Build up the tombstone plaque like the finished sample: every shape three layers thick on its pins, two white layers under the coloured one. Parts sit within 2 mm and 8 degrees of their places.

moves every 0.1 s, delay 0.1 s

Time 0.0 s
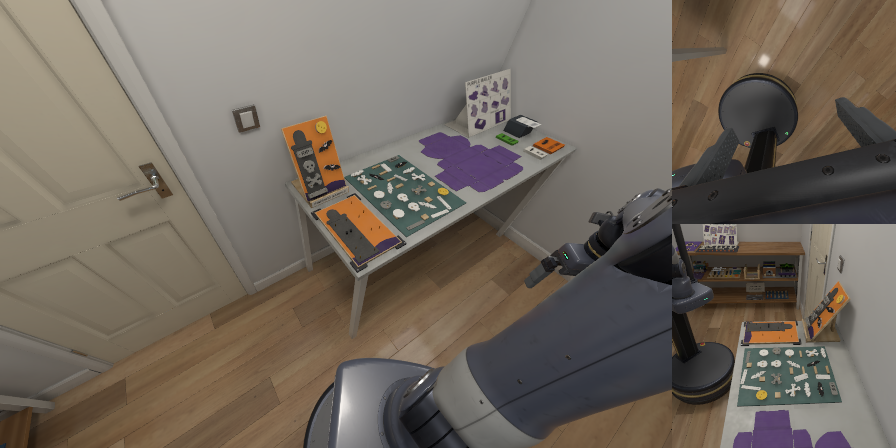C549 R625629314501600500599499487110e564531271

hold
B501499501
B504495504
R500500500 B509489508
B513483512
B517478516
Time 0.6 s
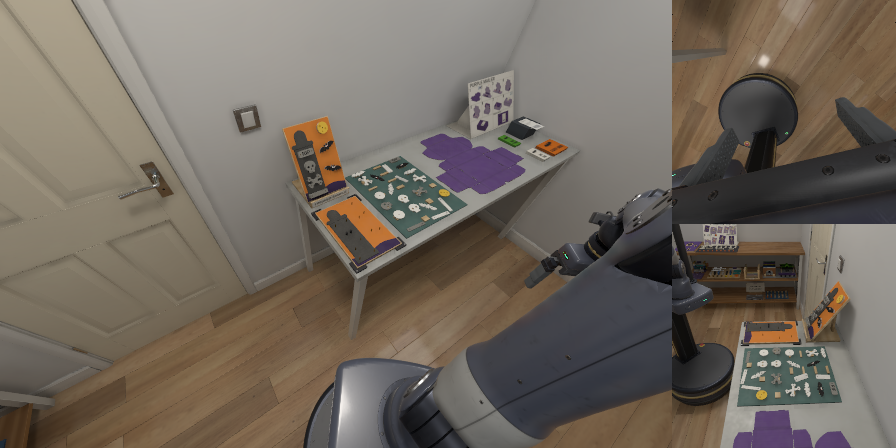C549 R625629314501600500599499487110e563531270

B521474520
B526469524
B529465527
B532461530
B536458534
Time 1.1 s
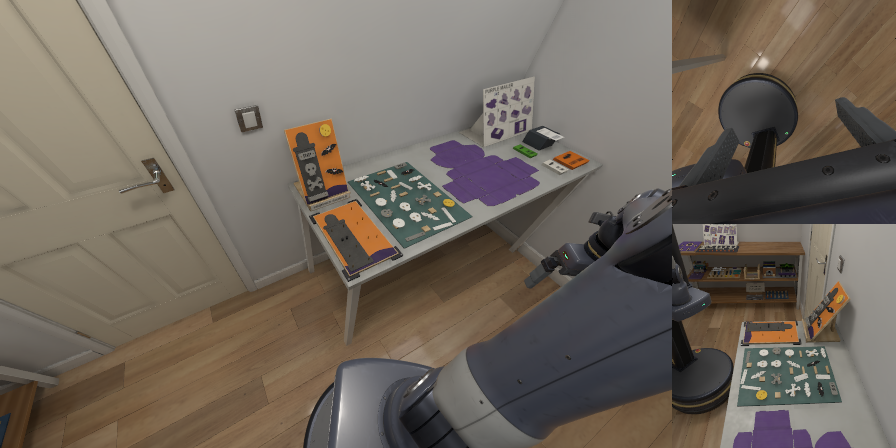C549 R625629314501600500599499487110e564531271

B539455536
B541452538
B543449540
B545447542
B546446542
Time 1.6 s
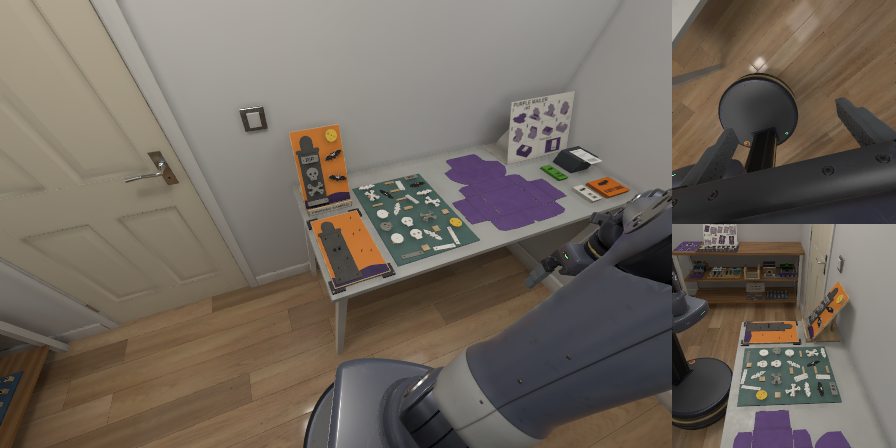C549 R625629314501600500599499487110e564531271

B547445543
B548444544
B548444544
B547445543
B546446542
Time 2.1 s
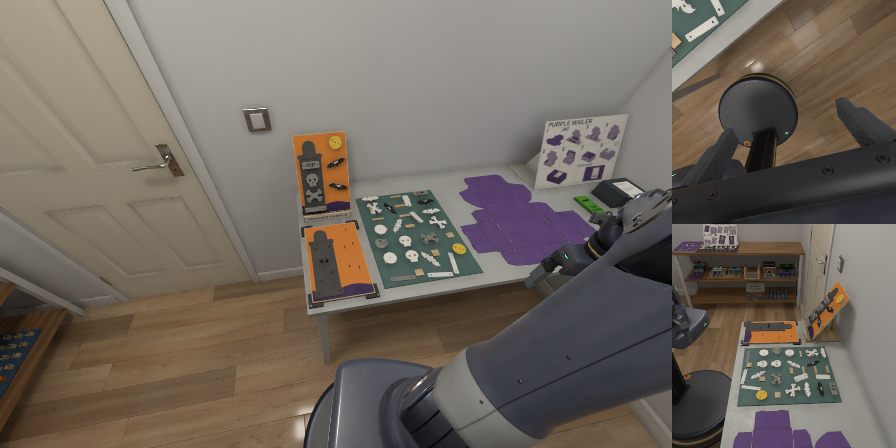C549 R625629314501600500599499487110e564531271

B544448540
B542451539
B540453537
B538455535
B535458533
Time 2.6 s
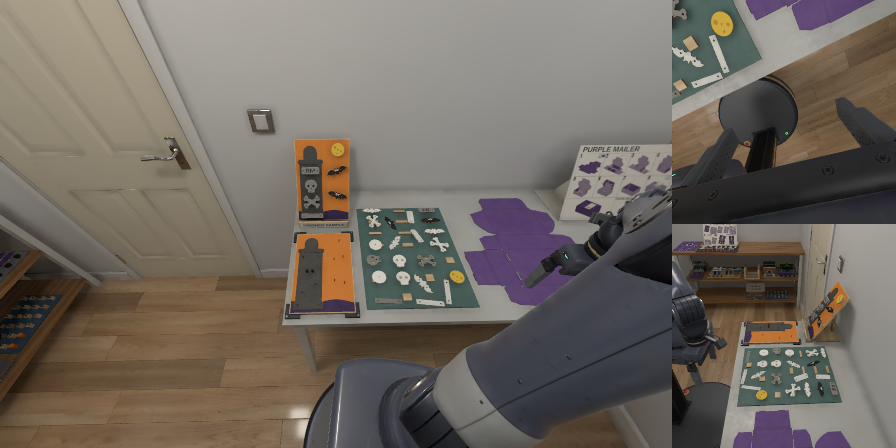C549 R625629314501600500599499487110e564531271

B531463529
B528466526
B524470523
B520475519
B516481515
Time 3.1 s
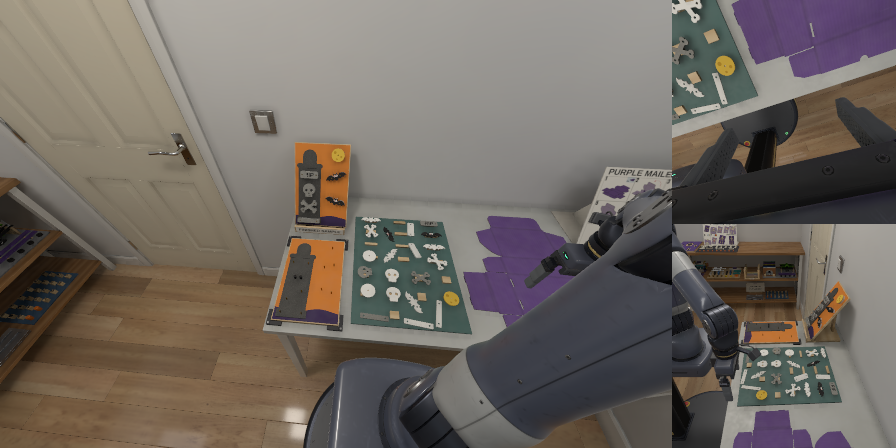C549 R625629314501600500599499487110e563531271

B512486511
B507491507
hold
hold
hold
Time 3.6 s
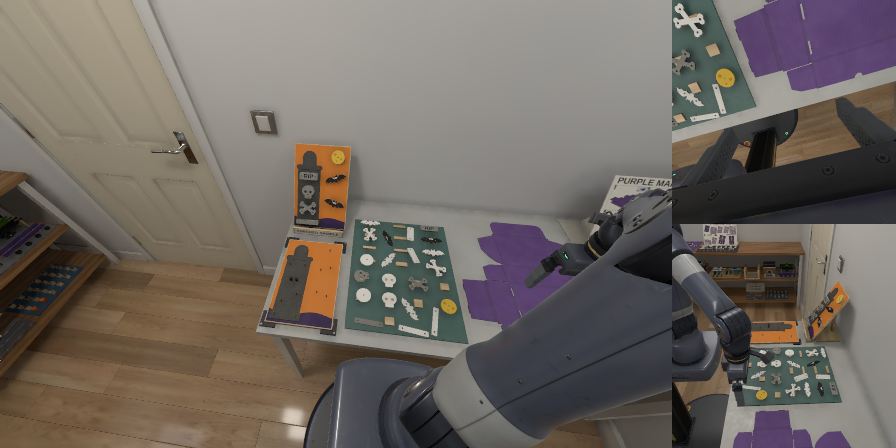C549 R625629314501600500599499487110e564531271

hold
hold
R495506500500500500460
R488514501500501500460
R478525503500502500460
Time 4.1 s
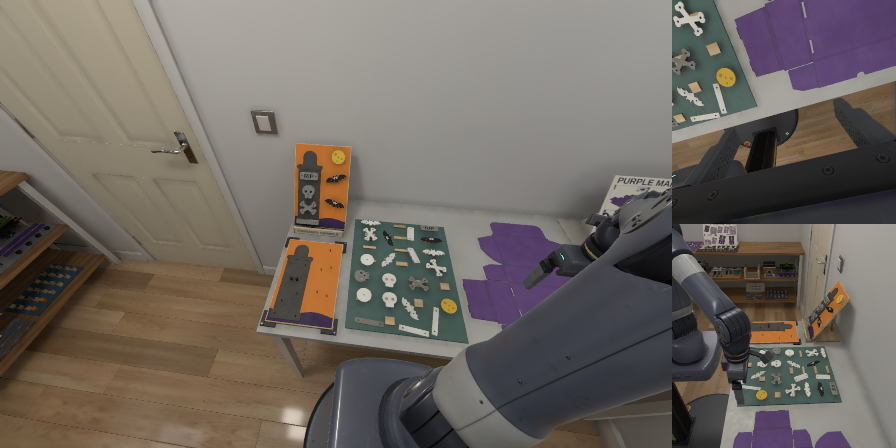C549 R623632314501600500599499486096e564531271

R470534504500502500460
R465540504500502500460
R463542504500503500460
R463542504500503500460
R464541504500503501468
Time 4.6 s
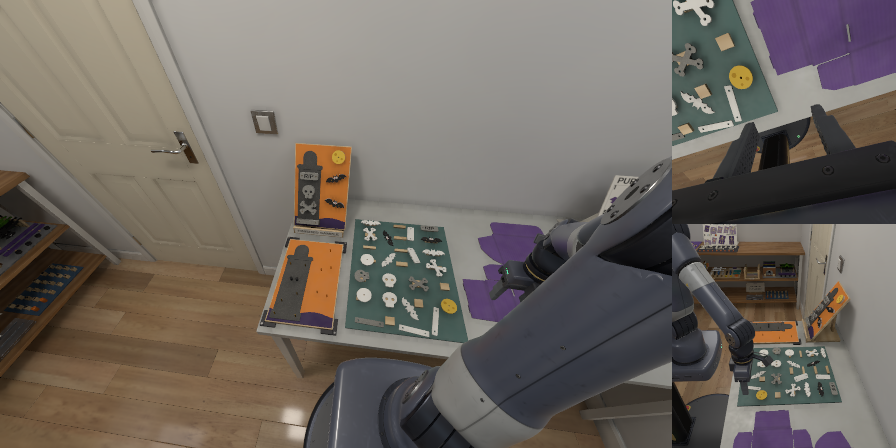C549 R603655317501600500598499481047e564532277

R464542504500503501500
R464542504500503500500
R463542504
R464541504500502500500
R470534503501502501500
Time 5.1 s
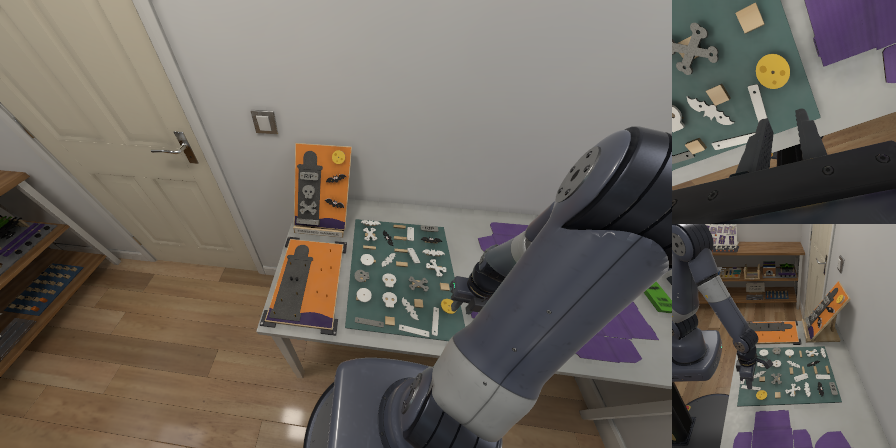C549 R585676319501600499597499477028e567539294

R476527502501502501500
R484518501
R491511501500501500500
R497504500
hold
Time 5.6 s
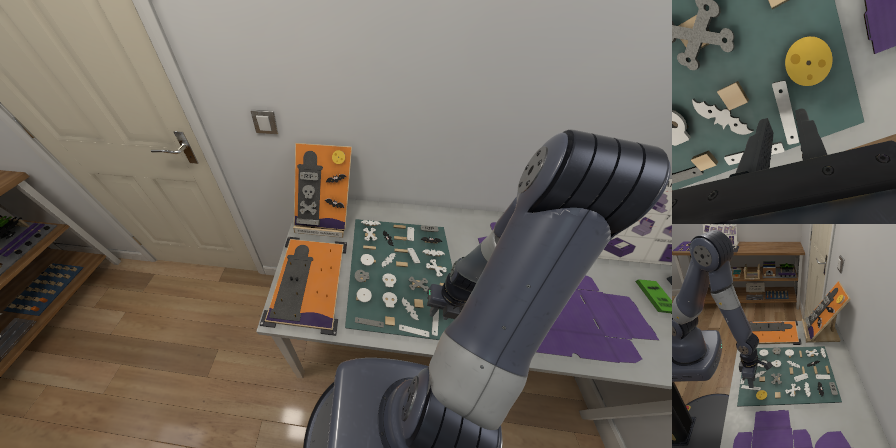C549 R577685320500600500597500475028e568545303

hold
hold
R500508496500504500500
R500516493500507500500
R500517494500505500500
R500512498
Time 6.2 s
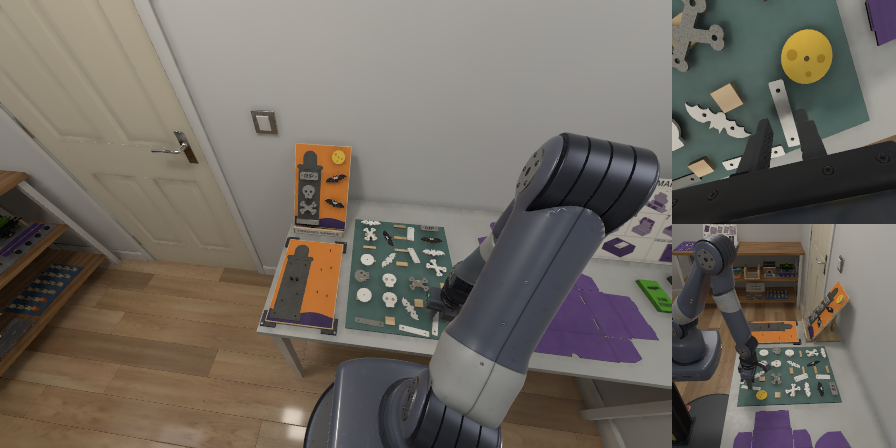C549 R577690318500600500595500468028e571548307

R500507500
R500504500
hold
hold
R500499499500500500484
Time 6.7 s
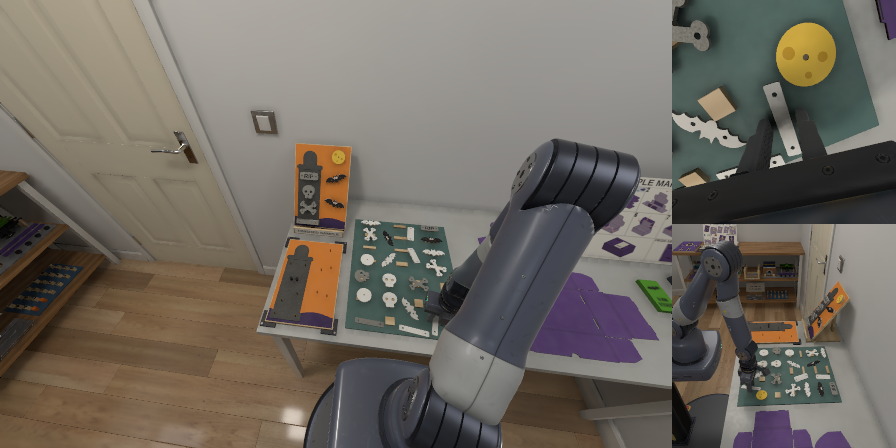C549 R577693318500600500595500468028e572550309

hold
hold
R500500500
hold
hold
R500491500
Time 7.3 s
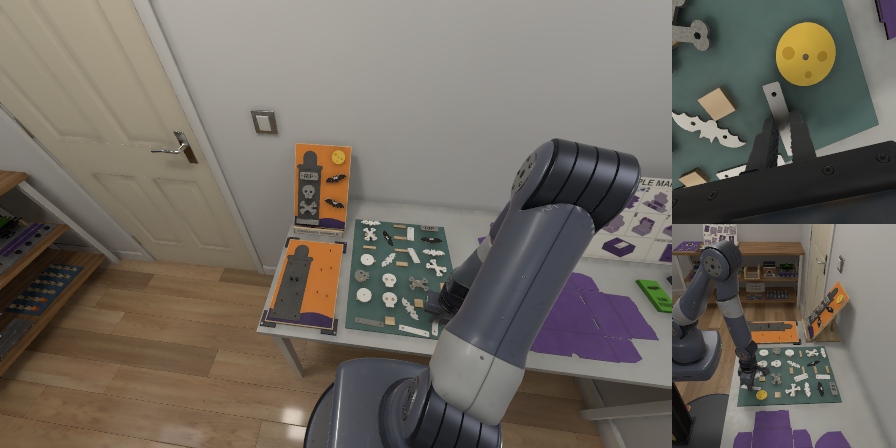C549 R577692318500600500595500468016e572550309

R499483500
R491483499501496500500
R481488500500492500500
R466490501500485500500
R452493502500479500500
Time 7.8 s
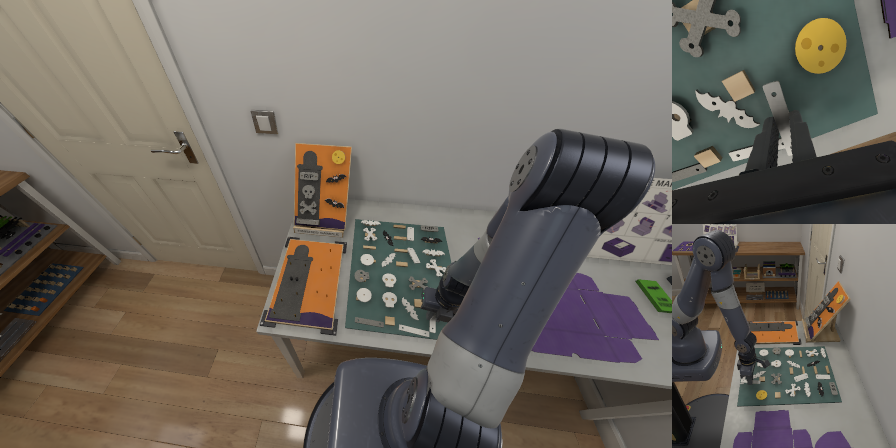C549 R569685319500600500598500480016e563544304

R444496502500475500500
R442499502500474501500
R442500502500474501500
R442500502500474501500
R441500502500474501500
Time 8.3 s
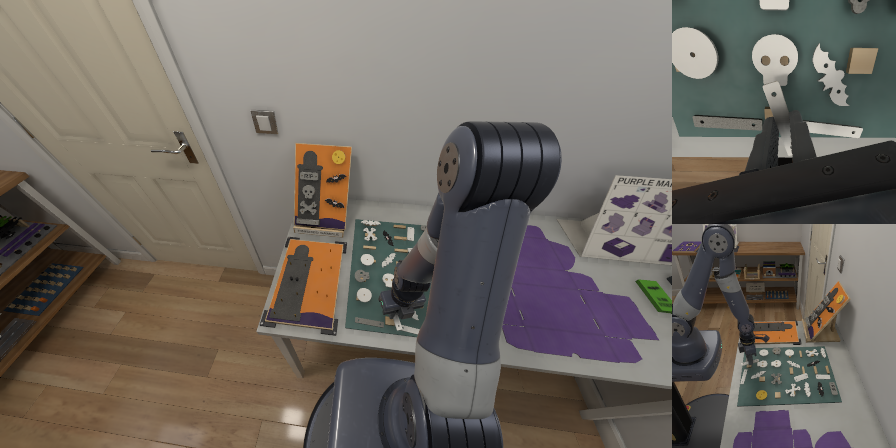C549 R539684320501600500596499527016e539543307

R441500503500474501500
R441500503500474501500
R441500503499474501500
R441500503499474501500
R442500503500474501500
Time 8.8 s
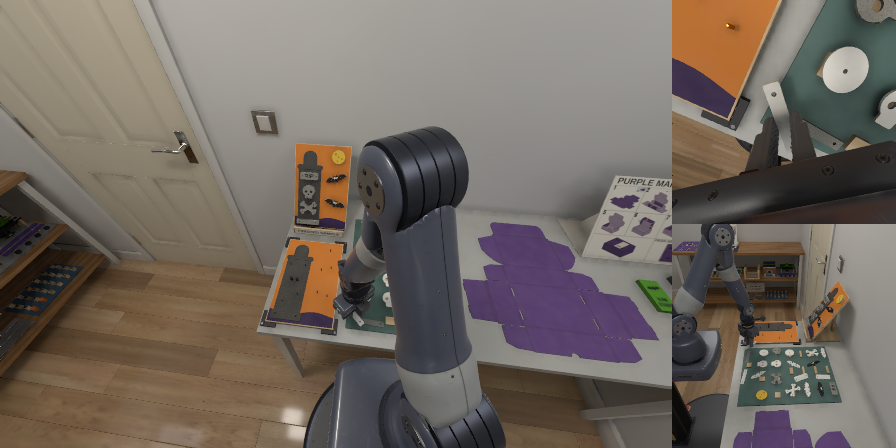C549 R507684322501600500572500569016e517544303

R442500503500474501500
R441500503500474501500
R441501503500475501500
R443502503500475501500
R452503502500478500500
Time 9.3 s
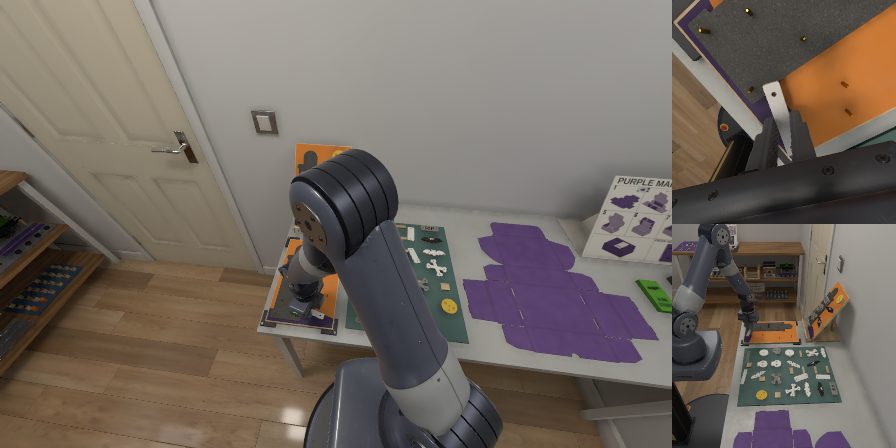C549 R475685324501600500532500595016e499550298

R462504501500483500500
R475503501500488501500
R486502501500493501500
R494501500
hold
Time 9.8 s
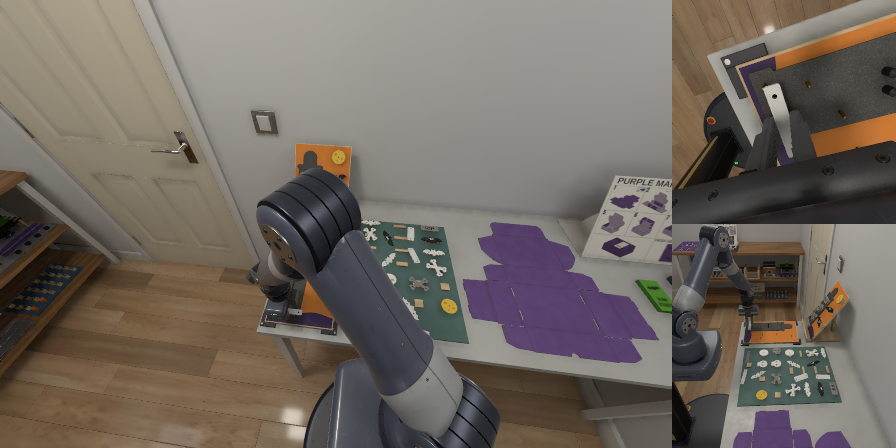C549 R463686325501600500512500599016e493554298

hold
R498500499
R497500499499500501500
R496500498
R499499498
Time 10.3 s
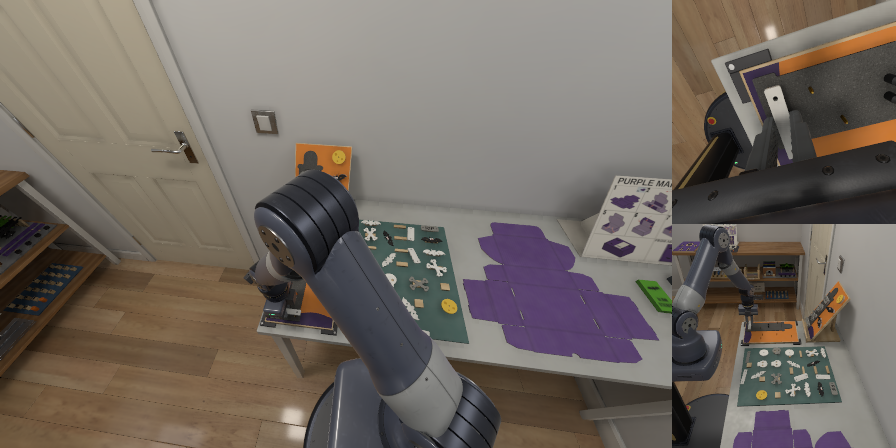C549 R461686324501600499512501599016e492554298

R499499498
R499499498
R499499498499500500500
R499499498
R499499498
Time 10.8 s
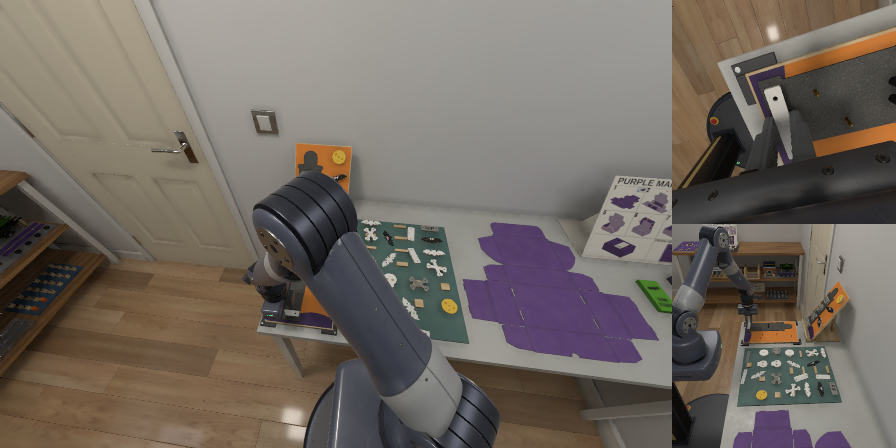C549 R460686324501600498512501599016e492554297

R499499498
R499500498499500501500
R500502499
R501504500
R501505500
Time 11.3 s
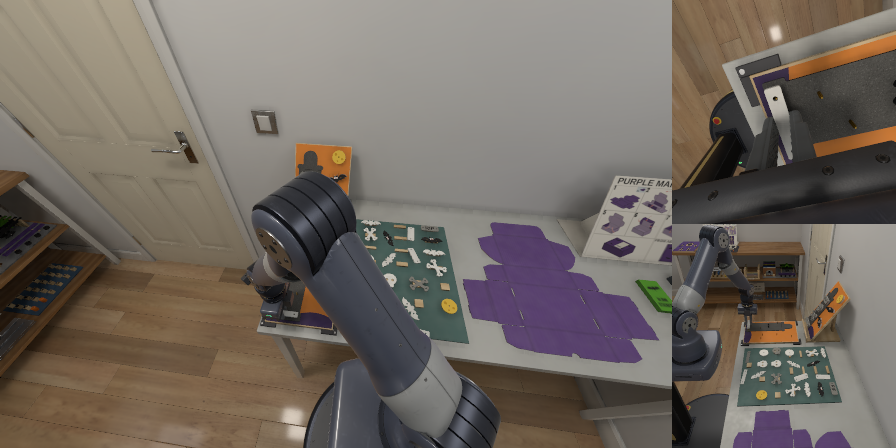C549 R460687323500600497512503599016e492555298

R501499500
hold
hold
hold
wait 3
R501499499501501500500
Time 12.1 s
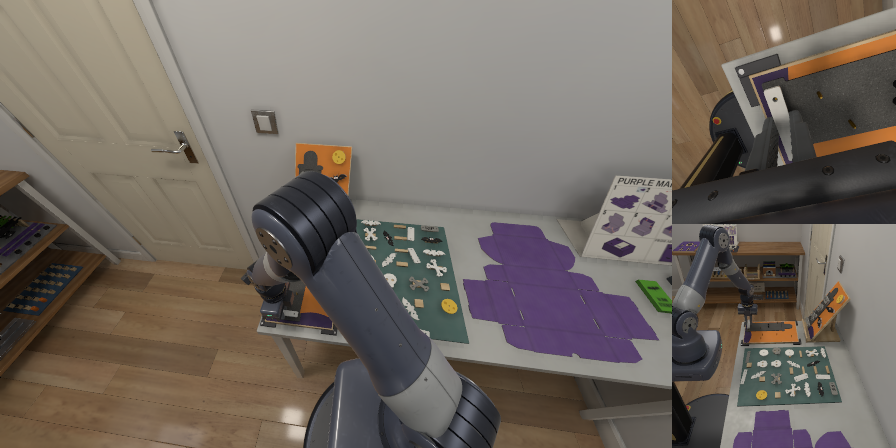C549 R460686323500600498512502599016e492554297

hold
R501501499
R501503500
R501504500
R501505500
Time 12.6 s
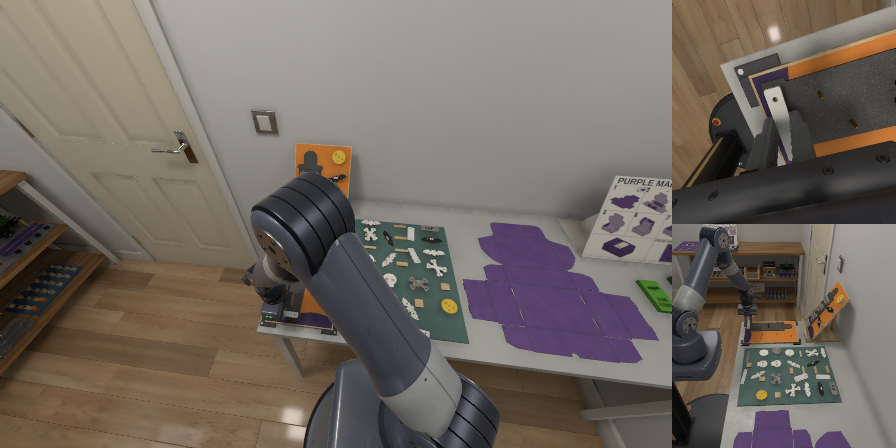C549 R460687323500600498513502599016e491555298

R501505500
R501505500
R501504500
R501503499
hold
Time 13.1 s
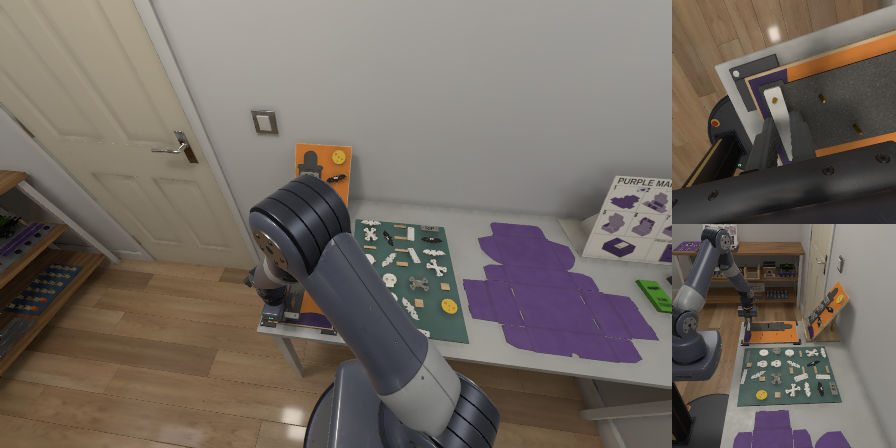C549 R460690323500600499513501599016e490557299

R501501499
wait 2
R501496499
R501491499
R500488500
R501489500
R501493499
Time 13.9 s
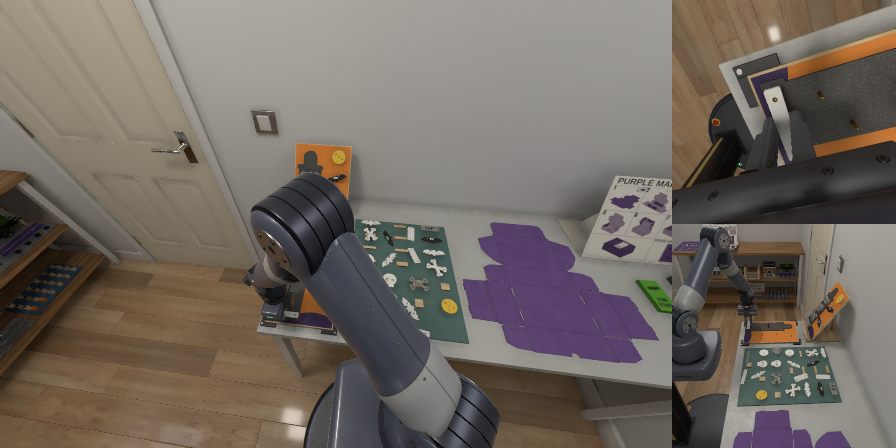C549 R460686323500600498513502599016e492554297

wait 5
R501499500
hold
hold
R501500500
R501501500
R501503500
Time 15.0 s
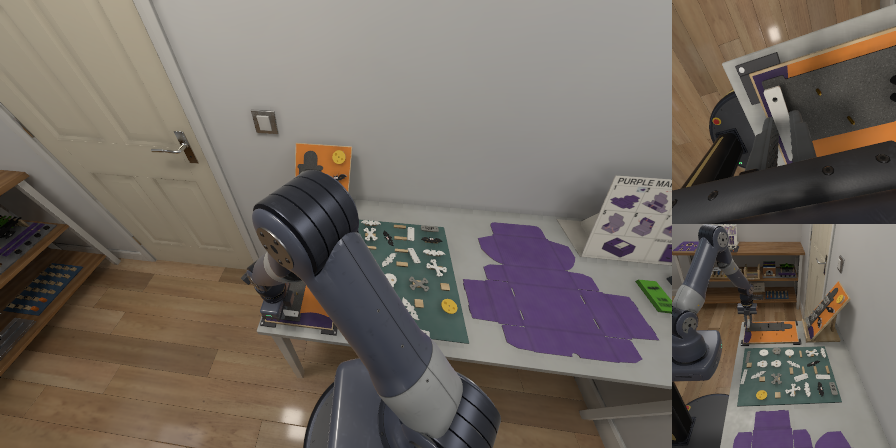C549 R460686323500600498513502599016e492554297

R501504500
R501504500
R500504500
R500505499
R501505499
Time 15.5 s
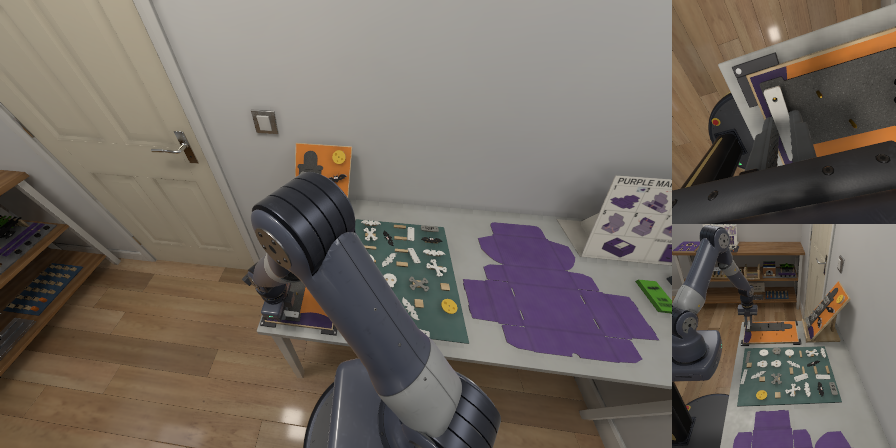C549 R460688323500600498513502599016e491556298

R501504500
R501504500
R501503499
R501501499
R501501499499500500500
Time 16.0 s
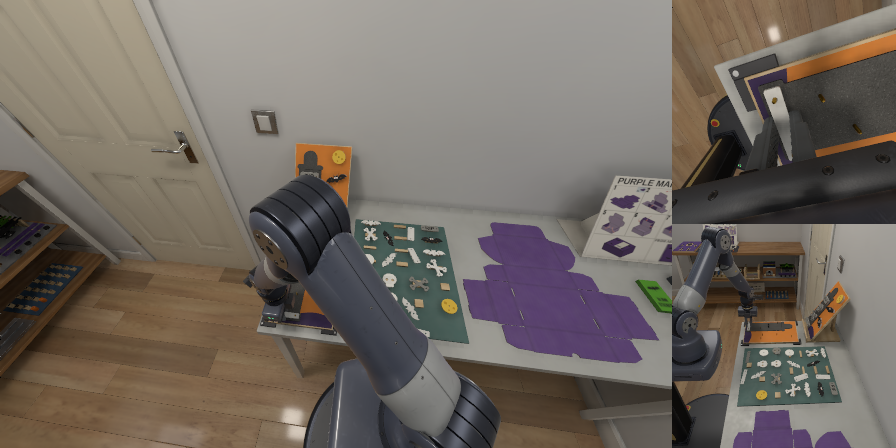C549 R460690323500600499513501599016e490557299

hold
hold
R501496499
R501491499
R501488500
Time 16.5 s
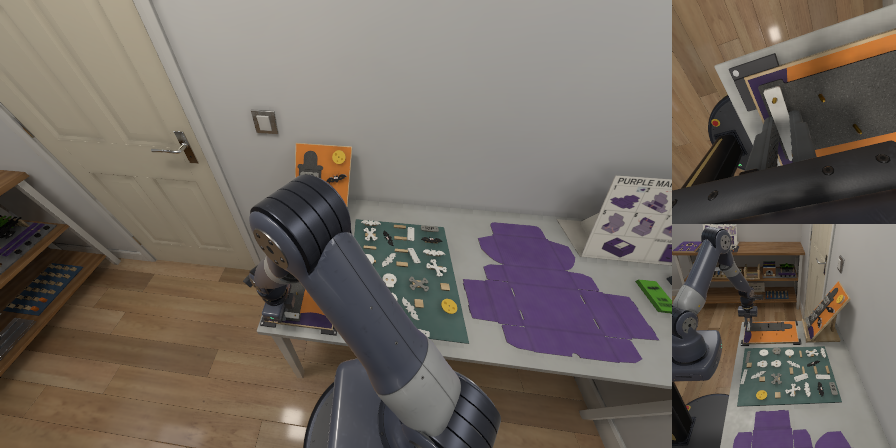C549 R460688323500600498513502599016e491556298

R501489500
R501493499
hold
hold
hold
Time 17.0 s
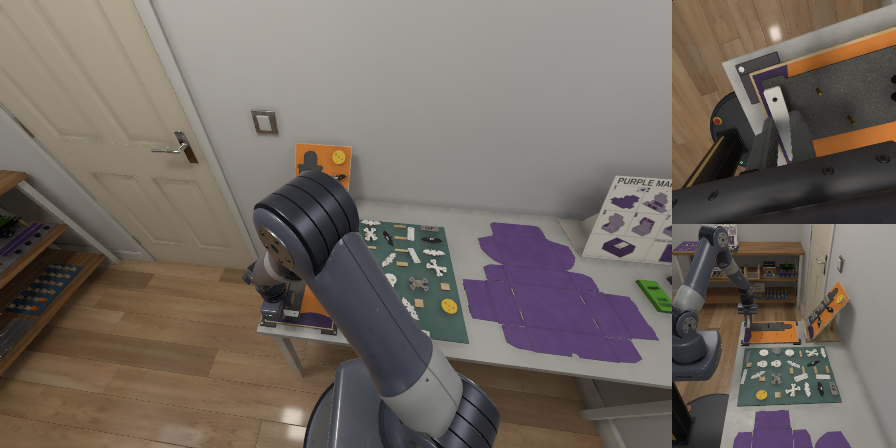C549 R460685323500600498513502599016e492554297

R500500500
R500502500
R500503500
R501504500
R501504500
R501505500
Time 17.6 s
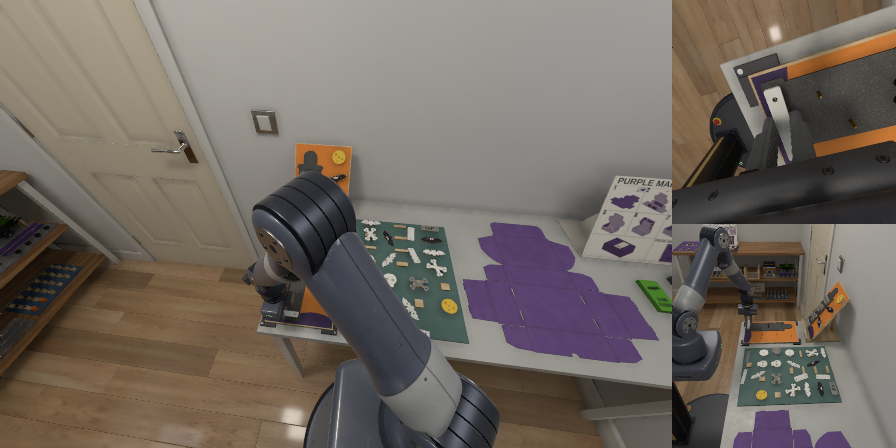C549 R460687323500600498513502599016e491555298

R501505500
R501504499
R501504499500500501500
R501504500
R501503500
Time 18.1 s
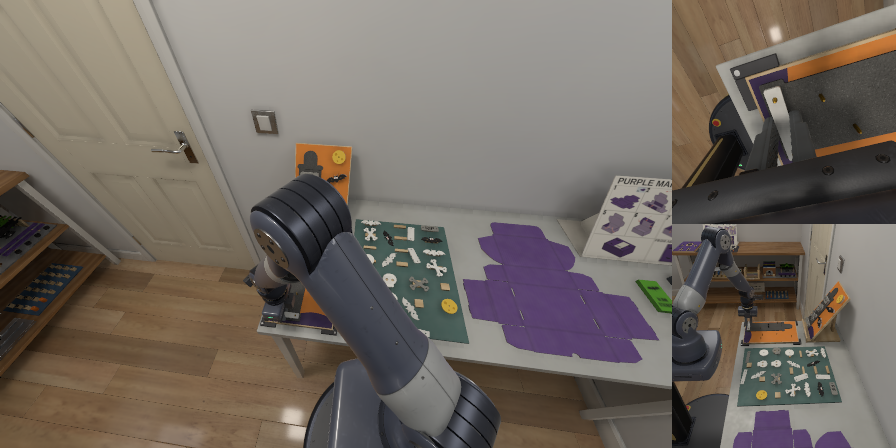C549 R460690323499600497513503599016e490557299

hold
hold
R500501500
R500500500500500500510
R500499500500500500507
hold
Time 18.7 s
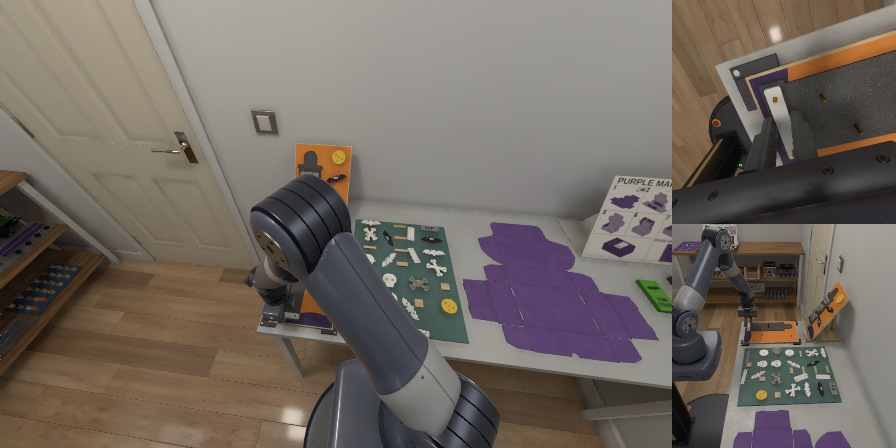C549 R460690323499600498513502599023e490557299

hold
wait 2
R501490499
R503481499500500500506
R509481499
R519487498
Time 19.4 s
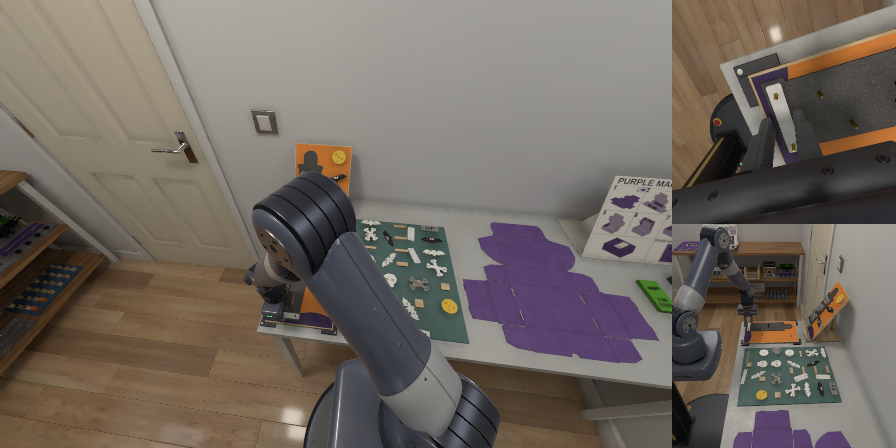C549 R461685323499600498513502599029e494552297

R534491496500501500500
R547493495500502500500
R554496493501502500500
R557498493501502500500
R558499493500502499500
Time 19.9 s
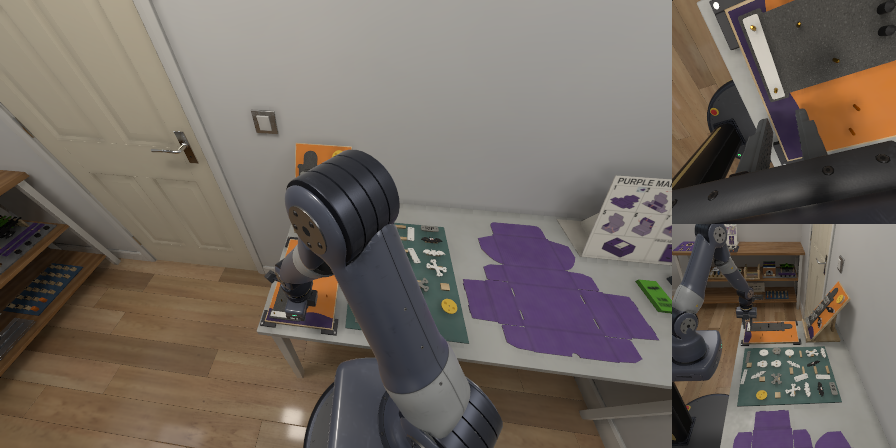C549 R483681320499600498515502599029e507545297

R558500493500502499500
R557500493501502499500
R558499493501502500500
R558499493500502500500
R558500494500502499500
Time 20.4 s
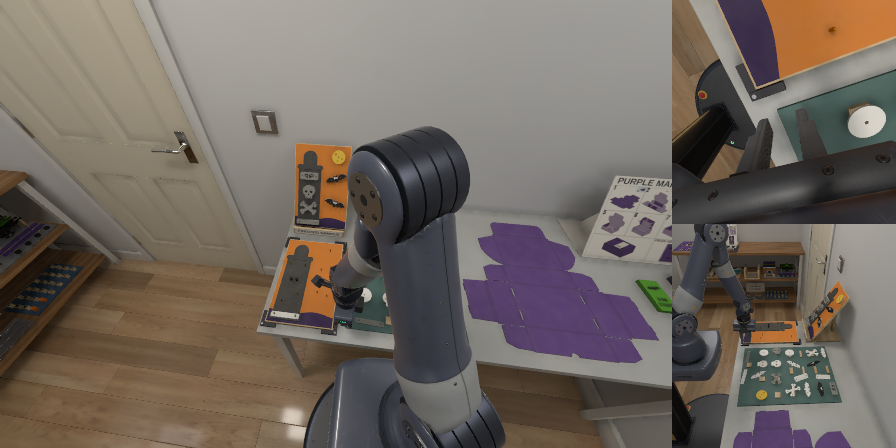C549 R513681317499600499519501598029e524540300

R557500494501502499500
R557500494501502499500
R558502494500502499500
R556505494500502499500
R549508494
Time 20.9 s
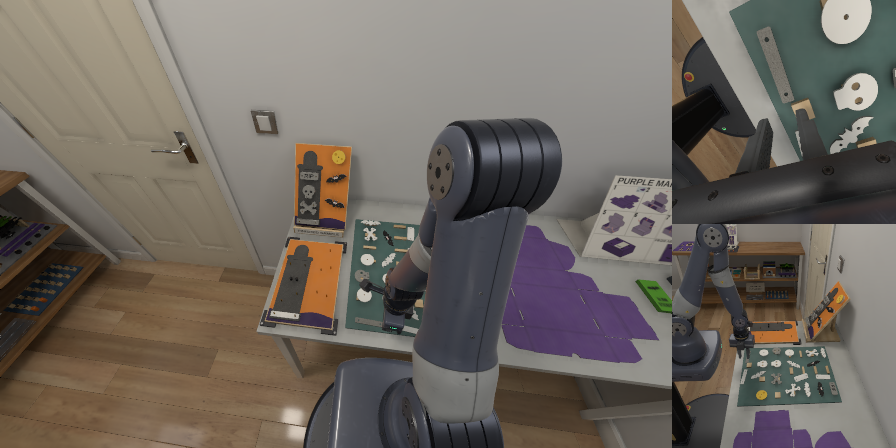C549 R544682313500600499523501597029e546540303

R539510495501501499500
R526510498
R516508499
R507504500
hold
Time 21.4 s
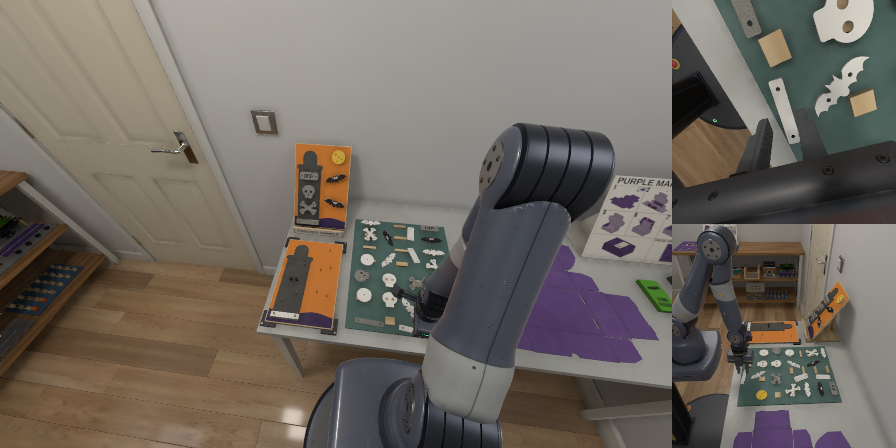C549 R559687311501600500524499597029e558544306

hold
R501500500500501500500
hold
R500502500
R500508500500500501500
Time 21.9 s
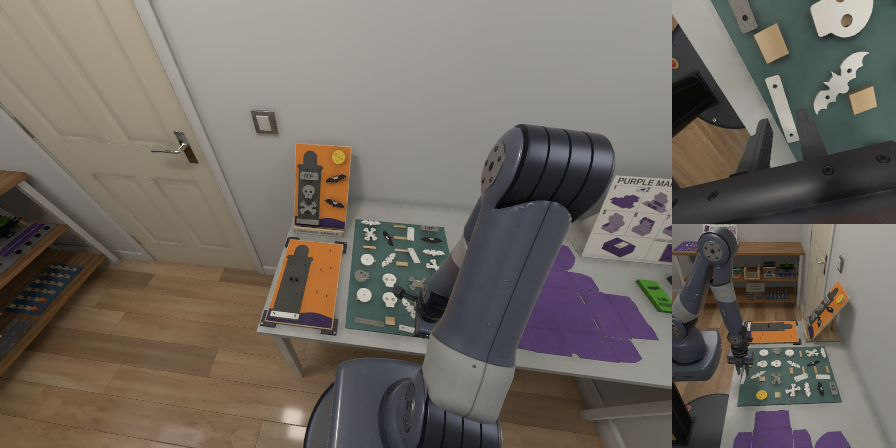C549 R560687311501600500525499597029e558544307

R500512500
R500512500
R500509500
R500505500
R500502500
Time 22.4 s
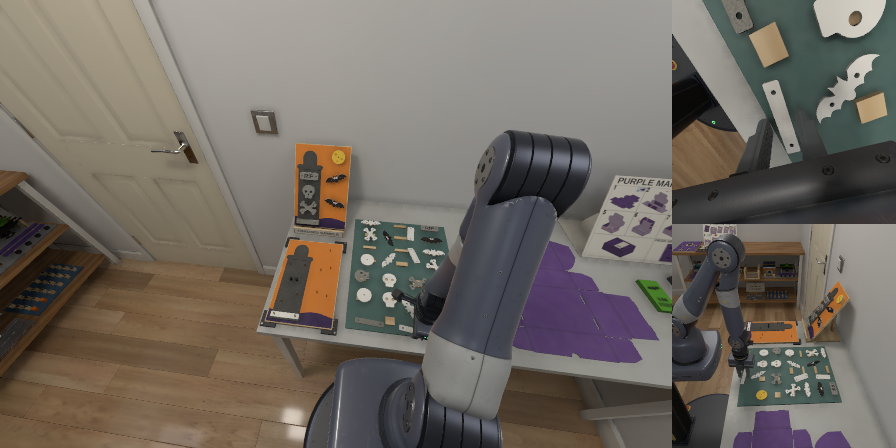C549 R560692311500600500525500597029e560550313

hold
hold
R500500499500500500484
hold
hold
hold
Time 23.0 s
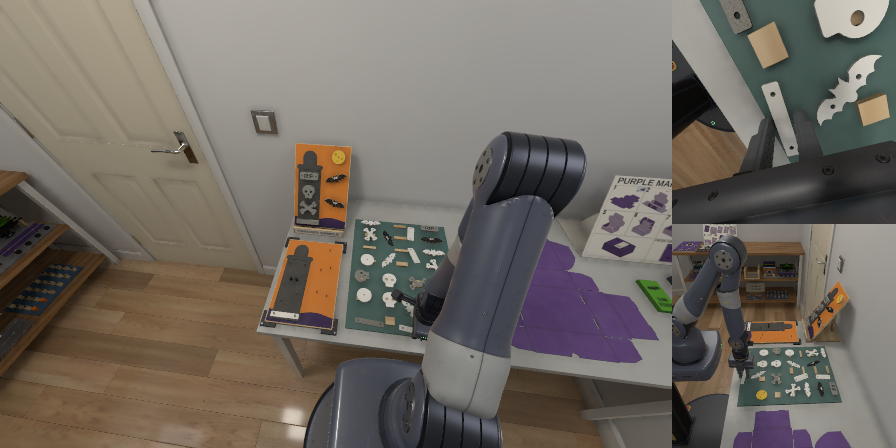C549 R559693311500600500525500597016e560550313

hold
hold
R500491500
R499482500
R492478500
R483480501500499500500
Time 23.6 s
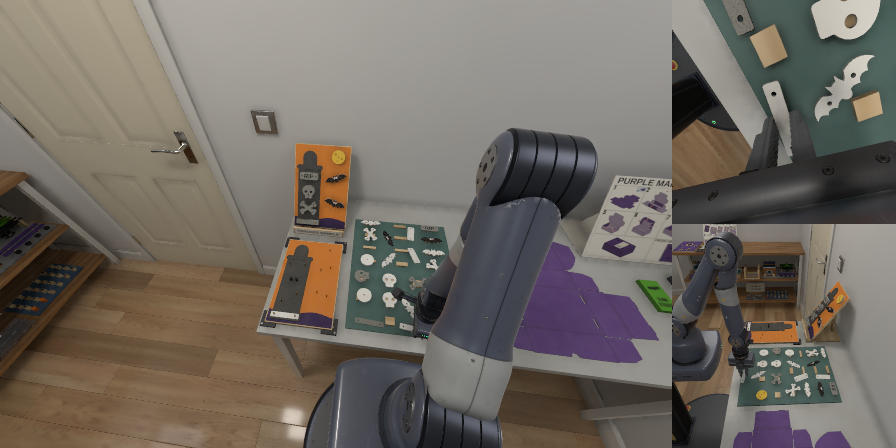C549 R559688312500600500525500597016e557544307

R468484503500498500500
R454488505
R446494506500498500500
R444498506
R444500506500498501500
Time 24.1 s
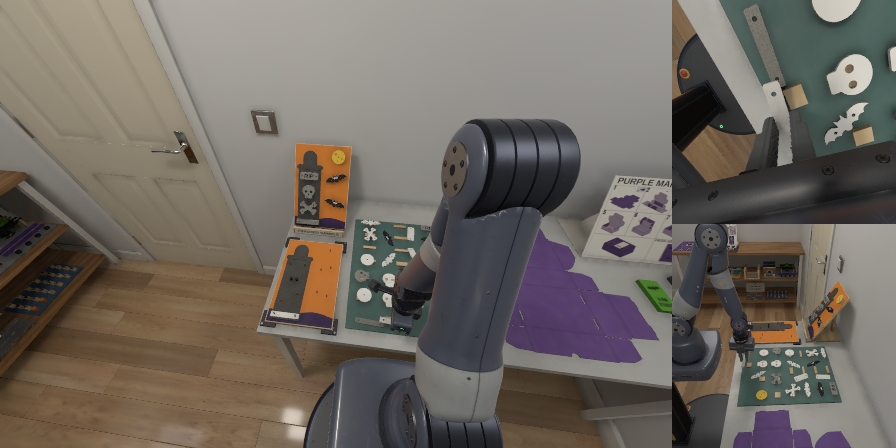C549 R537681314501600500522500598016e536539302

R444500506500498501500
R443500506500498501500
R444500506500498501500
R444500506500498501500
R444500506500498501500
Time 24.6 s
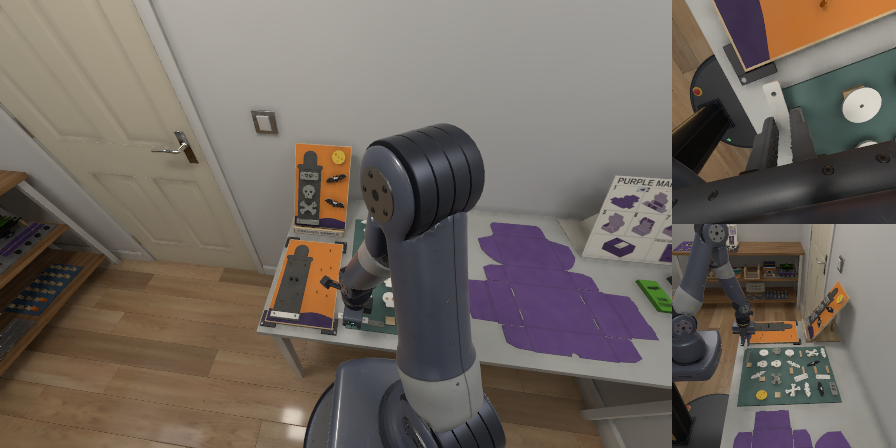C549 R507681318501600500518499598016e516542298

R444500506500498501500
R444501506500498501500
R444502506500498501500
R445504506500498501500
R453506505
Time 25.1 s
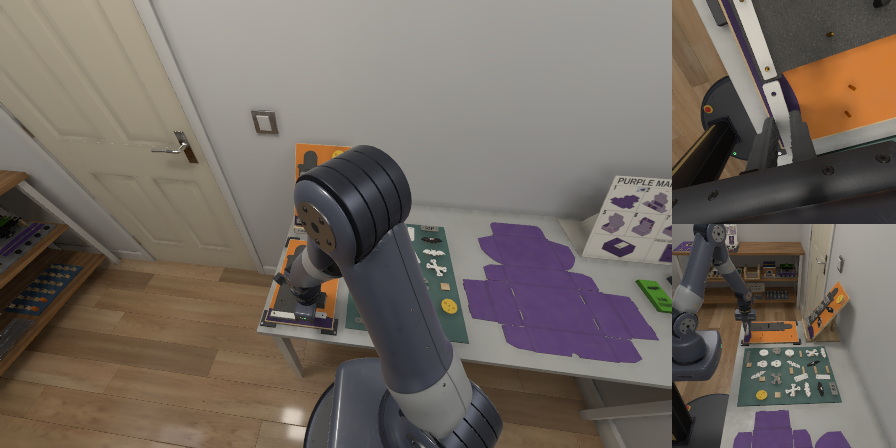C549 R473682322500600501514499599016e500548296

R464507504500499501500
R477506503
R486504502500499500500
hold
R499500500
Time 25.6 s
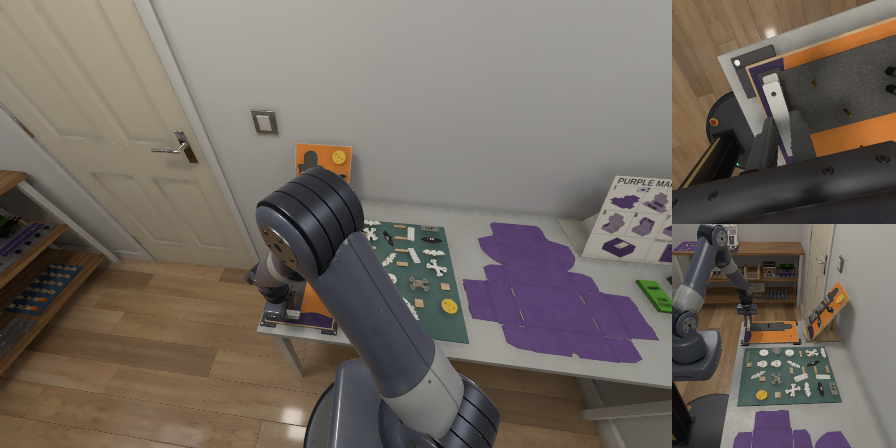C549 R461685323500600500513500599016e493553296

hold
hold
R501501499
R501502499500500501500
R501503500
R501503500
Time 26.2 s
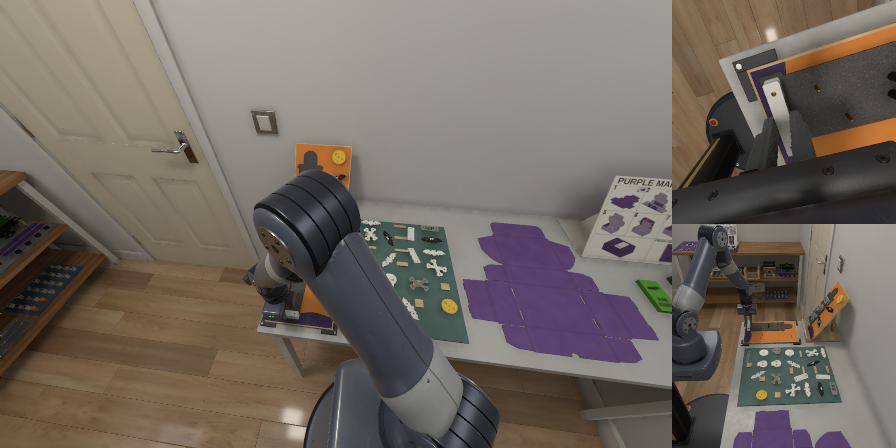C549 R461686323499600500513500599016e493553297

R500504500
R500504500
R501505500
R501505500
hold
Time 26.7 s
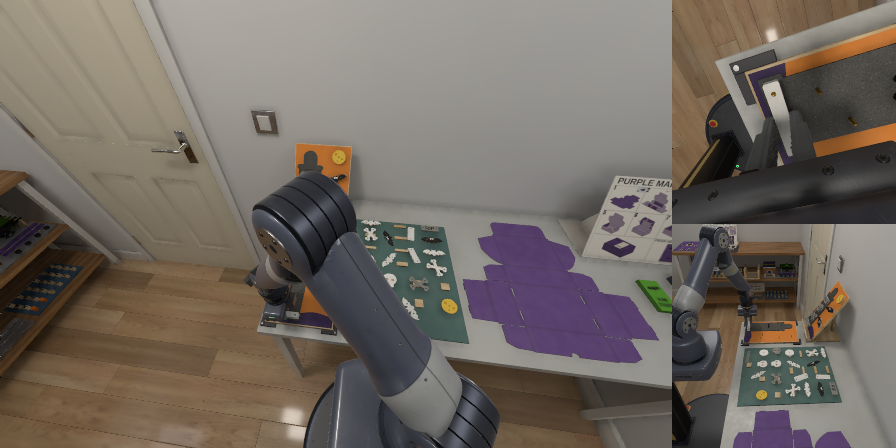C549 R461689323499600500513500599016e491555298

R501501500
hold
hold
R501500499500500500510
R501500499500500500507
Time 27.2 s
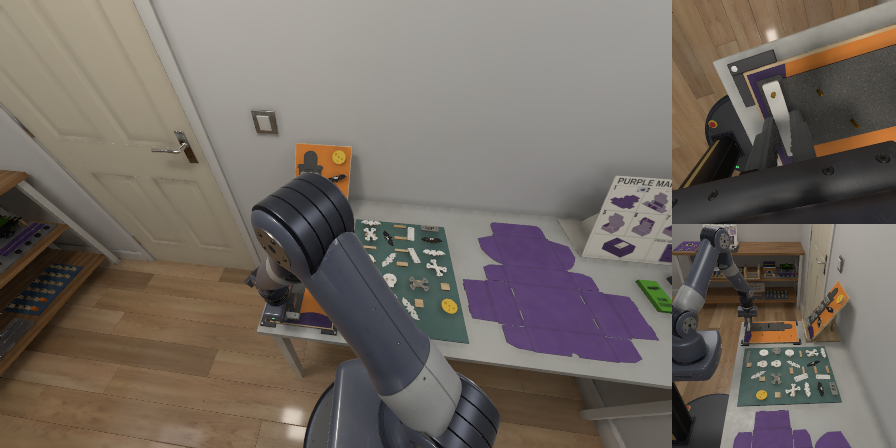C549 R461689323499600500513500599016e491555298

hold
R501499500
R501497500
R501488500
R502480499500500500506
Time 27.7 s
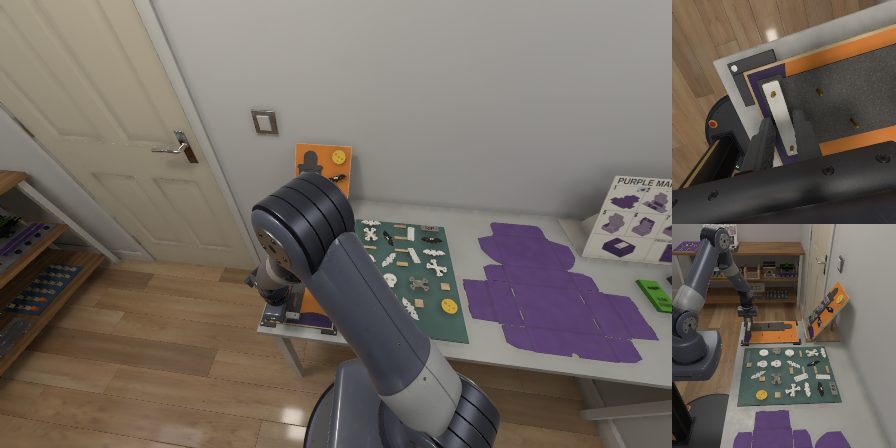C549 R461687323499600500513500599023e492554297

R509483499500501500500
R519490498
R534494497500502500500
R548496496500503500500
R556498495500503500500
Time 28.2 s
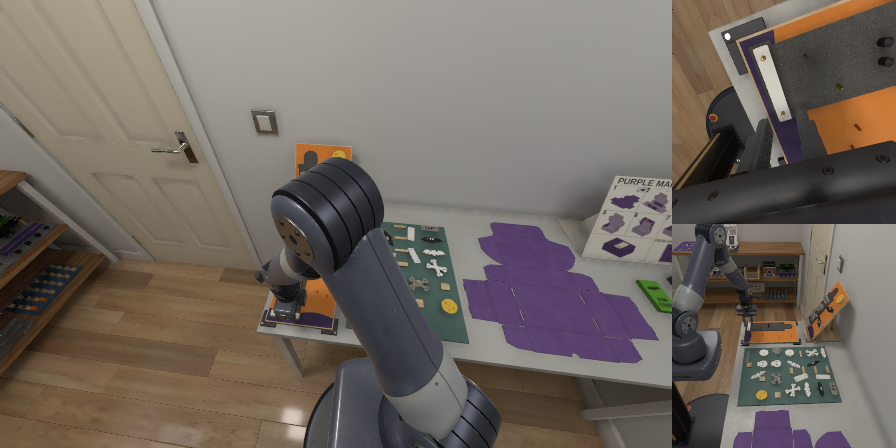C549 R475682322499600500516500599029e501547296

R558499495500503500500
R558499495500503499500
R559499495500504499500
R559501495500504500500
R557503495500503500500
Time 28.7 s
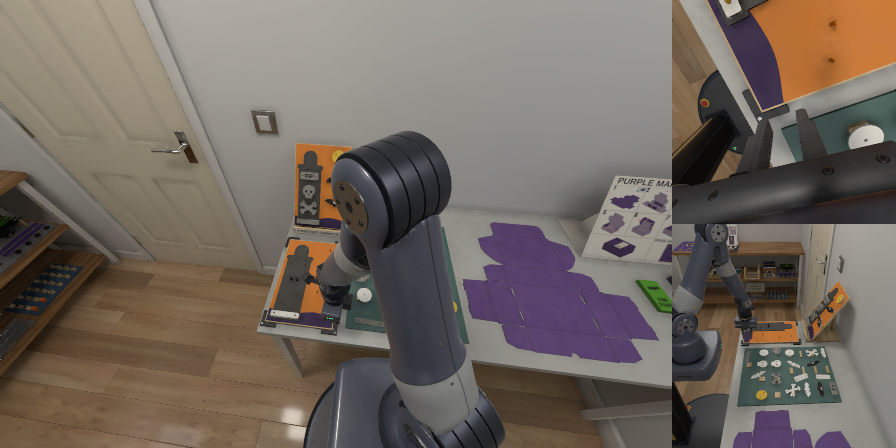C549 R506682319499600500522500598029e518542299

R550505495500503499500
R539507496
R526506497500501499500
R516505498
hold
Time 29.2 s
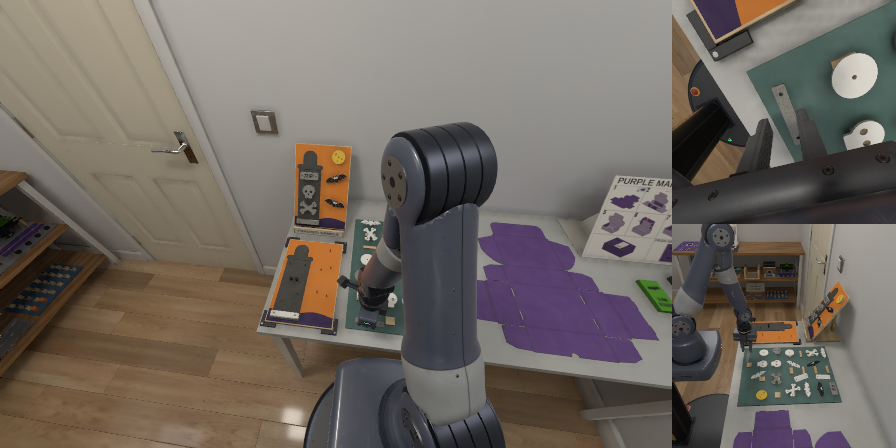C549 R524685317500600500525500597029e528543305

hold
hold
R501500500
R502501500
R504508501500497501500
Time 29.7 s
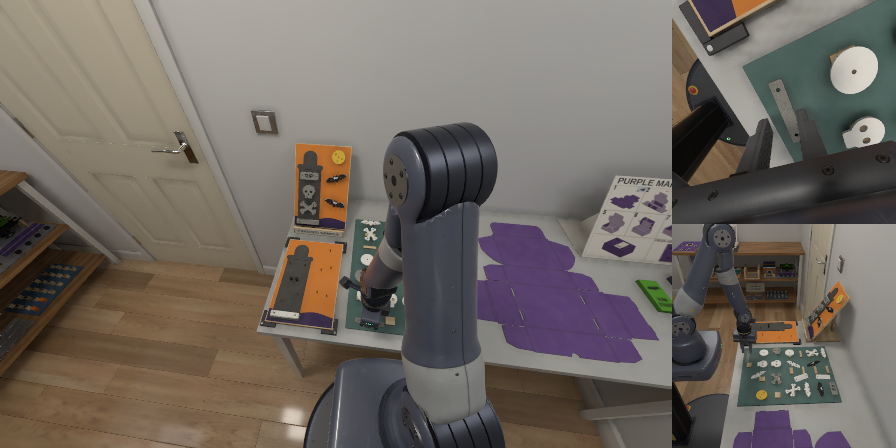C549 R525685317500600500525500597029e528543306

R505516502500493501500
R504517501
R502513500501498500500
R501507499
R501503499
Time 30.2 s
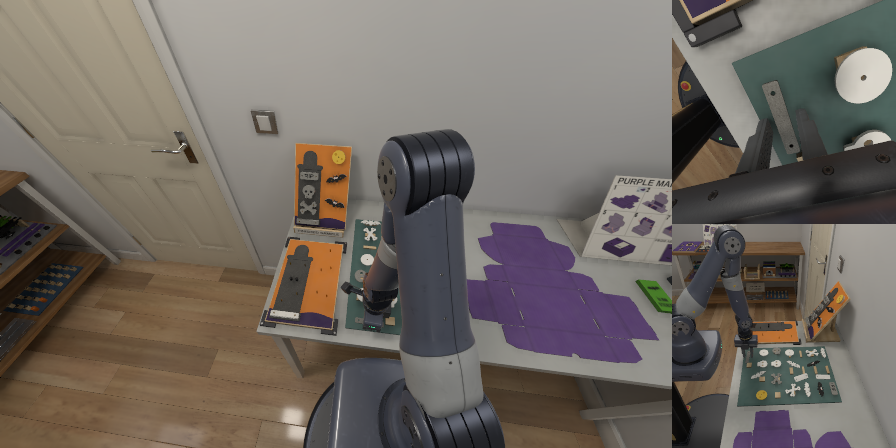C549 R526692318499600501519499598029e528549314

hold
R500500500
R500500500500500500484
hold
hold
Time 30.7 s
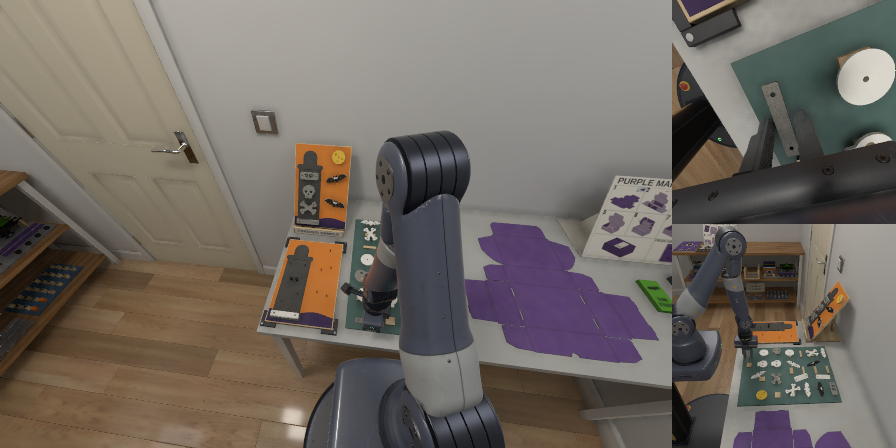C549 R526693318500600501519499598016e527550314

hold
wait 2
R501491499
R499482499
R492478500
R482480501
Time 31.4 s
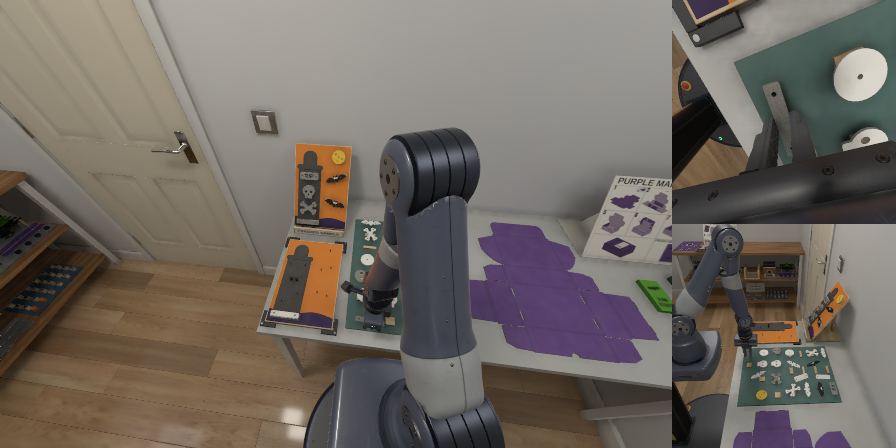C549 R526688318499600501519499598016e528544308

R466484502500499500500
R452489503500498500500
R444494504
R443498504499499501500
R442500504499498501500
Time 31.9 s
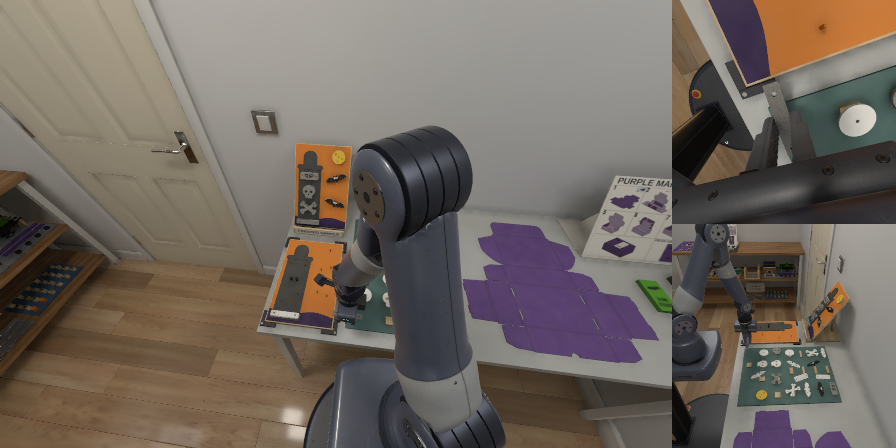C549 R503681320500600501517499599016e514543298

R441500504
R440501504500499501500
R443503504500499501500
R452506503
R461507503500499500500
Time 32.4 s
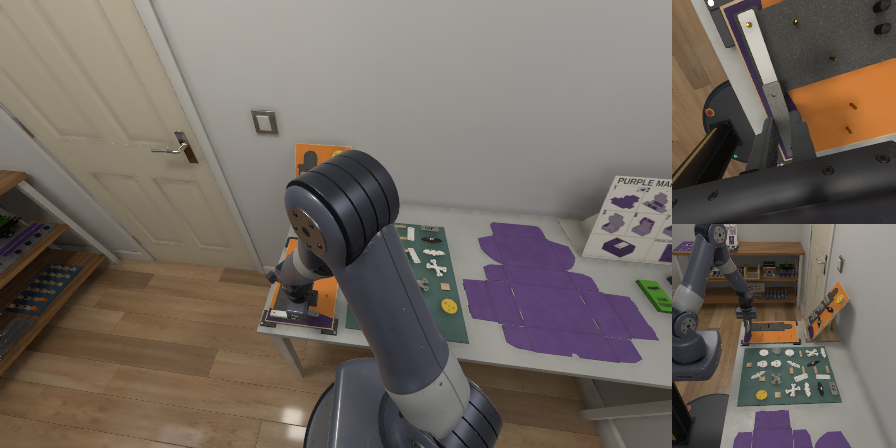C549 R469683322500600500514500599016e498549296

R475506502
R485505501500499501500
hold
R499500500
hold
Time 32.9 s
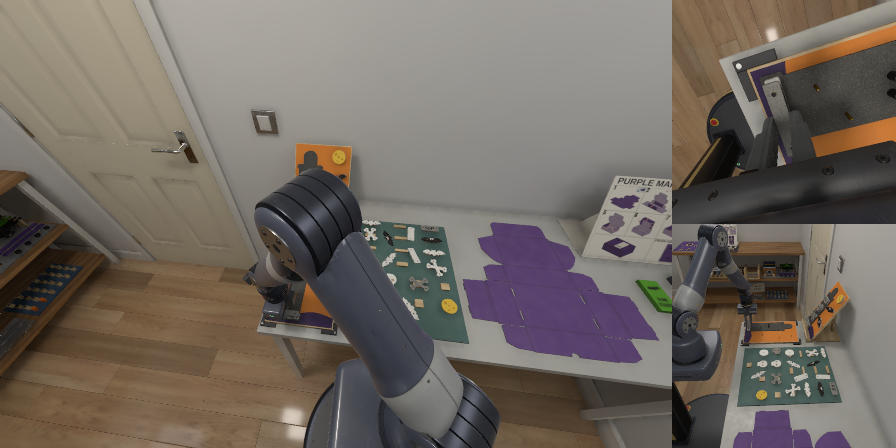C549 R461685323499600500513500599016e493553296

hold
R501500500
R501502500
R501503500
R501504499
R501504499
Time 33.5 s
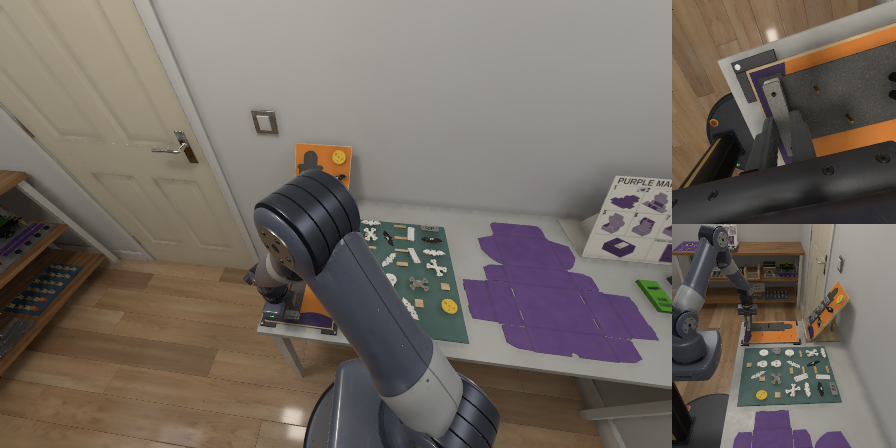C549 R461686323499600500513500599016e492554297

R501505500
R500504500501500500500
hold
hold
hold
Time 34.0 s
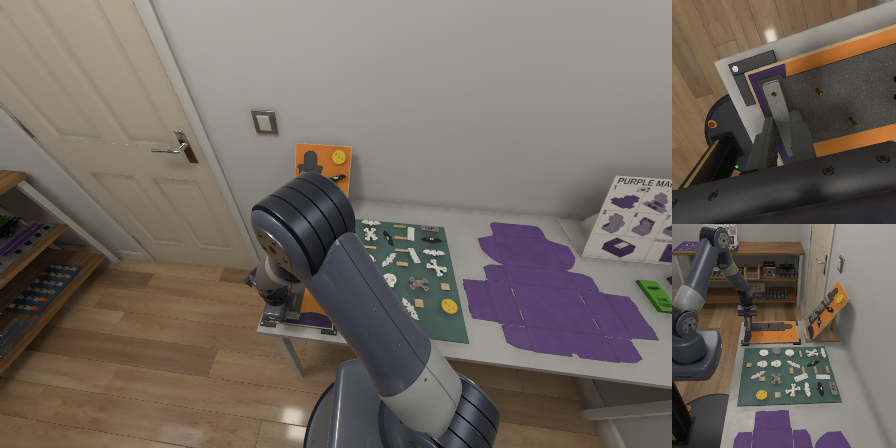C549 R461688323500600501513499599016e491555297

R501499500500500500510
R501499500500500500507
hold
R501500499
R501495499
R501485499
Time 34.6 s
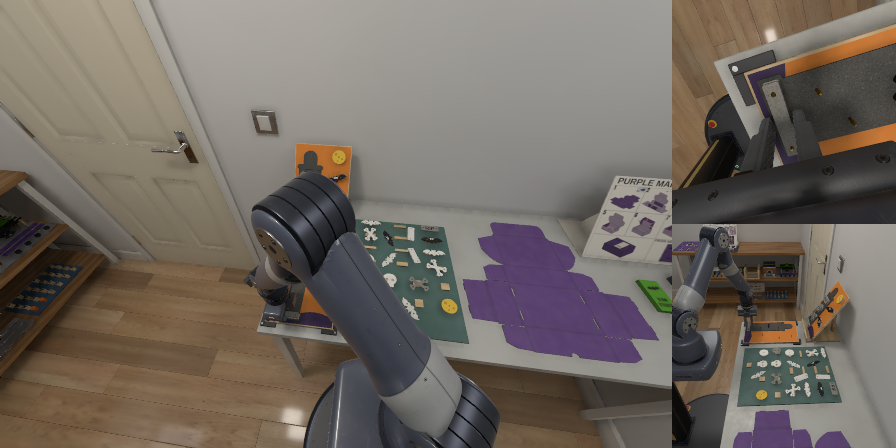C549 R461687323500600501513499599023e492554297

R503480503500502500515
R509486509500505500500
R518494519500510500500
R530498531500516500500
R538499541500521500500
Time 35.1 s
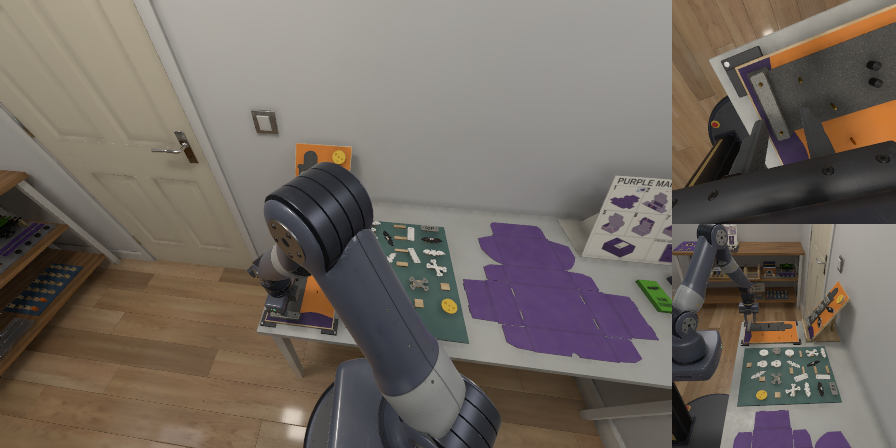C549 R467682329500600501524499597038e499551300

R542499545500523500500
R543499545500523500500
R543500545500523500500
R542500545500524500500
R542499546501524500500
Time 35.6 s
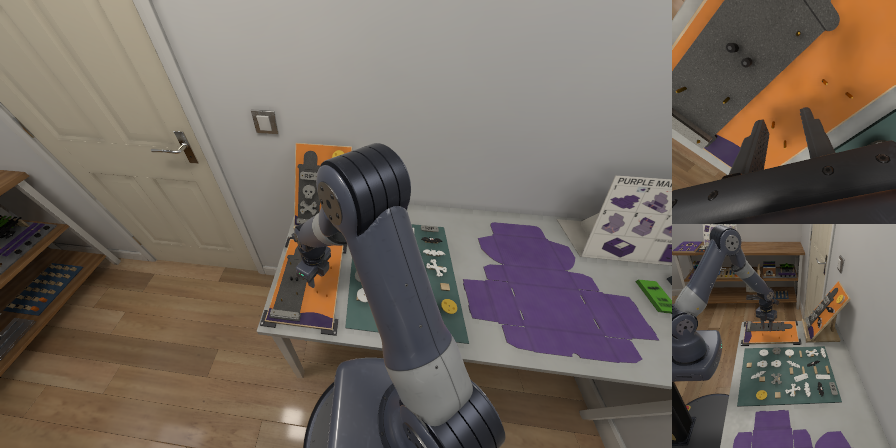C549 R489682353499600500562501578038e513553313

R543499546501523499500
R543500545500523499500
R542500545500524500500
R542499545500524500500
R542500545501523499500
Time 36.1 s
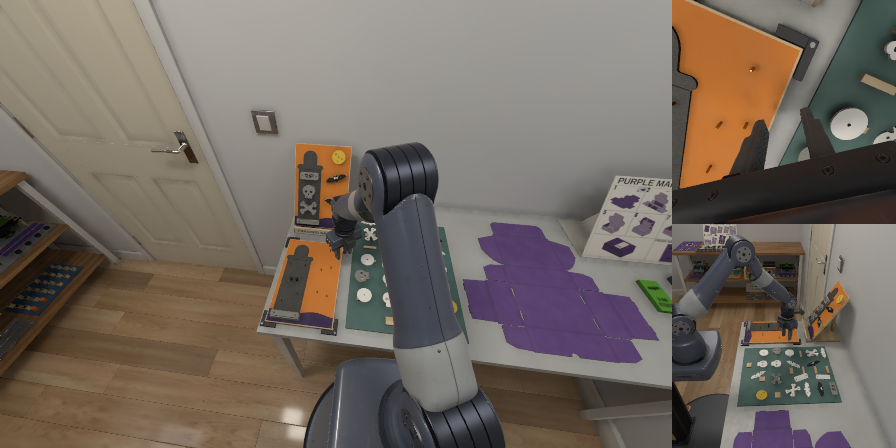C549 R514682381499600500592501539038e527561325

R542502545501523499500
R539504542500521500500
R534507535500518500500
R525507525501514500500
R515506516501509500500
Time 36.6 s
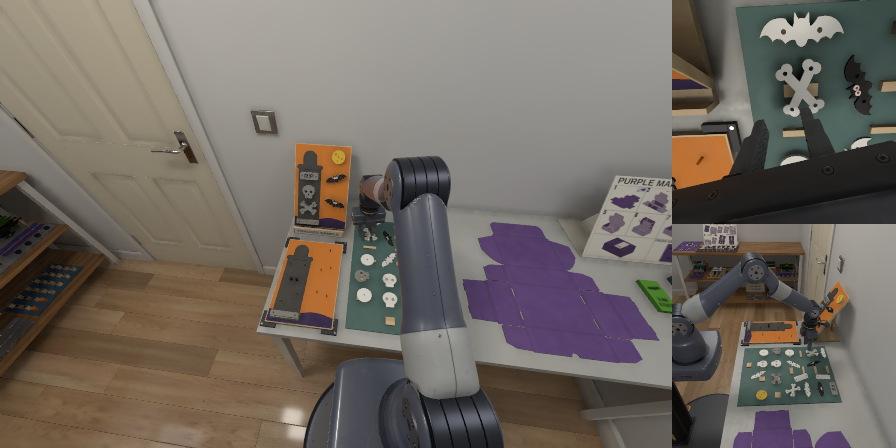C549 R532684400500600499600500507038e537574334

R508503508501504500500
R503501502
hold
R500499499500500500500
hold
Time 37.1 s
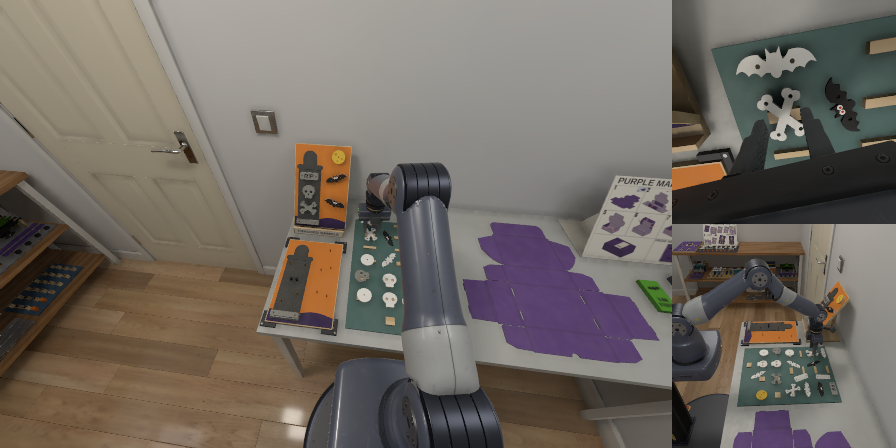C549 R535686403500600500600500500038e538576336

hold
hold
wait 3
R501503498500499500500
R501506497500498500500
R501509497
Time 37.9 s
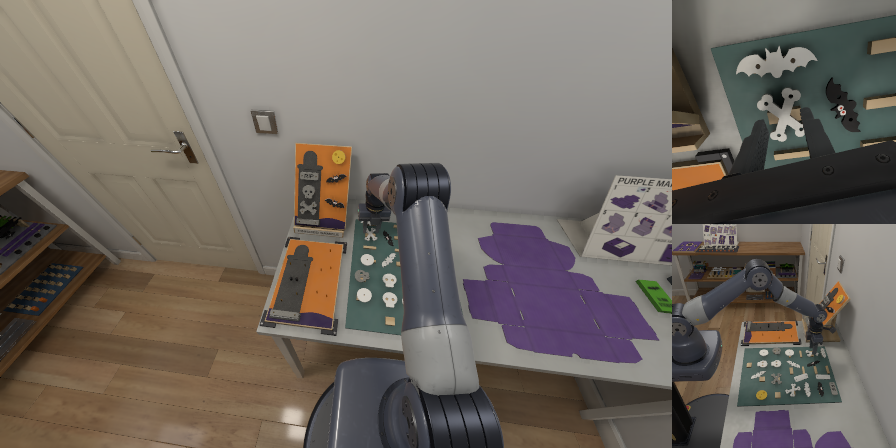C549 R535687403500600500600500502038e538576336

R501509499501499500500
R500507499
R500503499
hold
hold
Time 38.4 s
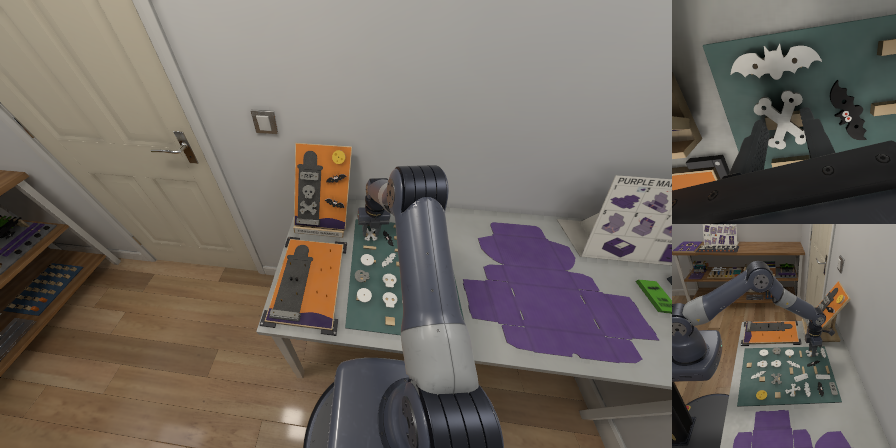C549 R535690402500600501600500503038e538578337

R501499499500500500482
hold
hold
hold
hold
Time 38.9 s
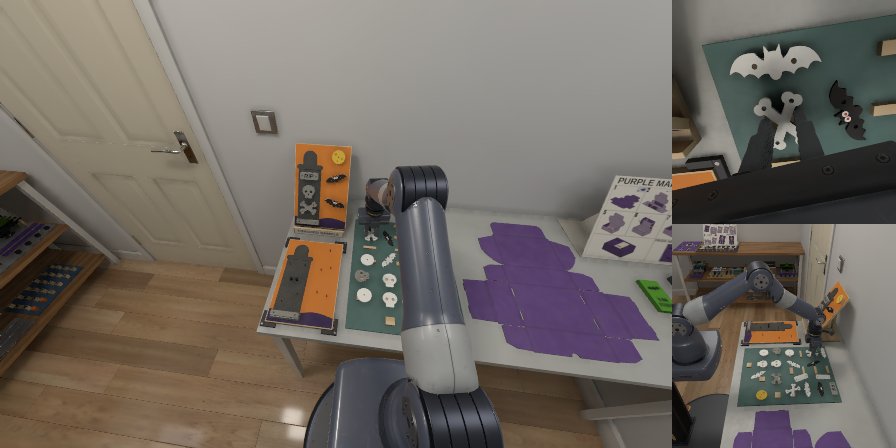C549 R535690402500600501600500503025e538578337

R500499499500500500494
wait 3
R501490499
R499482498
R494481493500497500500
R486486486500492500500
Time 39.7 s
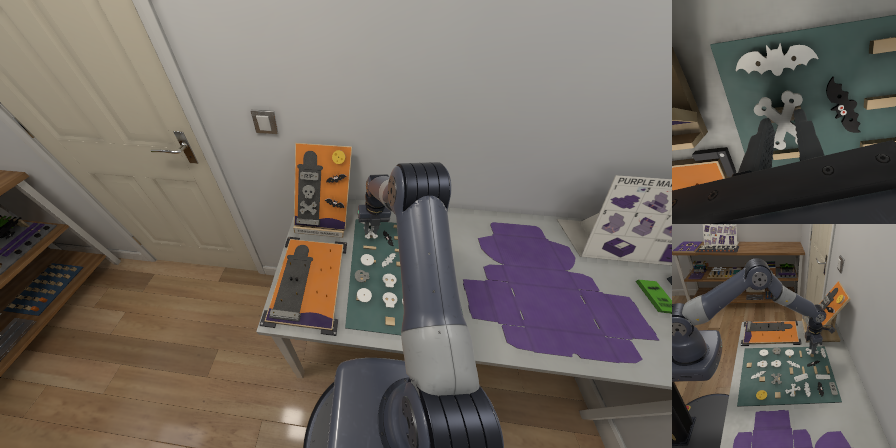C549 R534685401500600500600500504025e538574335

R473488475500484500500
R462491464500478500500
R455495458500475500500
R454498456499474501500
R454499456499474501500
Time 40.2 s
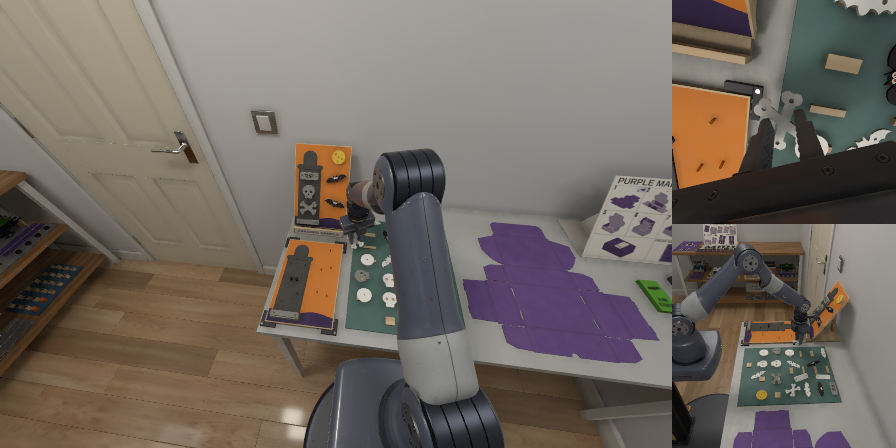C549 R512682381500600500588500547025e526562326

R454499457500474500500
R454499456500473500500
R454499456500473500500
R455499457500474501500
R455500457499474501500
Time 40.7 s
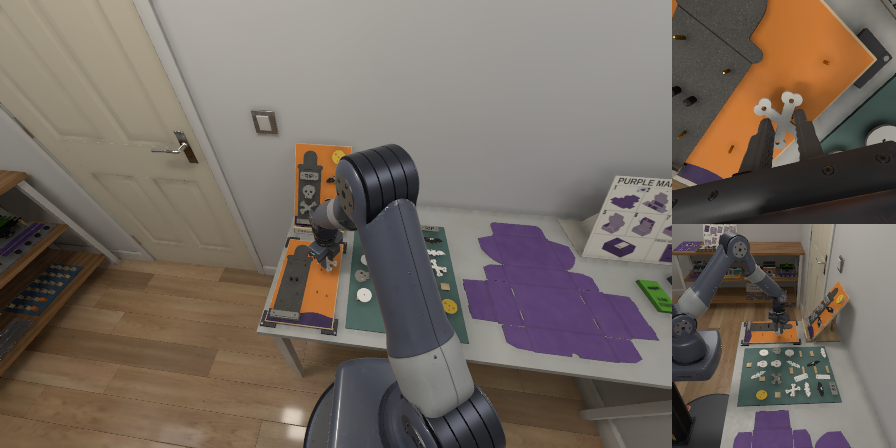C549 R488682360500600501558499581025e512556314

R455500457499474500500
R455502457500475500500
R461504463500478501500
R470505471500482501500
R480505481499488500500
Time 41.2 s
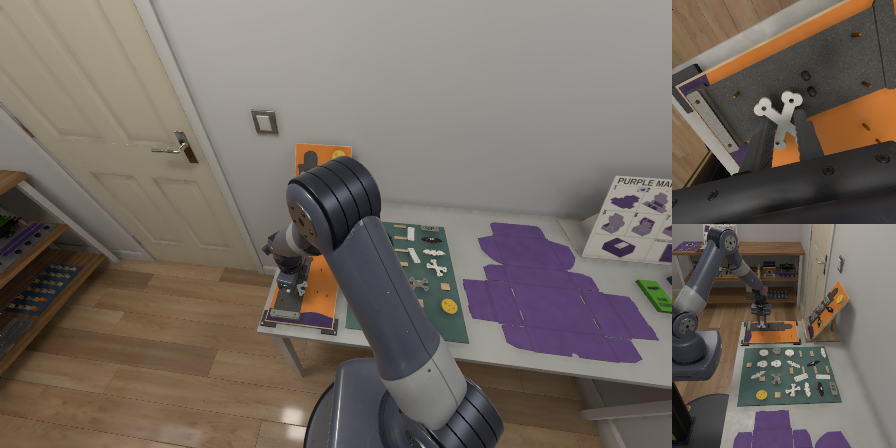C549 R465684339500600501517499599025e498555304

R489504489500494500500
R496502495500497501500
hold
hold
hold
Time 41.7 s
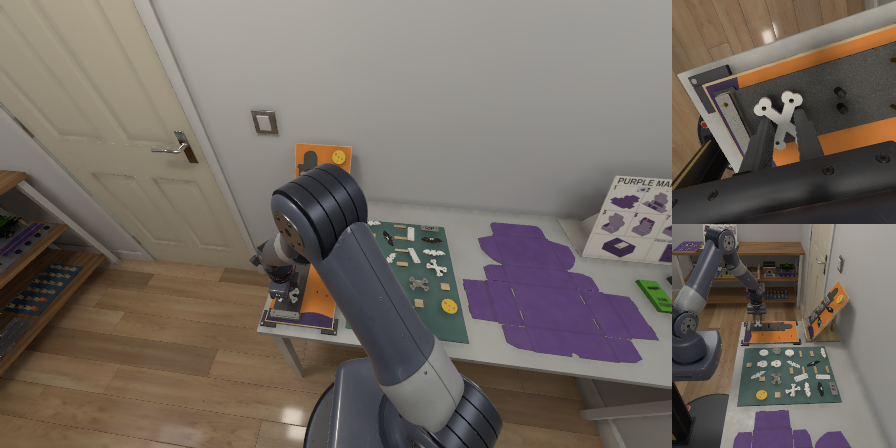C549 R463685337500600500513500599025e496556303

hold
hold
R501499500
hold
R501499500
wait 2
R501500500
R501503500
R501504499
R501504499
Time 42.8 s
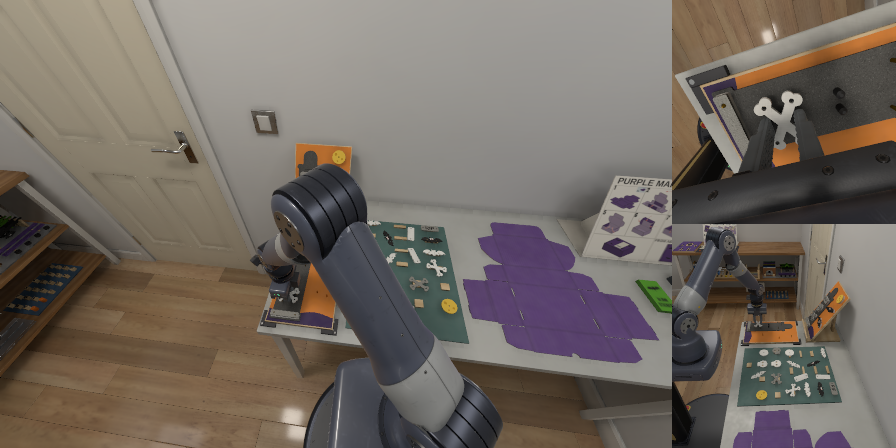C549 R463686337500600500513500599025e495556304

R501504499
R501505500
R501505500
R501504500
R501504499
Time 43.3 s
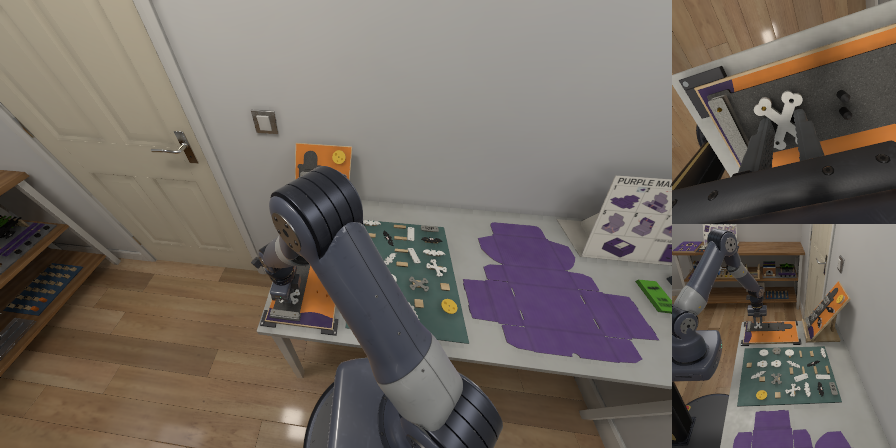C549 R463688337500600500513500599025e494558305

R500504499
R500503500
R501501500
hold
hold
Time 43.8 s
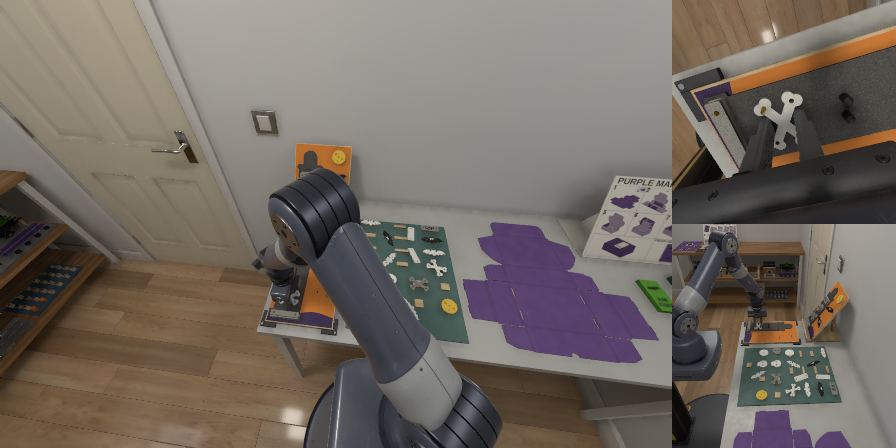C549 R463690337500600500513500599025e494559305

hold
R501499499500500500510
R500499499500500500507
hold
R501500500
R501494500
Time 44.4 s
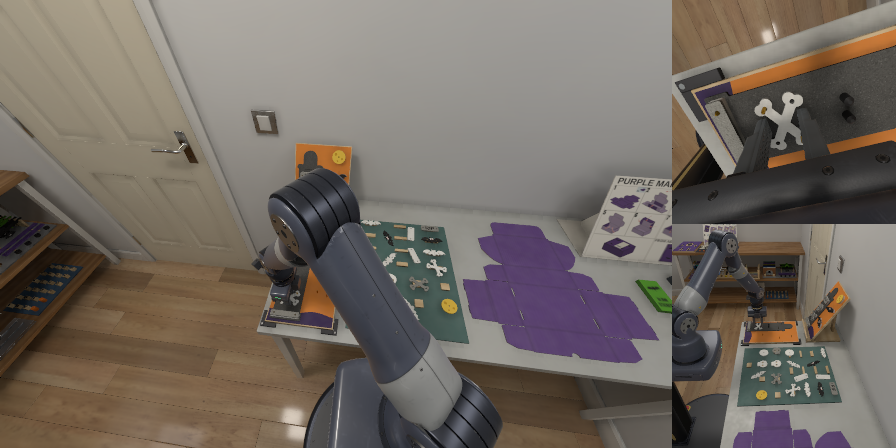C549 R463690337500600500513500599032e494559305

R501484499
R505479500500501500506
R513484502500502500500
R527490506500505500500
R543494509500508500500
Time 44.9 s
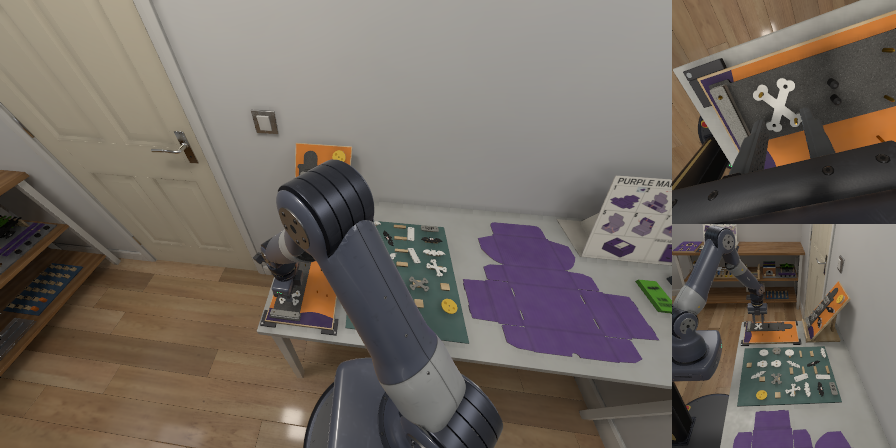C549 R469683339500600500516500599038e500553304

R553495512500509500500
R557497512500510500500
R558499512500510500500
R559500512500510499500
R560500512500510499500
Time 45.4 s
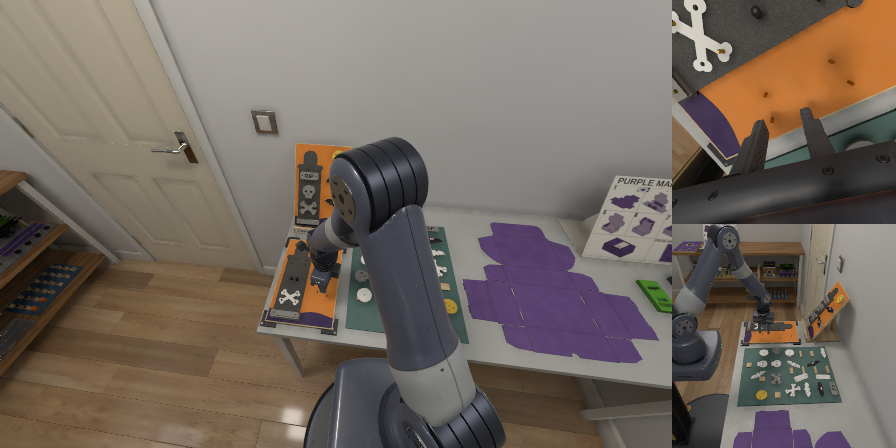C549 R502681346500600500536500593038e516549309

R559500512500510500500
R559499513500511500500
R559499513500511499500
R559499512500510499500
R559500512501510499500
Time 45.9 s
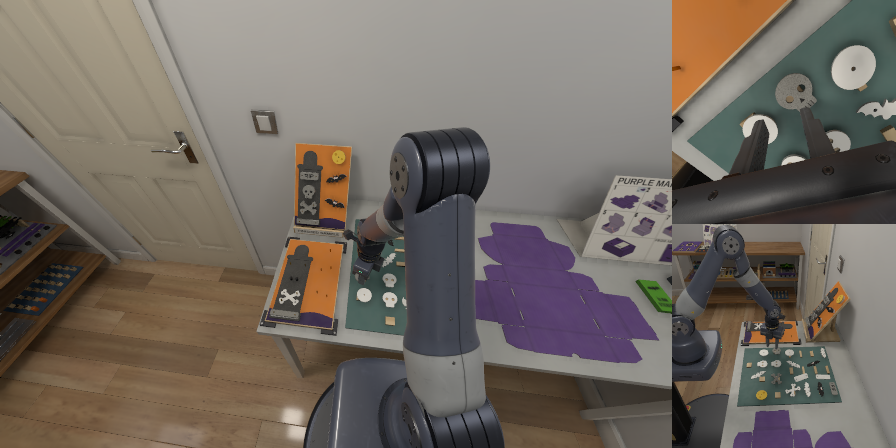C549 R534681352499600500553501585038e535548313

R559500513501510499500
R558500513500510500500
R558499513500510500500
R558500513500510499500
R559501513500511499500
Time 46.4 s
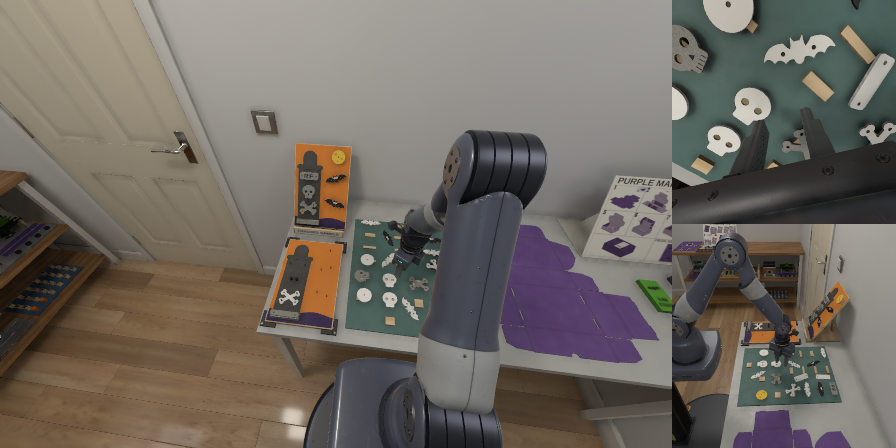C549 R562682359499600500567500574038e554551316

R558502512500511499500
R553504511500509499500
R544507509500507500500
R533508507500506500500
R521507504500504499500
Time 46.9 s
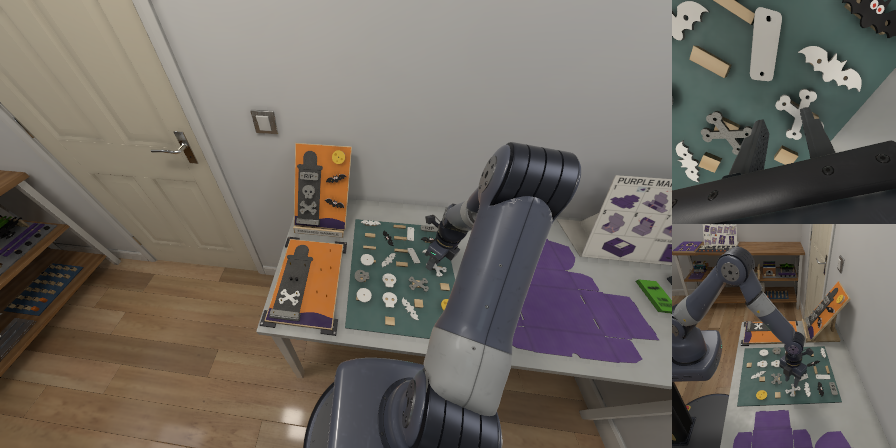C549 R589685364499600499579501562038e569558318

R510504502
hold
hold
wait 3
R499500499
hold
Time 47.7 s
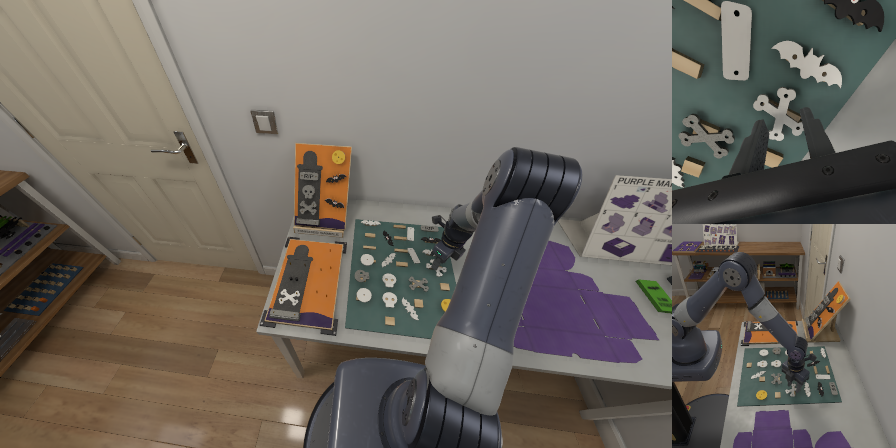C549 R591686365500600500579500561038e570559319

hold
hold
R499502498501498500500
R498506496501495500500
R499509497
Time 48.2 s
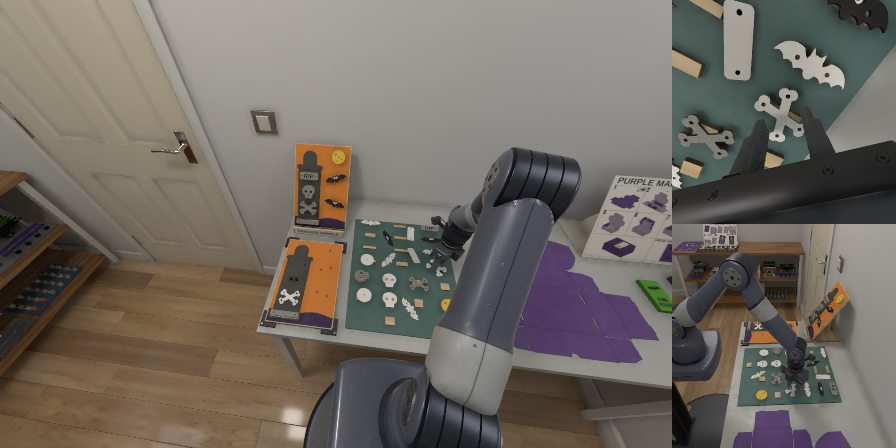C549 R590688364500600500576500565038e570560319

R500510499
R500507499
R500503499
hold
hold
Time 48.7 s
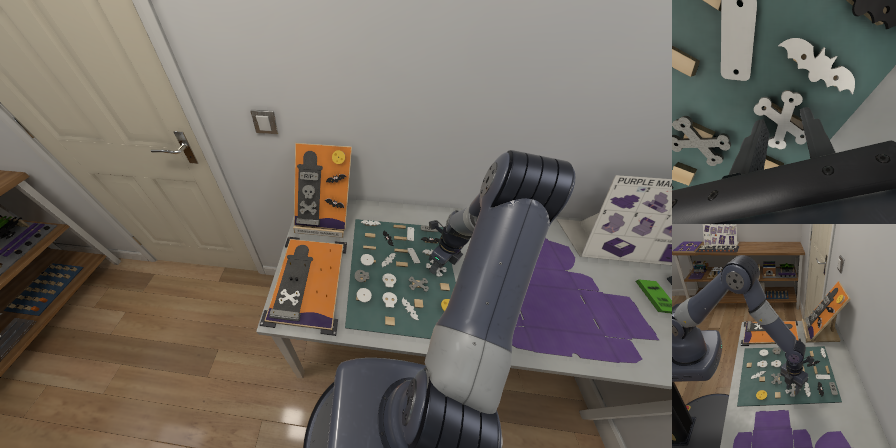C549 R590690364500600500576500565038e571562321

R500499499500500500482
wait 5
R500500499500500500494
hold
hold
hold
hold
R500491499
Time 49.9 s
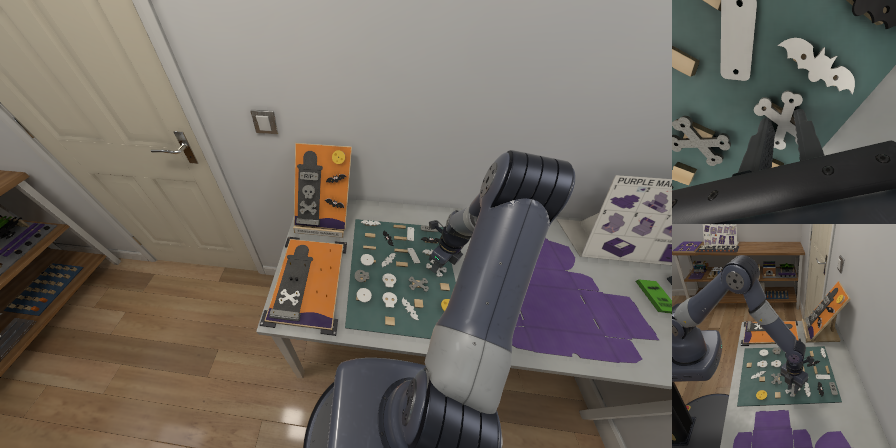C549 R590690364500600500576500565025e571562321

R498483499
R491481498501498500500
R482484496500496500500
R466488492500494500500
R452492488500492500500
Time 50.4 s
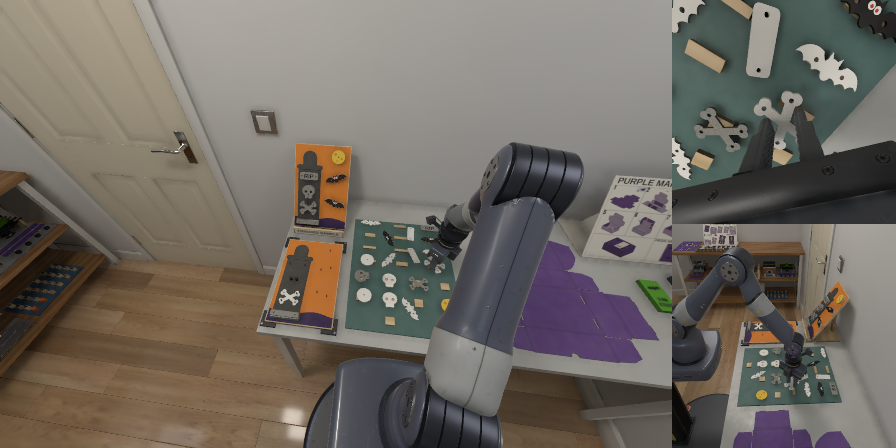C549 R582683362500600500573499569025e565555317

R445495487500491500500
R442498487500491501500
R442499486500491501500
R442500486500490501500
R443499487500490501500
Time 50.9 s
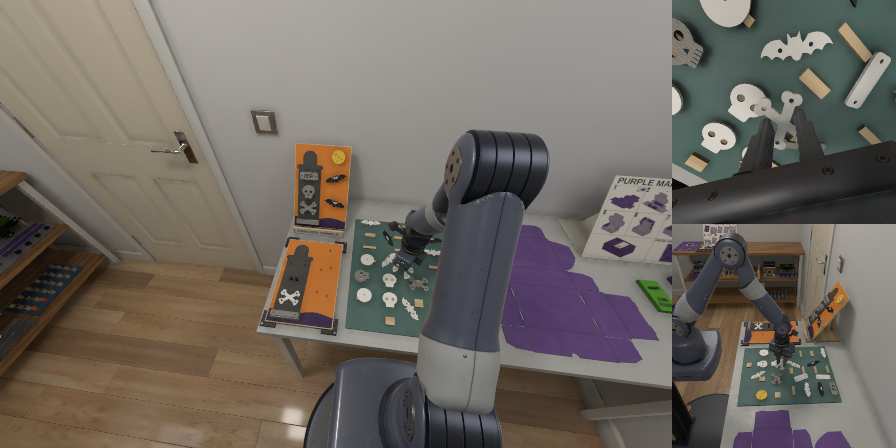C549 R551682356500600501559499580025e547549315

R442499487500490500500
R442499486500491500500
R443500487500491501500
R443500487499490501500
R443499487499490501500
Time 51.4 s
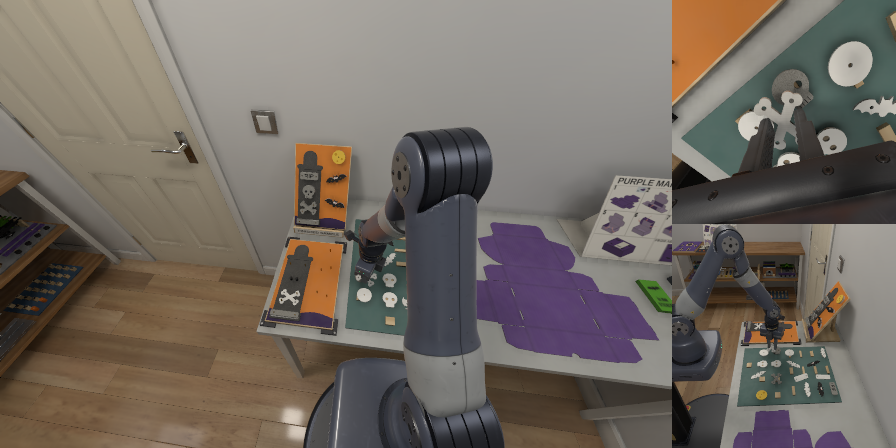C549 R520682349500600500544500590025e528548312

R443499487500491501500
R443500487500491501500
R442500487500490500500
R442499488500490500500
R443501487500490501500
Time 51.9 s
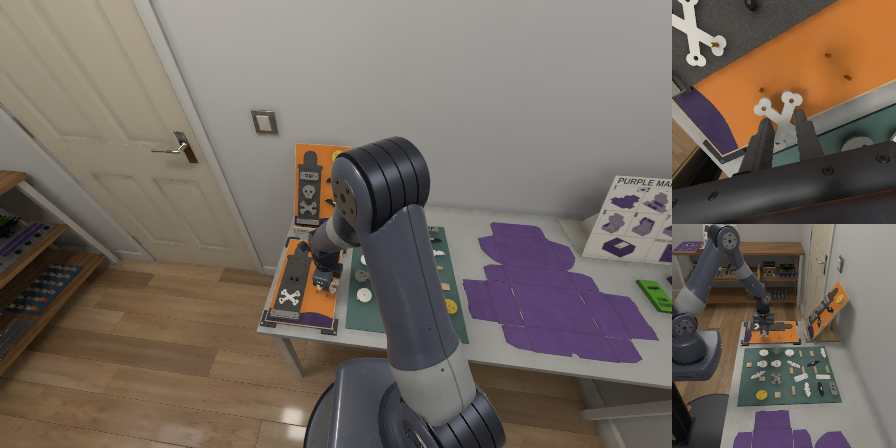C549 R488681343501600500527500596025e510550307

R445503488500491501500
R453505489500492501500
R462506491500494501500
R475506494500496501500
R486504497500497500500
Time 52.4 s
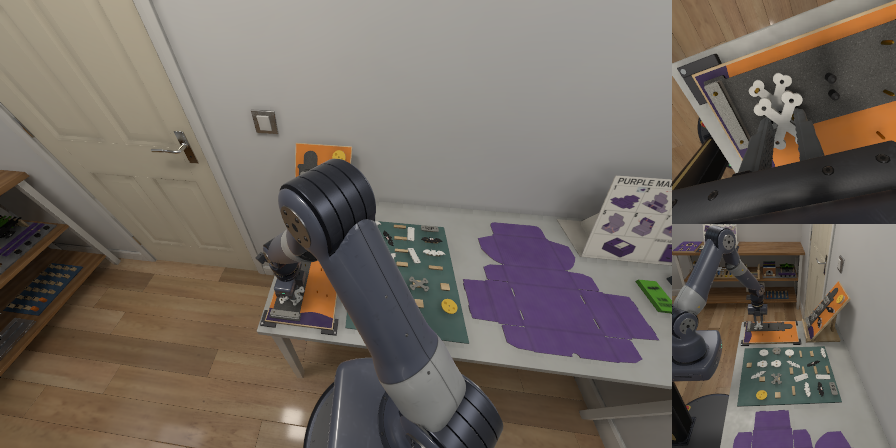C549 R464685337500600500513500599025e497555303

R495502499
hold
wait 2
R500499499
hold
R501500499
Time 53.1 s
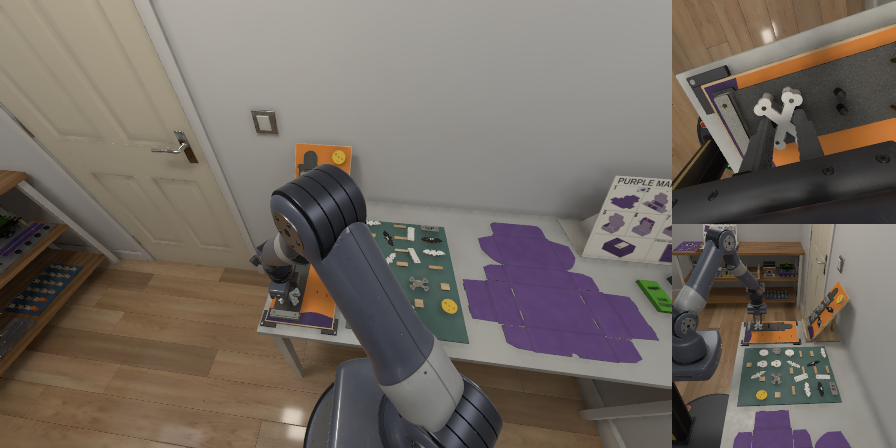C549 R463685337500600500513500599025e495556303

R501502500
R501504500
R501504499
R501504499
R501504499
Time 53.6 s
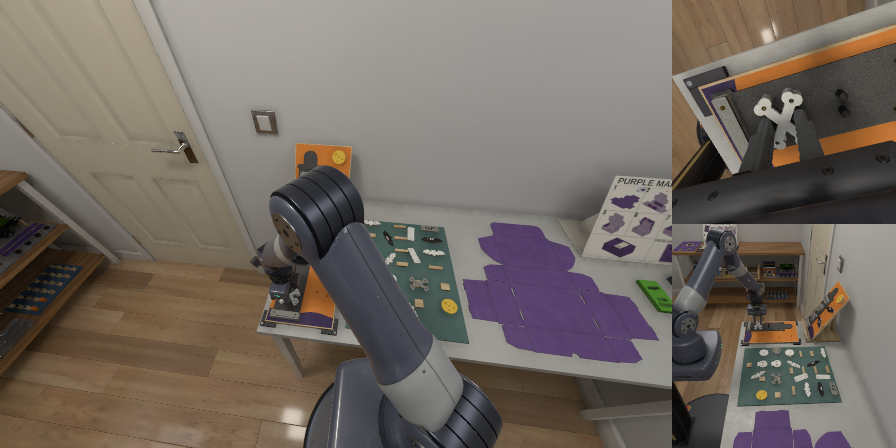C549 R463687337500600500513500599025e495557304

R501505500
R501504500
R501502499
hold
hold
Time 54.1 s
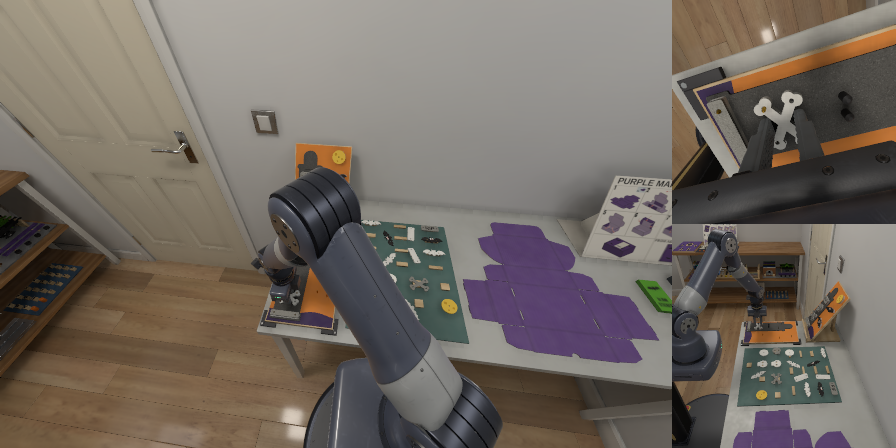C549 R463689337500600500513500599025e494559305

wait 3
R501499500
R502499500
hold
hold
R501500499500500500510
R501500499500500500507
hold
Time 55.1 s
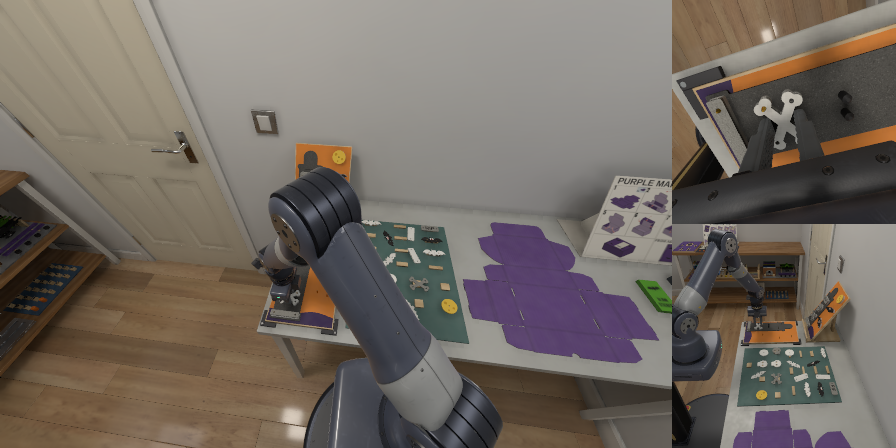C549 R463689337500600500513500599030e494558305

hold
R500497500
R501488500
R502480500500500500506
R510482500
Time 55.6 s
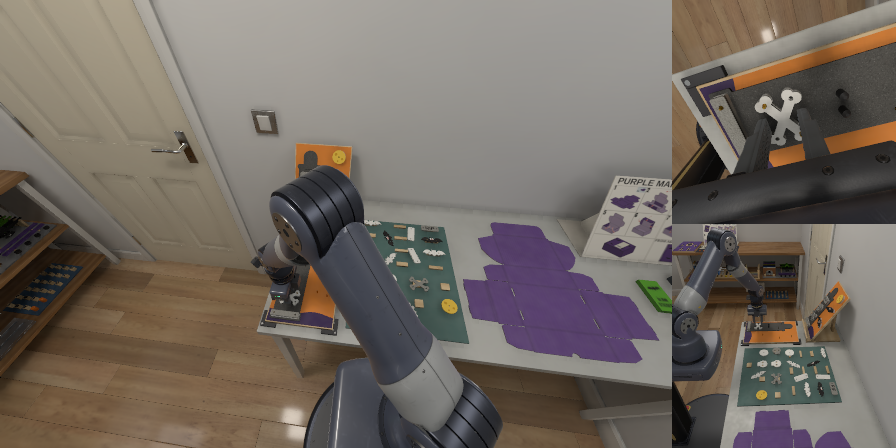C549 R464685337500600500513500599035e496556303

R520490502
R537495504
R551496505
R560497505
R562499506
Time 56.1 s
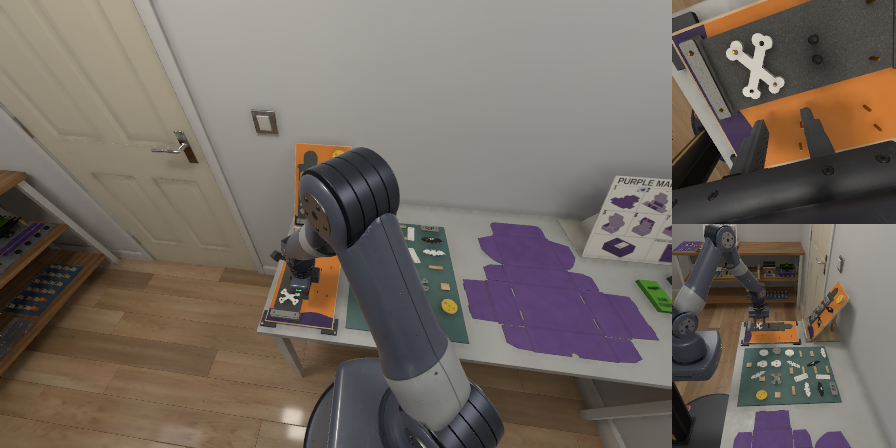C549 R485681339500600500513500599038e508549305

R561500506
R563500506500500500500
R562499506
R562499506
R562499506
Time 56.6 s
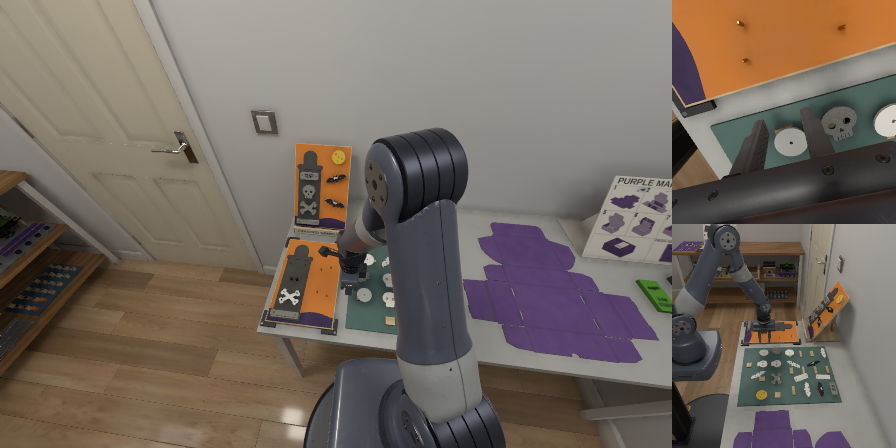C549 R518681343499600500513500599038e527546309

R562500507
R563500507
R562500506
R562501506
R560503507
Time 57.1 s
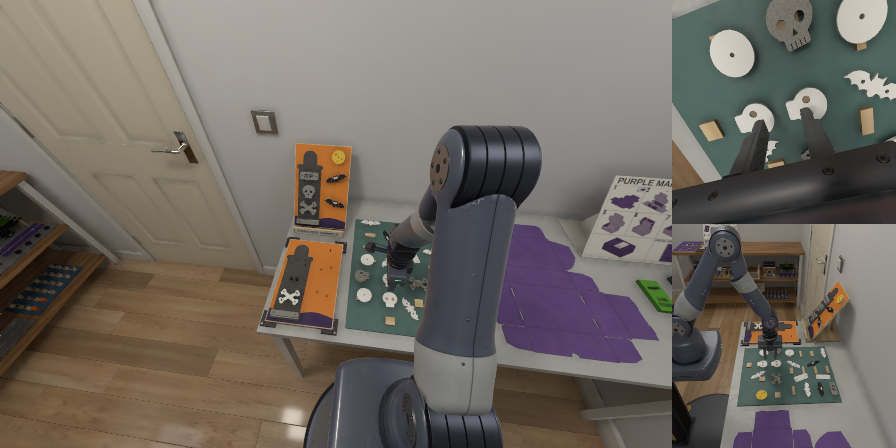C549 R551682346500600500513500599038e548546311

R552505506
R542506505
R529506503
R517504502
R507502501501500500500
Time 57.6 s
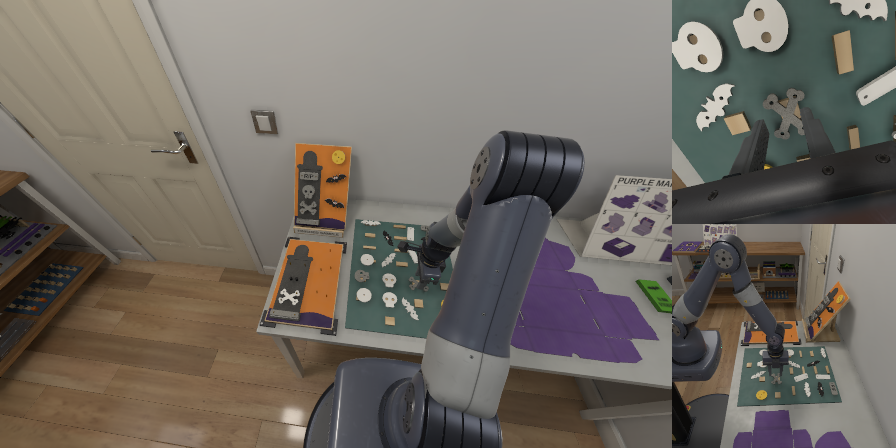C549 R571685348500600500513500599038e560550313

R502500500
hold
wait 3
R499500499
hold
hold
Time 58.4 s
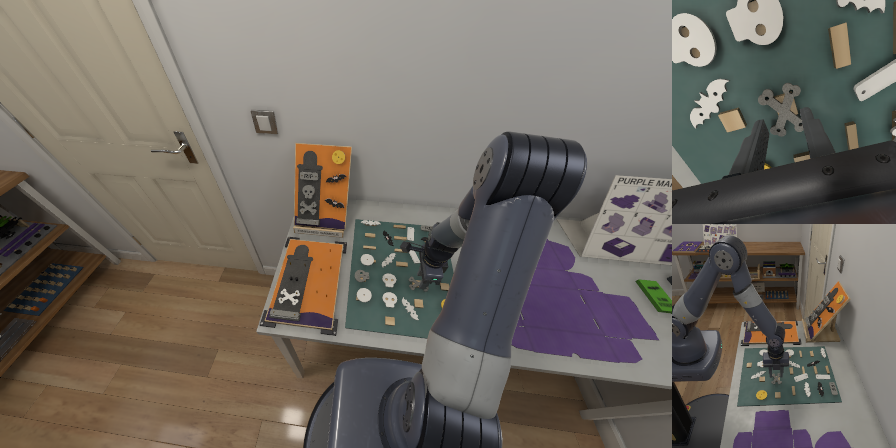C549 R571685348500600501513499599038e560550313

hold
R499505501
R499510501
R500512500
R500511500
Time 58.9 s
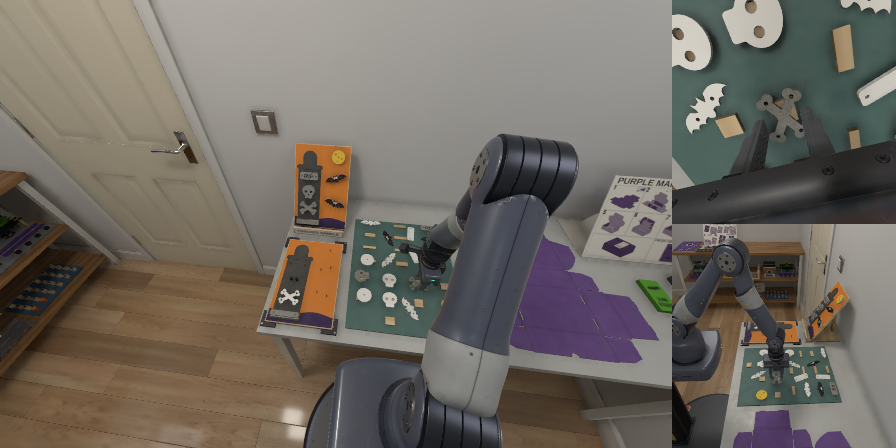C549 R571688348500600501513499599038e561553316

R500507500
R500504500
R500501500500500500500
hold
R500499499
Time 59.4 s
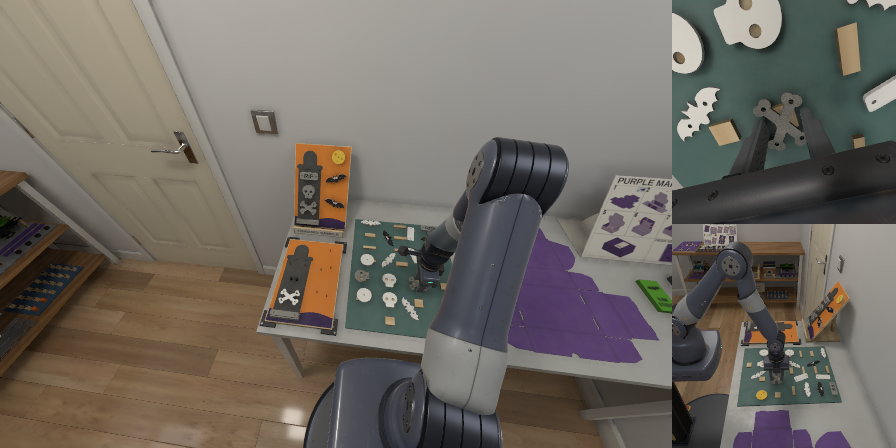C549 R571691349500600500513500599038e561554318

R501499499500500500482
hold
hold
hold
hold
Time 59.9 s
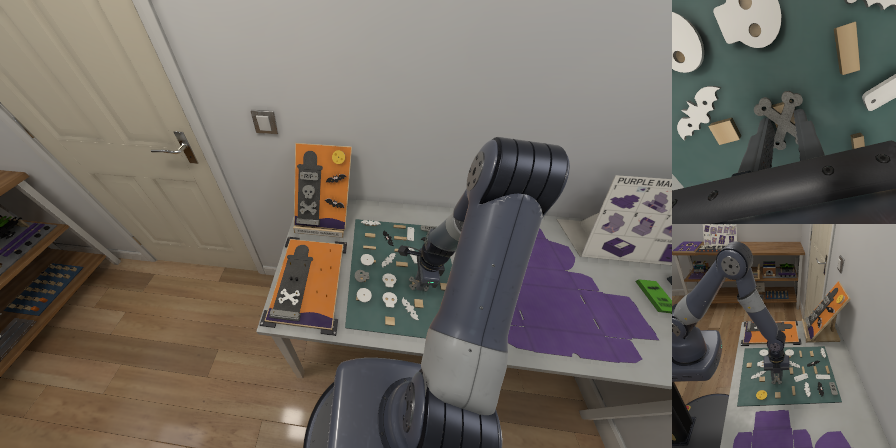C549 R571691349500600500513500599025e561554317

hold
R500491499500500500494
R498483499
R491481498
R481485497
R464488495
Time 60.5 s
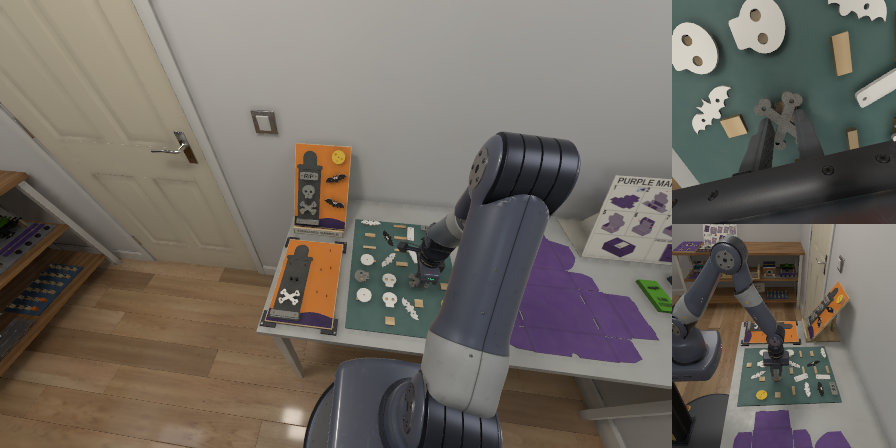C549 R567684348500600501513499599025e557549313

R449491494
R441495493
R440499492
R439500492
R438500492
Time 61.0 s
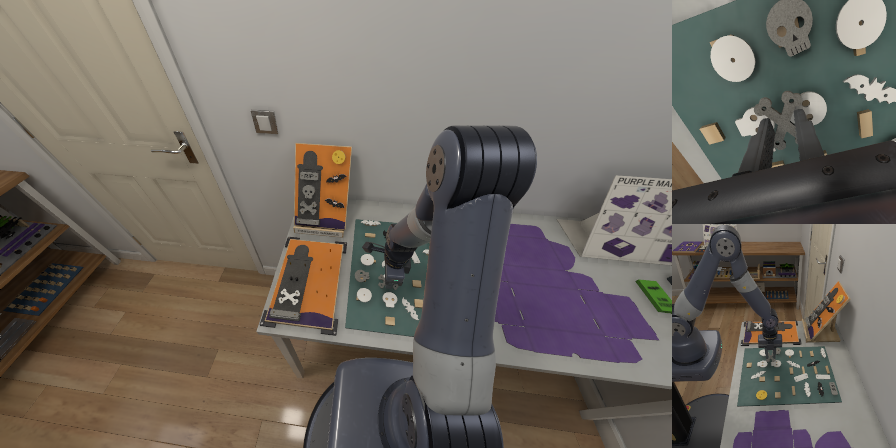C549 R537682345500600501512499599025e538546311

R438499493
R439499493
R439500492
R439500493
R438500493
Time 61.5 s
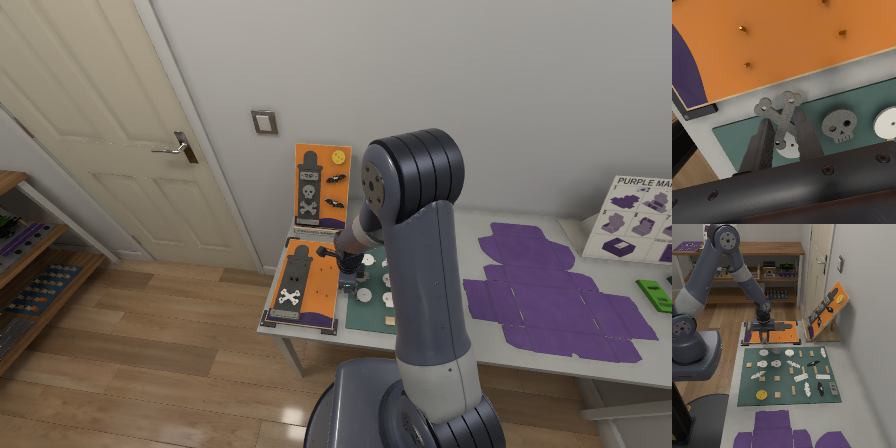C549 R503681342500600501513499599025e518547307

R438500493
R438502493
R441503494
R449505494
R460507495
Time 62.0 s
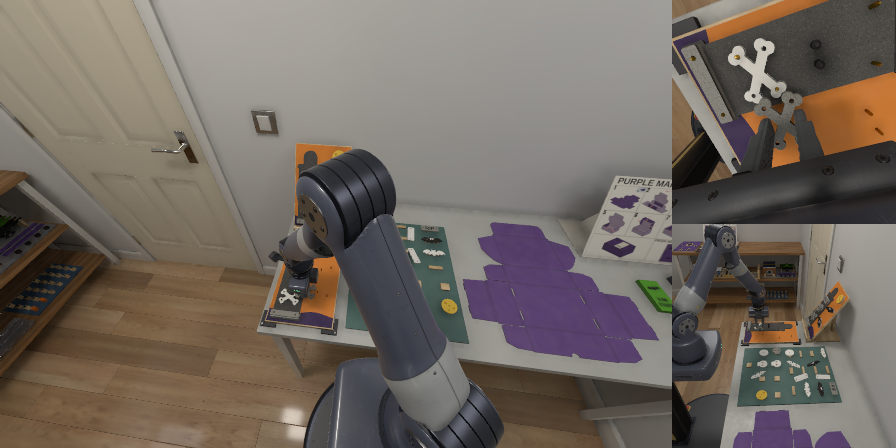C549 R472683338500600500512500599025e501553304

R473506497
R485504498
R494502499
hold
hold
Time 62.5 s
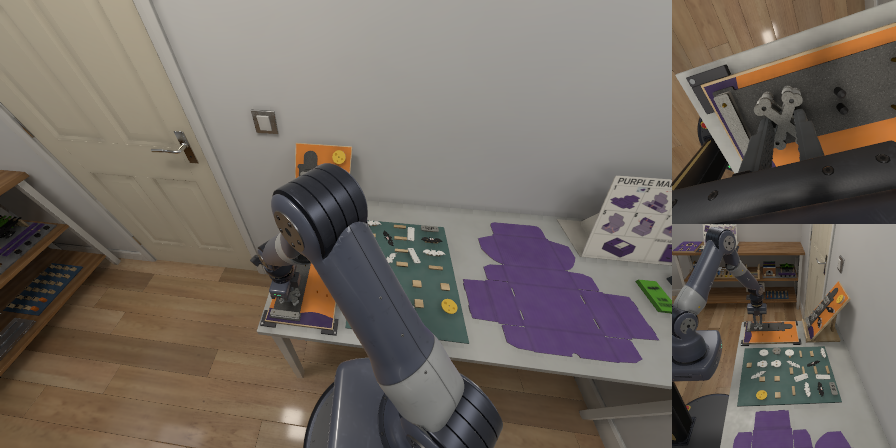C549 R463685337499600500513500599025e496556304

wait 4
R502499500
hold
hold
hold
R500500499
R500501499
R500503499
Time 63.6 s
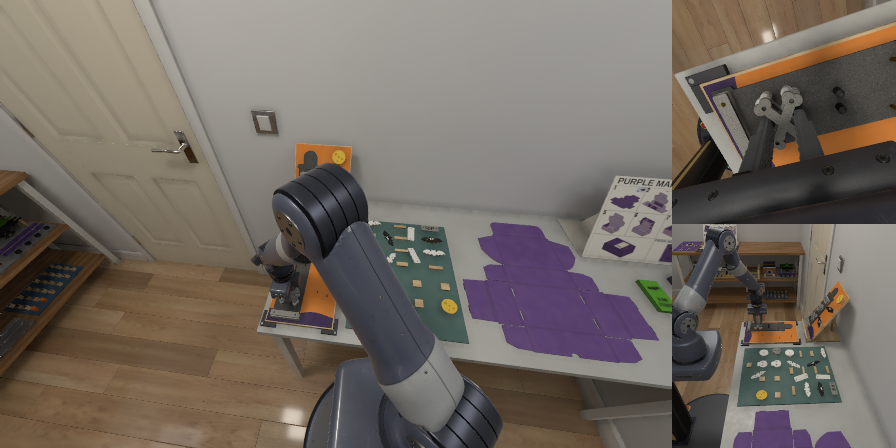C549 R463685337499600500513500599025e496556304

R501504499
R501505499
R501505499
R501503500
R501501500
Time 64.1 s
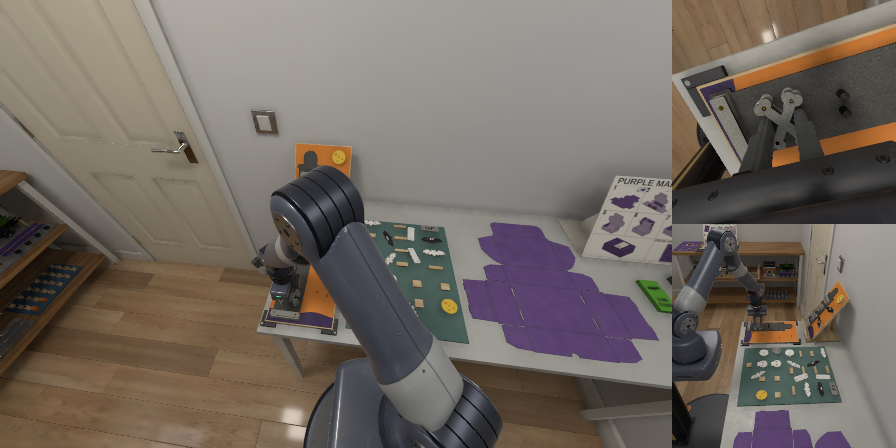C549 R463688337499600500513500599025e495558305

hold
hold
R500499499500500500510
R500499499500500500507
hold
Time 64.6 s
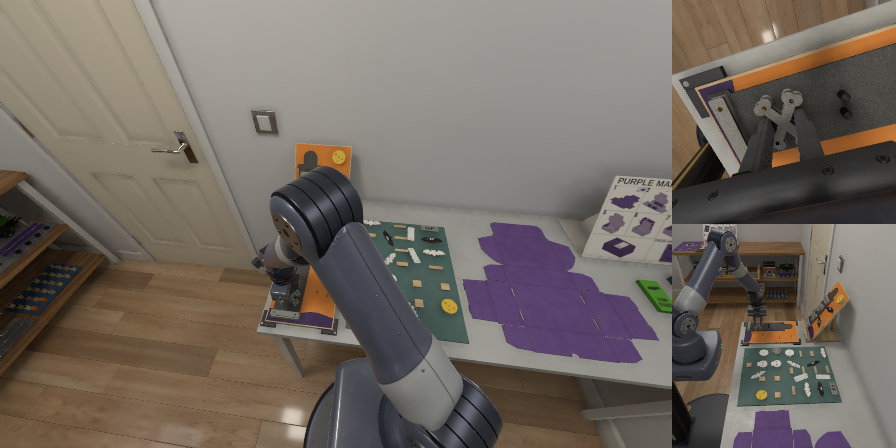C549 R463688337499600500513500599032e495558305

hold
R501498500
R501489500
R502480500500501500527
R509484501500504500500
R518492503500509500500
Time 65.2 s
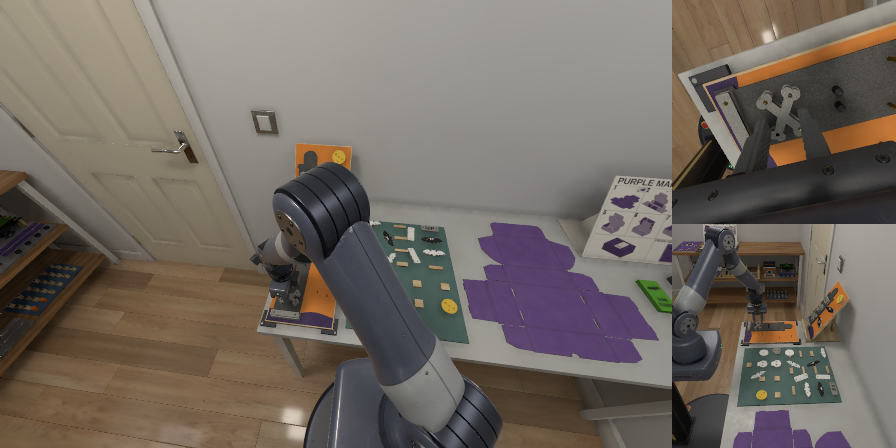C549 R464682338499600500515500599042e497554303

R533497506500517500500
R545497508500524500500
R553498509500528500500
R555499510500529500500
R556500510500530499500
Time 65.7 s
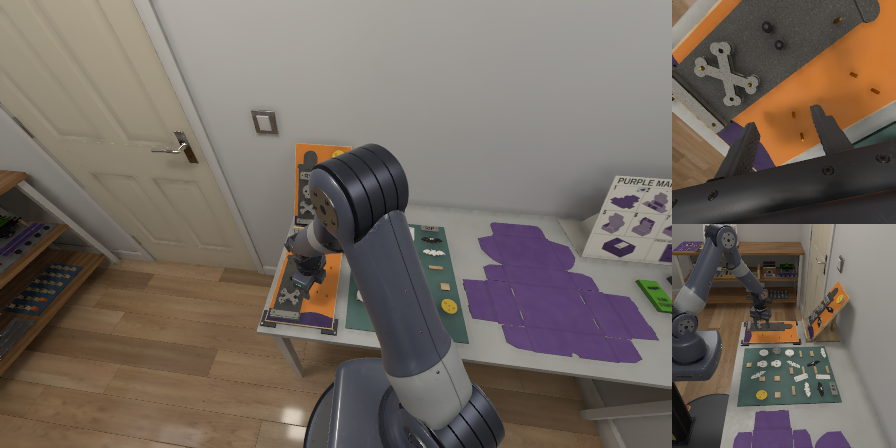C549 R488681342499600500555500583059e510549306

R556500511500530499500
R555500510500529499500
R554499510500529500500
R555499510500529500500
R556499511500529499500
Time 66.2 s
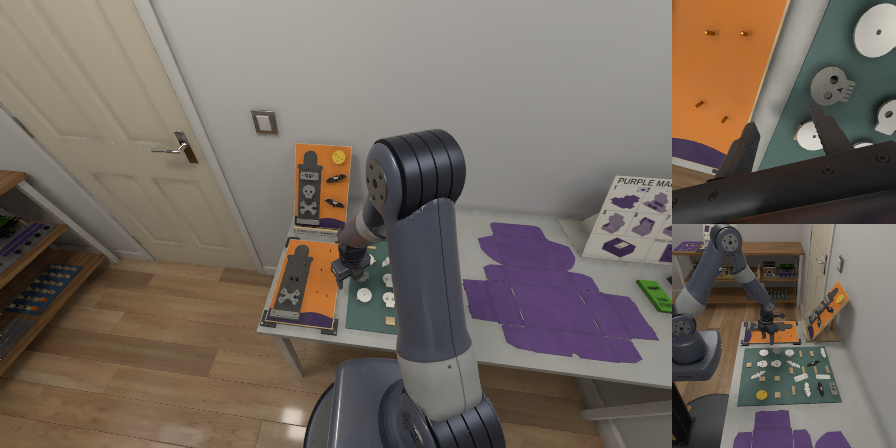C549 R517681348499600500591501541059e527547311

R555501510500530499500
R554503510500529499500
R547506509500524499500
R537507507500519499500
R524507504500513500500
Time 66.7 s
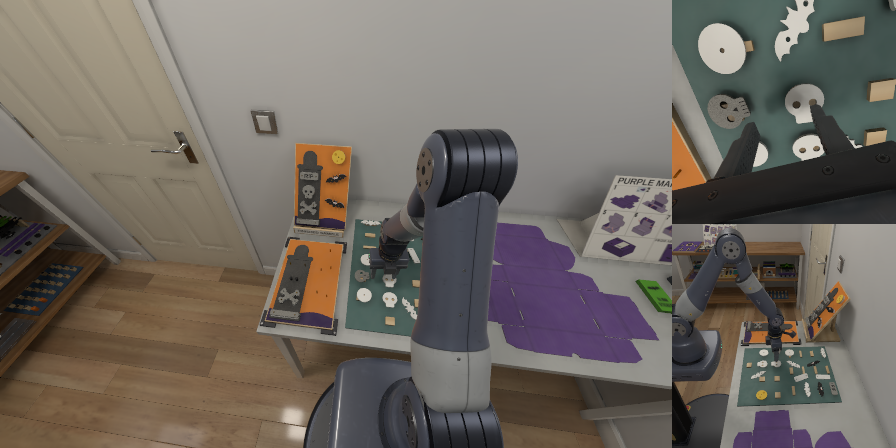C549 R545684353500600500600500492059e543549315

R514505502500508500500
R506502501
hold
hold
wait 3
R500500499
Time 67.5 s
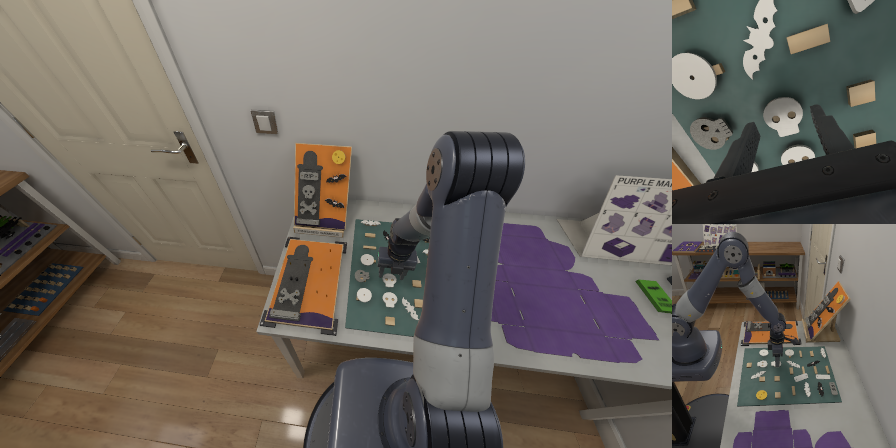C549 R547685353500600500599500488059e545551317

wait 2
R500499499
hold
R500502499
R500506499
R500509499501500500500
R500510500
R500508500
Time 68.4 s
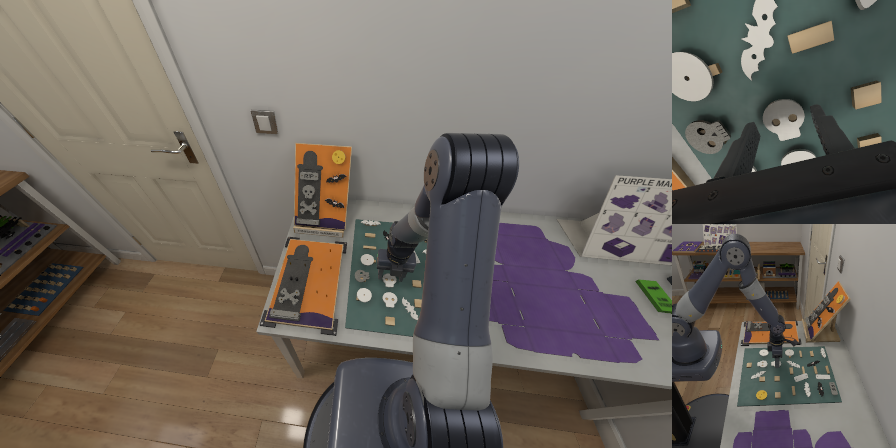C549 R547689353500600501599500488059e545553319

R500505499
R500502499
hold
hold
R501499499500500500482
hold
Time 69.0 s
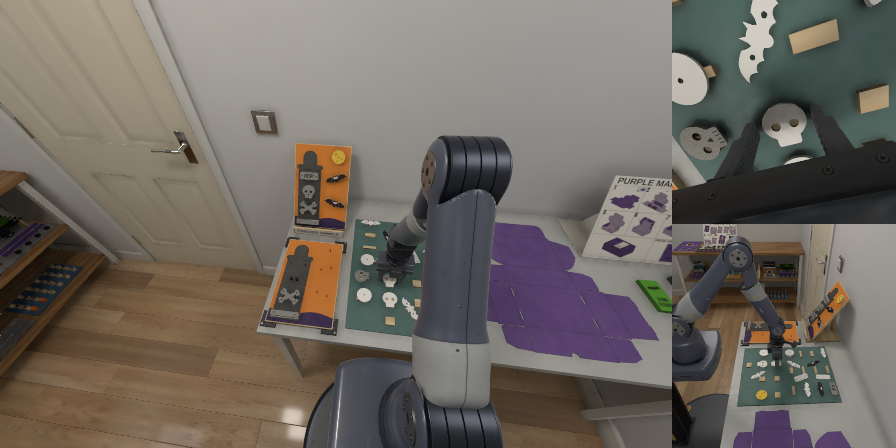C549 R547690353500600501599500488056e545554320

hold
hold
hold
hold
R500491500
R499483500
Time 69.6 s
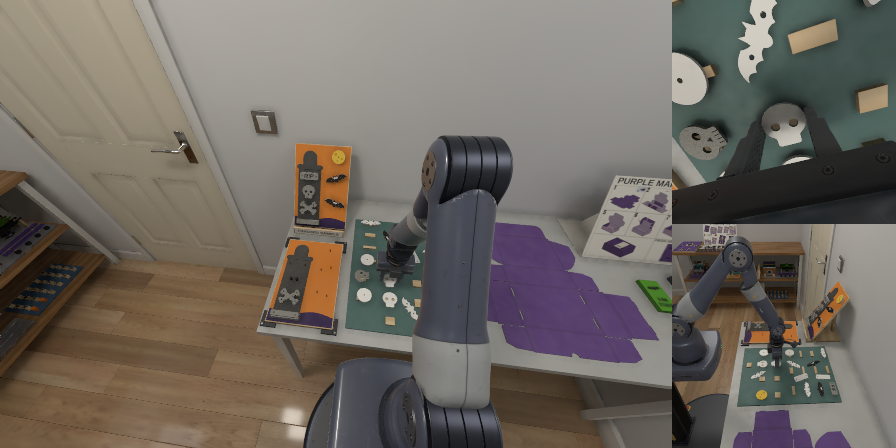C549 R547690353500600500599500488045e545553319

R491481499
R481485499
R464489499
R450492500
R441495499
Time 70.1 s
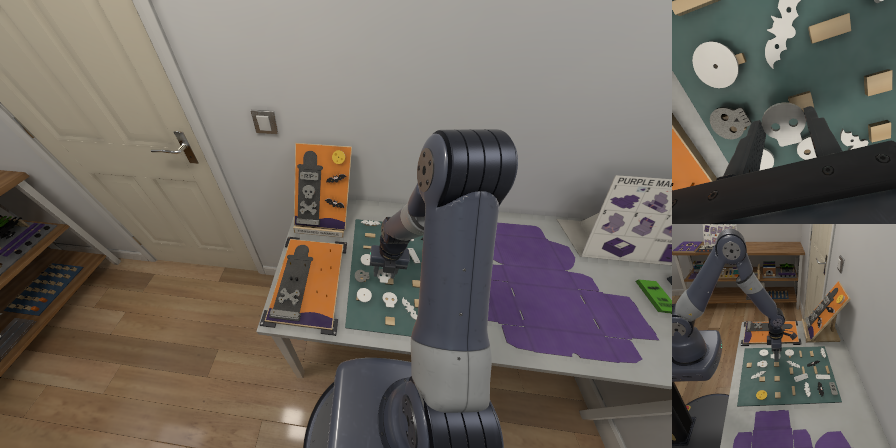C549 R535682353500600501599500488045e536549314

R439498499
R439500499
R439500500
R438500500
R439500499
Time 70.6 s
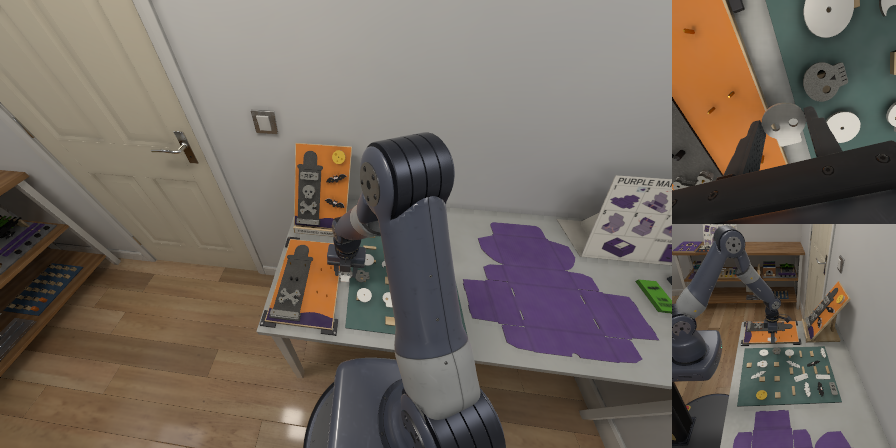C549 R502681354500600500599500488045e517551312

R439502499
R440503500
R449505500
R460506499
R474506499
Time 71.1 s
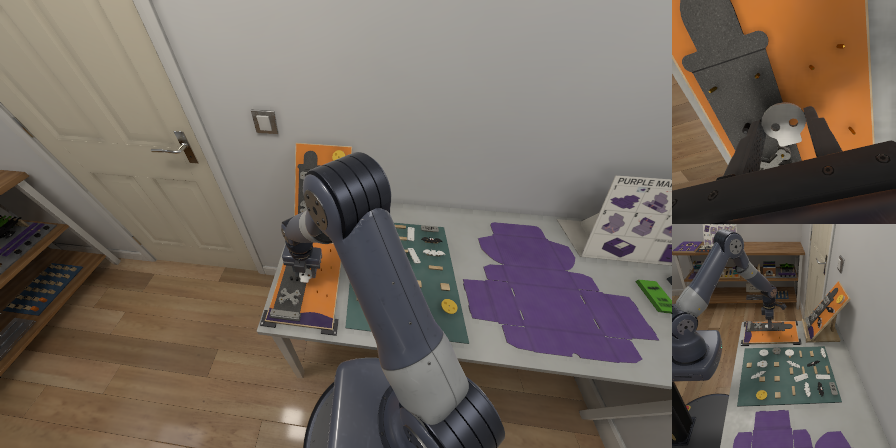C549 R469684354500600500599500487045e501559311

R485504500
R494502500
hold
hold
hold
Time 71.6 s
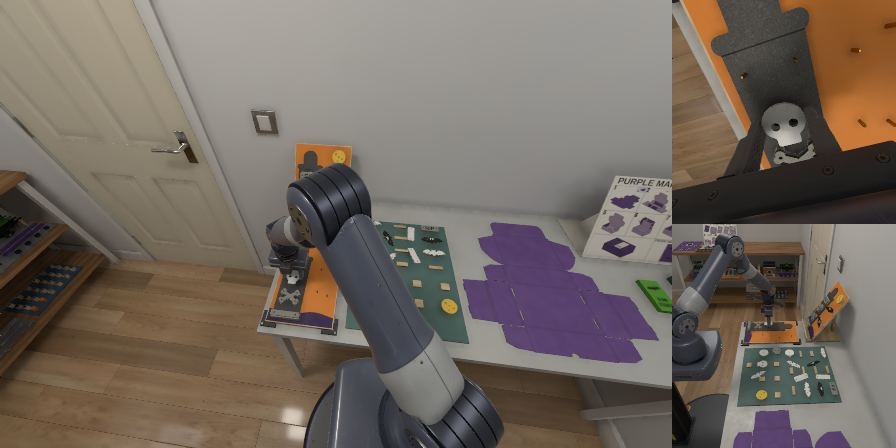C549 R465685354499600500599501488045e498561311

hold
hold
hold
R502499500
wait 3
R500500499
R500503499
R501505499
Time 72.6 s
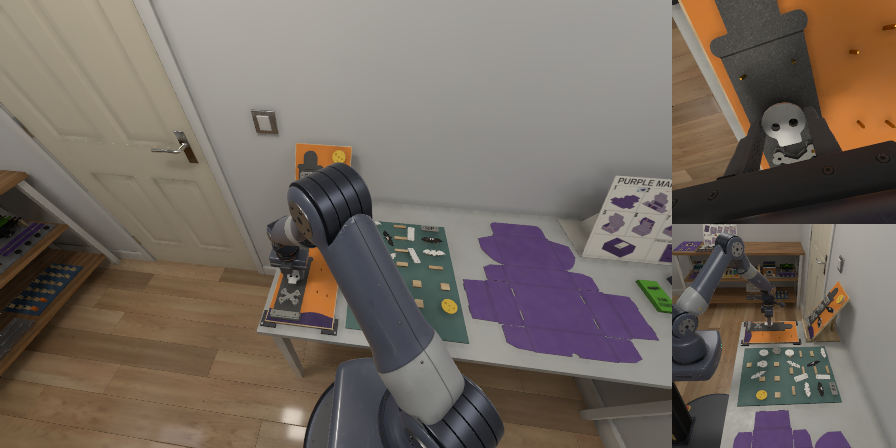C549 R465685354499600500599501488045e498561312

R501505499
R501504499
R501504499
R501504499
R501505499
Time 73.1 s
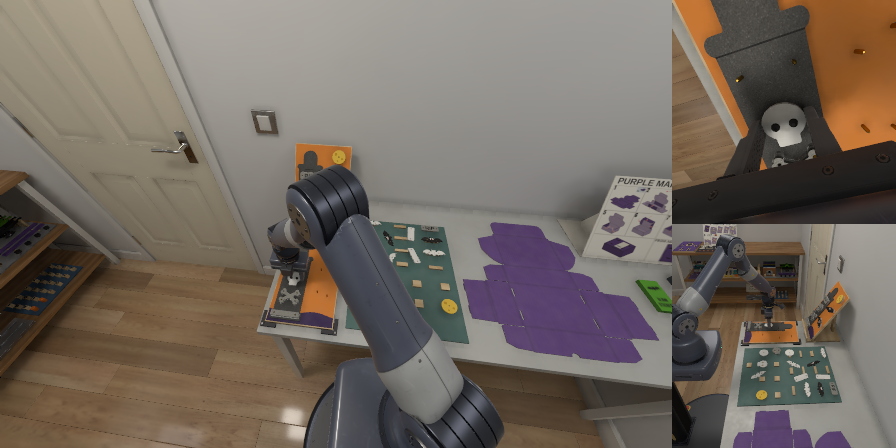C549 R466689354499600500599501488045e497563313

R501504500
hold
hold
hold
R500499499500500500510
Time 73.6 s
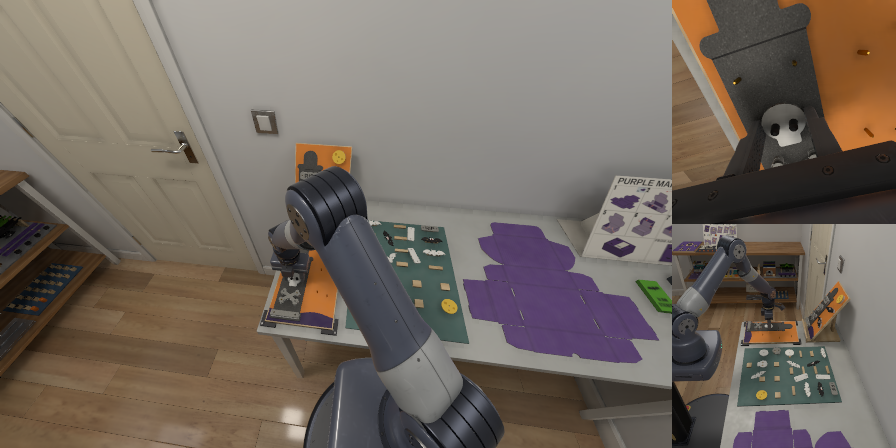C549 R466690354499600500599501488045e497564313

R500499499500500500507
hold
hold
R501494499
R501484499
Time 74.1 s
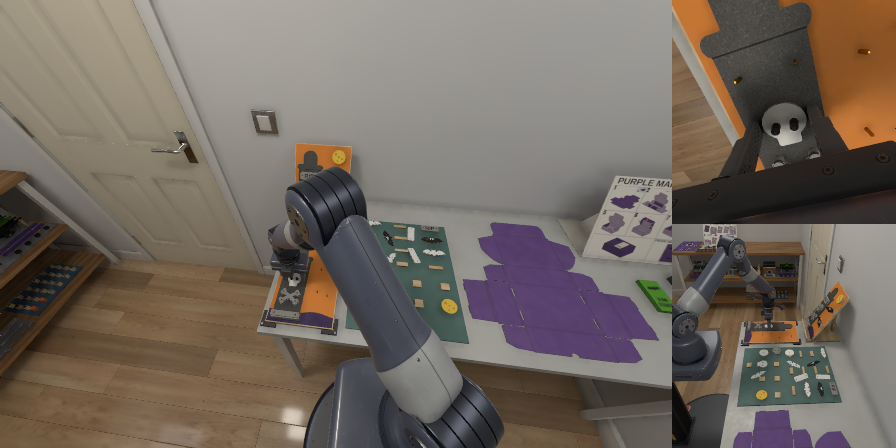C549 R465690354500600500599501488052e497563313

R506479498500500500507
R514484497
R528490494
R543493490
R555495488
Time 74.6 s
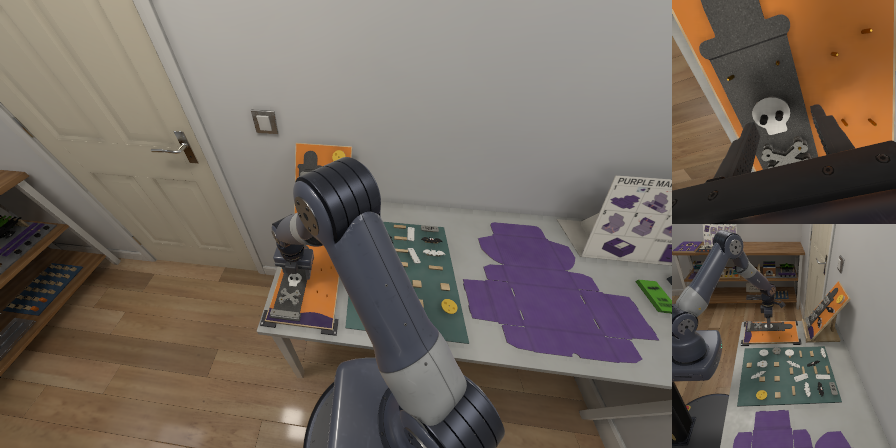C549 R474682352499600500599501488059e505555310

R559498487
R561499486
R560499486
R561499486
R560499486
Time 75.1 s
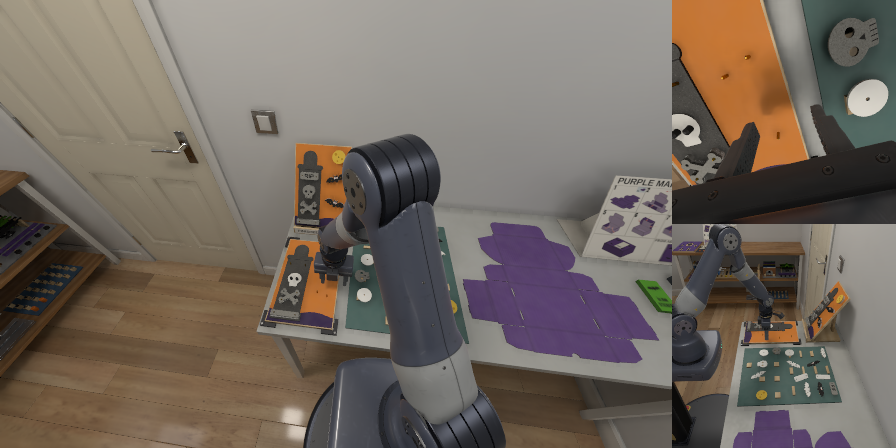C549 R505681345499600500599501488059e522547309

R561500486
R560502487
R556504488
R546505490
R534506492
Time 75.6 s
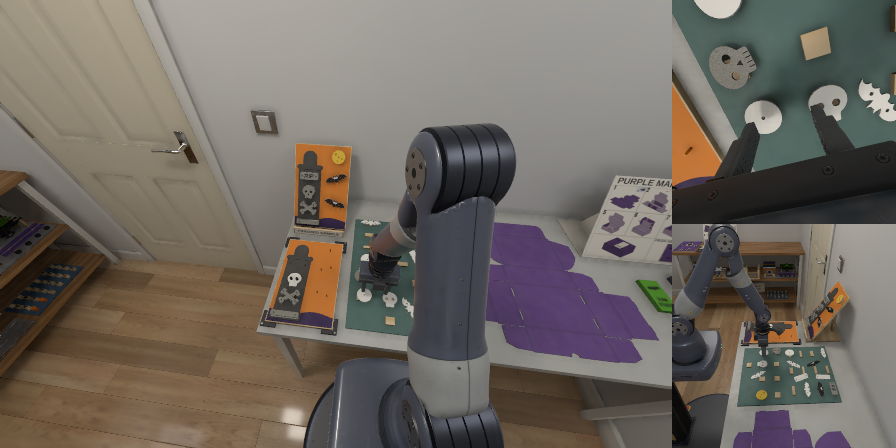C549 R538683337499600500599501488059e540545310

R521505495
R511503498
R504501499
hold
hold
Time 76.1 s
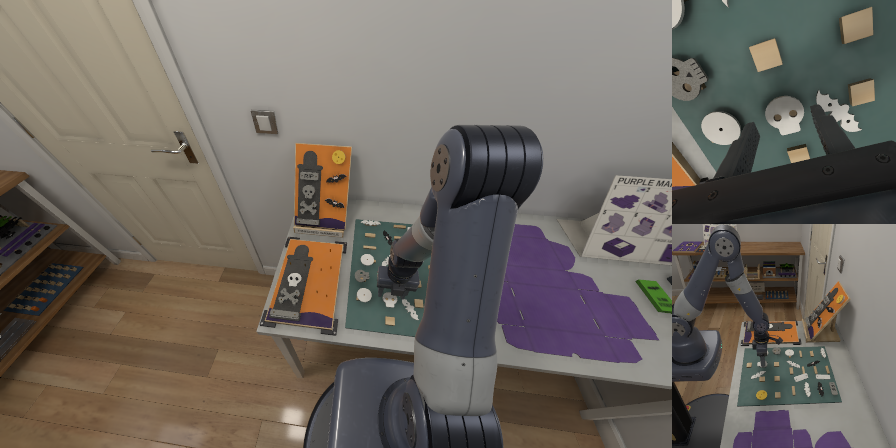C549 R544685336500600500599500488059e544546311

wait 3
R500500500
hold
R500500499
hold
hold
R501505499
R501510498
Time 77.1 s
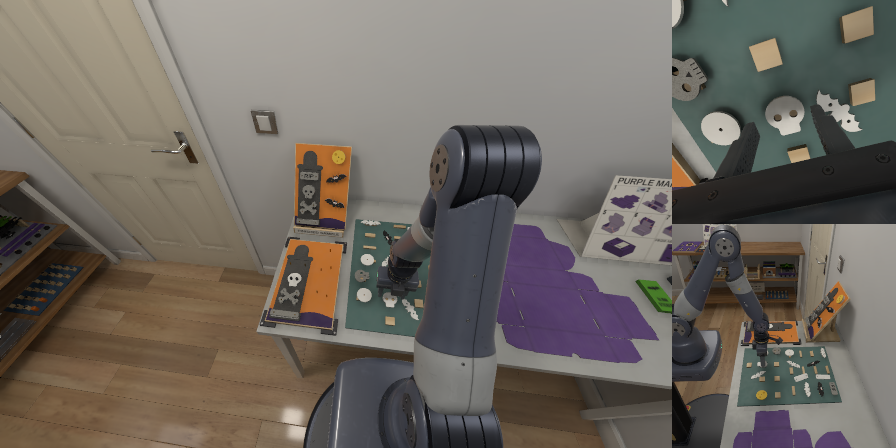C549 R544686336500600500599500488059e544546312

R501512499
R501511499
R501507500
R500503500
R500501500
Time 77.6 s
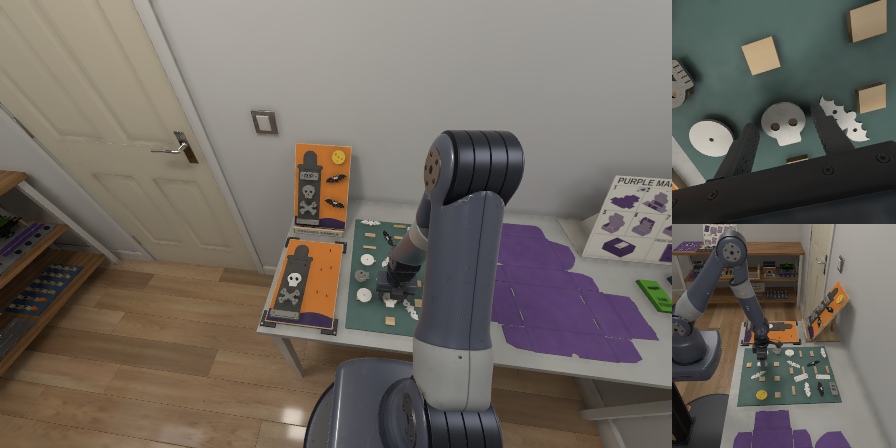C549 R544690336500600500599500488059e544550316

hold
hold
R501499499501500500481
hold
hold
hold
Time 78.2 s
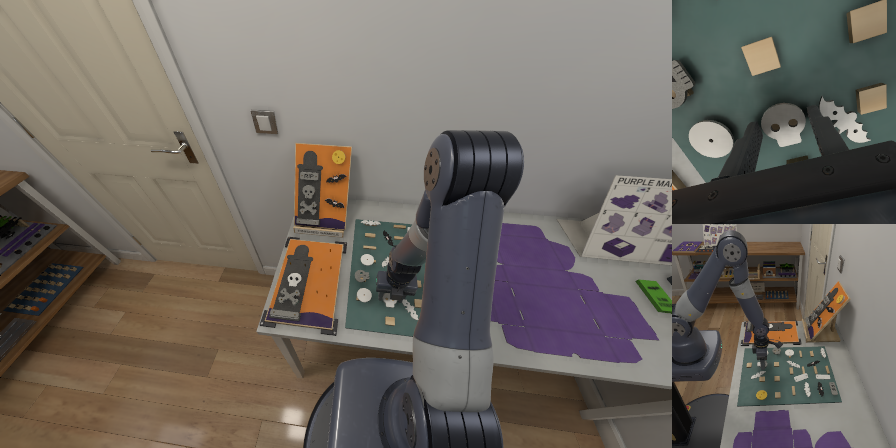C549 R545691336500600501599500488046e544550316

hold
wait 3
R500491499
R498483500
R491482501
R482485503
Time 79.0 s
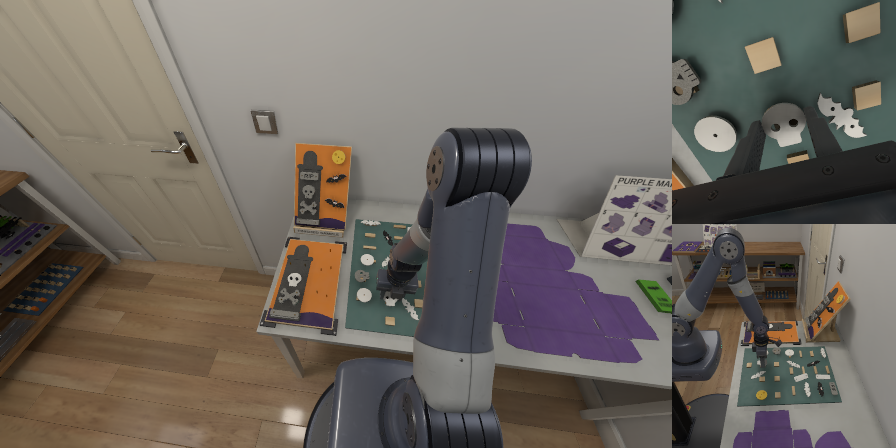C549 R544686336500600501599500487045e542546311

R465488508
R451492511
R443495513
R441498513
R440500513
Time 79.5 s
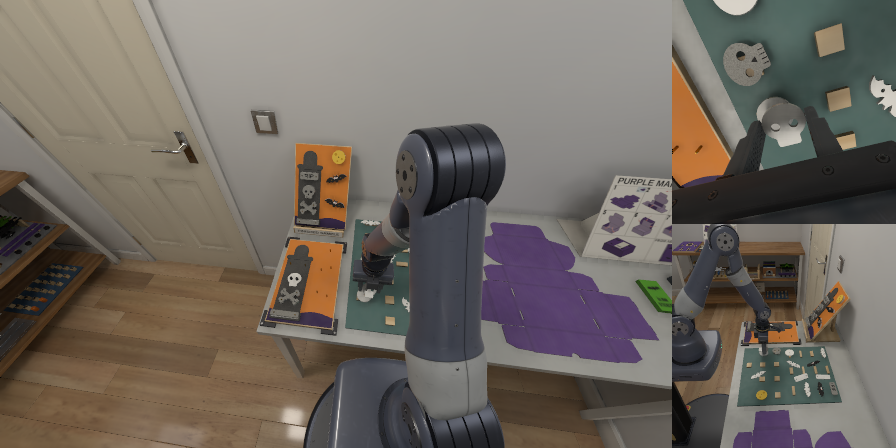C549 R521681341501600501599500488046e527546309

R440501513
R440500513
R441500513
R440502513
R442504513
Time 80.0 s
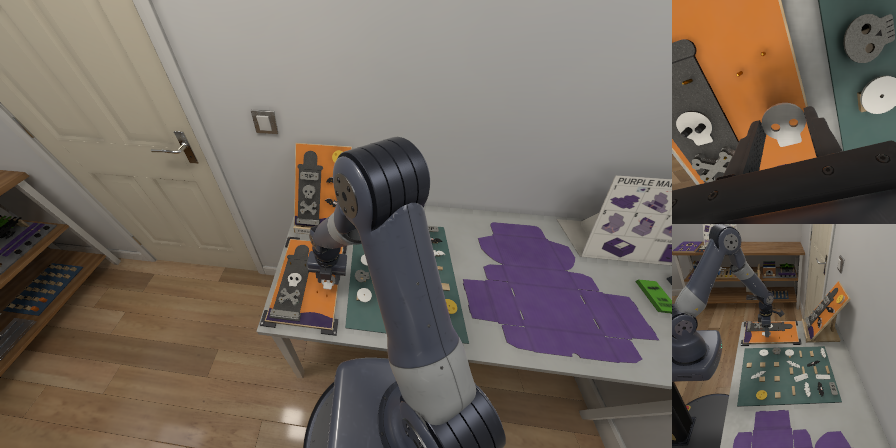C549 R488682349500600501599500488045e509553310

R451506511
R461507508
R474507505
R485505503
R494503501
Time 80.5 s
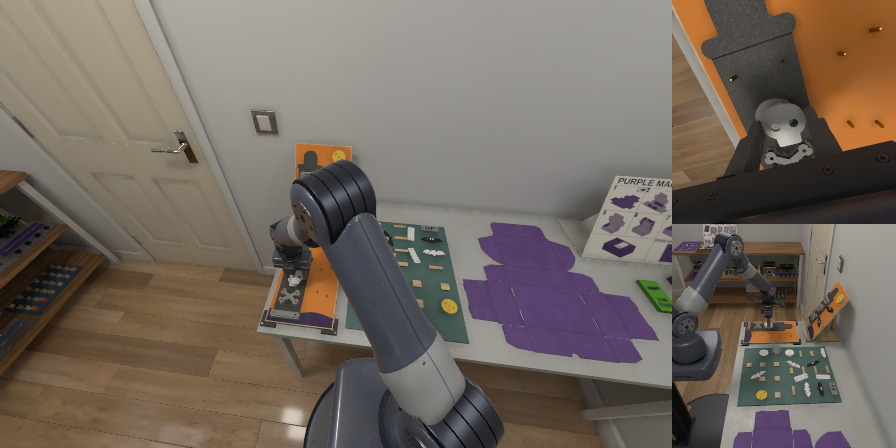C549 R466685354500600501599500488045e498561311

hold
hold
hold
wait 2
R502499500
hold
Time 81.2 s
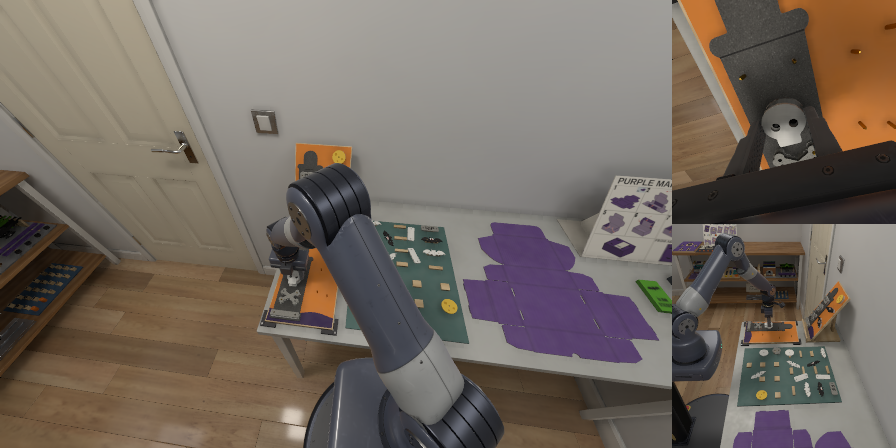C549 R466686354500600501599500488045e498561312

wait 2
R500499499
R500500498
R500502498
R501503499
R501503499
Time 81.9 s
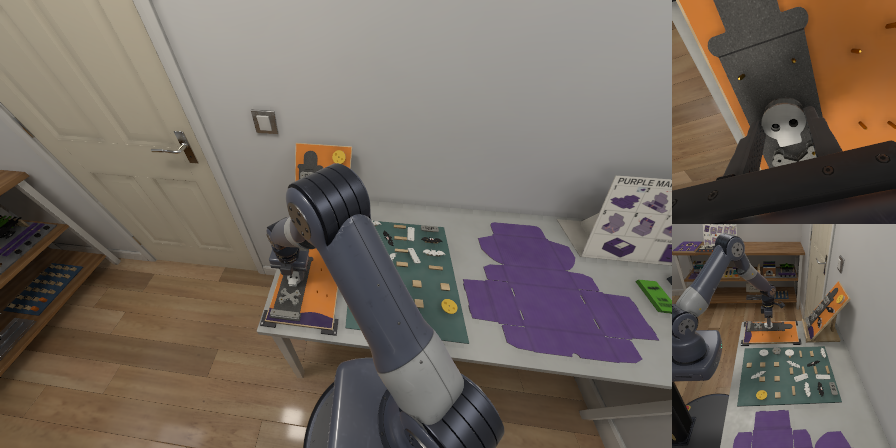C549 R465687354500600501599500488045e498562312

R501503499
R500503499
R500503500
R501503500
hold
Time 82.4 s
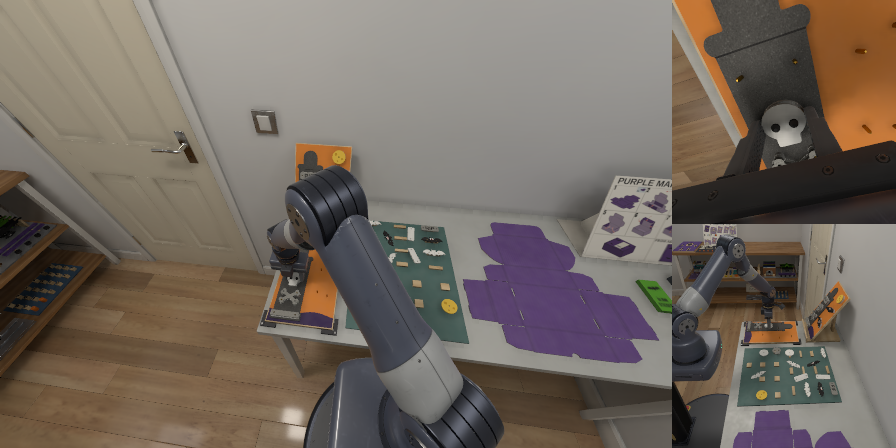C549 R465689354500600501599500488045e497563313

hold
hold
R500499499500500500510
R500499499500500500507
hold
hold
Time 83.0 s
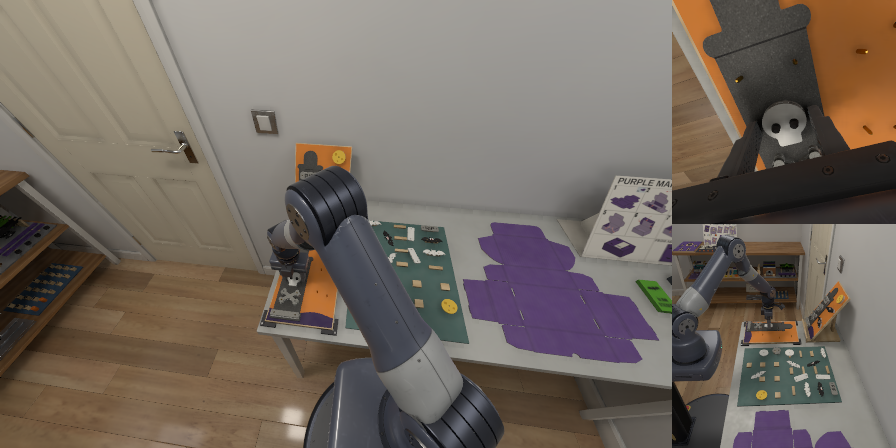C549 R465689354500600501599500488052e497563313

R501498499
R501489499
R502480499500500500506
R506482500500496500500
R513490500500490500500
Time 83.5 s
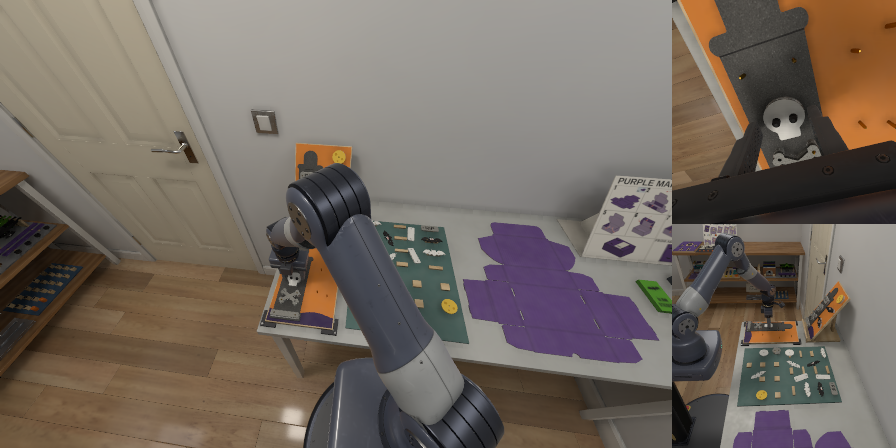C549 R466684354500600501599500488058e499559311

R523494501500481500500
R531496501500474500500
R536497502500470500500
R538499501500468500500
R538499501500468500500
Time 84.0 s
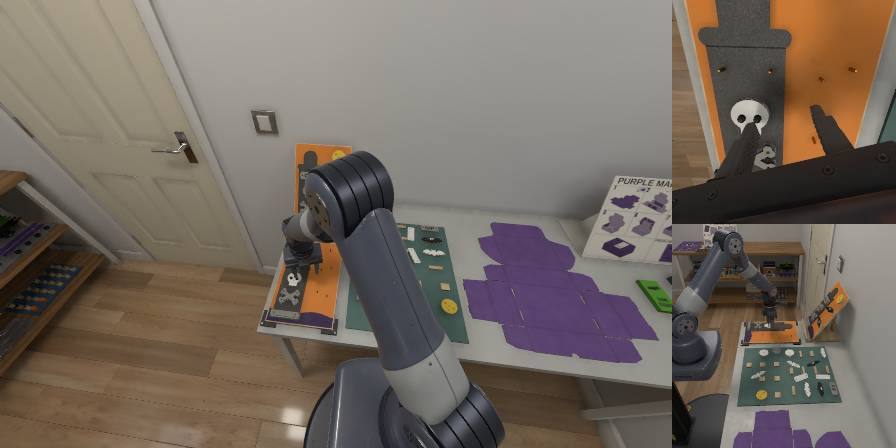C549 R480681355500600501595500531058e508555311

R538499501500468500500
R537499502500468500500
R538500501500468499500
R538500501500467499500
R538499501500467500500
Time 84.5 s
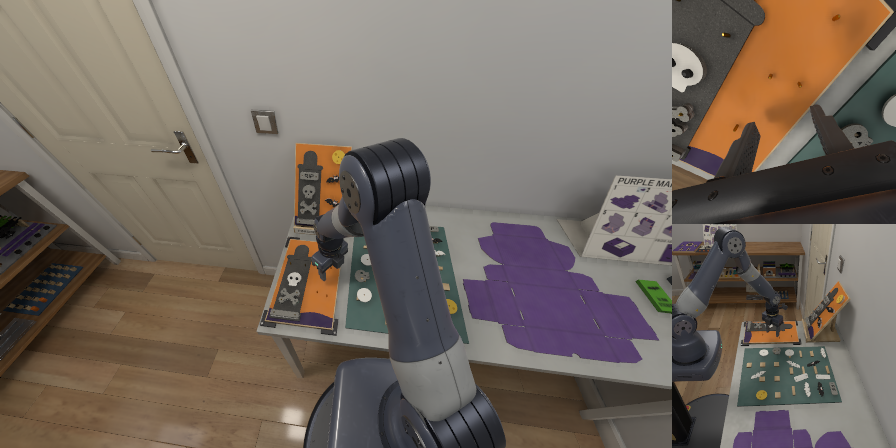C549 R502682356500600500556500583058e519552313

R538500501500468500500
R537502501500469500500
R532504501500473500500
R526506501500478500500
R517506500500485499500
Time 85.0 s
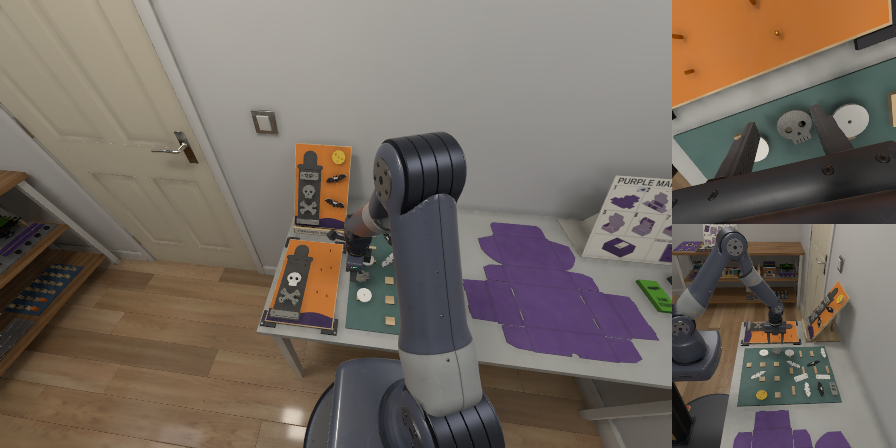C549 R519683356499600500511500599058e529551316

R510504499501491499500
hold
hold
hold
hold
hold
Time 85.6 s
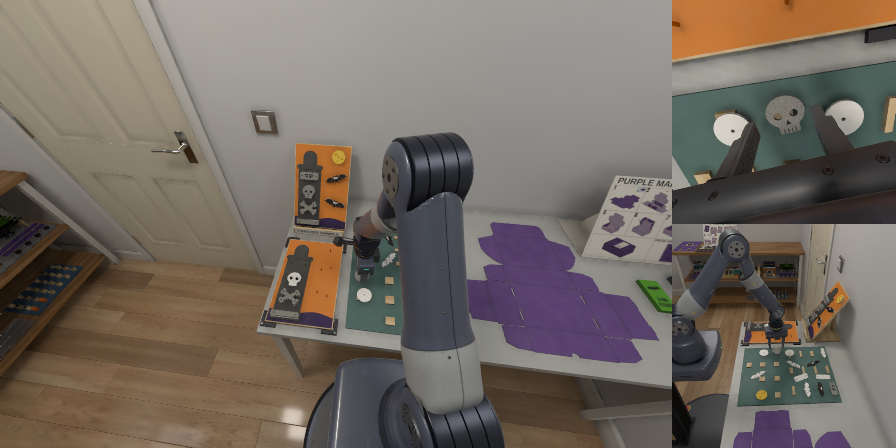C549 R523685356500600501499499600058e530552317

R501505500
R500511501500500501500
R500512501
R501510500
R501507499
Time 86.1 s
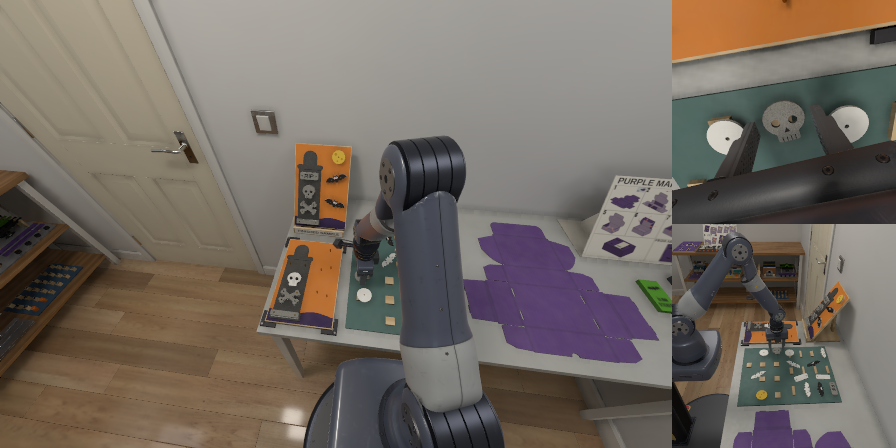C549 R523690357499600501499499600058e530555320

R500504499
R500501499
hold
R501499499500500500482
hold
hold
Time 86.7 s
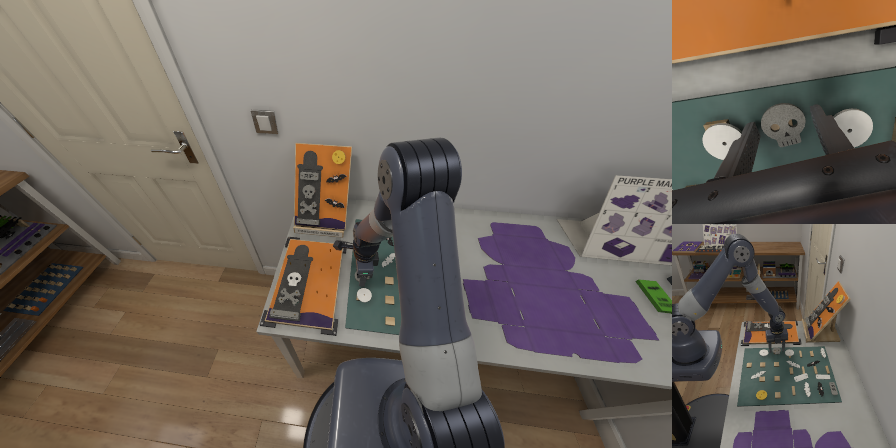C549 R523690357500600501499499600049e530556321

hold
hold
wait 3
R500491499
R500483499500501500500
R495481499500504500500
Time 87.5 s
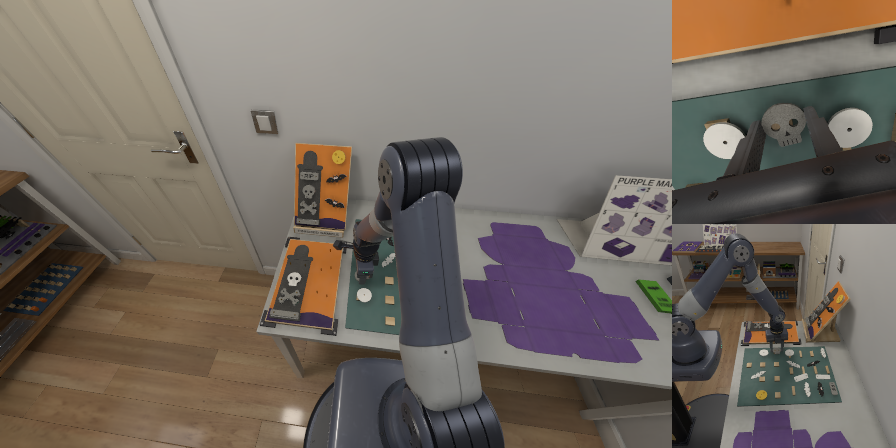C549 R522688357500600501499499600045e530553318

R489484499500510500500
R479488498500519500500
R470492497500526500500
R465496497500530500500
R464498498500532500500
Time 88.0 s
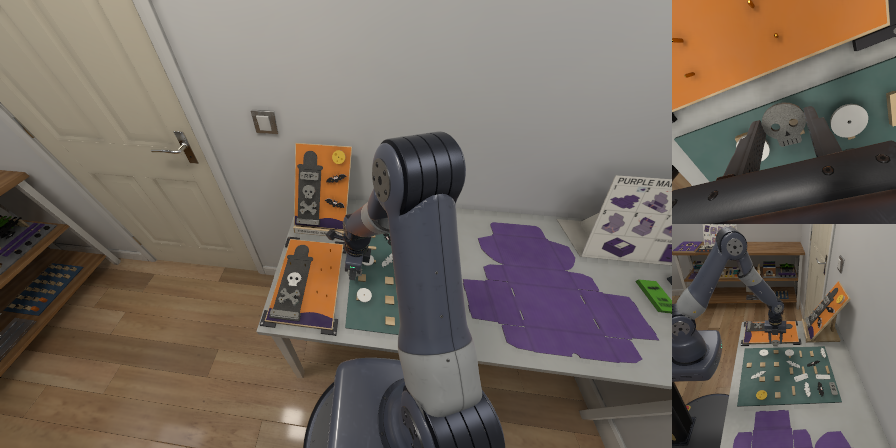C549 R510681356500600501536499593045e523551314

R463500498500532500500
R463500497500532501500
R464499497500532501500
R464499497500532501500
R464500497500533500500
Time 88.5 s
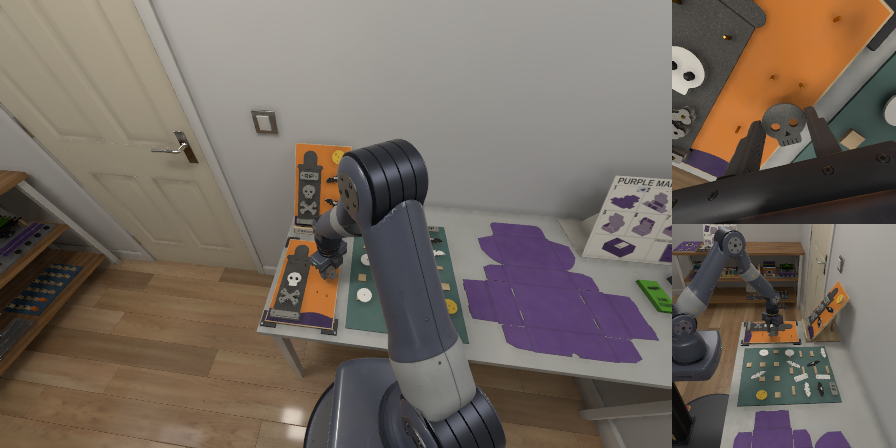C549 R489681355500600501583500556045e512553312

R464500497500532500500
R464501498500532501500
R465503498500532501500
R470505498501528500500
R476507498501521500500
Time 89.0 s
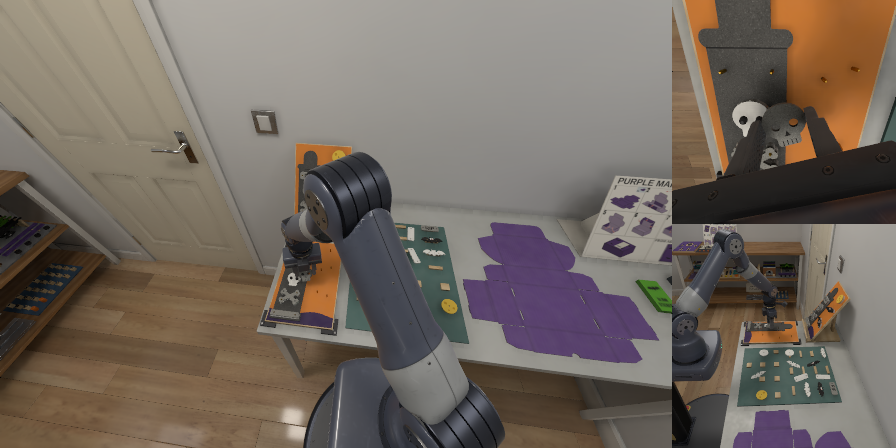C549 R471683354500600501600500502045e501558311

R484507499500515501500
R492505499500509501500
R497502499
hold
hold
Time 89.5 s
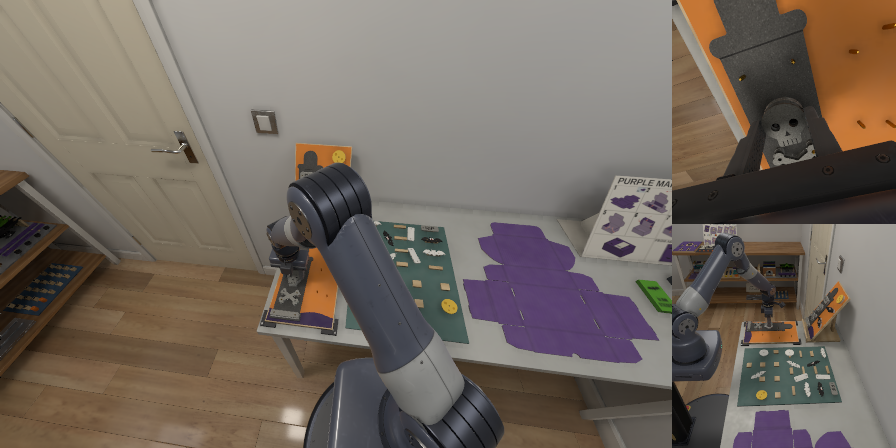C549 R465685354500600501599501487045e498561311

hold
R501500499
R500501499
R500502499
R501503499
R501503499
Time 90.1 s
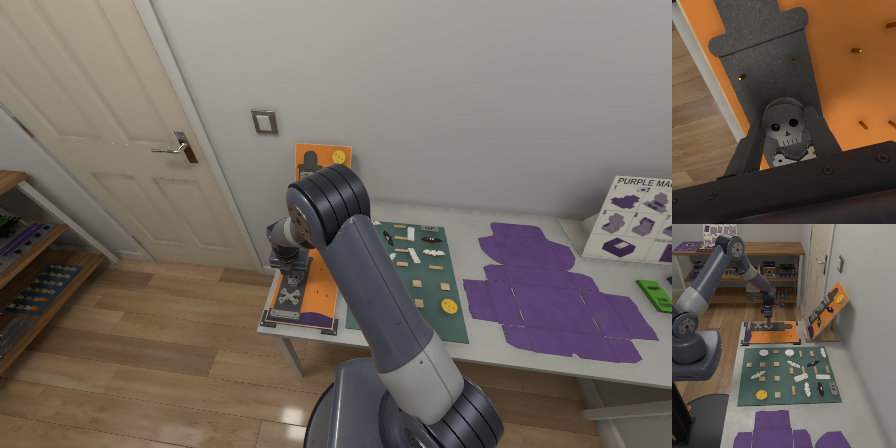C549 R465687354499600501599501487045e498562312

R501503499
hold
hold
R501500500
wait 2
R501499499500500500510
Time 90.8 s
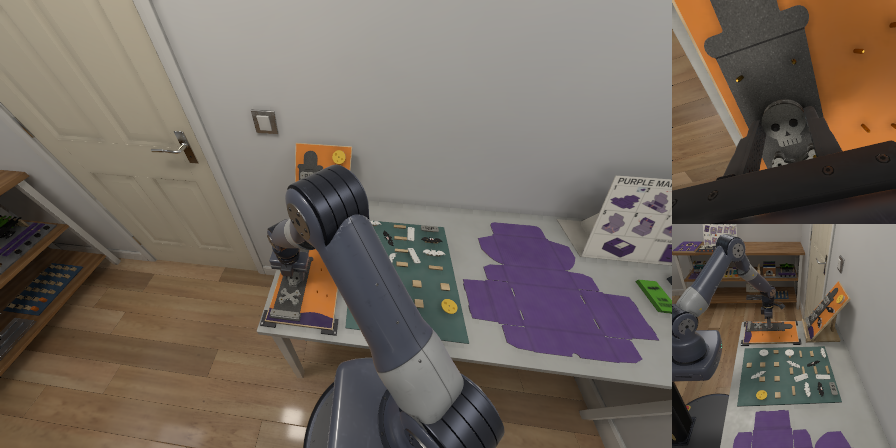C549 R465688354500600501599501487045e498563312

R500499499500500500507
hold
hold
R501498499
R501490499
R502481500500500500486
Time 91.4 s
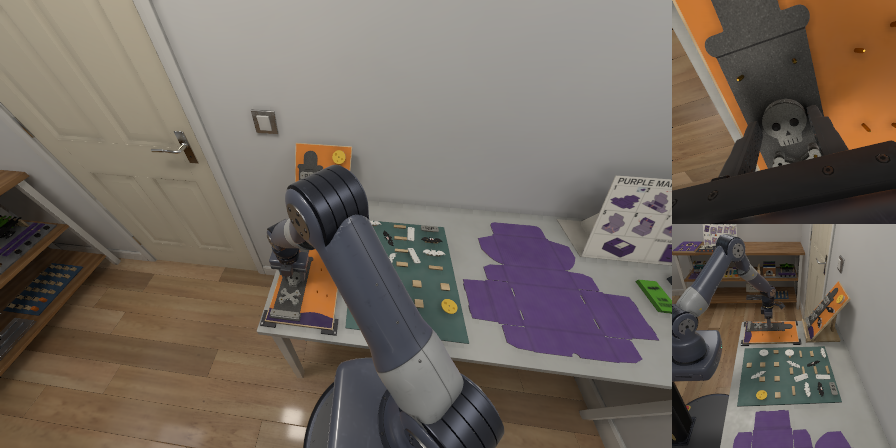C549 R465687354500600501599500487052e498562312

R508483503
R517491507500501500500
R532497514
R546498520500502500500
R554499523
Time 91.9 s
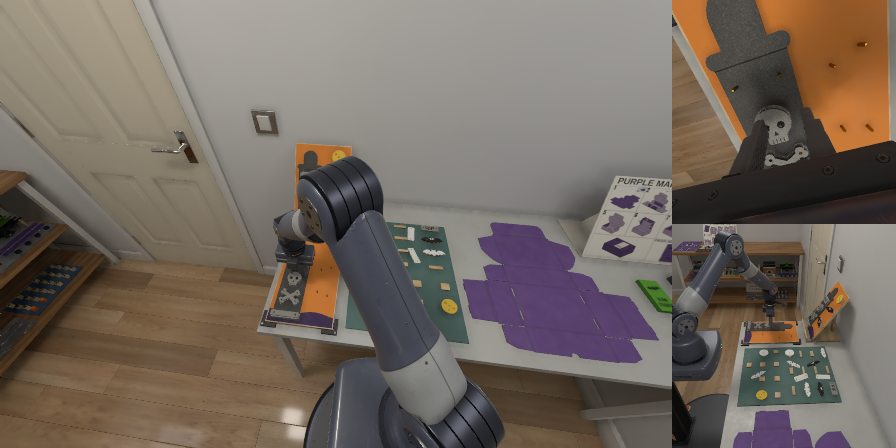C549 R478682360500600501599500485038e506558313

R556499525500502500500
R556499525500502500500
R557499525500502500500
R557500525500502499500
R557500526500502499500
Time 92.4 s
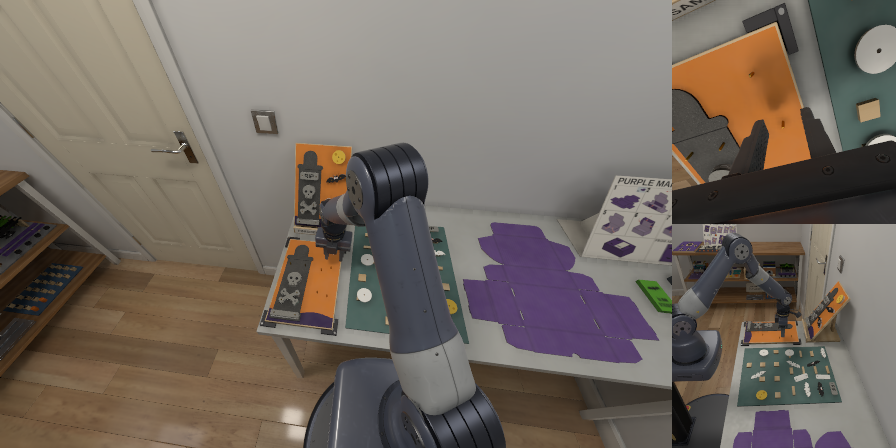C549 R506681372499600500598501482038e523558321

R556499525
R556499525500502500500
R556500524
R557499525501502500500
R556499525
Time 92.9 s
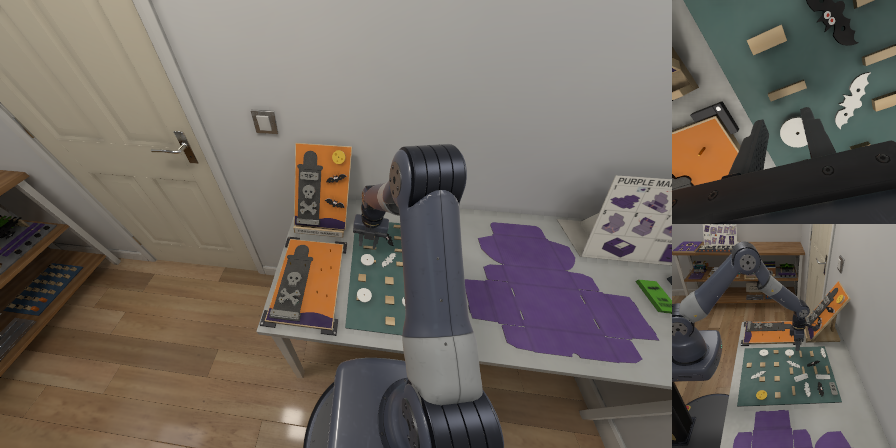C549 R536682386499600500598500479038e541563328

R556499525500502499500
R556502525500502499500
R555503524500502500500
R548506521500502500500
R538508517
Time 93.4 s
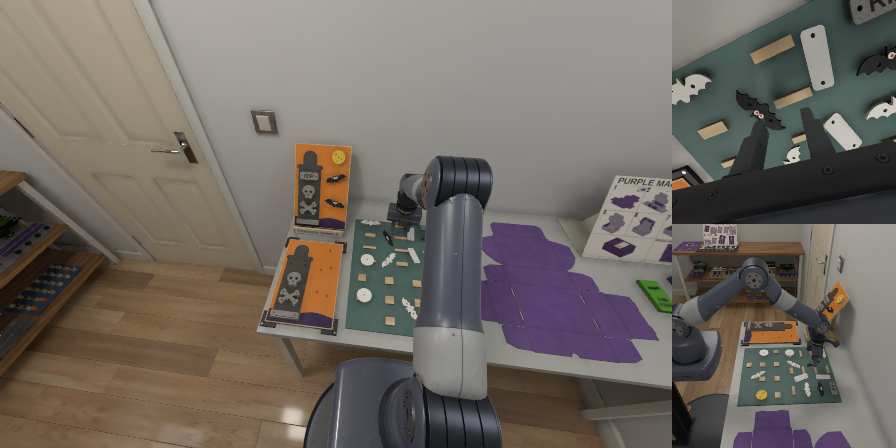C549 R566683399499600499597500476038e556574334

R525507511
R515505506
R507502502
hold
hold
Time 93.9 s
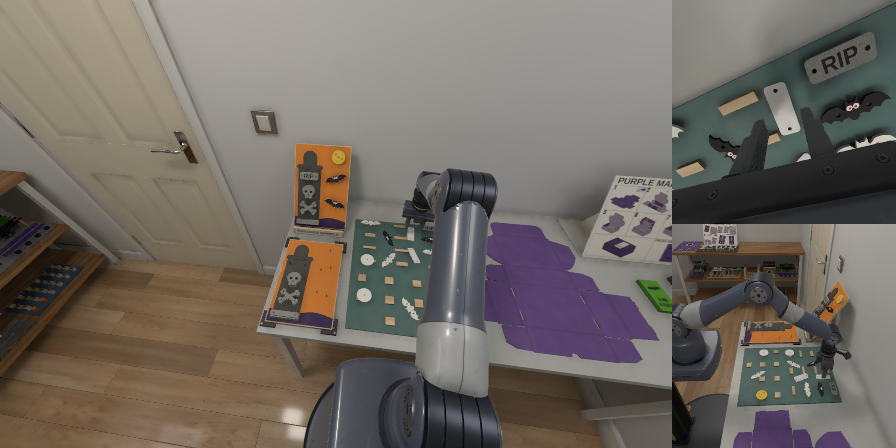C549 R576686404500600499597500475038e560580336

hold
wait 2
R499500499
hold
R499499499
hold
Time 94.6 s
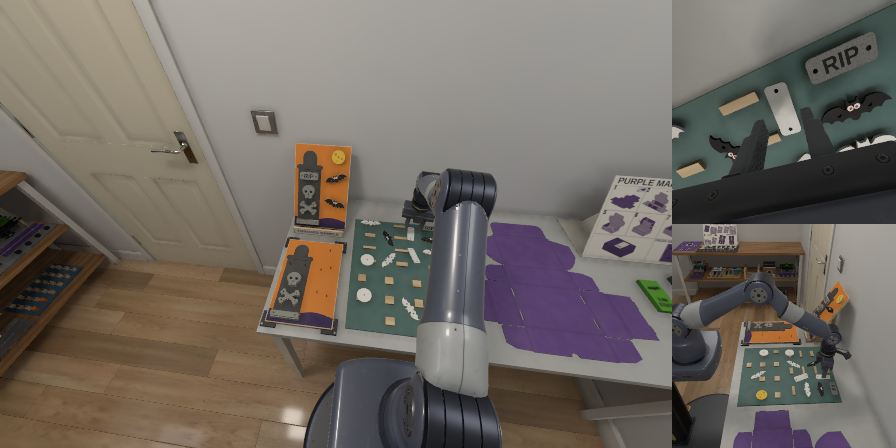C549 R576686404500600500597500475038e560580336

hold
R501506500501498500500
R501512501501496500500
R501514500
R501511499
R501507499
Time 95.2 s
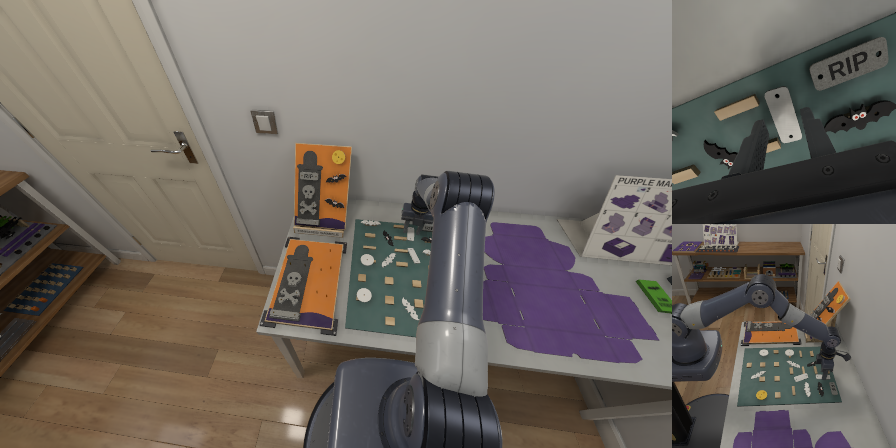C549 R576691404500600500598500478038e561583337

R500503499
hold
R500500499501500500481
hold
R500499499500500500500
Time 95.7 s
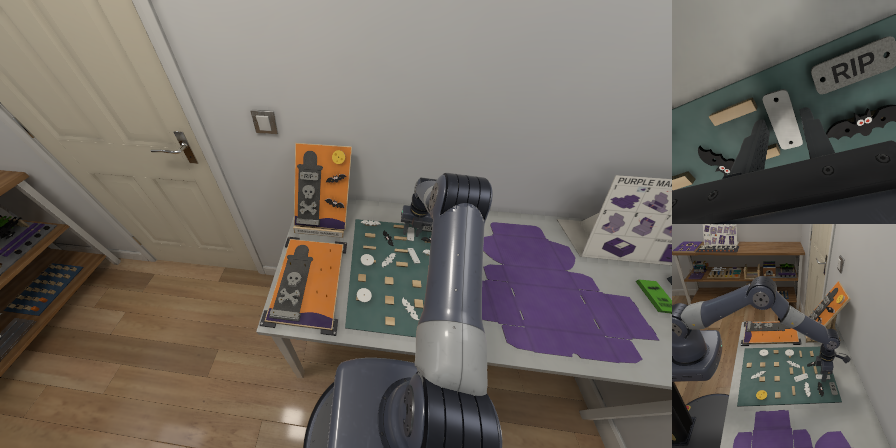C549 R576692404500600501598500478025e561583337

hold
hold
hold
R500491499
R499482499
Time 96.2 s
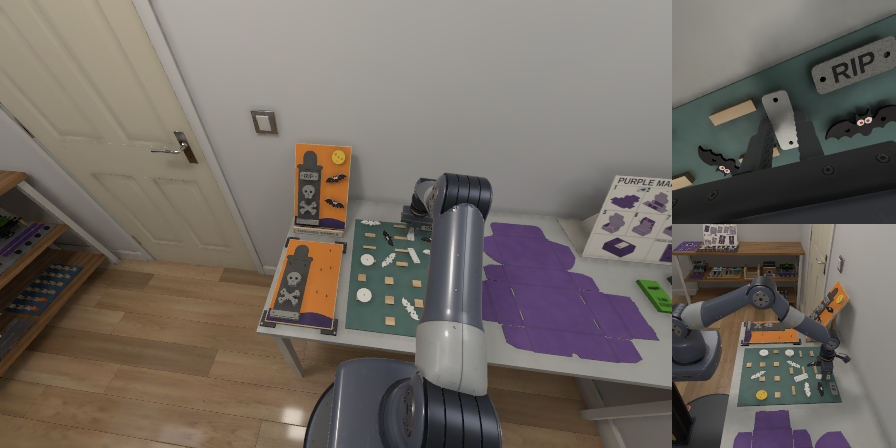C549 R576690404500600501598500478025e561583337

R493478497500497500500
R483480493500492500500
R468484488500486500500
R455489484500480500500
R447494481500477500500
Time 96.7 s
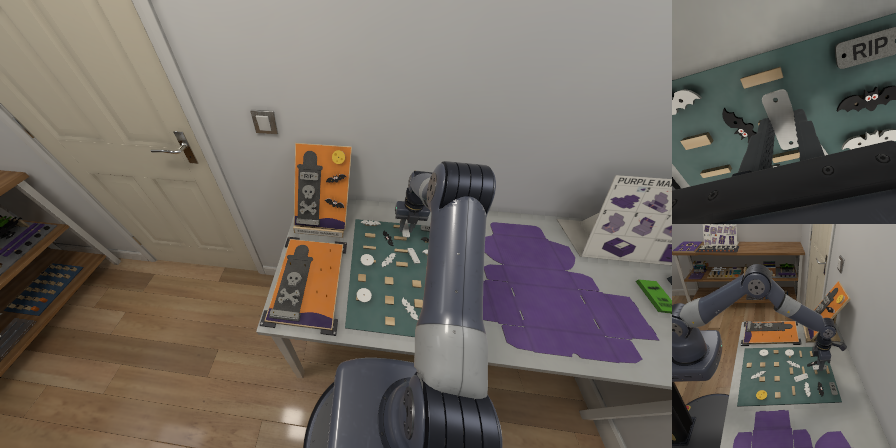C549 R560682399500600501600500503025e553572333

R445497480500476500500
R445499480500476500500
R445499480499476500500
R445499480499477501500
R445499480500477501500
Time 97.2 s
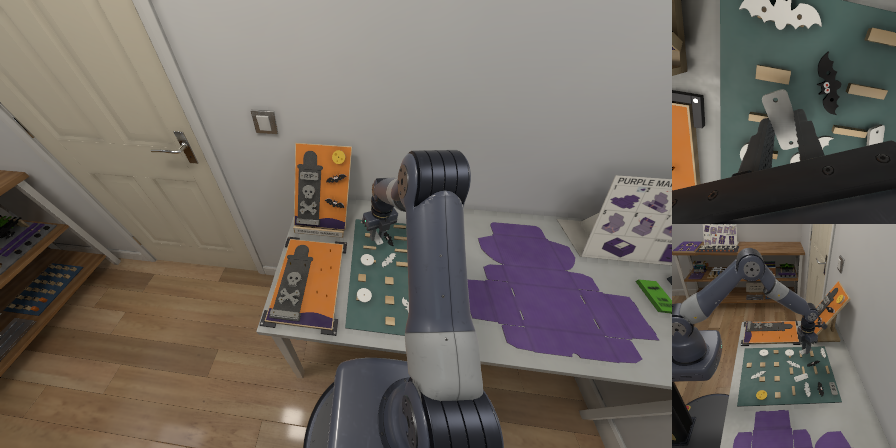C549 R533682390500600500591500542025e537564329

R446499481500476501500
R446499480500476500500
R445499480500476500500
R446499480500477501500
R446499480500477501500
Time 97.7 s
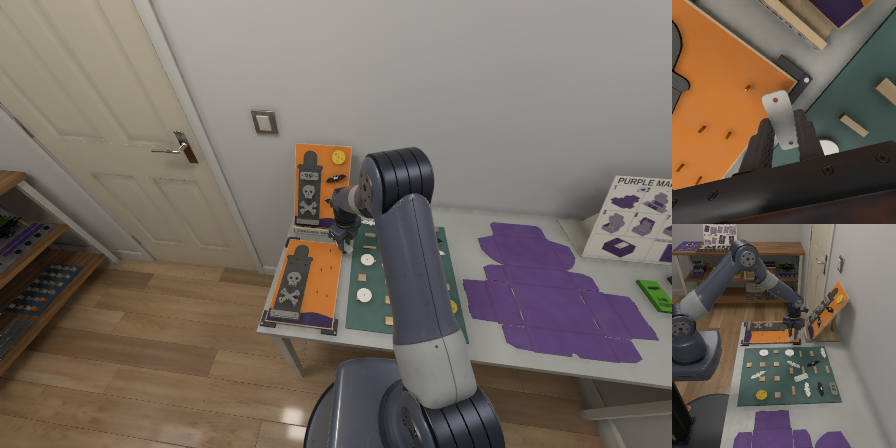C549 R500682379500600501560500580025e520562324

R446499480500476501500
R446500481500476500500
R448502481500477500500
R455504483500480501500
R464505486500484501500
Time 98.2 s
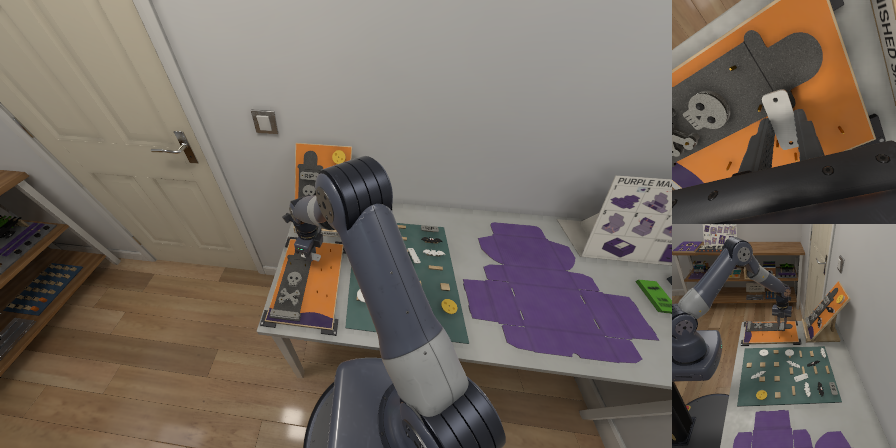C549 R473683369500600501523499597025e505564318

R476505491500489501500
R486503495500494500500
R495501497500498500500
hold
hold
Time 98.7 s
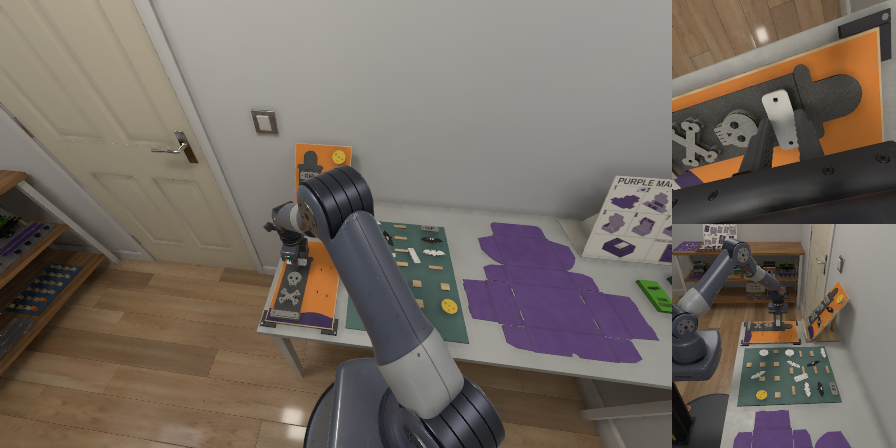C549 R467684368500600501515499599025e500566317

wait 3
R502499500
hold
hold
R501499499
hold
hold
R501502499
R501504499
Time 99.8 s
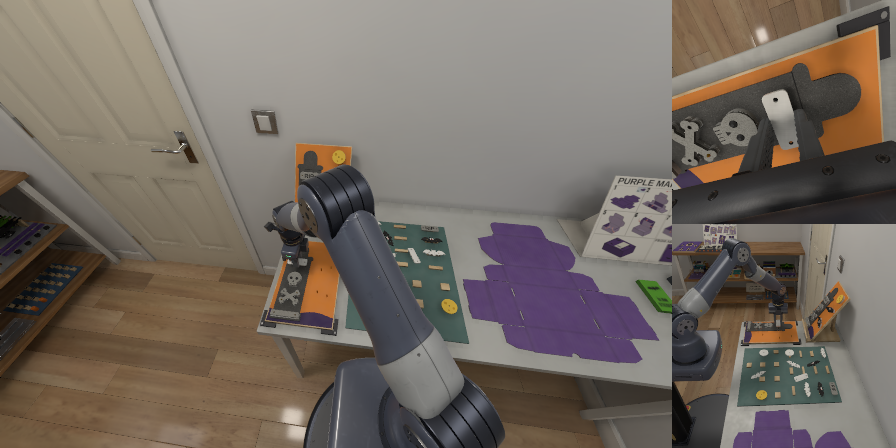C549 R467684368500600501515499599025e500566318

R501504499
R500504499
R500504499
R501504499
R501504499
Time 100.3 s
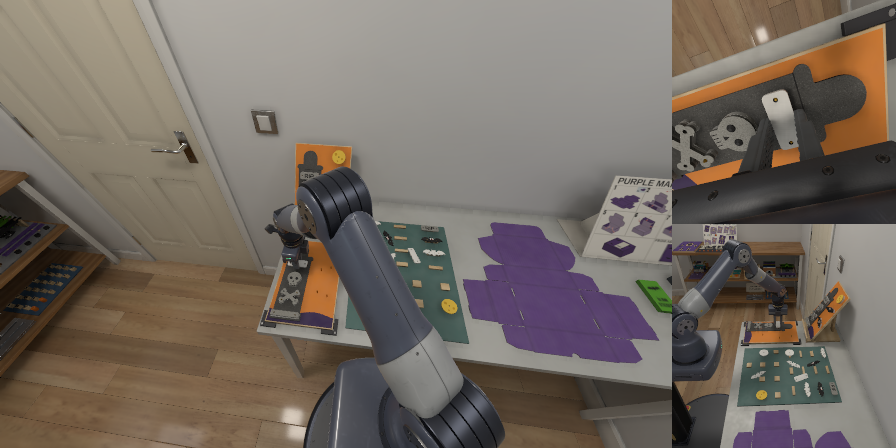C549 R467687368500600501515499599025e500568318

R501504499
R501504499
R501504499
hold
hold
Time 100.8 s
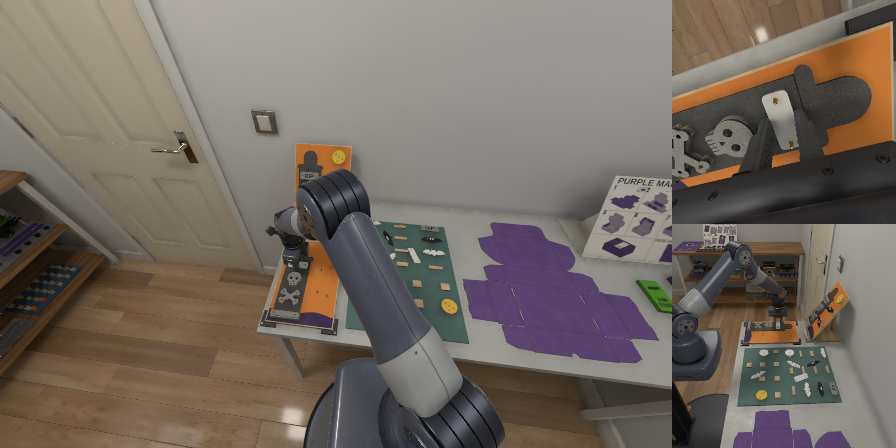C549 R468690368500600501515499599025e499569319

hold
R500499500500500500510
R500499500500500500507
hold
R501499499
R501494499
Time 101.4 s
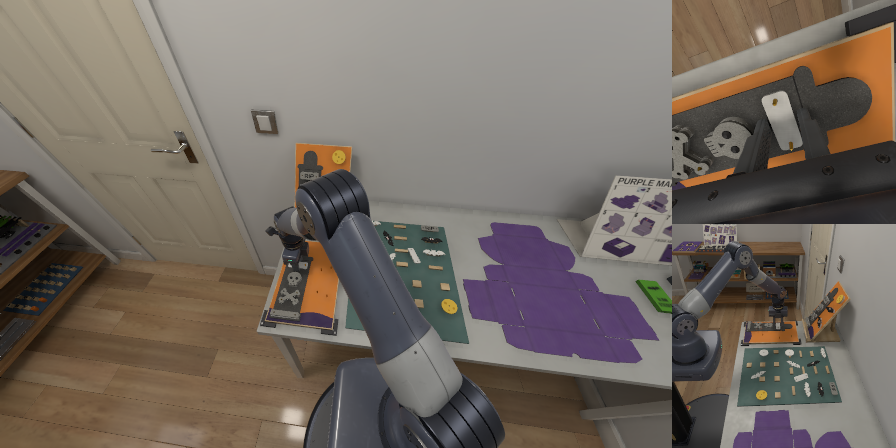C549 R467690368500600500515500599032e499569319

R501483499
R506479500500499501540
R514484500500498501540
R528490502500497502540
R544493505500496504535
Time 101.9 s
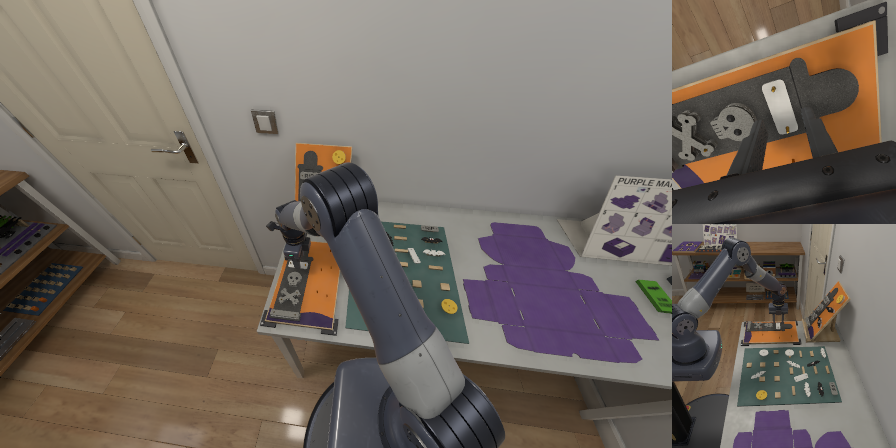C549 R474682368498600501512500599054e505563318

R556496506500495505500
R561498506501494505500
R562499506501494505500
R562499506500494505500
R561499506500494505500
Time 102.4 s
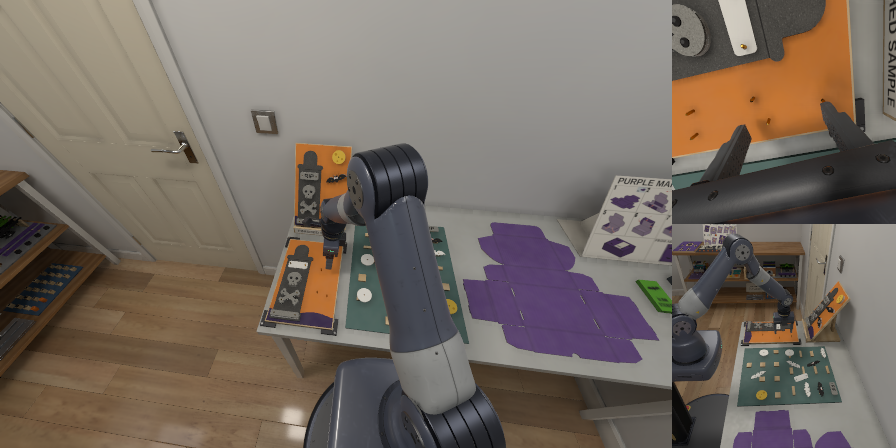C549 R505681372488599500502500600080e525557321

R561499505500494505500
R562499505500494505500
R562499506500494505500
R562499506500494504500
R562499506500494504500
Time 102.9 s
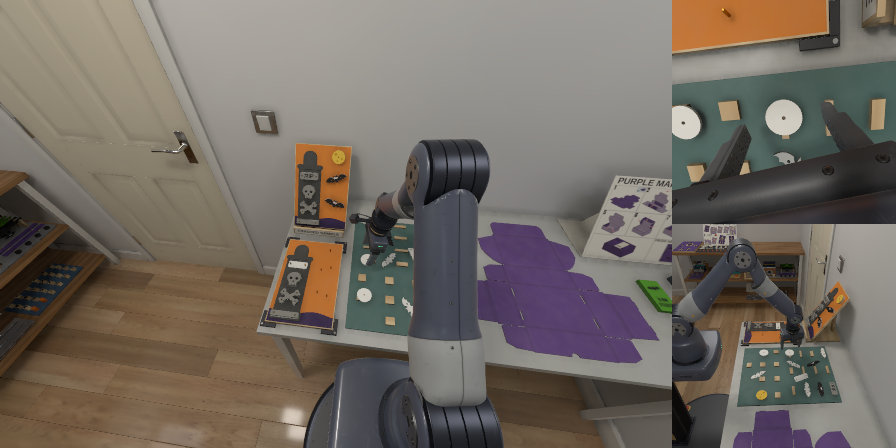C549 R535681375480598499492500600080e547558323

R561500505499494505500
R562502506499494505500
R556505505500494504500
R546508504500495503500
R533509502500497502500
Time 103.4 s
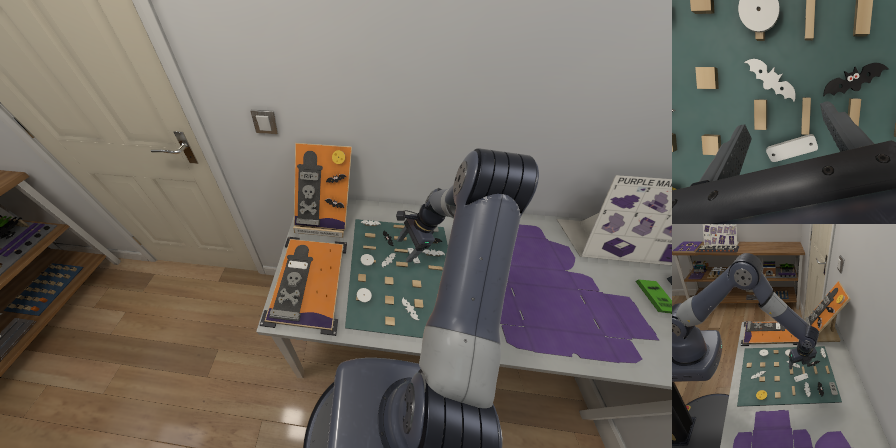C549 R567683377472596495481499598080e566566326

R521507501500498502500
R511504500
hold
hold
hold
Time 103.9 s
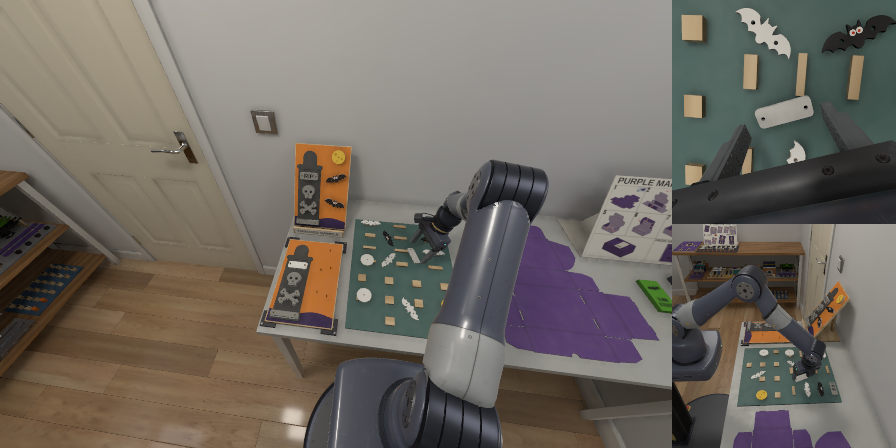C549 R575686378470595494478499598080e571570327

hold
hold
R499499500
hold
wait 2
R498505498
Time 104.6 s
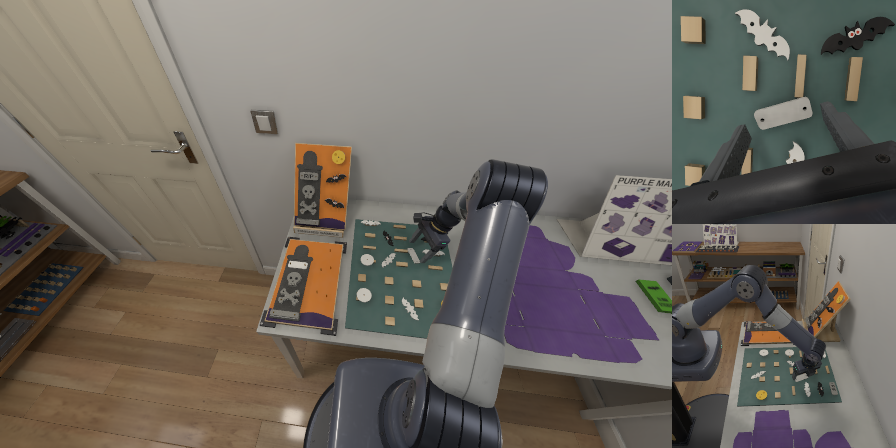C549 R575686378470595494478499598080e570570327

R497510497
R497512498
R497510498
R498507498
R499503499500500500500
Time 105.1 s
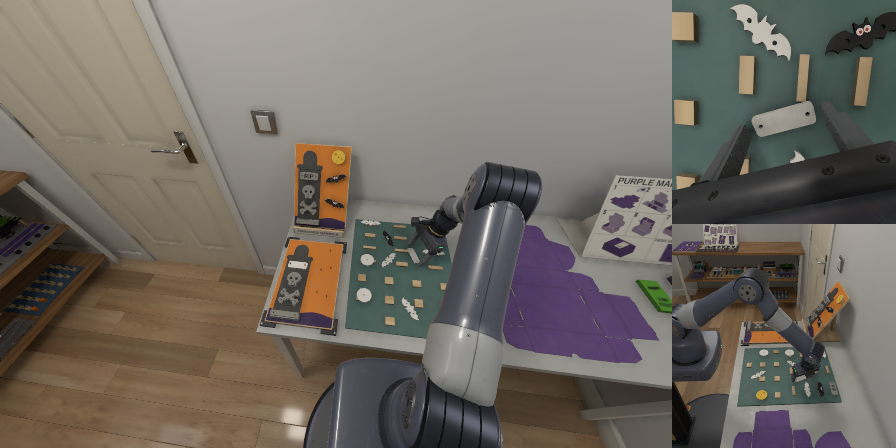C549 R573691378470595494478499598080e570573329

hold
hold
R500499499500500500482
hold
hold
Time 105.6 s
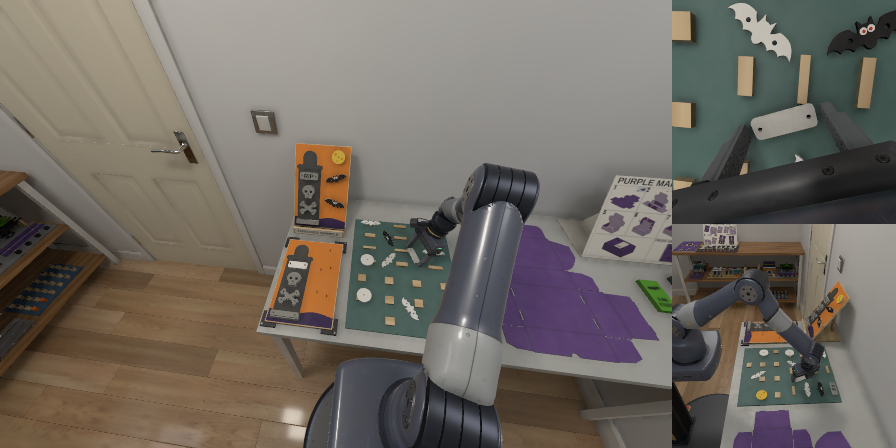C549 R573691378470595494478499598070e570573329

hold
hold
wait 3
R500491499
R498482499
R491479498500497499500
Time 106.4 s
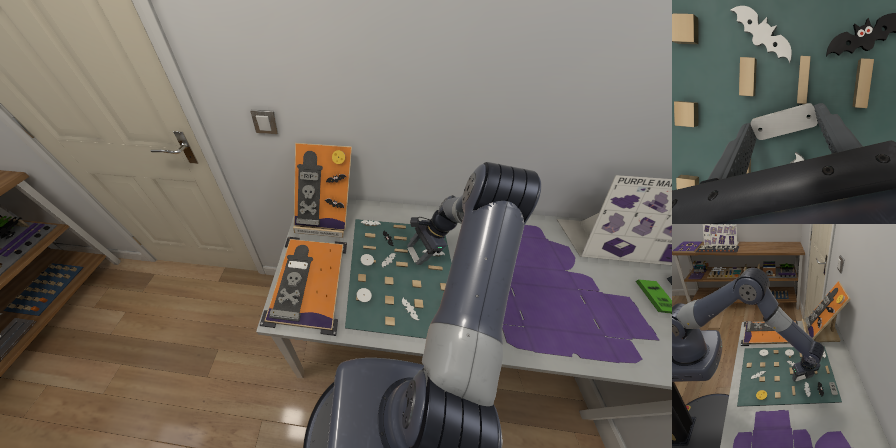C549 R573687378470595494478499598067e570570328

R481482496500493498500
R465485495501488497500
R450489493501484496500
R443494492502481496500
R441498492502480496500
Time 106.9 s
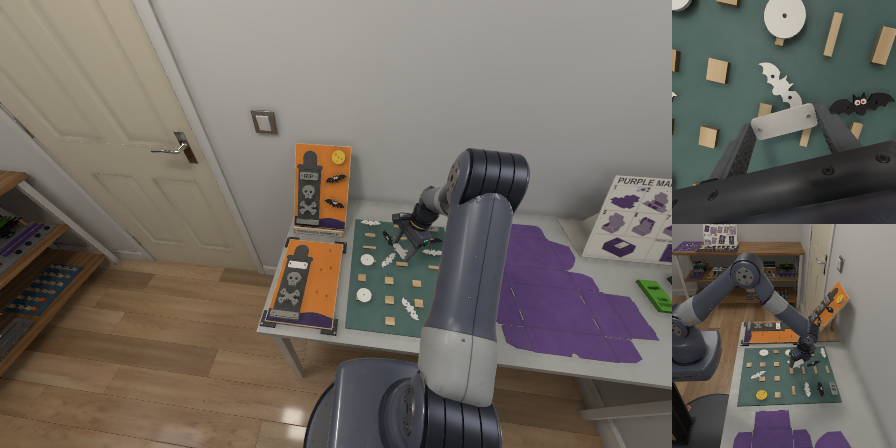C549 R552681375478597489456500590067e555562326

R441499492503480496500
R440500492503480496500
R440499493504480496500
R440499493504480497500
R440499493504480497500
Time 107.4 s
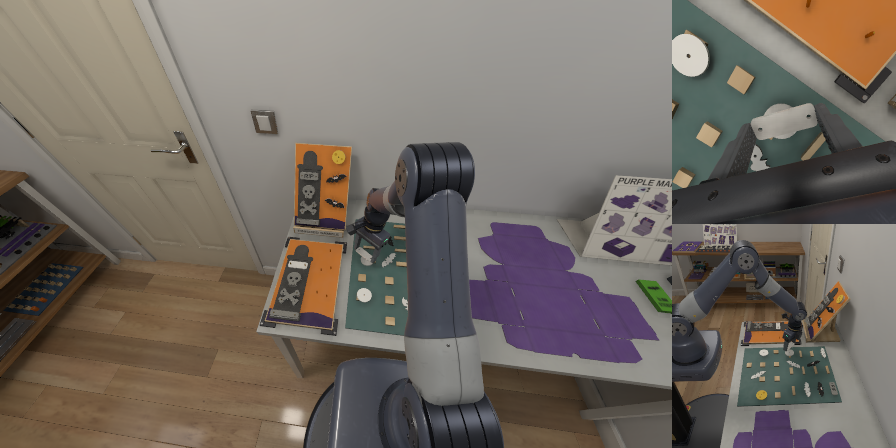C549 R516681372491599489423500564067e533559324

R441500493504481497500
R441500493505481498500
R440500494505480498500
R440501494505480499500
R441502494505481499500
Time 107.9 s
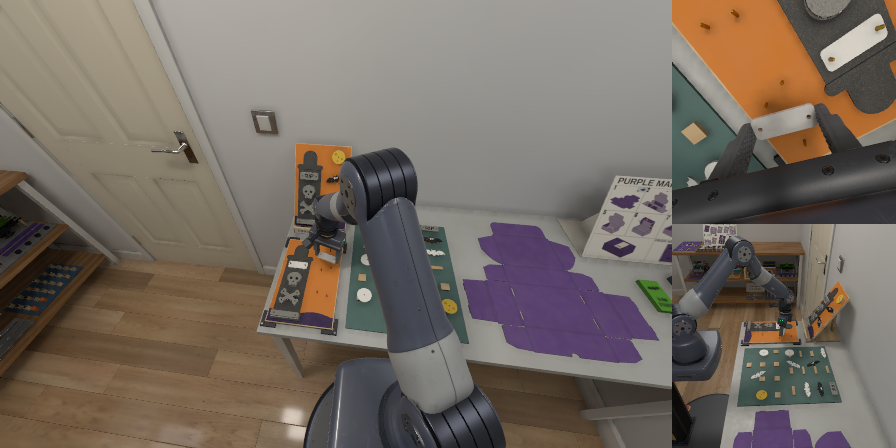C549 R487682369498600495406500535067e512561320

R451504495504483499500
R461506496503487500500
R474506497502491500500
R485504498502495500500
R494502498
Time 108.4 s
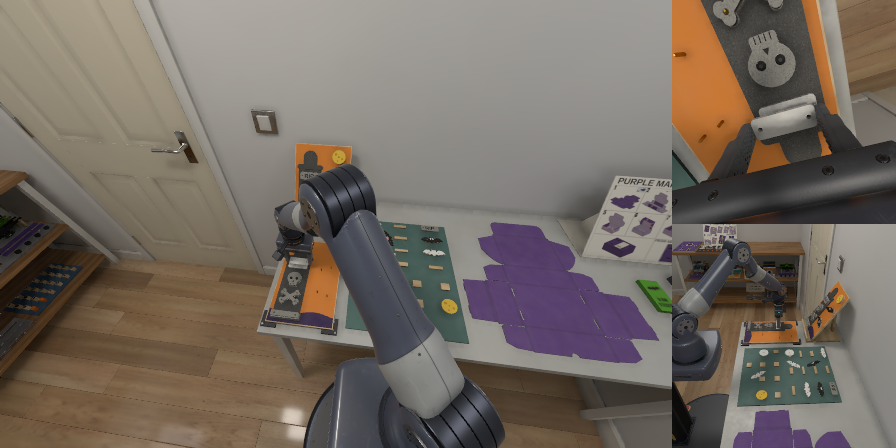C549 R468685368501600501401500514067e500566318

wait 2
R501499500
hold
R501500499
R501501499
R500503499
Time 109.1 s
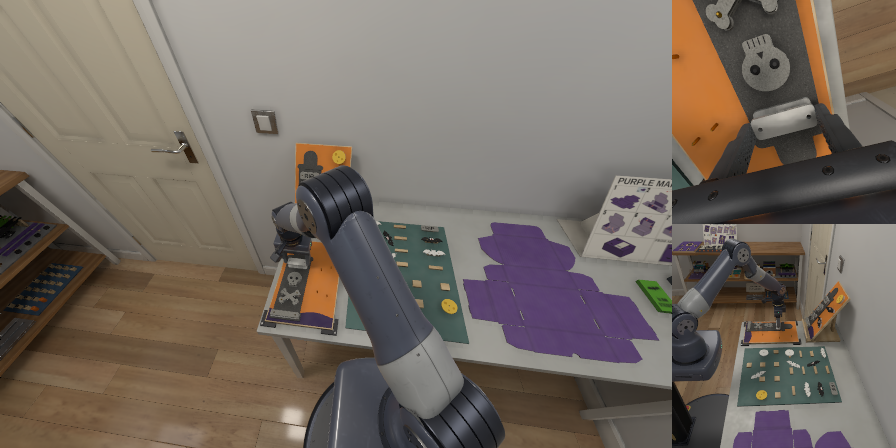C549 R467685368500600501401500513067e500567318

R500504500
R501504499
R501504499
R500505499
R500504500
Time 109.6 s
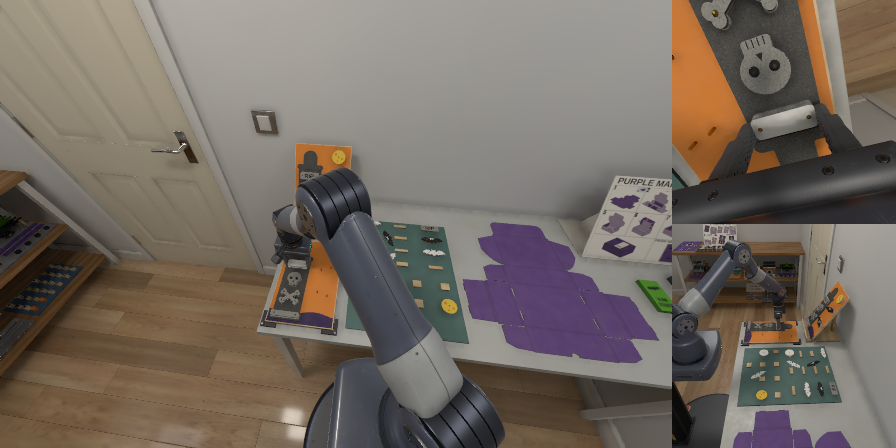C549 R467688368500600501401500513067e499568319

hold
hold
hold
R501499499501500501510
R501499499501500501507
hold
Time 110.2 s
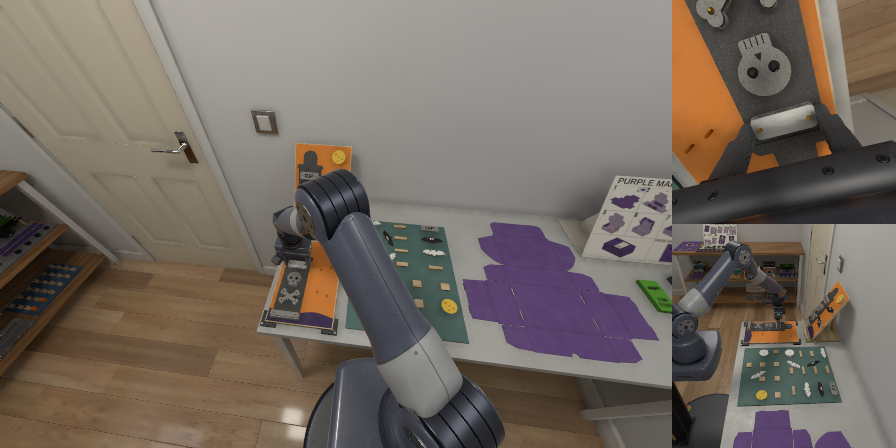C549 R467689368500600502401500513072e499568319

hold
R501494499
R501484499
R505480501500501500464
R513486503500504500500
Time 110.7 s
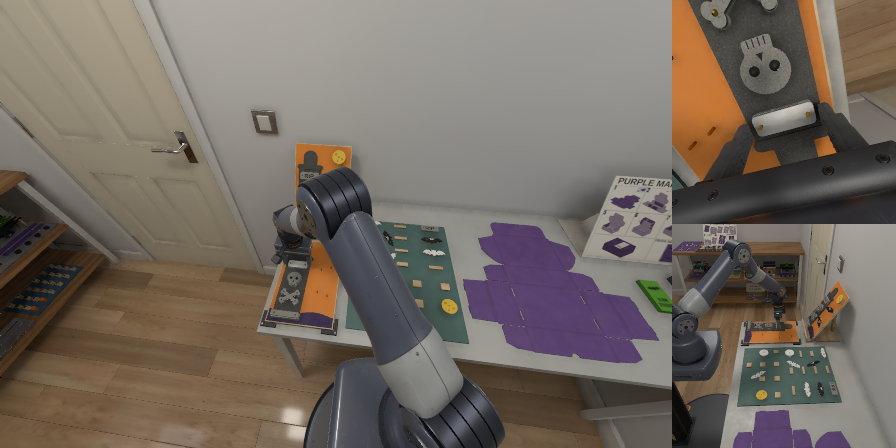C549 R468684368500600502401499514066e501565317

R527492508500509500500
R543495514500515500500
R554497518499518500500
R558498519499520500500
R560499520500521500500
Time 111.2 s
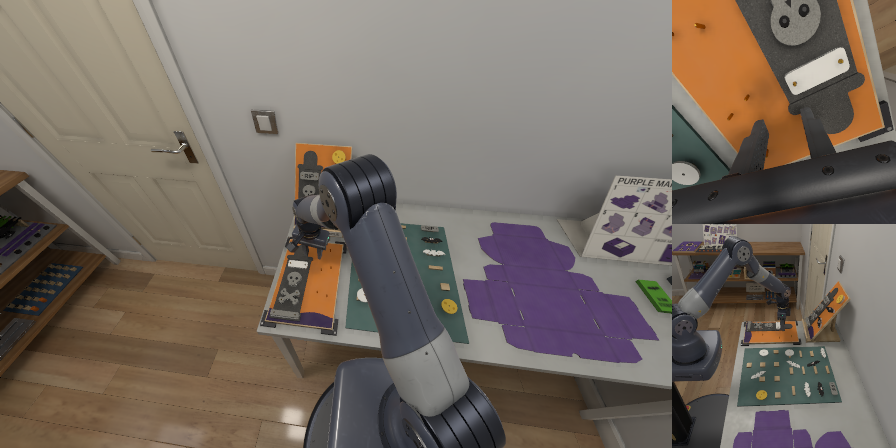C549 R491681376500600501409499540038e514562321

R560500519500521499500
R560499519500520499500
R559499519500520500500
R559499519500521500500
R559499519500521500500
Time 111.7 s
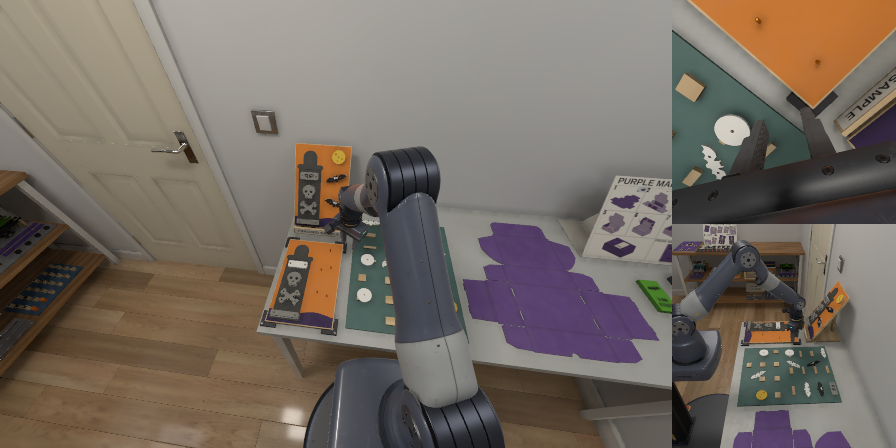C549 R520681385500600500428500569038e531563327

R560499520500520499500
R559500519500520499500
R559500519500521500500
R559499519501520500500
R559499520501520500500
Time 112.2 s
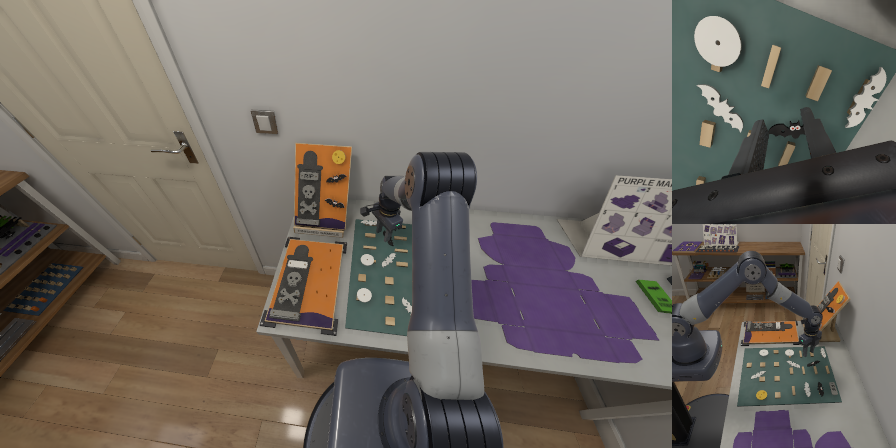C549 R551682396500600500460500592038e549569332

R559499520500521500500
R559501519500521499500
R559503519500520499500
R554505518500518500500
R545508514500515500500
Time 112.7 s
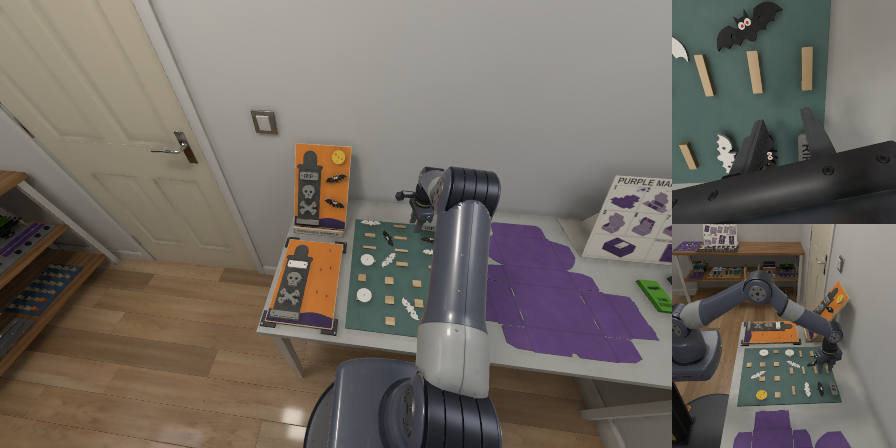C549 R584682406500600500497500600038e565584336

R532508510501512500500
R520507506501507499500
R510504503500504499500
R503501501
hold
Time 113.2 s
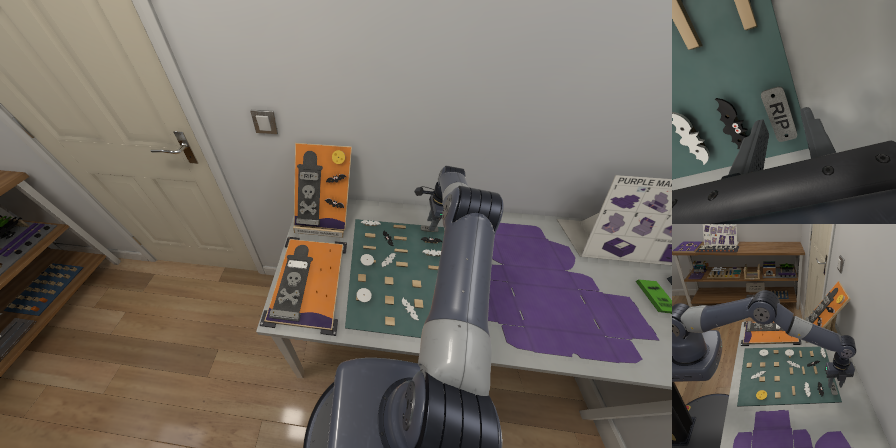C549 R596686411500600500513500599038e571594338

hold
hold
R499501496501500500500
R498504494
R499507495501499500500
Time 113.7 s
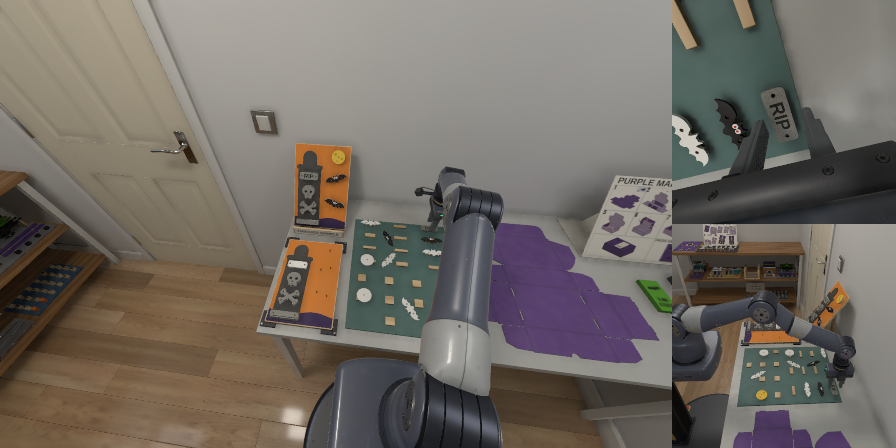C549 R596687410500600500513499599038e571592337

R500509498
R500507499
R500503499
hold
R500500499500500500481
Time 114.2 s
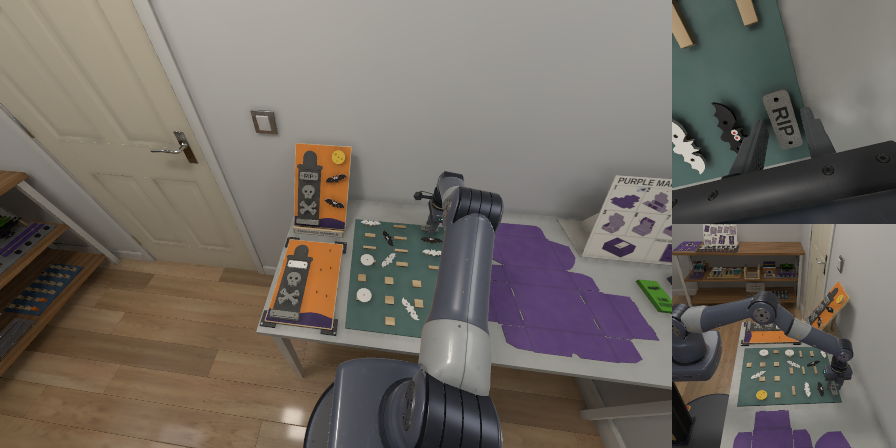C549 R596690409500600501512499599038e571593338

hold
hold
hold
hold
hold
R500490499
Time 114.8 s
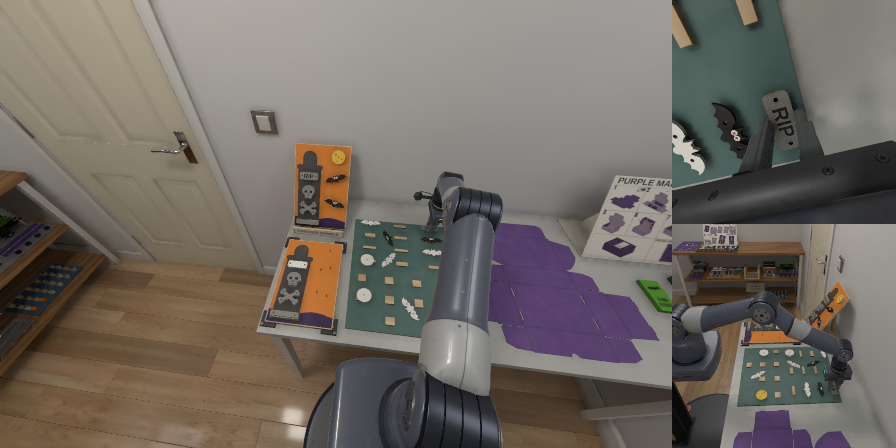C549 R596690409500600501512499599025e571593338

R499482499
R492481497
R481486493
R465489488
R451491483
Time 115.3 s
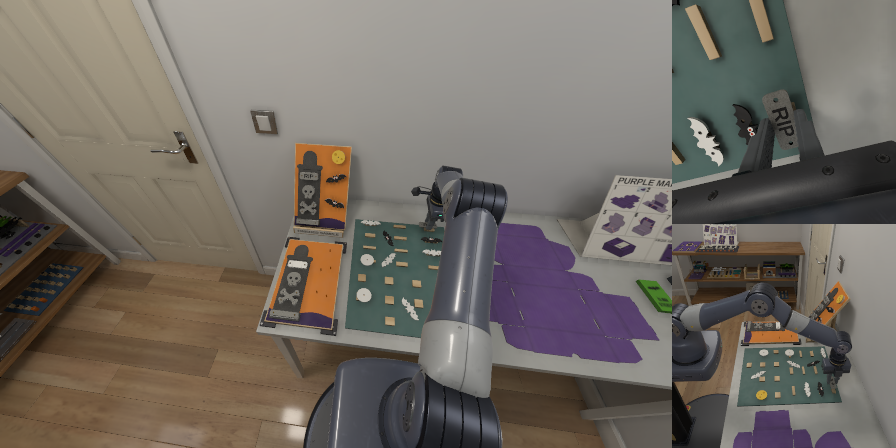C549 R588683407500600501512499599025e566583335

R444495480
R442498480
R441499480
R441499479
R442499479
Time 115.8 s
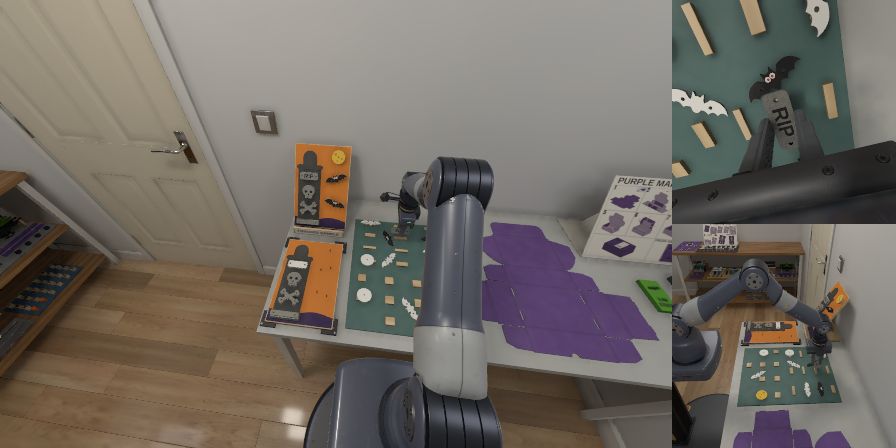C549 R553681395500600501512499599025e550569331

R441499479
R442499480
R443499480
R442499480500501501500
R442499479
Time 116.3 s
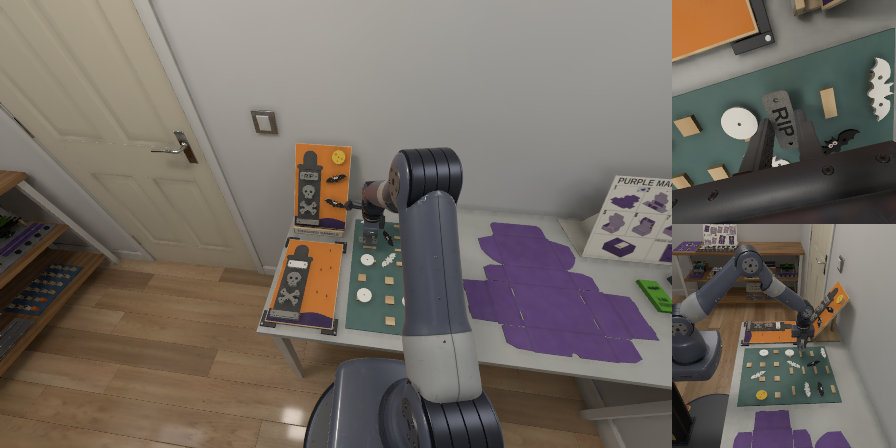C549 R525681386500600501513499599025e532563327

R441499479
R442499480
R442499480499500500500
R442499480
R443501480
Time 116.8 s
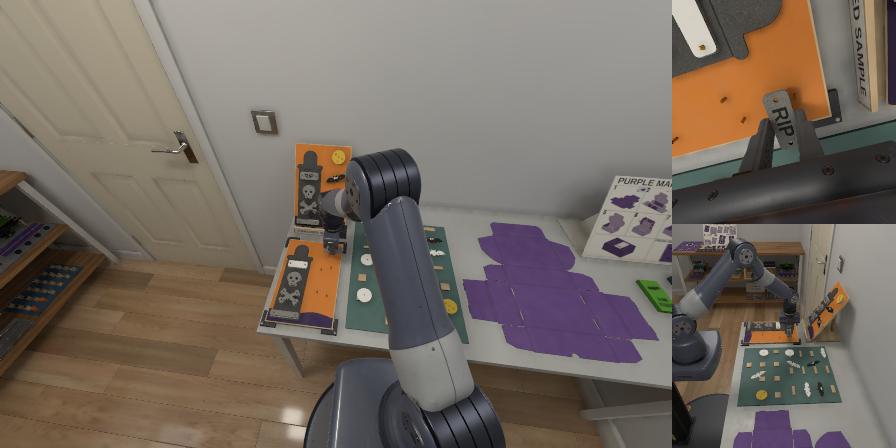C549 R492681376500600500513500599025e514562322

R444503480
R451505483
R462506486
R476506490
R486504494
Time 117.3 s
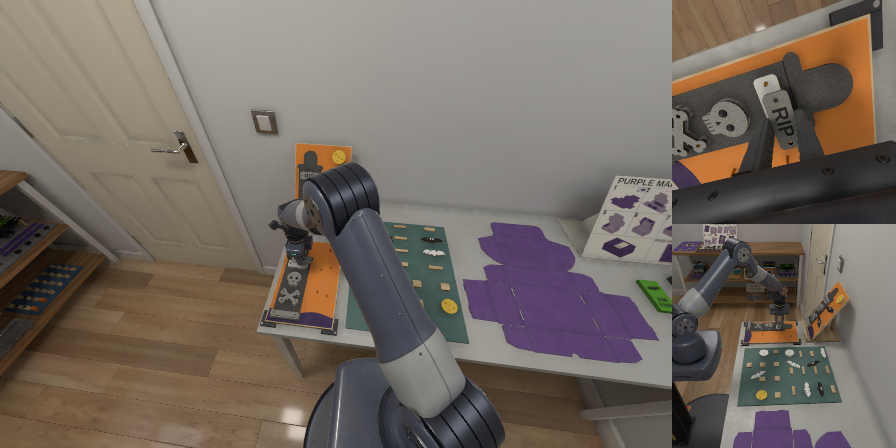C549 R469684368500600500513500599025e501566318

hold
R499500499
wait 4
R502499499
hold
hold
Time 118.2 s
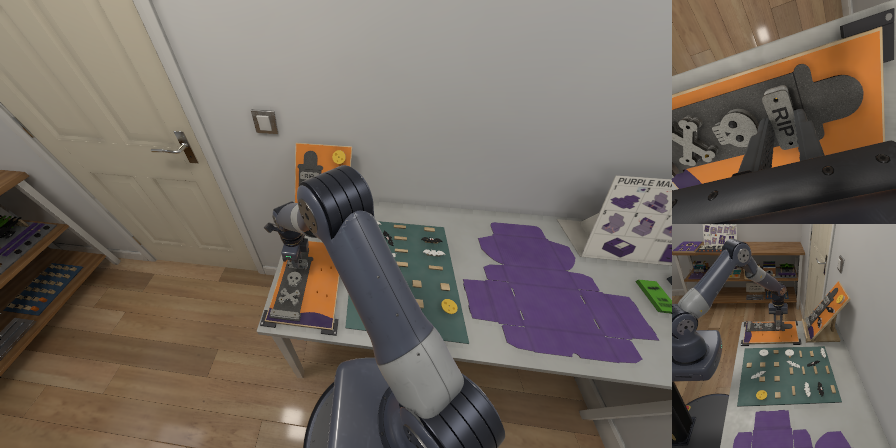C549 R467685368500600500513500599025e500567318

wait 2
R500501499
R500503499
R500504499
R501504499
R501504499
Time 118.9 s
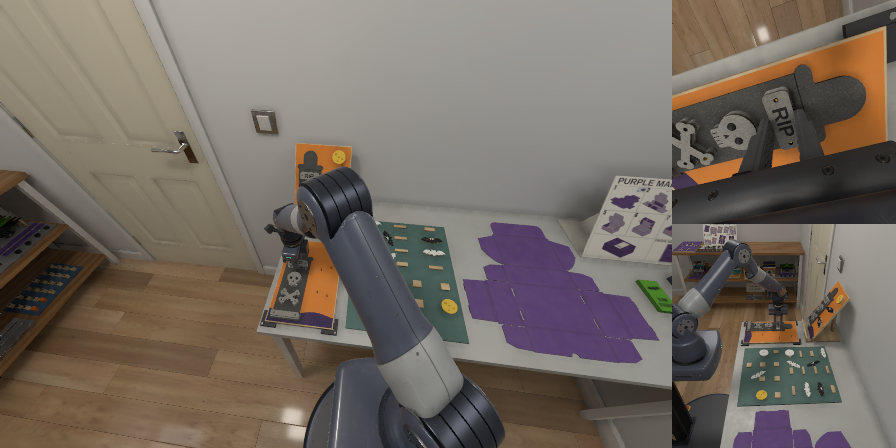C549 R467687368500600500513500599025e500568318

R501503500
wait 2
R501500499
hold
R501500499500500500510
R501500499500500500507
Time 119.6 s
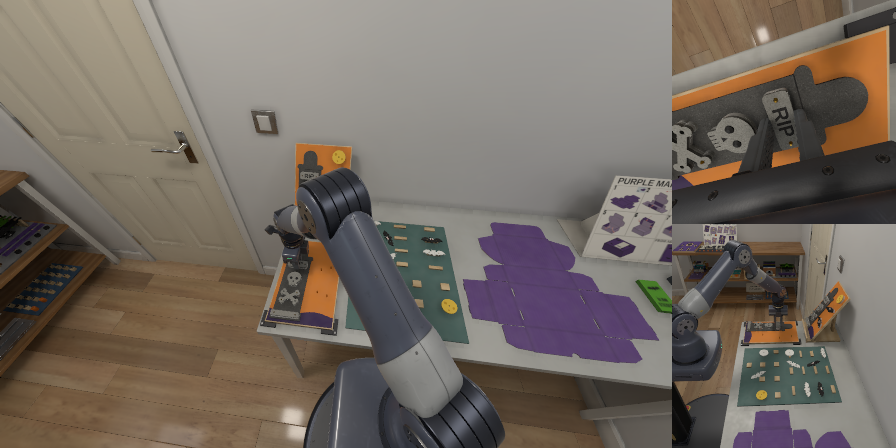C549 R467688368499600500513500599031e500568319

hold
hold
R500493499
R500483499
R505481500500500501510
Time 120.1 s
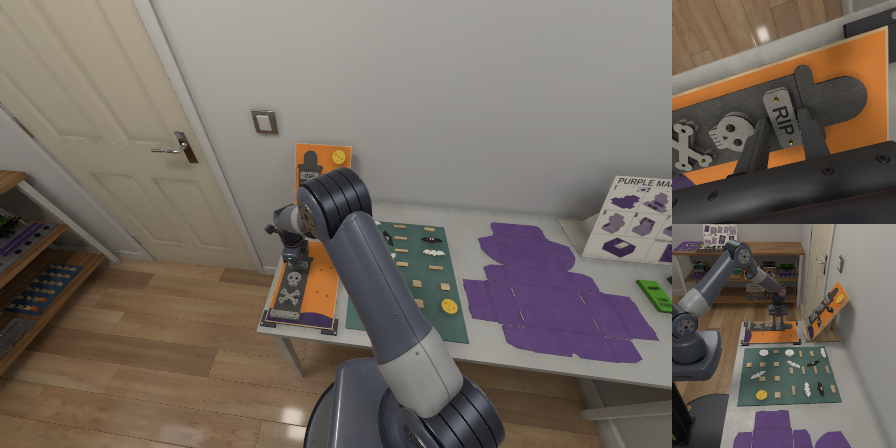C549 R467685368500600500513500599032e500567318

R514487502
R527494505500500500500
R541497510
R550498515
R552498519
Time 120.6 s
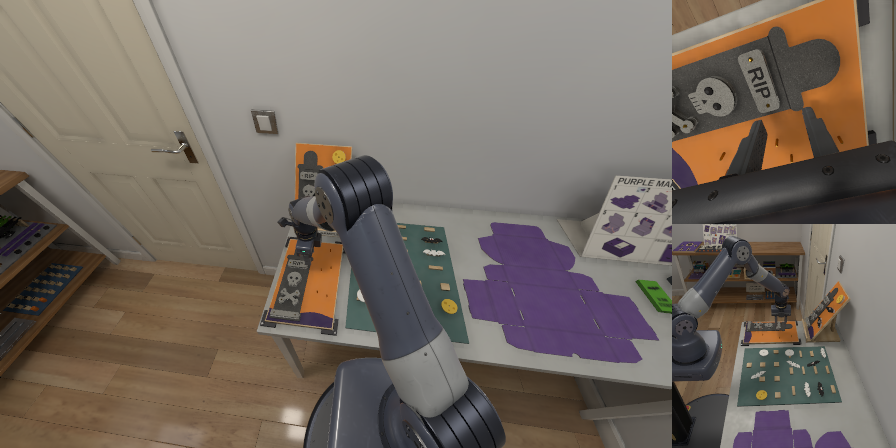C549 R484681372499600500513500599042e510562320

R552499521
R551500525
R548500528
R547499531500500499500
R545499535
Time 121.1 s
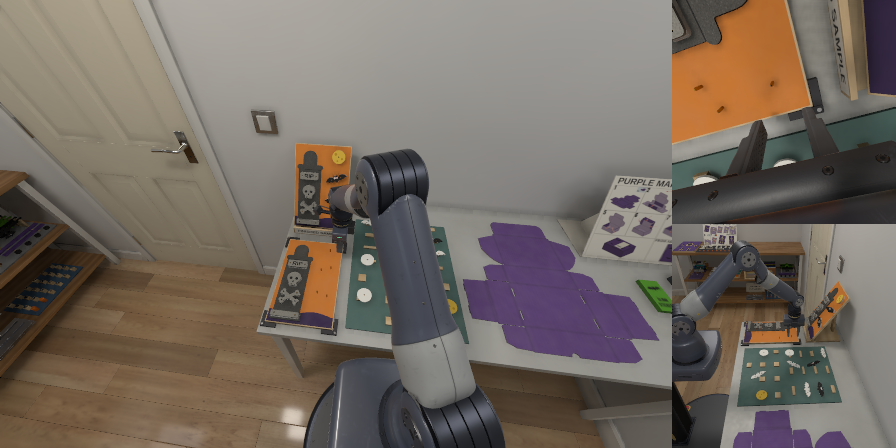C549 R513681388500600500513500599042e525564327

R543500538
R541500541500500500500
R539501544
R534503542
R527505536
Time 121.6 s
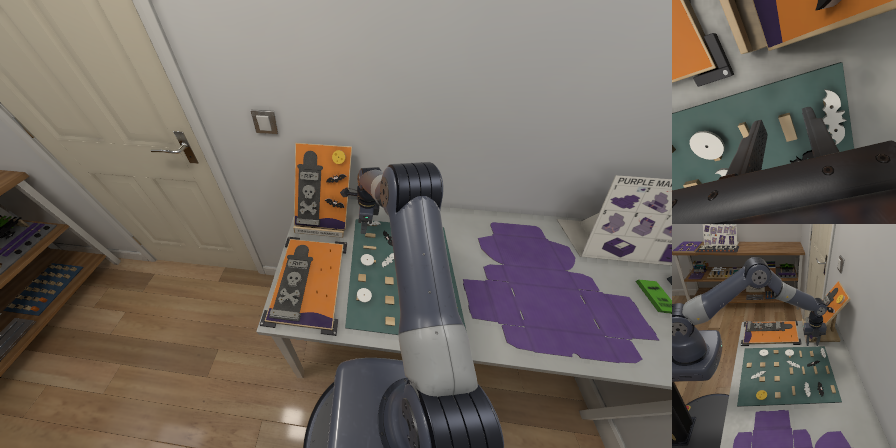C549 R533683410500600499513501599042e536579337

R520505528
R512503517
R506501508
R502500503
hold
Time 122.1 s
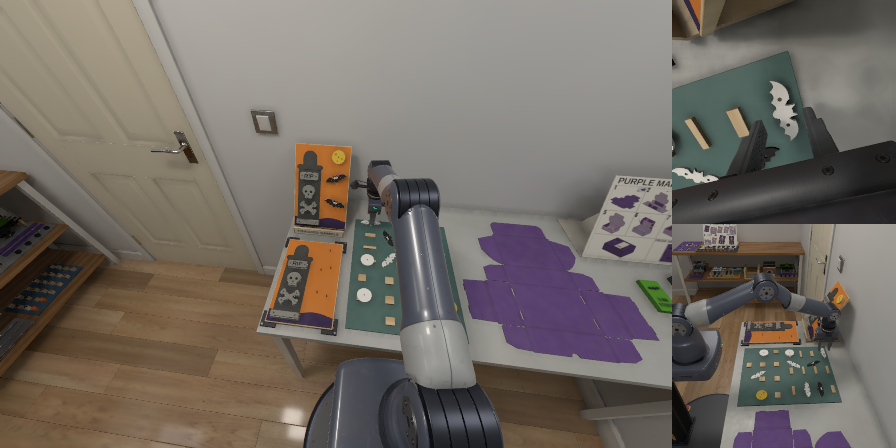C549 R538684417500600499513501599042e540589341

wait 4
R500499499
hold
hold
R500505499
R500511499501499500500
R500513499
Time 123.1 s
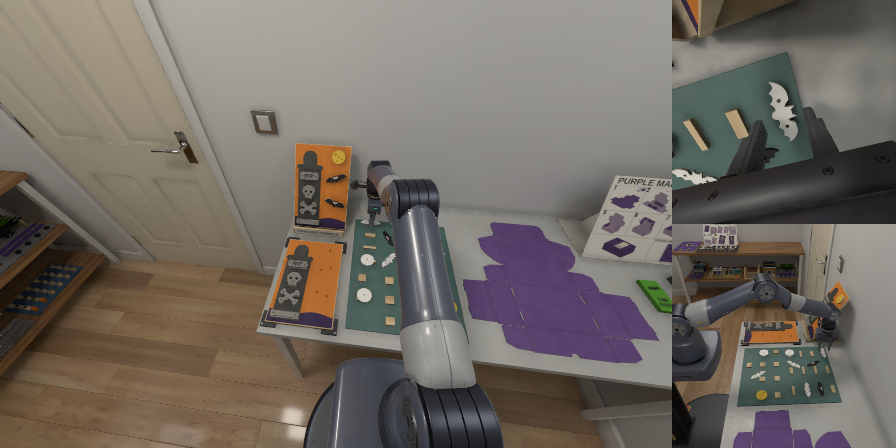C549 R537686418500600500513500599042e539591342

R501510499
R501506499
R501503499
hold
hold
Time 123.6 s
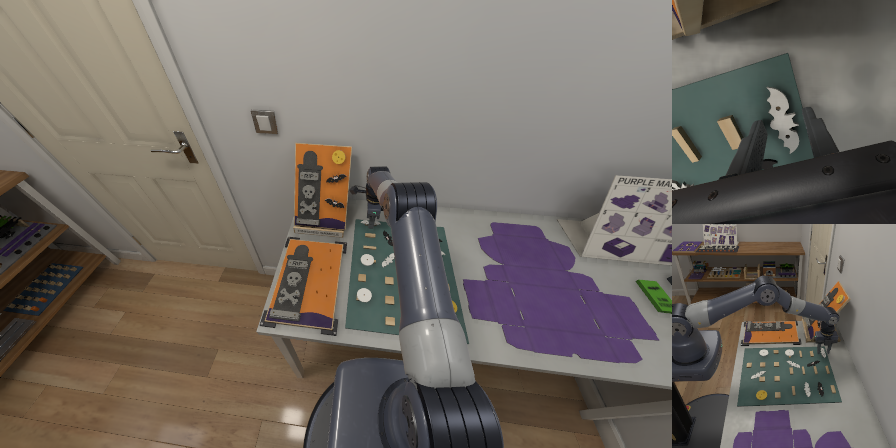C549 R538690417500600500512500599042e539593342

R500499499500500500481
hold
hold
hold
hold
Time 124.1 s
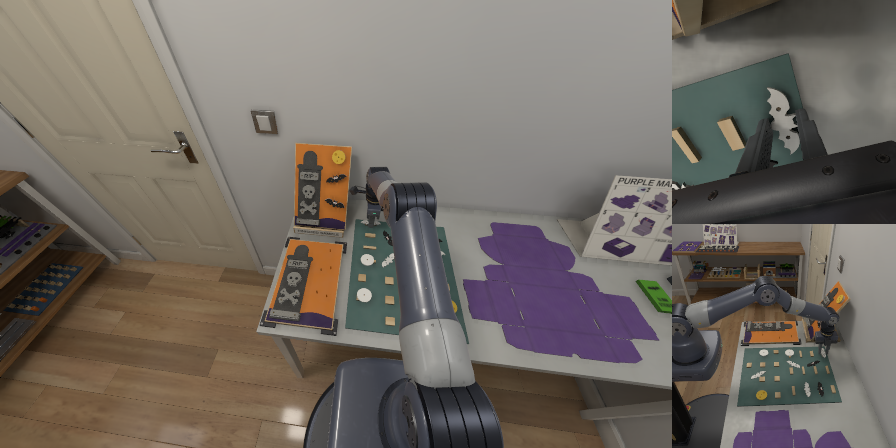C549 R537690417500600500512500599028e539593342

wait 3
R501490500
R500482498
R496481491500501500500
R490485483500502500500
R482488470500503500500
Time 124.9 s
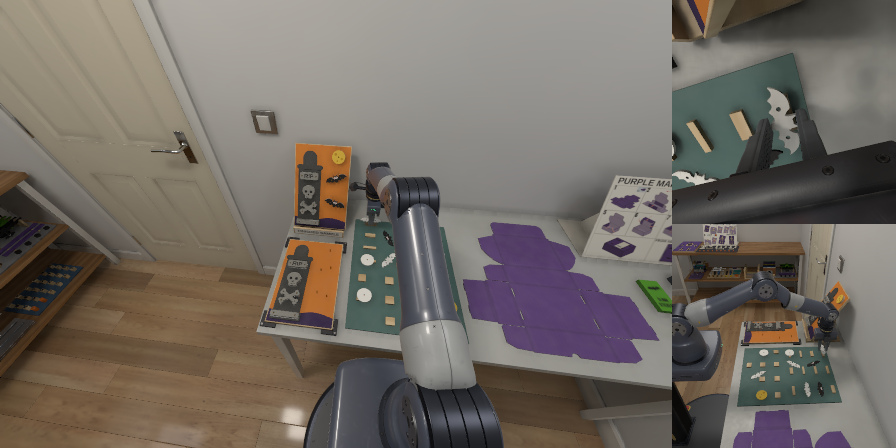C549 R535684414500600500514500599028e538585340

R476491458500504500500
R471495450500505500500
R470498449499505500500
R470499448499505500500
R470499448500505500500
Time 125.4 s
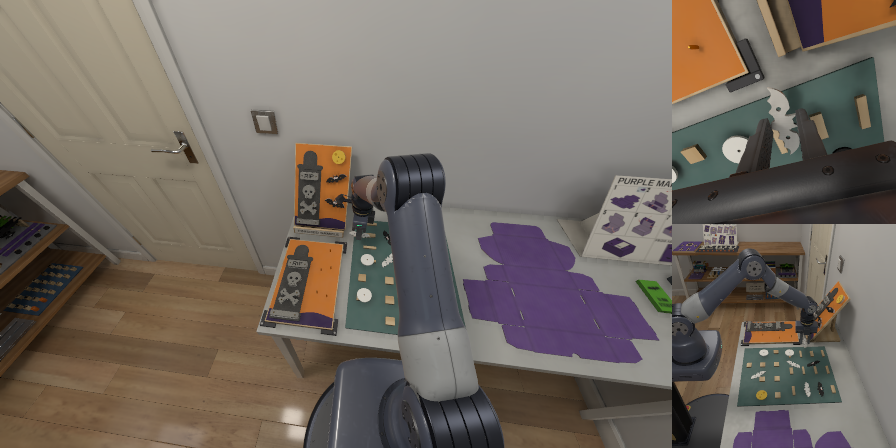C549 R520681389500600500522499597028e530565328

R470499448500505500500
R470499448499505500500
R470499449499506500500
R470499449499505501500
R470501448499505501500
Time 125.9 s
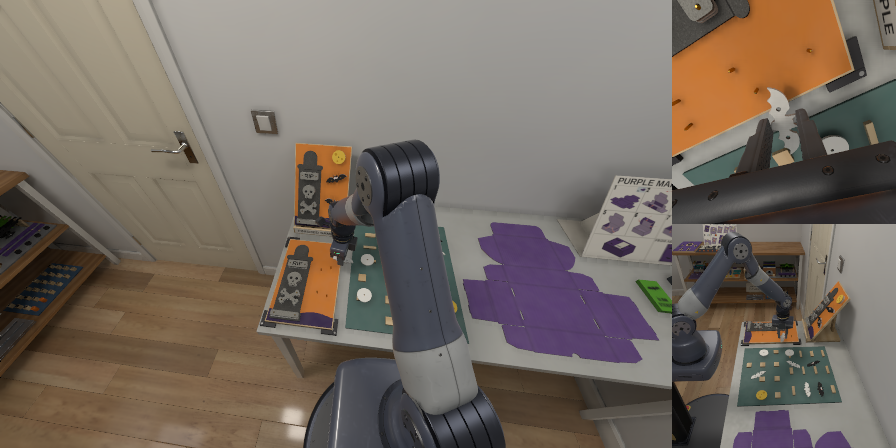C549 R503681362500600500532500595028e519554316

R471503450500505500500
R475506457500504500500
R481507467499503500500
R488507477499503501500
R493505486
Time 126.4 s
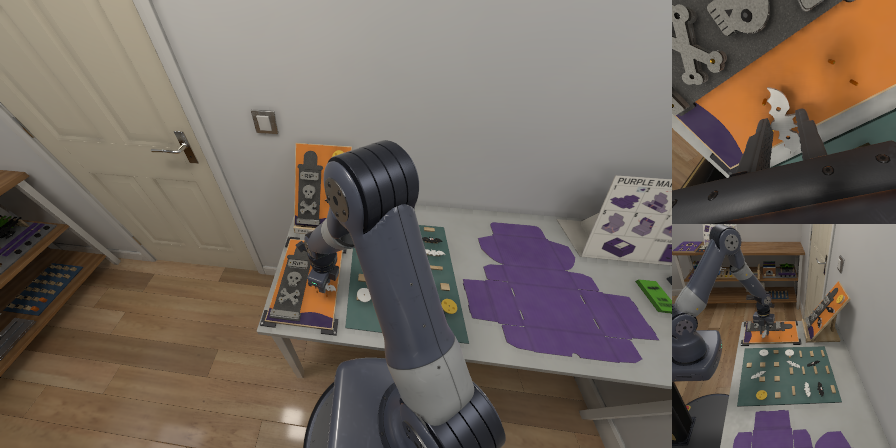C549 R490685342500600500539500592028e510551309

R497502494
hold
R501500500
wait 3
R500500499
R500502499
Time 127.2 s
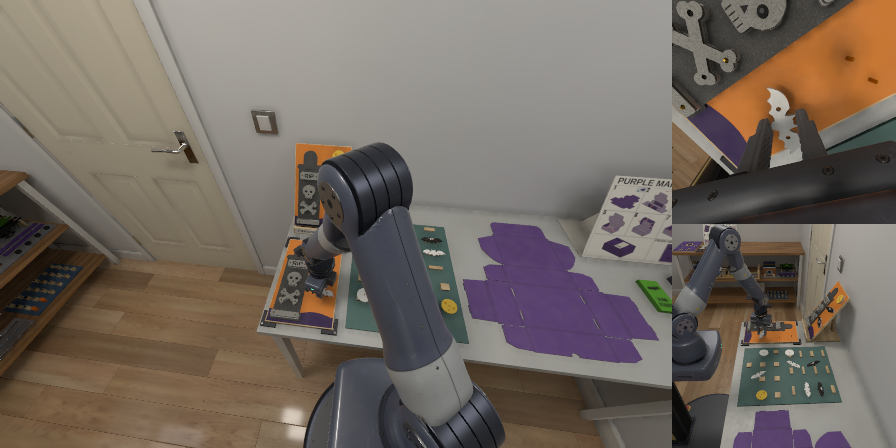C549 R489686340500600500539501592028e509552309

R500504499
R500505499
R500504499
R501504499
R501505499
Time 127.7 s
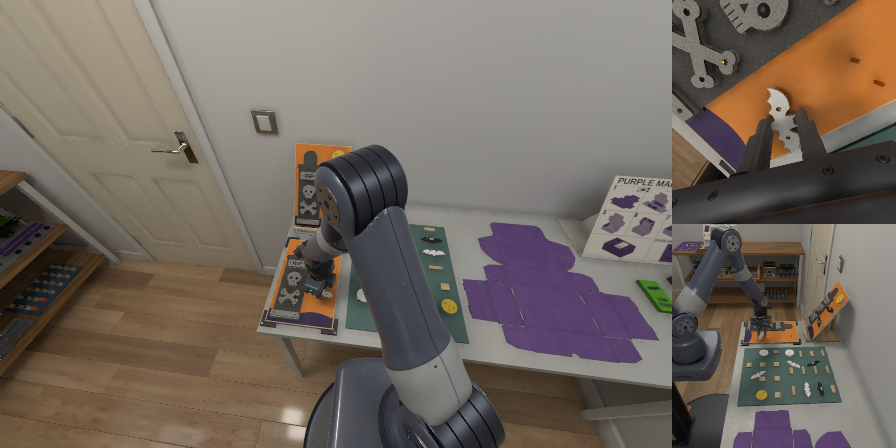C549 R489688340500600500539500592028e508553310

R501505499
R501504499
R501504499
R501503499
hold
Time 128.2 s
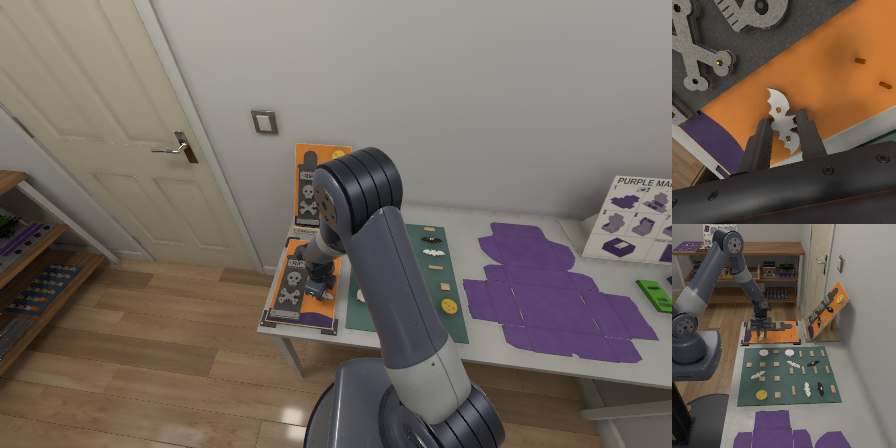C549 R489691340500600500539500592028e507555311

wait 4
R501500499
hold
hold
R501500499500500500510
R501500499500500500507
hold
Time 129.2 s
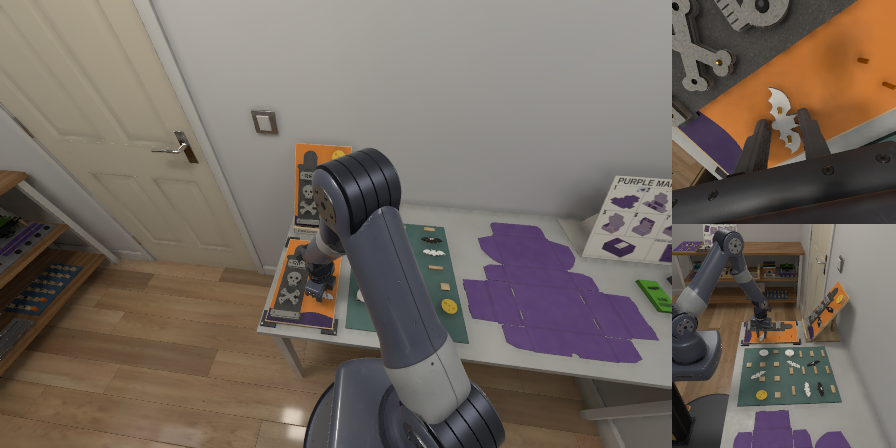C549 R489691340500600500539500592035e507555311

hold
R501498500
R501489500
R503480500500500500506
R510479503
R519484507500499500500
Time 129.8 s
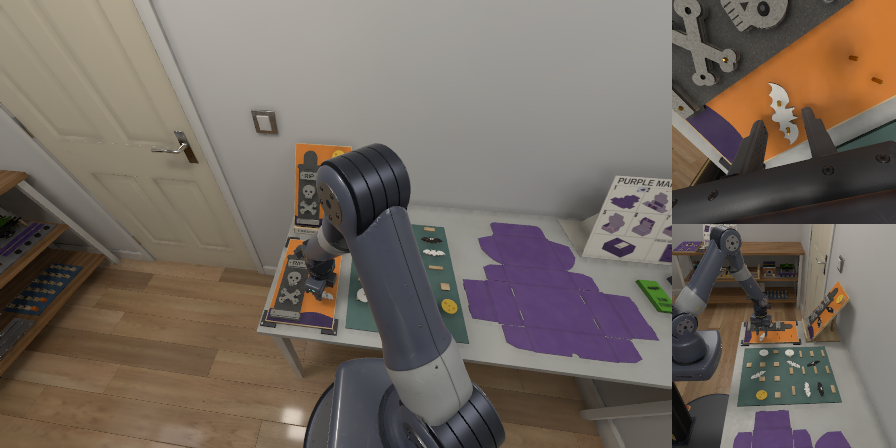C549 R491685341500600500539500592041e510551308

R535490513500497500500
R549493518500496500500
R556496521500496500500
R558498523500496500500
R559499523501495500500
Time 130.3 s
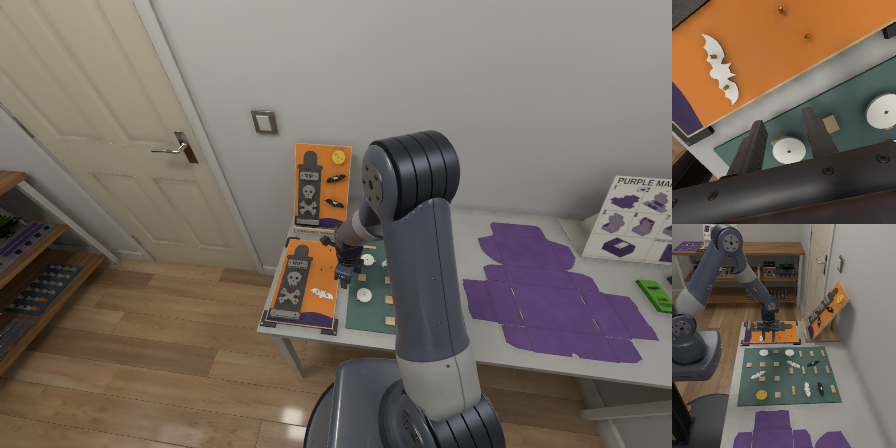C549 R516681350499600500533501594041e526548312

R560500523501495499500
R560500523500495499500
R560500523500496500500
R559500523501496500500
R559500523501495499500
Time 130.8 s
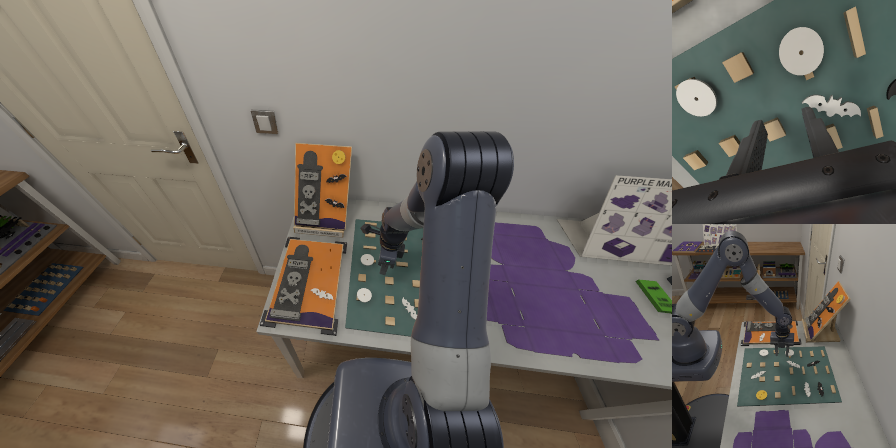C549 R548682363499600500525500597041e546552318

R559500523500495499500
R559500523500496499500
R558501523501496500500
R556502522501496500500
R550504519501496499500
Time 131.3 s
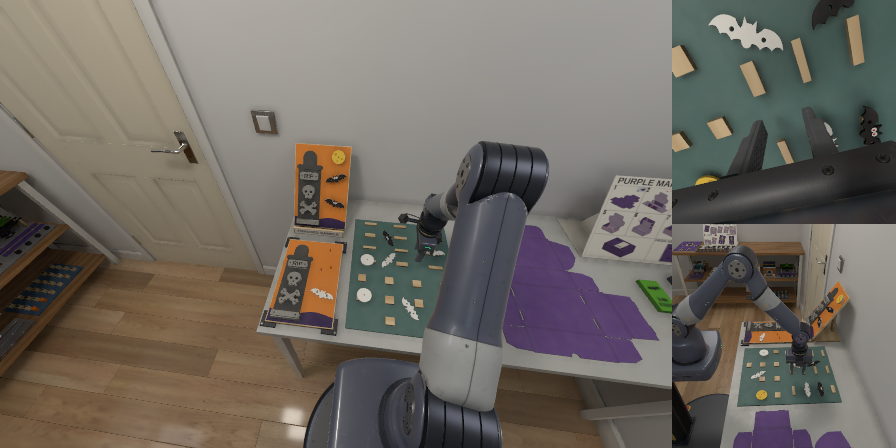C549 R582682376499600500515500599041e563560322

R540505515501497499500
R526505509500498499500
R515504505
hold
R501500500501500500500
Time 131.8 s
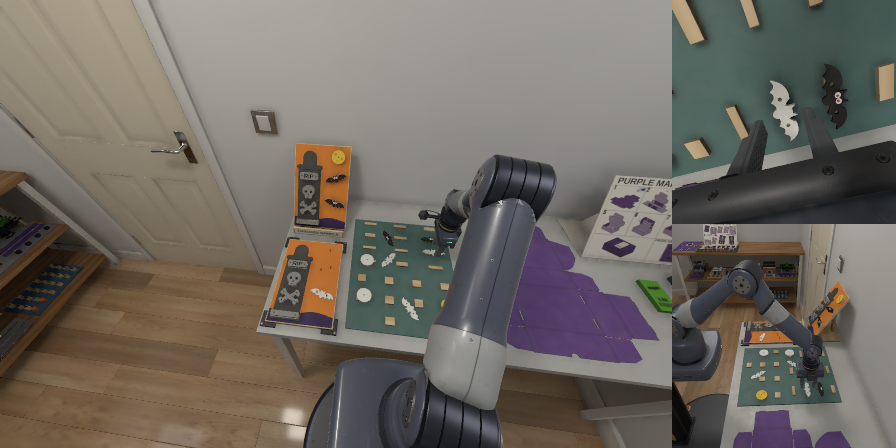C549 R593685380500600500513500599041e570566325

hold
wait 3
R499499499
hold
R499499499
hold
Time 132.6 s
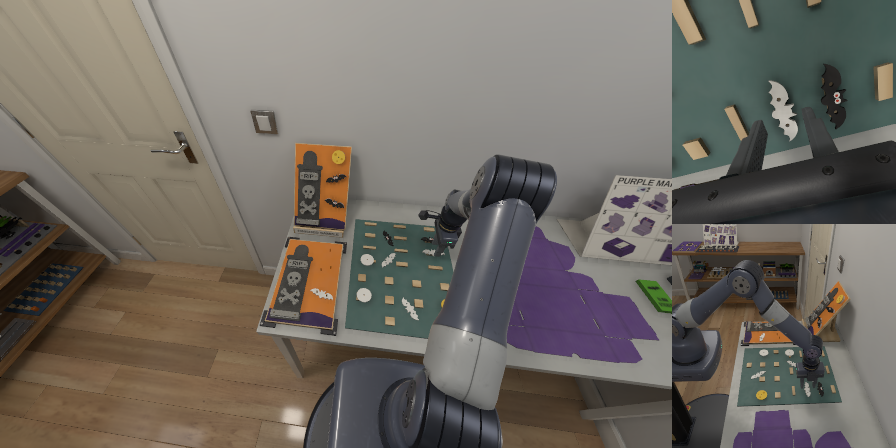C549 R592685380500600501513499599041e570566324

hold
hold
R500505500
R499510500499499501500
R499512499
R500510499500500500500
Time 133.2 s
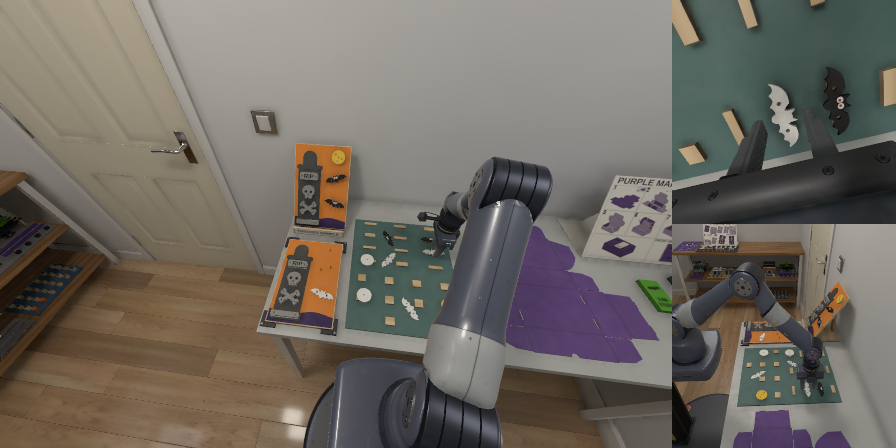C549 R592688380499600500512500599041e570569326

R501507499
R500503500
hold
R500500499
R500500498500500500482
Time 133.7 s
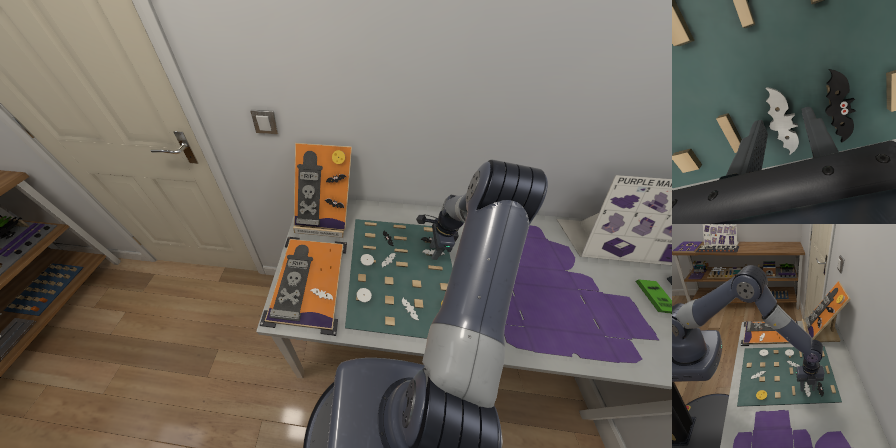C549 R592691380500600500512500599041e571570327

hold
hold
hold
hold
hold
R500490500
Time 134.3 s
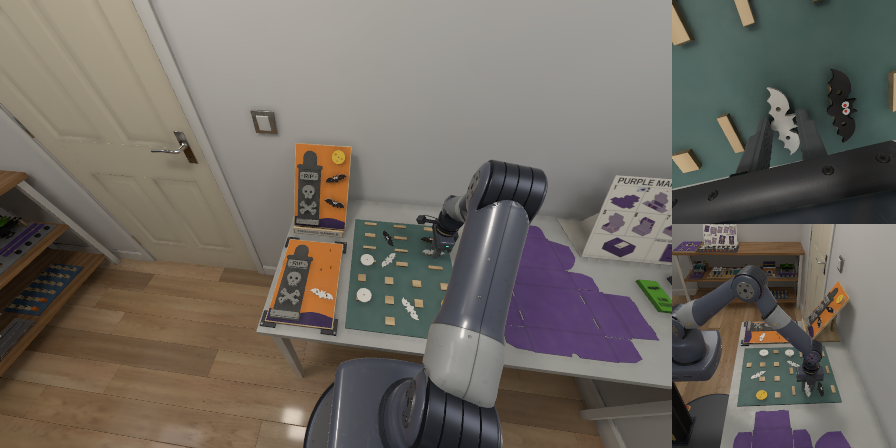C549 R592691380500600500512500599028e571570327

R499482499
R492481496500501500500
R481485492
R465488485500502500500
R452491480500504500500
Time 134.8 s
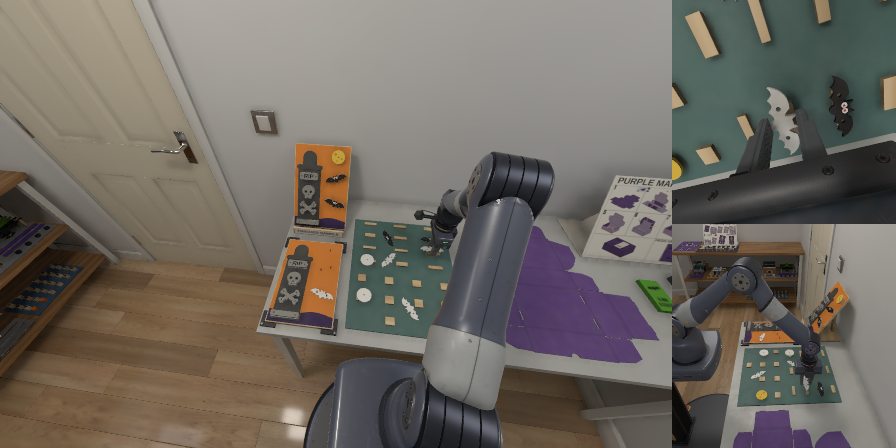C549 R584683377500600500514500599028e565562323

R444495476500505500500
R443498476500505500500
R442499476500504501500
R442499476500504501500
R442499476499505500500
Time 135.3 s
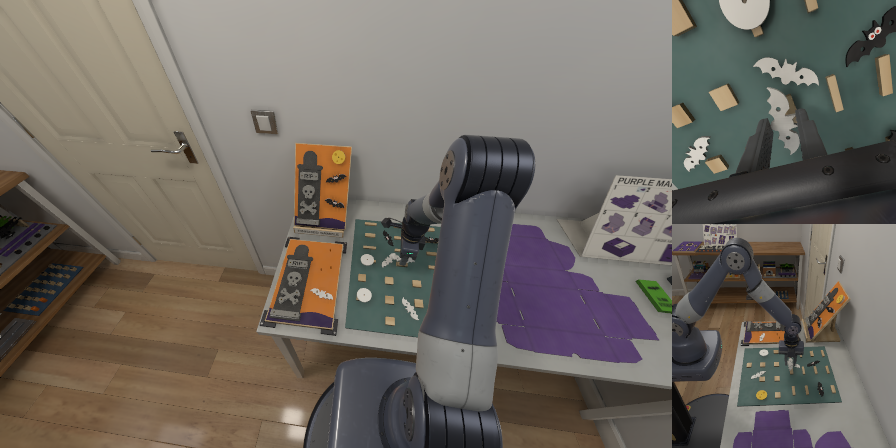C549 R550681364500600500524500597028e548553318

R441500476499505500500
R442500476500504501500
R442499475500504501500
R443499476500505501500
R442500476500505501500
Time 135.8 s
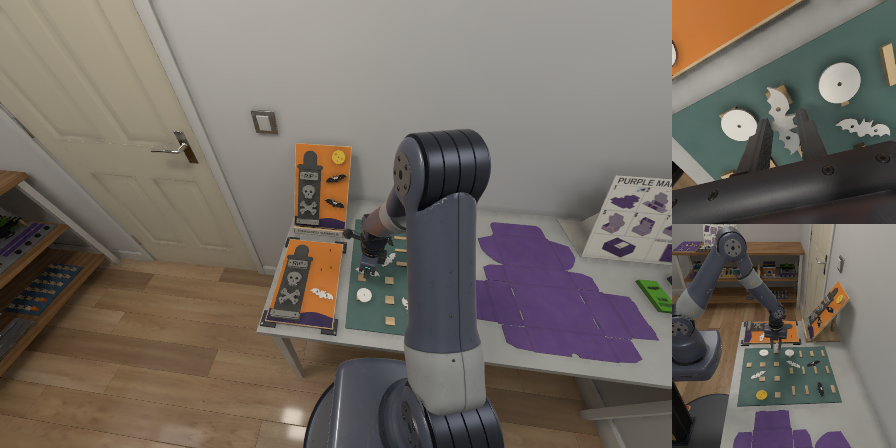C549 R521681353500600500531500595028e529549313

R443502476500504500500
R444504477500504500500
R451507480499504501500
R462509485499503501500
R474508490500502501500
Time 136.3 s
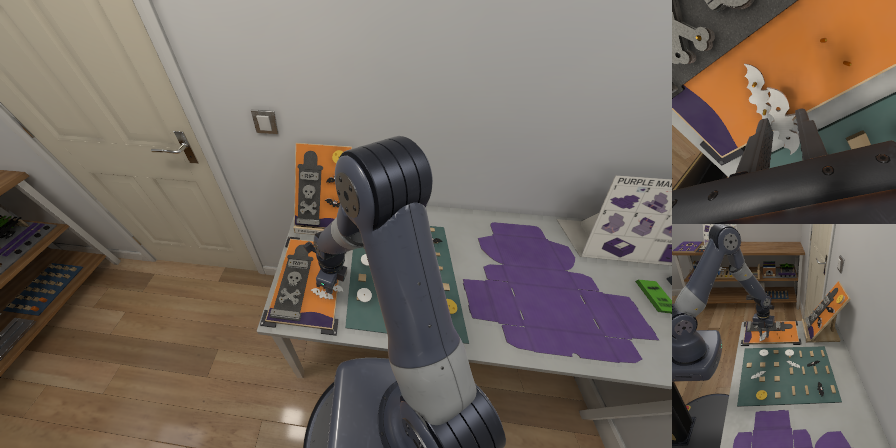C549 R493685342500600500538500592028e512551309

R486506494
R495503497
R499501499500501500500
hold
hold
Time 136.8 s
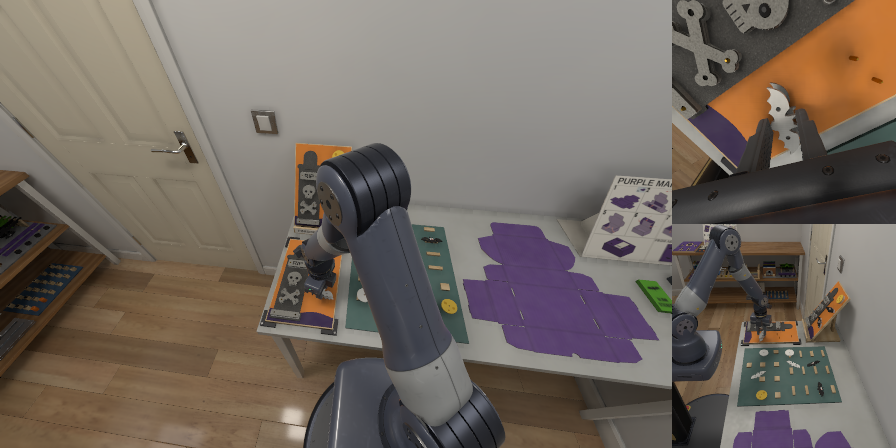C549 R489686340500600500540500592028e509552309

hold
hold
R502499500
hold
R502499500
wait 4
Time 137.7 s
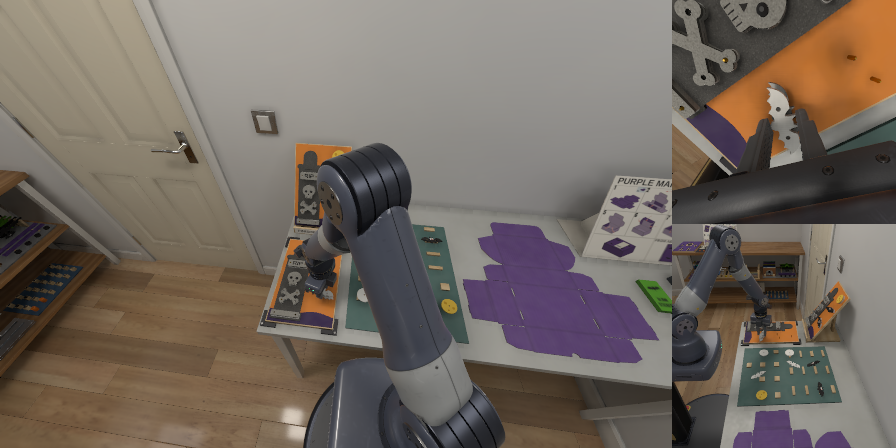C549 R490686340500600500540500592028e509552309

R501501500
R501503500
R501504499
R501504499
R501505499
R501505499500499500500
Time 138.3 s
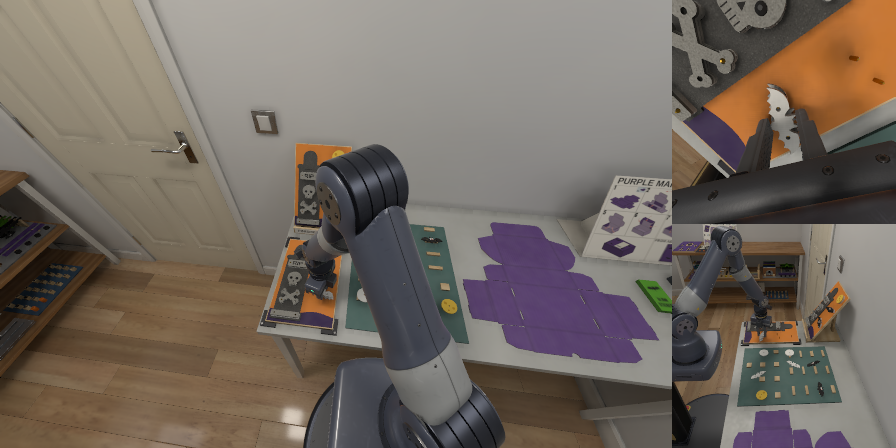C549 R490688340500600500540500592028e508553310

R501504499
R501503500
hold
hold
R501500499500500500510
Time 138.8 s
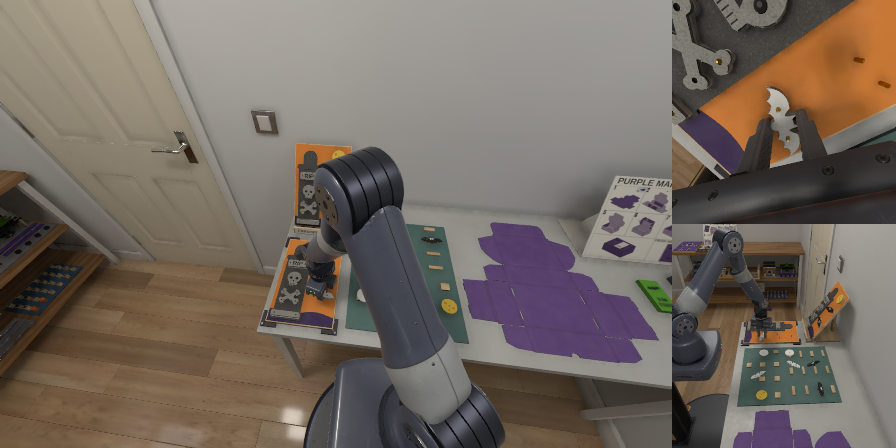C549 R490690341500600500539500592028e508554311

R501500499500500500507
hold
hold
R500498500
R500489500
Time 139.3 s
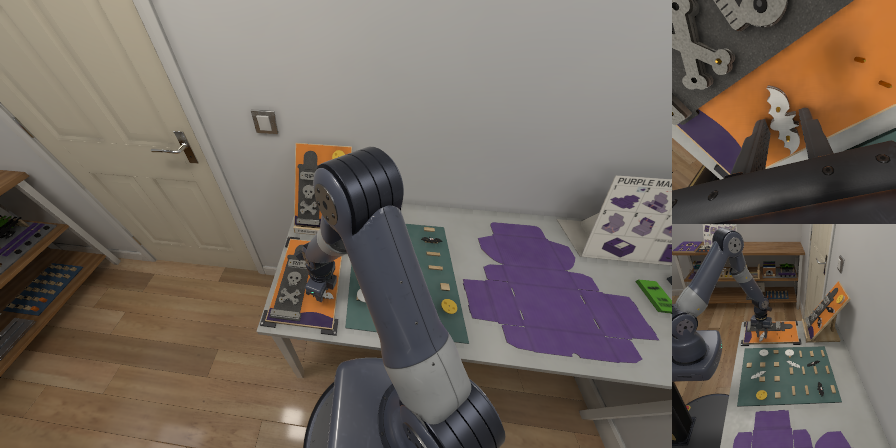C549 R490690340500600500539500592035e508554311

R502480500500500500506
R509480503
R518487508500499500500
R532492516500498500500
R544494523500497501500
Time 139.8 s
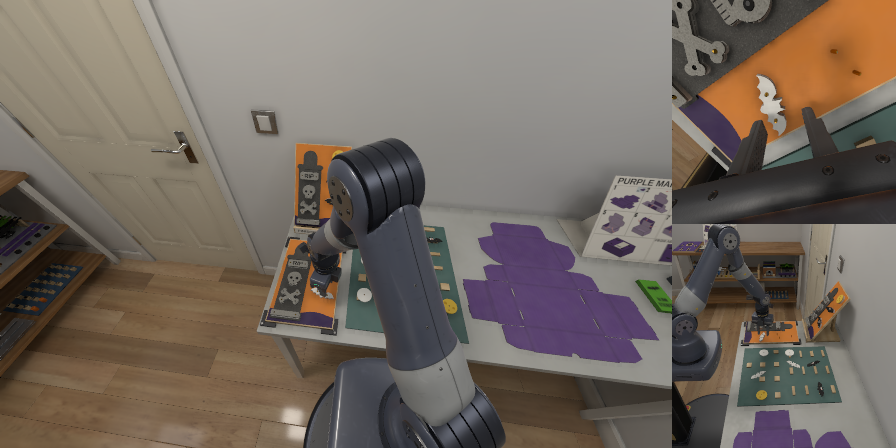C549 R497682344500600500537500593041e515549309

R551496526500496501500
R553498528500496500500
R554500528500496499500
R553500527501496499500
R554500528501496500500
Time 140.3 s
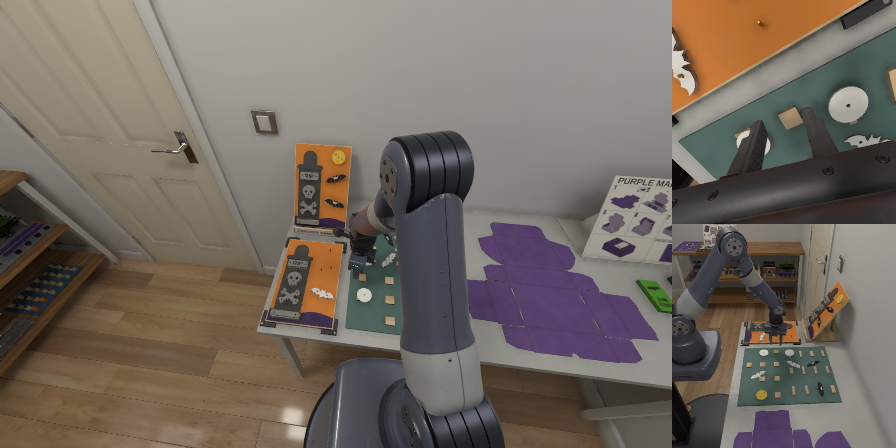C549 R528681360499600500530500596041e532551316

R553500528500496500500
R553500528500496499500
R553499528501496499500
R553499527501496500500
R553500527500496500500
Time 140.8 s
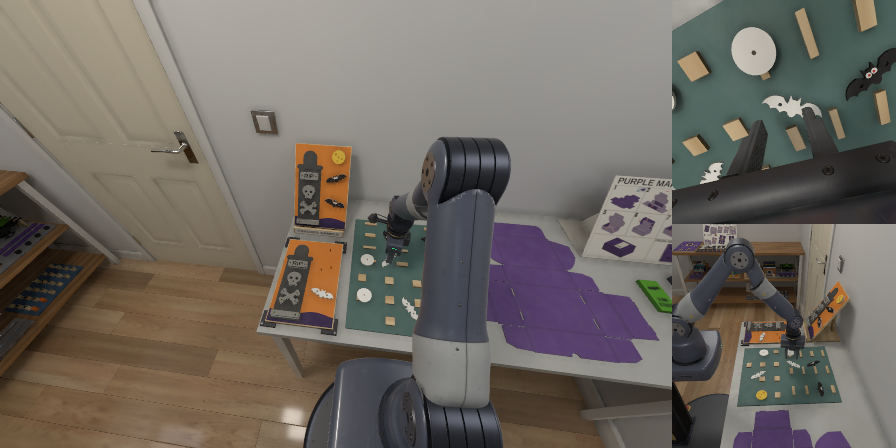C549 R554681374499600500523500597041e549557322

R553500528500496499500
R553500528501496499500
R553501528501496500500
R551502527501496500500
R544504523500496500500
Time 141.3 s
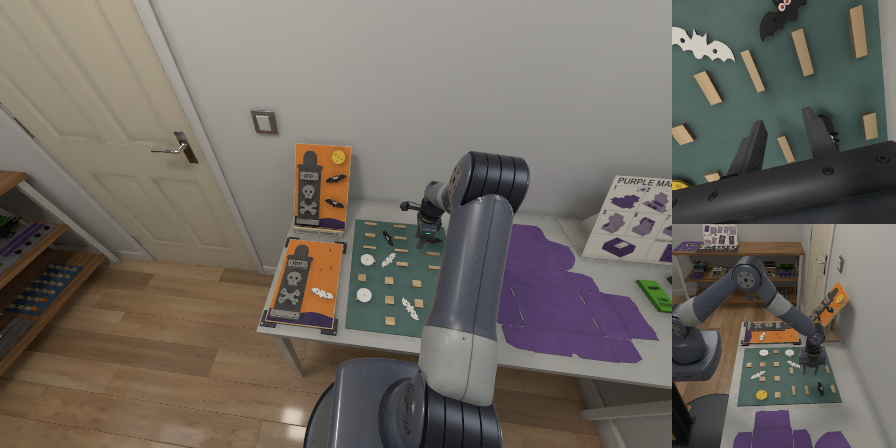C549 R583682389499600500515500599041e564569328

R534505517500497499500
R523505511
R514504507501499500500
hold
R501500500
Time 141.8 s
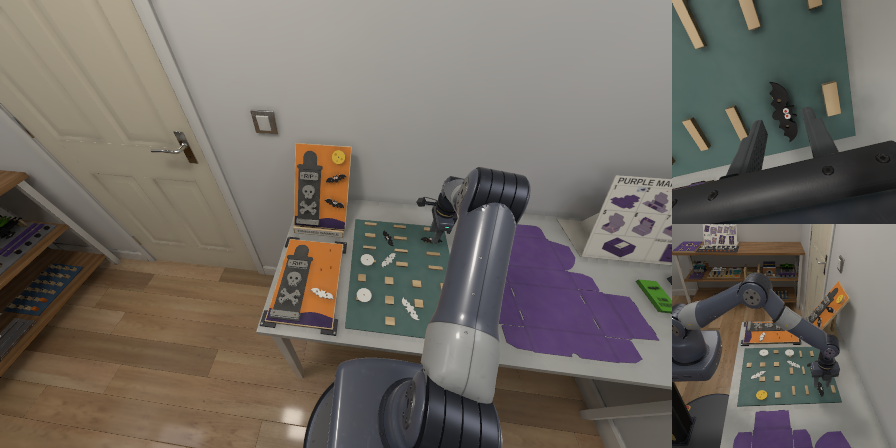C549 R594685395499600500512500599041e570577331

hold
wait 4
R499499499
hold
hold
hold
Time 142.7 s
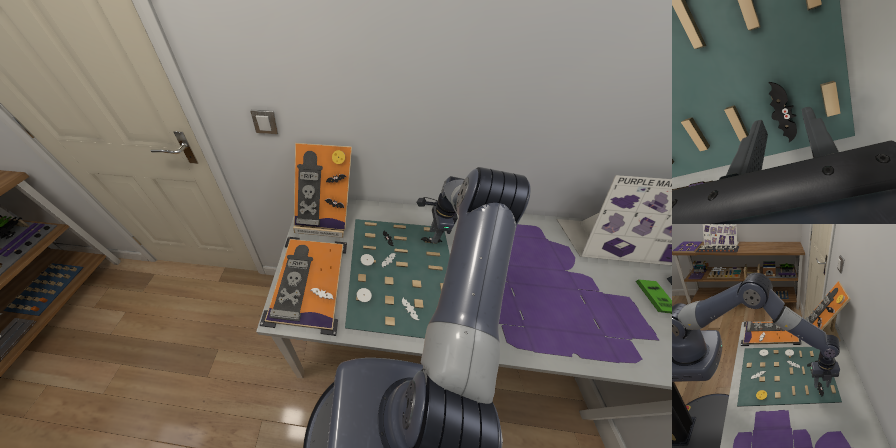C549 R594685395499600500512500599041e570576331

R500505499
R500510499
R500512499
R500510499
R500507499
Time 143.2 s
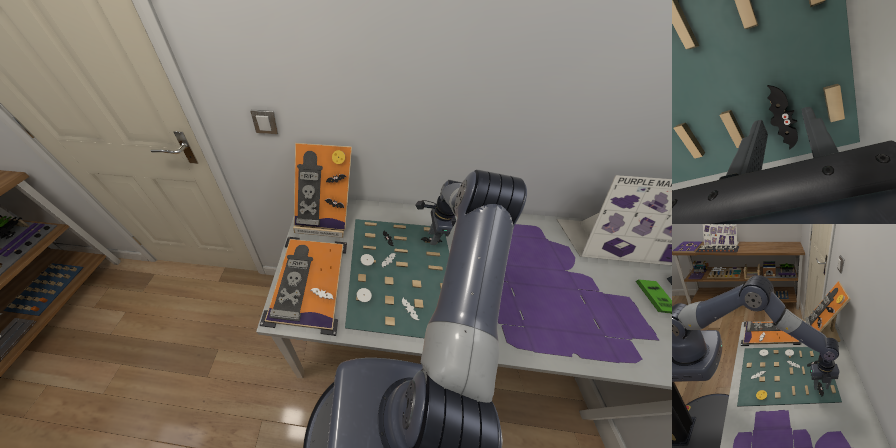C549 R594689395499600500512500599041e571579332

R500503499
hold
hold
R500500499500500500482
hold
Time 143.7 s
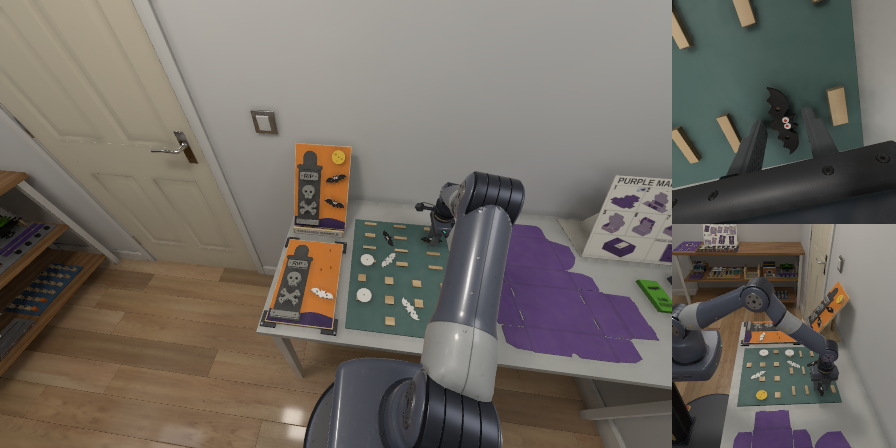C549 R594690395499600500512500599036e571580333

hold
hold
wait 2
R500490499
R498482499
R492480495500501500500
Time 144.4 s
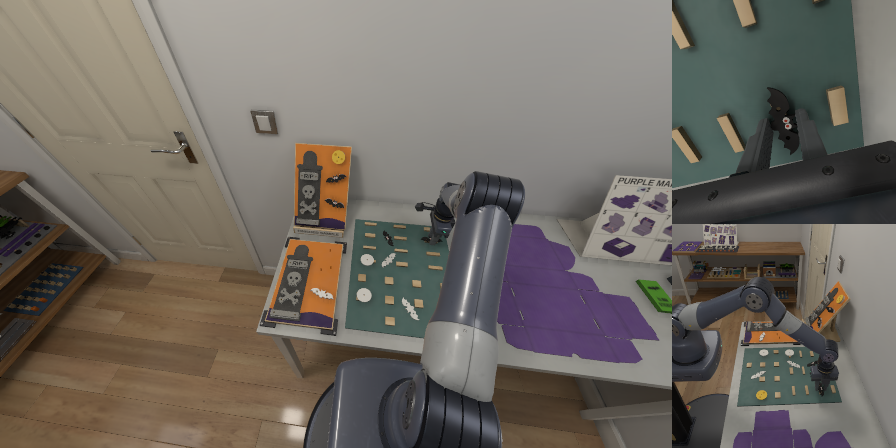C549 R594688395500600500512500599028e570578331

R483485490
R469488483500502500500
R457492476500504500500
R450495472500504500500
R447498471500504500500
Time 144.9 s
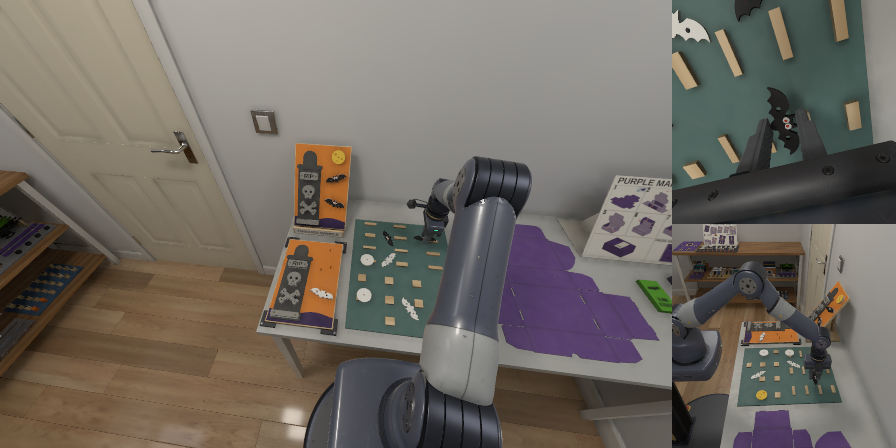C549 R578682387500600500517500599028e560564326

R447499471500504500500
R447499471500504500500
R448499471499504501500
R447499470499504501500
R448499471500504500500
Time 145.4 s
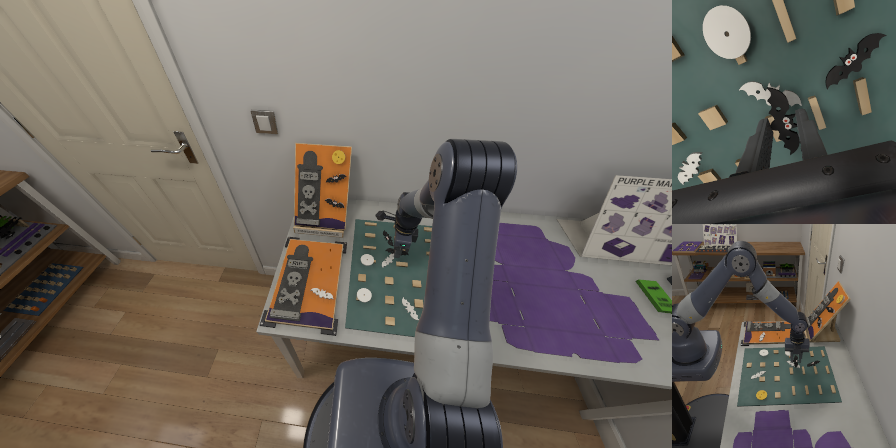C549 R550682372500600500524500597028e545555321

R448499471500504500500
R448499471500504501500
R448500471500504501500
R448499471499504500500
R447500471499504500500
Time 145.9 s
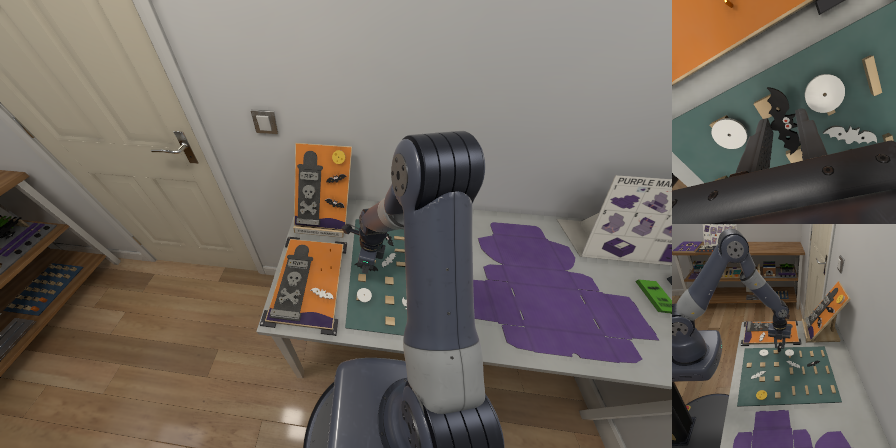C549 R521682357500600500531500595028e528550314

R448501471500504501500
R450504472500504501500
R457506476500503501500
R466509481500503500500
R477508487
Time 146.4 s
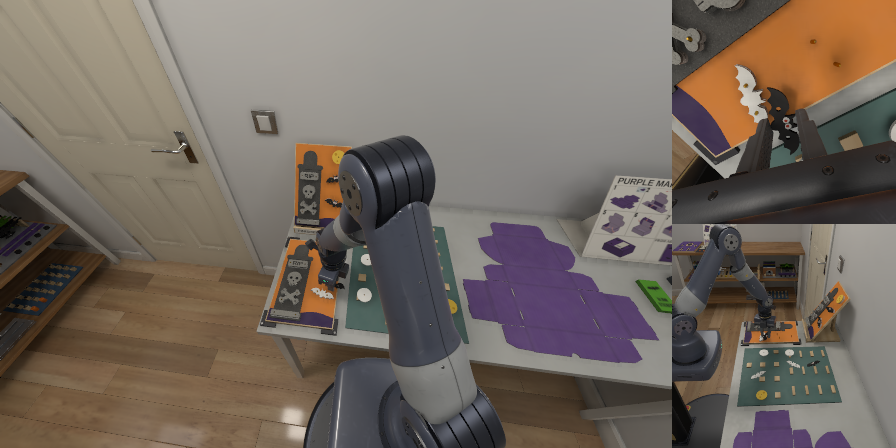C549 R495684343500600500538500593028e512551309

R487506492
R495503496
hold
hold
hold
hold
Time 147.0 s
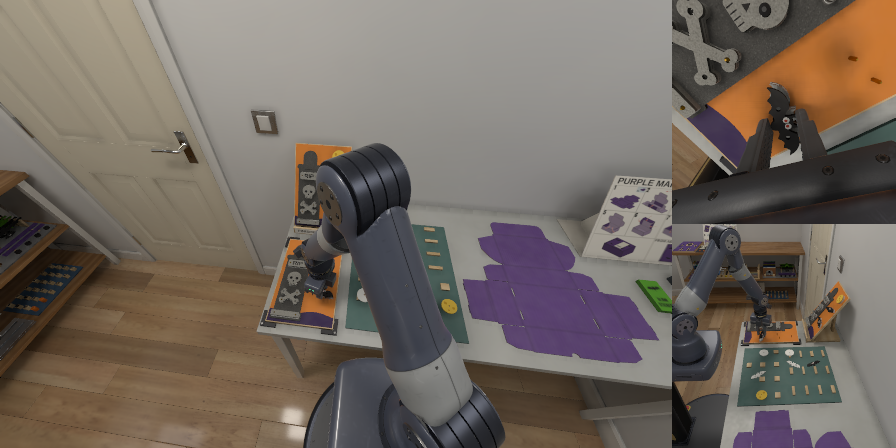C549 R489686340500600500539500592028e509552309

R502499500
R502499501
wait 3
R501500499
R501501499500500501500
R501503499
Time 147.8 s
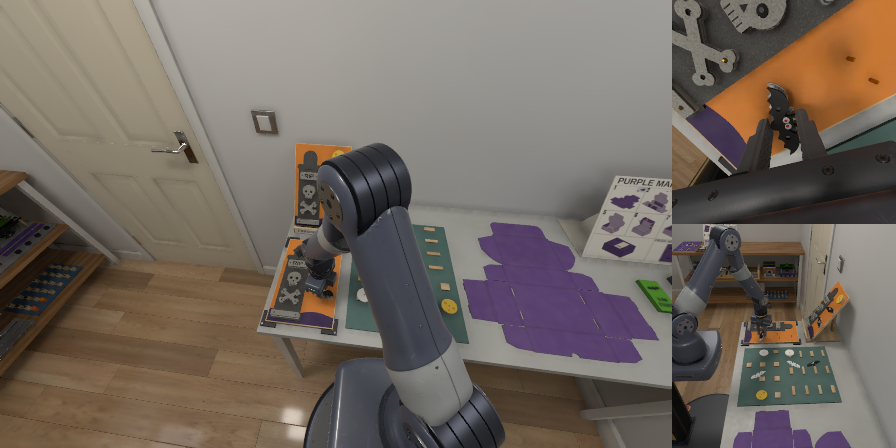C549 R490686341500600500539500592028e509552309

R501504499
R501504499
R501505499
R501504499
hold
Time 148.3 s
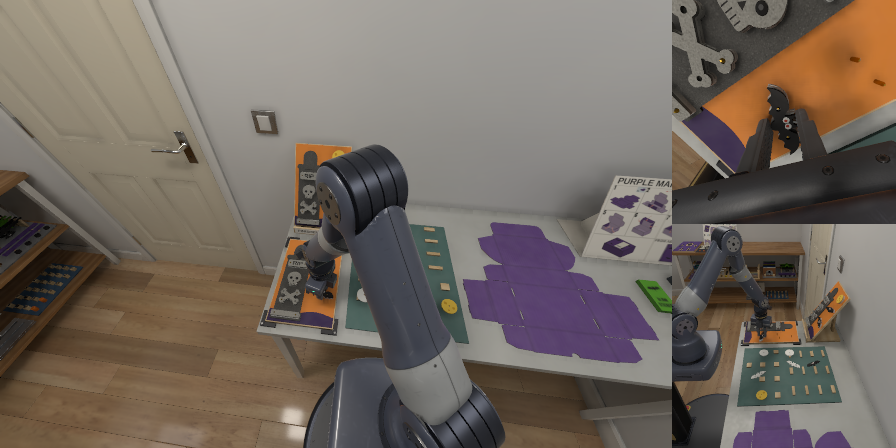C549 R490689340499600500539500592028e508554310

hold
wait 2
R501500499500500500510
R501500499500500500507
hold
hold
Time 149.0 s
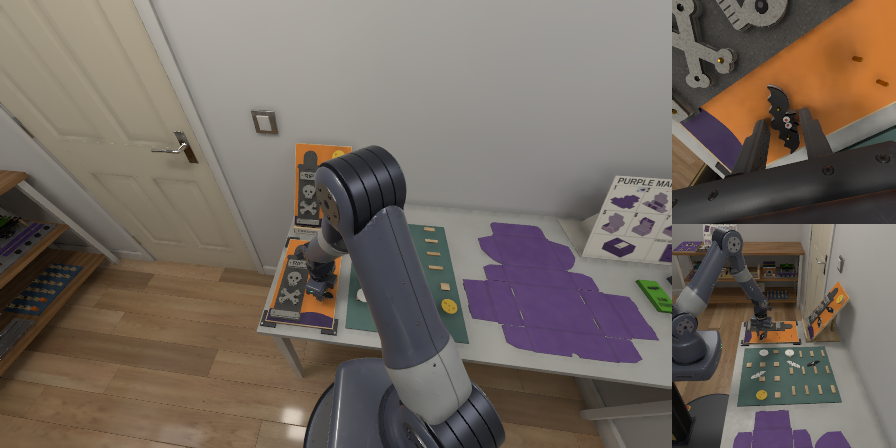C549 R490689340499600500539500592035e508554311

R501493500
R501483500
R505480499500500500525
R512486499
R524492499
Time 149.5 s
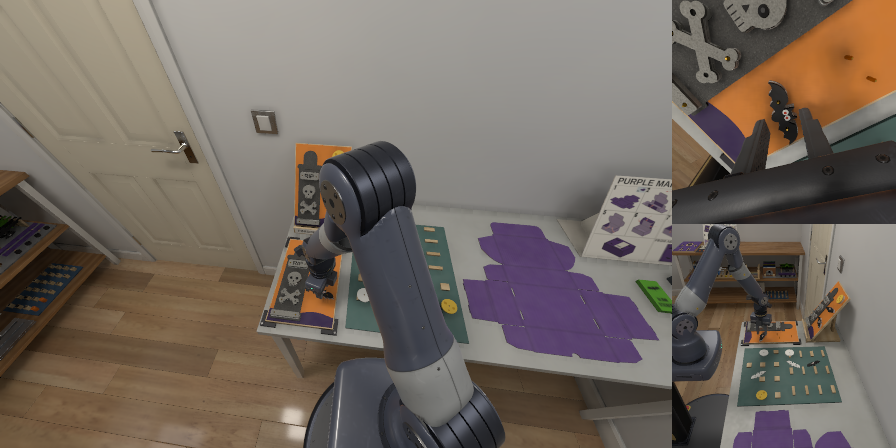C549 R491683340499600500539500592043e512549307

R537495499
R547498498
R551501498
R548503498501499499500
R541505498
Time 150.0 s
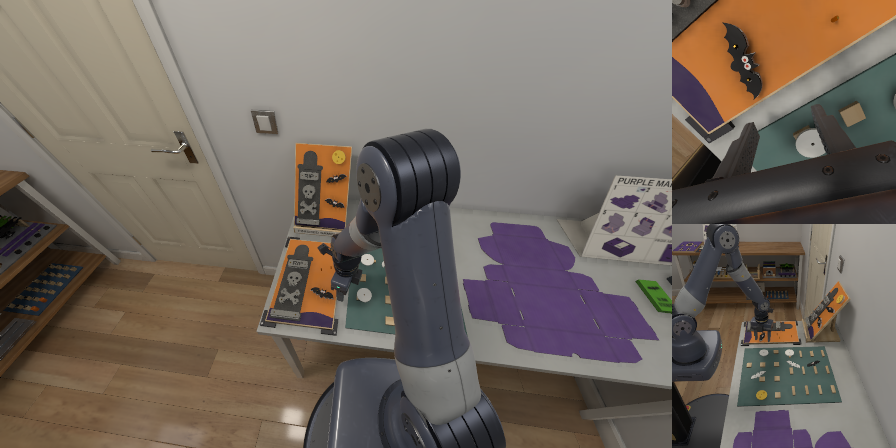C549 R513682340499600500539500592060e525546309

R530506498
R518505499
R509503500500500500500
R504501499
hold
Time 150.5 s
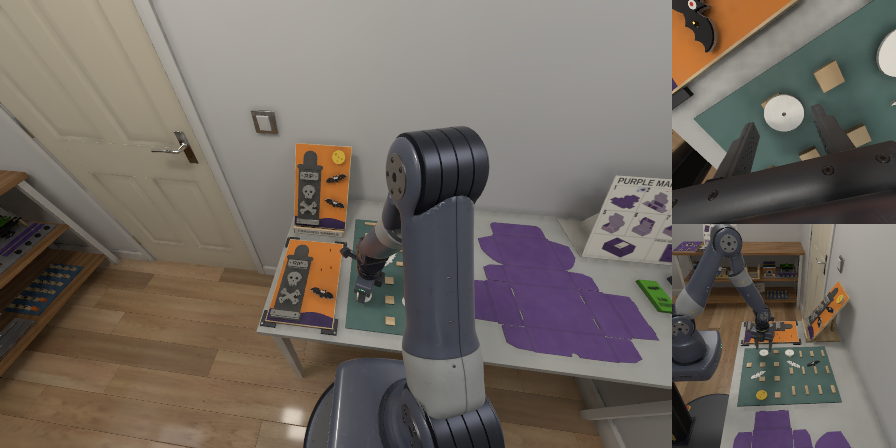C549 R524685339500600501538500593060e530547311

hold
hold
hold
R500505500
R500510500
R500512500
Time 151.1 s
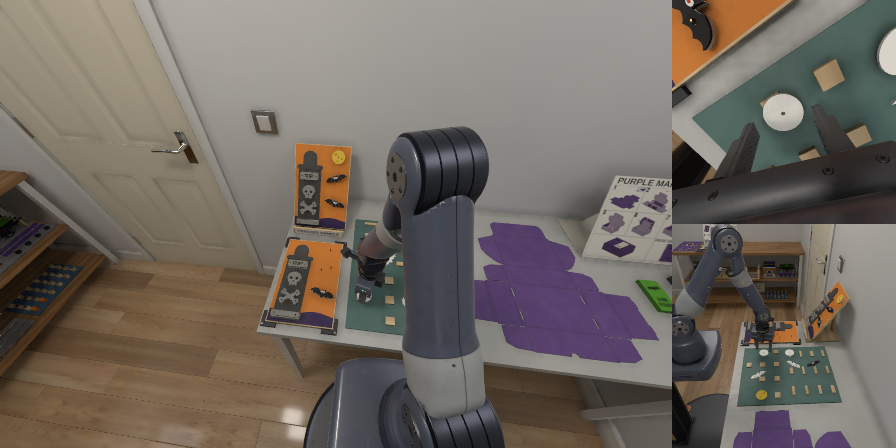C549 R524686339500600501538499593060e530548313

R500510499
R500507499
R501503500
hold
R501500499
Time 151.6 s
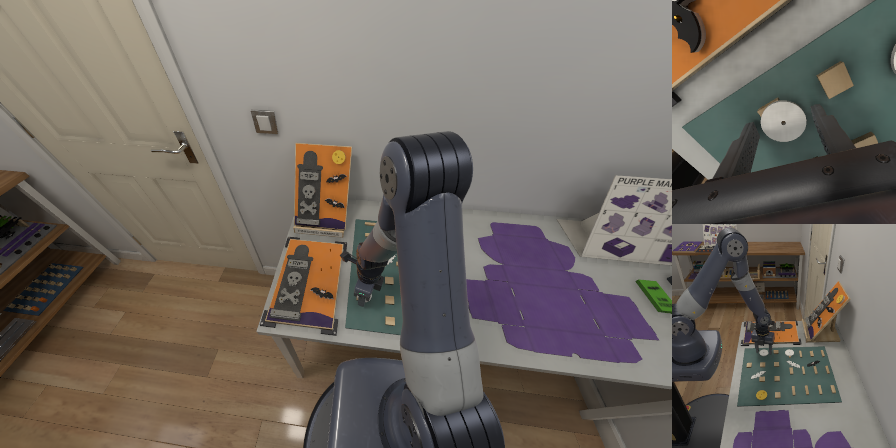C549 R524690339500600501538499593060e529551316

R500500499500500500481
hold
hold
hold
hold
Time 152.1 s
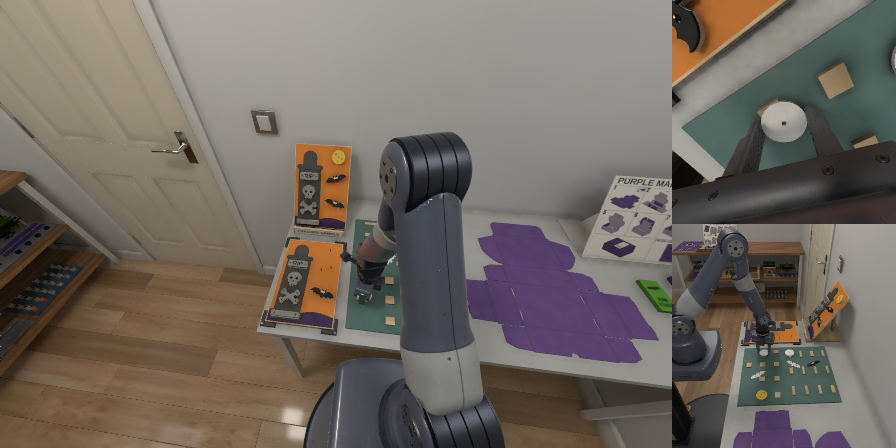C549 R524691339500600501538499593046e529551316

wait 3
R501490499
R500482500
R496481506
R490486515
R481489529
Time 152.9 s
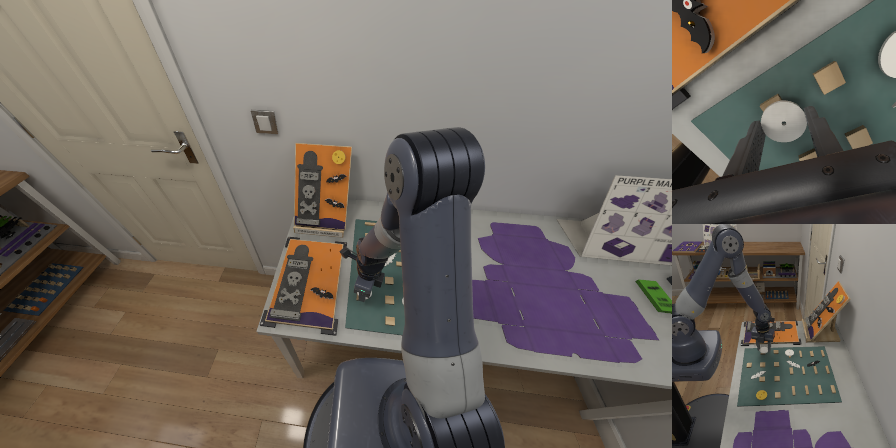C549 R523684341500600501538499593046e529547311

R474492541
R470496547
R469499549
R468502549
R469504548
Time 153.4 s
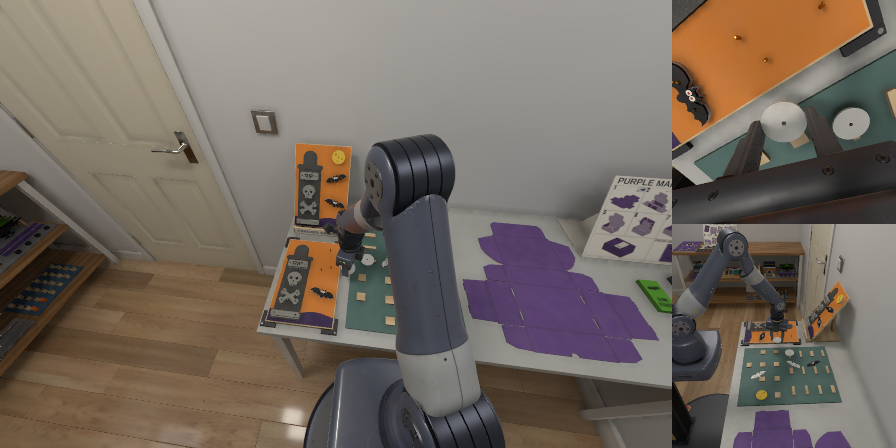C549 R508682365500600500538500593046e521556319

R473506541
R479507532
R487506521
R493504512
R497502505
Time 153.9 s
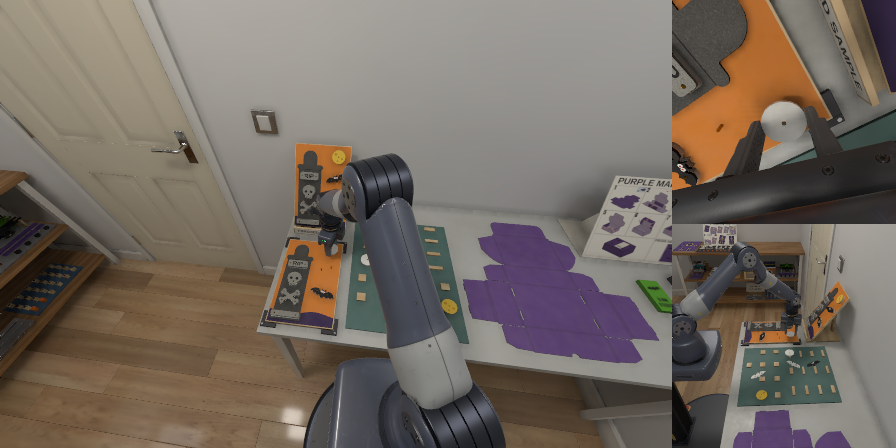C549 R496685383500600500538500593046e516567326

hold
hold
hold
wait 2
R501499498
hold
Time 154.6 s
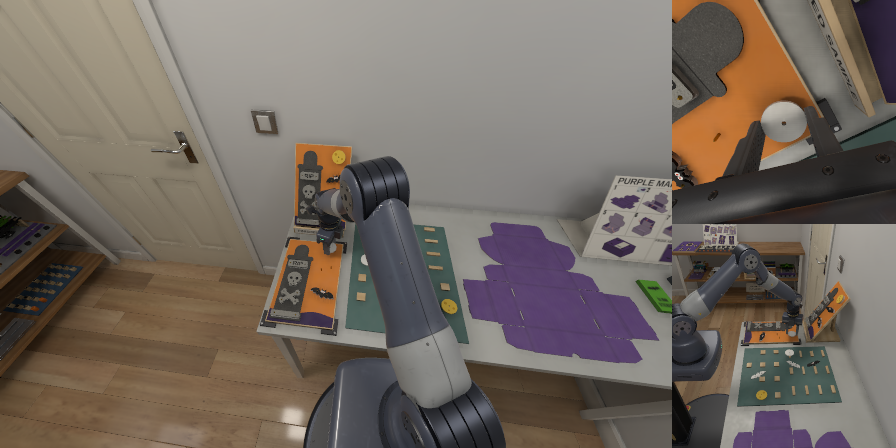C549 R496686383500600501538500593046e516568326

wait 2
R502500499
R502502498500500499500
R502503498
R501504499
R501504499
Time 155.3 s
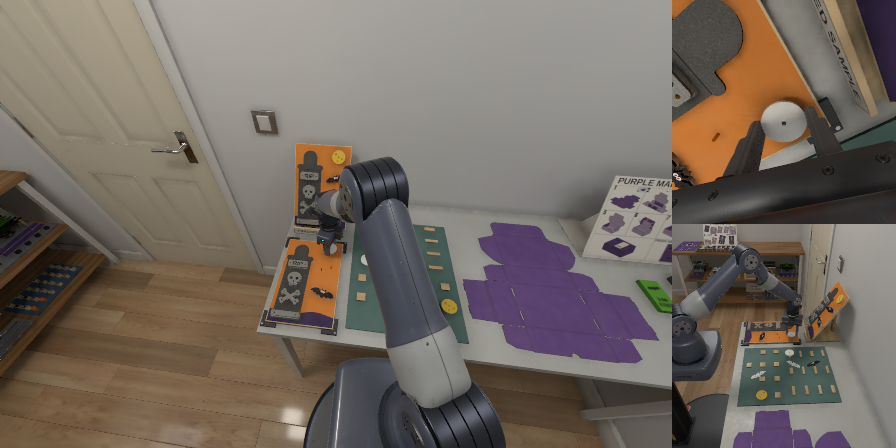C549 R496687383501600500538499593046e516568327

R501504499
R501504499
R501504499
R501504499
R501504499
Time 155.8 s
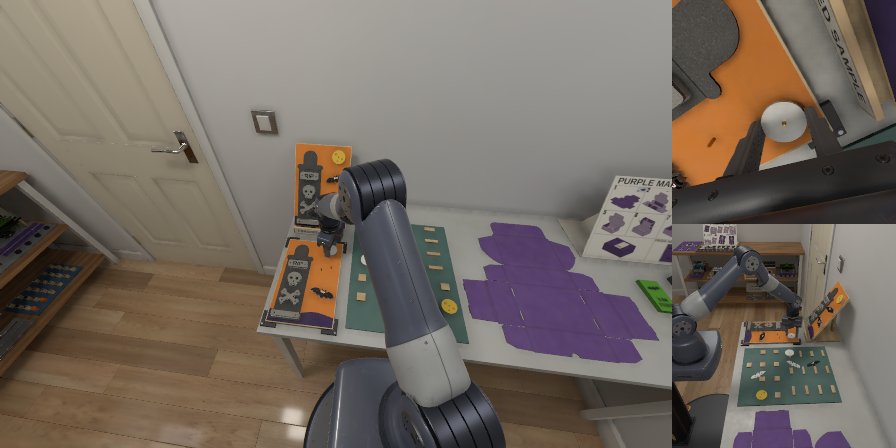C549 R496690383501600500538499593046e515570328

R501503499
hold
hold
R501499499500500500510
R501499499500500500507
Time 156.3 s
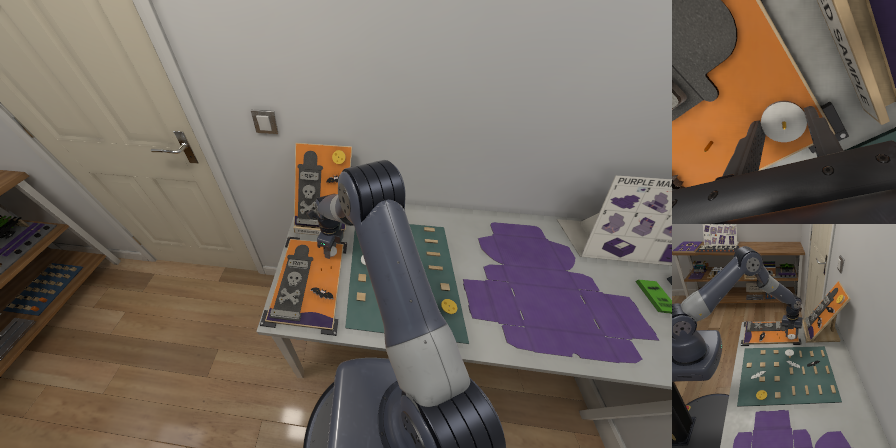C549 R496691383501600500538499593046e515571328

hold
hold
R501497499
R501489499
R502480499500500500507
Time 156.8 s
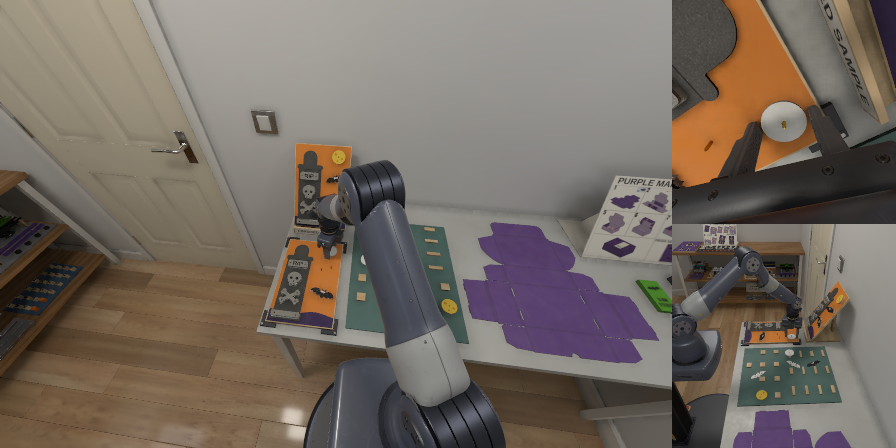C549 R496690383501600500538499593053e516570328

R508479497
R516484495
R530489491
R542493487500500501500
R549497485
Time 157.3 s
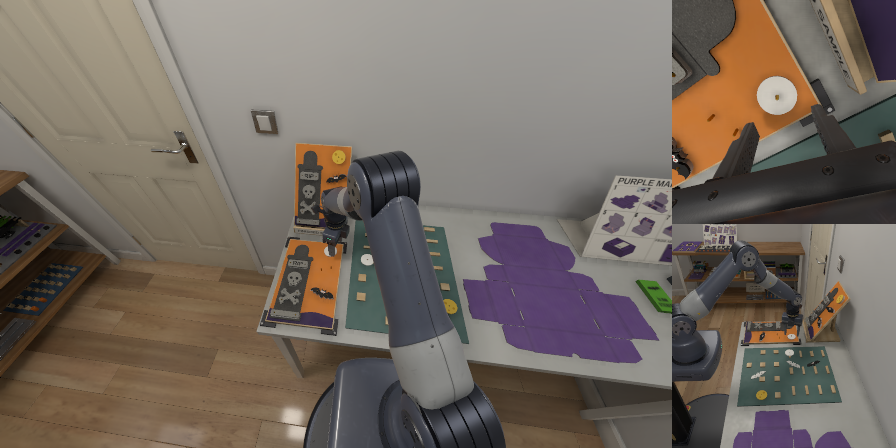C549 R506682380501600500538499593060e523561324

R549501485
R542504487
R534505489500500500500
R523504492
R514503495
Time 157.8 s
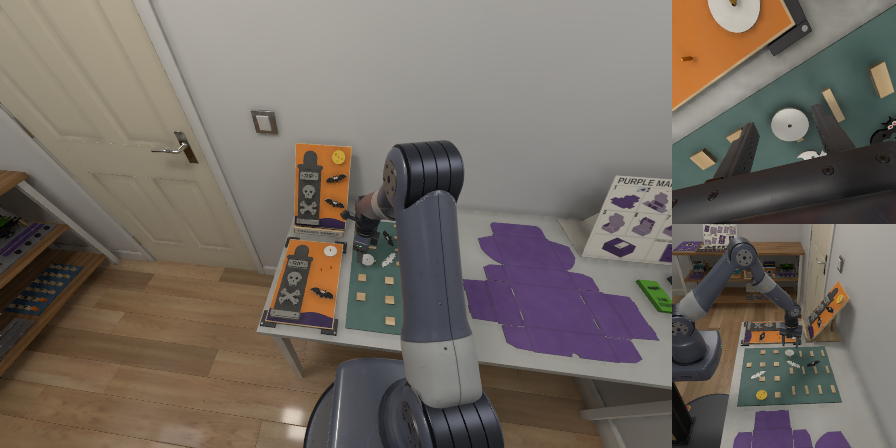C549 R527684374500600500538500593060e534558323

hold
R502501499
hold
hold
R501504499
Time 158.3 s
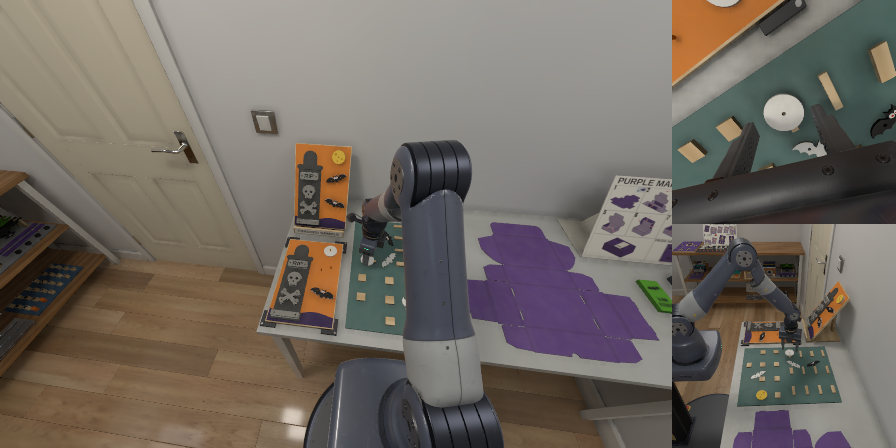C549 R530685373500600500538500593060e535558323

R501510499
R501512499
R500510499
R500506499
R500503499
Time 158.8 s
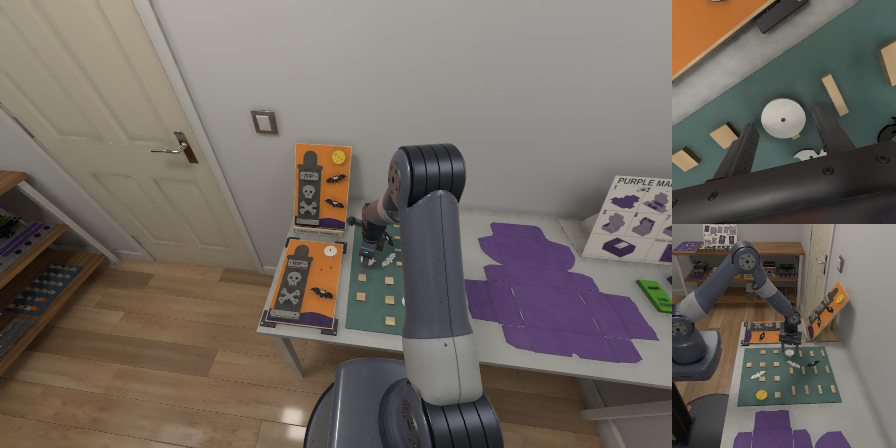C549 R530690373500600500538500593060e535561326

hold
R501500499
R501500499500500500481
hold
hold
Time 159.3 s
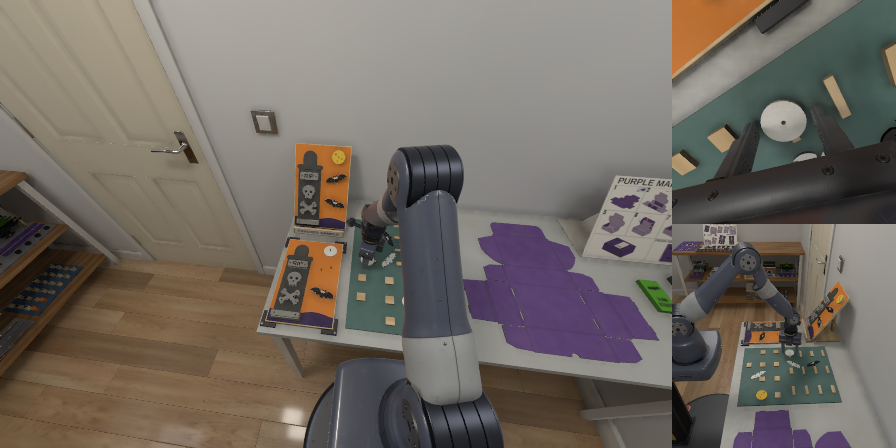C549 R530690373500600500538500593050e535561326

hold
hold
hold
R500490499
R499482500
R493481501
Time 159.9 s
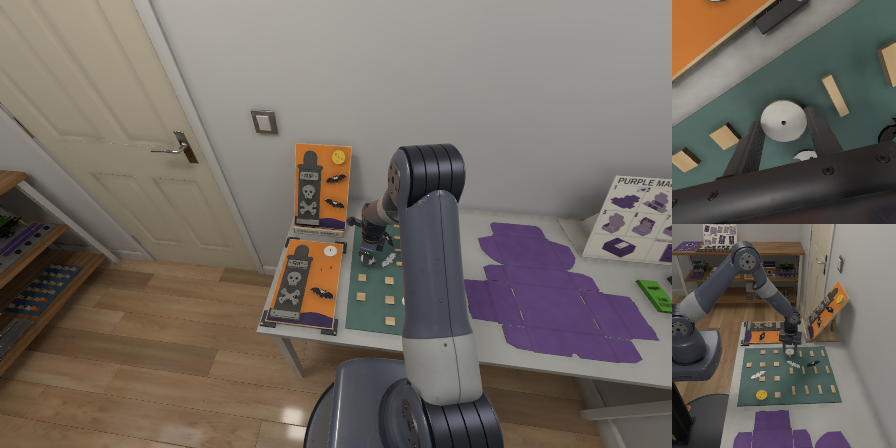C549 R530687373500600500538500593047e535559324

R485485504
R471488508
R459492512
R452498513
R452502513
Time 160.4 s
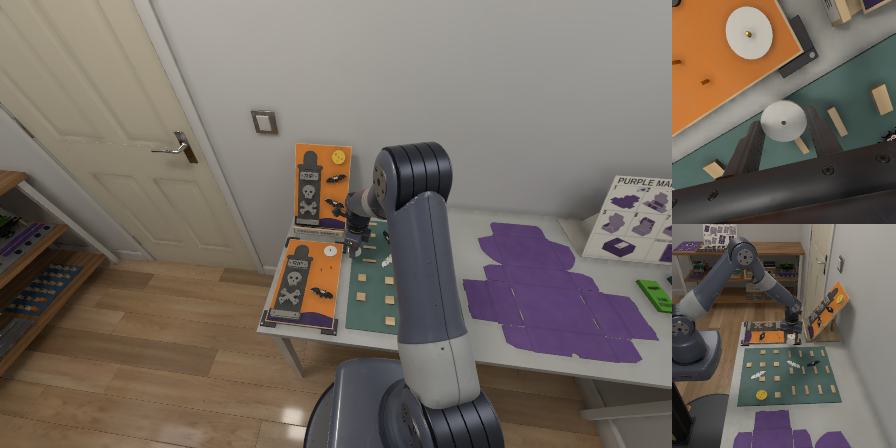C549 R510682379500600500538500593047e525560324

R459506511500500500500
R467508509
R478508506
R488505503
R495502500
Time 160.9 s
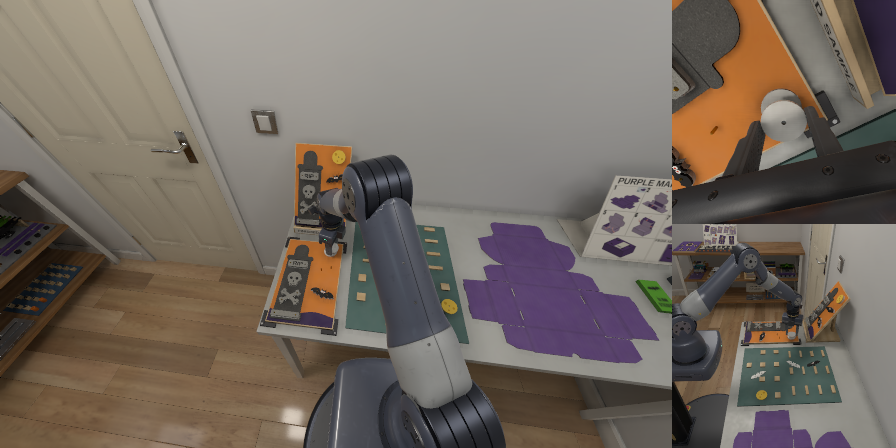C549 R497686383501600500538500593047e517567326

hold
R501499499
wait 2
R501500499
R501502499
R501503500
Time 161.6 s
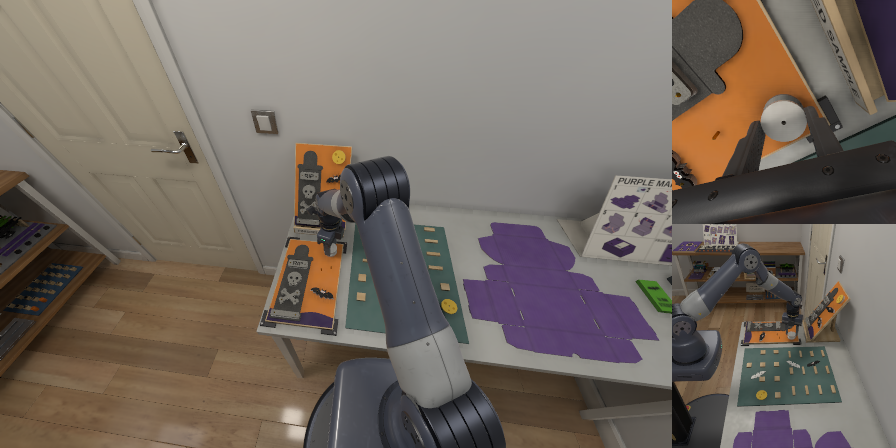C549 R496686383500600500538500593047e516568327

R501504500
R501504499
R501504499
R501504499
R501504499
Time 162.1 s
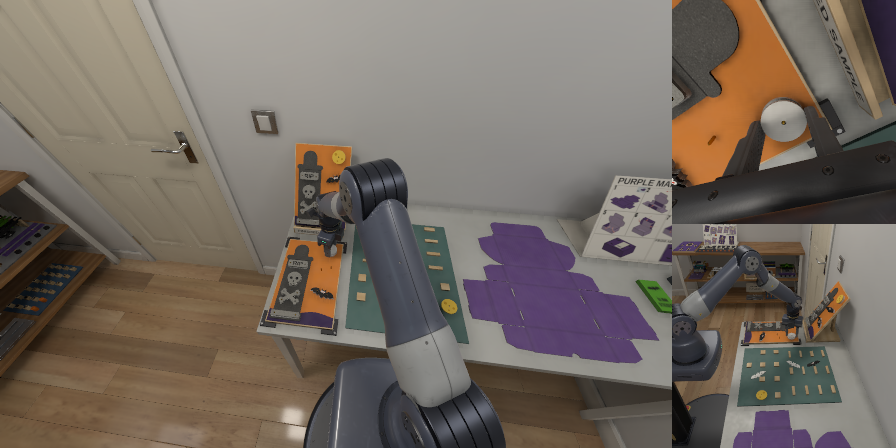C549 R496689383500600500538500593047e516570328

hold
hold
hold
R501499499500499500510
R501499499500499500507
hold
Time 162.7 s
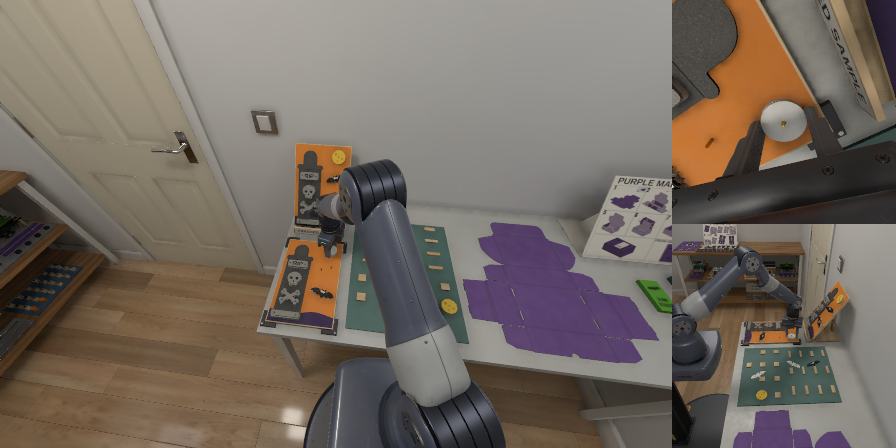C549 R497690383500600500537500593055e516570328

hold
R500493499
R500483499
R505479497500500500506
R513484492
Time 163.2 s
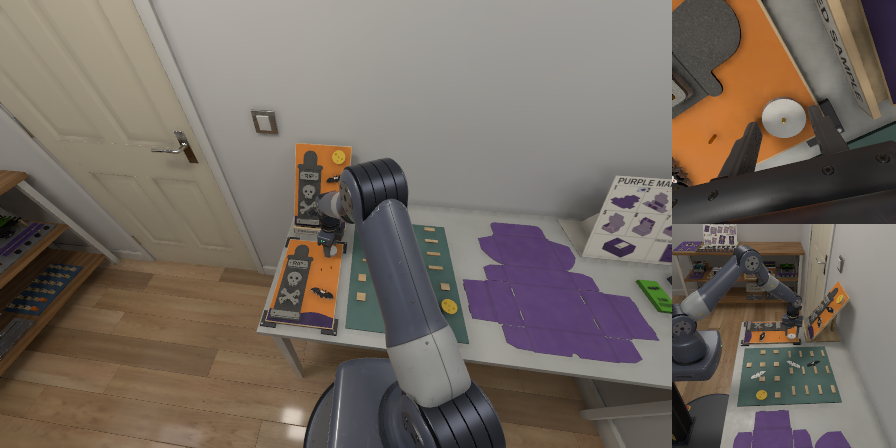C549 R496685383500600500537500593055e517567326

R525490485
R539493477
R550495472
R554498469500501500500
R555499468
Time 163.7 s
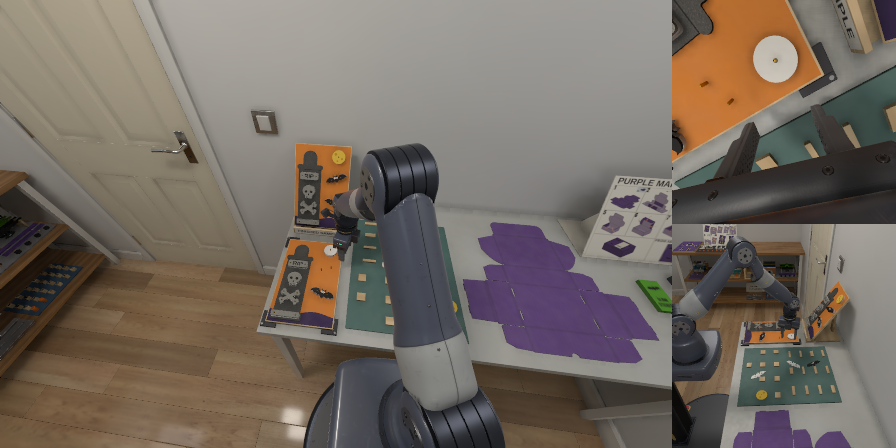C549 R515681373500600500537500593060e528556320

R555499468
R555499469
R555499469500500500500
R554499469
R555499469
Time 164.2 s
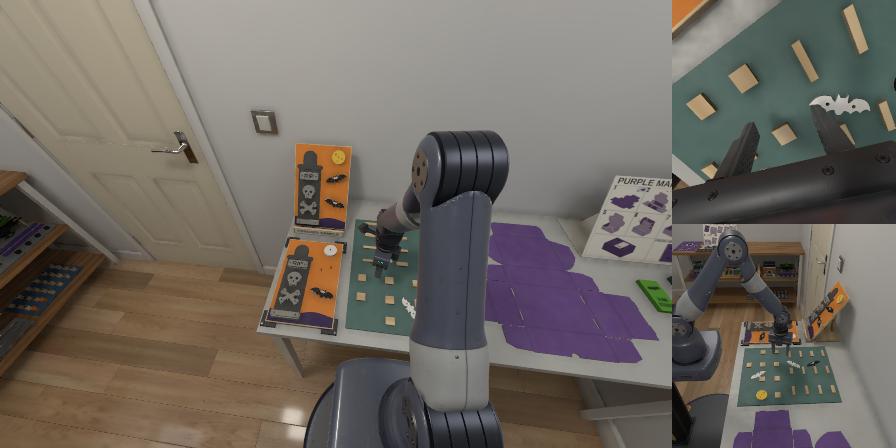C549 R544681356500600500538500593060e545548314

R555500469
R555500468
R554501469
R555502469
R550504472500500500500
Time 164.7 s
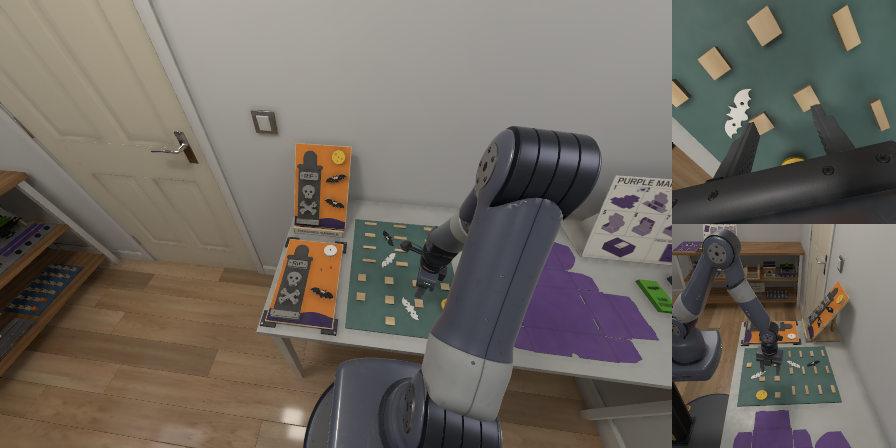C549 R573682339500600500538500593060e564546307

R542507476
R531508482
R519507489
R510504495
hold
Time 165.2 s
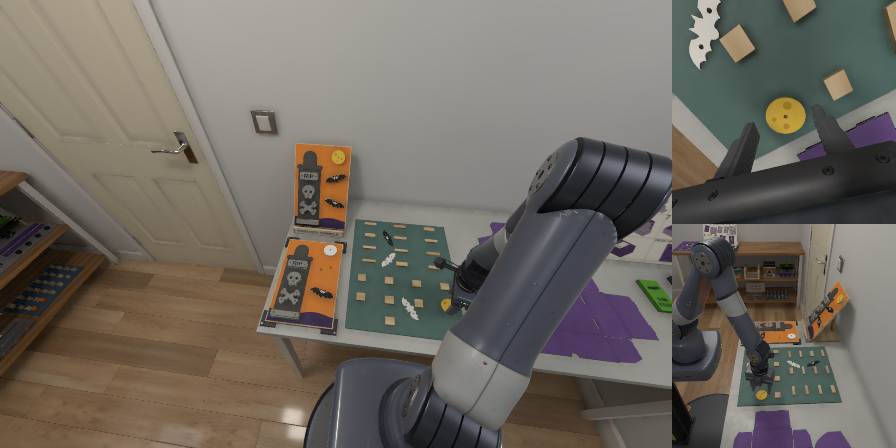C549 R591685329500600500538500593060e574548304

R501500500
hold
hold
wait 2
R499500500
hold
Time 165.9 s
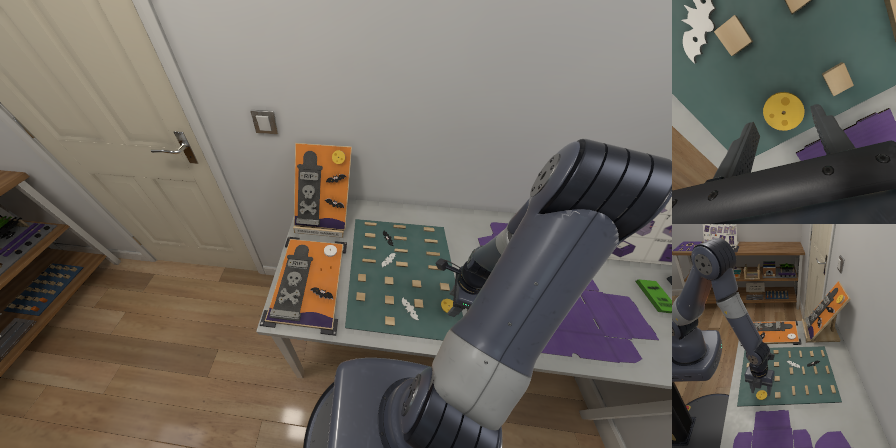C549 R591686329500600500538500593060e574548304

hold
hold
R499503500
R499507501
R499510501
R500510500
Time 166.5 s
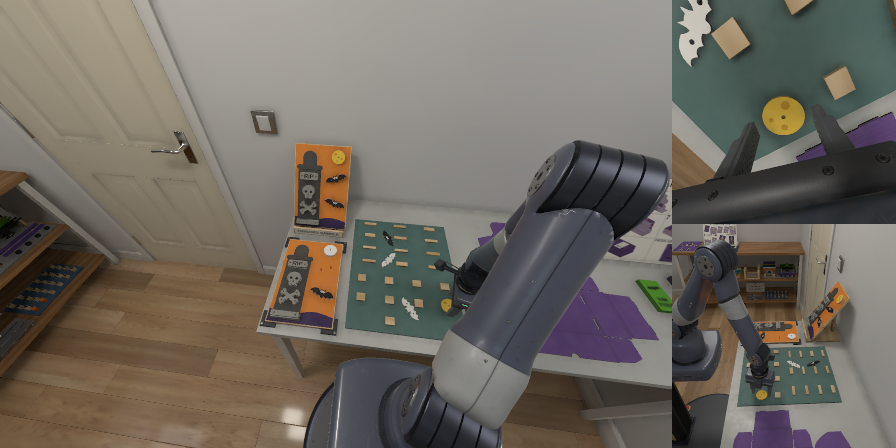C549 R591689329500600500538500593060e575550306

R500507500
R500504499
hold
hold
R500499500500500500482
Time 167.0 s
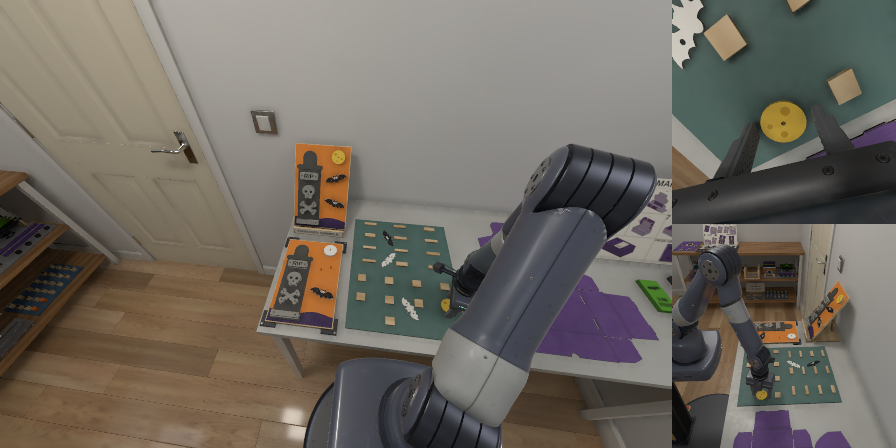C549 R591691329500600500538500593060e576552308

hold
hold
hold
hold
hold
R500491499
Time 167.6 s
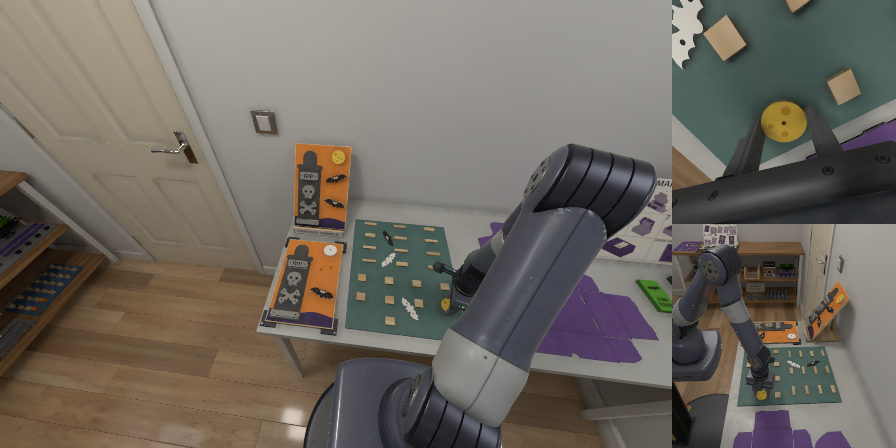C549 R591690329500600500538500593047e576552308

R498483500
R492481503
R483485509
R468489518
R455492525
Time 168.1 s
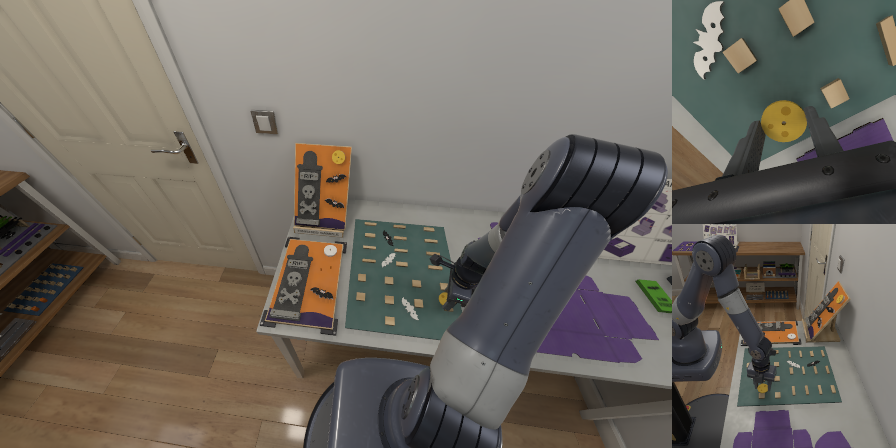C549 R583683334500600500538500593047e568546305

R448495529
R446498530
R446500530
R446500530
R445500530
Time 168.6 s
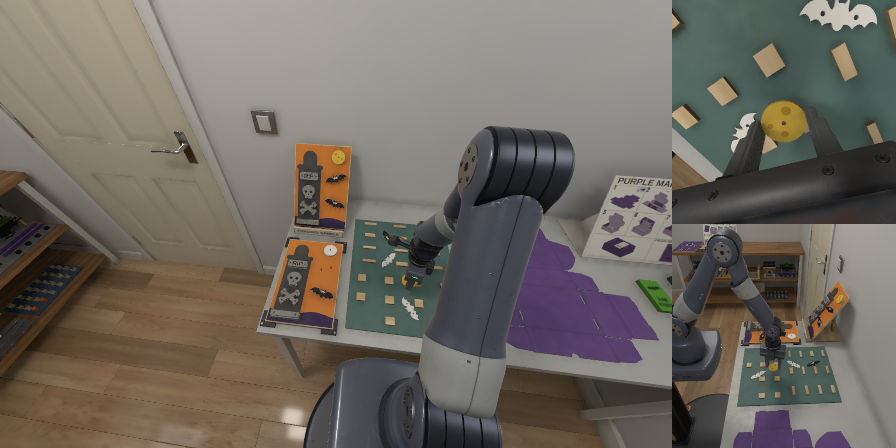C549 R555681350500600500538500593047e549547312

R445501530500499500500
R446500530
R446500530
R446500530
R446500530
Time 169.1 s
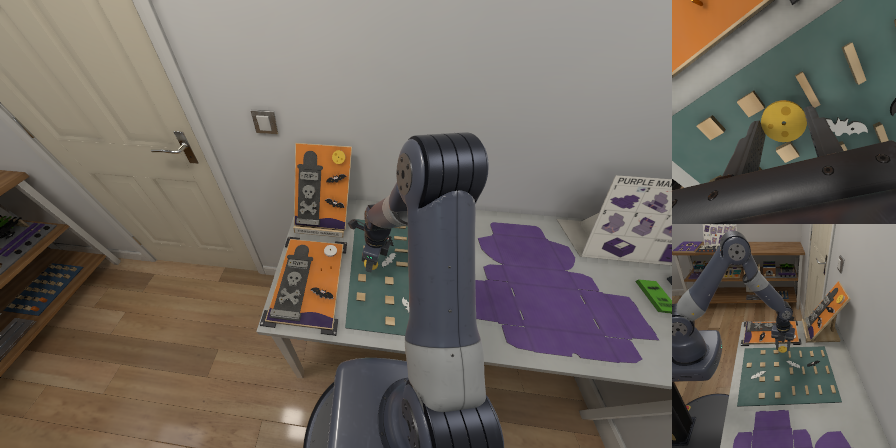C549 R522682368501600500537500593047e532554319

R447502530
R448504529
R455506525
R464508520
R477507513
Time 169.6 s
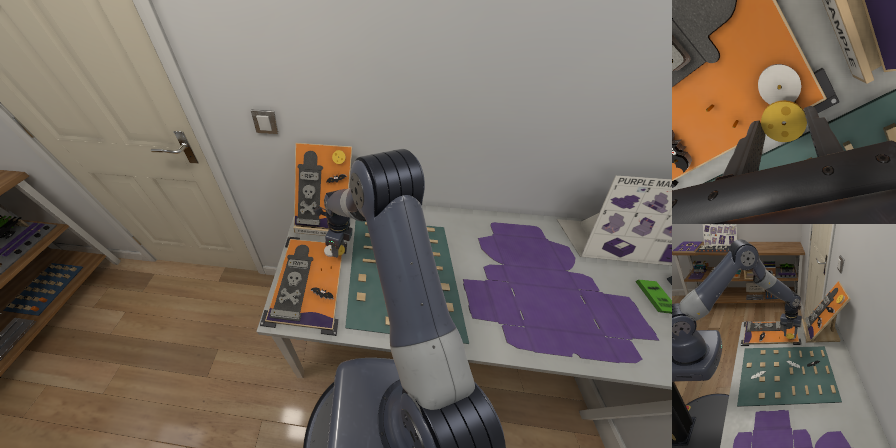C549 R498685382501600500537500593047e518565325

R487505507
R495502502
hold
hold
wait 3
R502499499
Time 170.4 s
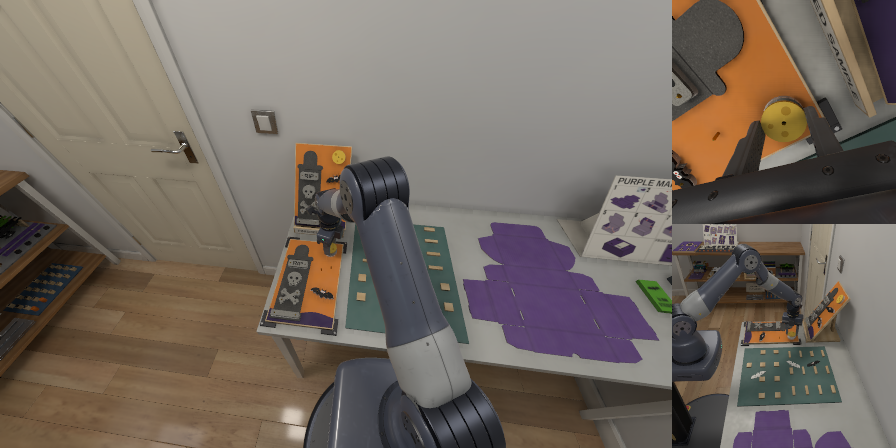C549 R496686383500600500537500593047e516568327

hold
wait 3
R501500498
R501502498
R500504499
R500505499
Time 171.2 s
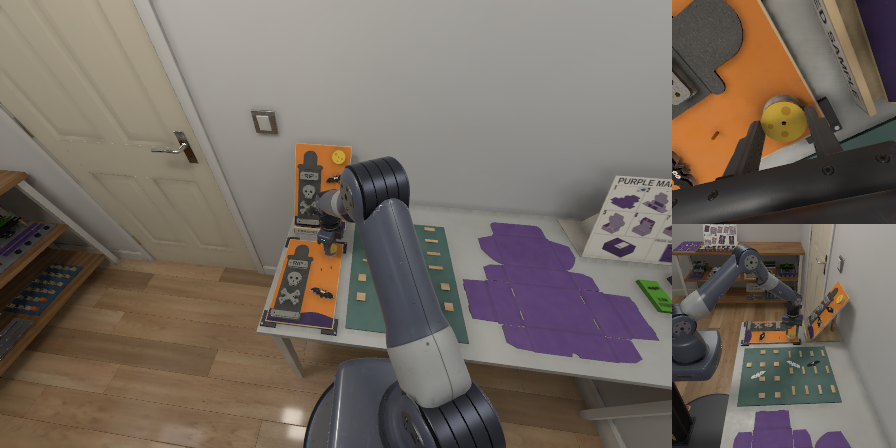C549 R496687383500600500537500593047e516568327

R501505499
R501503499
hold
hold
hold
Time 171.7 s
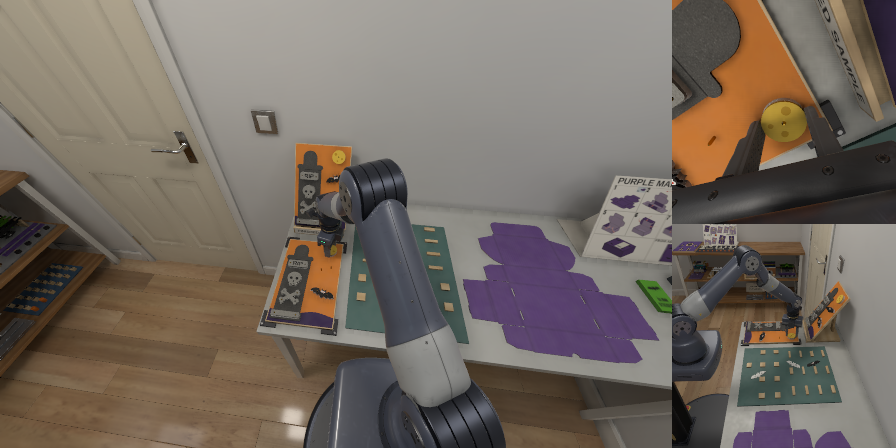C549 R496689383500600500537500593047e516570328

R501499499500500500510
R501499499500500500507
hold
hold
R501494499
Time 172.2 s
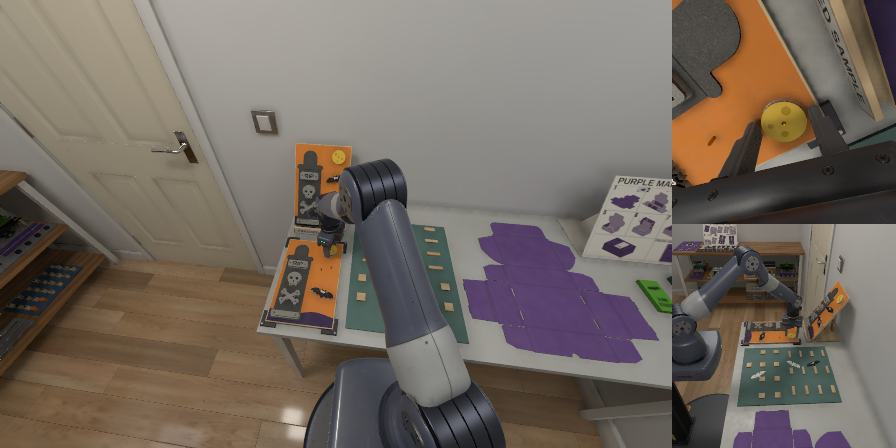C549 R496689383500600500537500593054e516570328

R501484499
R504480499500498500488
R511486497500494500500
R521492495500487500500
R534495494500479500500
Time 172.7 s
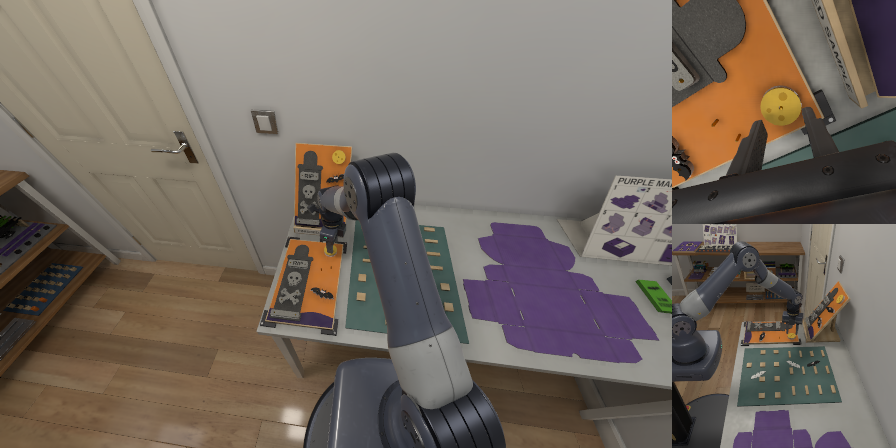C549 R501682382500600500527500596042e519564325

R544496493500474501500
R549498491500470501500
R549499491500469500500
R550500491500469500500
R550500491500469500500
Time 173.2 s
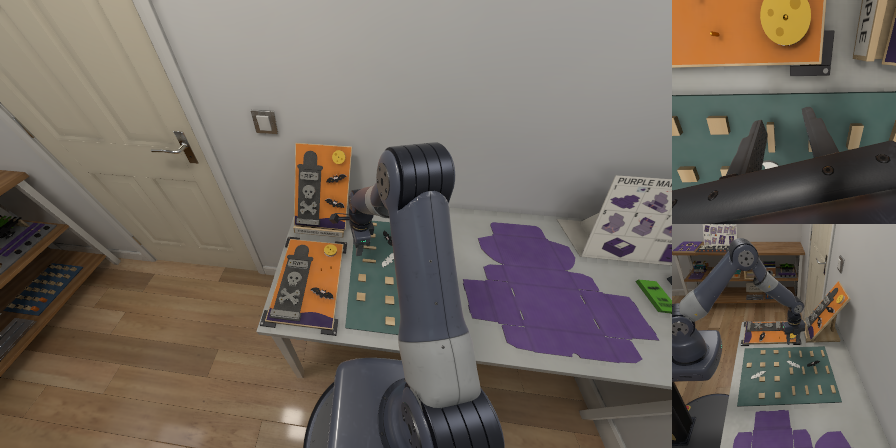C549 R526681378500600500474500597042e533559324

R549502491501469500500
R546505492501471500500
R539509493500476500500
R529510494500482499500
R518508496500488499500
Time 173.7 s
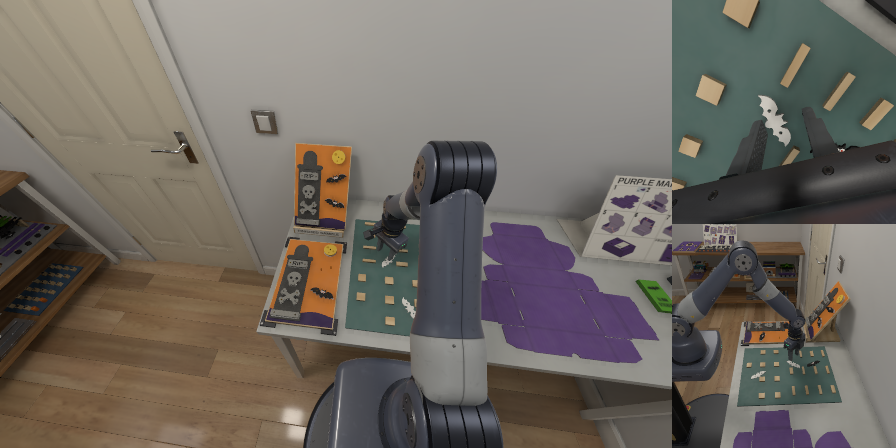C549 R549686374500600501431500573042e545559324

R509505498500494500500
hold
R501500499
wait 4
R499499499
hold
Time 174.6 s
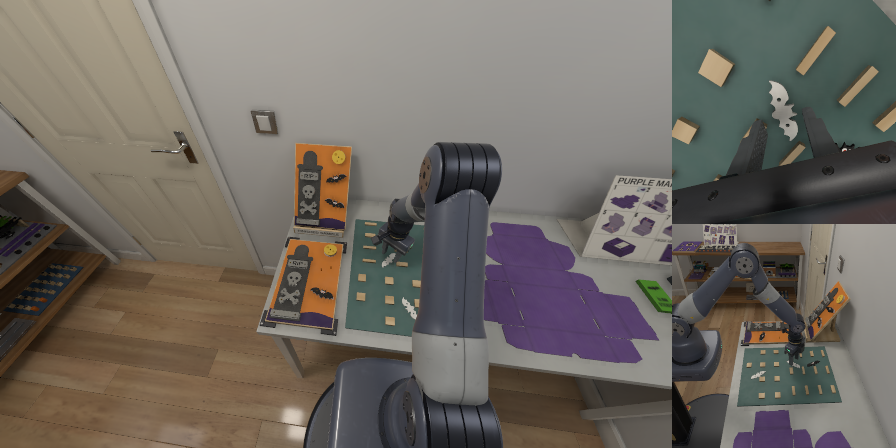C549 R550687374500600500429500570042e547559325

hold
hold
R496500495500505500492
R493501491500510500500
R492502491500511500500
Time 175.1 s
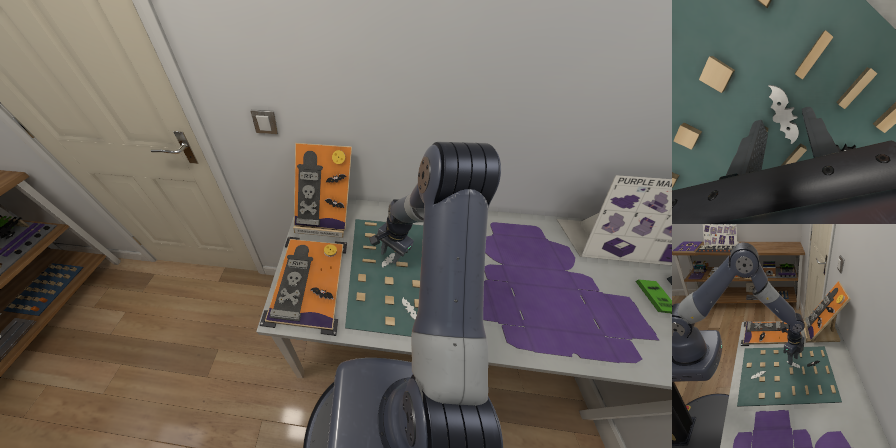C549 R548687372500600500434500575034e545559324

R494503493500510500500
R495505494500508500500
R497506495500505500500
R498508497500503500500
R500509498
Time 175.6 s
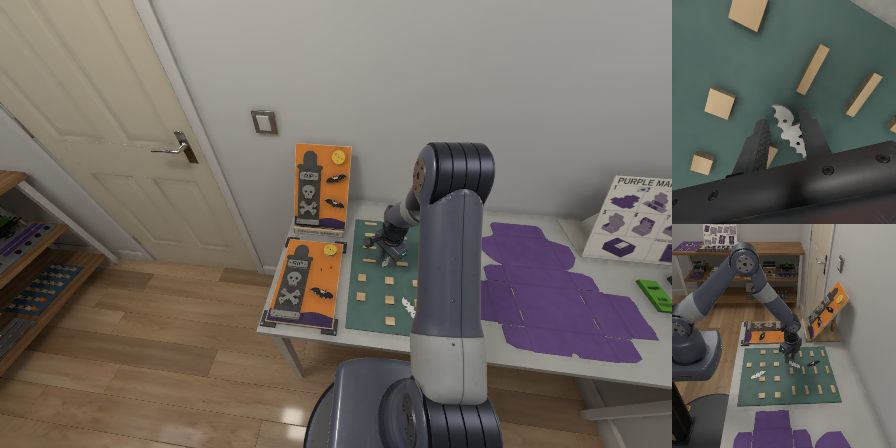C549 R546690370500600500445500583034e544560325

R500507499
R501503500
hold
R501500499
R500500499500500500482
hold
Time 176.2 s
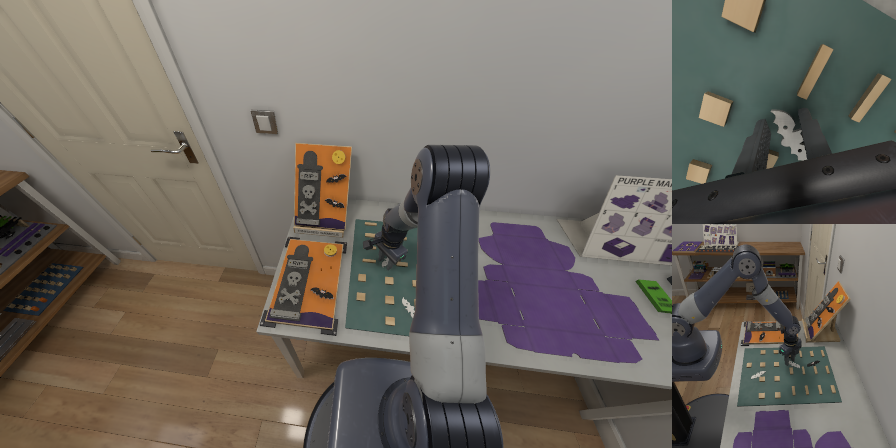C549 R546692370500600500445500583033e544561327

R500499499
hold
hold
hold
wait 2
R501491499
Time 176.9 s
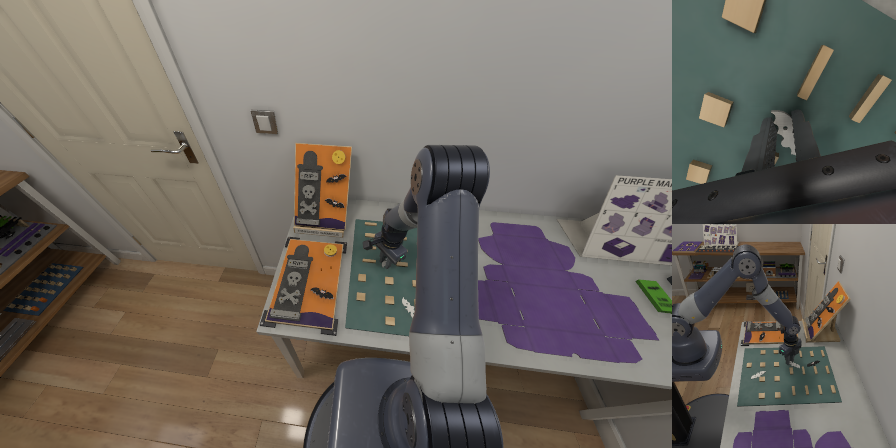C549 R546692370500600500445500583020e544561326

R499482499
R493478498500502500500
R483480497500505500500
R469484495500509500500
R457489493500512500500
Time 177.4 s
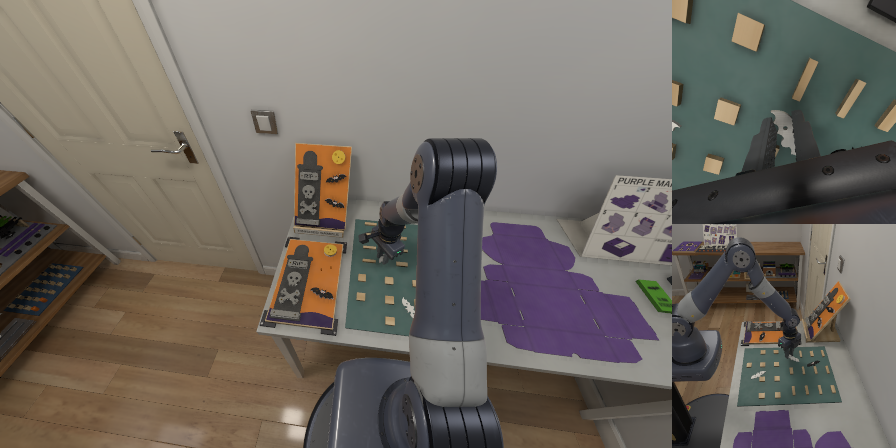C549 R538683369500600500451500587020e539555321

R450493493500513500500
R448497493500514500500
R448499493500515500500
R447500492500515500500
R447501492500515501500
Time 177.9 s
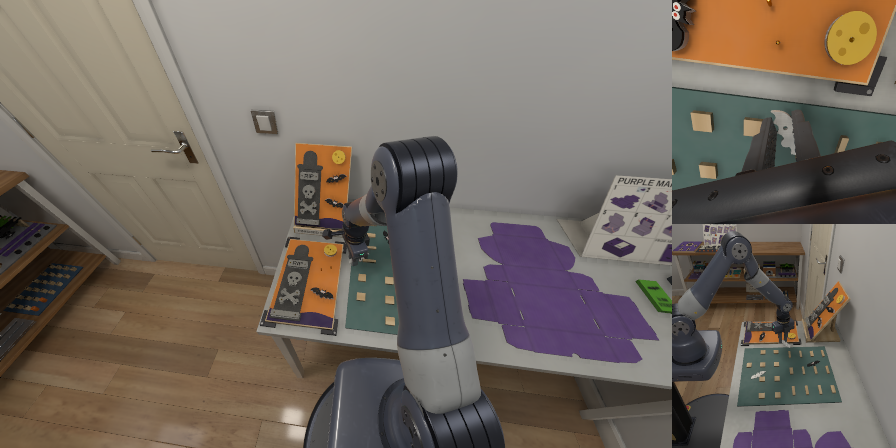C549 R510681366501600500476500597020e523554318

R449504492500515501500
R457506494500513500500
R465507495500510500500
R477506496500506501500
R487505497500504501500
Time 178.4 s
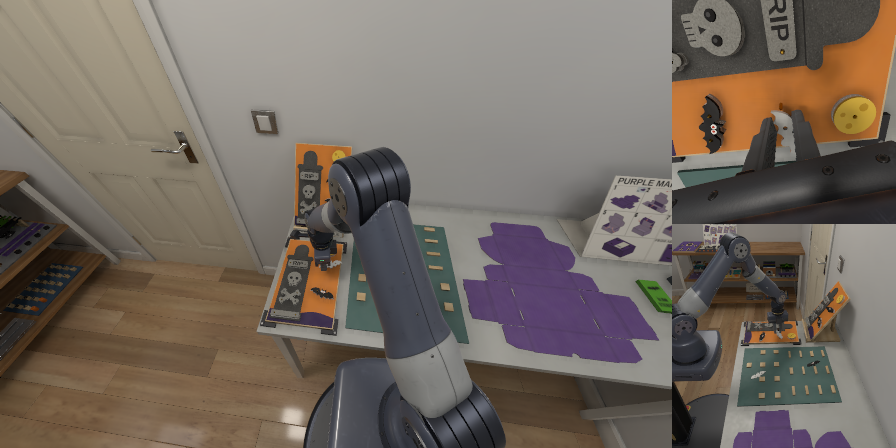C549 R488685363500600500497500600020e511559317

hold
hold
R501499499
hold
R500500500
R500502500501499499500
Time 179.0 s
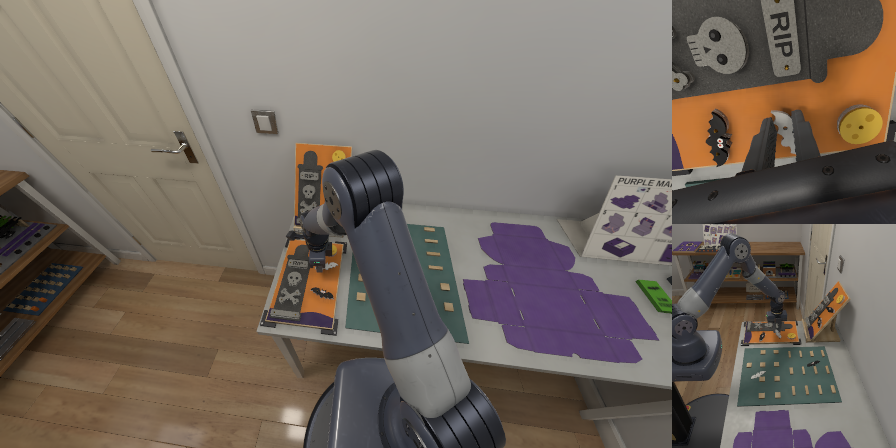C549 R487686363500600500498500600020e510560317

R500503500501498498500
R500504499
R500504499
R500504499
R500504500
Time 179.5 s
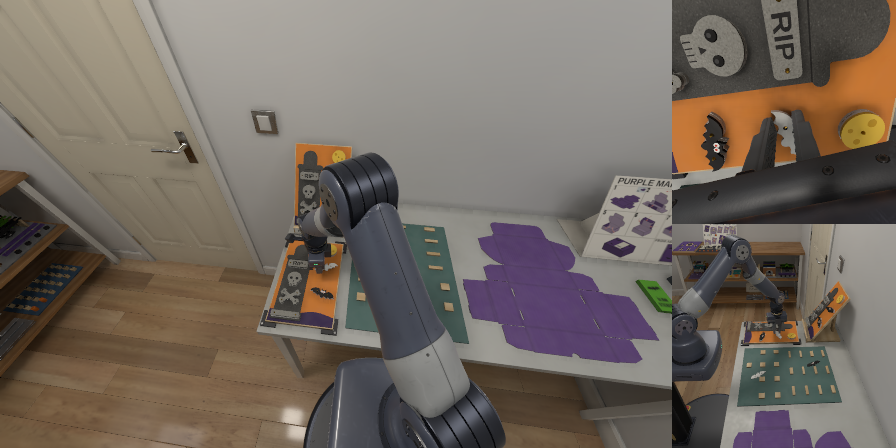C549 R486688363502600501497499600020e508561318

R500505499
R501505499
R501504499
R501503500
R501502499
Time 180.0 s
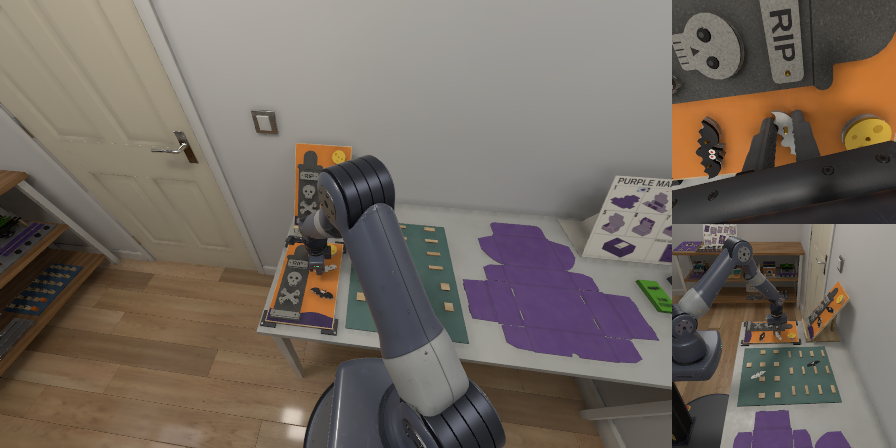C549 R486691363502600501497500600020e508563319

hold
hold
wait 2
R500500500500500500510
R500500500500500500507
hold
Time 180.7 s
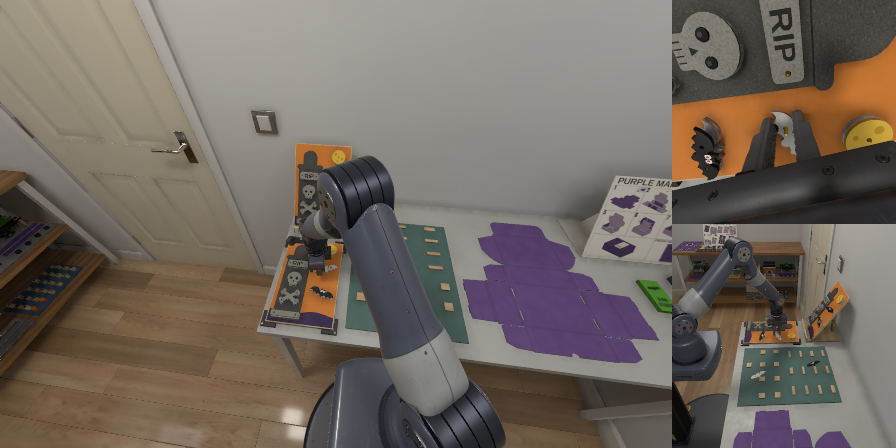C549 R486691363502600501497499600030e508563320

R501500499
R501499498
R501491499
R501481499500500500506
R507479497500502500500
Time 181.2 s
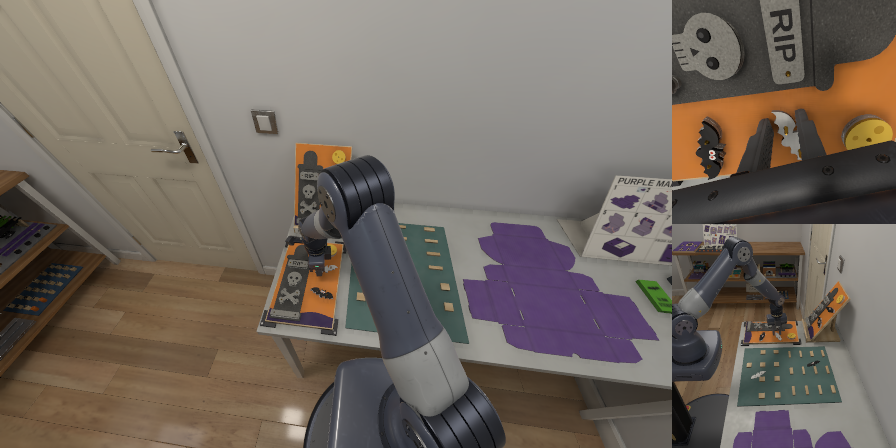C549 R486689363502600501497499600027e509561318

R516483493500505500500
R530489487500511501500
R543492482500517501500
R551495479500519500500
R553497478500520500500
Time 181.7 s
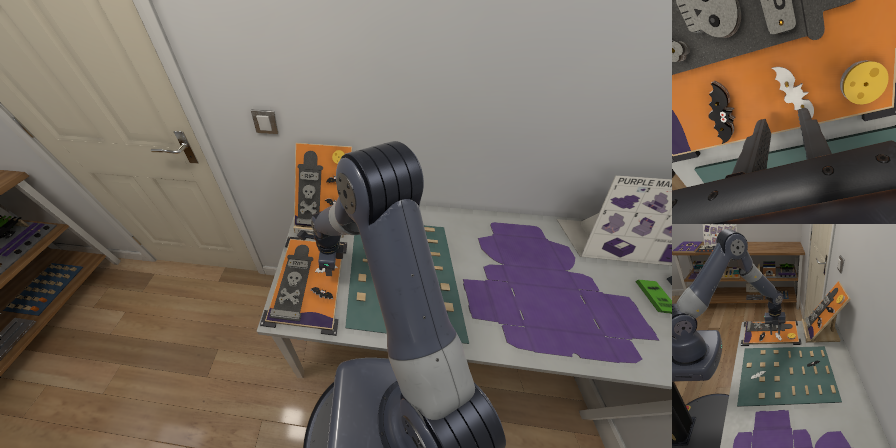C549 R501682357501600500516499599033e519552314

R555499477500521500500
R554499477500521500500
R555499477500521500500
R554499477500520500500
R554502477500521500500
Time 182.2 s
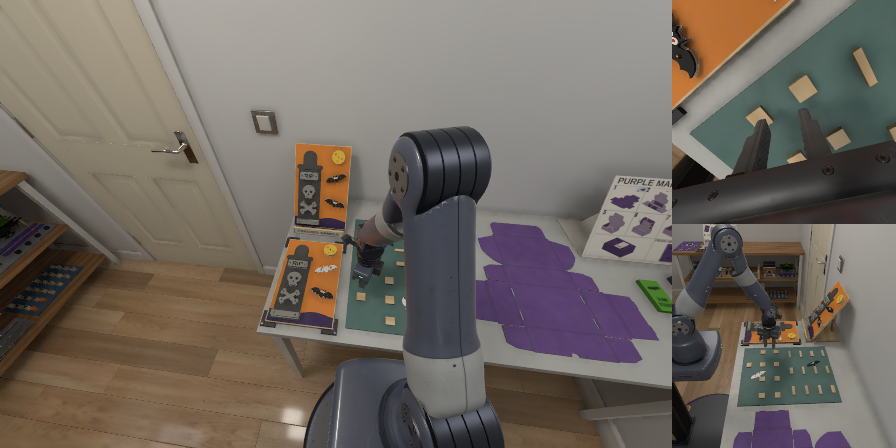C549 R530681345500600500552500585033e536545310

R553504478500520500500
R547507480500518500500
R538509484500515500500
R526509489500510500500
R516508493500506500500
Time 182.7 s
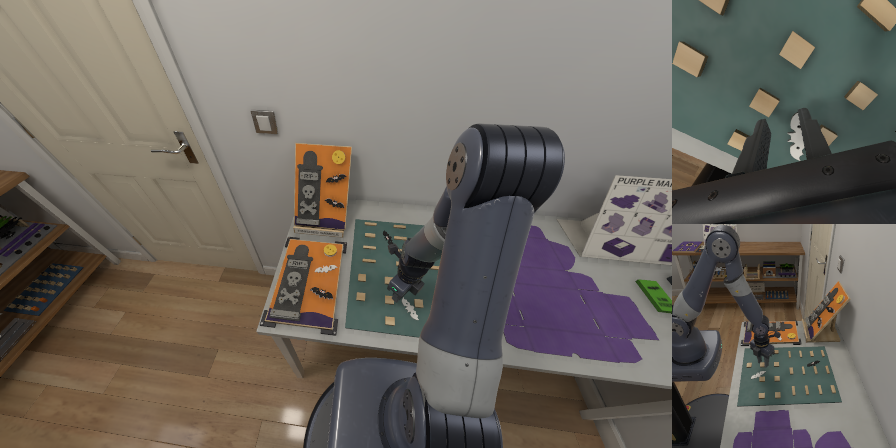C549 R554685334499600501577500564033e551546310

R508504497
R503501499
hold
hold
R500505500
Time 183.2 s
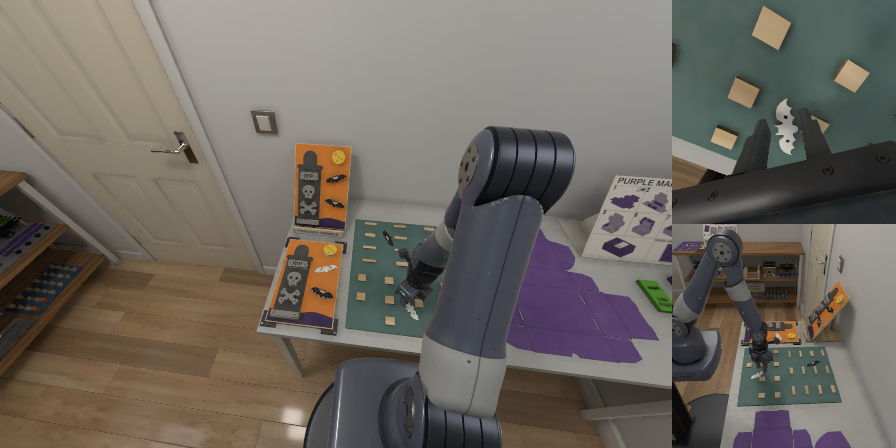C549 R557687333499600501579500561033e553547311

R500511500
R500513500
R500511500
R500507499
R501503499
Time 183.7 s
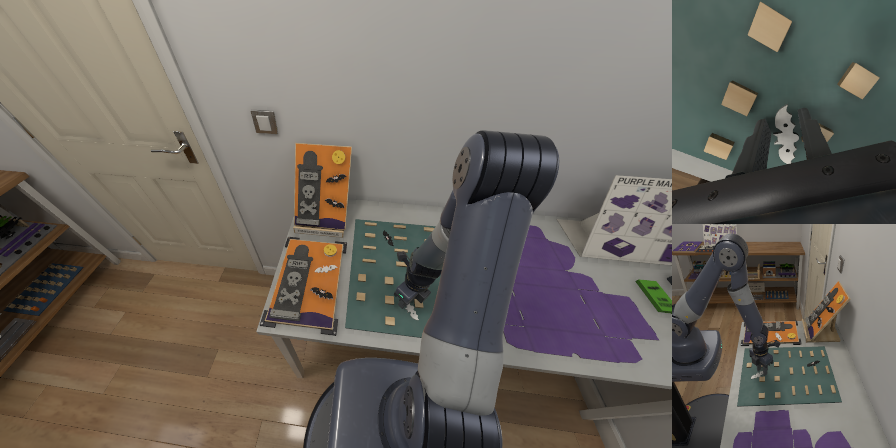C549 R557692333499600500579500561033e554551316

hold
hold
R500500499500500499482
hold
R500500500500500500500
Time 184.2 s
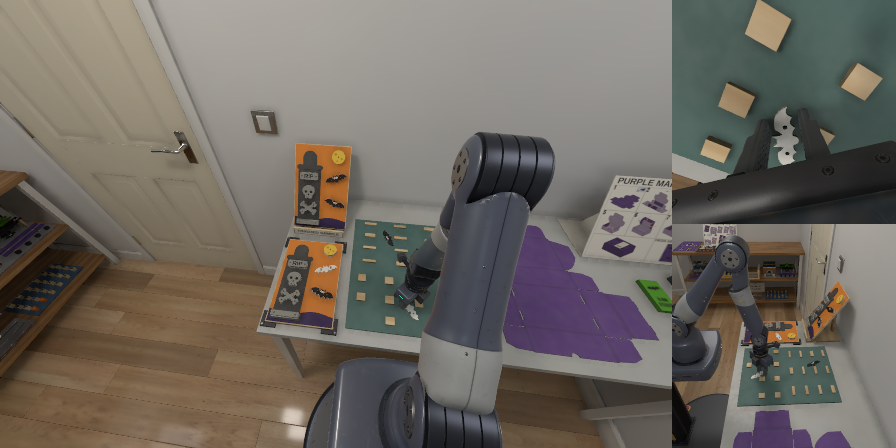C549 R557693333500600500579500561021e554551316

R500499500
hold
hold
hold
R500491499
R499483500500501500500
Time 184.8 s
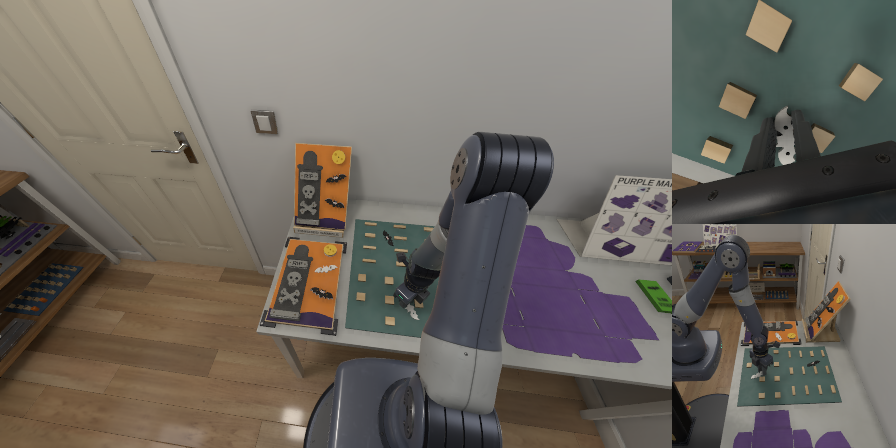C549 R557692333500600500579500561020e554550315

R495479502500505500500
R488480506500510500500
R478484511500519500500
R469489516500527500500
R463494519500532500500
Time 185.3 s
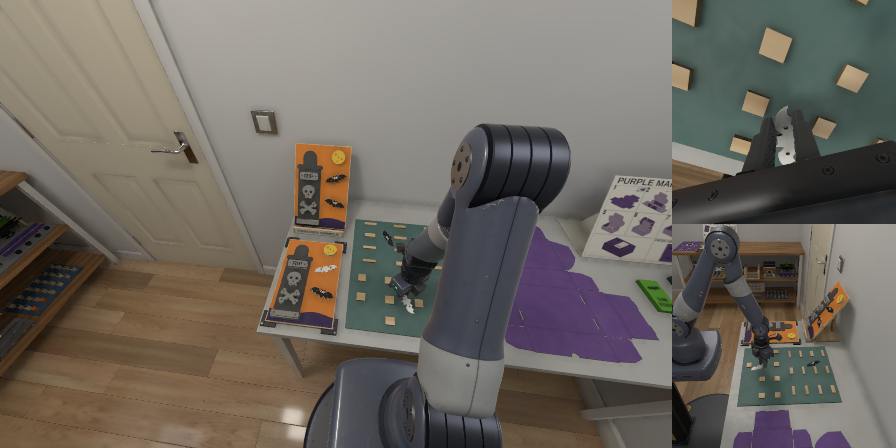C549 R550683337500600500590500543020e546544309

R461497521500534500500
R462500520500534501500
R462500520500534501500
R462500520500534500500
R461499520500534500500
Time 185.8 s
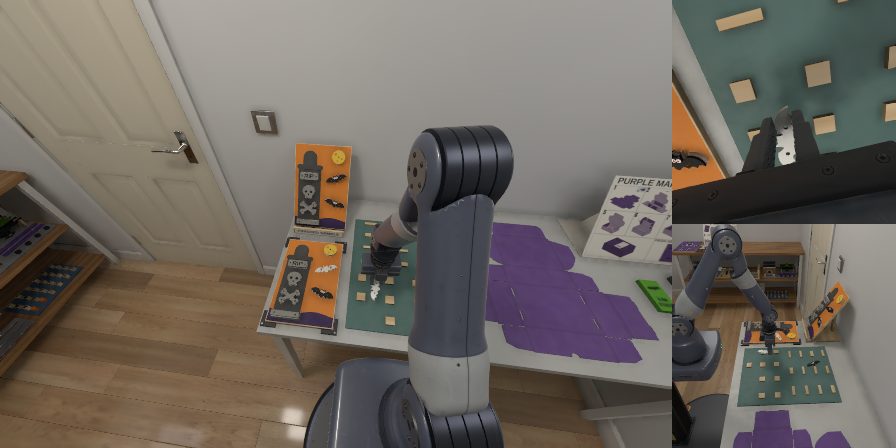C549 R529681348500600500598500482020e533547312

R461500520500534501500
R462500520501534501500
R462502520501533500500
R463503520500533500500
R468506517500529501500
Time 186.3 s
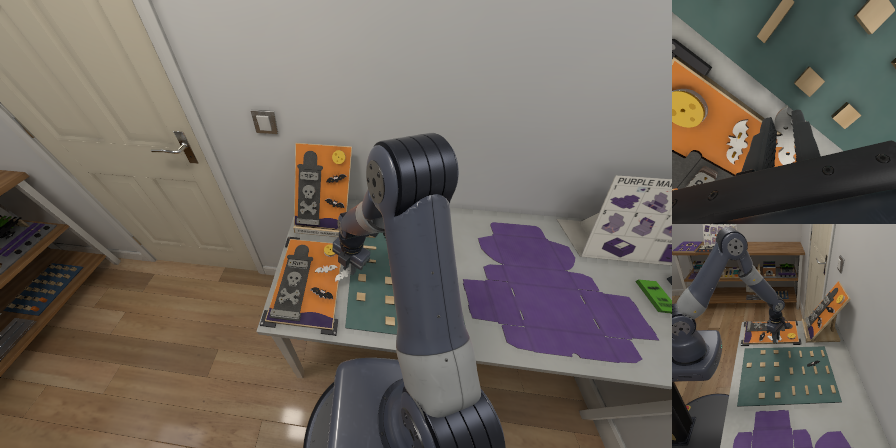C549 R506682361500600500564500424020e521554316

R475509513500523501500
R484508508501515501500
R491505505501509500500
R496502502
hold
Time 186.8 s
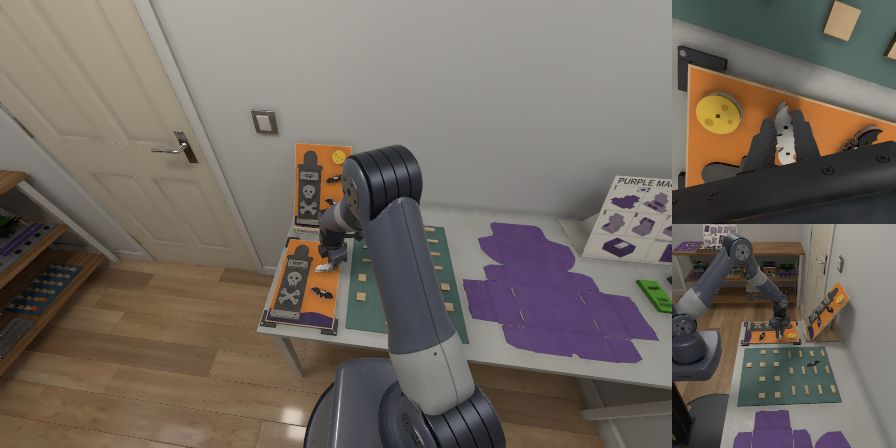C549 R498686366500600500543501410020e516559319

hold
hold
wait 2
R502499499
hold
R502499499
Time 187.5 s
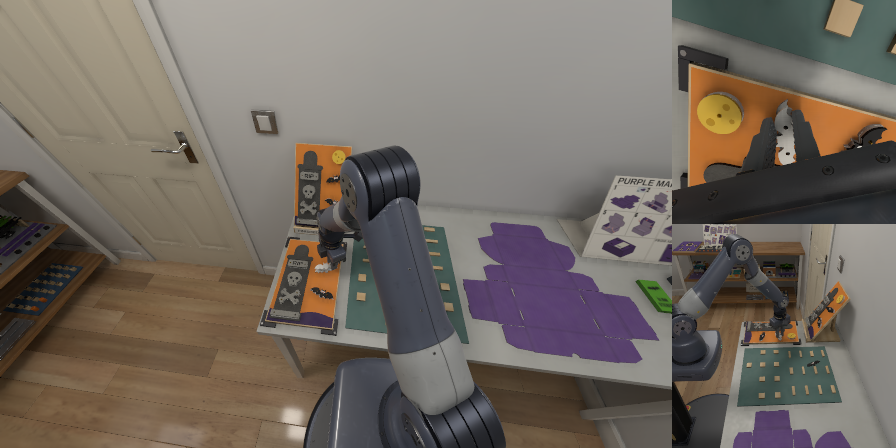C549 R498686365500600500543501410020e516559320

hold
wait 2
R500500499
R500502499
R501503499
R501504499
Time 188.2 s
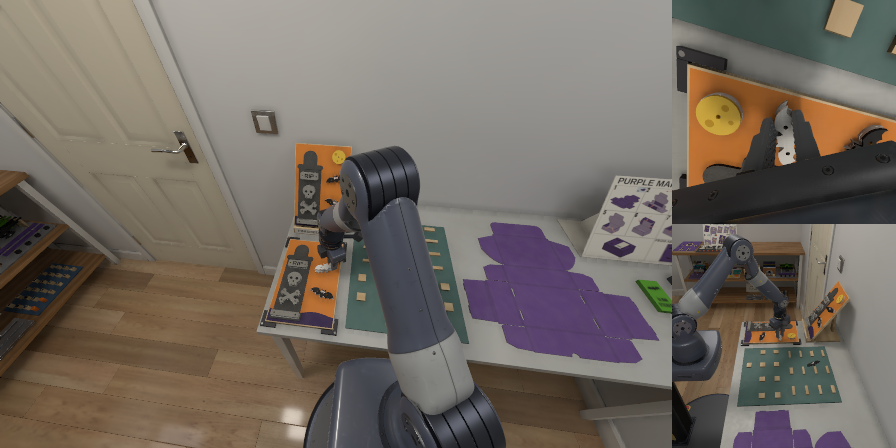C549 R498687365500600500543501410020e516559320

R501504499
R500505499
R501504500
R501504500
R501502499
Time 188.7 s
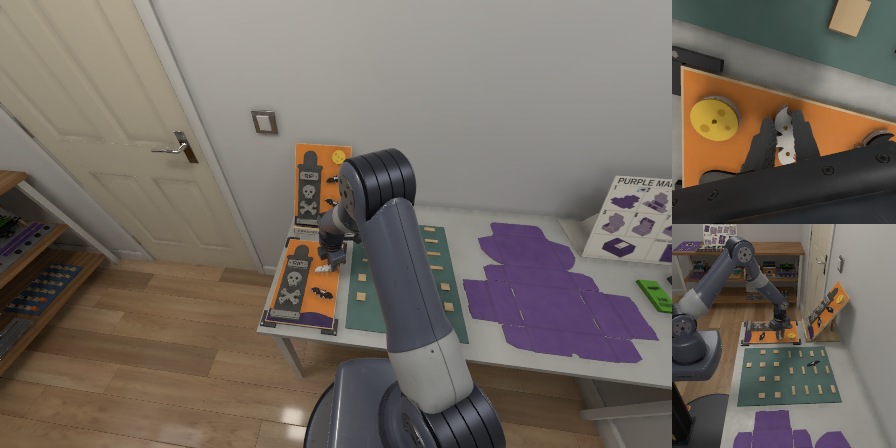C549 R498690365500600500543500410020e516561321

hold
hold
hold
R501499499500500501510
R501499499500500501507
hold
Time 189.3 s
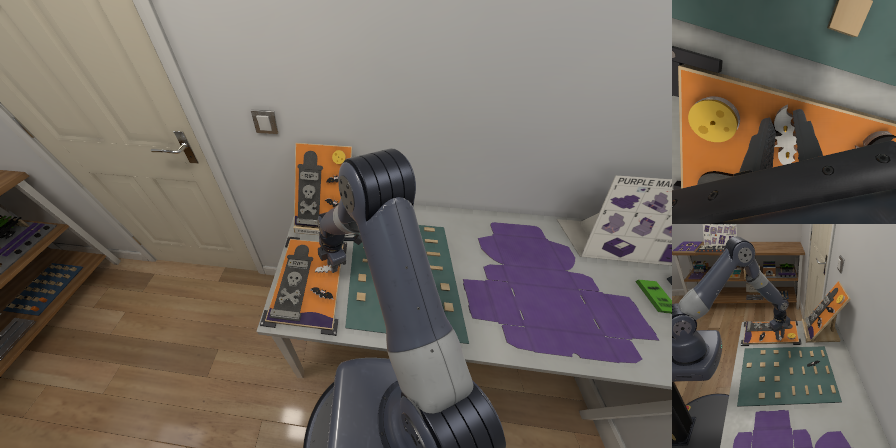C549 R498690365499600500543501410027e516561321

hold
R501494500
R501483500
R504479501500498500507
R509484505500493500500
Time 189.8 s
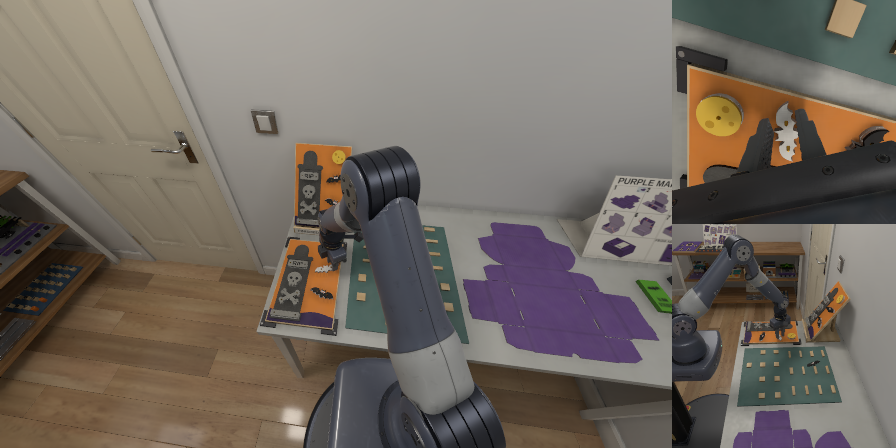C549 R498685366499600500544501410028e517558319

R518490513500484500500
R529493521500474500500
R537496526500468500500
R541498529500465499500
R541499530500464499500
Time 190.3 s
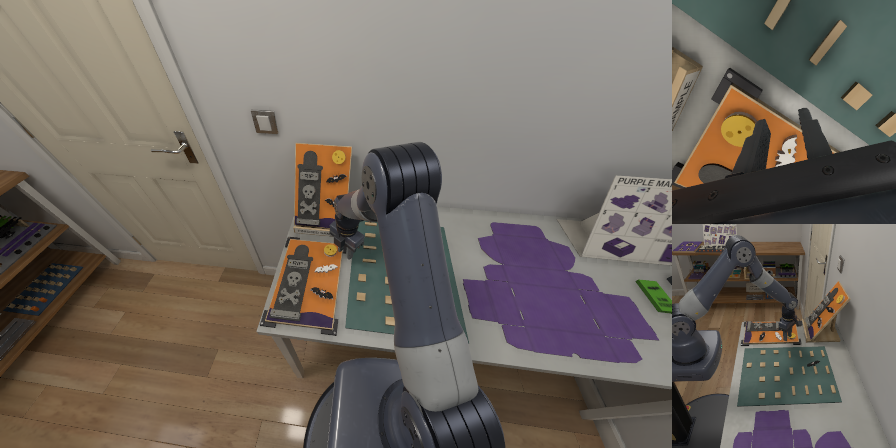C549 R514681377500600500580500440034e526559323

R540500529500464500500
R541499530501464500500
R541499529501464500500
R540500529501464500500
R540503529501464500500
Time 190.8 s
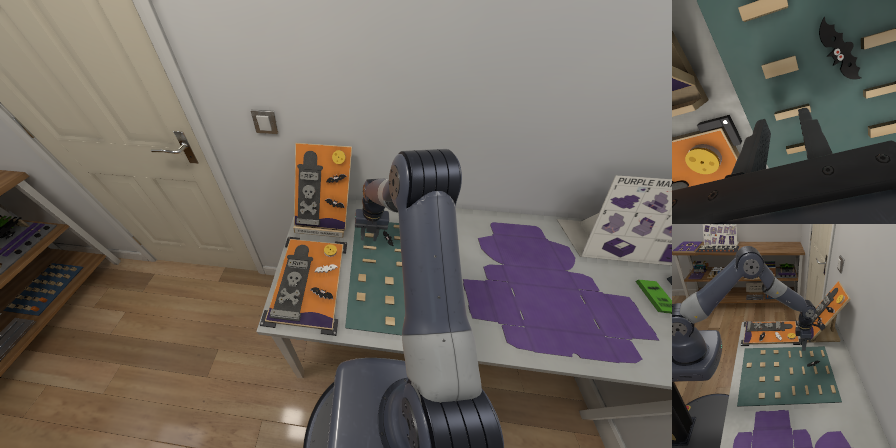C549 R536682393500600500600500503034e539567330

R537506527501467499500
R531509522501472499500
R522509516500479500500
R514507510500487500500
R507505505501493500500
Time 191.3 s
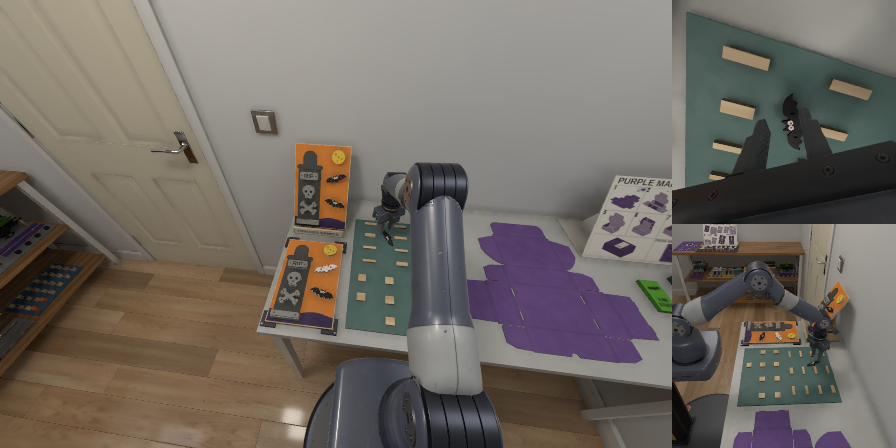C549 R550686404500600500588500547034e546577336

R503502501
hold
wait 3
R499499499
hold
hold
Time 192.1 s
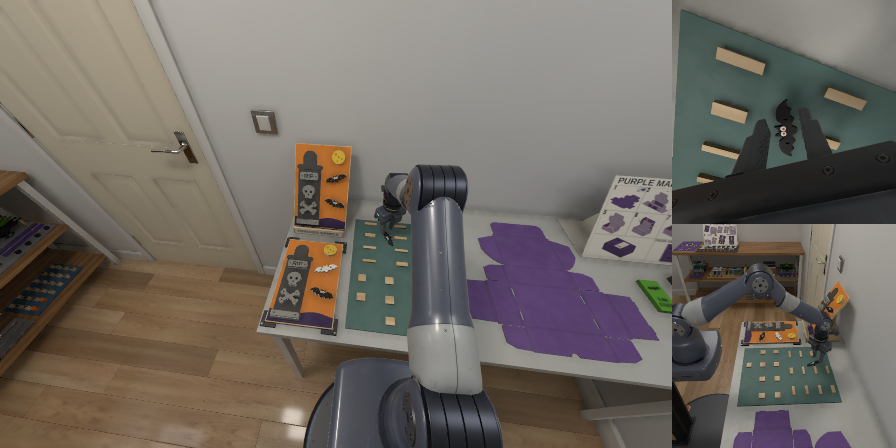C549 R551687405500600501587499549034e546577336

hold
R501504499
R502510499500500501500
R502512499
R501511499
R500507499
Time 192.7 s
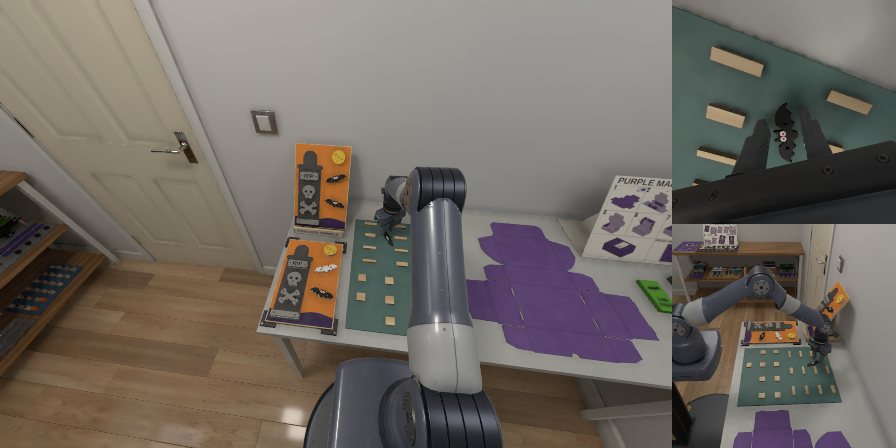C549 R551691405499600501587500549034e547580338

R500503499
hold
R500500499500500500481
hold
hold
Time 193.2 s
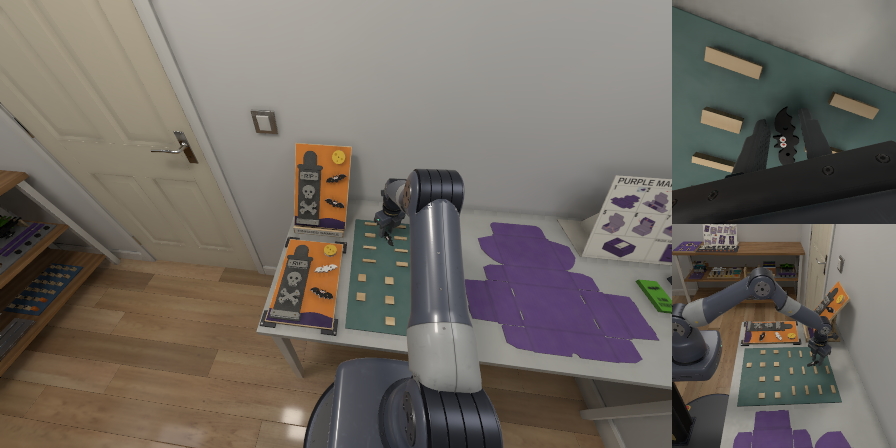C549 R551692405500600501587500549025e547581338

hold
hold
hold
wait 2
R501490499
R500482498500501500500
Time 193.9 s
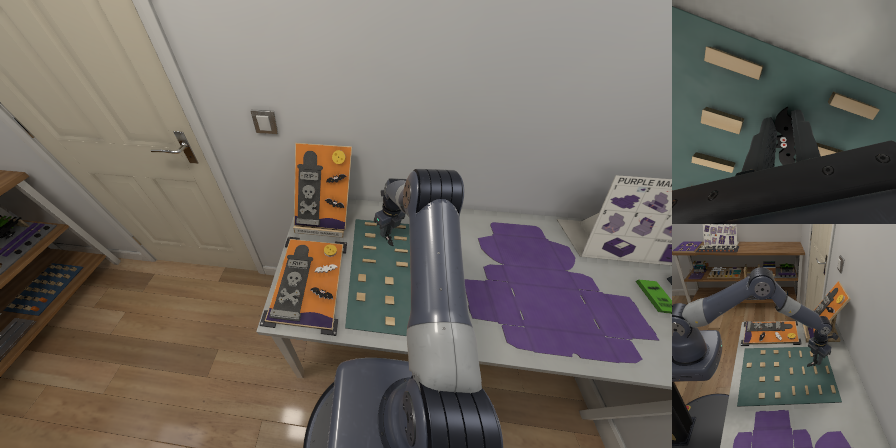C549 R551690405500600501587500549020e547580338

R495478495500505500500
R487480490500511500500
R476483481499521500500
R467488474499529500500
R463493471500534500500
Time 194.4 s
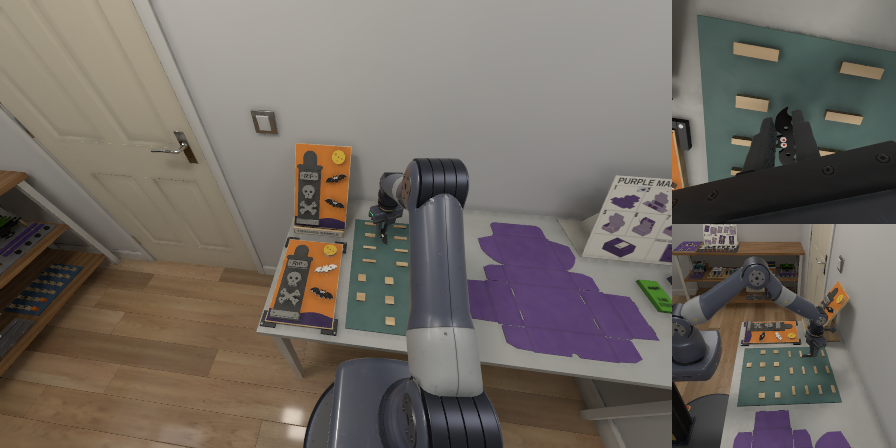C549 R541682398500600501598500521020e542569332

R461497469500535500500
R460499469499536500500
R460499469499537500500
R461499469500536500500
R460499469500536501500
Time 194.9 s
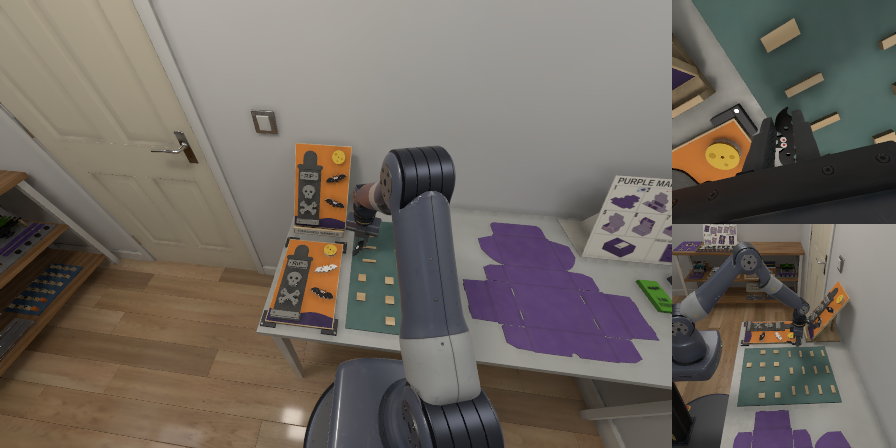C549 R520681382501600501590500456020e529561325

R460502468500537501500
R462503470500536500500
R467506474500531500500
R474508480500524501500
R483508485500516501500
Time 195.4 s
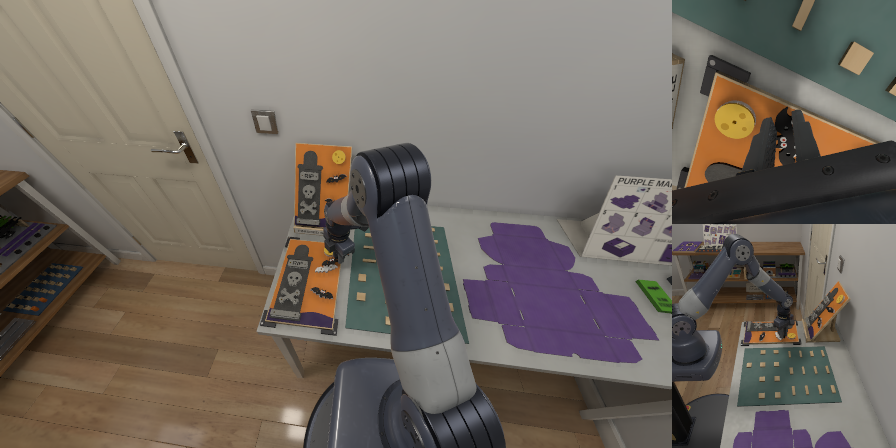C549 R500685367500600501548501412020e518558320

R491505491500509500500
R497502496500504500500
R500501499
hold
R501499499
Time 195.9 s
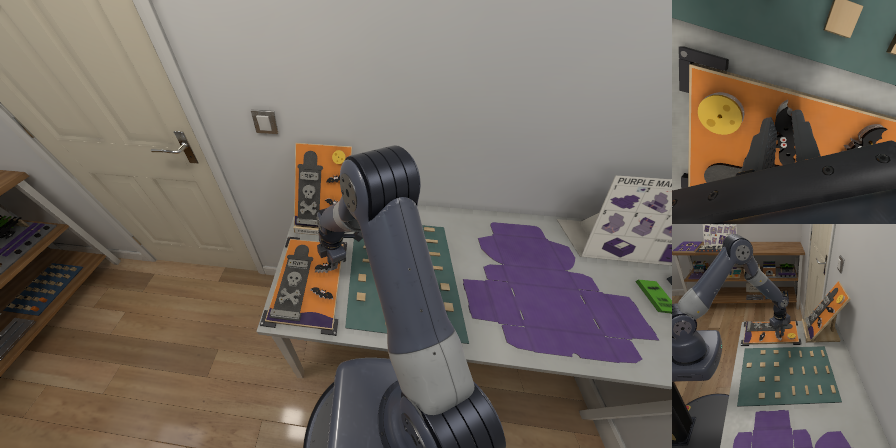C549 R498686365500600501543501410020e516559320

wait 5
R502500499
R501501499
R501502499
R500503500
R501504500
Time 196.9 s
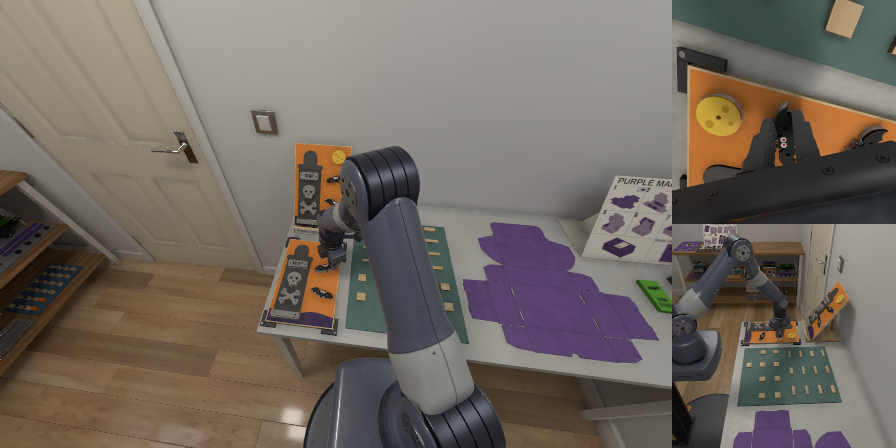C549 R498687366500600501543501410020e516559320

R501505499
R501504499
hold
hold
hold
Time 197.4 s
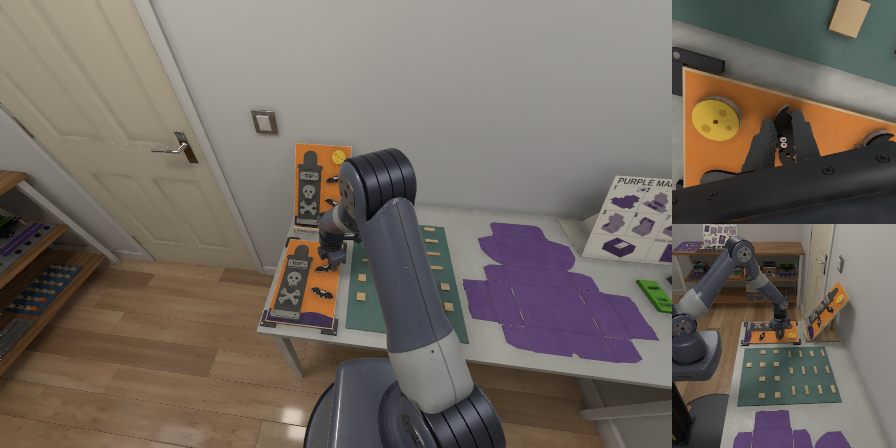C549 R498689366500600501543501410020e516561321

R501499499500500500510
R501499499500500500507
hold
hold
R501493499
R501483499
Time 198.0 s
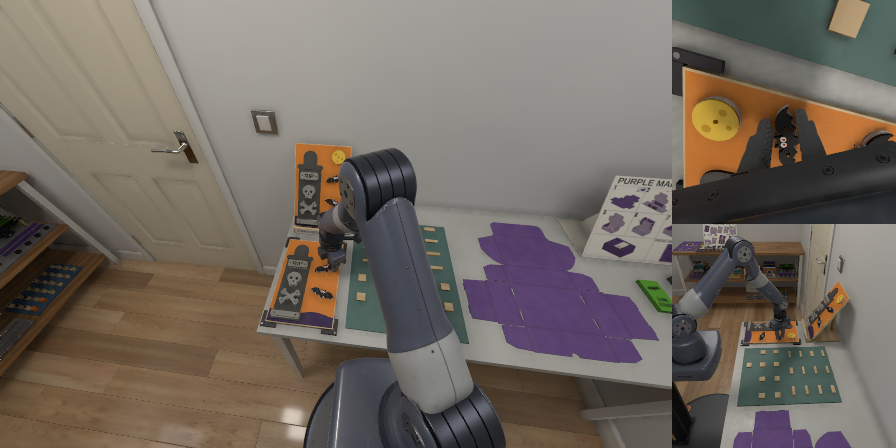C549 R498689365500600501543501410027e516560320

R497474498500500500540
R492468495500500500540
R482465490500500500540
R471465485500500500540
R463465481500500500540
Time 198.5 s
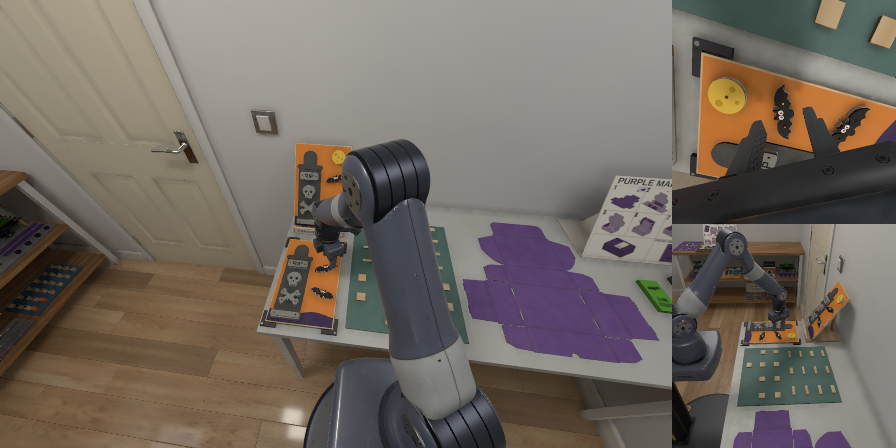C549 R492673363500600501543501410052e515550310

R461465480500500500540
R460468479500500500540
R461473479500500500536
R464481481
R470492484
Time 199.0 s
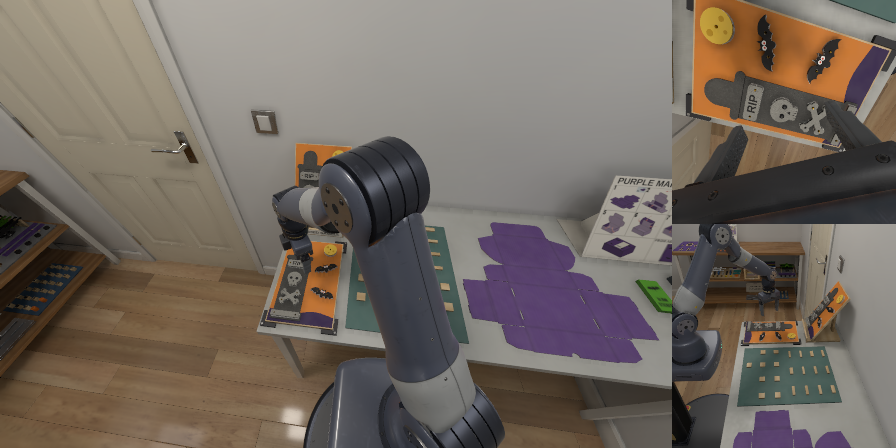C549 R469656351500600501543501410101e509545299

R478498489
R486500493
R494500496
hold
hold
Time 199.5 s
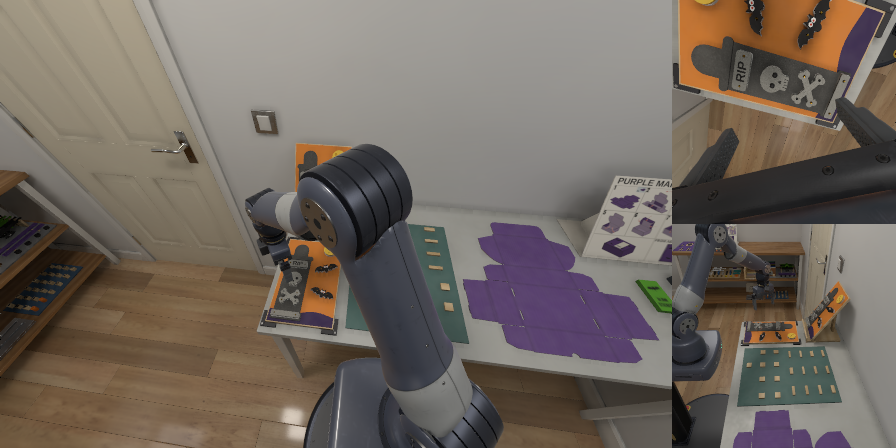C549 R462656348500600501543501410110e505546297

hold
hold
hold
hold
hold
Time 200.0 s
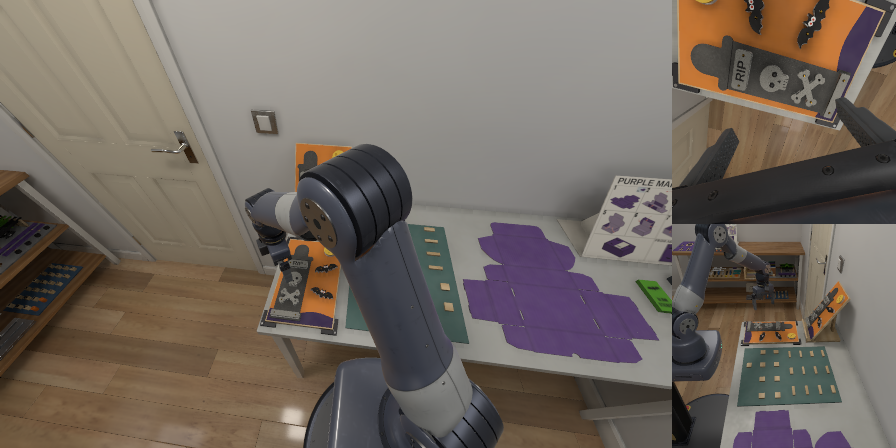C549 R462656348500600501543501410110e505546297

hold
hold
hold
hold
hold
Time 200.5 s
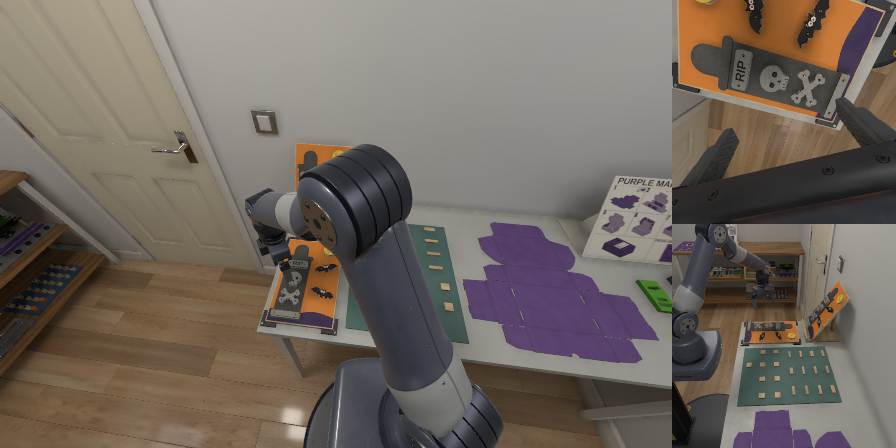C549 R462656348500600501543501410110e505546297

done
